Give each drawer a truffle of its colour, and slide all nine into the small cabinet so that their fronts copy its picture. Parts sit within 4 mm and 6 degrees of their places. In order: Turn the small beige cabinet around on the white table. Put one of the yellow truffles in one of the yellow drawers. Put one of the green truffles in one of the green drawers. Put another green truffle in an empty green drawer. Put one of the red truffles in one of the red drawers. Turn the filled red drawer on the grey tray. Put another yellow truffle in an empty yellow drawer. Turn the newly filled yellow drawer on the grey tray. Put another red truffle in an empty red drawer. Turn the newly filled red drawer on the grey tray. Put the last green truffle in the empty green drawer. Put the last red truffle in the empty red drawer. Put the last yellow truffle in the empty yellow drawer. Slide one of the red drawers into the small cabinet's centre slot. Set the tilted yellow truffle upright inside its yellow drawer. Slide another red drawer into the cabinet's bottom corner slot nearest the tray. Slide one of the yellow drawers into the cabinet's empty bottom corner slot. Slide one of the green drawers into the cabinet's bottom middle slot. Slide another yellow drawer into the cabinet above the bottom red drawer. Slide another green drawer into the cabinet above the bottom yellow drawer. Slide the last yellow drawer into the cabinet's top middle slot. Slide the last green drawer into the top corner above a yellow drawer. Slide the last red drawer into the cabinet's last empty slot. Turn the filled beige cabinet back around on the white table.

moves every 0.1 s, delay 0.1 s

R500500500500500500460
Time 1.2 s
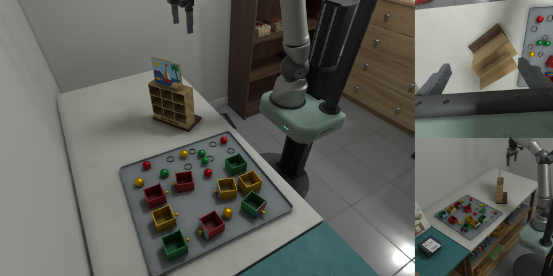C542 R474583494500600500549500413110e564536499

R498502498500504500460
R494504494500510500460
R491507490500514500473
R490508489500517500500
R490508488500518500500
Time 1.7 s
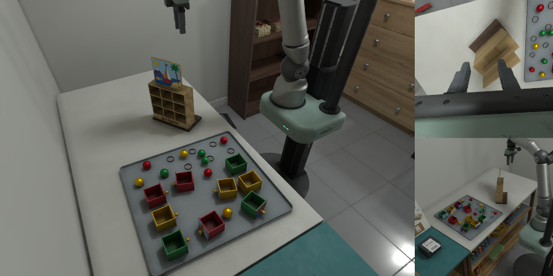C542 R472585491500600500534500406044e562537499

R489508488500518500500
R489508488500518500500
R489508488500518500500
R490508488500518500500
R489509488500519500500
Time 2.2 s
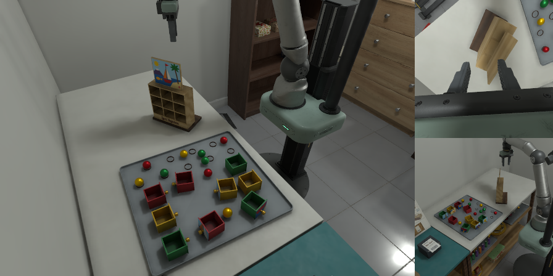C542 R466590484500600500500500400044e556539495

R489509488500519500500
R489508488500518501500
R490508489500518501500
R490508489500517500500
R491507490500515500500
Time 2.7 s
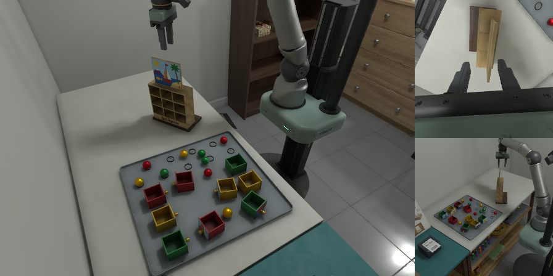C542 R460594478500600500465500406044e550542492

R494505493500511500500
R497502496499506500500
R498501498
R500500500500501500500
hold
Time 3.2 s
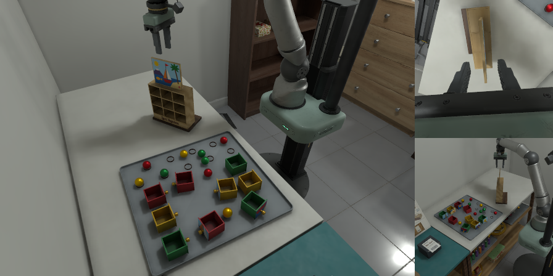C542 R457596475500600500452500412044e546543490

R500500500
R500510500
R500525501
R500533501
R500532500
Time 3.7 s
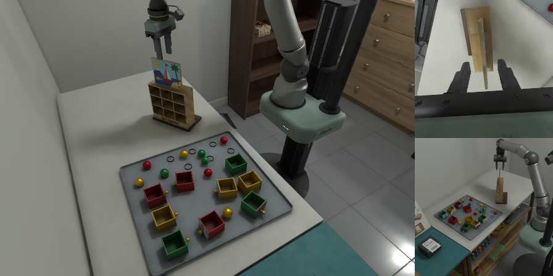C542 R458603475500600500451500413044e547543490

R501528500
R500524500
R500516500
hold
hold
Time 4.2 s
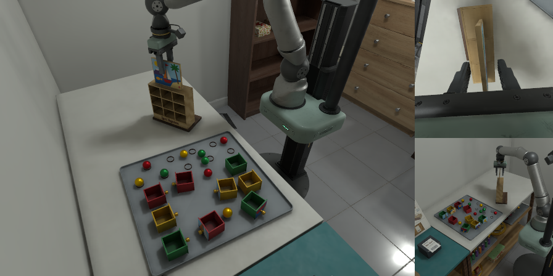C542 R458616475500600500451500413044e546544489

hold
R500500500500500500460
R500500500500500500460
R500500500500500500460
R500500500500500500489
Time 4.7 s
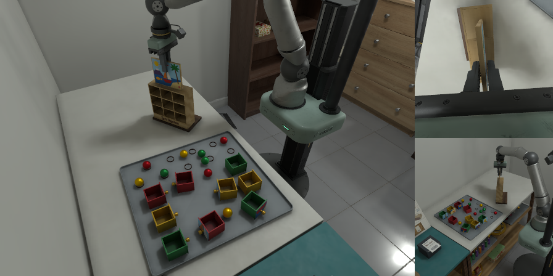C542 R458616475500600500451500413005e546544489

hold
hold
R500490500
R500481500
R500475500
R500473500
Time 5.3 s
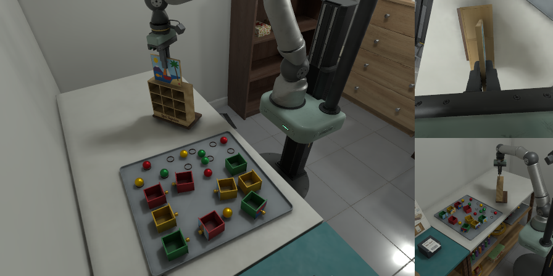C542 R458611475501600500451500413006e546544489

R500475500
R500481501500499501500
R500489500500495501500
R500495500500489500500
R500498500500479500500
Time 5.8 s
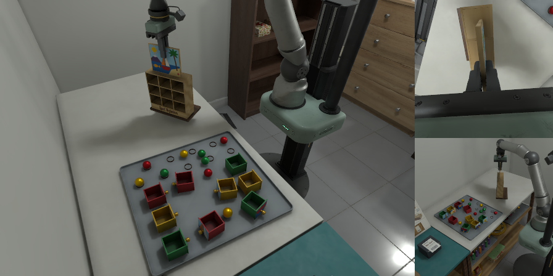C542 R458602475500600500456500410006e547543490

R500499500501470500500
R500498500501466500500
R500499500500466499500
R500499501500466499500
R501498500500466500500
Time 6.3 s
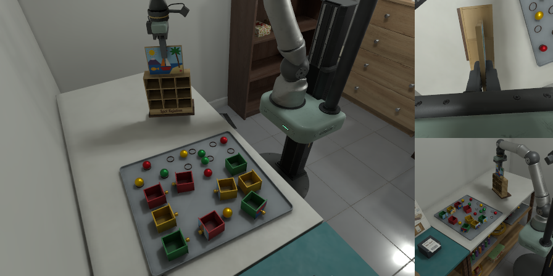C542 R457602475500600500514500401006e546543491

R501498499500465500500
R500498500500465500500
R500498501501466500500
R500498500500466500500
R501498500500465500500
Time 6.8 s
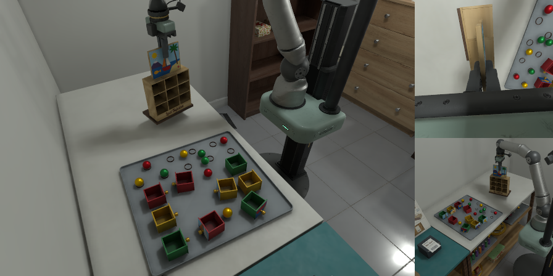C542 R458602475500600500572500431006e546543494

R500498500500465500500
R500498500500466501500
R500498500500466501500
R501498501501465500500
R501498500501465500500
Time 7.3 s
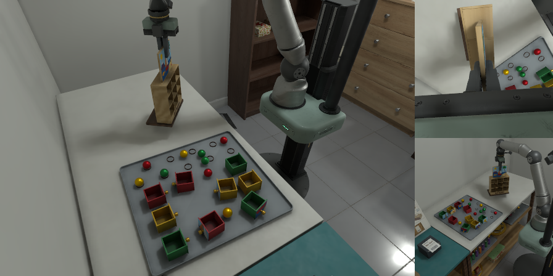C542 R458602475500600500600500490006e546543496

R500499500500466500500
R500498500499467501500
R500498500500475500500
R501498501500485500500
R507498507
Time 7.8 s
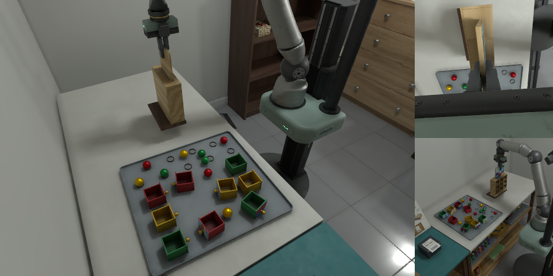C542 R458602475500600501589499545006e545543498

R514498514500498501500
R517498517
R516500515
R514506513
R511512511
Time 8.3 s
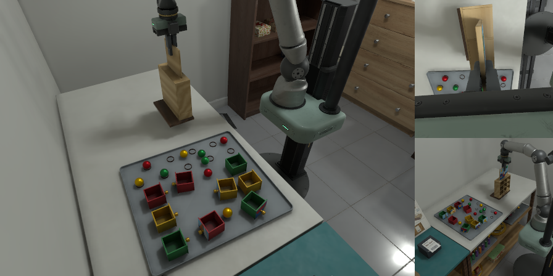C542 R465603482500600500587500549006e553540500

R506518506
R502520502
R500518500
R500515500
R500509500
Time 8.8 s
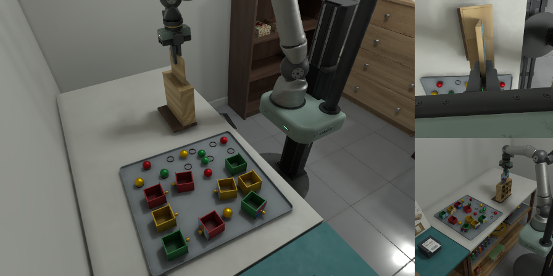C542 R467613485500600500587500549006e555539501

R501504500
hold
hold
hold
R500501500499500500524
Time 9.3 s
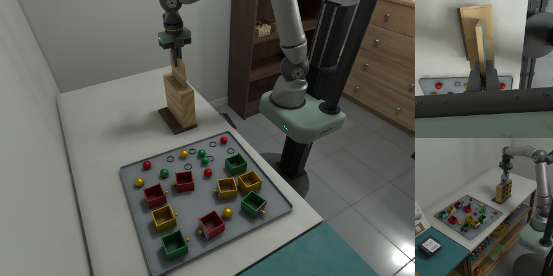C542 R467616485500600500587500548006e555539501

hold
hold
hold
hold
hold
R500486500
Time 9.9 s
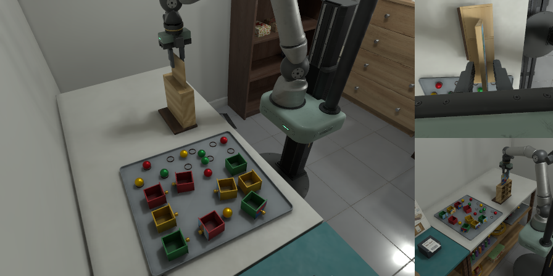C542 R467616485500600500587501549030e554539501

R500471500
R501463500
R500463499
R500470499
R500480500
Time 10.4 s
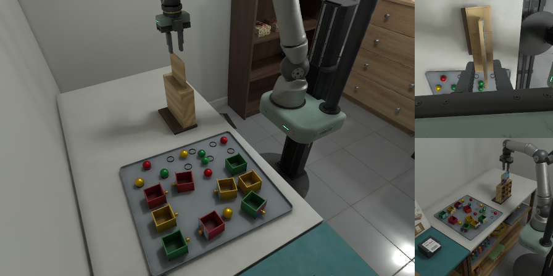C542 R467599484499600500587501549030e556538501

R500490501
hold
hold
hold
R504501503498505498500
R508501507496511497500
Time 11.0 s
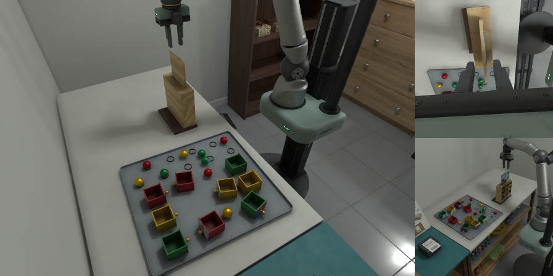C542 R467596485500600500587501548030e556538501

R511501511495515498500
R512501511494516498500
R513501512493516498500
R512501511493517498500
R512500511493517499500
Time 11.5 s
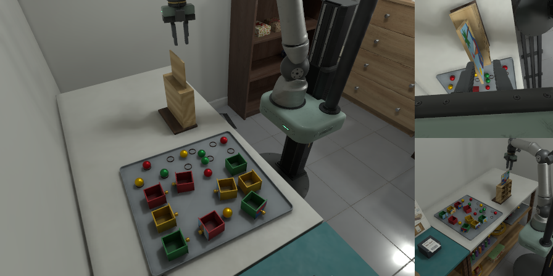C542 R473597490503599489597500524030e562537503

R511501511492516499500
R511501512492516500500
R511501512493517500500
R512501511493517501500
R511501511493516501500
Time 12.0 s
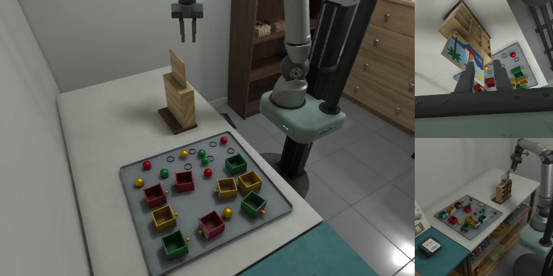C542 R479597496498597475600500491030e570535505

R510500512493516501500
R509500512493517502500
R510500512494517503500
R510501512494515503500
R507501509495512502500
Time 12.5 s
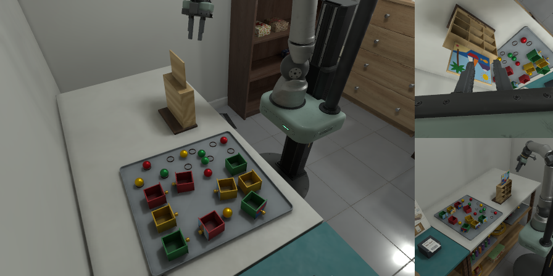C542 R485597503484592465592500460030e582533504

R505500507497509501500
hold
hold
R500501500500500500500
hold
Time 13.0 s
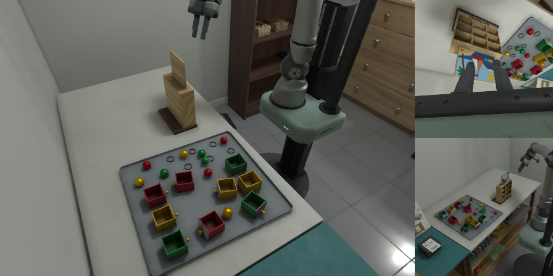C542 R487597506477590463586500448030e587533504

R500500500 B500501500
B500507500
B500518500
B500531500
B500543500
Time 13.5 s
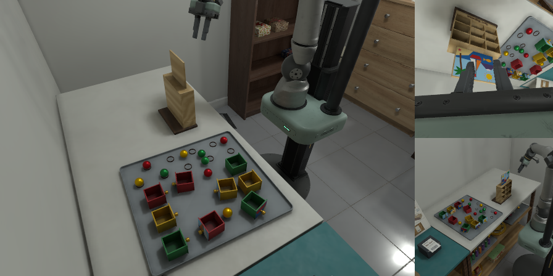C542 R489598503477590462586500448030e589533501

B500552500
B500558500
B500561500
B500562500
B500559500
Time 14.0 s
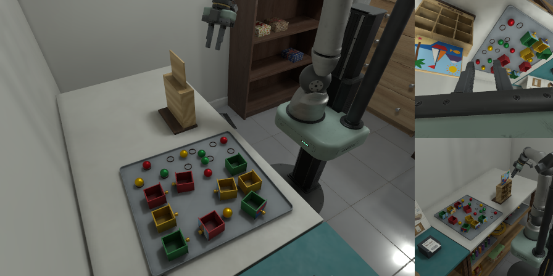C542 R503598478477590462586500448030e602533476

B500554500
B500545500
B500535500
B500523500
B500510500
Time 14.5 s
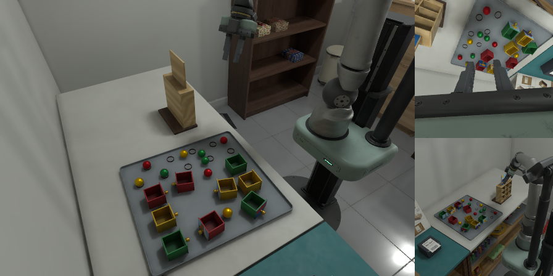C542 R516597454477590463586500448030e616533452

hold
hold
hold
hold
R494508485501502499487
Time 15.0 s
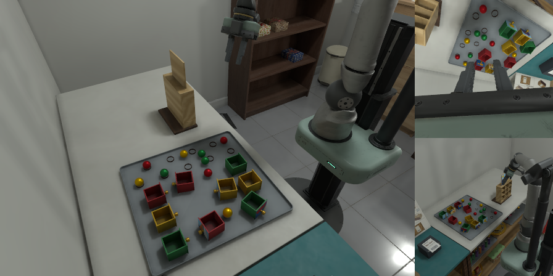C542 R517598452477590463586500448030e617533449

R488516470502504499500
R485521461503505498500
R484523458503506498500
R483524456503506498500
R483523456503506498500
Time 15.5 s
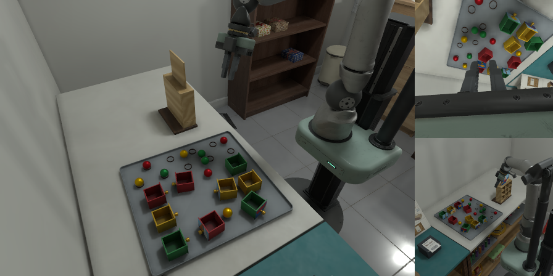C542 R511606436477592468581500442017e613533449

R483523456502507498500
R483523456502507499500
R484523456502506499500
R484523456503506498500
R483523456503506497500
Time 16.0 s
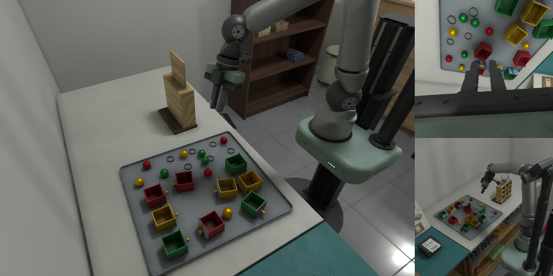C542 R502619411477594475574500433017e599535446

R483523456502506498500
R484524457502506498500
R484523456502506498500
R483523456502506498500
R483523457502506497500
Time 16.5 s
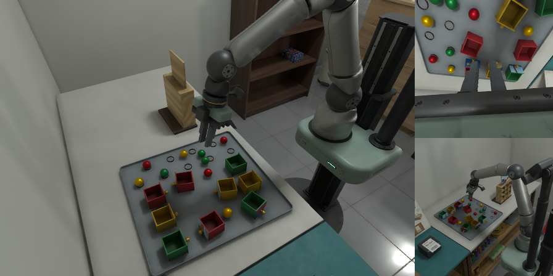C542 R493632387480596483566500425017e579542436

R483524456502506497500
R484524456502506498500
R484523456502506498500
R484523456501506498500
R484524456501506497500
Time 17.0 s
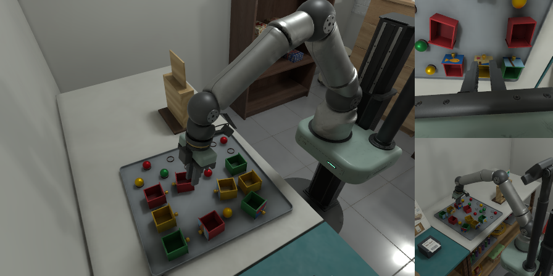C542 R484645363483598489557500418017e563557419

R484523456502506497500
R483523456502506498500
R484522458501506498500
R487517467500505498500
R491512477500503499500
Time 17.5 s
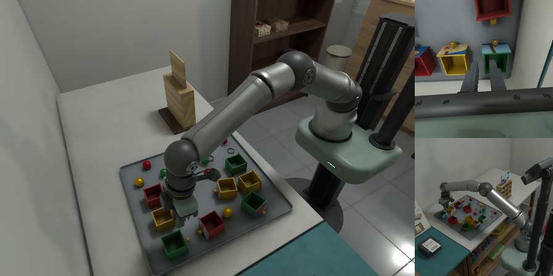C542 R476658338488599494546500411017e551582399

R496505489
R498502496
R499499500500500500500
hold
hold
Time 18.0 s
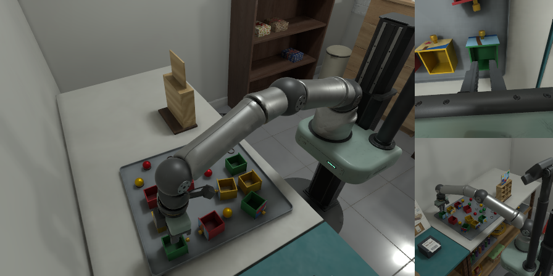C542 R473661332489599495544500410017e548594394

hold
hold
R500512500
R500524500
R500525500
R500517500
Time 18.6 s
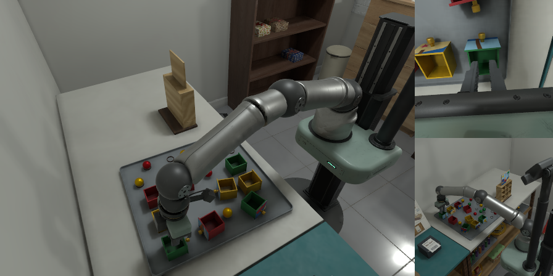C542 R473666332489599495544500410017e548595393

R500509500
hold
hold
hold
R500500500500500500511
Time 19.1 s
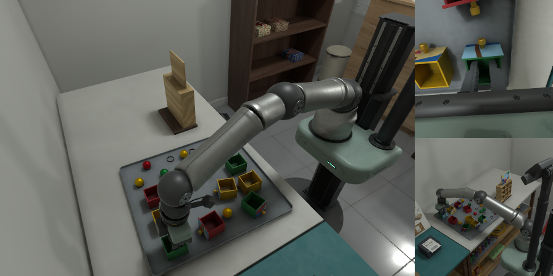C542 R473671332489599495544500410017e547596393

hold
hold
hold
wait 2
R506498505
R511497510
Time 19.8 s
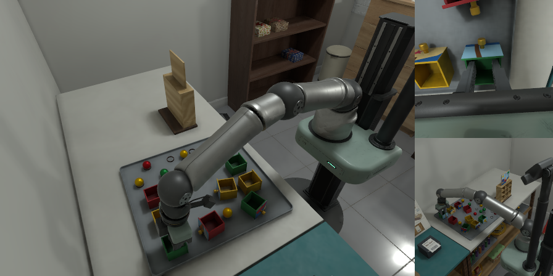C542 R474671332489599495544500410026e547596393

R511499511
R508503508
R505502504
hold
hold
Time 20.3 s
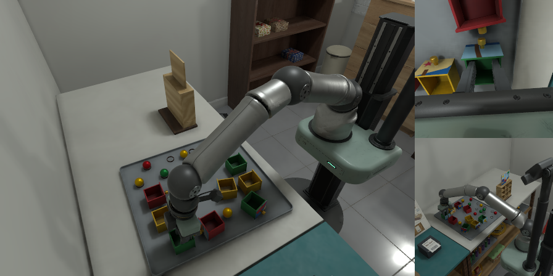C542 R478671336489599495544500410026e550587396

R500500500500500500494
hold
hold
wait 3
R500484500
R499470503500499500500
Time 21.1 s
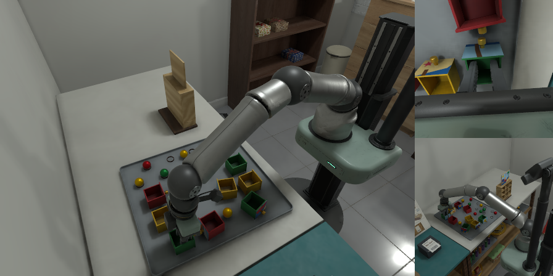C542 R478671336489599495544500410020e550587396

R499472519500495500500
R498486538501490499500
R497494549501487498500
R497500551501486498500
R498502552501486498500
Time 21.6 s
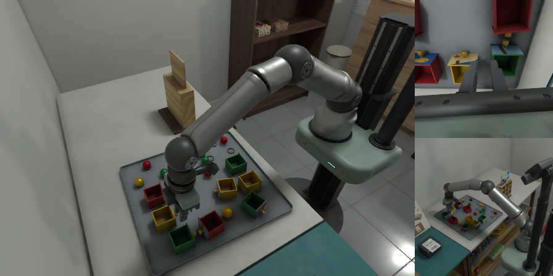C542 R477660351491599494555500417020e551575406

R498502552502486498500
R497502553502486498500
R497502553502486498500
R497501553502486498500
R497501552502486498500
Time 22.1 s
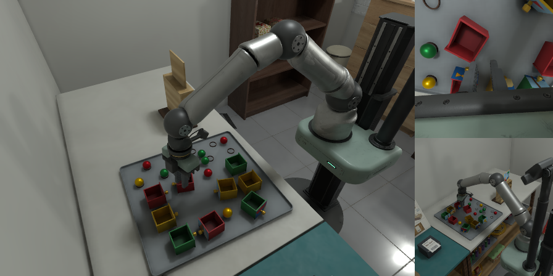C542 R475662380496600495576500435020e550567424

R497502553502486499500
R497502553502486499500
R497502552502487499500
R497502549502487499500
R498501540502489499500
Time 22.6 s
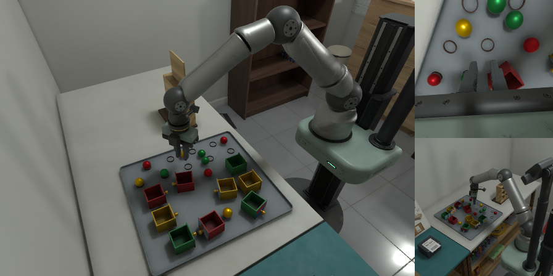C542 R474663409499600498590500457020e549563439

R499501528501493499500e499500517
R499500514
R500500504501499500500
R500501499
R500500500500500500500
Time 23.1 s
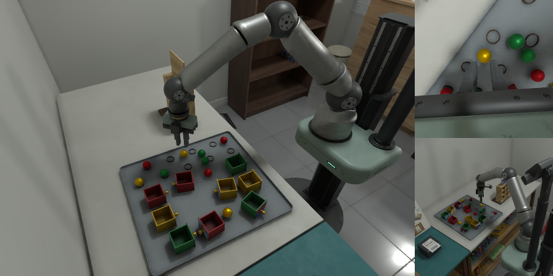C542 R473663422500600500595500468020e549562446

hold
R500502499500500500514
R500514499
R500525501
R500525501
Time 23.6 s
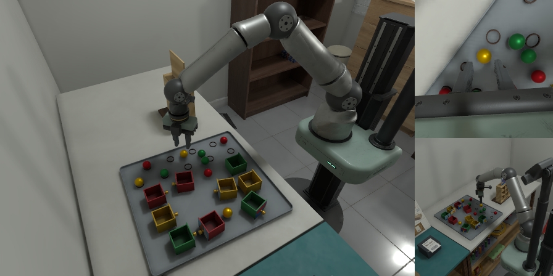C542 R473665421500600500595500468034e548563446

R500518500
R500509499
R500503500
hold
hold
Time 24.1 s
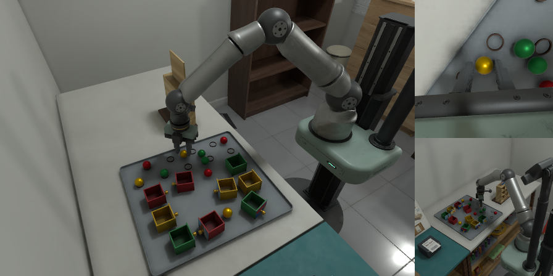C542 R473674422500600500595500468034e545567445

hold
R500500500500500500497
R500500500500500500496
hold
R500500500500500500497
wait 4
R501483499
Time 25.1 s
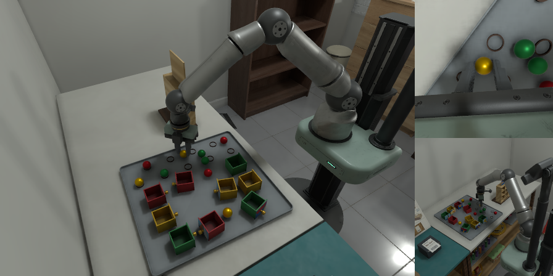C542 R473674422500600500595500468029e545567445

R504467498500499500500
R514463491500495500500
R525471483500490500500
R534483477500486500500
R540495475500484500500
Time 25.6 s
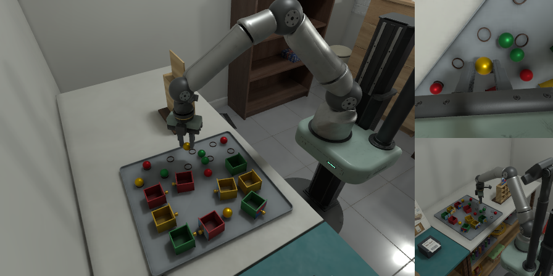C542 R479660418500600500597500476029e554558445

R541501473500484500500
R542501473500483500500
R542502473500483499500
R542502473500484499500
R542501472500484500500
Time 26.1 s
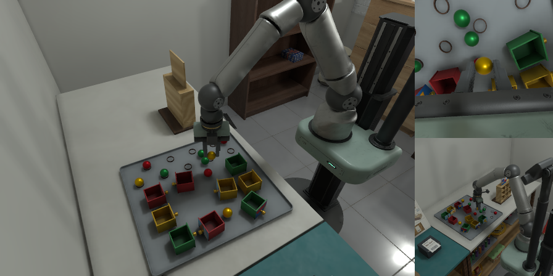C542 R502659403500600500600500507029e566549442

R542501472500483500500
R540502474500483499500
R538502475500485499500
R531501480500488500500
R521500487500492500500
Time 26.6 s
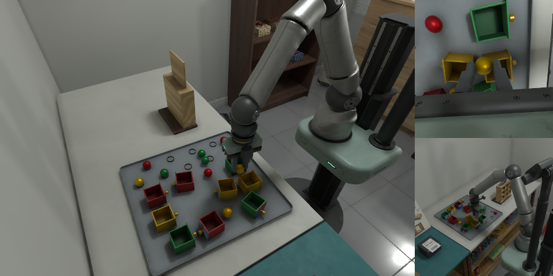C542 R524660389500600500593500537029e574544438

R510500493500496499500
R503501498
hold
hold
hold
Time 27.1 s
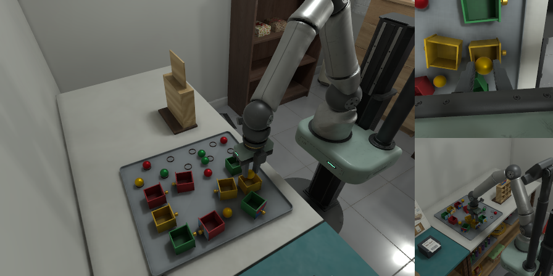C542 R530660385500600500590500544029e576544436

hold
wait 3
R500508501
R500517501
R502519501
R503516501
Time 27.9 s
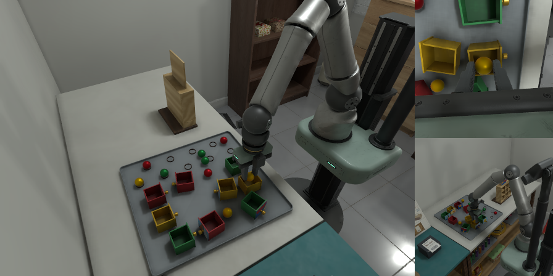C542 R530665386501600500590499544029e574545436

R503515501
R501515500
R500509500
hold
hold
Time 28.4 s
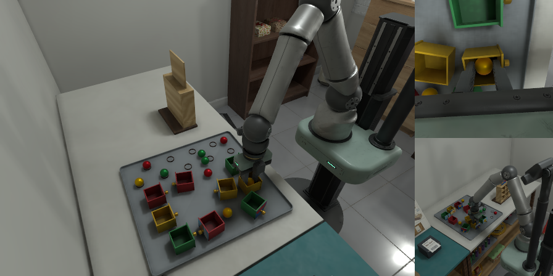C542 R531672386500600500590499544029e570547434

R500500500500500500504
hold
hold
hold
hold
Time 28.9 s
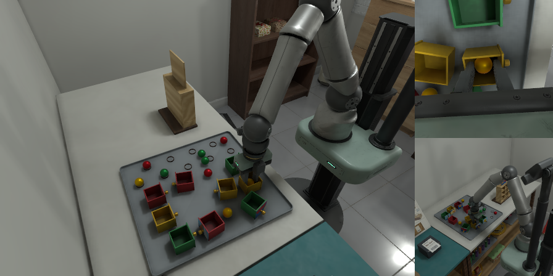C542 R531672386501600501590499544031e570547434

hold
hold
R500500500499500501497
hold
R500500500500500500500
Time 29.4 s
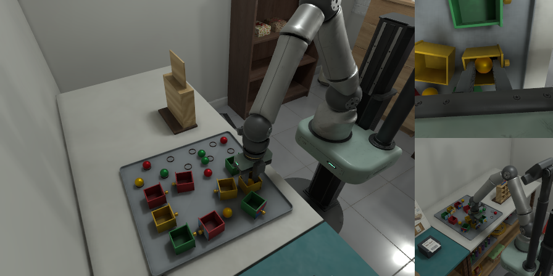C542 R531672386500600500590500544028e570547434

hold
hold
hold
R500482500
R498466502500501500500
R488471510500507500500
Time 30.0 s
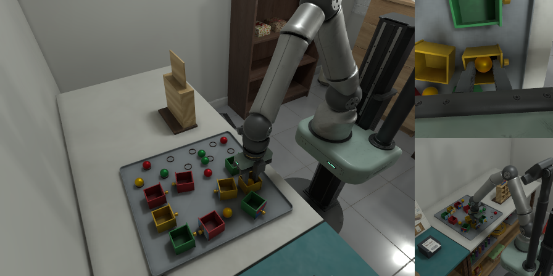C542 R531669386500600500590500544028e572546435

R476486517500514500500
R470496521500518500500
R469501522500519500500
R468503523500519500500
R468503523500519500500
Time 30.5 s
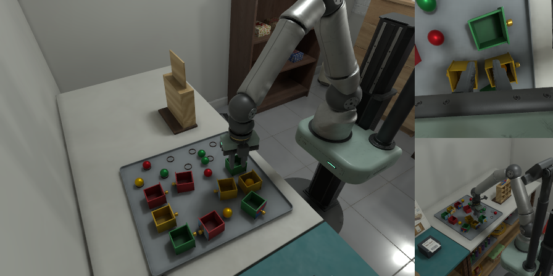C542 R519661394500600500598500520028e573545439

R468503523500519500500
R468502523500519500500
R469502523500518500500
R470503522501518500500
R476503518501514500500
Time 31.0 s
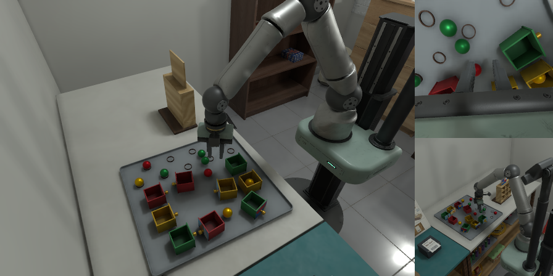C542 R501662407500600499599500484028e565549441

R484501512500510501500
R491500506
R497500501500502500500
hold
hold
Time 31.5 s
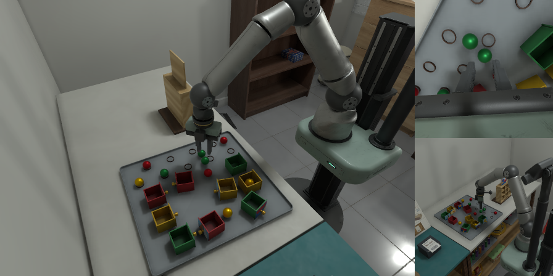C542 R493663413500600500595500468028e561552442

hold
hold
R500513500500499500506
R501526500e487510501
R501526500500500500500
R500518500
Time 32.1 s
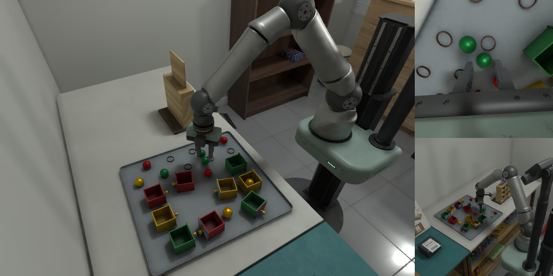C542 R493670413500600500595500468034e558554442

R500509499
R500503500
hold
hold
R500500500500500500497
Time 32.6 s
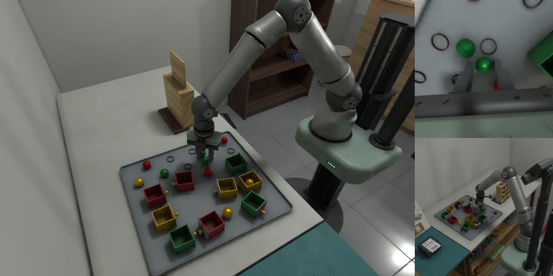C542 R493673413500600500595500468034e556556442

hold
R500500500500500500497
hold
hold
hold
R501483499
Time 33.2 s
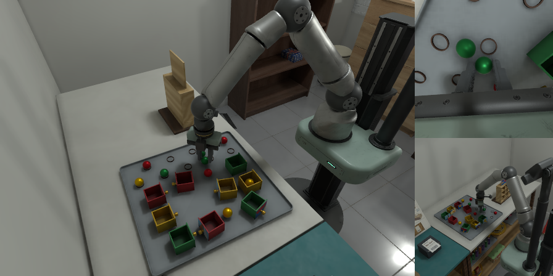C542 R493673413500600500595500468029e556556442

R503466496500501500500
R512463485500504500500
R521472473500507500500
R528485464500509500500
R531496461500511500500
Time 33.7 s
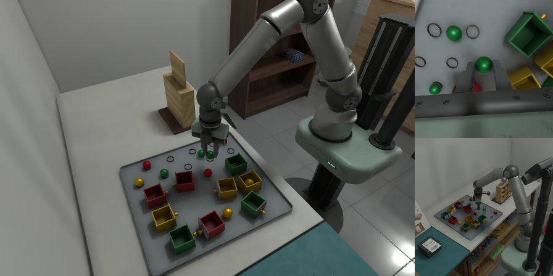C542 R500659404499600500592500461029e565550440

R531501459500511499500
R532501459500511499500
R532502459500511500500
R532502458500511500500
R531502459500510500500
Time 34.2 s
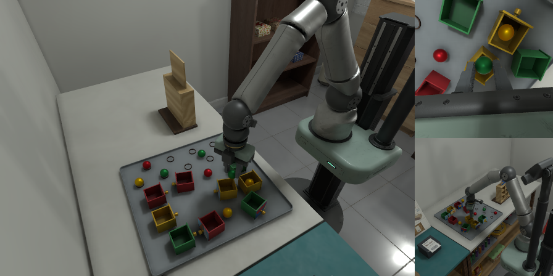C542 R518659382500600500582500442029e573547430

R530502461500510500500
R524501469500508500500
R517501479499505500500
R508501490499503499500
hold
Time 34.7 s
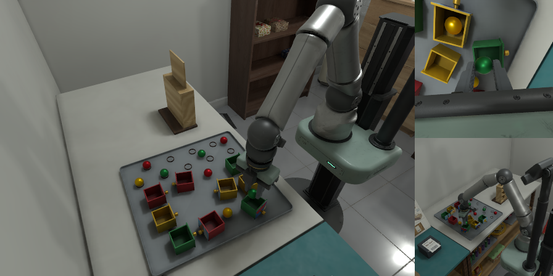C542 R531660365500600500573500431029e577547421

R500500500500500500500
hold
R500501500
R500509499
R500518499
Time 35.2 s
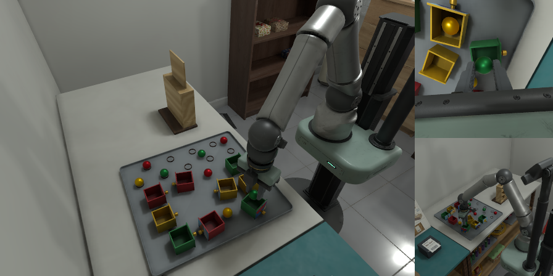C542 R531660365500600500572500431029e577547421

R502520498
R503517497
R502515498
R500514500
R500509501
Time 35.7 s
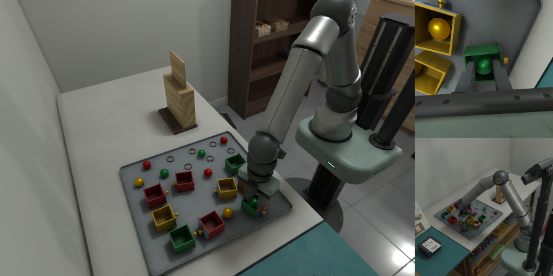C542 R532670364500600500572500431029e574550417

R500503500
hold
hold
R500500500500500500505
hold
hold
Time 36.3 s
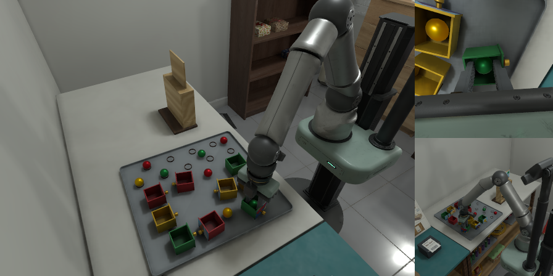C542 R532672364500600500572500431032e573551416

hold
hold
hold
hold
hold
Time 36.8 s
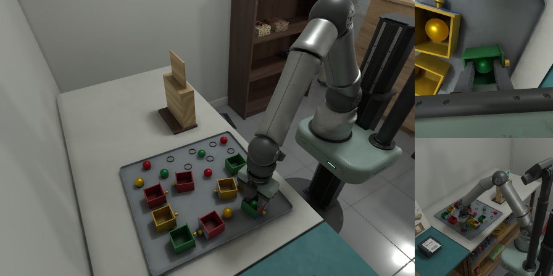C542 R532672364500600500572500431031e573551416

R497500505
R495500509
R496500507
R499500502
hold
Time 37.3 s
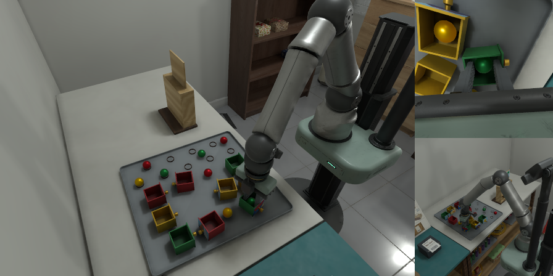C542 R530672367500600500572500431031e572551417

hold
R500500500500500500497
hold
hold
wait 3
R500482500
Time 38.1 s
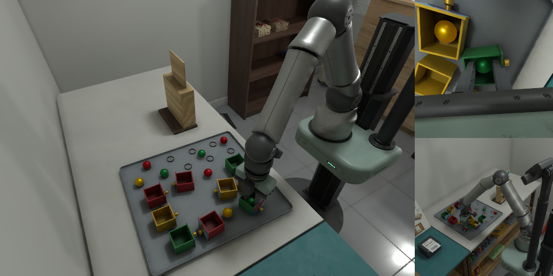C542 R530672367500600500572500431028e572551417

R498466503500499500500
R489471515500494500500
R479486528500489500500
R473495536500485500500
R472500540500484500500
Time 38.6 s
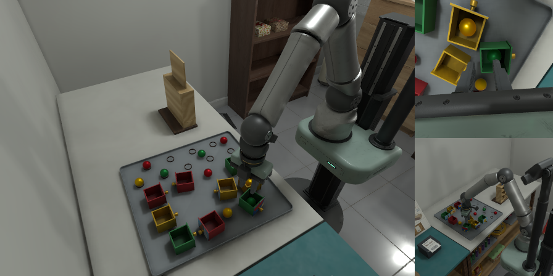C542 R525661373500600500578500437028e575547424

R471503541500484500500
R471502541500484500500
R471502540500483500500
R471503540501483500500
R471502540501484500500e485506522
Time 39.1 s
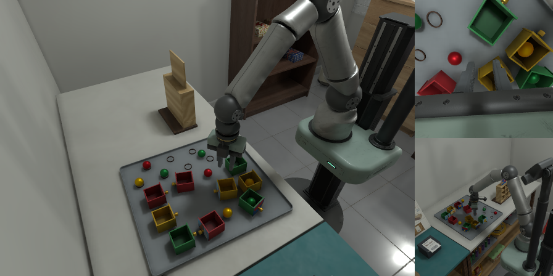C542 R509661395500600499594500465028e569548435

R471502540500484500500
R472503540500484500500
R473502536500485501500
R478501529500488501500
R486501521500492500500
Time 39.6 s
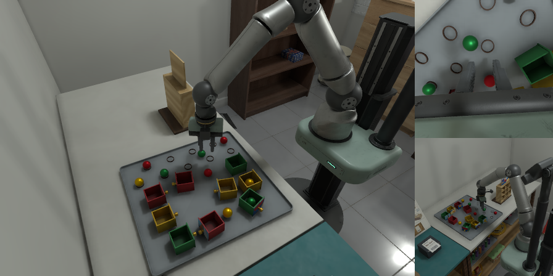C542 R494663417500600500600500494028e561552447

R493501510500496500500
R498500503
hold
hold
R500513499500500500505
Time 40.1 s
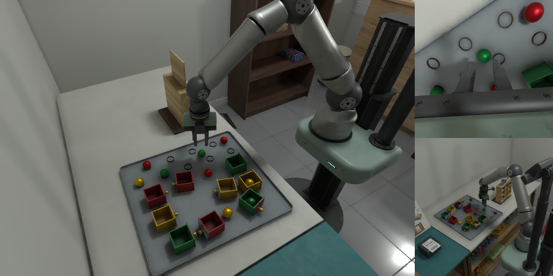C542 R490663422500600500600500502028e559553450

R500526499
R500526500
R501518500
R501510499
hold
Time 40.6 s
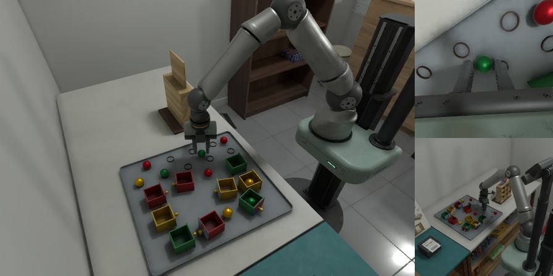C542 R490673422500600500600500502033e555557449

hold
R500499500500500500497
R500500500500500500496
hold
R500500500500500500497
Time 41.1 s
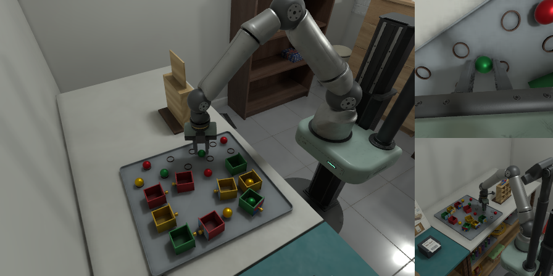C542 R490673422500600500600500502029e554557449

hold
R500500500500500500496
R500500500500500500509
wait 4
R501483500
R504467498500498500500
R515464491500493500500
R527472485500489500500
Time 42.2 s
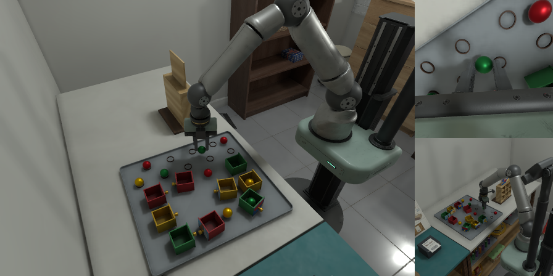C542 R491666422500600500600500503028e558554450

R537484480500485500500
R541496477500483500500
R541503476500483499500
R540503478500484499500
R532502483500487500500
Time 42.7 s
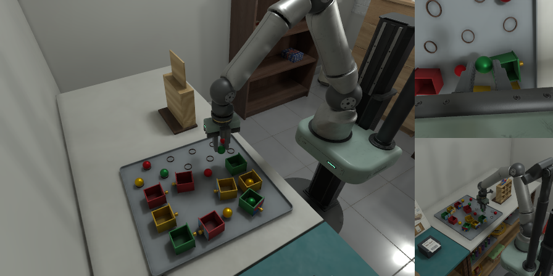C542 R510659411500600500595500531028e572545447

R521501488500491500500
R511501494500495499500
hold
R500500500500500500500
hold
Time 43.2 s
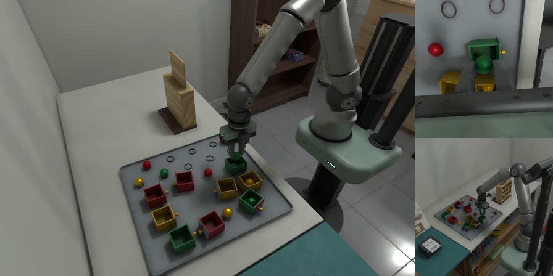C542 R520660405500600500590500544028e576543446

R500502500
R500510500
R500518500
R501519501
R503517501
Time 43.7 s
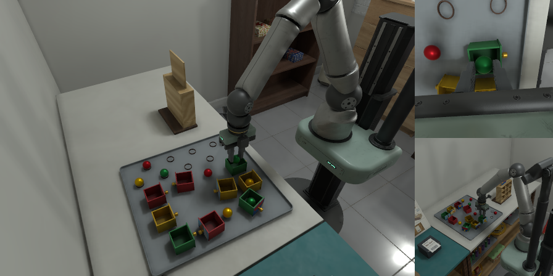C542 R520665405500600500590500544028e574544445

R502515501
R500514501
R500509500
hold
hold
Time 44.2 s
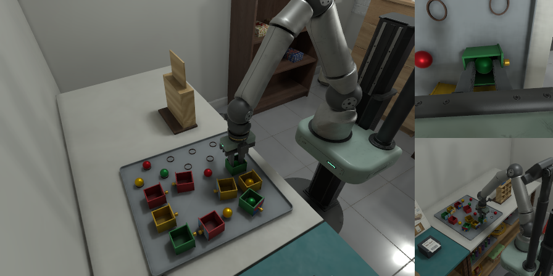C542 R521672406500600500590500544028e569547444

hold
R500500500500500500510
R500500500500500500505
hold
hold
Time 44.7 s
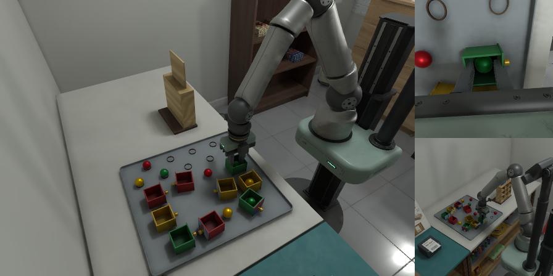C542 R521672406500600500590500544031e569547444

hold
hold
hold
hold
R500500500500500500497
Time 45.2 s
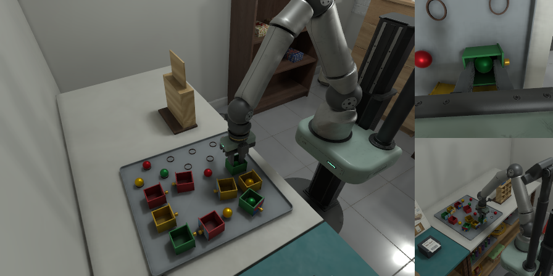C542 R521672406500600500590500544031e569547444

hold
hold
hold
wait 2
R500482500
R499466503
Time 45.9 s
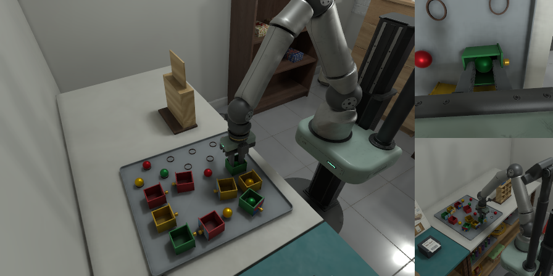C542 R521672406500600500590500544028e569547444

R495471518500499500500
R490487534500497500500
R487497545500496500500
R488502548500495500500
R487505548500495500500
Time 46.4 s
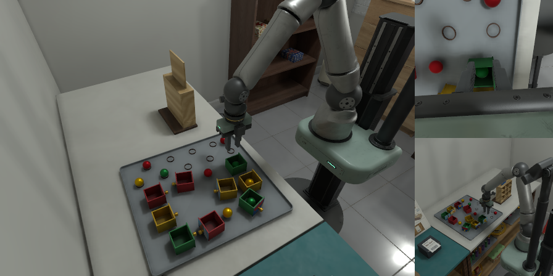C542 R517661418500600500588500548028e577542450

R488504545500496500500
R491503535500497500500
R494502524500498500500
R496501512
R498500504501499500500
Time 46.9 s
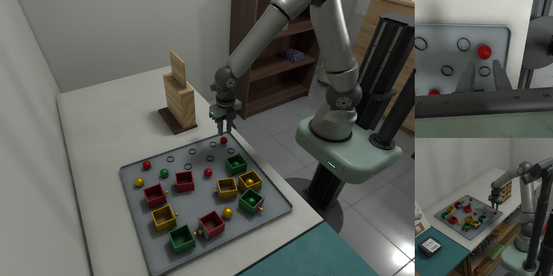C542 R512663439500600499584500554028e576543459

R500500500
hold
hold
hold
R500514499500500500506
R501526498
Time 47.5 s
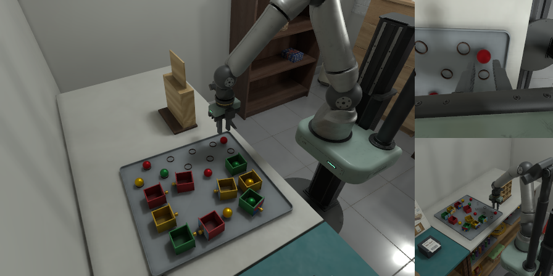C542 R511663440500600500584500554028e576543459

R501526499
R500517500
R500509500
hold
R500500500
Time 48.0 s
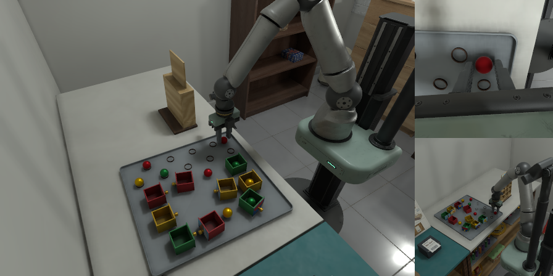C542 R512673440500600500584499554034e569547459

hold
R500500500500500500497
R500500500500500500496
hold
R500500500500500500497
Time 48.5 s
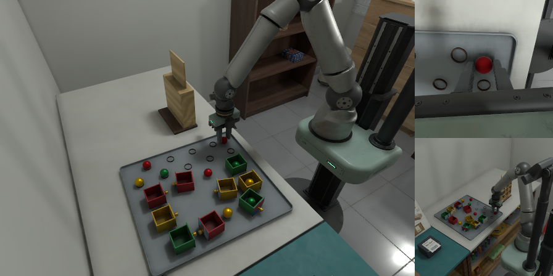C542 R512673440500600500584500554030e569547459

hold
hold
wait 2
R500483499
R499467495
R498464482
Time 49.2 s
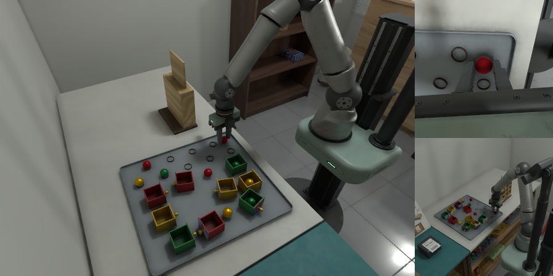C542 R511671440500600500584500554029e571546459

R495471468
R494484457
R493495451
R493501448
R493502449
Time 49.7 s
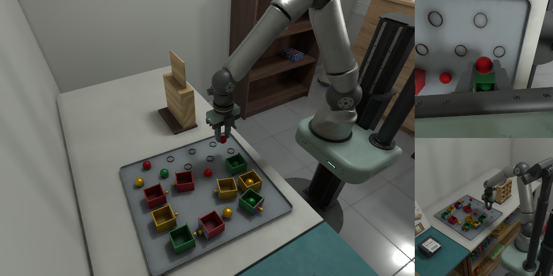C542 R509658422500600500584500554029e573544452

R493501449e482512484
R493501449
R493501450
R493502449
R493502449
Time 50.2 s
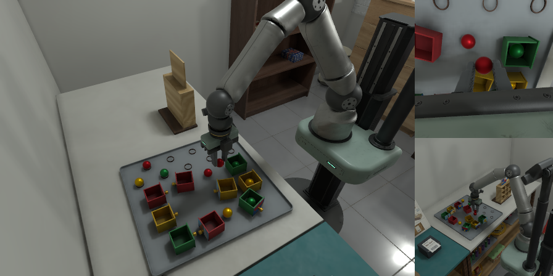C542 R505659393500600501584499554029e563551442

R493501449
R493501450
R493501450
R493501450
R493501452
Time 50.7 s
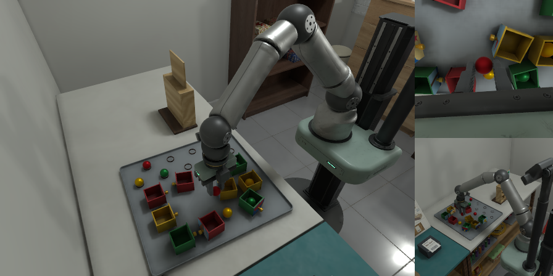C542 R502659365501600501584499554029e555561426

R495501463
R497501475
R498500487
hold
hold
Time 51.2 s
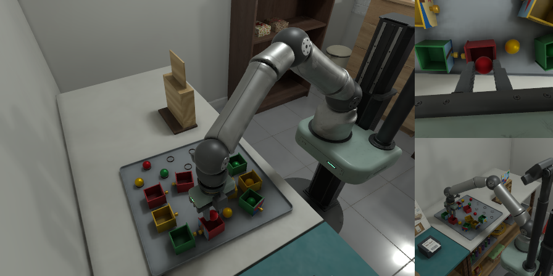C542 R499660348501600501584499554029e551570414

hold
R500509500
R499518500
R497520499
R497517499
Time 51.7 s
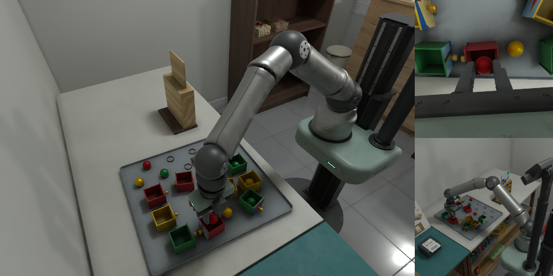C542 R499665348500600500584499554029e550571414

R498515499
R499515499
R500509500
R500503500
hold
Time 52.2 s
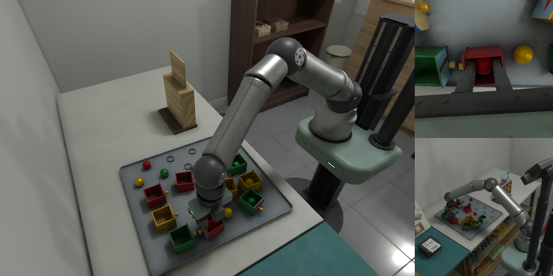C542 R498672347500600500584499554029e548575412

R500500500
R500499500500500500504
hold
R500500500
hold
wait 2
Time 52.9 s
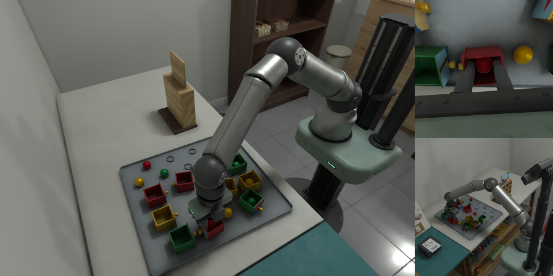C542 R498672347500600500584500554031e548575412

R500498500500507500500
R500497500500516500500
R500498500500527501500
R500499500500537500500
R501500500500542500500
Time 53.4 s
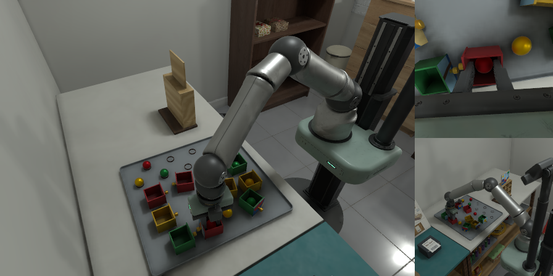C542 R498671347500600500597500526031e550574411

R500500500500543500500
R500500500500542500500
R500500500500540500500
R500501500500531500500
R500502500500520500500
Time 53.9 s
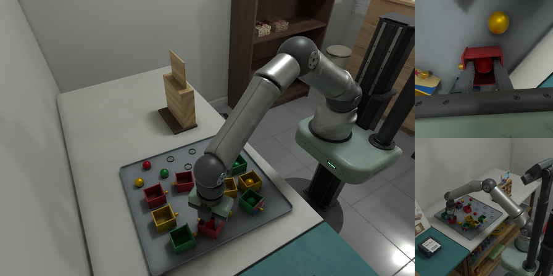C542 R498671347500600500587500451031e554572406

R500502500500510500500
hold
hold
R500500500500500500497
hold
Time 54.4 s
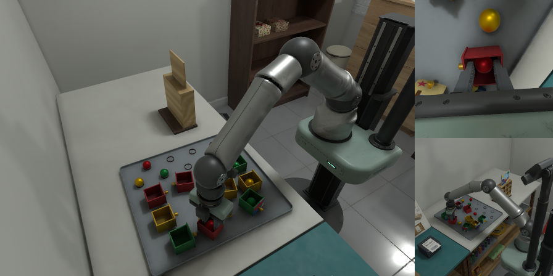C542 R498672347500600500580500440031e555572405

hold
hold
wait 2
R500482500
R501467501500499500500
R504471504500492500500
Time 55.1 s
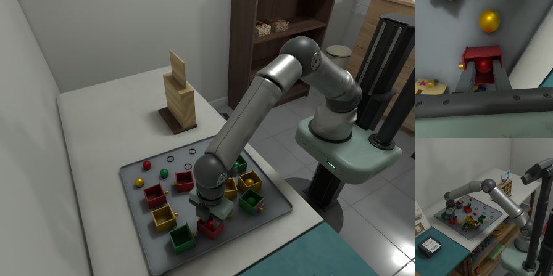C542 R498669347500600500580500439028e556571405

R507486507500486500500
R510495509500483500500
R511500509500482500500
R510503510500482500500
R511503510500482500500
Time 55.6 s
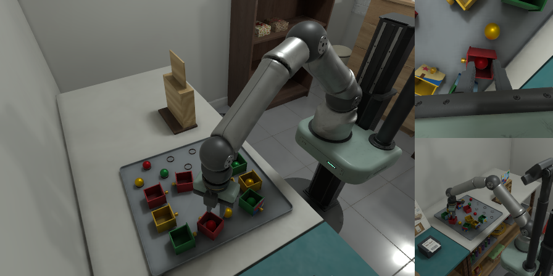C542 R502661351500600500592500461028e559564411

R511502510500482500500
R511502509500482500500
R510502509500483500500
R510502509500483500500
R508502507501486500500
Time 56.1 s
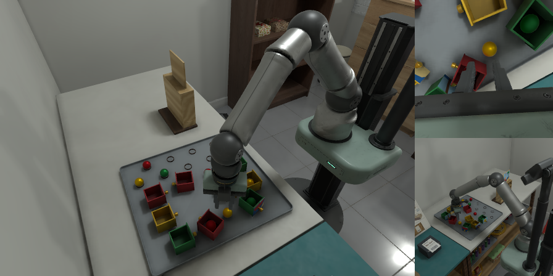C542 R508662356500600500600500494028e560560416

R505501505501491500500
R503501502500496499500
hold
R500500500500500500500
hold
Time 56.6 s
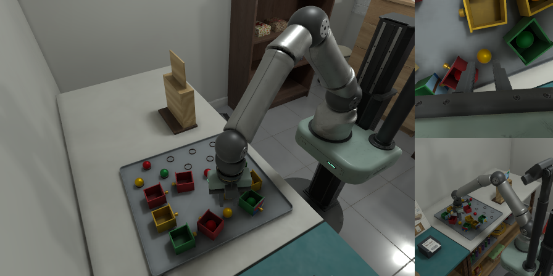C542 R511663359500600500600500509028e561558419

R500502500500500500506
R500514500
R501525499
R500525499
R500518500
R500509500
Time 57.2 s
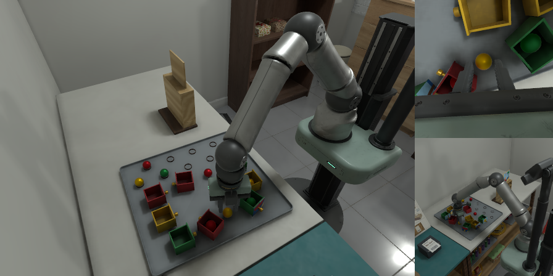C542 R511671358500600500600500509034e558562416

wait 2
R500500500
R500500500500500500497
R500500500500500500496
hold
R500500500500500500497
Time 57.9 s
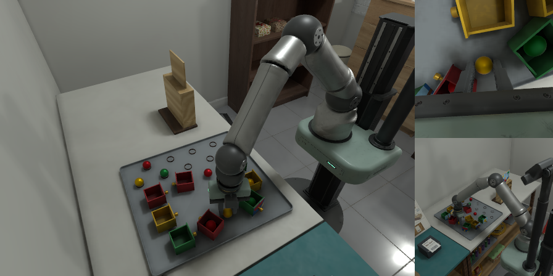C542 R511673358500600500600500509030e557563416

hold
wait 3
R500485500e502494507
R500470503
R500466515500498500500
R501471527500497500500
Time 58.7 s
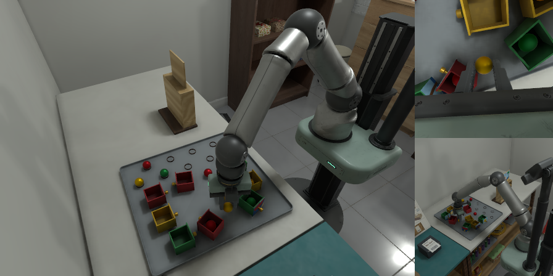C542 R511665360500600500600500510028e559560418

R502484537500496500500
R503496540500495500500
R502502533500496500500
R501502523500497500500
R500501512
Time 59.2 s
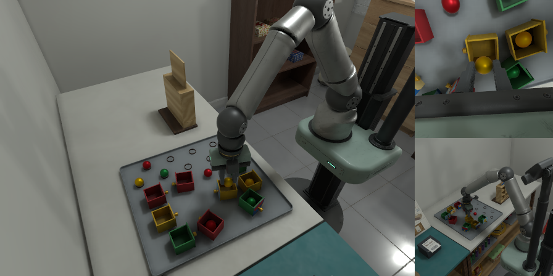C542 R512660378499600500598501517028e565551430

hold
hold
hold
R500510499
R499519499
R498520499
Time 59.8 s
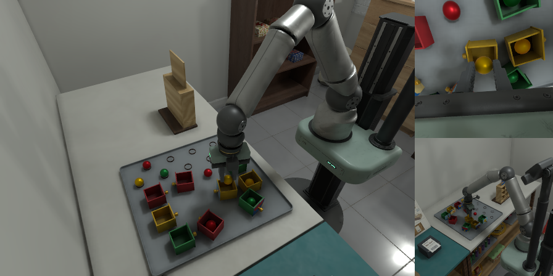C542 R512661380500600500598500518028e565551432

R498517500
R498516499
R500515499
R500509500
hold
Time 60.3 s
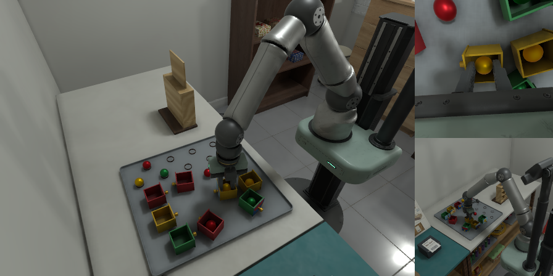C542 R511671379500600500598500518028e560555429

hold
hold
R500500500500500500505
hold
hold
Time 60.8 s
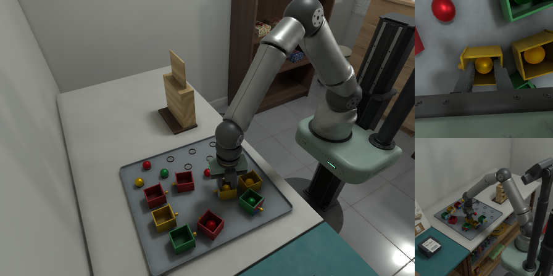C542 R511672379500600500598500518031e560555429

hold
hold
hold
hold
hold
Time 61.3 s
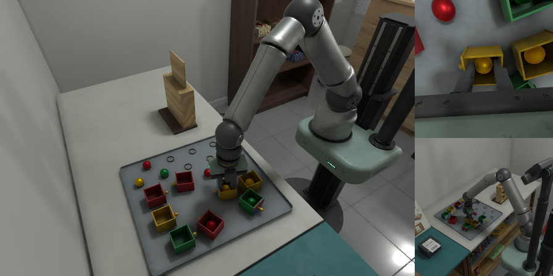C542 R511672379500600500598500518031e560555429

hold
hold
R500498500500507499500
R500497500500515499500
R500498500500527500500
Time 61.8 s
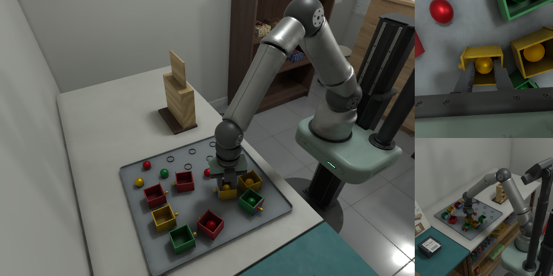C542 R511671379500600500599500511031e560555429

R500499500500537500500
R500499500500542500500
R500500500500543500500
R501500499500543500500
R500500500501541500500
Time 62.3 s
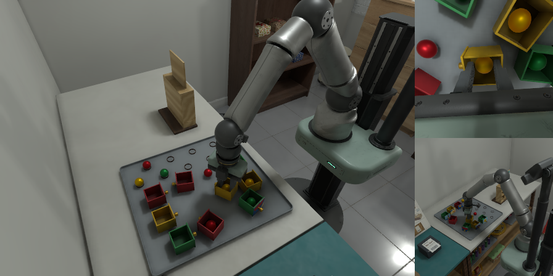C542 R511671379500600500581500442031e564554424

R500501500501531500500
R500503500500520500500
R500502500500509500500
R500500500500503500500
hold
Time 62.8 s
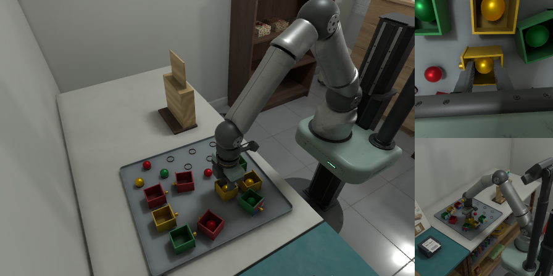C542 R511672379500600500551500414031e566554419

R500500500
hold
hold
hold
R500500500500500500497
hold
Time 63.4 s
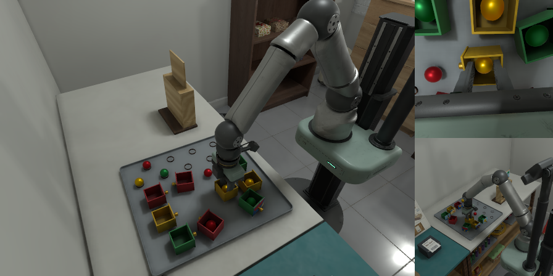C542 R511672379500600500550500414031e566554419

hold
hold
hold
hold
R500482500
R499466501500498500500
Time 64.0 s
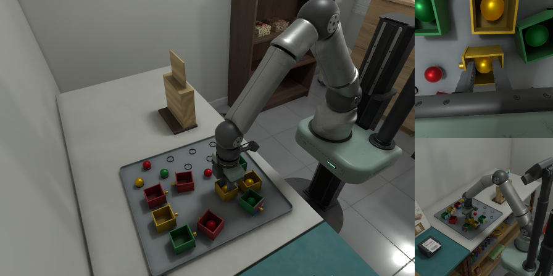C542 R511672379500600500550500414028e566554419

R495470507500492500500
R490486512500485500500
R488496515500482500500
R488500516500481500500
R487503516500481500500
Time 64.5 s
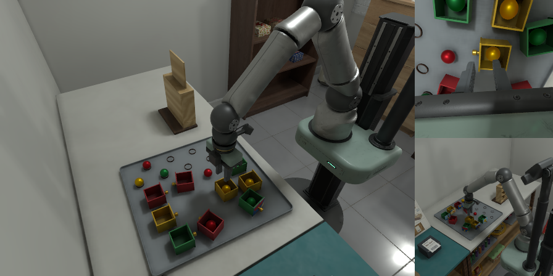C542 R508661384500600500566500425028e569550425

R487503516500481500500
R487503516500481500500
R487503516500481500500
R487502515500481500500
R488502515500482500500
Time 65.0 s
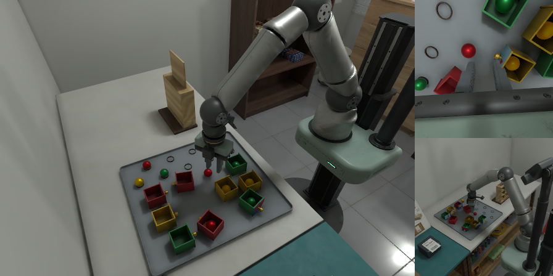C542 R500662393500600500589500453028e564552431

R491502512500486500500
R493501509500490500500
hold
R499500501500499500500
hold
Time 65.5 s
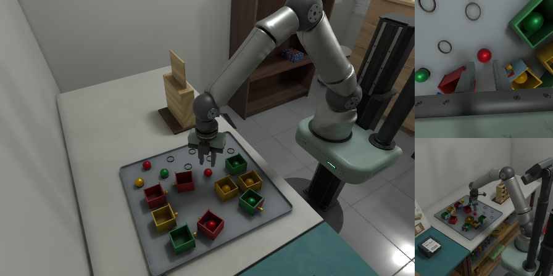C542 R496663398500600500597500475028e561553435

hold
R501514500500500500506
R501526500
R500526499
R500518499
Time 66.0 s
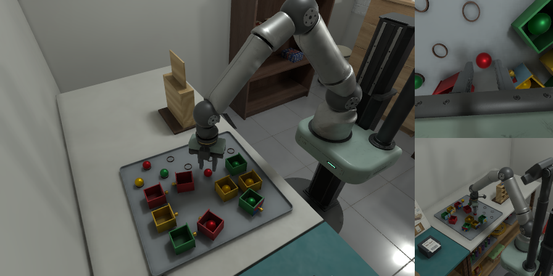C542 R496670398500600500597500475034e558555434

R500510500
hold
hold
R500500501500500500497
R500500500500500500496
hold
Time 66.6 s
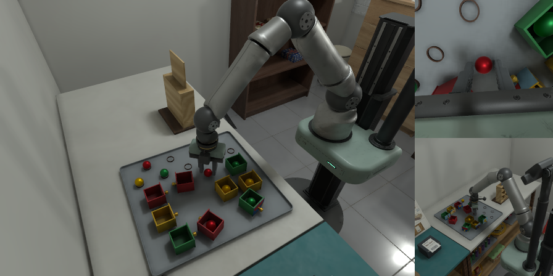C542 R496674398500600500597500475034e556557433

R500500500500500500497
hold
hold
hold
hold
R499484500
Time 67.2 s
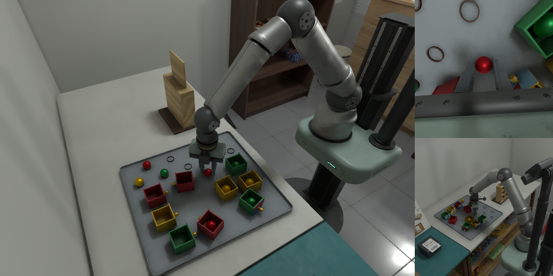C542 R496674398500600500597500475029e556557433

R497468498500498500500
R489465493500492500500
R481474488500487500500
R477486486500485500500
R476495486500484500500
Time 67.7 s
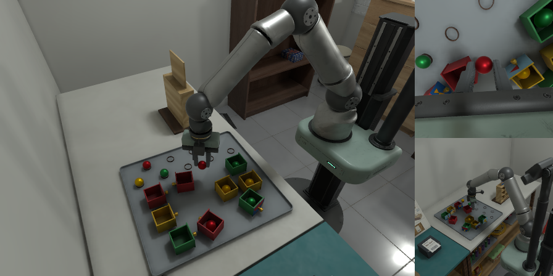C542 R490660394500600500599500489029e558555435

R475501486500483500500
R476502486500484500500
R482502489500488500500
R488502492500492500500
R494501496500495501500
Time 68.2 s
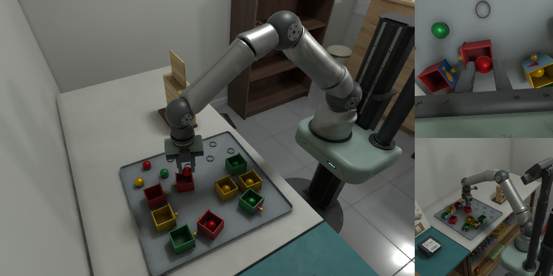C542 R479660388501600500599499516029e549565432

hold
hold
hold
R499509500
R498518501
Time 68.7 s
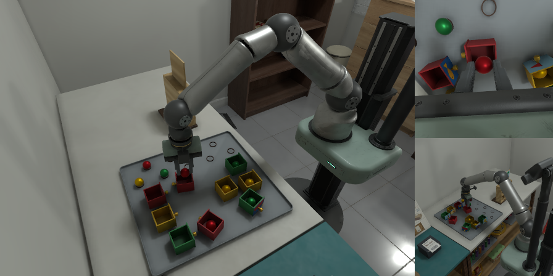C542 R477660387500600500598500519029e548566431

R497520500
R496516499
R498515500
R499515501
R500509500
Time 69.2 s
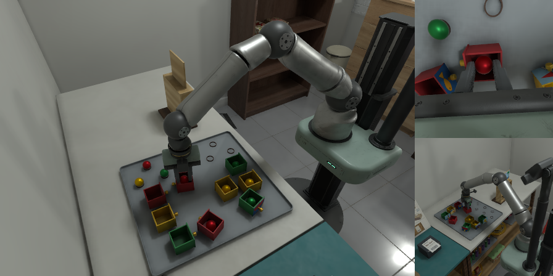C542 R476670387500600500598500519029e545570430

hold
R500500500
hold
R500500500500500500504
R500500500
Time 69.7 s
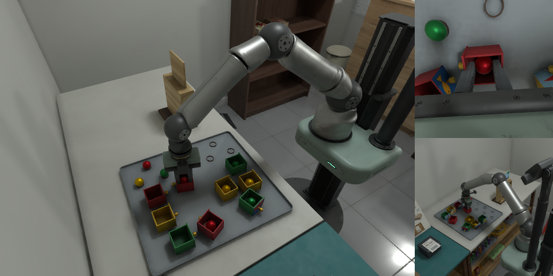C542 R476672387500600500598500519030e544571430

hold
hold
hold
hold
hold
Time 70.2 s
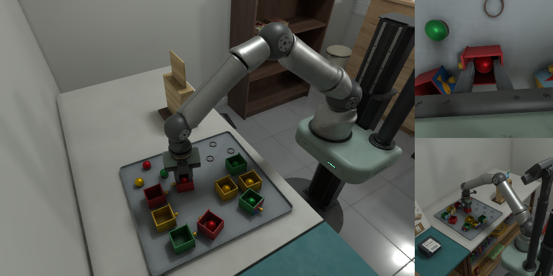C542 R476672387500600500598500519031e544571430

hold
R500498500500507500500
R500497500500515500500
R500498500500527500500
R500499500500538500500
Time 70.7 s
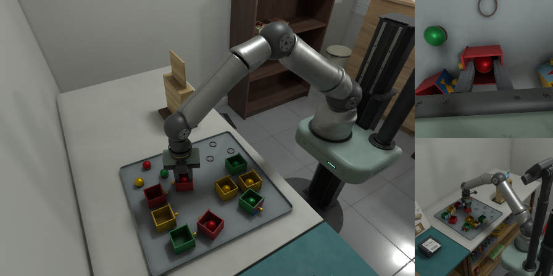C542 R476671387500600500600500503031e545571429

R500500500500542500500
R500500499500542500500
R500500500500542500500
R500499500500541500500
R500501500500531500500
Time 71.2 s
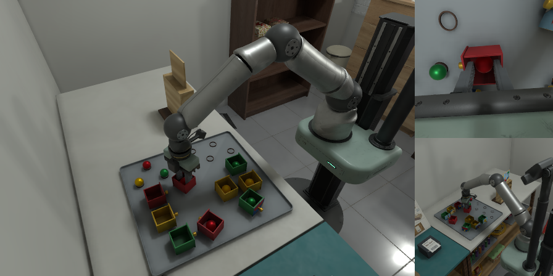C542 R476671387500600500572500431031e547570423

R500503500500520500500
R500502500500510500500
hold
R500500500
hold
R500500500500500500497
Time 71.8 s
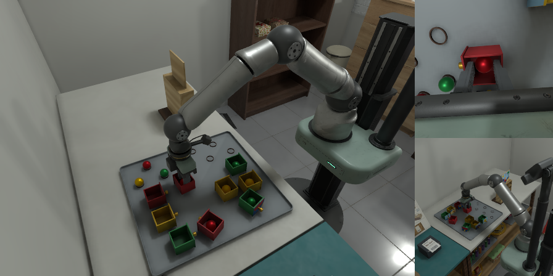C542 R476672387500600500551500414031e548570420

hold
hold
hold
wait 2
R500482500
R499466501500499500500
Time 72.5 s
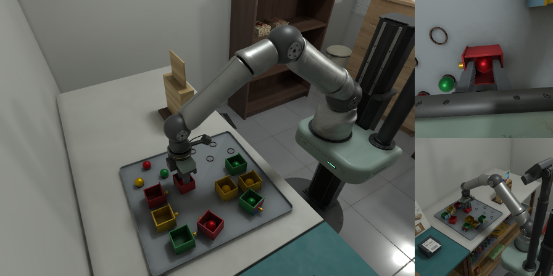C542 R476671387500600500551500414028e548570420

R494471505500492500500
R488486508500485500500
R485497509500482500500
R484500509500481500500
R483503510500481500500
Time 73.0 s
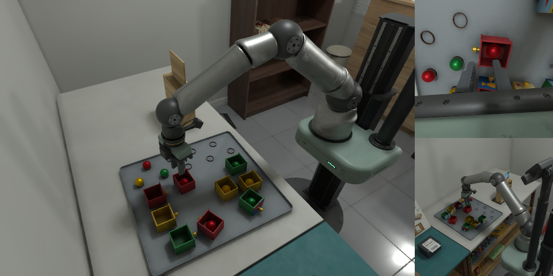C542 R471661390500600500569500428028e548568424

R484503510500481500500
R484503510500481500500
R485503509500481500500
R485502510500481500500
R485502509500482500500
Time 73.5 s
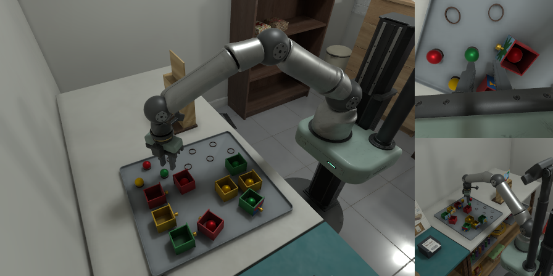C542 R462662395500600500591500458028e542575428

R488502508500486500500
R492502505500490500500
R496501503500495500500
R498501501
hold
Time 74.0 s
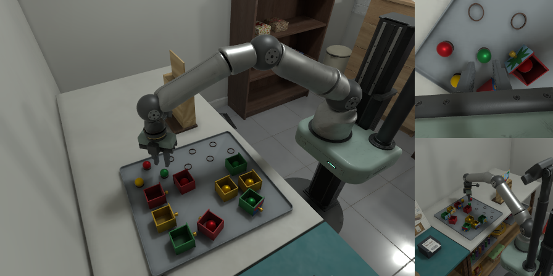C542 R457663399500600500597500476028e538580430

hold
R500513500500500500506
R501525499
R501526499
R501518500
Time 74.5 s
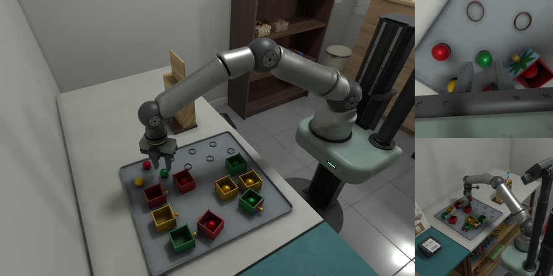C542 R457670398501600500597500476034e537582430

R500509500
R500503500
hold
hold
R499500500500500500497
R500500500500500500496
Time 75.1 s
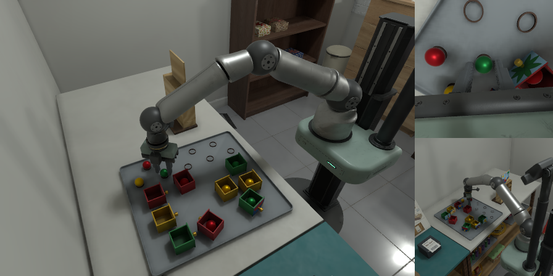C542 R457673398500600500597500476033e536583430

R500500500
R500500500500500500497
hold
hold
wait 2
R501482499
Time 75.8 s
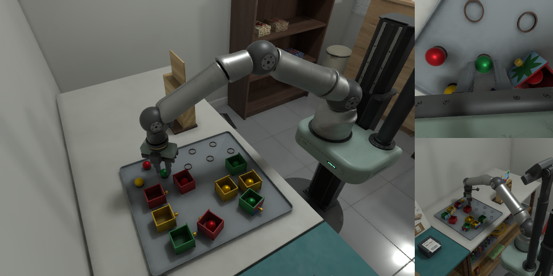C542 R457673398500600500597500476028e536584430

R502464494500498500500
R506462479500493501500
R511474464500488500500
R515486453500485500500
R517496449500484500500
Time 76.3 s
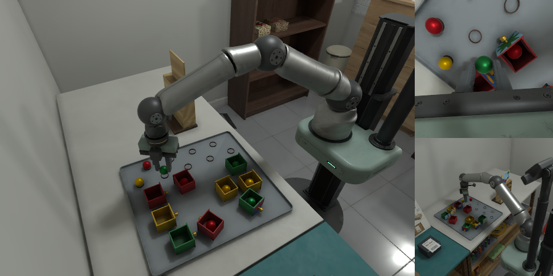C542 R461658387500600500599500489028e540579427

R517502447500483500500
R517502447500483500500
R517502447500483500500
R516503447500483500500
R516502448500483500500
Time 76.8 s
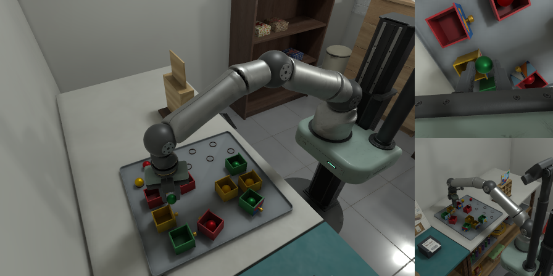C542 R471659358500600500598500521028e542584413

R516501451500484500500
R513501460499487500500
R509501471499491500500
R504501486500496500500
hold
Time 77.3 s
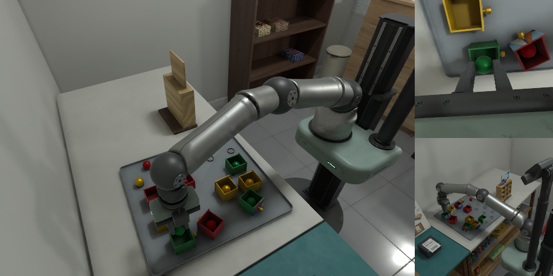C542 R477660336500600500590500544028e544595398

hold
hold
R500509500
R500518500
R501521501500499500500
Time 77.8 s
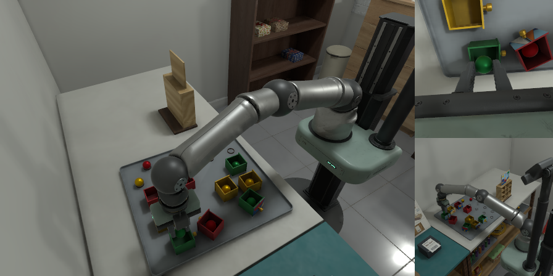C542 R478662336500600500590500544028e544597397

R502518501
R501515500
R500514500
R500510500
hold
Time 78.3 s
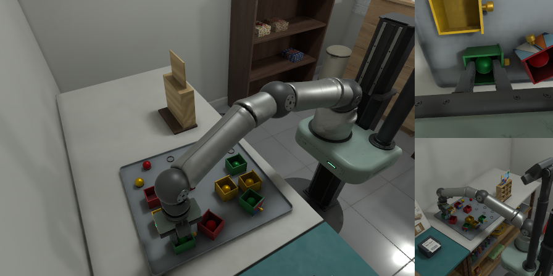C542 R478672337500600500590500545028e543598397

hold
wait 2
R501499500500500500505
hold
R500500500
hold
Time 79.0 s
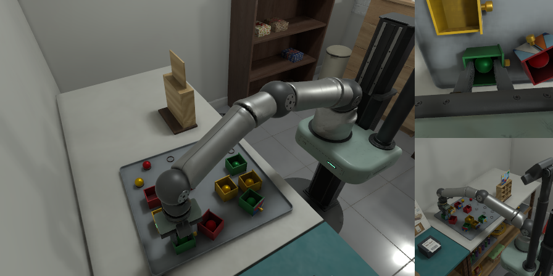C542 R478672337500600500590500545031e543598398

hold
hold
R500500500500500500497
hold
hold
hold
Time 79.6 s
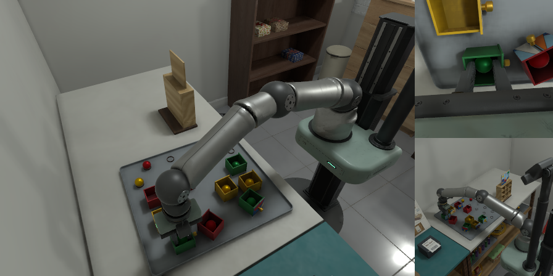C542 R478672337500600500590500544028e543598398

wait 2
R500481500
R498465503
R491470516
R483486531
R478495542
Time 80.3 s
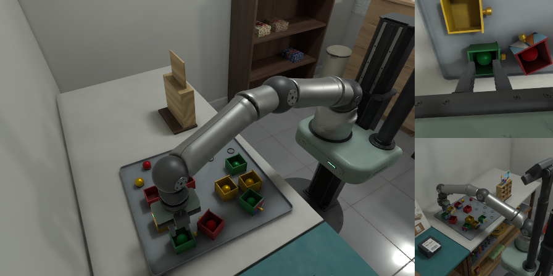C542 R476662339500600500589500545028e544594399

R477499544
R477503545
R477502545500500501500e489495528
R476501545
R476502545
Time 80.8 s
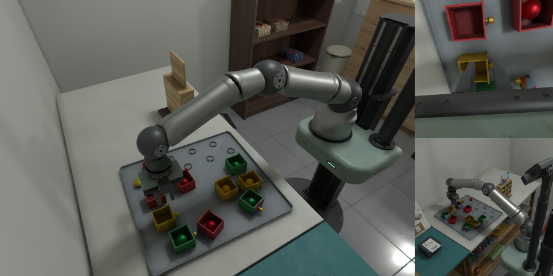C542 R464661363499600500590501545028e538590414

R477503544
R477502545
R476502545
R476502544
R477502543
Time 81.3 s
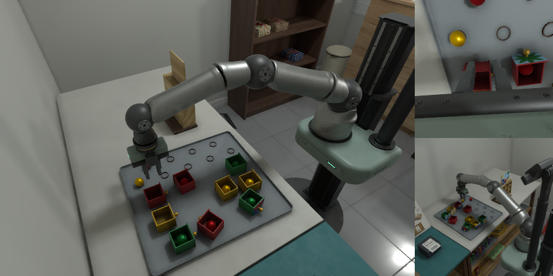C542 R451662388499600500590501545028e533593426

R478501541500501501500
R483502533
R488501523
R494500511
hold
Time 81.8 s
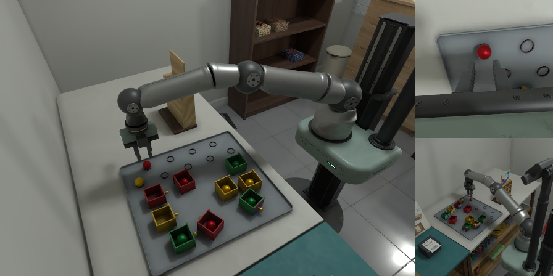C542 R440663407499600500590501544028e528601433

hold
hold
hold
R500514500500500500506
R501526500
R501526500
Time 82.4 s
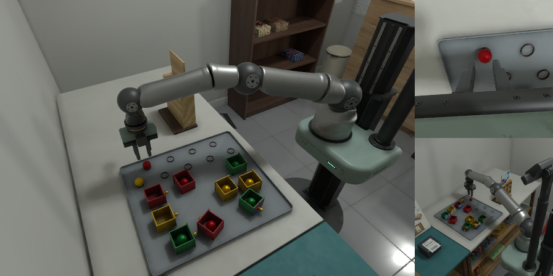C542 R440665408498600500590502544028e528602433

R500517499
R500510499
hold
hold
hold
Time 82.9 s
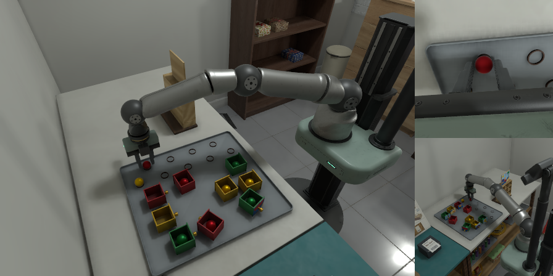C542 R440673408499600500590501544034e527604434

R500500500500500500497
R500500500500500500496
hold
R500500500500500500497
hold
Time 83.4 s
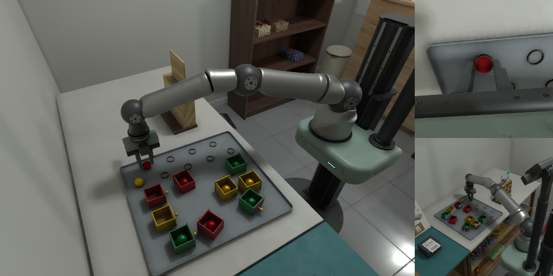C542 R440673408498600500590501544030e527604434

hold
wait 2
R500483499
R501466495
R507463482
R512473467
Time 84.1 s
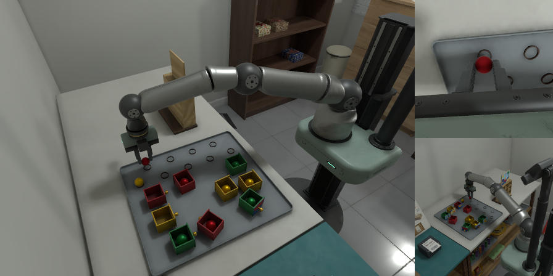C542 R440666407498600500590502544028e528602433

R516486457500499499500
R517497452
R517502451500500499500
R517502453
R513503463
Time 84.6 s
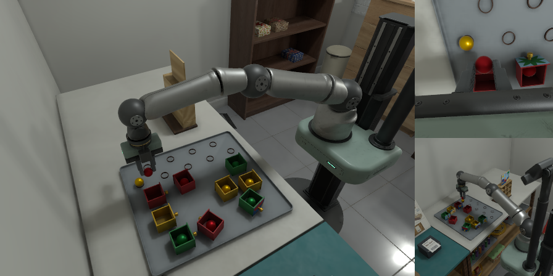C542 R449659384499600500590501544028e532599421

R509502475
R504501488500500499500
R501500496
hold
hold
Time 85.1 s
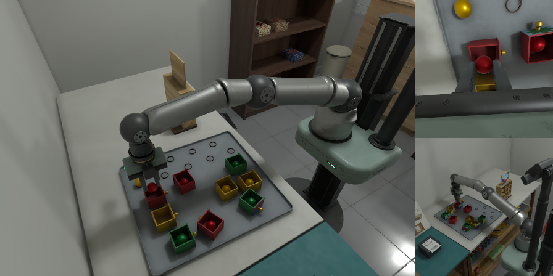C542 R453660372500600500590500544028e533602414

R500510501
R501519501
R501520501
R502516500
R501516500
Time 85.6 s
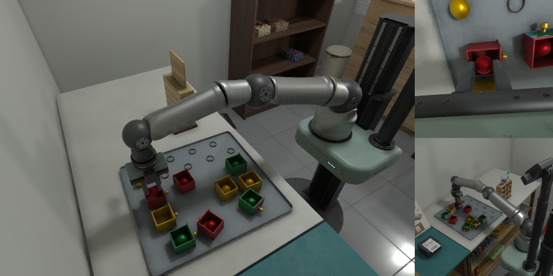C542 R453666372500600500590500544028e533602415

R500514500
R500509500
hold
hold
R500500500
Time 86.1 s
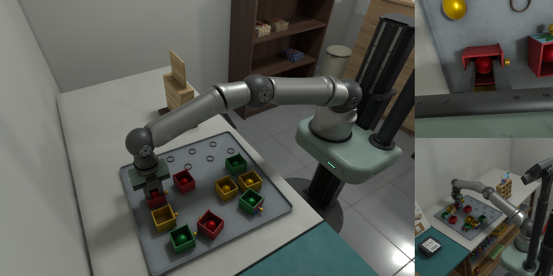C542 R454672372500600500590500544028e532603415

R500500500500500500505
hold
hold
hold
hold
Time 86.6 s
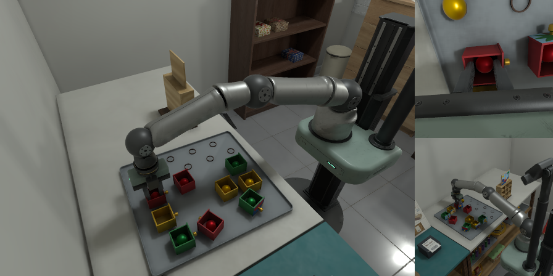C542 R454672372500600500590500544031e532603415

hold
hold
R500500500500500500497
hold
hold
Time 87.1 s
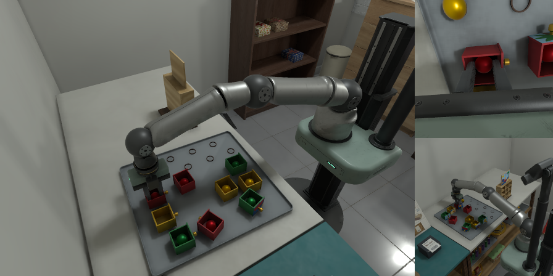C542 R454672372500600500590500544028e532603415

hold
hold
hold
R500482500
R499466501500499501500
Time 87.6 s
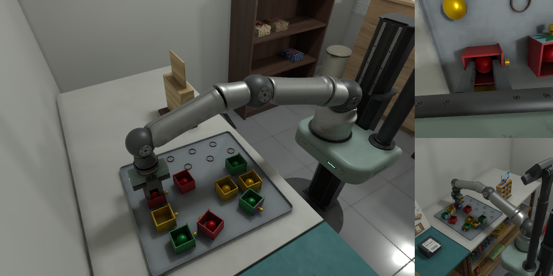C542 R454671372501600500590499544028e532603415

R496470505500494502500
R491485509501488502500
R488496512502485502500
R488501512501484503500
R488503512501483503500
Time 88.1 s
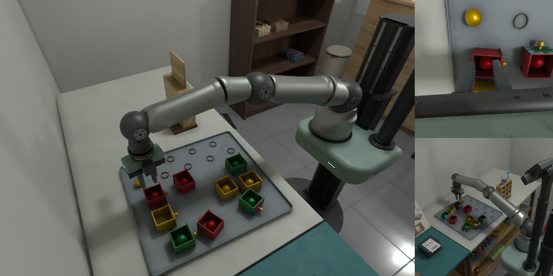C542 R450661376497600501580502560028e533601416

R488501512501484503500
R488502511500484503500
R488502512500484504500
R488502512500484504500
R488502510500484503500
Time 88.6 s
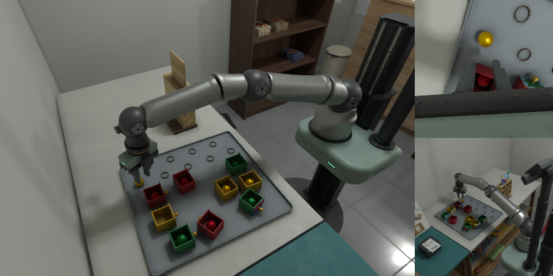C542 R443662383490599500557506582028e531601420

R488503511499484503500
R489502510499485503500
R491500508499489503500
R494501505500492502500
R497500503
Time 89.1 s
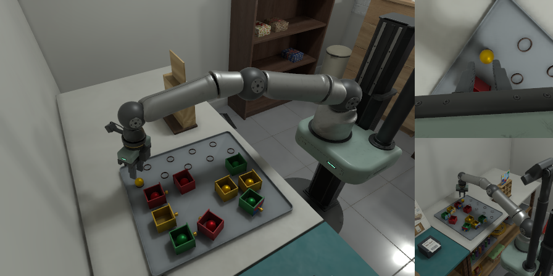C542 R437663388485599495534509594028e530602425

hold
hold
hold
R501514499500500500506
R502526499500499500500
R501526500
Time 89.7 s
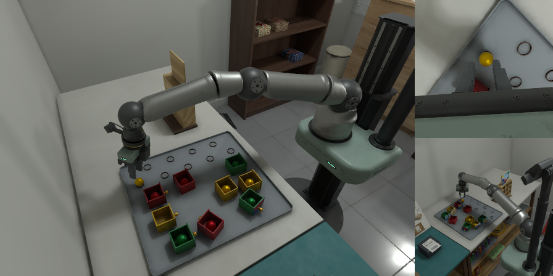C542 R437665388485599495532509594033e529602426

R500518501
R500510500
R500503500
hold
hold
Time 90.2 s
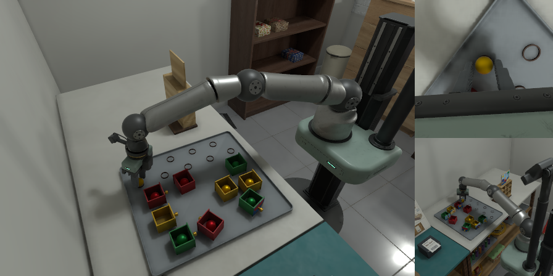C542 R437674388485599495531509595034e529604426

R500500500500500500497
R500500500500500500496
hold
R500500500500500500497
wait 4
R500483500
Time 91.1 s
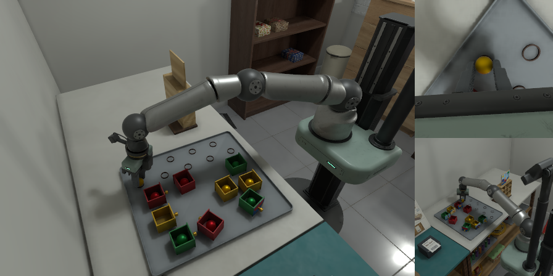C542 R437673388485599495531509595029e529604426

R502466497500502499500
R508461489500507498500
R515469481500511496500
R520480475499514495500
R521492473499516495500
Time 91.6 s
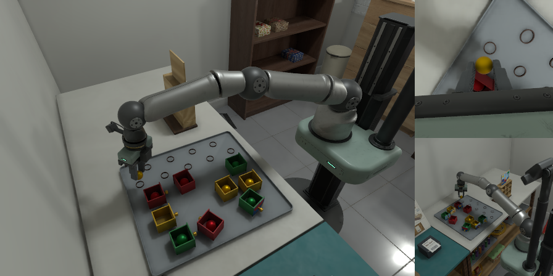C542 R441659384488599496540508591029e531600422

R521499472499517494500
R521500472498516494500
R519501473497516494500
R519502473497516494500
R518503474497516494500
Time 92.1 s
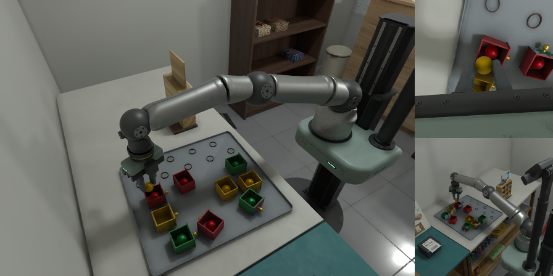C542 R452657369497600495567506574029e534601414

R516503475496516494500
R514504476495516493500
R513505478495515494500
R510505483496511496500
R506503488497508497500
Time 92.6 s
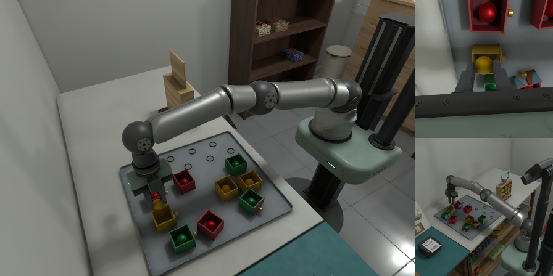C542 R461659355506599487586501550029e535604409

R503503493
hold
hold
hold
R500509502
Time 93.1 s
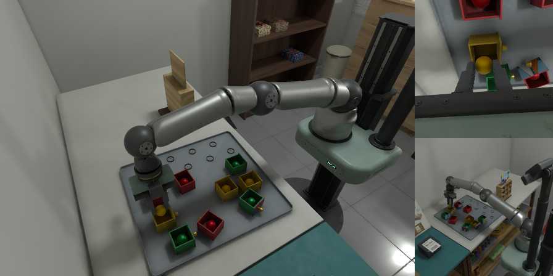C542 R462660352508598484590500544029e535604408

R500517503
R501519502
R503517502
R503515502
R501514501
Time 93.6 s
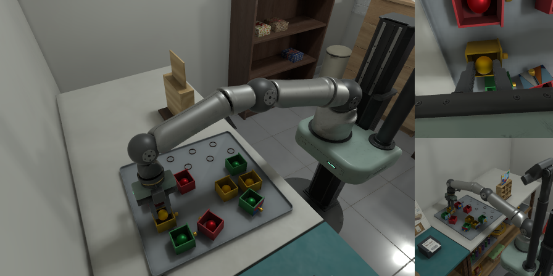C542 R463667353508598484590500544029e534602411

R500509499
hold
R500500500
hold
R500500500500500500505
hold
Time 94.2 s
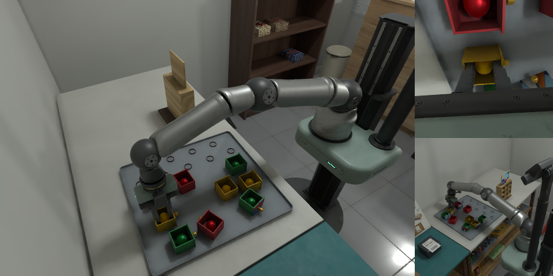C542 R463671353508598484590500544029e534603411

hold
hold
hold
hold
hold
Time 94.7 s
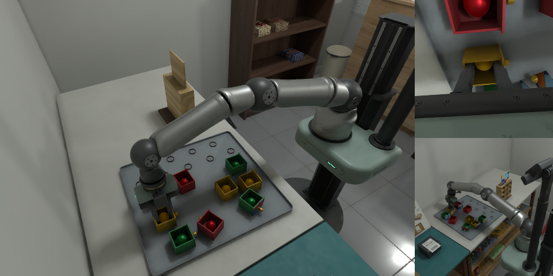C542 R463671353508598484590500544031e534603411

hold
hold
R500500500500500500497
hold
hold
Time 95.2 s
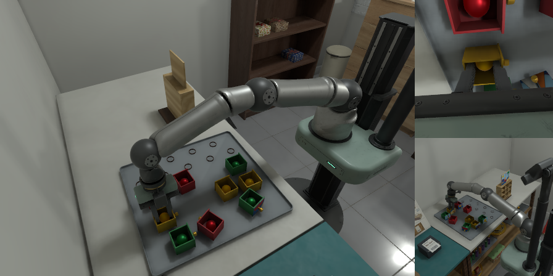C542 R463671353508598484590500544028e534603411

hold
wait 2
R500482500
R501467500499499500500
R510470501495495498500e499480514
R519485501492490495500
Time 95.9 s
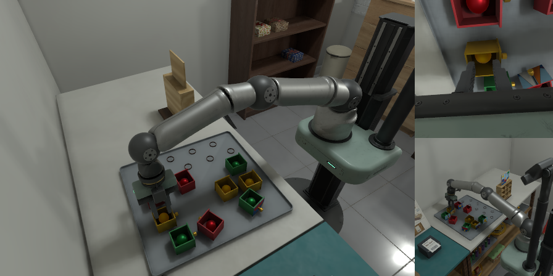C542 R464664353508598484589500545028e535600411

R523494502490487494500
R525500501490486493500
R525502503490486492500
R525501503490486492500
R525501503491486491500
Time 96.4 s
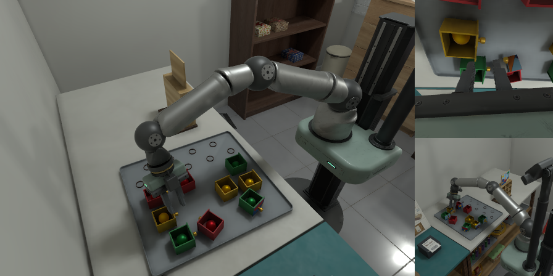C542 R476661354524592471577500564028e534592424

R524501502492487491500
R519501502494490493500
R513500502496493495500
R507501501498496497500
hold
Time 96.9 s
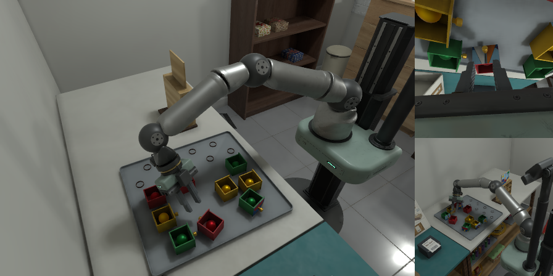C542 R487661355543584466561500579028e531593429

hold
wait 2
R500499500
Re501504500
hold
Re502507499
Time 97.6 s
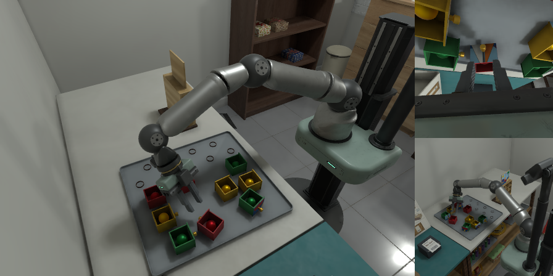C542 R488661355544583466560500580028e531594430

Re502509499
Re502511499
Re502510499
Re503512499
Re503514498
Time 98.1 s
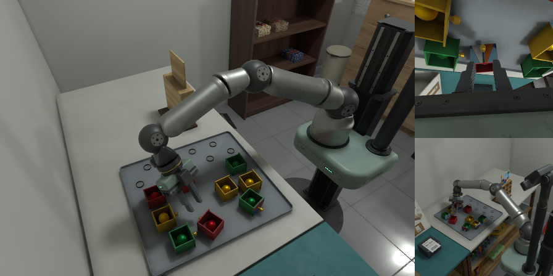C542 R488661355544583466560500580028e533599429

Re503515498
Re503516497
Re503517497
Re503517497
Re502517496
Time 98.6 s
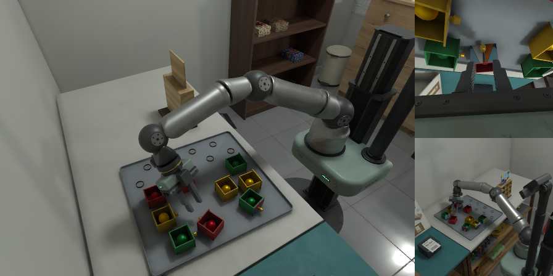C542 R488661355544583466561500580028e535607428

Re502517496
Re502517496
Re502516496
Re501515495
Re501513495
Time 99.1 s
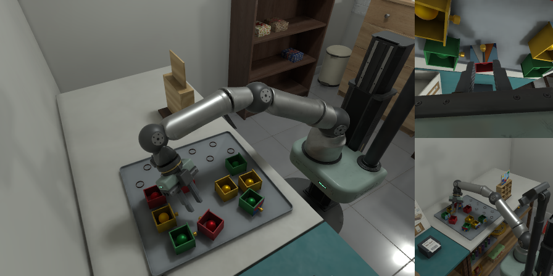C542 R488661355544583466561500580028e536616426

R500501500e501511496
Re500510497
hold
R500501500
hold
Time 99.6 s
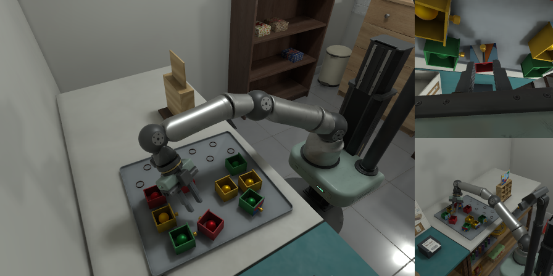C542 R487661355544583466561500580028e537622425

hold
hold
R502514498500500500497
R504527496
R505530496
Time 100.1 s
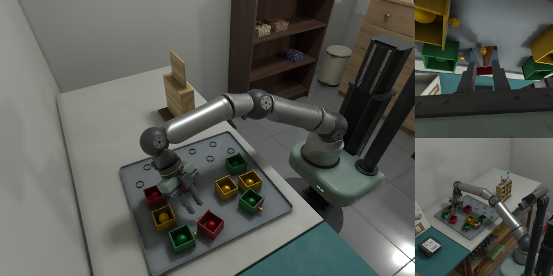C542 R488665355544583466560500580025e536621426

R505526496
R505518496
R505509496
R504503497
hold
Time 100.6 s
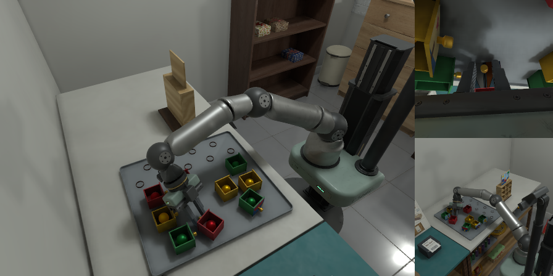C542 R491675352544583466560500580025e536621428

R500500500
hold
R500500500500500499475
hold
R500500500500500500500
hold
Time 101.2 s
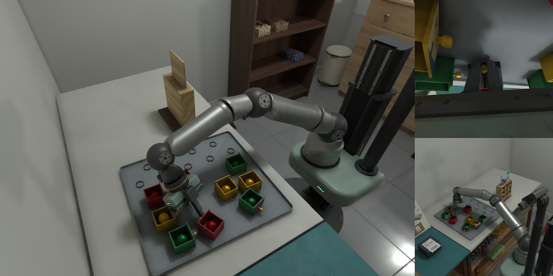C542 R491675352545583466561500580010e536621428

hold
hold
R499488501
R497476503
R498474506500502500500
R500479511500504500500
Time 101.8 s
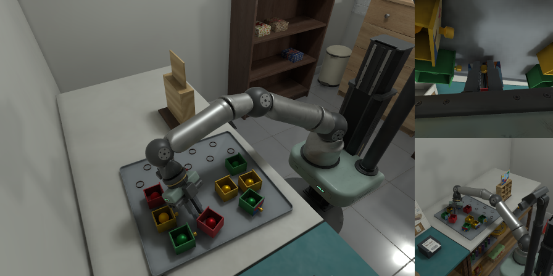C542 R491670353545583466561500580010e536620427

R503481522500508500500
R504484532500512500500
R507488542499515500500
R509493547500517500500
R510495549500518500500
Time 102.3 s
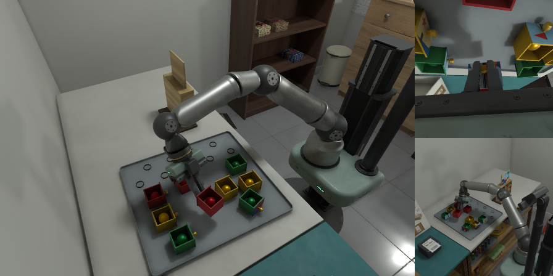C542 R492661367538583458574500567010e544605443

R509497549500519499500
R509499551500519499500
R510500550500518500500
R510499550501518500500
R509499550501519500500
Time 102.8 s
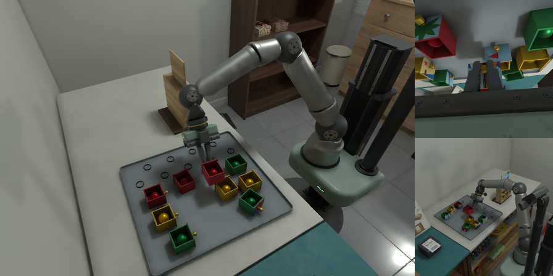C542 R497659394521583447593500537010e564587462

R509500551500519500500
R509500551500518499500
R509499550500518499500
R509499551500518500500
R509499551501519500500
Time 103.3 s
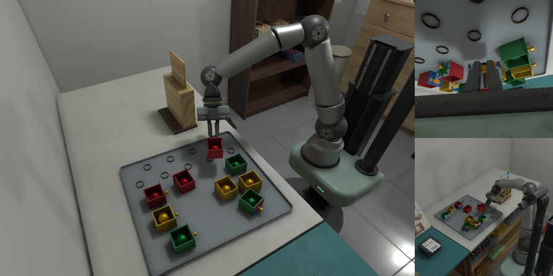C542 R502659422501583444600500501010e585577466

R509500551501519500500
R508499551500518500500
R506499552500519500500
R503499551500519499500
R501498551500519499500
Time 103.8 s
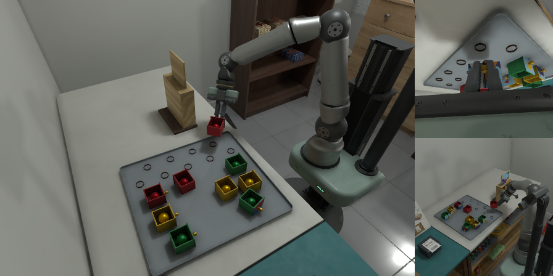C542 R506659451481583447594500466010e598573464

R497498551501518500500
R493496550501518500500
R487495550500519500500
R483495549500519500500
R479495544501517500500
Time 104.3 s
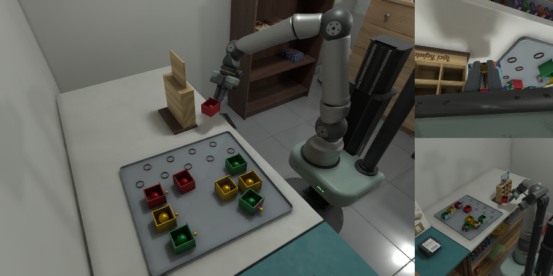C542 R504657479464583457576499435010e600573467

R476495537501516500500e491509516
R476495527500513501500
R478496518500509501500
R481498506500505500500
R486499500
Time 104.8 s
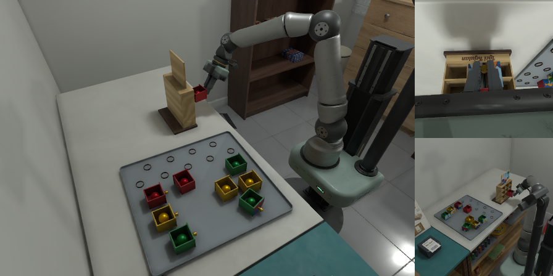C542 R491654497454583469556500417010e594577475

R493499498
R498500499
R500500500500501501500
hold
hold
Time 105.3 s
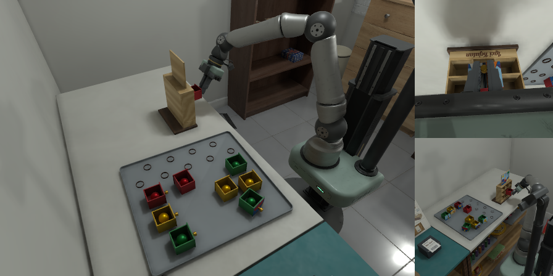C542 R488654497453583470554500416010e592578476

R498499500
R495498500500499499500
R494499499
R494500498500501500500
R493500495500503501500
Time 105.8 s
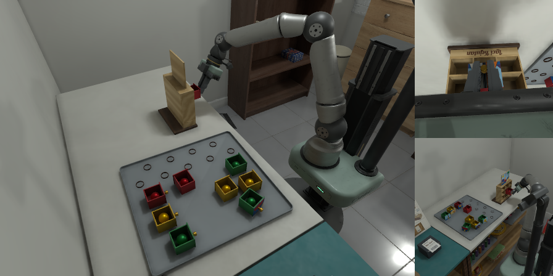C542 R486654497454583470555499416010e591579477

R491500492500505500500
R483500488500505500500
R475500484500503500500
R478501487
R487500492
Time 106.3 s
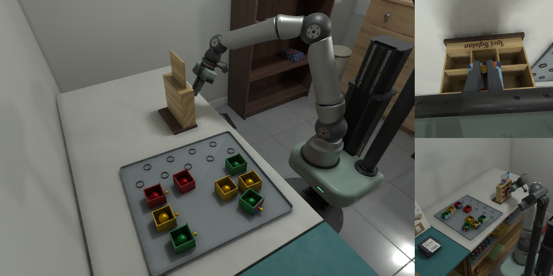C542 R478654491452583473549500413010e587580475

R495500497
hold
hold
R500500500500500500516
hold
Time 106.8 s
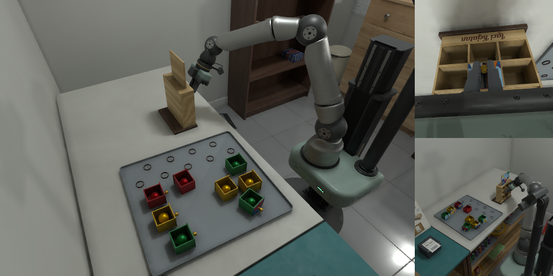C542 R475654489452583473549500413010e585581476

hold
hold
hold
hold
R515498501
R530497499
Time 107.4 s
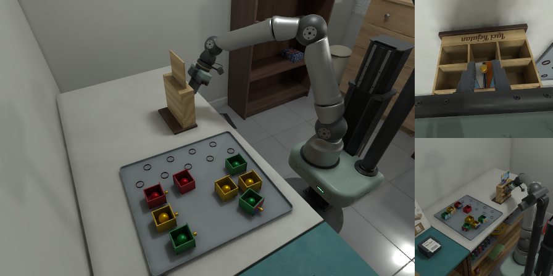C542 R475654489452583473549500413026e585581476

R530499481500501500500
R522504460
R517504450
R514504449500500500500
R510504447
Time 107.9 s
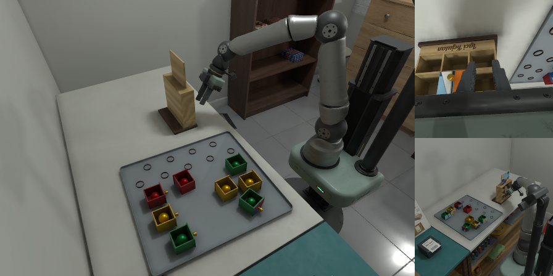C542 R488654475451583473548500412026e597574464

R507504447500501500500
R503504447
R500503447
R497503448
R495504447
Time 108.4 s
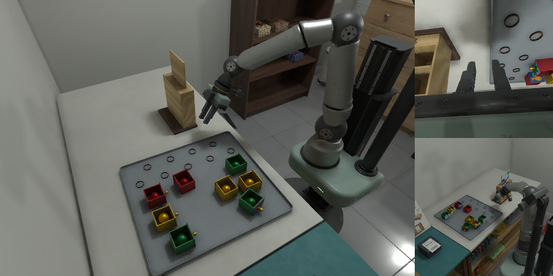C542 R491656446451583474547500412026e603572454

R492504448500501500500
R490502448
R489502448
R489503448
R489503448
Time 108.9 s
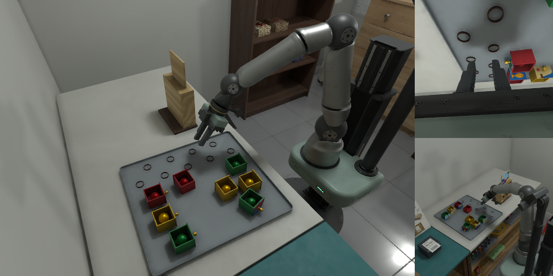C542 R487658417451583475546500411026e596573451

R490503448499501500500
R490503448
R490503448
R490503448500501500500e475511481
R490503448
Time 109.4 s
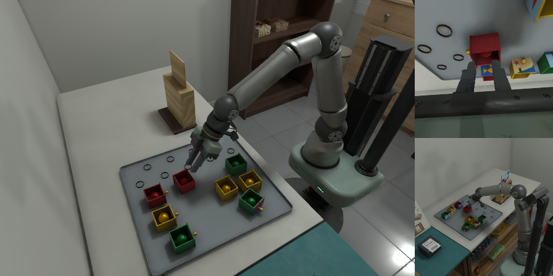C542 R481660388451583475545500411026e584577444

R489503449
R490503451
R492502461
R495501473500501501500
R498500487
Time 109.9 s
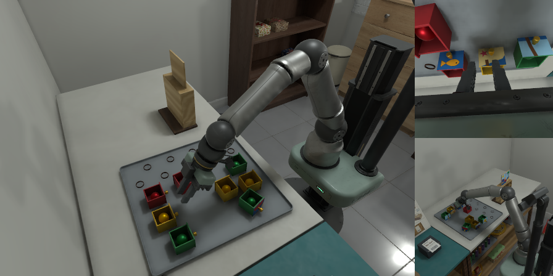C542 R476661362451583475545500410026e572585431

hold
hold
hold
R497513499
R494525498
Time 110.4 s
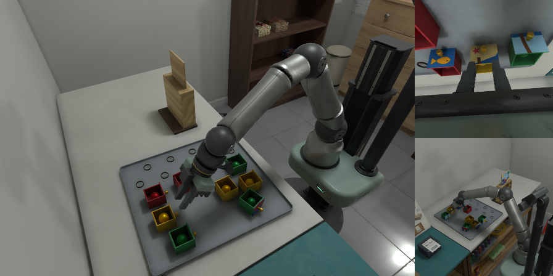C542 R476662358450583476544500410026e571586428

R494530497
R495525498
R494517498
R493508497
hold
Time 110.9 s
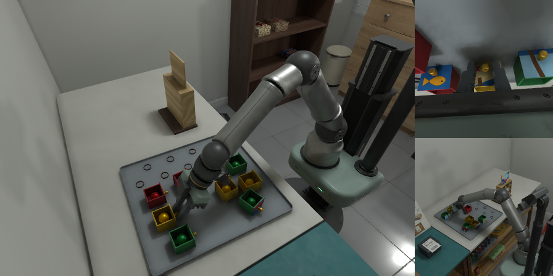C542 R472674357450583476544500410026e566590425

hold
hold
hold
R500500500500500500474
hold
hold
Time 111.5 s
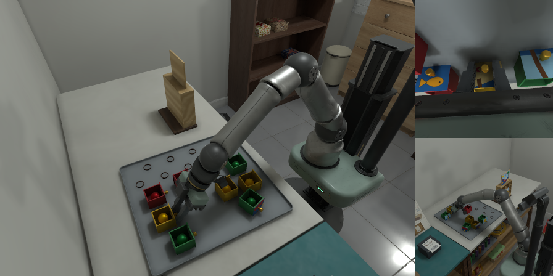C542 R471675357450583476544500410021e565591424

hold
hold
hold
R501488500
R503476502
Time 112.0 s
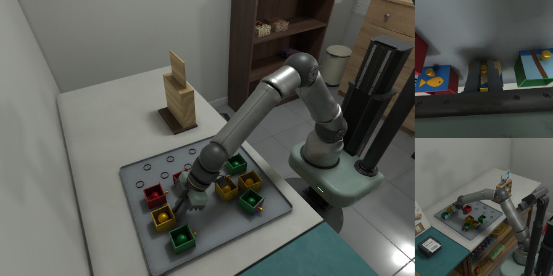C542 R471675357450583476544500410010e565591424

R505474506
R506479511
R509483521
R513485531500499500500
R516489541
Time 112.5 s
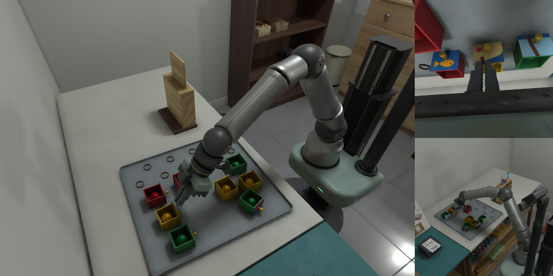C542 R474663362450583476544500410000e571585430

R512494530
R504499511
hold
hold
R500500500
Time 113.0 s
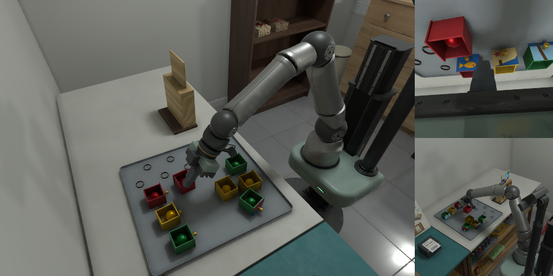C542 R479660374450583475544500410000e578580437

hold
hold
R500500497501494498500
R500500495502488496500
R499500495503485495500
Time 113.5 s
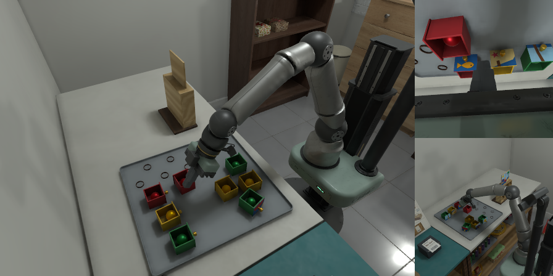C542 R479660373453584473550500413000e577581437

R499499493503483495500
R499500493503483495500
R500500493504483496500
R500500493505483496500
R499500494505483496500
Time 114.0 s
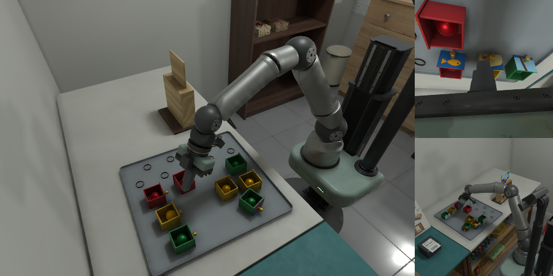C542 R479660369470590468575501433000e567586441

R499500494505482496500
R499499495505482496500
R499499495505483497500
R499500494506483498500
R499500494506483498500
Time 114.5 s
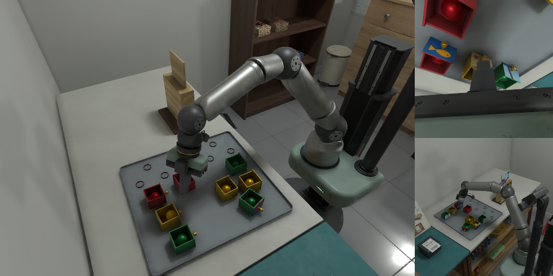C542 R478659366487594470592500462000e557593440

R499500495506483498500
R499499495506483498500
R498499495506483499500
R498500496506483500500
R498499496507483500500
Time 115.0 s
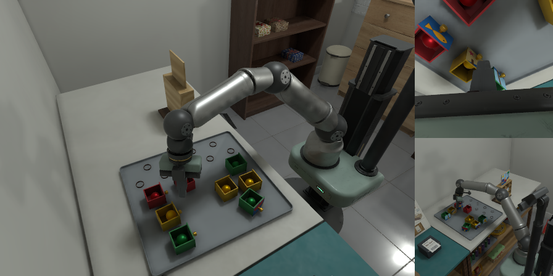C542 R477659364499598479600500494000e549602434

R498499495507483500500
R498500495506483501500
R497499496506483501500
R497499496506483501500
R497500495506483502500
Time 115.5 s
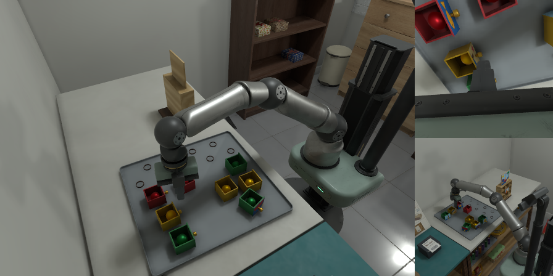C542 R476659361503600491596500527000e545610424

R497499496506484503500
R497500496505487502500
R498499498503491501500
R499500499501495501500
hold
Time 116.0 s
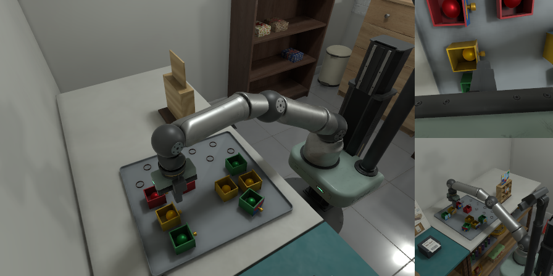C542 R475658359501600500587500549000e544616415

R500500500500500500500
hold
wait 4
R500500499
hold
hold
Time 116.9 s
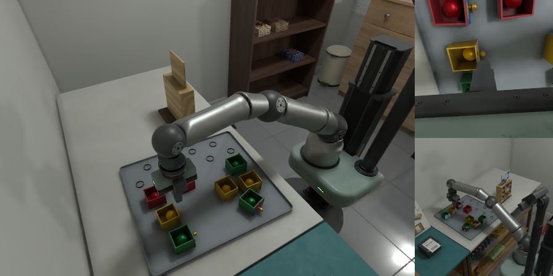C542 R475658359500600500587500549000e544616415

hold
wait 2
Re498494504
Re498489506
Re499486506
R500501500e499485505
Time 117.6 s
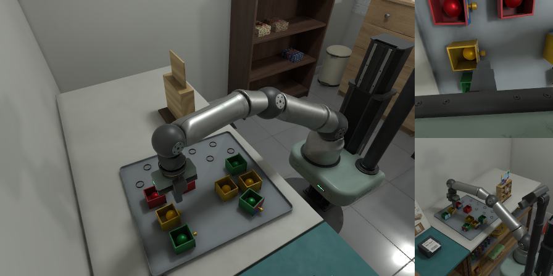C542 R475658359500600500587500549000e543614416

Re498483505
R500501500e498482505
Re498482505
Re497482505
Re497482504
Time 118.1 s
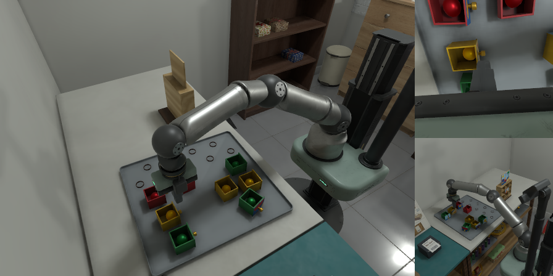C542 R475658359500600500587500549000e542605419

Re497482503
Re497483503
R500500500e497484503
Re497484502
Re497484502
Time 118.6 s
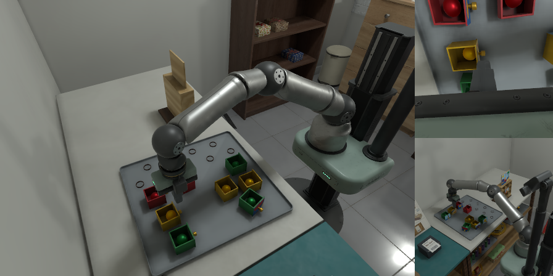C542 R475658359500600500587500549000e541595421

R500500500e497484502
Re497487501
Re498490501
Re498493501
R500499500
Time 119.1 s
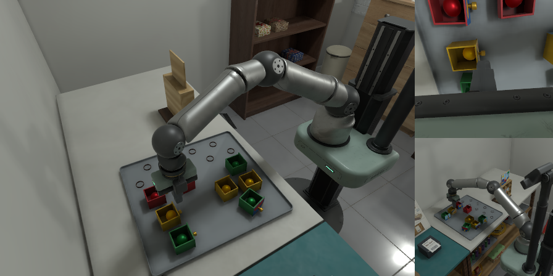C542 R475658359500600500587500549000e539588421

Re500497500
hold
hold
hold
R489501494
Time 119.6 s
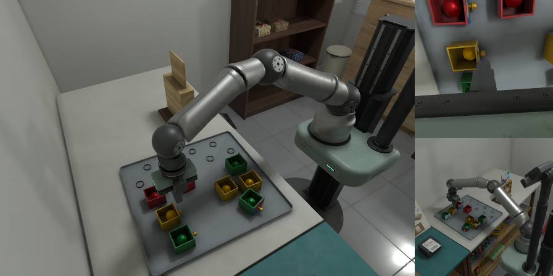C542 R475658359500600500587500549000e539586421

R479503488
R479505488
R485502492
R491501495
hold
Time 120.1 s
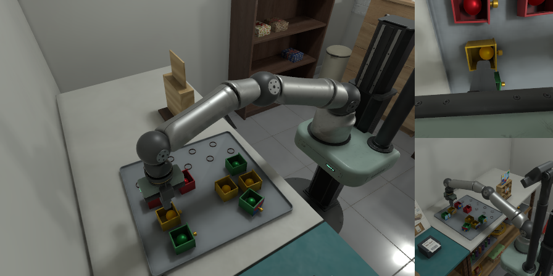C542 R467660354501600500587500549000e536599412

hold
hold
R504510504
R507519506
R506520505
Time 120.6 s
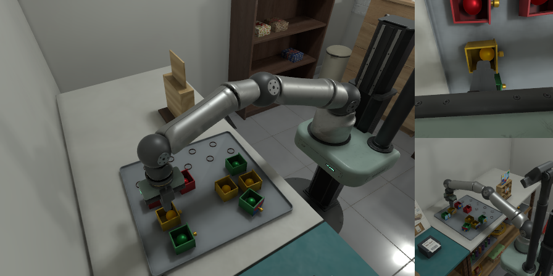C542 R467663355500600500587500549000e536599412

R503517502
R500512501
R500507500
hold
hold
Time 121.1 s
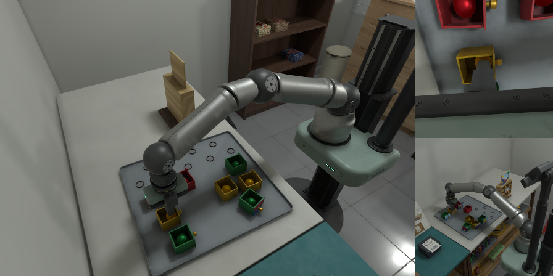C542 R468670356500600500587500549000e535598415

hold
R498501498
R496501497
R496501497
R496501497
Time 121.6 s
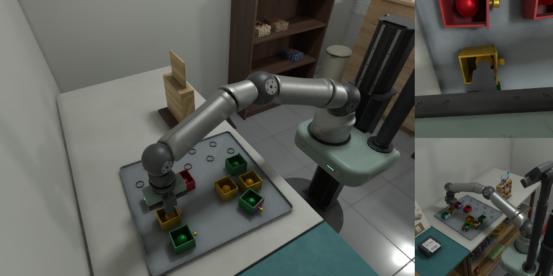C542 R467670355500600500587500549000e535600414

R496501497
R496501496
R496501496
R496501497
R497500498
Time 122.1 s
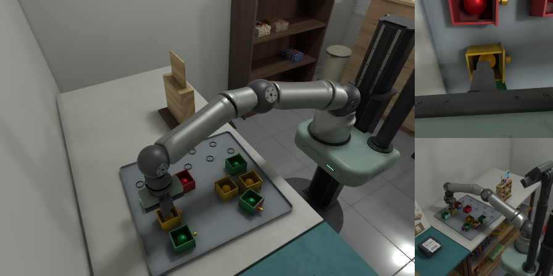C542 R465669353500600500587500549000e535604411

R499497499
R501489500
R501482501
R503479502
R504480502
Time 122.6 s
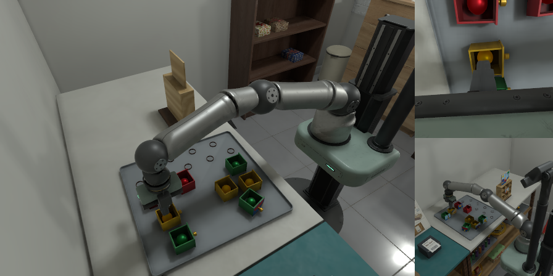C542 R465664353500600500587500549000e536604410

R503488502
R501496501
R500500501501500500500
R500500500
hold
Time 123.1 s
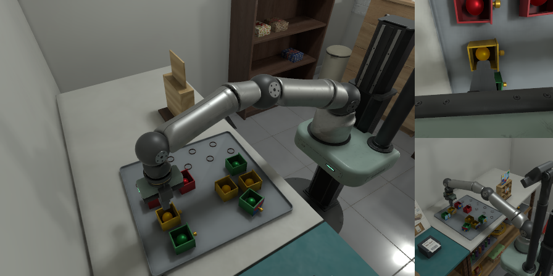C542 R466660354500600501587500549000e537600411

R500502500500500500530
R499509502
R498517503
R498518502
R499514500
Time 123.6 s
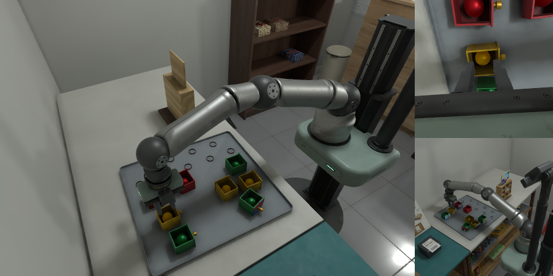C542 R466665355500600501587500549030e536601411

R500512500
R500513501
R500512501
R500508500
R500506500
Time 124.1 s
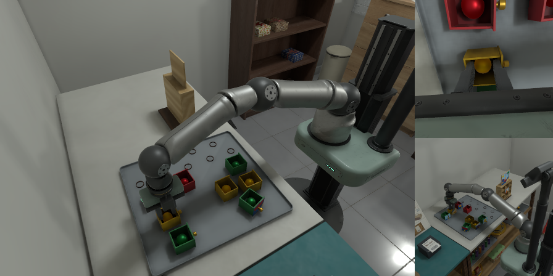C542 R466671355500600501587500549030e535603412

R500505500
R500503500
hold
hold
hold
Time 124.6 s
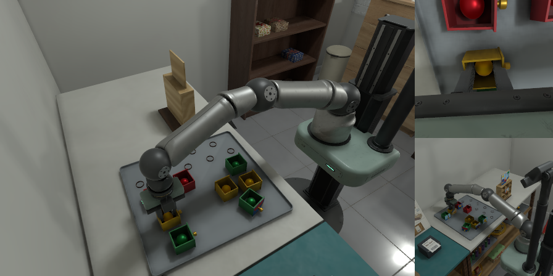C542 R466673355500600501587500549030e535604412

R500500500500500500497
hold
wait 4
R500498500
R500496500
R500497498
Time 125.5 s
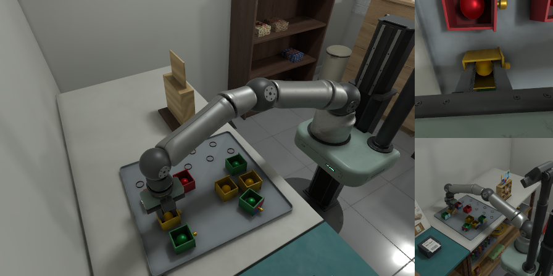C542 R466672355500600501587500549028e535603412

R501499497
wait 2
R500500500
hold
R500500500499500500505
hold
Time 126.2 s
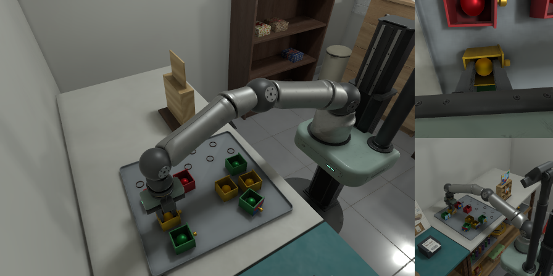C542 R466672354500600501587500549028e535604411

hold
hold
hold
hold
hold
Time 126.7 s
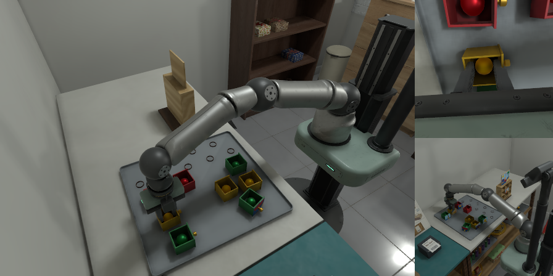C542 R466672354500600500587500549031e535603412

hold
hold
R500500500500500500497
hold
hold
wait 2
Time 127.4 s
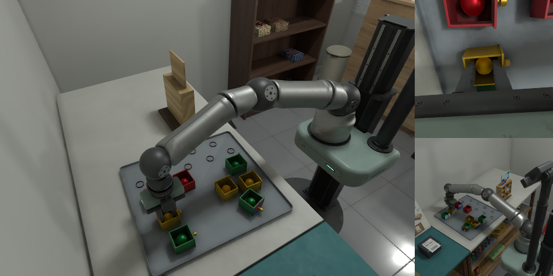C542 R466672354500600500587500549028e535603412

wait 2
R500491500
R500483500
R501478500
R500479500
R500481500
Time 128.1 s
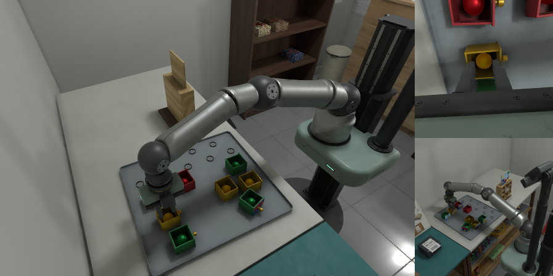C542 R466666354500600500587500549028e536601411

R500487500
R500493500
hold
hold
R501510498500500500503
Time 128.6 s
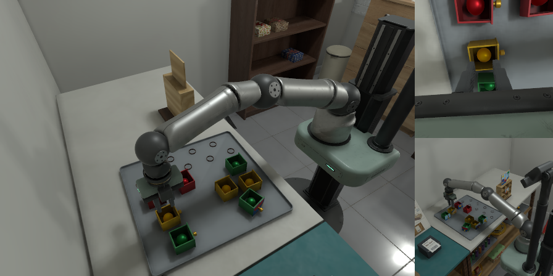C542 R466660354500600500587500549028e537600411

R501518497
R501518498
R500514500
R500513500
R500513500e496505503
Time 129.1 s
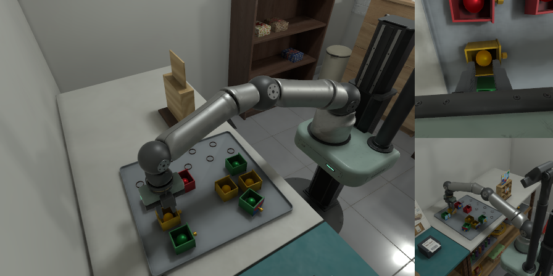C542 R466667353500600500587500549031e536602411

R500513500
R500516501
R500516500501500499500
R500510500
R500507500
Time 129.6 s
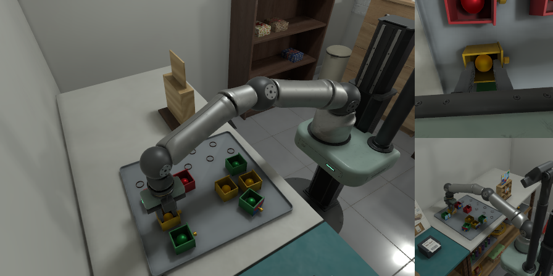C542 R466671353500600500587500549030e535603412

hold
hold
hold
hold
R500503500500500500497
hold
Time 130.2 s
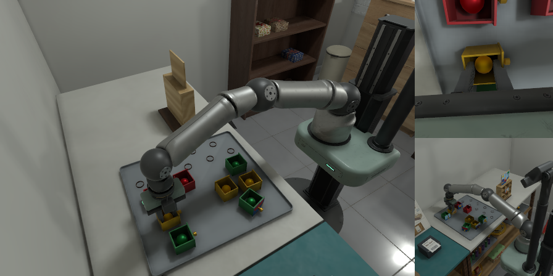C542 R466672353500600500587500549030e535604412

hold
R500502500500500500497
hold
hold
R500502500500500500496
R500502500500500500509
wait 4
R500500500
R500499500
R499498501
R499498502
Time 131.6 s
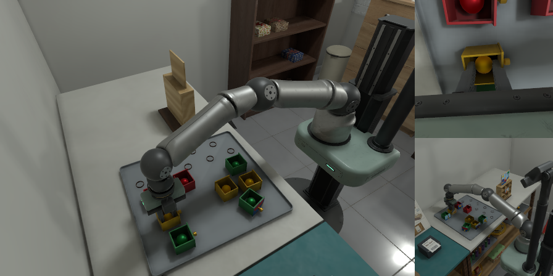C542 R466672353500600500587500549027e535603412

hold
R500500500500500500497
R500500500500500500496
R500500500
hold
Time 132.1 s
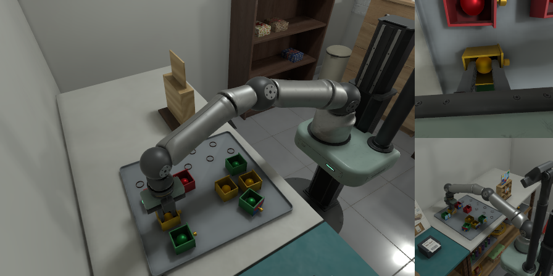C542 R466671354500600500587500549024e535603412

hold
R500501500500500500509
hold
hold
hold
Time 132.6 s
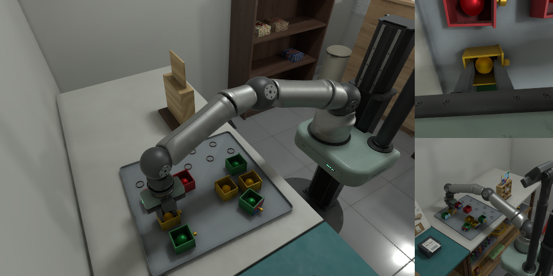C542 R466672354500600500587500549031e535603412

hold
hold
hold
hold
R500501500500500500497
hold
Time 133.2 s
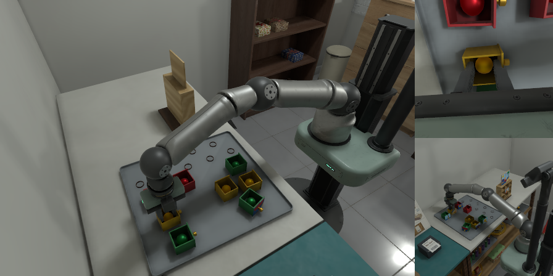C542 R466672354500600500587500549029e535603412

hold
hold
hold
hold
R500491500
R500483500
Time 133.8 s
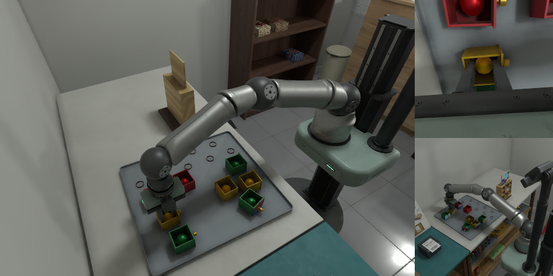C542 R466672354500600500587500549028e535603412

R500478499
R500479499
R500482500
R499487501
R500494500
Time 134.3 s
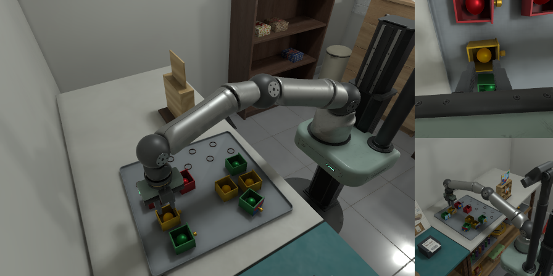C542 R466661354500600500587500549028e536600411

R500498500
hold
hold
R501500503499505499497
R501501506497512498497
R501501508495516498500
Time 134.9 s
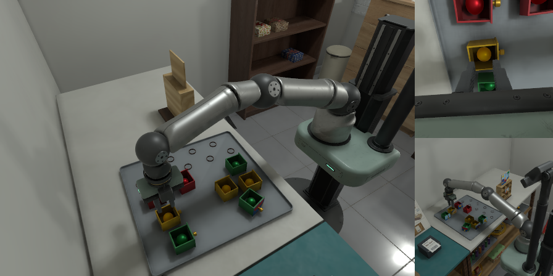C542 R466660354500600499588500547025e536599412

R502501507494516498500
R501500508493517498500
R501500508493518498500
R501500509494517499500
R501500508494517500500
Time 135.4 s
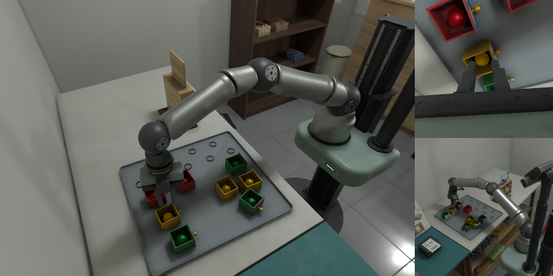C542 R467660359502599488599500517025e536592422

R500501508493517500500e502486522
R500501509493517500500e503486522
R500501508494518500500e505485518
R501500508494518501500
R500500508494517502500
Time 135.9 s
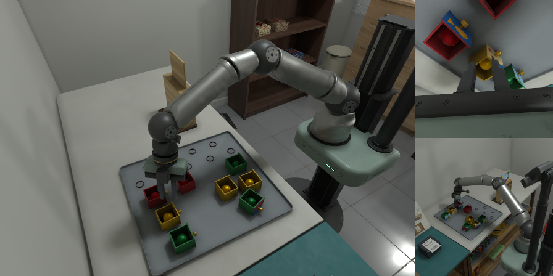C542 R467661363496597476599500483025e538583433

R499500509494517502500
R499501509494517502500
R499501510494517503500
R499500509494517503500
R499500510495517503500
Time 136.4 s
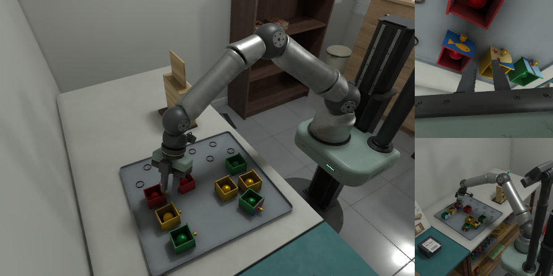C542 R467661368482593468588500452025e543574440

R499500510495517504500
R499500509495517504500
R499500510496517504500
R499500510496517505500
R499500510497517505500
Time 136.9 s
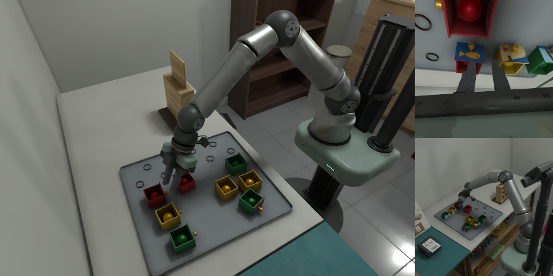C542 R466661373465588468567500426025e550566439

R499501510497517505500
R499500508498513504500
R499499506499509503500
R499500504499505502500
hold
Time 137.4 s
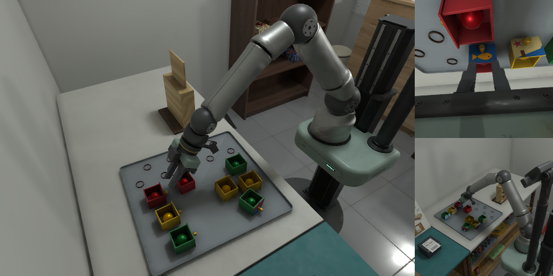C542 R465661378451583475545500411025e558560430

hold
hold
hold
hold
Re501503502
R500499500e503505503
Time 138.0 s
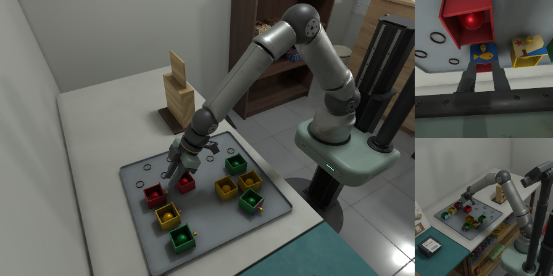C542 R465661378450583475544500410025e559560429

Re504507504
Re504508504
Re505509504
Re506511504
Re506513505
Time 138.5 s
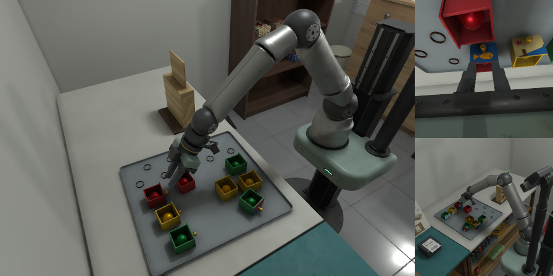C542 R465661378450583475544500410025e561564431

Re507514505
Re507515504
Re507515504
Re506515504
Re506515504
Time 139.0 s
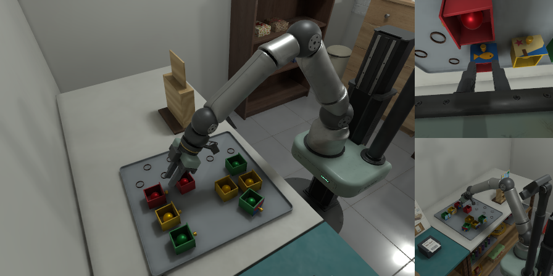C542 R465661379450583475544500410025e565571433

Re506516503
Re506516503
Re505516503
Re504515502
R500500500e504513502
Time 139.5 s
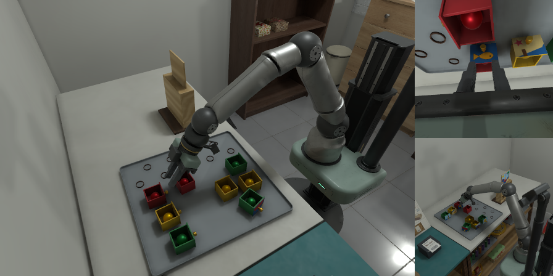C542 R465661378450583475544500410025e568580435

Re503510501
R500501500e502508501
Re501507500
hold
hold
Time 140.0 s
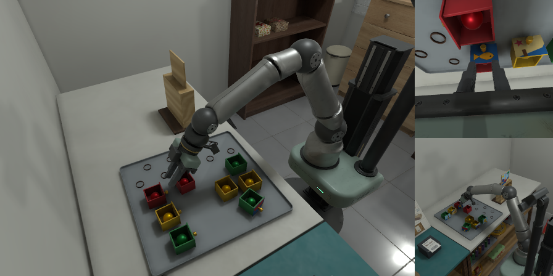C542 R465661379450583475544500410025e570585436

hold
hold
R497514499
R495527498
R494531497
R495525498
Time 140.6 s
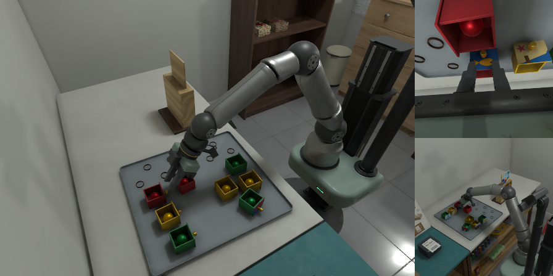C542 R464667378450583475544500410025e567587435

R494517497
R494509497
R496503498
hold
hold
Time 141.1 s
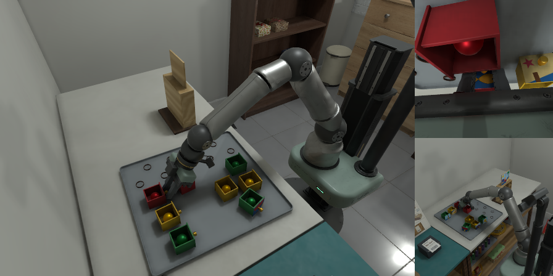C542 R462675376450583475544500410025e563591433

hold
R505484504500502499500
R509467507500503499500
R503458503500500500500
R496464498500497500500
R501486499
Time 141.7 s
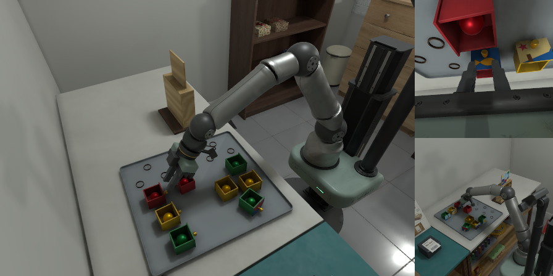C542 R463663378450583476542500409025e568587435

R510506503
R509510503
hold
hold
hold
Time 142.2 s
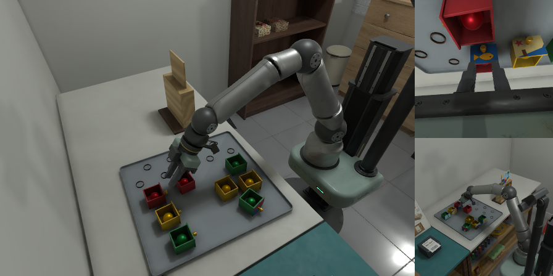C542 R465661379450583475544500410025e570586436

R497513498
R494526497
R493531497501501500500
R494525497
R494517496500500500500
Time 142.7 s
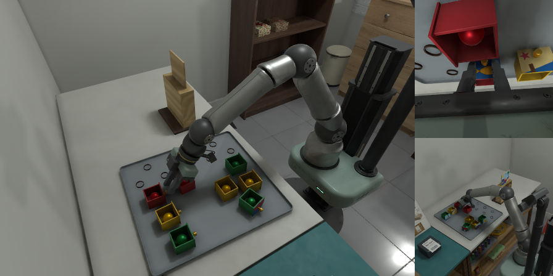C542 R463672377450583476544500410025e566589434

R493509498
hold
hold
hold
R505483503500502500500
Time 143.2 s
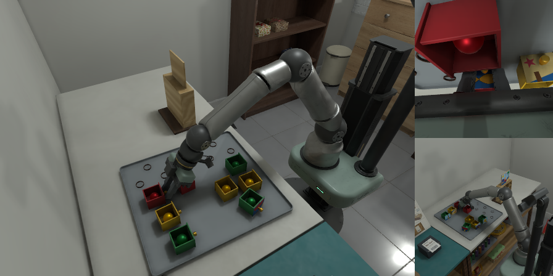C542 R461675377450583476544500410025e563591432

R509467506500503500500
R504459503500500500500
R496465498500497500500
R501485500
R509505502
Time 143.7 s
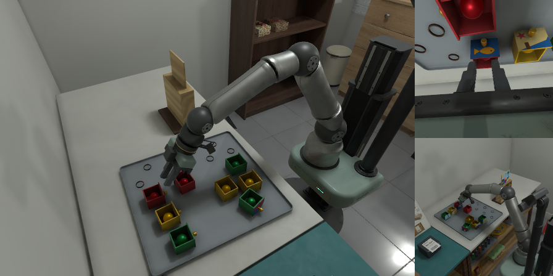C542 R462659378450583476544500410025e568587435

R508509502
R503504501
hold
R500500500
R500502500
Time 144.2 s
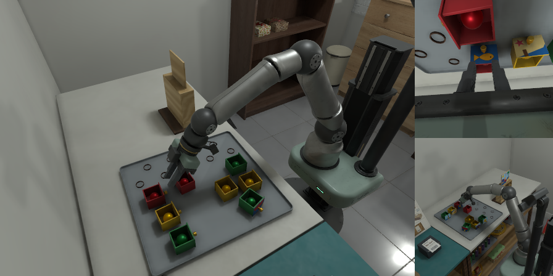C542 R465661378450583476544500410025e570586435

R497513498
R494525497
R494529497
R495525498
R494517497
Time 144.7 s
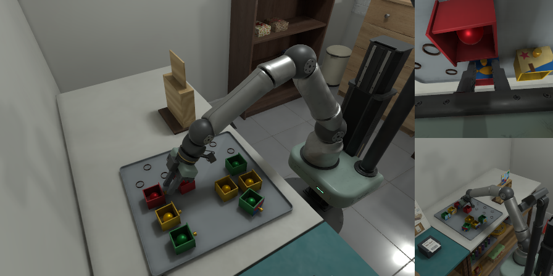C542 R463672377450583476544500410025e566589433

R493509497
hold
hold
hold
R497489508500501500500
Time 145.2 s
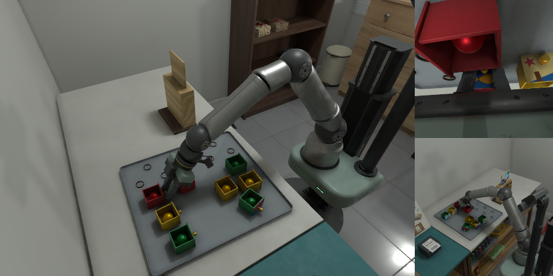C542 R461675376450583476544500410025e563591432

R496476515500502500500
R501466509e510492511
R506465496500498500500
R507476493500496500500
R507491494500496500500
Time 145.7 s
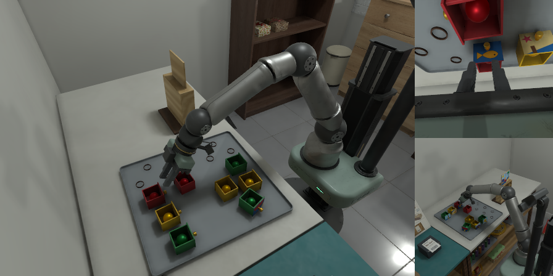C542 R461661379450583475544500410025e566588436

R507503498500499500500
R507506502500503500500
R504504502
hold
R500500500
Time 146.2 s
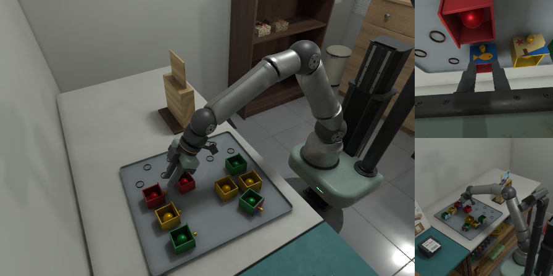C542 R465661378450583476544500410025e569586436

hold
R500502500
R497513499
R495525498
R494529498
R494525498
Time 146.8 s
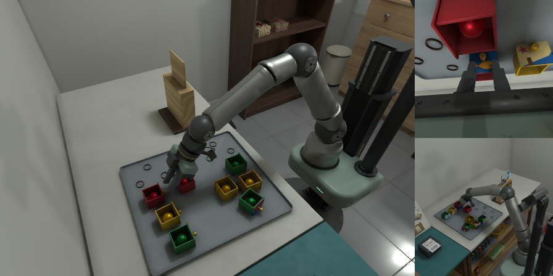C542 R463669378450583476544500410025e567588435

R493517497
R494509497
R496503498
hold
R500499500
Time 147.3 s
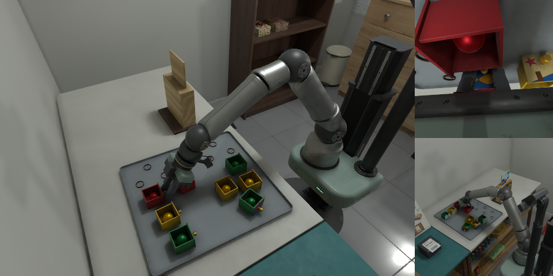C542 R460675376450583476544500410025e562592433

hold
hold
hold
R498489509500501500500
R496476516500502500500
R500466509
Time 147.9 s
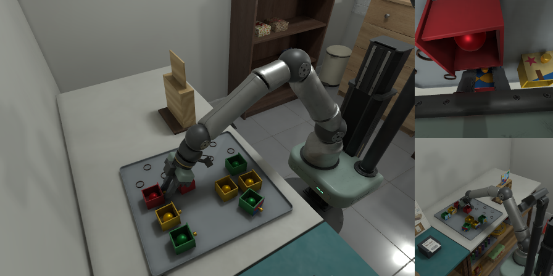C542 R460673378450583476543500410025e563591434

R506465496500498500500
R508476491500496500500
R507492494500496500500
R507503498500499499500
R507505502500502500500
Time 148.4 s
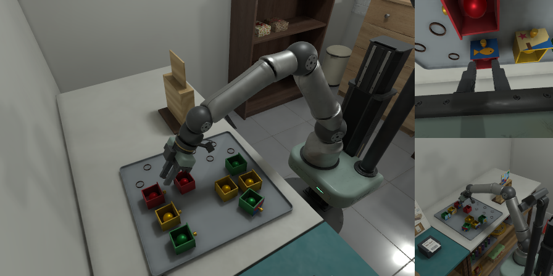C542 R462660378450583474547500411025e567587436

R504504502500502500500
hold
R500501501
hold
R500500500
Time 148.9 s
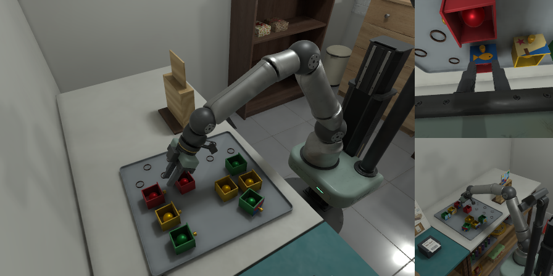C542 R464661379450583475545500411025e569587436

hold
R499507499
R496520498
R493528497
R493528498
R494521498
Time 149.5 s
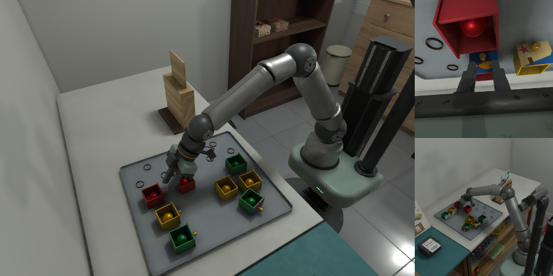C542 R463669378450583475545500411025e565589435

R494512497
R495505497
hold
hold
hold
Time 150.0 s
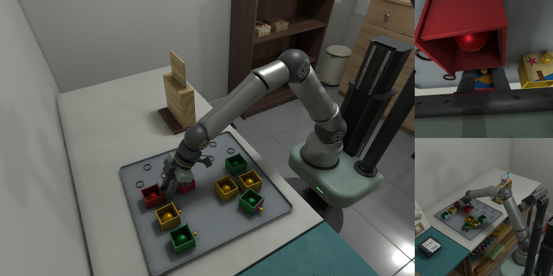C542 R460675377450583475545500411025e562592433

hold
R500500500500500500475
hold
hold
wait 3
R501488501
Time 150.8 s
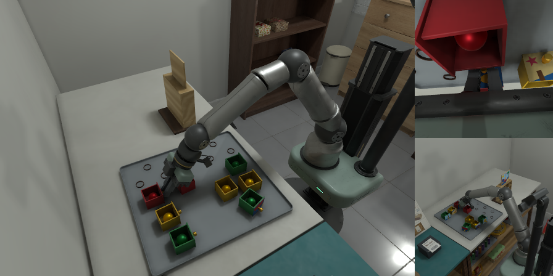C542 R460675377450583475545500411010e562592433

R503476502
R505474505
R507480509
R511482519
R516485529500499500500
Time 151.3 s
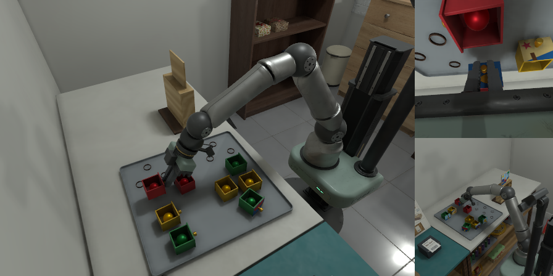C542 R463664380450583475545500411010e566588436

R520489538
R524492543500499500500
R525495545500498500500
R525498547
R524499547500499499500
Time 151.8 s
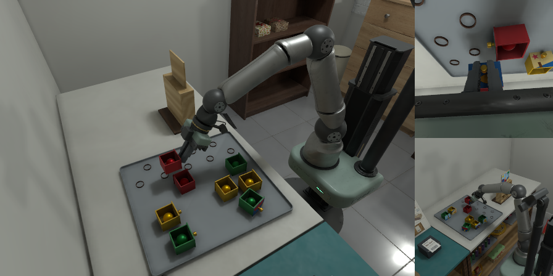C542 R475659402450583474547500412010e581579447

R525499547500498499500
R525500547
R524500547500499500500
R524500547500499500500
R525500547500498500500
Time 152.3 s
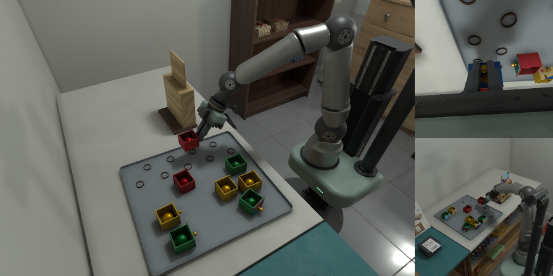C542 R488659428451583473549500413010e597574453

R525500547
R523500547501498500500
R522501548
R521502548500499499500
R518503549500499499500
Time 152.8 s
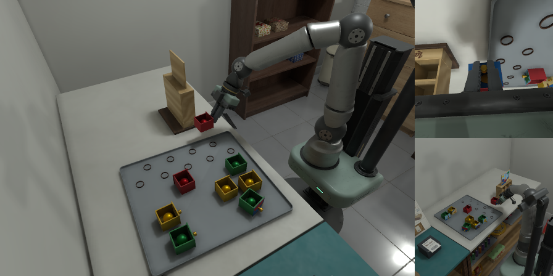C542 R501659455452583472551500414010e608572451

R514504548500498500500
R507506543
R500507536500499500500
R492508531
R487509526e484506524
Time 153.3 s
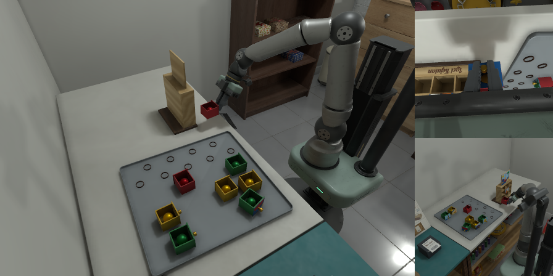C542 R505662478453583470554500416010e605573457

R483508518
R482505511501500500500
R483503502
R487501498
R493500497
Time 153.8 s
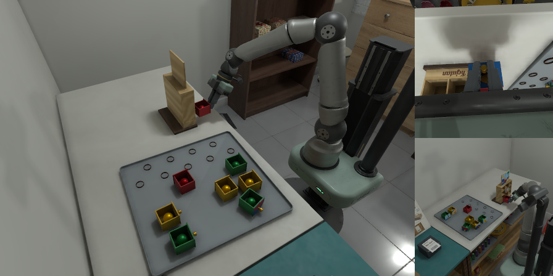C542 R496665485454583470554500416010e597576467

hold
hold
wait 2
R496500500499499500500
R493500499
R492501499
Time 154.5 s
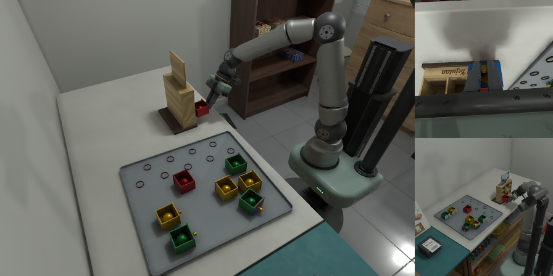C542 R495665484454583470554500416010e596577468

R493500498500501501500
R493500496500503501500
R492499492500505500500
R483500487500505500500
R476500484500503500500
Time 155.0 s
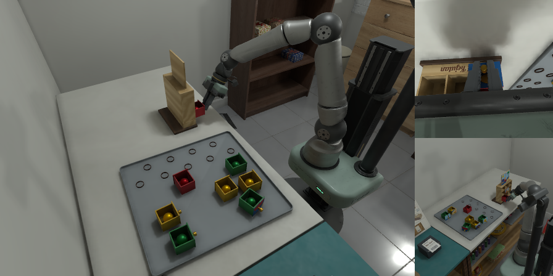C542 R490666482452583471551500414010e594577468

R479501486
R487500492
R494500497
hold
hold
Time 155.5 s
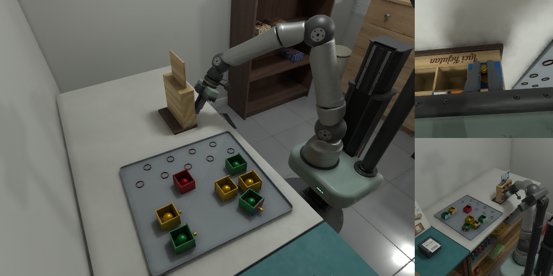C542 R482666476452583473549500413010e589579469

R499500499500500500516
hold
hold
R500500500
hold
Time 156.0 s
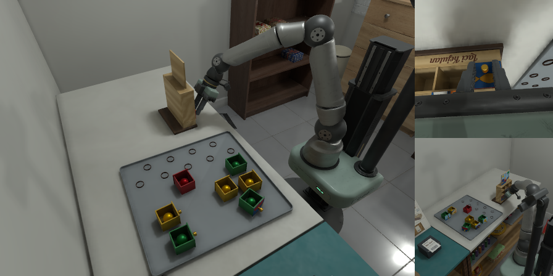C542 R481666476452583473548500413026e588579469

hold
hold
hold
hold
R503499500
R515496503
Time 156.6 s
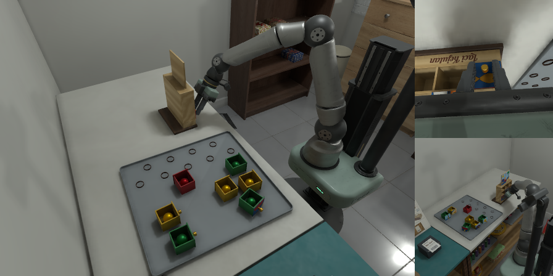C542 R482666476452583473549500413026e588579469

R526493501
R525494483
R516497460500500500500
R509498450
R504498449
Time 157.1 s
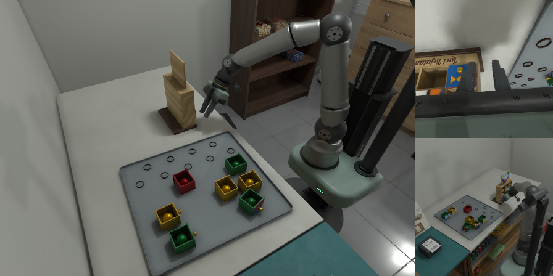C542 R492663466451583473548500412026e598575461

R500499449
R497499448
R495499448
R494499449
R492499449
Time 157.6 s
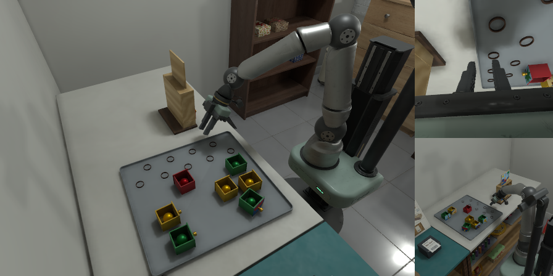C542 R491663437451583473548500412026e601574453

R491499449
R491499449500499500500
R491499450
R490499449
R491499449
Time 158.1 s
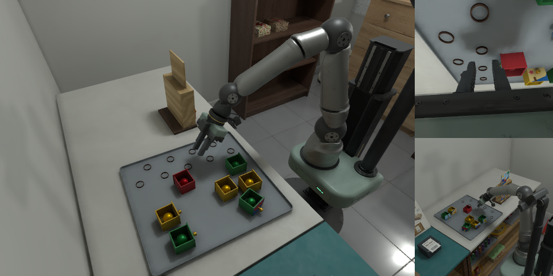C542 R486662409452583473549500413026e594575450

R491500450
R491500450
R491499449
R491498449
R491499451
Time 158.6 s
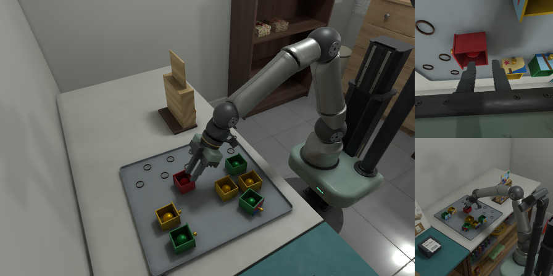C542 R481662381452583473549500413026e583579441

R491500453
R493500462
R495499474
R498499488
hold
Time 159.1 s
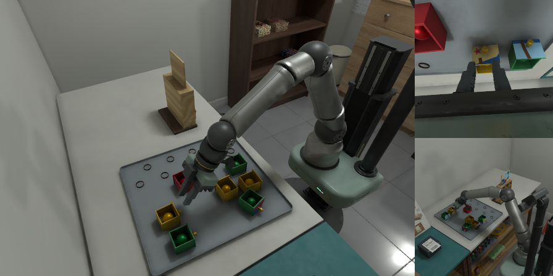C542 R478661361452583473549500413026e575585429

R500500500
hold
R499502500
R497513499
R495525498
R495528497
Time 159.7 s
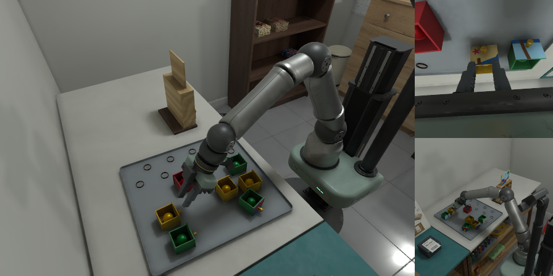C542 R477664360452583473549500413026e573585428

R495525496e488508495
R494516496e489507497
R494509497
R496502498
hold
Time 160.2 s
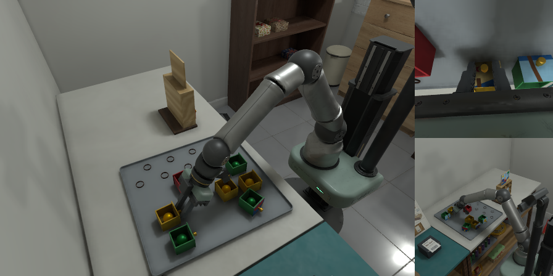C542 R474675359452583473549500413026e568590426

R500500500
hold
R500500500500500500474
hold
hold
hold
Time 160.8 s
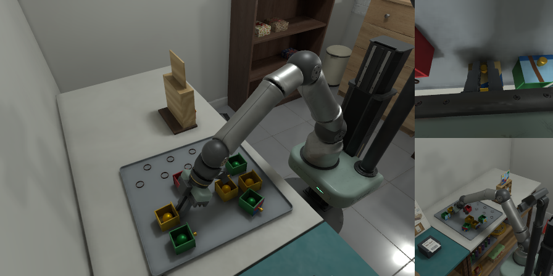C542 R474675358452583473549500413010e567590426

hold
hold
R502483501
R504467503
R508462512
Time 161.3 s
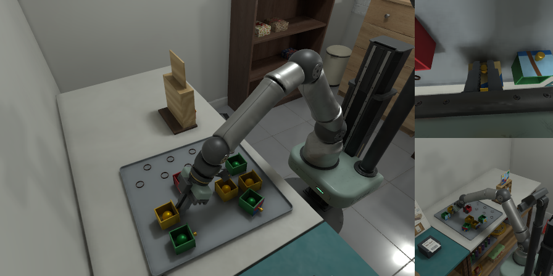C542 R474670359452583473549500413010e568589426

R511468522
R516476534
R519485543
R521491548
R522495549500499500500
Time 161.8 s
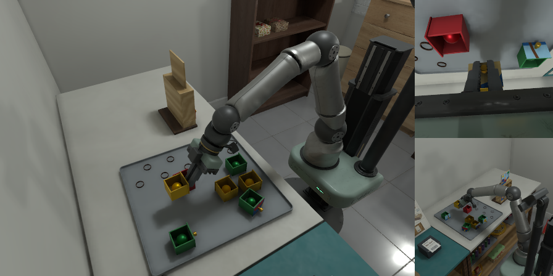C542 R482656376451583472549500413010e581580437

R521498549
R521499549
R521500549
R521500549
R521500549
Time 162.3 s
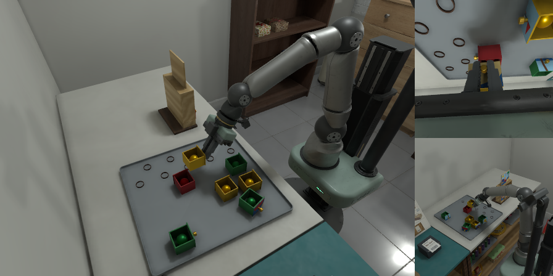C542 R494656403451583472550500413010e600574446

R521500549500499500500
R521500549
R521500549501499499500
R520500550
R519501550
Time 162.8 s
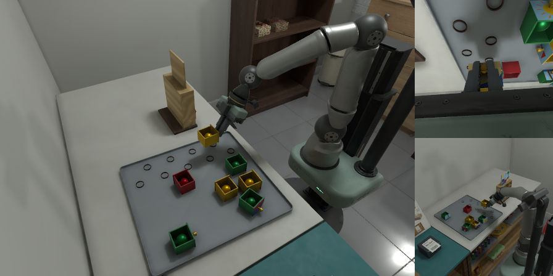C542 R505655430452583472551500414010e616572446

R516501551500499500500
R511502552
R506503552
R501504553
R495506553
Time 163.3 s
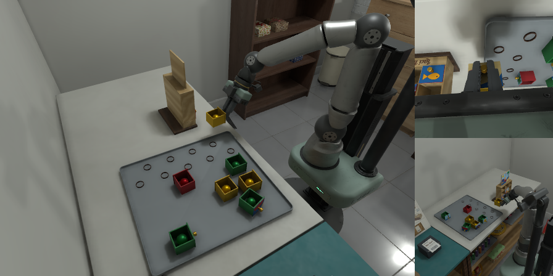C542 R512656458452583471552500415010e619572448

R489507552500499500500
R483507550
R479508548
R476508546
R473508544501500500500e465512528
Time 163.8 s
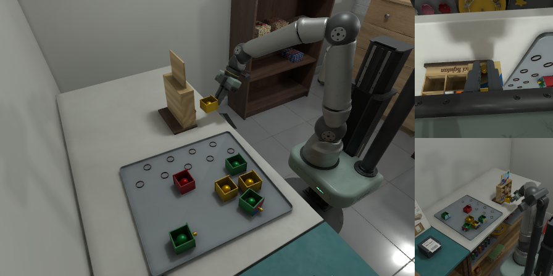C542 R503660486453583470553499415010e602574458

R472508540
R473508537
R472507531500500501500
R472506526
R475505516500500500500
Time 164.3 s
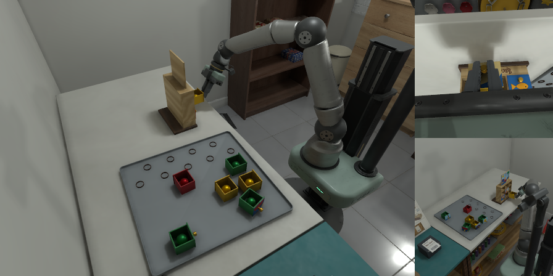C542 R488665506453583470553500415010e584581472

R479503507
R488500501
hold
R500500499
hold
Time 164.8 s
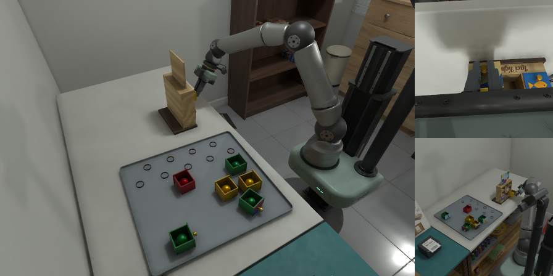C542 R481666509453583470553500415010e576586476

hold
hold
R498499500
R495499499500499501500
R494500499
R494500499500501500500
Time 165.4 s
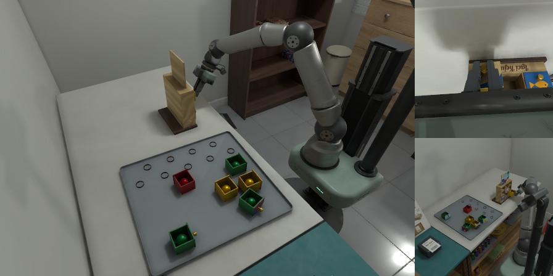C542 R479666509453583470554500416010e576586476

R493500496500503500500
R491500492500505500500
R483499487500505500500
R476499484500503500500
R479501487
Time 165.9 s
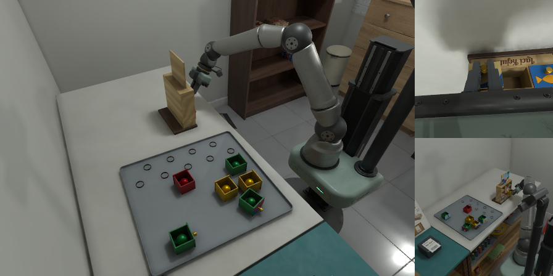C542 R473665504451583473549500413010e574587474

R487500493
R494500497
hold
hold
R500500500500500500516
hold
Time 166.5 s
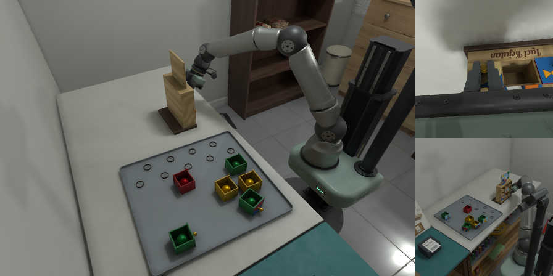C542 R468666502451583473548500412010e570589473

hold
hold
hold
hold
R516496501500502500500
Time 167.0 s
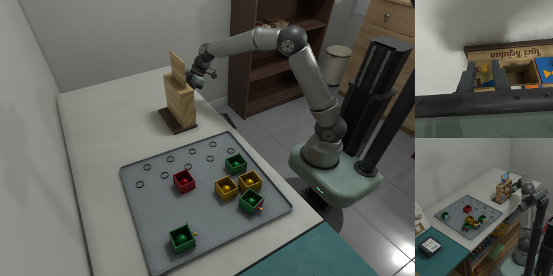C542 R468666502451583473548500412026e570589473

R531493499500504500500
R534494483500507500500
R528499463500510500500
R526498453500512500500
R526499453500512500500
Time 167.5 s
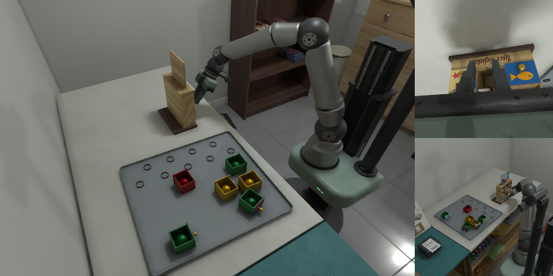C542 R482664491448583480536500407026e584580465

R526499453500512499500
R525499453500512499500
R524499453500511500500
R523499453500511500500
R523499452500512499500
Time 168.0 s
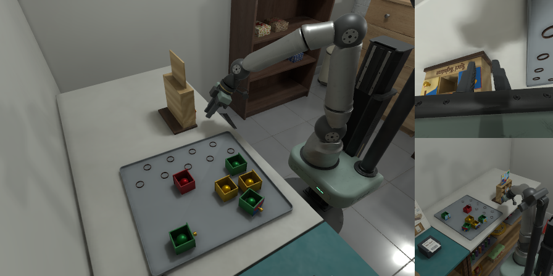C542 R496663466444583492514501401026e605573452

R522499451500512499500
R521499451499513500500
R520499452499513500500
R519499451500512500500
R519500451500512500500
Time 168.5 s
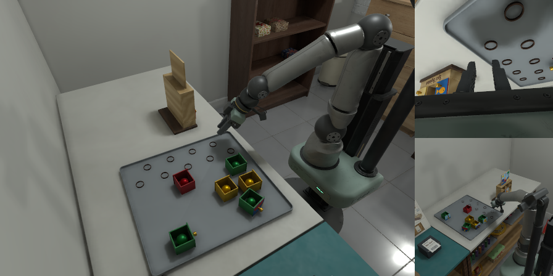C542 R508662439444583505492501400026e620572446

R519500451499513500500
R519499451499513500500
R518499450499512500500
R518500449499512499500
R518500450500513499500
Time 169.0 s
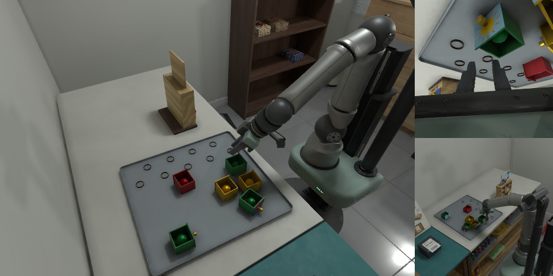C542 R519662411447583517469500405026e620572443

R519500450500512500500
R519500450499512500500
R519499450499512500500e450508491
R518500450500512500500e447513484
R518500451500512500500e452517475
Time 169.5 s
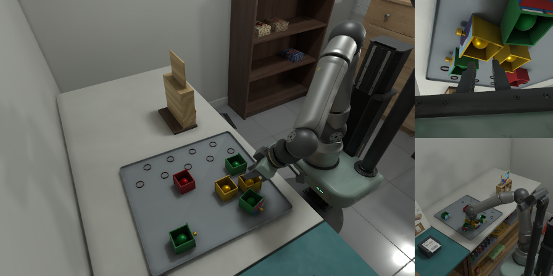C542 R529661384452583529448500414026e599574440

R519500450500512500500e459520467
R519500453500512500500e466521464
R515500462500509500500
R510500474500506500500
R505500487
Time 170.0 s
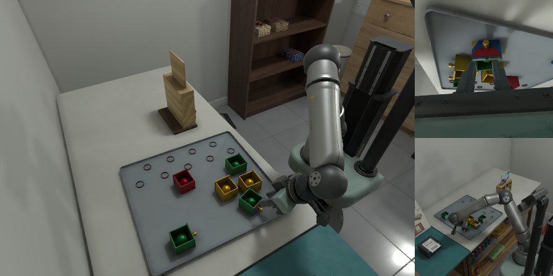C542 R539661360459583538432500427026e578584423

hold
hold
R500500500500500500500
R500502500
R497513502
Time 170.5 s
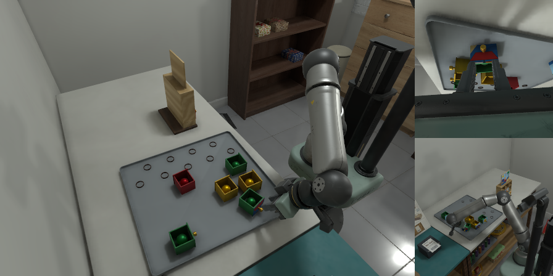C542 R540661357460583539431500428026e577586420

R495524504
R495528505
R497526505e490506499
R496517505
R495508505
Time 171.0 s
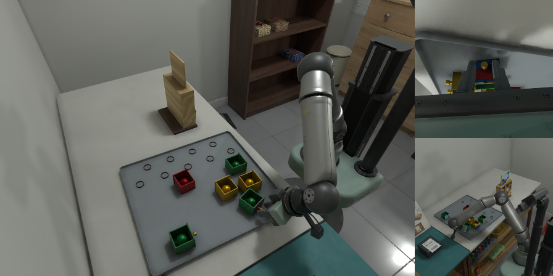C542 R537674360460583539431500428026e574588419

R497502503
hold
hold
hold
R500500500500500500474
hold
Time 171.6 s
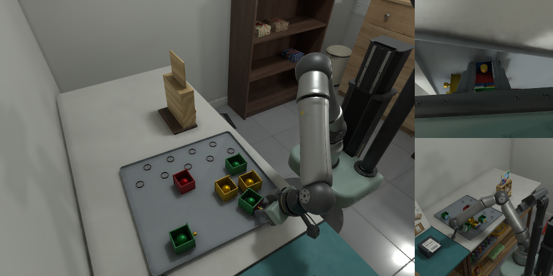C542 R536675361460583539431500428026e573589419

hold
hold
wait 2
R497488494
R494476489500501500500
R493473491500500500500
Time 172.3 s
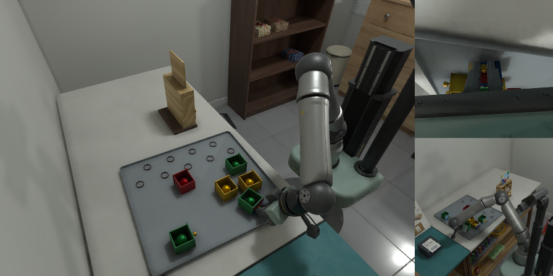C542 R536673360460583539431500428010e573589419

R492476497500499500500
R492479506500496500500
R491482517500493500500
R491486530500490501500e519481531
R492491540500488500500
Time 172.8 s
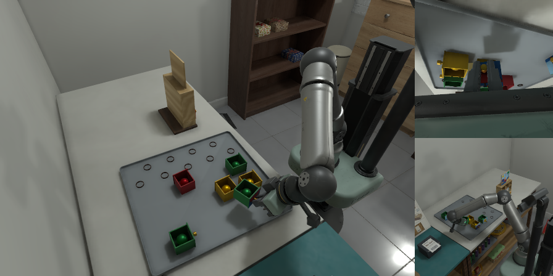C542 R531660361458583536435500424010e577585423

R493496548500486500500
R494499551500485500500
R494501553500485500500
R494502553500486500500
R494503553500486500500
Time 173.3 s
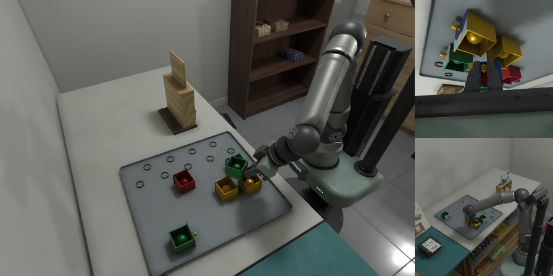C542 R527658387449583524457500409010e604573441

R494503553501485500500
R495502552501484500500
R495502552500485500500
R495502553500485500500
R495503553501485500500
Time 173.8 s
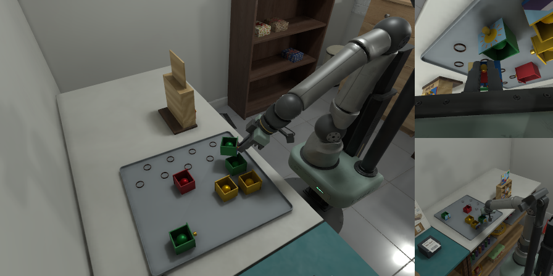C542 R524660416445583509484500401010e632573442

R494503553501485500500
R493503554501485500500
R491503554501485500500
R489503554501485500500
R487502554501485500500
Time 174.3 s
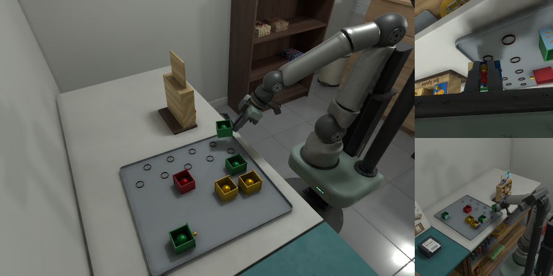C542 R520661444445583493513500401010e634573454

R485502553500486500500
R482502552500486500500
R479502550501486500500
R476500547501487500500
R472499544501488501500e419510463
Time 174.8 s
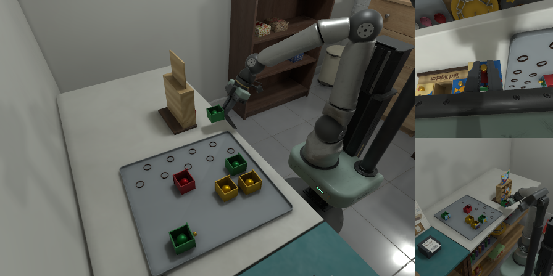C542 R511663472449583477540499408010e616572457

R470500541501490502500e425517483
R471503539500492501500
R472504530500494500500
R474505522500497500500
R479505512500500501500
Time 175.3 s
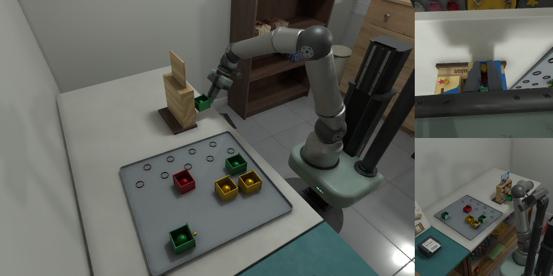C542 R495663493454583469555500417010e577581448

R484505505500503501500
R491503501
hold
hold
hold
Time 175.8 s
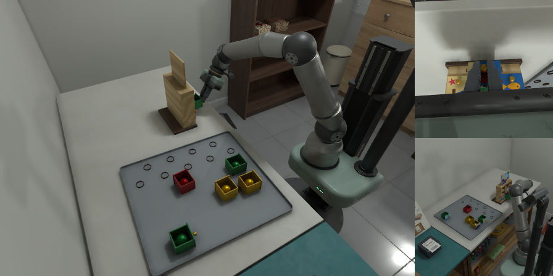C542 R488665497453583470554500416010e570585449

R497500500499500503500
R494500499498499505500
R493500499498499503500
R493500499499500501500
R493500496500503500500
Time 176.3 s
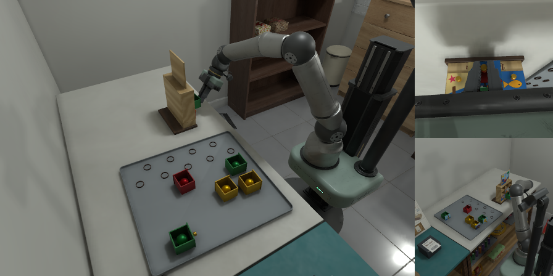C542 R485665496449580468555501416010e569585450

R494500493500505500500
R496500495500504500500
hold
R500499500
hold
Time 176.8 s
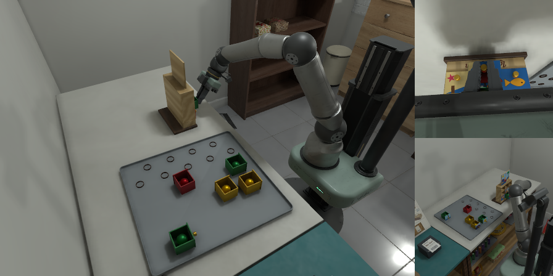C542 R483665494448580470550501414010e569585448

R498500498
R487500492500501500500
R476501486500502500500e489507491
R479501487e490507491
R487500492500501501500
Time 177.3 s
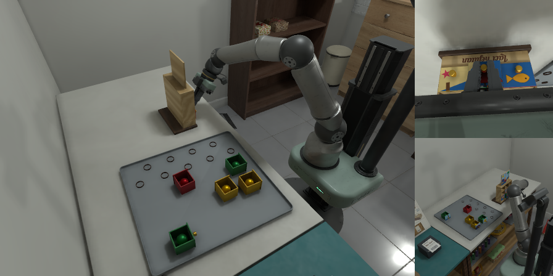C542 R477666490448580471549501413010e567587446

hold
R498500499
hold
hold
hold
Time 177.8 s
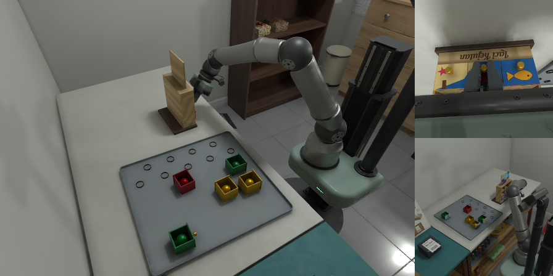C542 R475665489447580472548501412010e566587445

R499500500500500500516
hold
hold
hold
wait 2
R516497501
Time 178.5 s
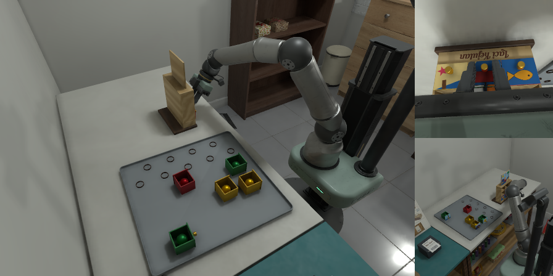C542 R474665489447580472548501412026e566588445

R532494498
R536493481
R530498462500500499500
R529499453
R529499453500501498500
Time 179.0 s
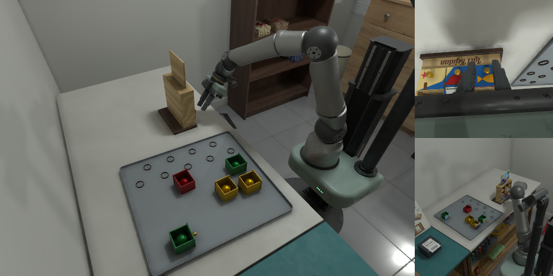C542 R490663478447580472548501412026e582579444

R528498453
R528499452
R529499452500501499500
R529499453
R528498453
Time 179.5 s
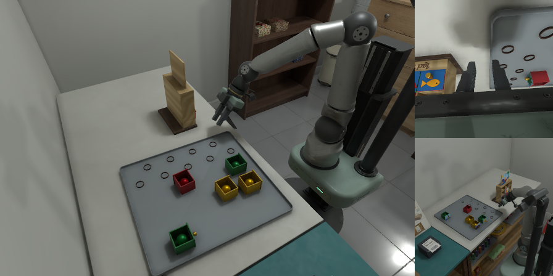C542 R506663452448581473546500411026e612572454

R528498453500500499500
R528499453501501498500
R528499453
R528499453
R529499453499501499500
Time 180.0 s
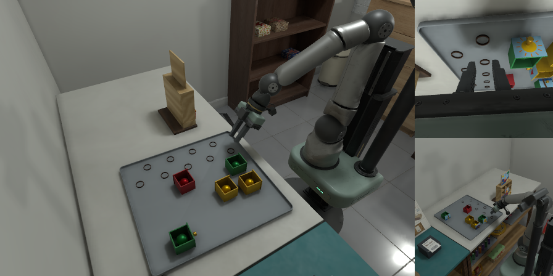C542 R521662426449582475545501411026e629573460

R529499452
R529499452500500499500
R529499453500500499500
R527499454500501499500
R522499463
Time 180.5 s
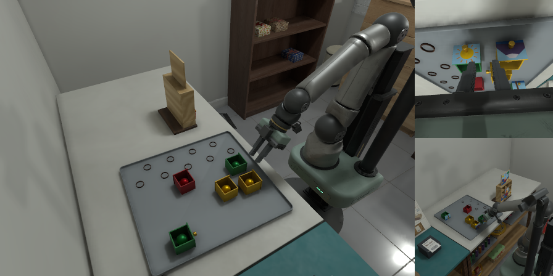C542 R537661401449583476544501410026e638574456

R515500474
R508500487499500499500
hold
hold
hold
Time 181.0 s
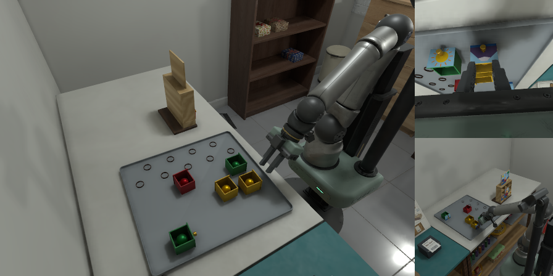C542 R543661391450583476543500410026e639574453

R497512498
R495525497
R494530498
R495525498
R494517498
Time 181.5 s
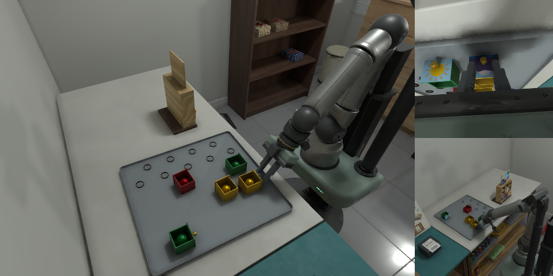C542 R541671390450583476543500410026e633573449

R494508497
R496503498
hold
hold
R500499500500500500474
hold
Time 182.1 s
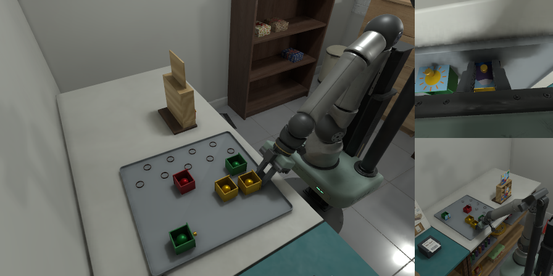C542 R539675389450583476544500410026e627572446

R500500500
hold
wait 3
Re496499505
hold
Re494499507
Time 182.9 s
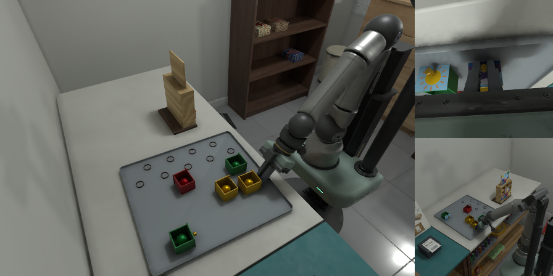C542 R539675389450583476543500410010e627572447

hold
Re494500507
hold
Re494500506
hold
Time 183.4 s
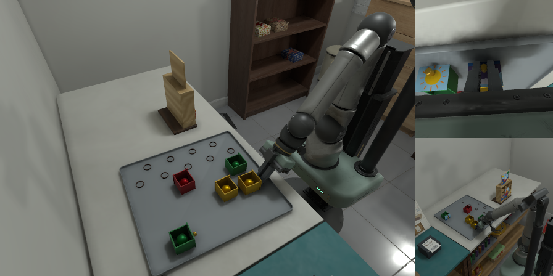C542 R539675389450583476544500410010e624572450

Re494500506
hold
Re494500506
hold
Re493500507
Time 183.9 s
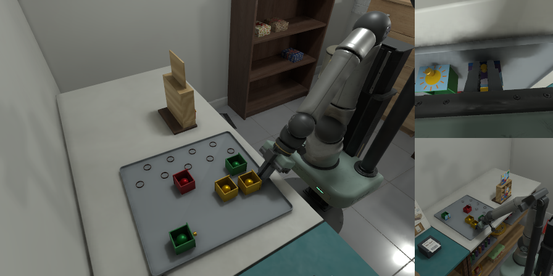C542 R539675389450583476543500410010e621572453

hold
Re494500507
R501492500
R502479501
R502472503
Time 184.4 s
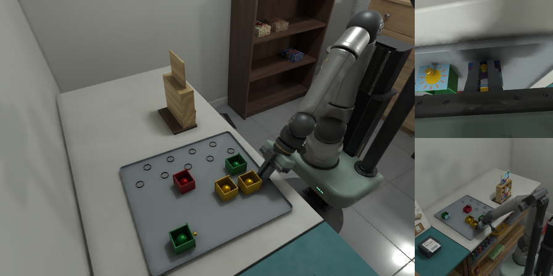C542 R539673389450583476544500410010e619572458

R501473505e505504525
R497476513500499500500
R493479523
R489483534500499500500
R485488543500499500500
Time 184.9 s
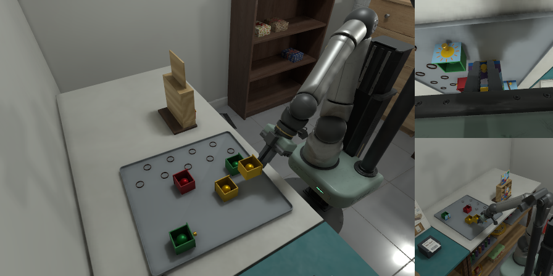C542 R538660395450583475544500410010e622575472

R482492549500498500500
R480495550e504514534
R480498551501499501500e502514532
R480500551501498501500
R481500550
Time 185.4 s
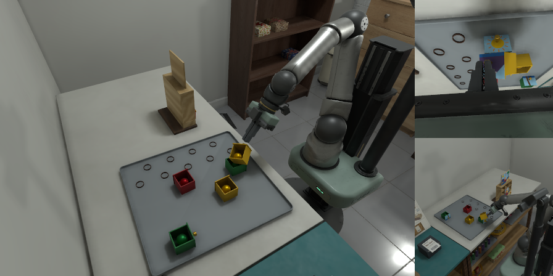C542 R528656421451583473547500412000e625582491

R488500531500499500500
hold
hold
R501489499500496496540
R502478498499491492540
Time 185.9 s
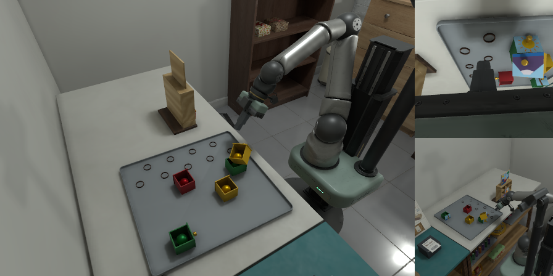C542 R523656435451583472549500413000e626586499

R501474494499488489540
R501476489500487488529
R500482483501486488500
R499488478501486488500e460498492
R497495472502487488500e456497486
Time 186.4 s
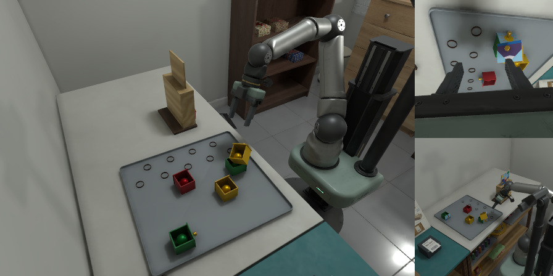C542 R524644431475590464566488426068e612589504

R496500470502487488500
R496505470503487488500
R497508474503487489500
R499512478503487489500
R500516484504487489500
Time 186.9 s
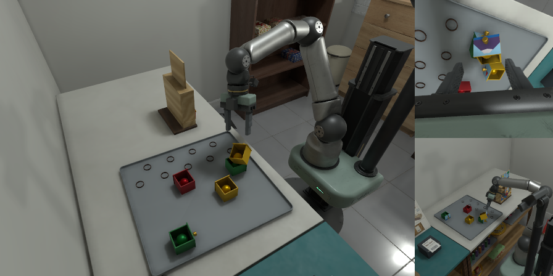C542 R522644415506594466578475443068e588588493

R500517491503490492500
R500514496502493495500
R501508499501496497500
R501503500501499499500
hold
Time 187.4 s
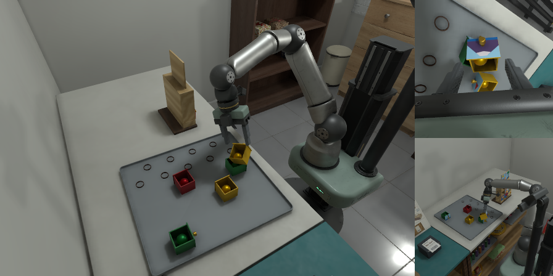C542 R522652410524593473583466456068e573593489

hold
R502512496500501500500
R505524493501501501500
R506525493501501501500
R505518495
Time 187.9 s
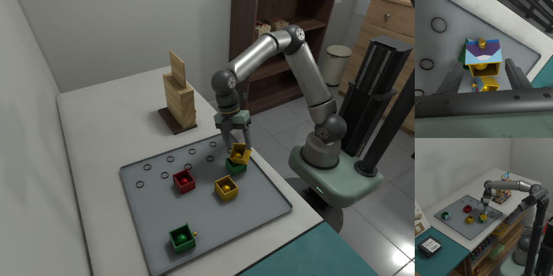C542 R523657409523594474582467454068e573593488

R502510497
hold
hold
hold
R500500500500500500497
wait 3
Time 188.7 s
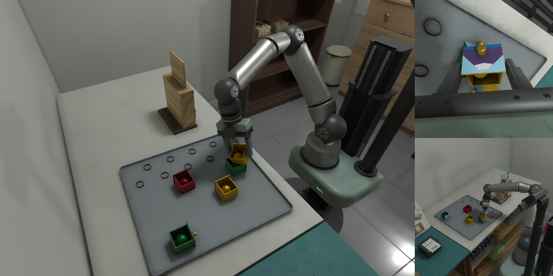C542 R524662408523594474582467454068e572593488

hold
R500500500500500500497
hold
R500500500500500500497
hold
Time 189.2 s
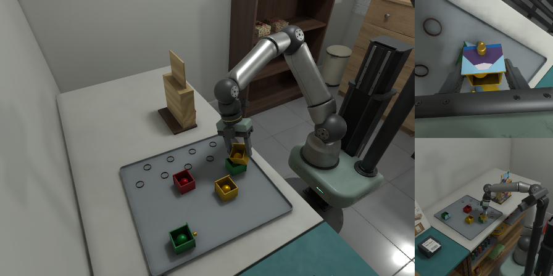C542 R524662408523594474582467454059e572593488

R500500500500500500497
hold
R500500500500500500497
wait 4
R500482500
R498466500
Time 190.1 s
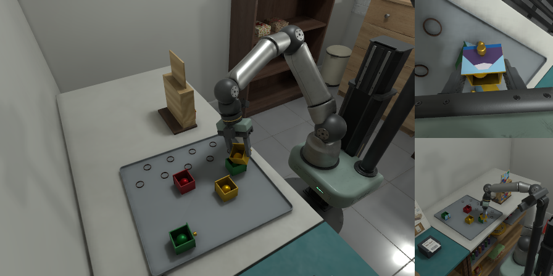C542 R525661408523594474582467454056e572593488

R488464499498501505500
R475471498495501511500
R468482497494501515500
R465494496494502516500
R464499496494502516500
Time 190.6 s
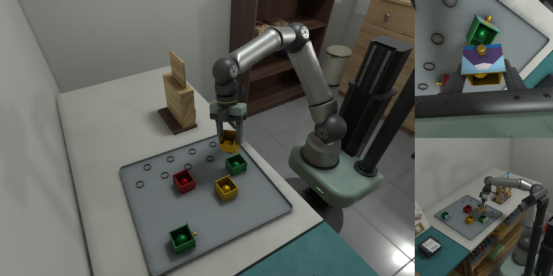C542 R513646407506594467586479454056e576591487

R464501496493502517500
R464507497493502517500
R467516497494502515500
R478532498496501510500
R492545499
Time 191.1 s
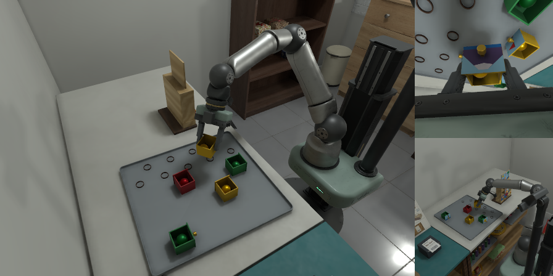C542 R495651404478588457588498453056e575593490

R499547500
R500541500
R501529500
R501518500
R501508500
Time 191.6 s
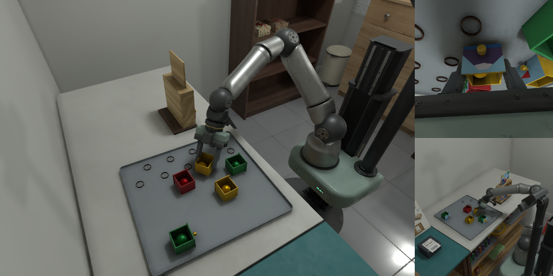C542 R494672404477587456588499453056e570597491

hold
R500500501500500501500
hold
hold
R500500500500500500512
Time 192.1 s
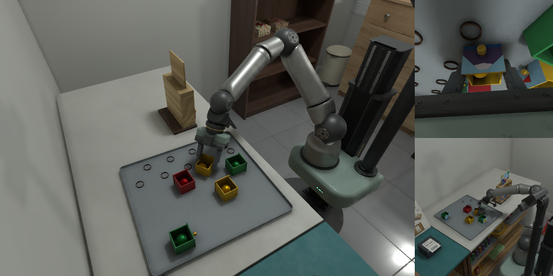C542 R494673404476587456588500453056e569597492

hold
hold
hold
R503488506e506500507
R506477511
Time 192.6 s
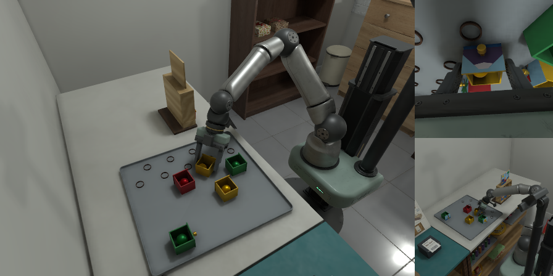C542 R494673405476587456588500453068e570597492

R506477512
R504484508
R503491505
hold
hold
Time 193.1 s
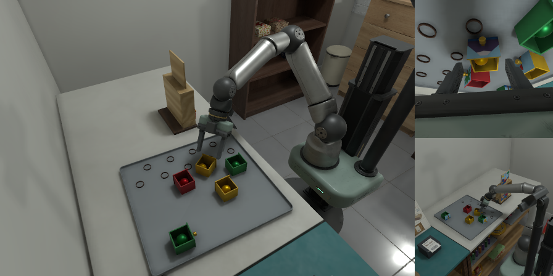C542 R496663409476587456588500453068e576596496

hold
R499493500501504499460
R498487499502509498460
R498489499504513497460
R497495499504516497468
R498499498504517497500
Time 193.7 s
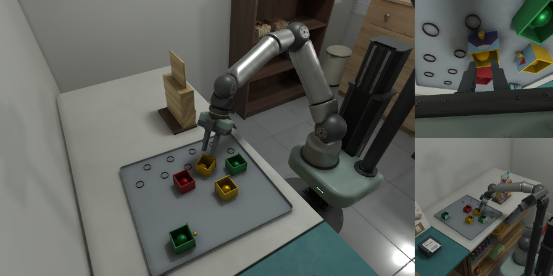C542 R496660409474589462582499442023e578591490

R498500499504517496500
R498500500504517495500
R499500500504517496500
R499500499504517496500
R499500498503517495500
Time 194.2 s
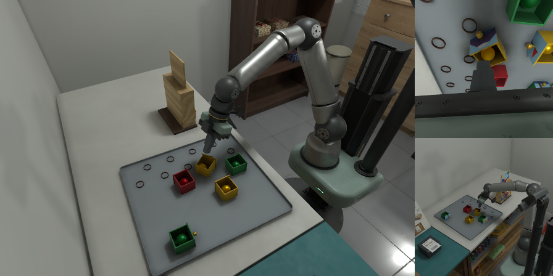C542 R495660409471593478559499419000e582583475

R499500499503516495500
R499500499503516495500
R499500499502517495500
R499501499502517494500
R500501498501517494500
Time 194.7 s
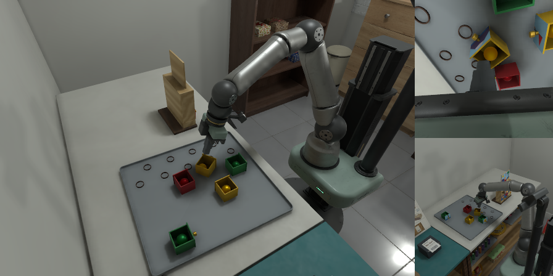C542 R494660408475597492530500405000e579581465

R500501498501517495500
R500500498501517495500
R499500497500516494500
R500501498500516494500
R500500498500517494500
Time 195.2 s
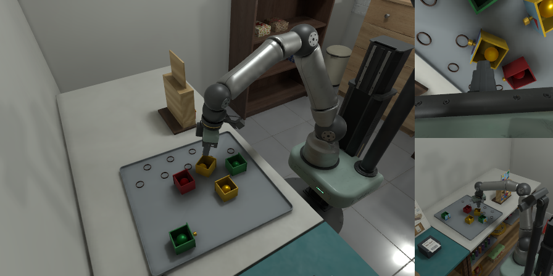C542 R494660407485599500498500400000e573584461

R500500497499517494500
R500501497498517495500
R500500497498516495500
R500500497499514495500e490507501
R500500498499512496500
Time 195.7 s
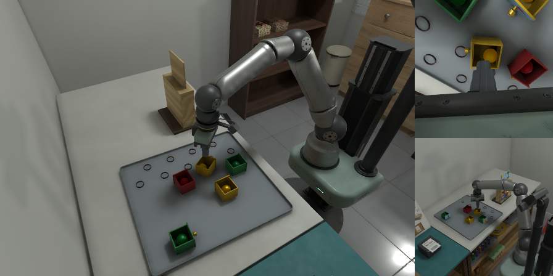C542 R494660406496600501467500406000e568586458

R500500498499509497500
R500500498499505499500
hold
hold
hold
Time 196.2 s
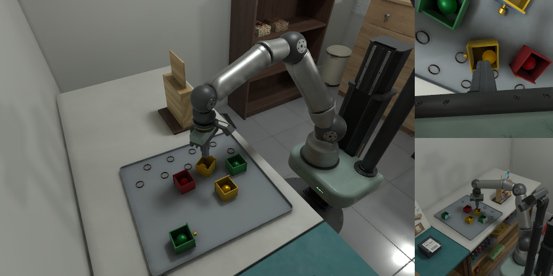C542 R494660405500600500454500411000e565588459

R496510496
R493520493
R494522494e485511503
R498517498e487511508
R499512500
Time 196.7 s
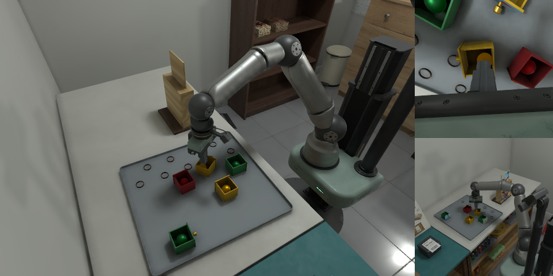C542 R492667403500600500454500411000e561591459

R500506500
R500502500
R500501500
R500501500
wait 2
R502501502
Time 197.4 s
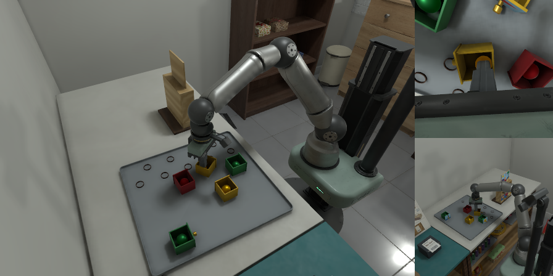C542 R492670402500600500454500411000e559593460

R503501503
R504502504
R504502504
R504502505
R504502504
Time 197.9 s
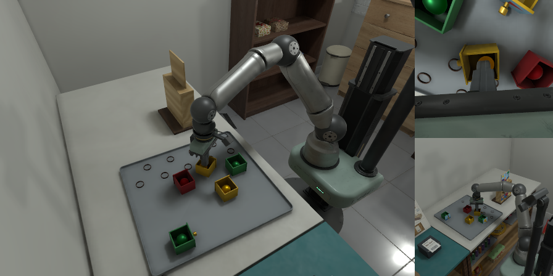C542 R494670404500600500454500411000e561592461

R504502504
R504502503
R503500502
R501497501500500499500
R500489499
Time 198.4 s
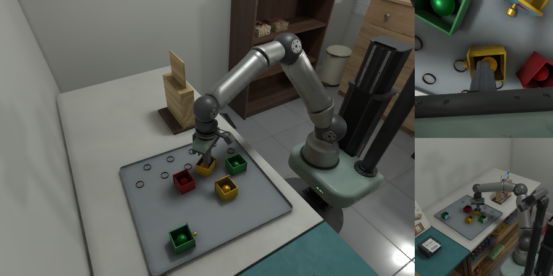C542 R495670406500600500454500411000e563591463

R499482498
R498479498
R496481497
R498488498
R499496499
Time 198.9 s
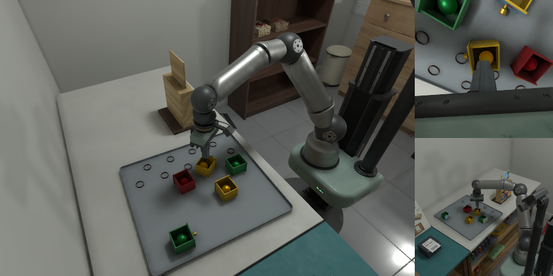C542 R494660405500600500454500411000e563590462

hold
hold
R497509501500500500530
R494517502
R495518502
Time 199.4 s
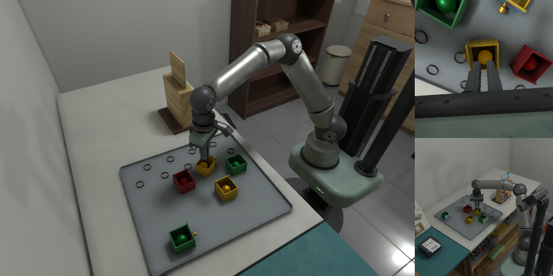C542 R493662405501600500454500411025e563591462

R498515501
R500513500
R501513500
R501514500
R501516501
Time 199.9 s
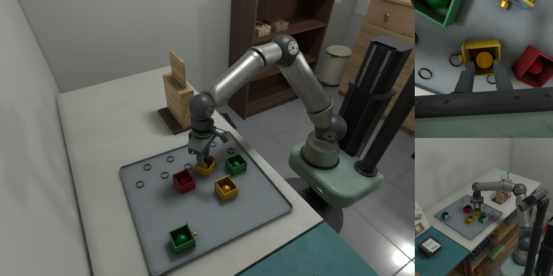C542 R492669405500600499454499411030e560592463

R500509500
R500506500
hold
R500505500
hold
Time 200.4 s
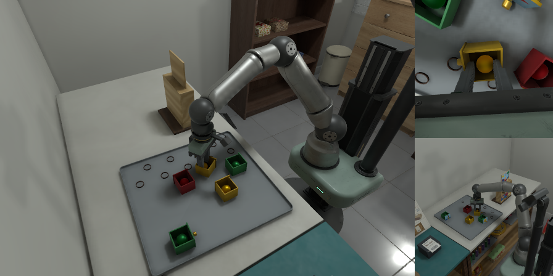C542 R492672405500600499454500411030e559593463

hold
R500505500501500500497
hold
R501504501501500499497
hold
hold
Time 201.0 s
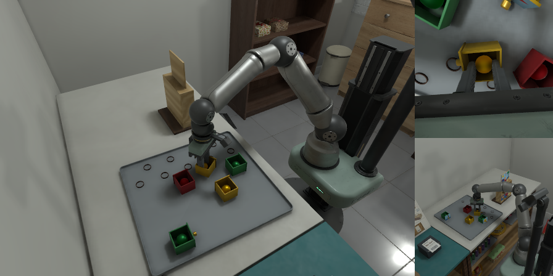C542 R492672405500600500454499411026e559593463

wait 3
R501502502
R501500501
R502500501
R503500499
R504500498
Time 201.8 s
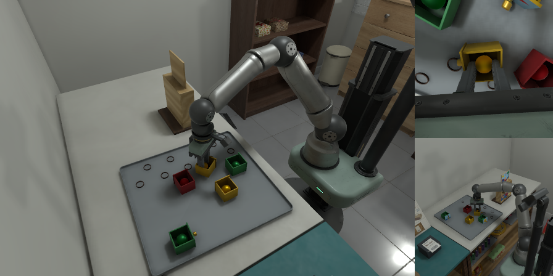C542 R493672405500600500454500411026e559593463

R504500498
R503500499
hold
hold
R500501500500500500508
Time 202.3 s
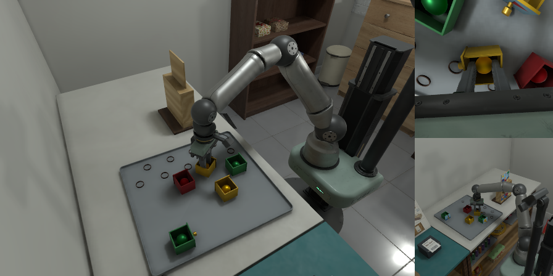C542 R494672404500600500454500411025e560593463

hold
hold
hold
hold
hold
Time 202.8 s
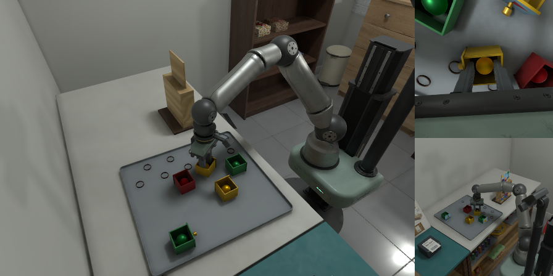C542 R494672404500600500454500411031e560593463

hold
hold
hold
R500500500500500500497
Re501498497
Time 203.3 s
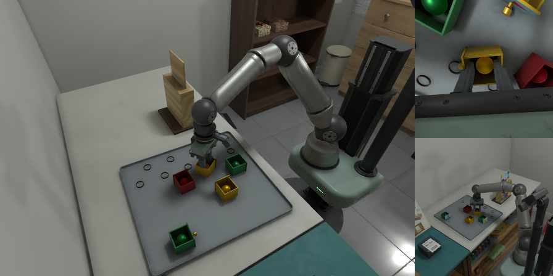C542 R494672404500600500454500411030e560593463

hold
R500500500
hold
hold
hold
R500492500
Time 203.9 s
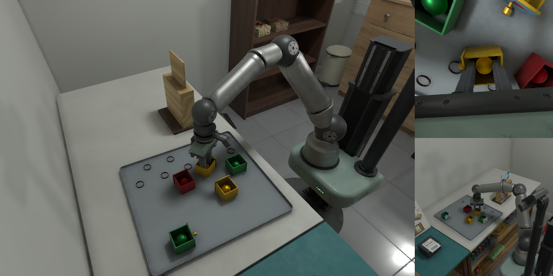C542 R494672404500600500454500411028e561592462

R500483500
R500478500
R500479500
R500483500
R500487500
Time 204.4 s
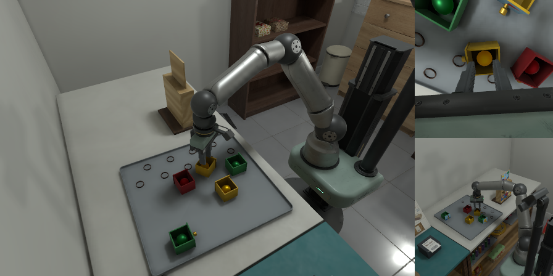C542 R494663404500600500454500411028e563590462

R500493500
R500498500
hold
hold
R499509500500500500503
R497518501
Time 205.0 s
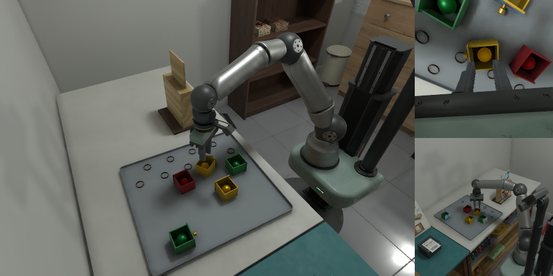C542 R494660405500600500454500411028e563590461

R498518501
R500515500
R500513500
R499513500
R500514501
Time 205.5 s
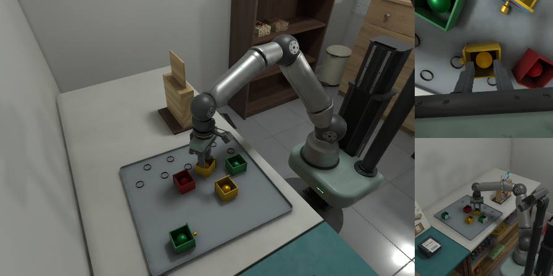C542 R493668404500600500454500411031e561592462

R500515501
R500510500
R500509500
hold
hold
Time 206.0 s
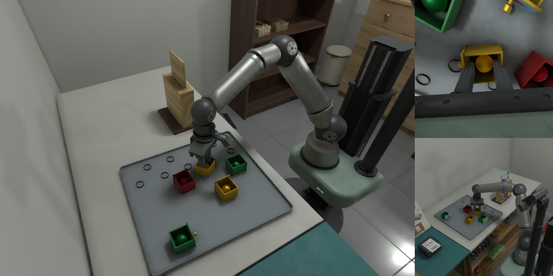C542 R493672405500600500454500411030e560593463

hold
hold
hold
R500503500500500499497
hold
hold
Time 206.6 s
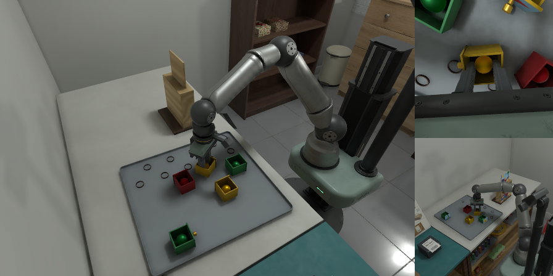C542 R493673405500600500454500411028e559593463

R500502500
hold
hold
R500500500
R500499500
R501498499
R503498498e504496497
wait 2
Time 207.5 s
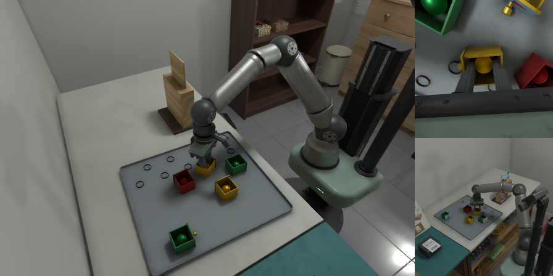C542 R494672404501600500454500411028e560593462

hold
hold
R500500500500500500505
hold
hold
hold
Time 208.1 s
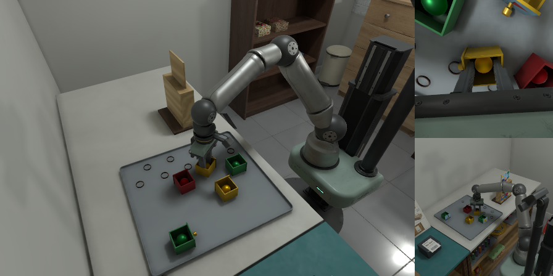C542 R494672404501600500454500411031e560592462

hold
hold
hold
R500500500500500500497
hold
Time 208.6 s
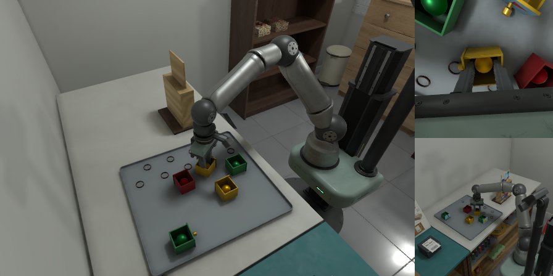C542 R494672404501600500454500411031e560592462

hold
hold
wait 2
R500491500
R500482500
R500478500
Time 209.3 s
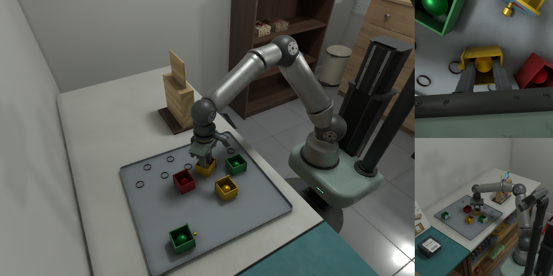C542 R494671404501600500454500411028e561592462

R500479500
R500482500
R500488500
R500493500
hold
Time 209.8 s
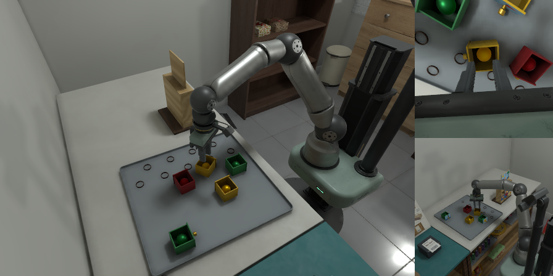C542 R494661404501600500454500411028e563590461

hold
hold
R500501502501495502497
R501501504502489504497
R501501505502485506500
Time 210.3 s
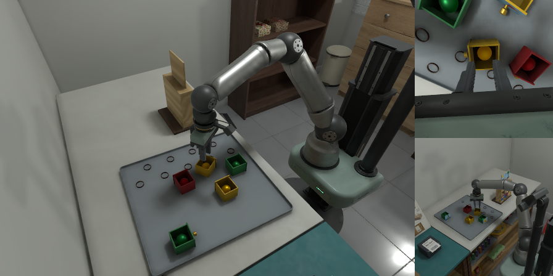C542 R494660405499600501459500409025e564590462

R501501506502484506500
R502501506502483506500
R502501506501483506500e514493505
R501501506501483506500
R501500505500484506500
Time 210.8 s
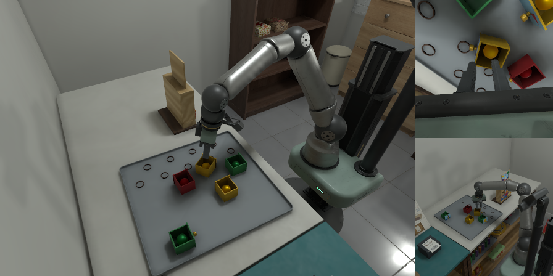C542 R495661408487599501489500401025e570586465

R501500505500484506500
R501501505500483507500
R502501504499483507500
R502500504499483506500
R502500504498484506500
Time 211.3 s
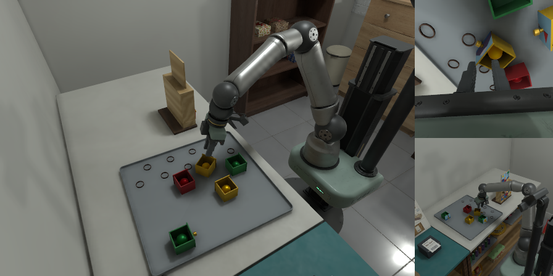C542 R496661411475597495521500402025e577584470

R502501504498484506500
R502500505498483506500
R502501504497483505500
R502501504496483505500
R502501503496483505500
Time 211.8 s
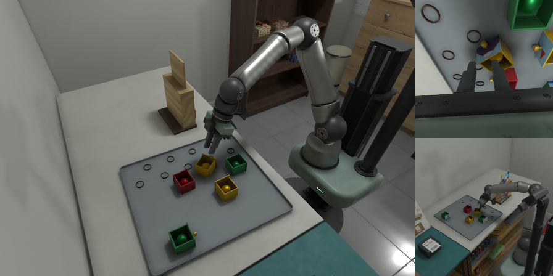C542 R497661413468593481551500414025e582585481

R503500503496484505500
R503500503496484505500
R503501504496483504500
R503500504495483504500
R504500503495484504500
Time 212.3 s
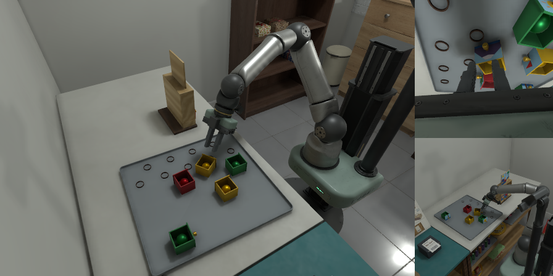C542 R498661415469588464576500435025e581594497

R504500503495485504500
R503501502496487502500
R502501502497491501500
R501500501
hold
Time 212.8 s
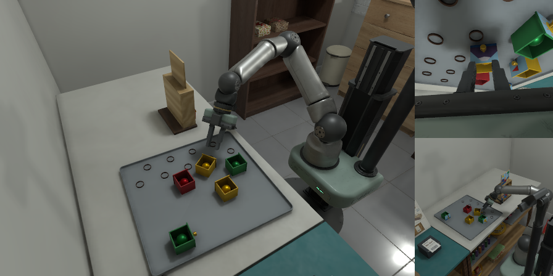C542 R500661416474583450589500454025e578606510

R500500499500500500500
hold
R500502500
R499513498
R498524495
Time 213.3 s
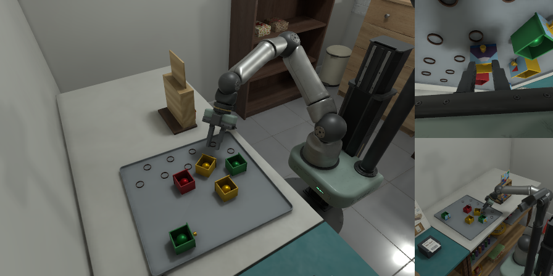C542 R500662416474583450589500454025e578607510

R497528494
R497526495
R497517495
R497508494
R498503496
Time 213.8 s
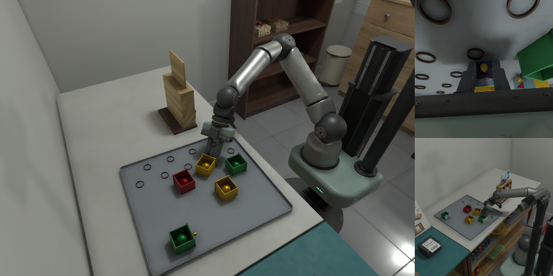C542 R498674413475583450589500454025e573608508

hold
hold
R500500500500500500475
hold
hold
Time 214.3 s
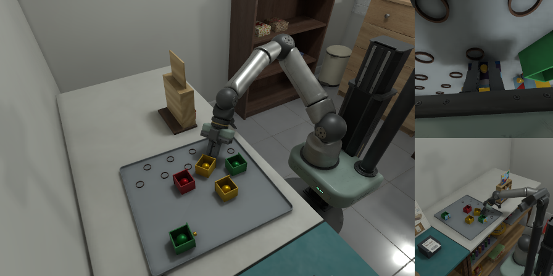C542 R498675412474583450589500454010e572608508

hold
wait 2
R501488501
R502476503e506499504
R502474506
R502479511500502500500
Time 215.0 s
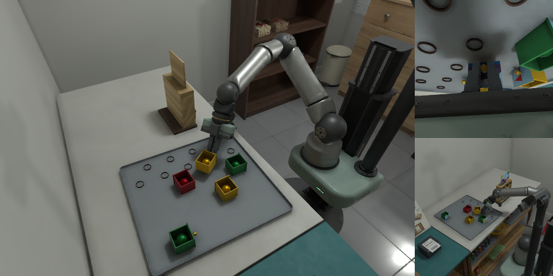C542 R499668413474583451589500454010e573608508

R505482521500504500500
R507484532500506500500
R509489541500507500500
R510493547500509500500
R510496550500510500500
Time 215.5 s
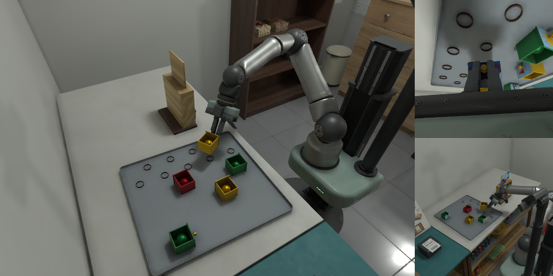C542 R502660429469583454583500445010e586606515

R510498551500510500500e538507518
R509498551500510500500
R508498552500510499500
R506498552500510499500
R502497552500510500500
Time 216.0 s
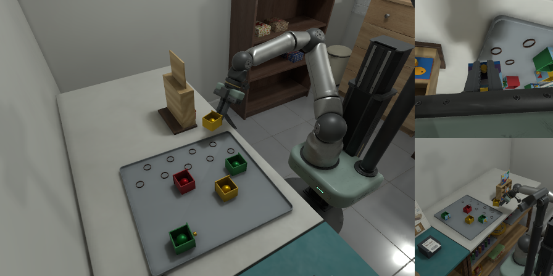C542 R507659458461583460571500430010e608609523

R498495547500510500500e520506505
R494494541500509500500e512505503
R488493535500508500500e503501501
R484492528501507500500e495499499
R482493518501505500500e490498498
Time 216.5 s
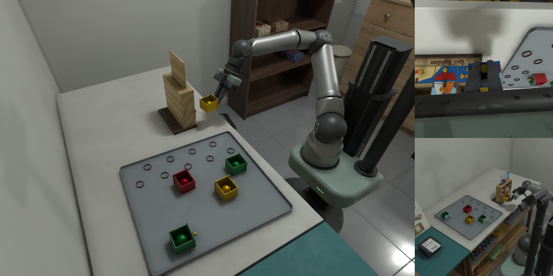C542 R503655481455583467558499419010e617611526

R482495509500503500500e487497497
R484497502500502500500e487497497
R487499498e488498498
R493499498
R498500499
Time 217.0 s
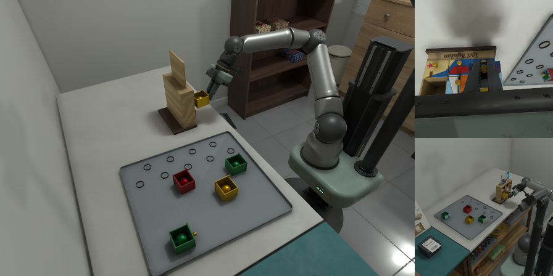C542 R495653484454583469555499416010e610610525

hold
hold
R497500499
R494500499
R492500499
R493500498500501501500
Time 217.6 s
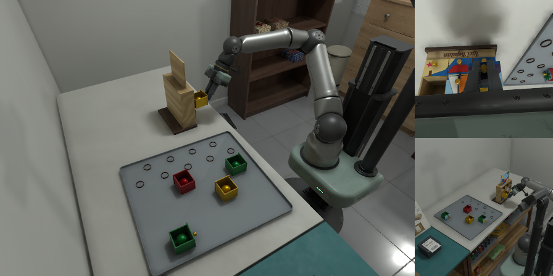C542 R494654484454583469555499416010e608610525

R494500495500503501500
R492500492500505500500
R483500487500505500500
R475500484500503500500
R479500487
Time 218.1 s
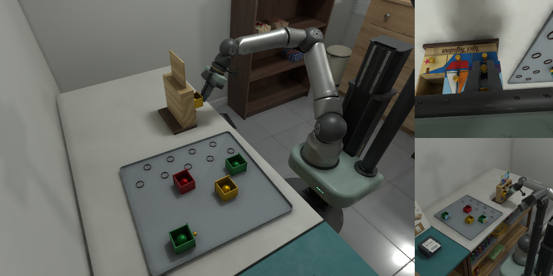C542 R488654480452583472550500413010e603607521

R487500492
hold
R498500499
hold
hold
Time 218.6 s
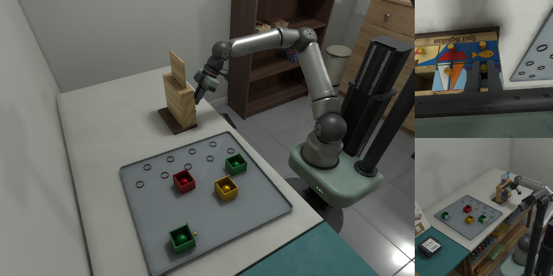C542 R482654476451583473549500413010e597606519

R500500500500501500516
hold
hold
hold
hold
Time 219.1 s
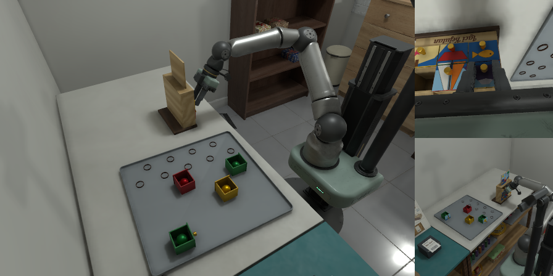C542 R481654476451583473548500412026e597605518

hold
R515499502
R529498499
R527499480e522491497
R517504458
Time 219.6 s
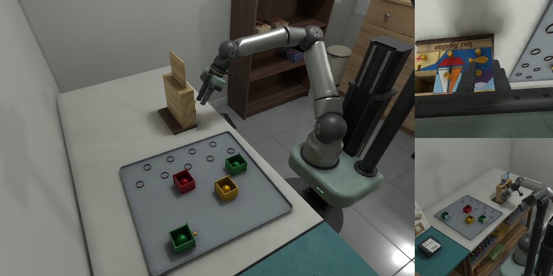C542 R489653475451583473548500412026e603604519

R511505449500500500500
R508504447
R504504446
R502503447500501500500e485480471
R501503447
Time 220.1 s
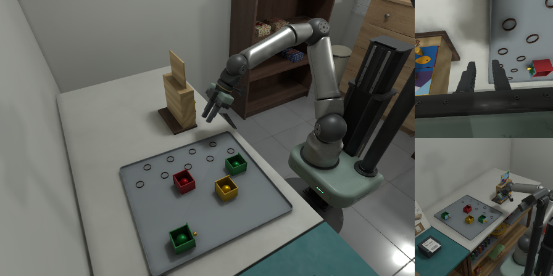C542 R494656447451583474548500412026e602593507

R499503447
R498503447
R498503446
R497503446500501500500
R497502447e481491462
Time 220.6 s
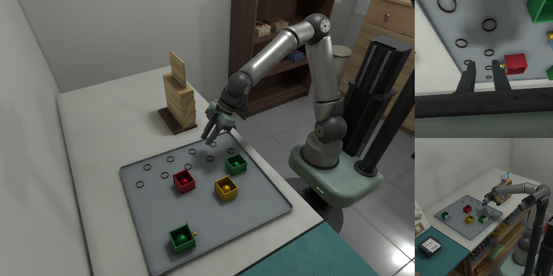C542 R494658417451583474547500412026e593583487

R497502447
R497503448
R498502446
R498502446499501500500
R497503446
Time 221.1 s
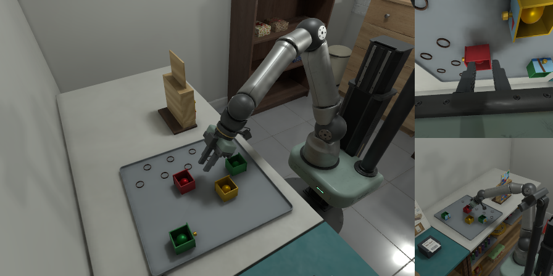C542 R492659388450583475546500411026e582581467

R497503447
R498503446
R498503446
R498503447500501500500
R498503449e472522469
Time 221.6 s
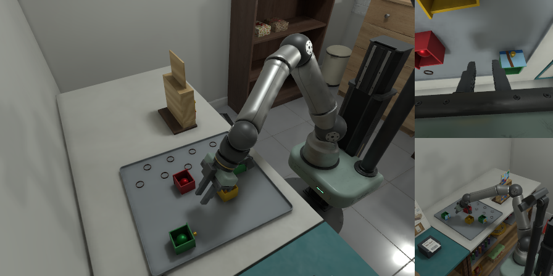C542 R491661358451583475545500411026e567587449

R499502459e476520477
R498501473e482516484
R500500485e491508492
Re497503498
hold
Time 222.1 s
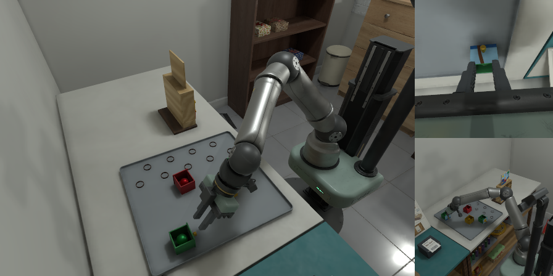C542 R490662342450583475544500410026e556596438

hold
R497512499
R494525498e487512498
R494530497e483517499
R495525498e486514499
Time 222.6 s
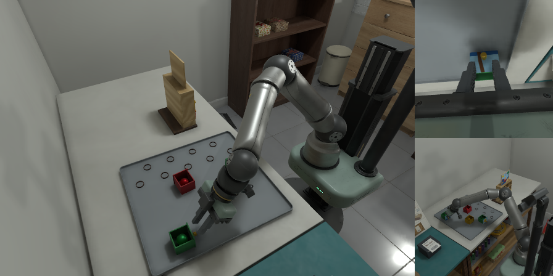C542 R488669342450583475544500410026e553598437

R494517497e491510497
R493509497e494507496
Re497503498
hold
hold
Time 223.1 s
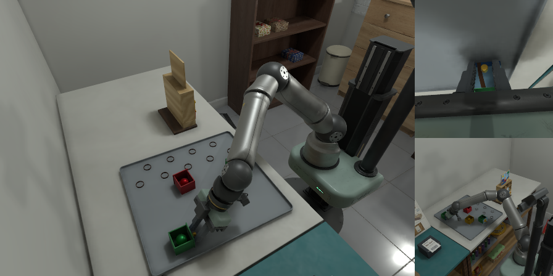C542 R486675340450583475544500410026e548603436

hold
R500500500500500500474
hold
hold
hold
hold
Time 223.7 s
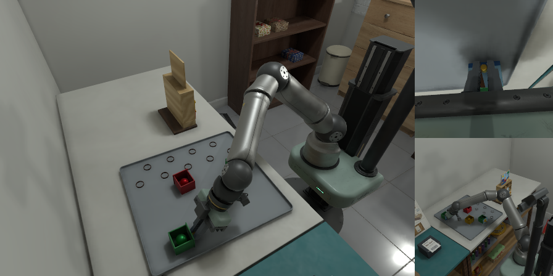C542 R486675340450583475544500410010e548603436

hold
R501488500
R503476502
R504474506
R504479511
R506482521
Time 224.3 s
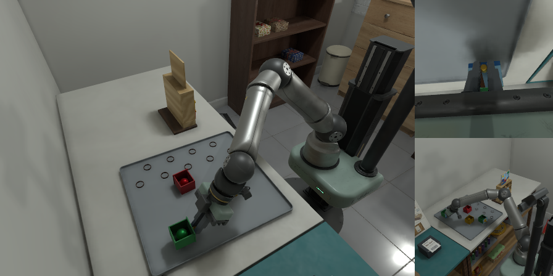C542 R487667342450583475544500410010e551600438

R507485533500499500500
R508489543
R509493549500499500500
R510496552
R509498553
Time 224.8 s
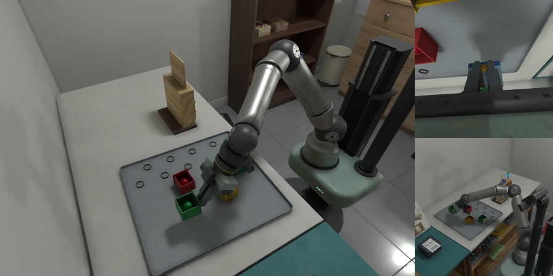C542 R491660361450583474545499411010e561591454

R509499553500499500500
R509500554
R509500554501499499500
R509500553501499499500
R509500554500499500500
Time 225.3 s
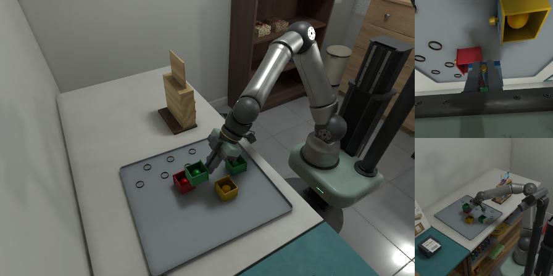C542 R496659390451583474547500412010e577585475

R509500554e524510545
R508500554500499500500
R508501554
R509501553500499499500
R509500553e525524541
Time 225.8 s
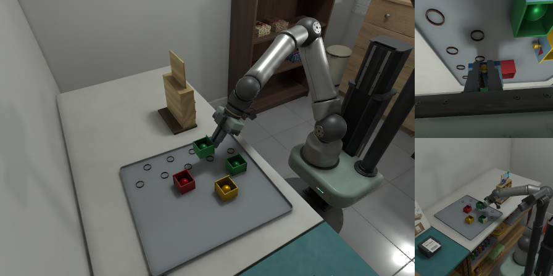C542 R501659420451583472549500413010e591591499

R508500554500499500500e526527540
R508500553e527527536
R506499553e526527531
R504499554500499500500
R501499554
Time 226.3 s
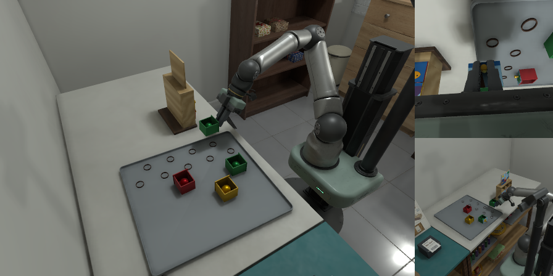C542 R505659449452583472550500413010e606605520

R498498554501499500500e517525520
R495497553e511524517
R492496553500499499500e507522514
R488496552e501519511
R484495551e495517509
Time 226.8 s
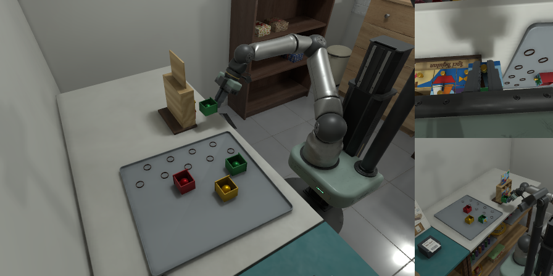C542 R504658479453583470552499415010e614619531

R480494548501499501500e489514507
R478495545e484512505
R476495538500500500500
R475495531500500500500
R475496520
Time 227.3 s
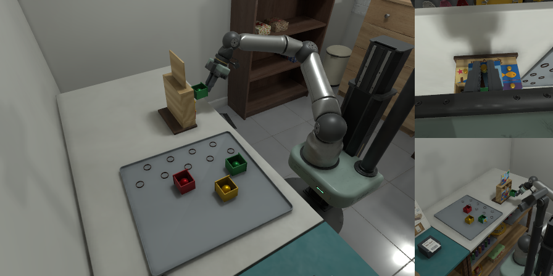C542 R493655504454583469554499416010e607627535

R477498511
R481498502
R486499498
R492500497
hold
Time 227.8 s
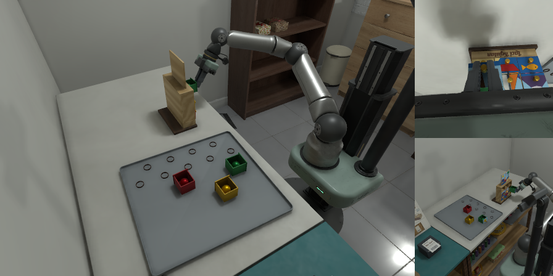C542 R481654509453583470554499416010e596628533

R500499500
hold
hold
R497499499500499500500
R494499499
R493500499
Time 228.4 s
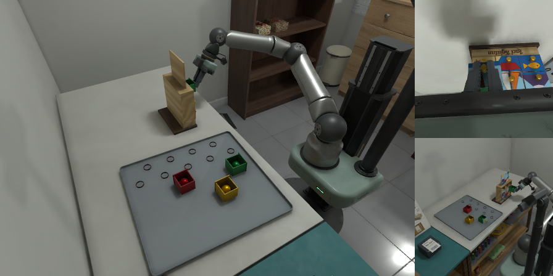C542 R480653509454583469554499416010e595628532

R494500499500501500500
R494500496500503500500
R492500492500505500500
R482500487500505500500
R475500484500503500500e476499491
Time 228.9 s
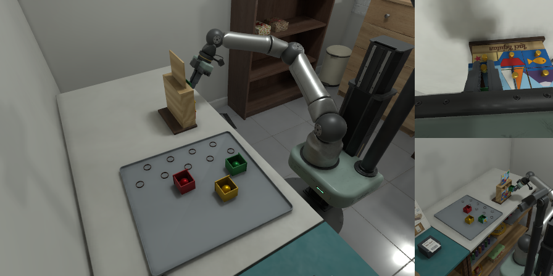C542 R475653507452583472550499413010e592626531

R478500487
R487500493
hold
R498500500
R500500500
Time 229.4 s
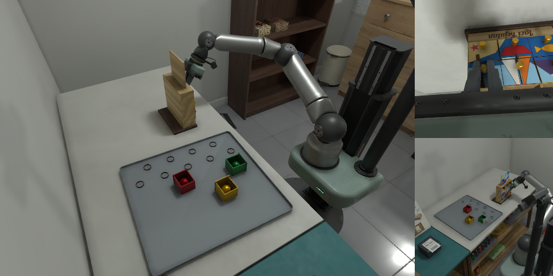C542 R468654502452583473548499413010e583626527

hold
R500500500500500500516
hold
hold
hold
hold
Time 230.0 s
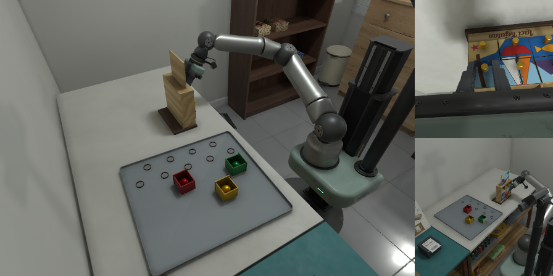C542 R467654502452583473548499413026e583626527

hold
R516498502500498500500
R531497500500495500500
R534499485500490500500
R528503466500485500500
R527504459500482500500e507509506
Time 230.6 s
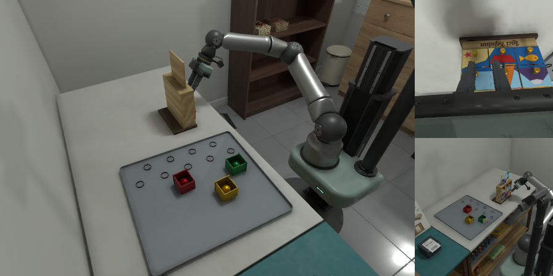C542 R477653499454583469555500417026e591626530

R527504458500482500500e503510506
R526504457499482500500
R525504457499482499500
R523504458500482499500
R522503457500482500500
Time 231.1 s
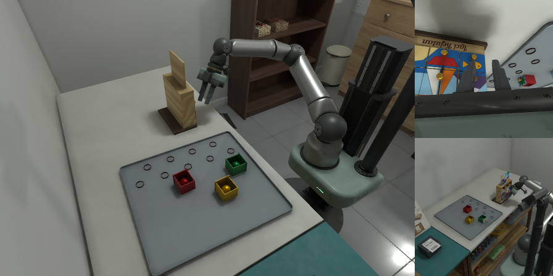C542 R492655476467583455580499440026e594629533

R520503457500482500500e491496495
R517504456500482500500e487493492
R514504456500482500500e480499492
R512503456499482500500
R510503455499482500500
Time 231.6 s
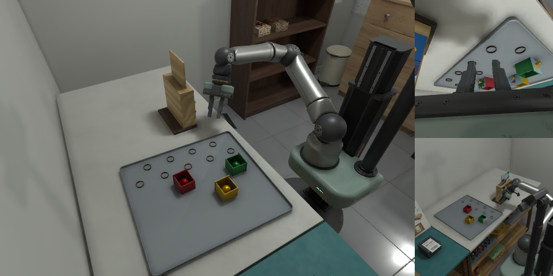C542 R502657452483583447595500470026e587629530

R508503454500482500500
R505504454500482500500
R502503455500483500500e460506479
R500503454500483499500
R499503454500482500500
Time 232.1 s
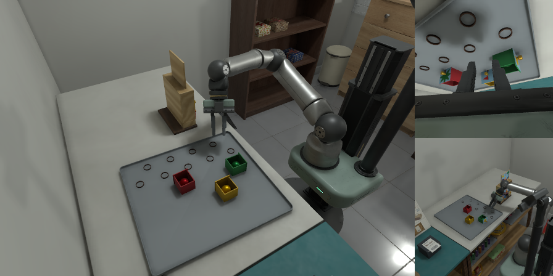C542 R506659427502583444600500504026e568630521

R498504453499482500500
R497503454499483500500e467493462
R496503454500483500500e469492459
R498502457500484501500
R498503466500487500500
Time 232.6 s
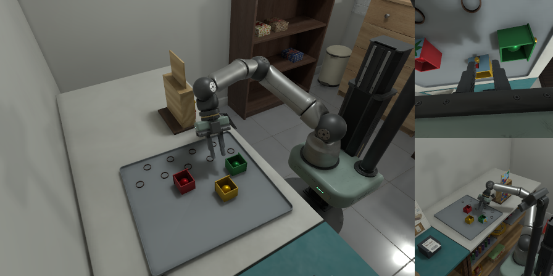C542 R505660401521583448593500537026e548630501

R499501477500491500500
R499501488
hold
R500500500500500500500
hold
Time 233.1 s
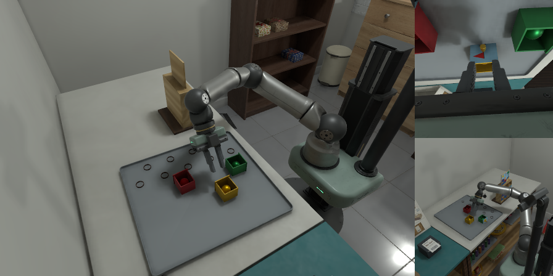C542 R505661390528583452587499550026e540631490

R500502500
R501513498
R502524496e500504503
R502528495e502499502
R503525495e501500501
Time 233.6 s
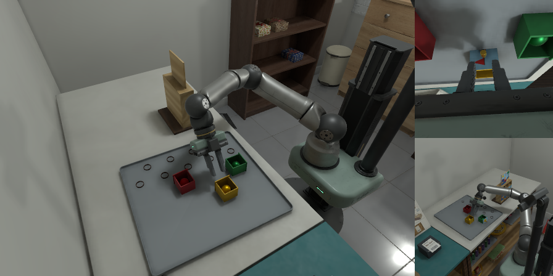C542 R505667389529583452586499550026e540632491

R503517495
R503508495
R502502496
hold
hold
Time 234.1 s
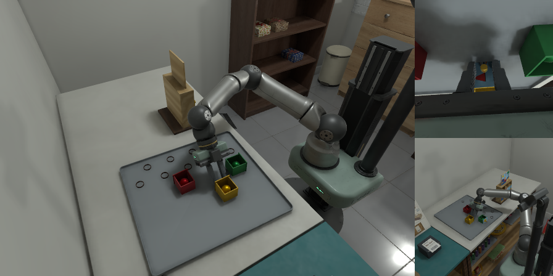C542 R507675387529583452587499550026e540633491

R500500500
R500500500500500500474
hold
hold
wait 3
R499488501
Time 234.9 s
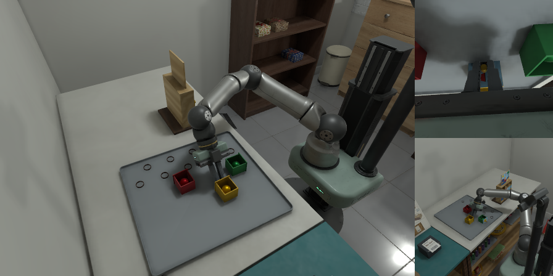C542 R507675387528583452587499550010e540633490

R498476503
R499473508500501501500
R500477514500504500500
R502480525499509500500
R504483535499513500500
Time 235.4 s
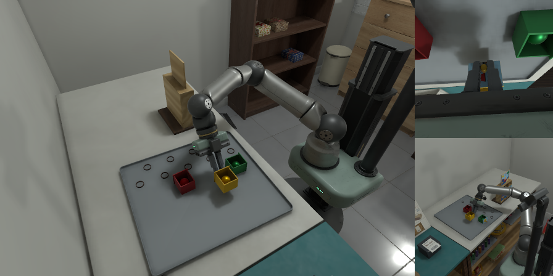C542 R506664390527583451588500548010e543628492

R506485543500516500500
R506489547500518499500
R507492550500518499500
R507493551500518500500
R507494551500519500500e549495531
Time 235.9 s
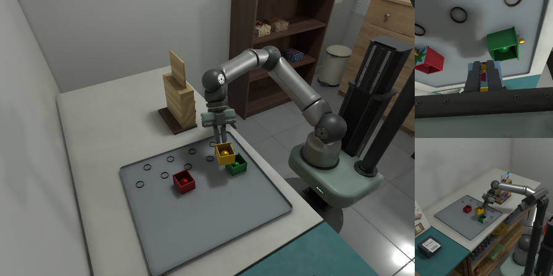C542 R509657414511583445598500519010e564621512

R506495551500519499500e549497527
R505496550500519500500e548496522
R505495550501519500500e548496518
R503495550500519500500e545496513
R500494550500518500500e542496508
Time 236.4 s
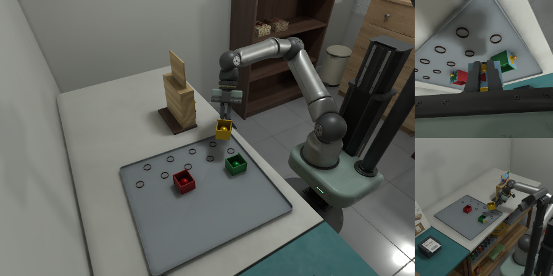C542 R512654442490583445598500482010e591618526

R498493549500518499500e537495504
R495492548500519499500e531495502
R490491548500519500500e525494500
R486490548501519500500e519492497
R481489546501519500500
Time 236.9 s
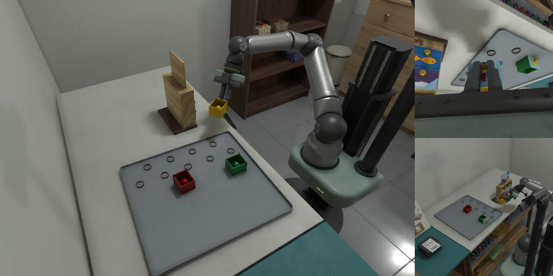C542 R510650469472583451586499449010e610616529

R477487544500519500500
R474487541500518500500
R473488537500517501500
R473490527500514501500
R476492518501510500500
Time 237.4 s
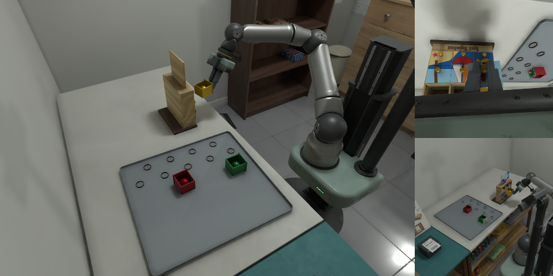C542 R497644492457583464563499422010e611610525

R480496507501506500500
R485498500
R492499498500501501500
hold
hold
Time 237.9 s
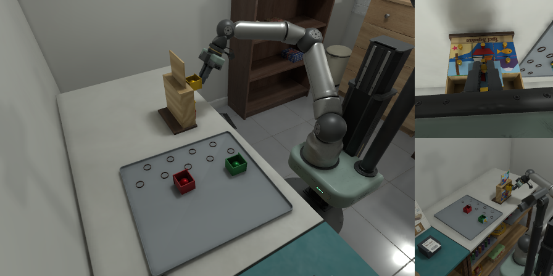C542 R488641497453583469555500416010e604608522

hold
R497500499
R494500499500500499500
R493501499
R493500498
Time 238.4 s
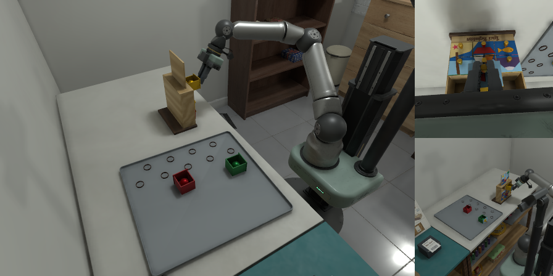C542 R486641496454583469554499416010e603608522

R493500496500503500500
R492500492500505500500
R483500488500505501500e486497494
R475500484500503501500
R478500487
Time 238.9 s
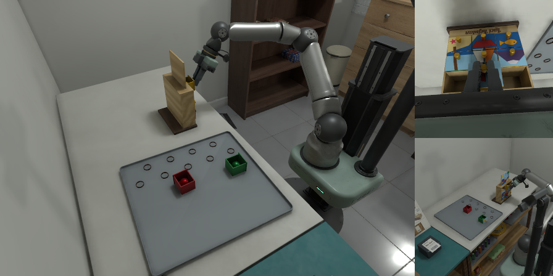C542 R479642492452583472549499413010e598606519

R488499492500501500500
R495500497
hold
hold
hold
R500500500500500500516
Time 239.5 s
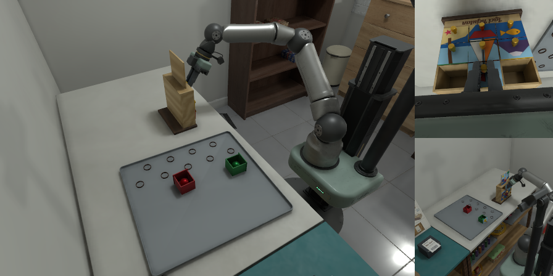C542 R474642489451583473548499412010e592606517

hold
hold
hold
hold
hold
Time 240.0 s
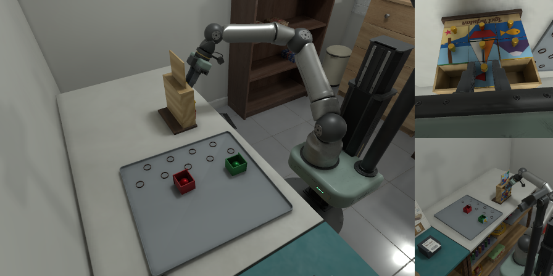C542 R474642489451583473548499412026e592606517

R515499502
R530499501
R534503486
R529509467
R527511458
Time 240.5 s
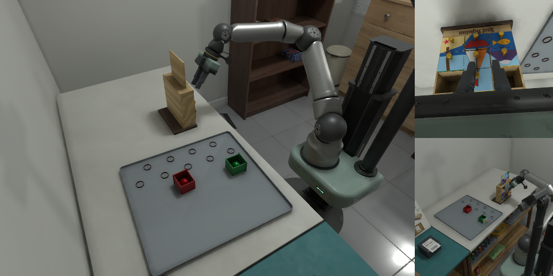C542 R484642487451583473548500412026e602603518

R526511457500501500500
R527511457e518486487
R527511458
R527511459
R527510457500501499500
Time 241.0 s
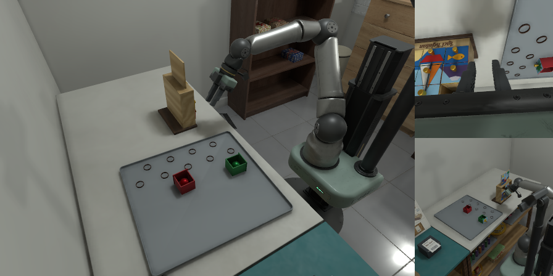C542 R499648464451583474547500412026e613595510

R526510457e512486482
R526511457
R527511459499500500500
R527511458
R527511458500501500500
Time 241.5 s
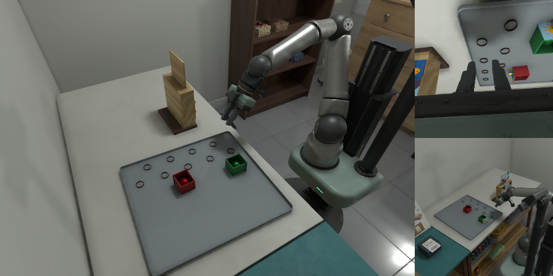C542 R514654440451583474546500411026e620586499

R526511457e505487477
R526511458
R525510461
R520508469
R513505479
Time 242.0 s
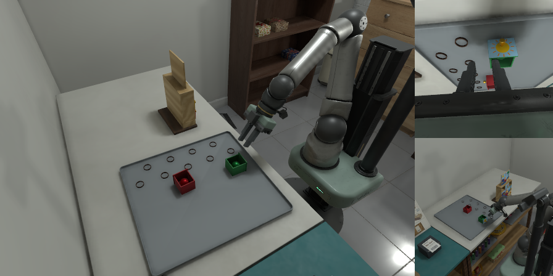C542 R529660417450583475545500411026e623579486

R507502489
hold
R500500500
hold
R500502500500501500500
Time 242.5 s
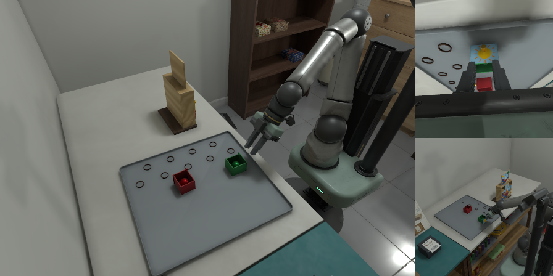C542 R533661412450583475545500411026e624578482

R497513499
R495524497500500500500
R495528496
R495525497
R494517497
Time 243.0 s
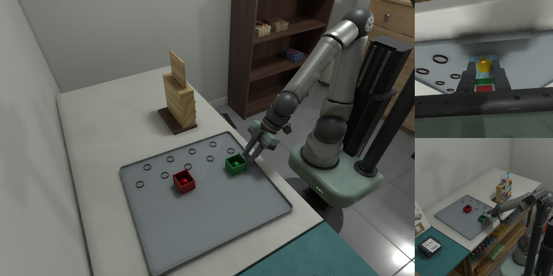C542 R531671410450583475544500410026e621575474

R494508497
R496502498
hold
hold
R500500500500500500474
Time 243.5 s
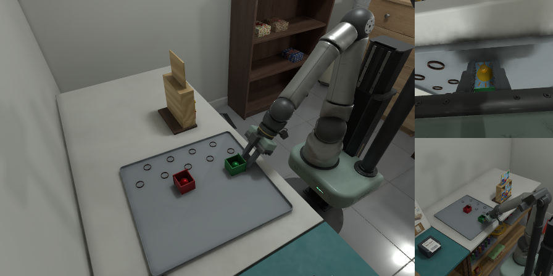C542 R529675409450583475544500410026e617574467

hold
hold
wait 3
R501488501
R502476502e508506528
R502473507
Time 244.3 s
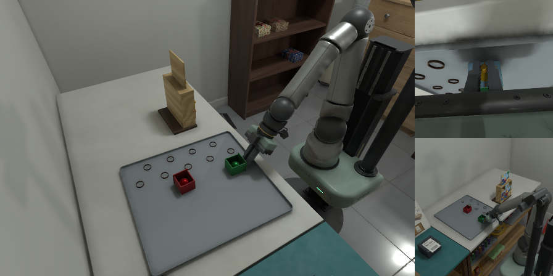C542 R529673409450583475544500410010e618574469

R499477511
R494479522500499500500
R490480532500498500500
R487483542500498500500
R484485547500498500500e504520539
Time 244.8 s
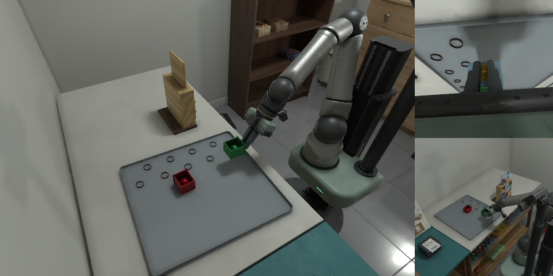C542 R527660419451583474546500411010e622580487

R482488551500498500500e502522538
R482490552500498500500e502521533
R482490551501498501500e501521529
R482490550501498501500e499521527
R481490550500498500500e497521525
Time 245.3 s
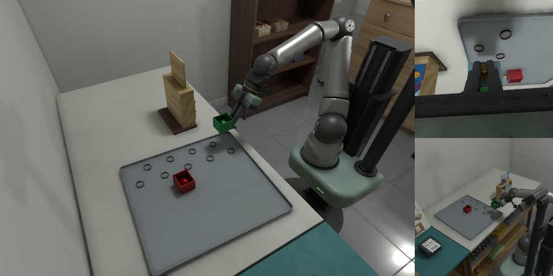C542 R517653447452583472550500413010e624592507

R481490551500498500500e495520522
R481488550e494519519
R481486548500499500500
R481486541500498500500
R481487534501498500500
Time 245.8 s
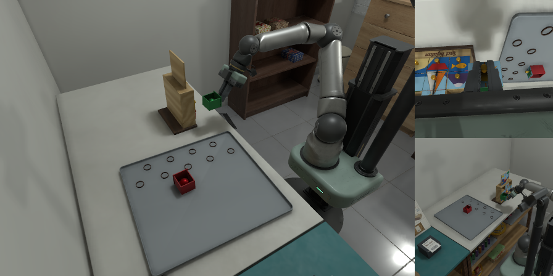C542 R507647474453583470553499415010e620603519

R481489522
R481492512
R483495503500500501500
R486497498
R492498497
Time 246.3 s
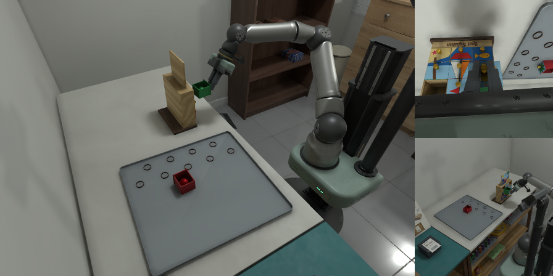C542 R497642485454583469555500416010e612605521

hold
hold
hold
R498500499
R495500499
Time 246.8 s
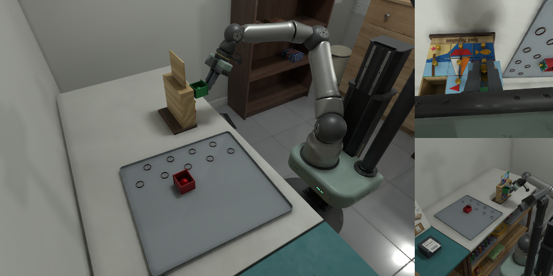C542 R495641484453583469555500416010e610605520

R493500499
R493500498
R493500495500502500500
R492500492500505500500
R483500487500505500500e485493492
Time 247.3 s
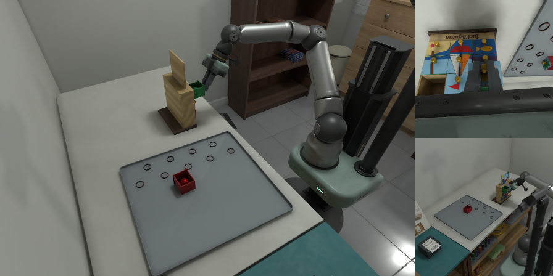C542 R491641482453583470553500415010e607604519

R476500484500503500500
R479500487
R488500492
R494500497
hold
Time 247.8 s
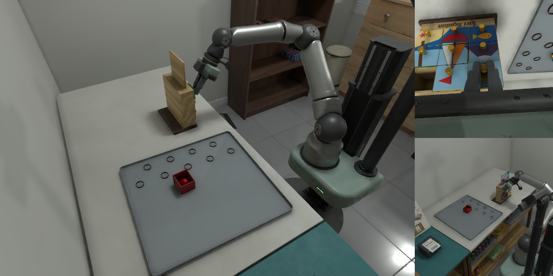C542 R482642476452583472550500413010e598602515

hold
hold
R500500500500500500516
hold
hold
hold
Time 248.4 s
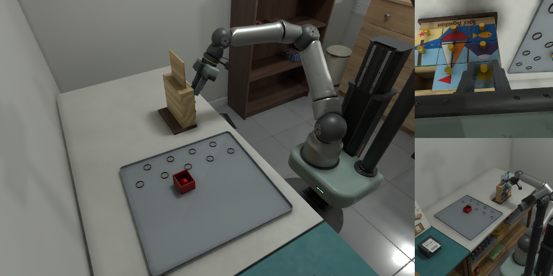C542 R482642476452583472550500413026e597602515

hold
hold
R516499502500498500500
R531499502500495500500
R534502490500490500500
R528507473500485500500
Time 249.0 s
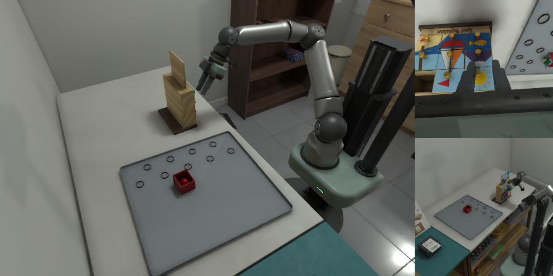C542 R490641476453583470554500416026e603602517

R525509465500482500500e501514512
R522509465500482499500
R517508466500482499500
R513508466499482500500
R508509467499482500500
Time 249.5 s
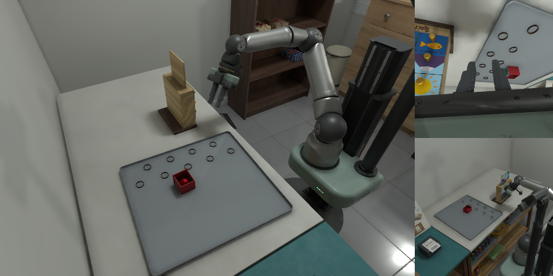C542 R502646458466583457579500438026e604608522

R505509467500482500500
R500508467500482500500
R496508467500482500500
R492508468500482499500e459514494
R489508469500483500500e457516491
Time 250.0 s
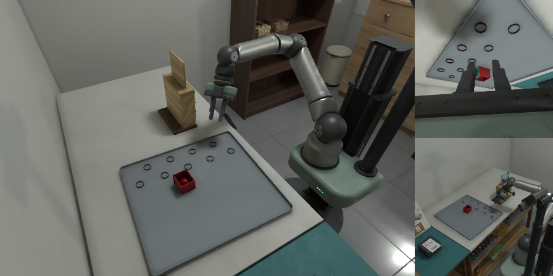C542 R503651440482583447595500469026e589614522

R485508469500483500500
R481508469500482500500
R476508470500482500500
R474508471500483500500
R473508470500483500500
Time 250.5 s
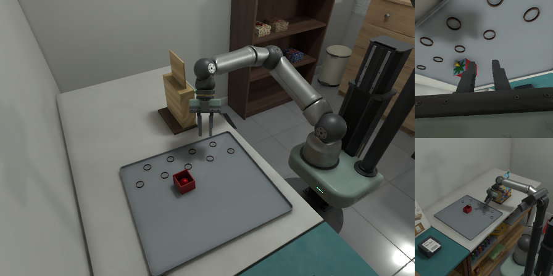C542 R493655423502583444600500502026e564622513

R472508470500483500500
R472508471500483501500
R473507471500483501500
R473507472500483500500
R474507473500483500500
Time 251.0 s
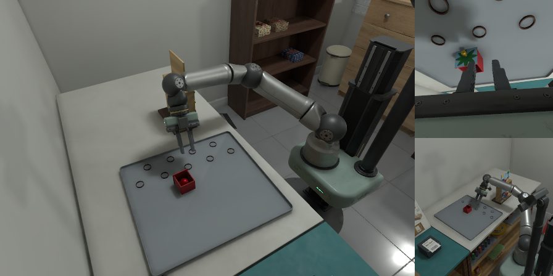C542 R477659406520583448594500535026e540631490

R479507478500487500500
R486505485500492501500
R492502494500496501500
hold
R500499500
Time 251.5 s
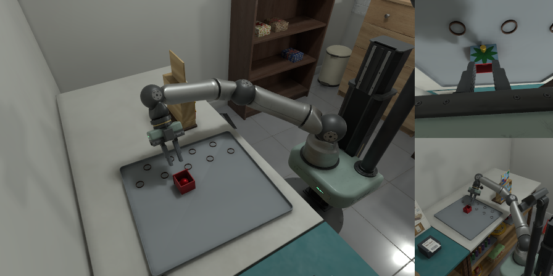C542 R469662398529583452586500552026e530636467

hold
hold
hold
R501513498
R503525495e500504509
R503529495e502501509
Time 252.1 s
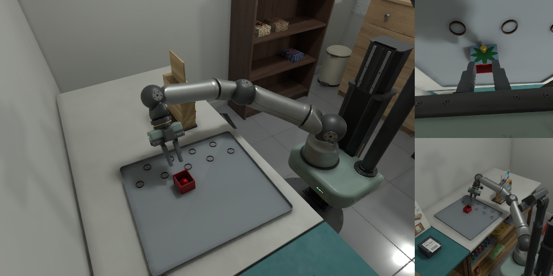C542 R470663398528583452586500551026e530637468

R504525495e501502508
R503517494
R503508494
R502503497
R501501499
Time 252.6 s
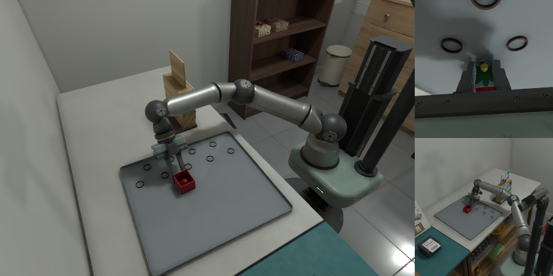C542 R472675394529583452586500551026e530638471

hold
R500500500
R500500500500500500474
hold
hold
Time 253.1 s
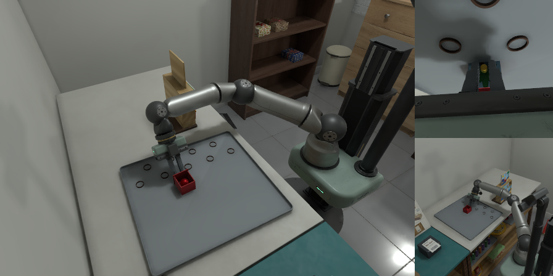C542 R472675394529583452586500551011e530638471

hold
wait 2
R499488502
R499476503
R502474506500501500500
R506478509500503500500
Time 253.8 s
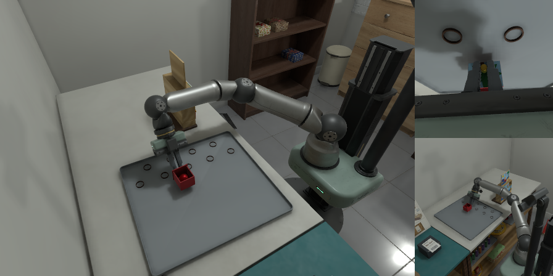C542 R472668395528583452586500551010e530636470

R513481517499506500500
R521483524499509500500
R529487531500512499500
R535491534500514499500
R538494537500515500500
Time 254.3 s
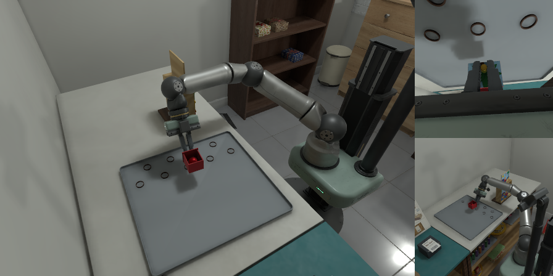C542 R482660407520583448593500536010e540627487

R538496538500515500500
R538497538500515499500
R538497538499516499500
R538497539500516500500
R536497539500515500500
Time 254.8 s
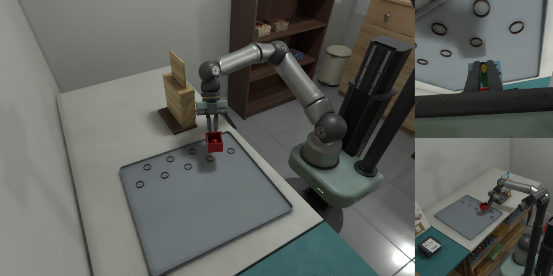C542 R503658428503583444600500506010e569617514

R532497541500516499500
R527496545500518499500
R519494547500518500500
R511493549500518500500
R501492550500518499500
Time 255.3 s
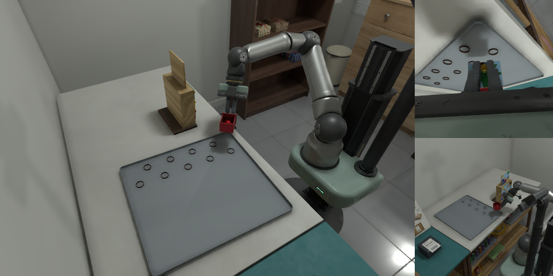C542 R518655453485583446596500473010e604612525

R492490551500518499500
R483489551500518500500e515498499
R477489550501517500500
R471489547501516500500
R468489545500516500500
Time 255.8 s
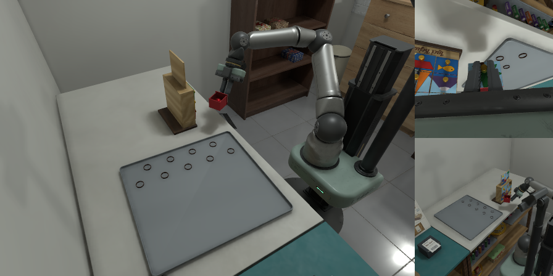C542 R510650480469583454582499443010e617611526

R467489543500515501500
R468489541501515501500
R469490538501514500500
R469491534500513500500
R470492527500511501500
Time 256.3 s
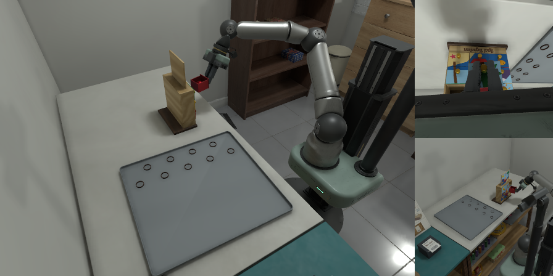C542 R493644503458583464564499423010e608608523

R473494518501508501500
R478496509501505500500
R485498501500503500500
R492499498
hold
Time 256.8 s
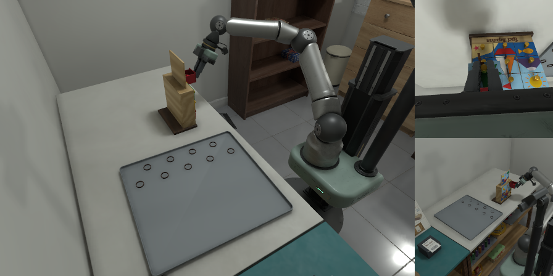C542 R481641509454583470554500416010e597608521

hold
hold
R497500499
R495500499
R493500499
R494499499
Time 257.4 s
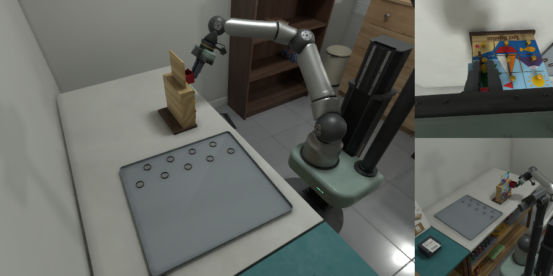C542 R479642509454583470554500416010e596608520

R493500495500503500500
R491500492500505500500
R483500488500505500500
R476500485
R478500487500501501500
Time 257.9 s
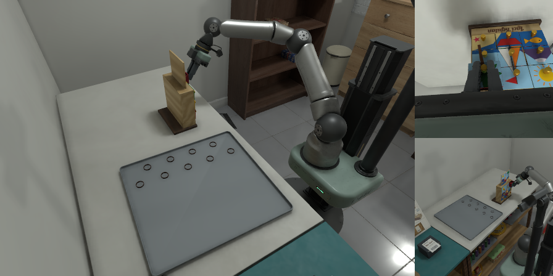C542 R472641505452583472549500413010e591607518

R487500493500501501500
R495500497
R498500499
hold
hold
R500500500500500500516
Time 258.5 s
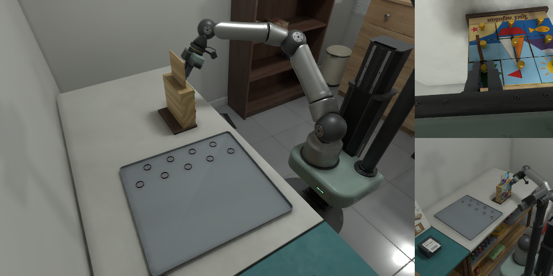C542 R467641502451583473548500413010e585607515

hold
hold
hold
hold
hold
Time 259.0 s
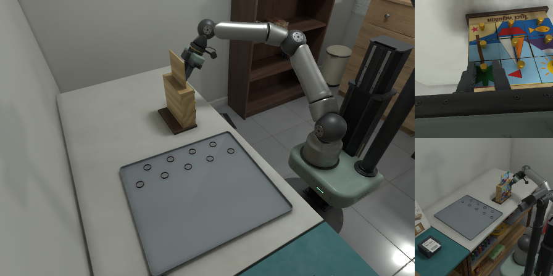C542 R467641502451583473548500413026e585607515

hold
hold
R513497507
R526492512
R531479510
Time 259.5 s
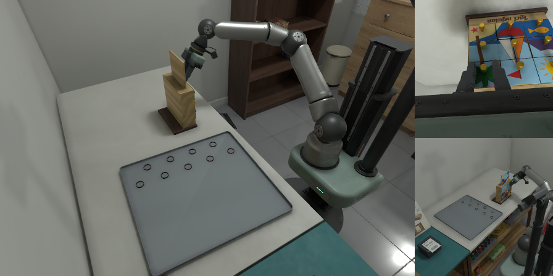C542 R469641503451583473548500413026e587607516

R528469503
R526464499
R523466498
R517473498
R512481498
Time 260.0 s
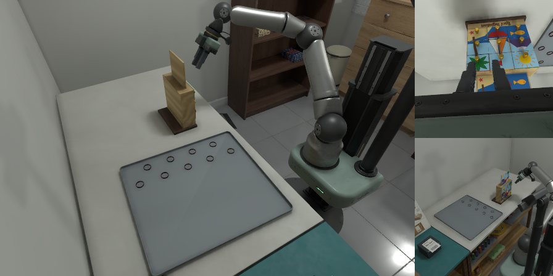C542 R484625505451583473548500412026e601600514

R506491499
hold
hold
hold
hold
R500497500
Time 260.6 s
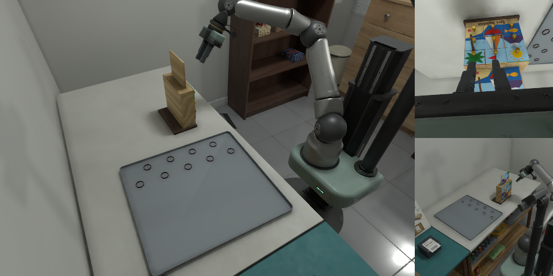C542 R488620505451583473548500413026e603598513

R500492500e499495502
R500487500e499488502
R500484500e500482501
R500480499e499480500
R500475500e498479499
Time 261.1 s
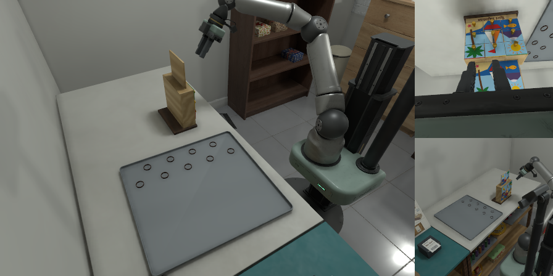C542 R488614505451583473548500413026e602593513

R500475500e498479499
R500479500e499479500
R500480500e500479500
R500480500e500480500
R500479500e500480500
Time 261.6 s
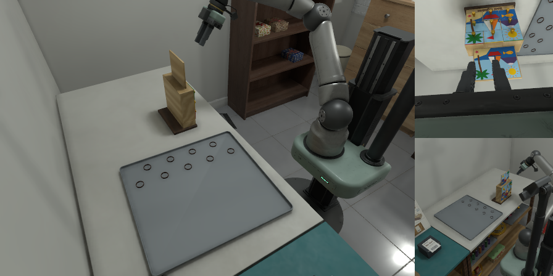C542 R488601505451583473549500413026e602582513

R500481500e500480500
R500480500e500480500
R500480500e500480500
R500480500e500480500
R500481500e500480500
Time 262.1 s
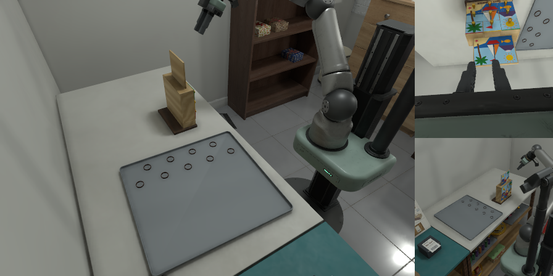C542 R488590504451583473548500413026e602571513

R500481500e500480500
R500480500e500480500
R500480500e500480500
R500481500e500480501
R500480500e500480500
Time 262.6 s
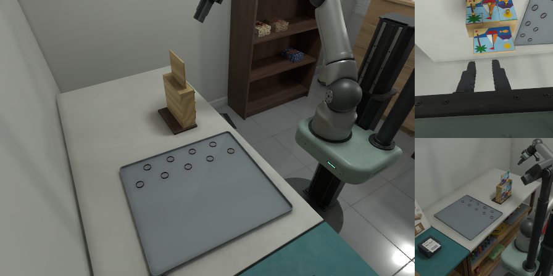C542 R488579505451583473548500413026e602560513

R500480500e500480500
R500480500e499480500
R500481500e500480500
R500484500e501481501
R500488500e501483502
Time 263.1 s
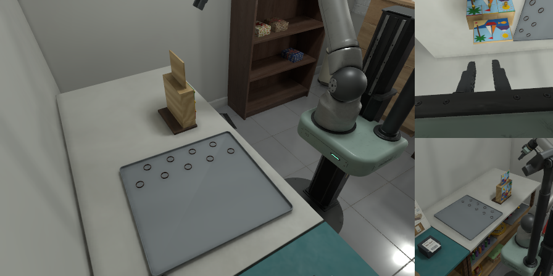C542 R488568505451583473548500413026e602549513

R500494500e501490501
R500498500
hold
hold
hold
R498503497501494498518
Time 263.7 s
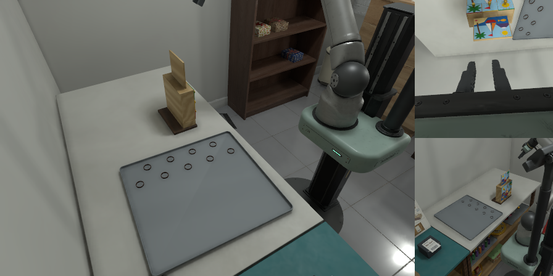C542 R488566505451583473548500413026e602544513

R495508494502488496500
R493511492503486495500
R494511491504484495500
R494511491504483496500
R492511492504483496500
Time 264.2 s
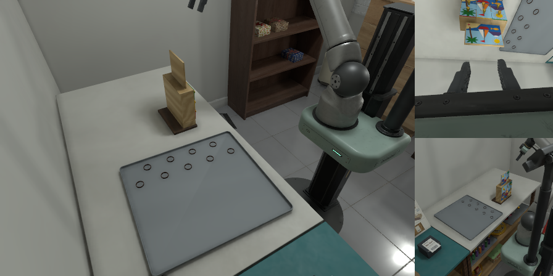C542 R485571501465588467568500427044e592548514

R493510492505484496500
R493511491505484496500
R494511492506483496500
R493511493506483497500
R493511492506484497500
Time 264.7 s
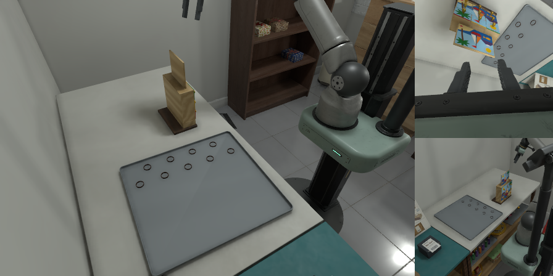C542 R481577496482593467588500452044e578553512

R493511493506484497500
R492511493506483498500
R492511493506483498500
R493511493506483499500
R492511493506484499500
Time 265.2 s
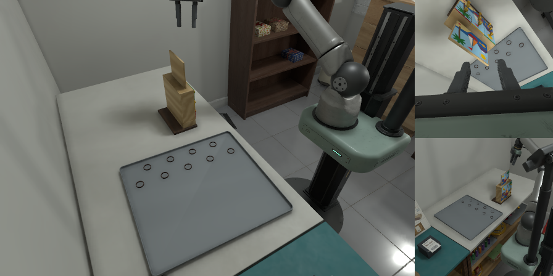C542 R477583492496597475598500482044e565558506

R492510494507484500500
R492510493507483500500
R492511493506483500500
R491511494506484501500
R491511494506484502500
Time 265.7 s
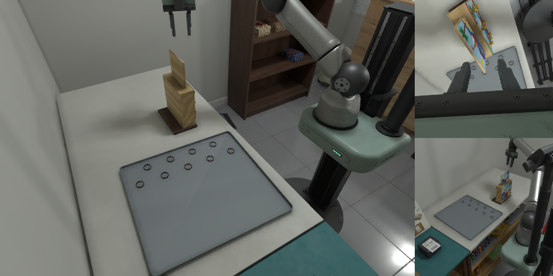C542 R473589489502599486599500514044e557560500

R491510494506483502500
R491510494506483502500
R491509493506485502500
R493507495505488502500
R495506497503491502500
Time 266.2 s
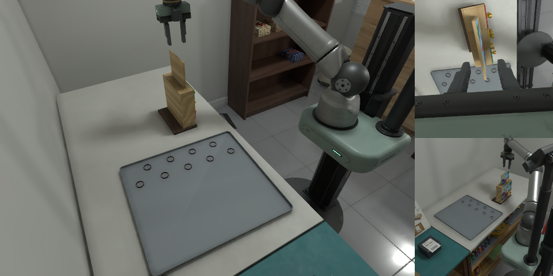C542 R468594485501600498590500543044e553562497

R498503499
hold
R499500499500500500500
hold
R500502499
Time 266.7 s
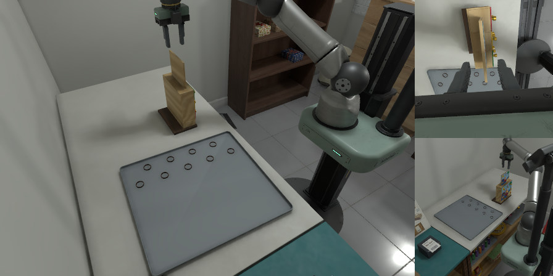C542 R467596485500600500587500549044e553562497

R502512497
R503522494
R502526495
R501525497
R500524499
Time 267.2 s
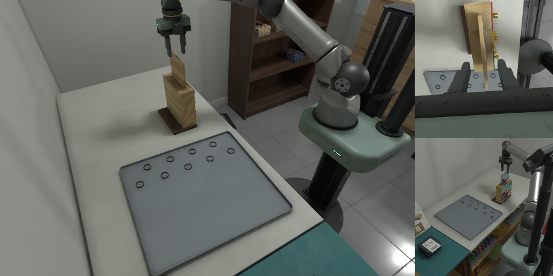C542 R468605483500600500587500549044e554564500

R500522501
R500519500
R500515500
R501509500
hold
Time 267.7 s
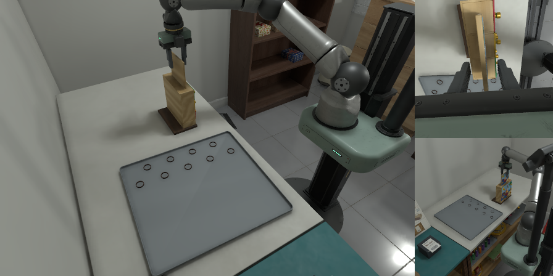C542 R468615482500600500587500549044e555568504

hold
hold
R499500500500500500460
R500500500500500500460
R500500500500500500461
hold
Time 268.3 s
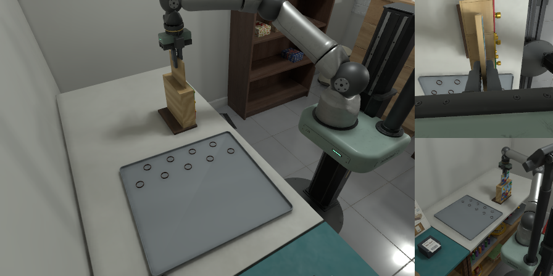C542 R468616482500600500587500549005e555568504

hold
hold
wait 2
R499494500
R499489501
R500485500
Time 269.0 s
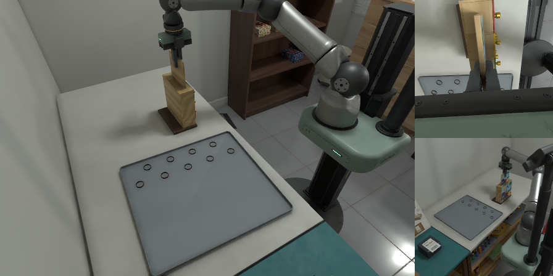C542 R467615483501600500587500549006e555568504

R501485500501501501500
R500487500501505501500
R500492500500510501500
R500496500500516501500
R500497500500521500500
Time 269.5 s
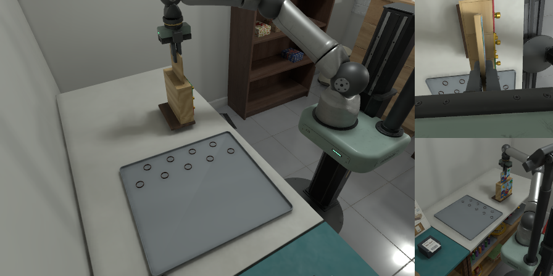C542 R468611483500600500592500538006e555566502

R500496499500524500500
R501496499500524501500
R501497500501523501500
R501497501501523500500
R500497500500523500500
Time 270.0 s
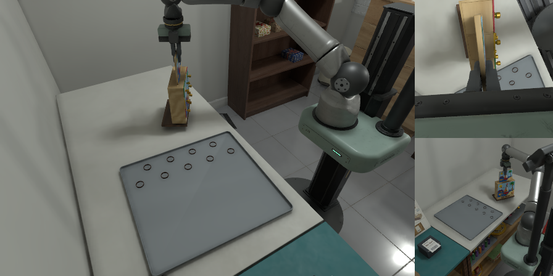C542 R468610483500600500600500494006e556564501

R500497500500524501500
R500496500501524501500
R501496500501523500500
R500497499500523500500
R500497500500524501500
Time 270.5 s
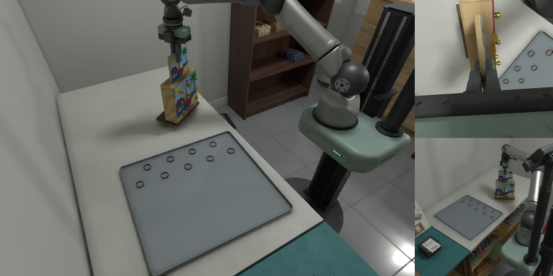C542 R468610482500600500587500450006e556561500

R500497501501524501500
R501496500501524500500
R501497500501523499500
R500497500500523500500
R501497500500524501500
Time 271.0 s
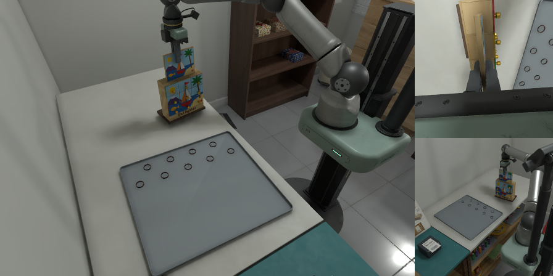C542 R467611483500600500555500417006e556559498

R501497500501524501500
R501496500501523499500
R500496500500523499500
R500497500500524500500
R501497500501524501500
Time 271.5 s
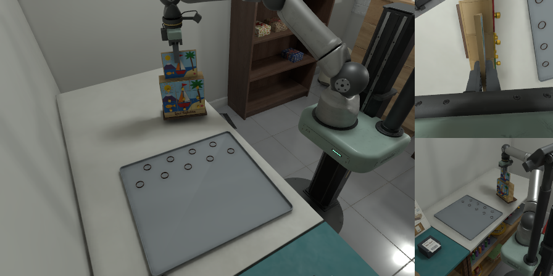C542 R467610482500600500512500401006e557557496

R501497501501523500500
R500497500501523500500e501493493
R501497500500524500500
R501496500500523500500
R501496500500518499500
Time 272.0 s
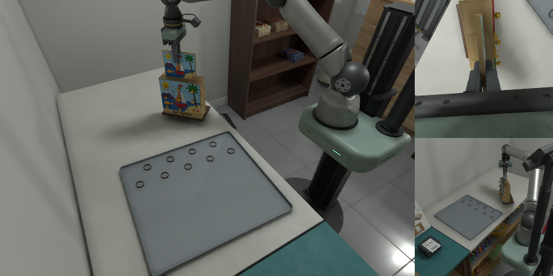C542 R468611483500600500467500406006e558554494

R499497499501513499500
R492497491
R485497484500502500500
R482497480
R484498482
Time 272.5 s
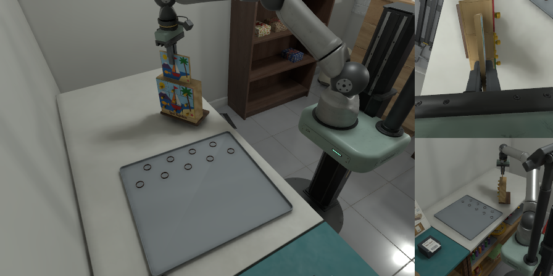C542 R463610478501600500451501413006e554555490

R488505488
R493511493
R498510497
R500504499
hold
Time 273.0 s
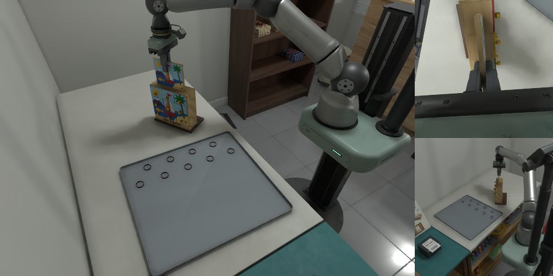C542 R458615473500600500451500413006e548560486

hold
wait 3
R502497500
hold
hold
hold
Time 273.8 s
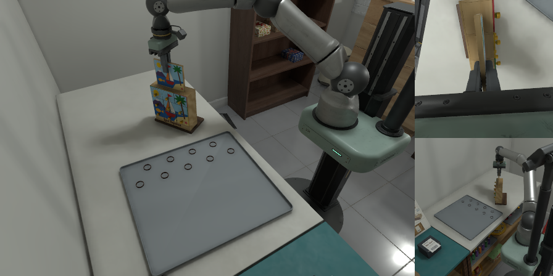C542 R458616473500600500451500413006e548560486

R501499500500500500524
hold
hold
hold
hold
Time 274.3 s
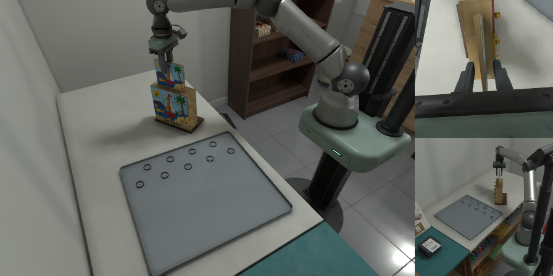C542 R459615473500600500451500413030e548560486

hold
hold
hold
R500501500
R499501500
hold
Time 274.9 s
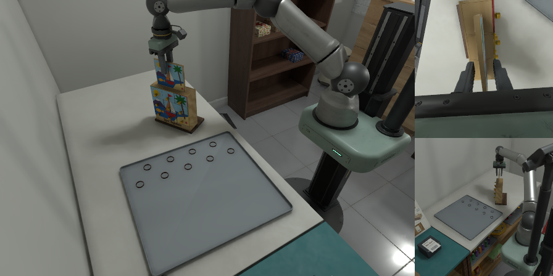C542 R459616473500600500451500413030e548560486

hold
hold
R500486500
R500471500
R500462499
R500462500
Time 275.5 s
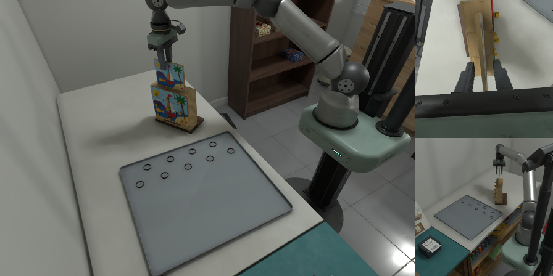C542 R458609473500600500451500413030e548559485

R501470499
R500480500
R500490500
hold
hold
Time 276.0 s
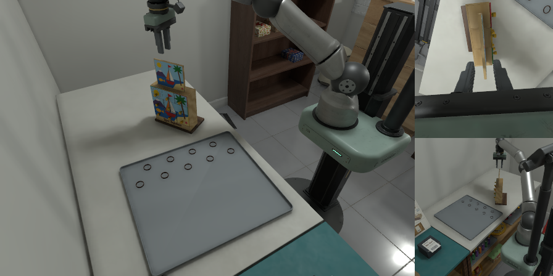C542 R458596473500600500451500413030e546558480

hold
hold
hold
hold
hold
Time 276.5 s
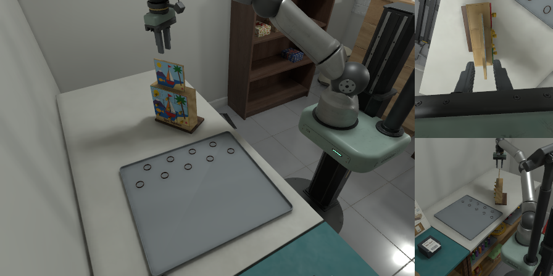C542 R459596473500600500451500413030e546558480

hold
hold
hold
hold
hold
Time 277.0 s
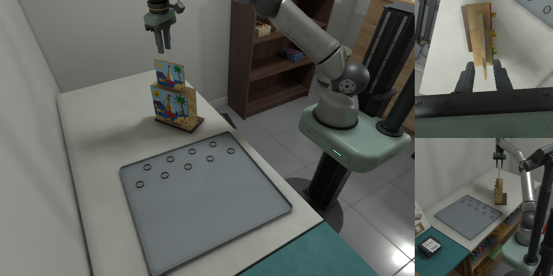C542 R459596473500600500451500413030e546558480

done
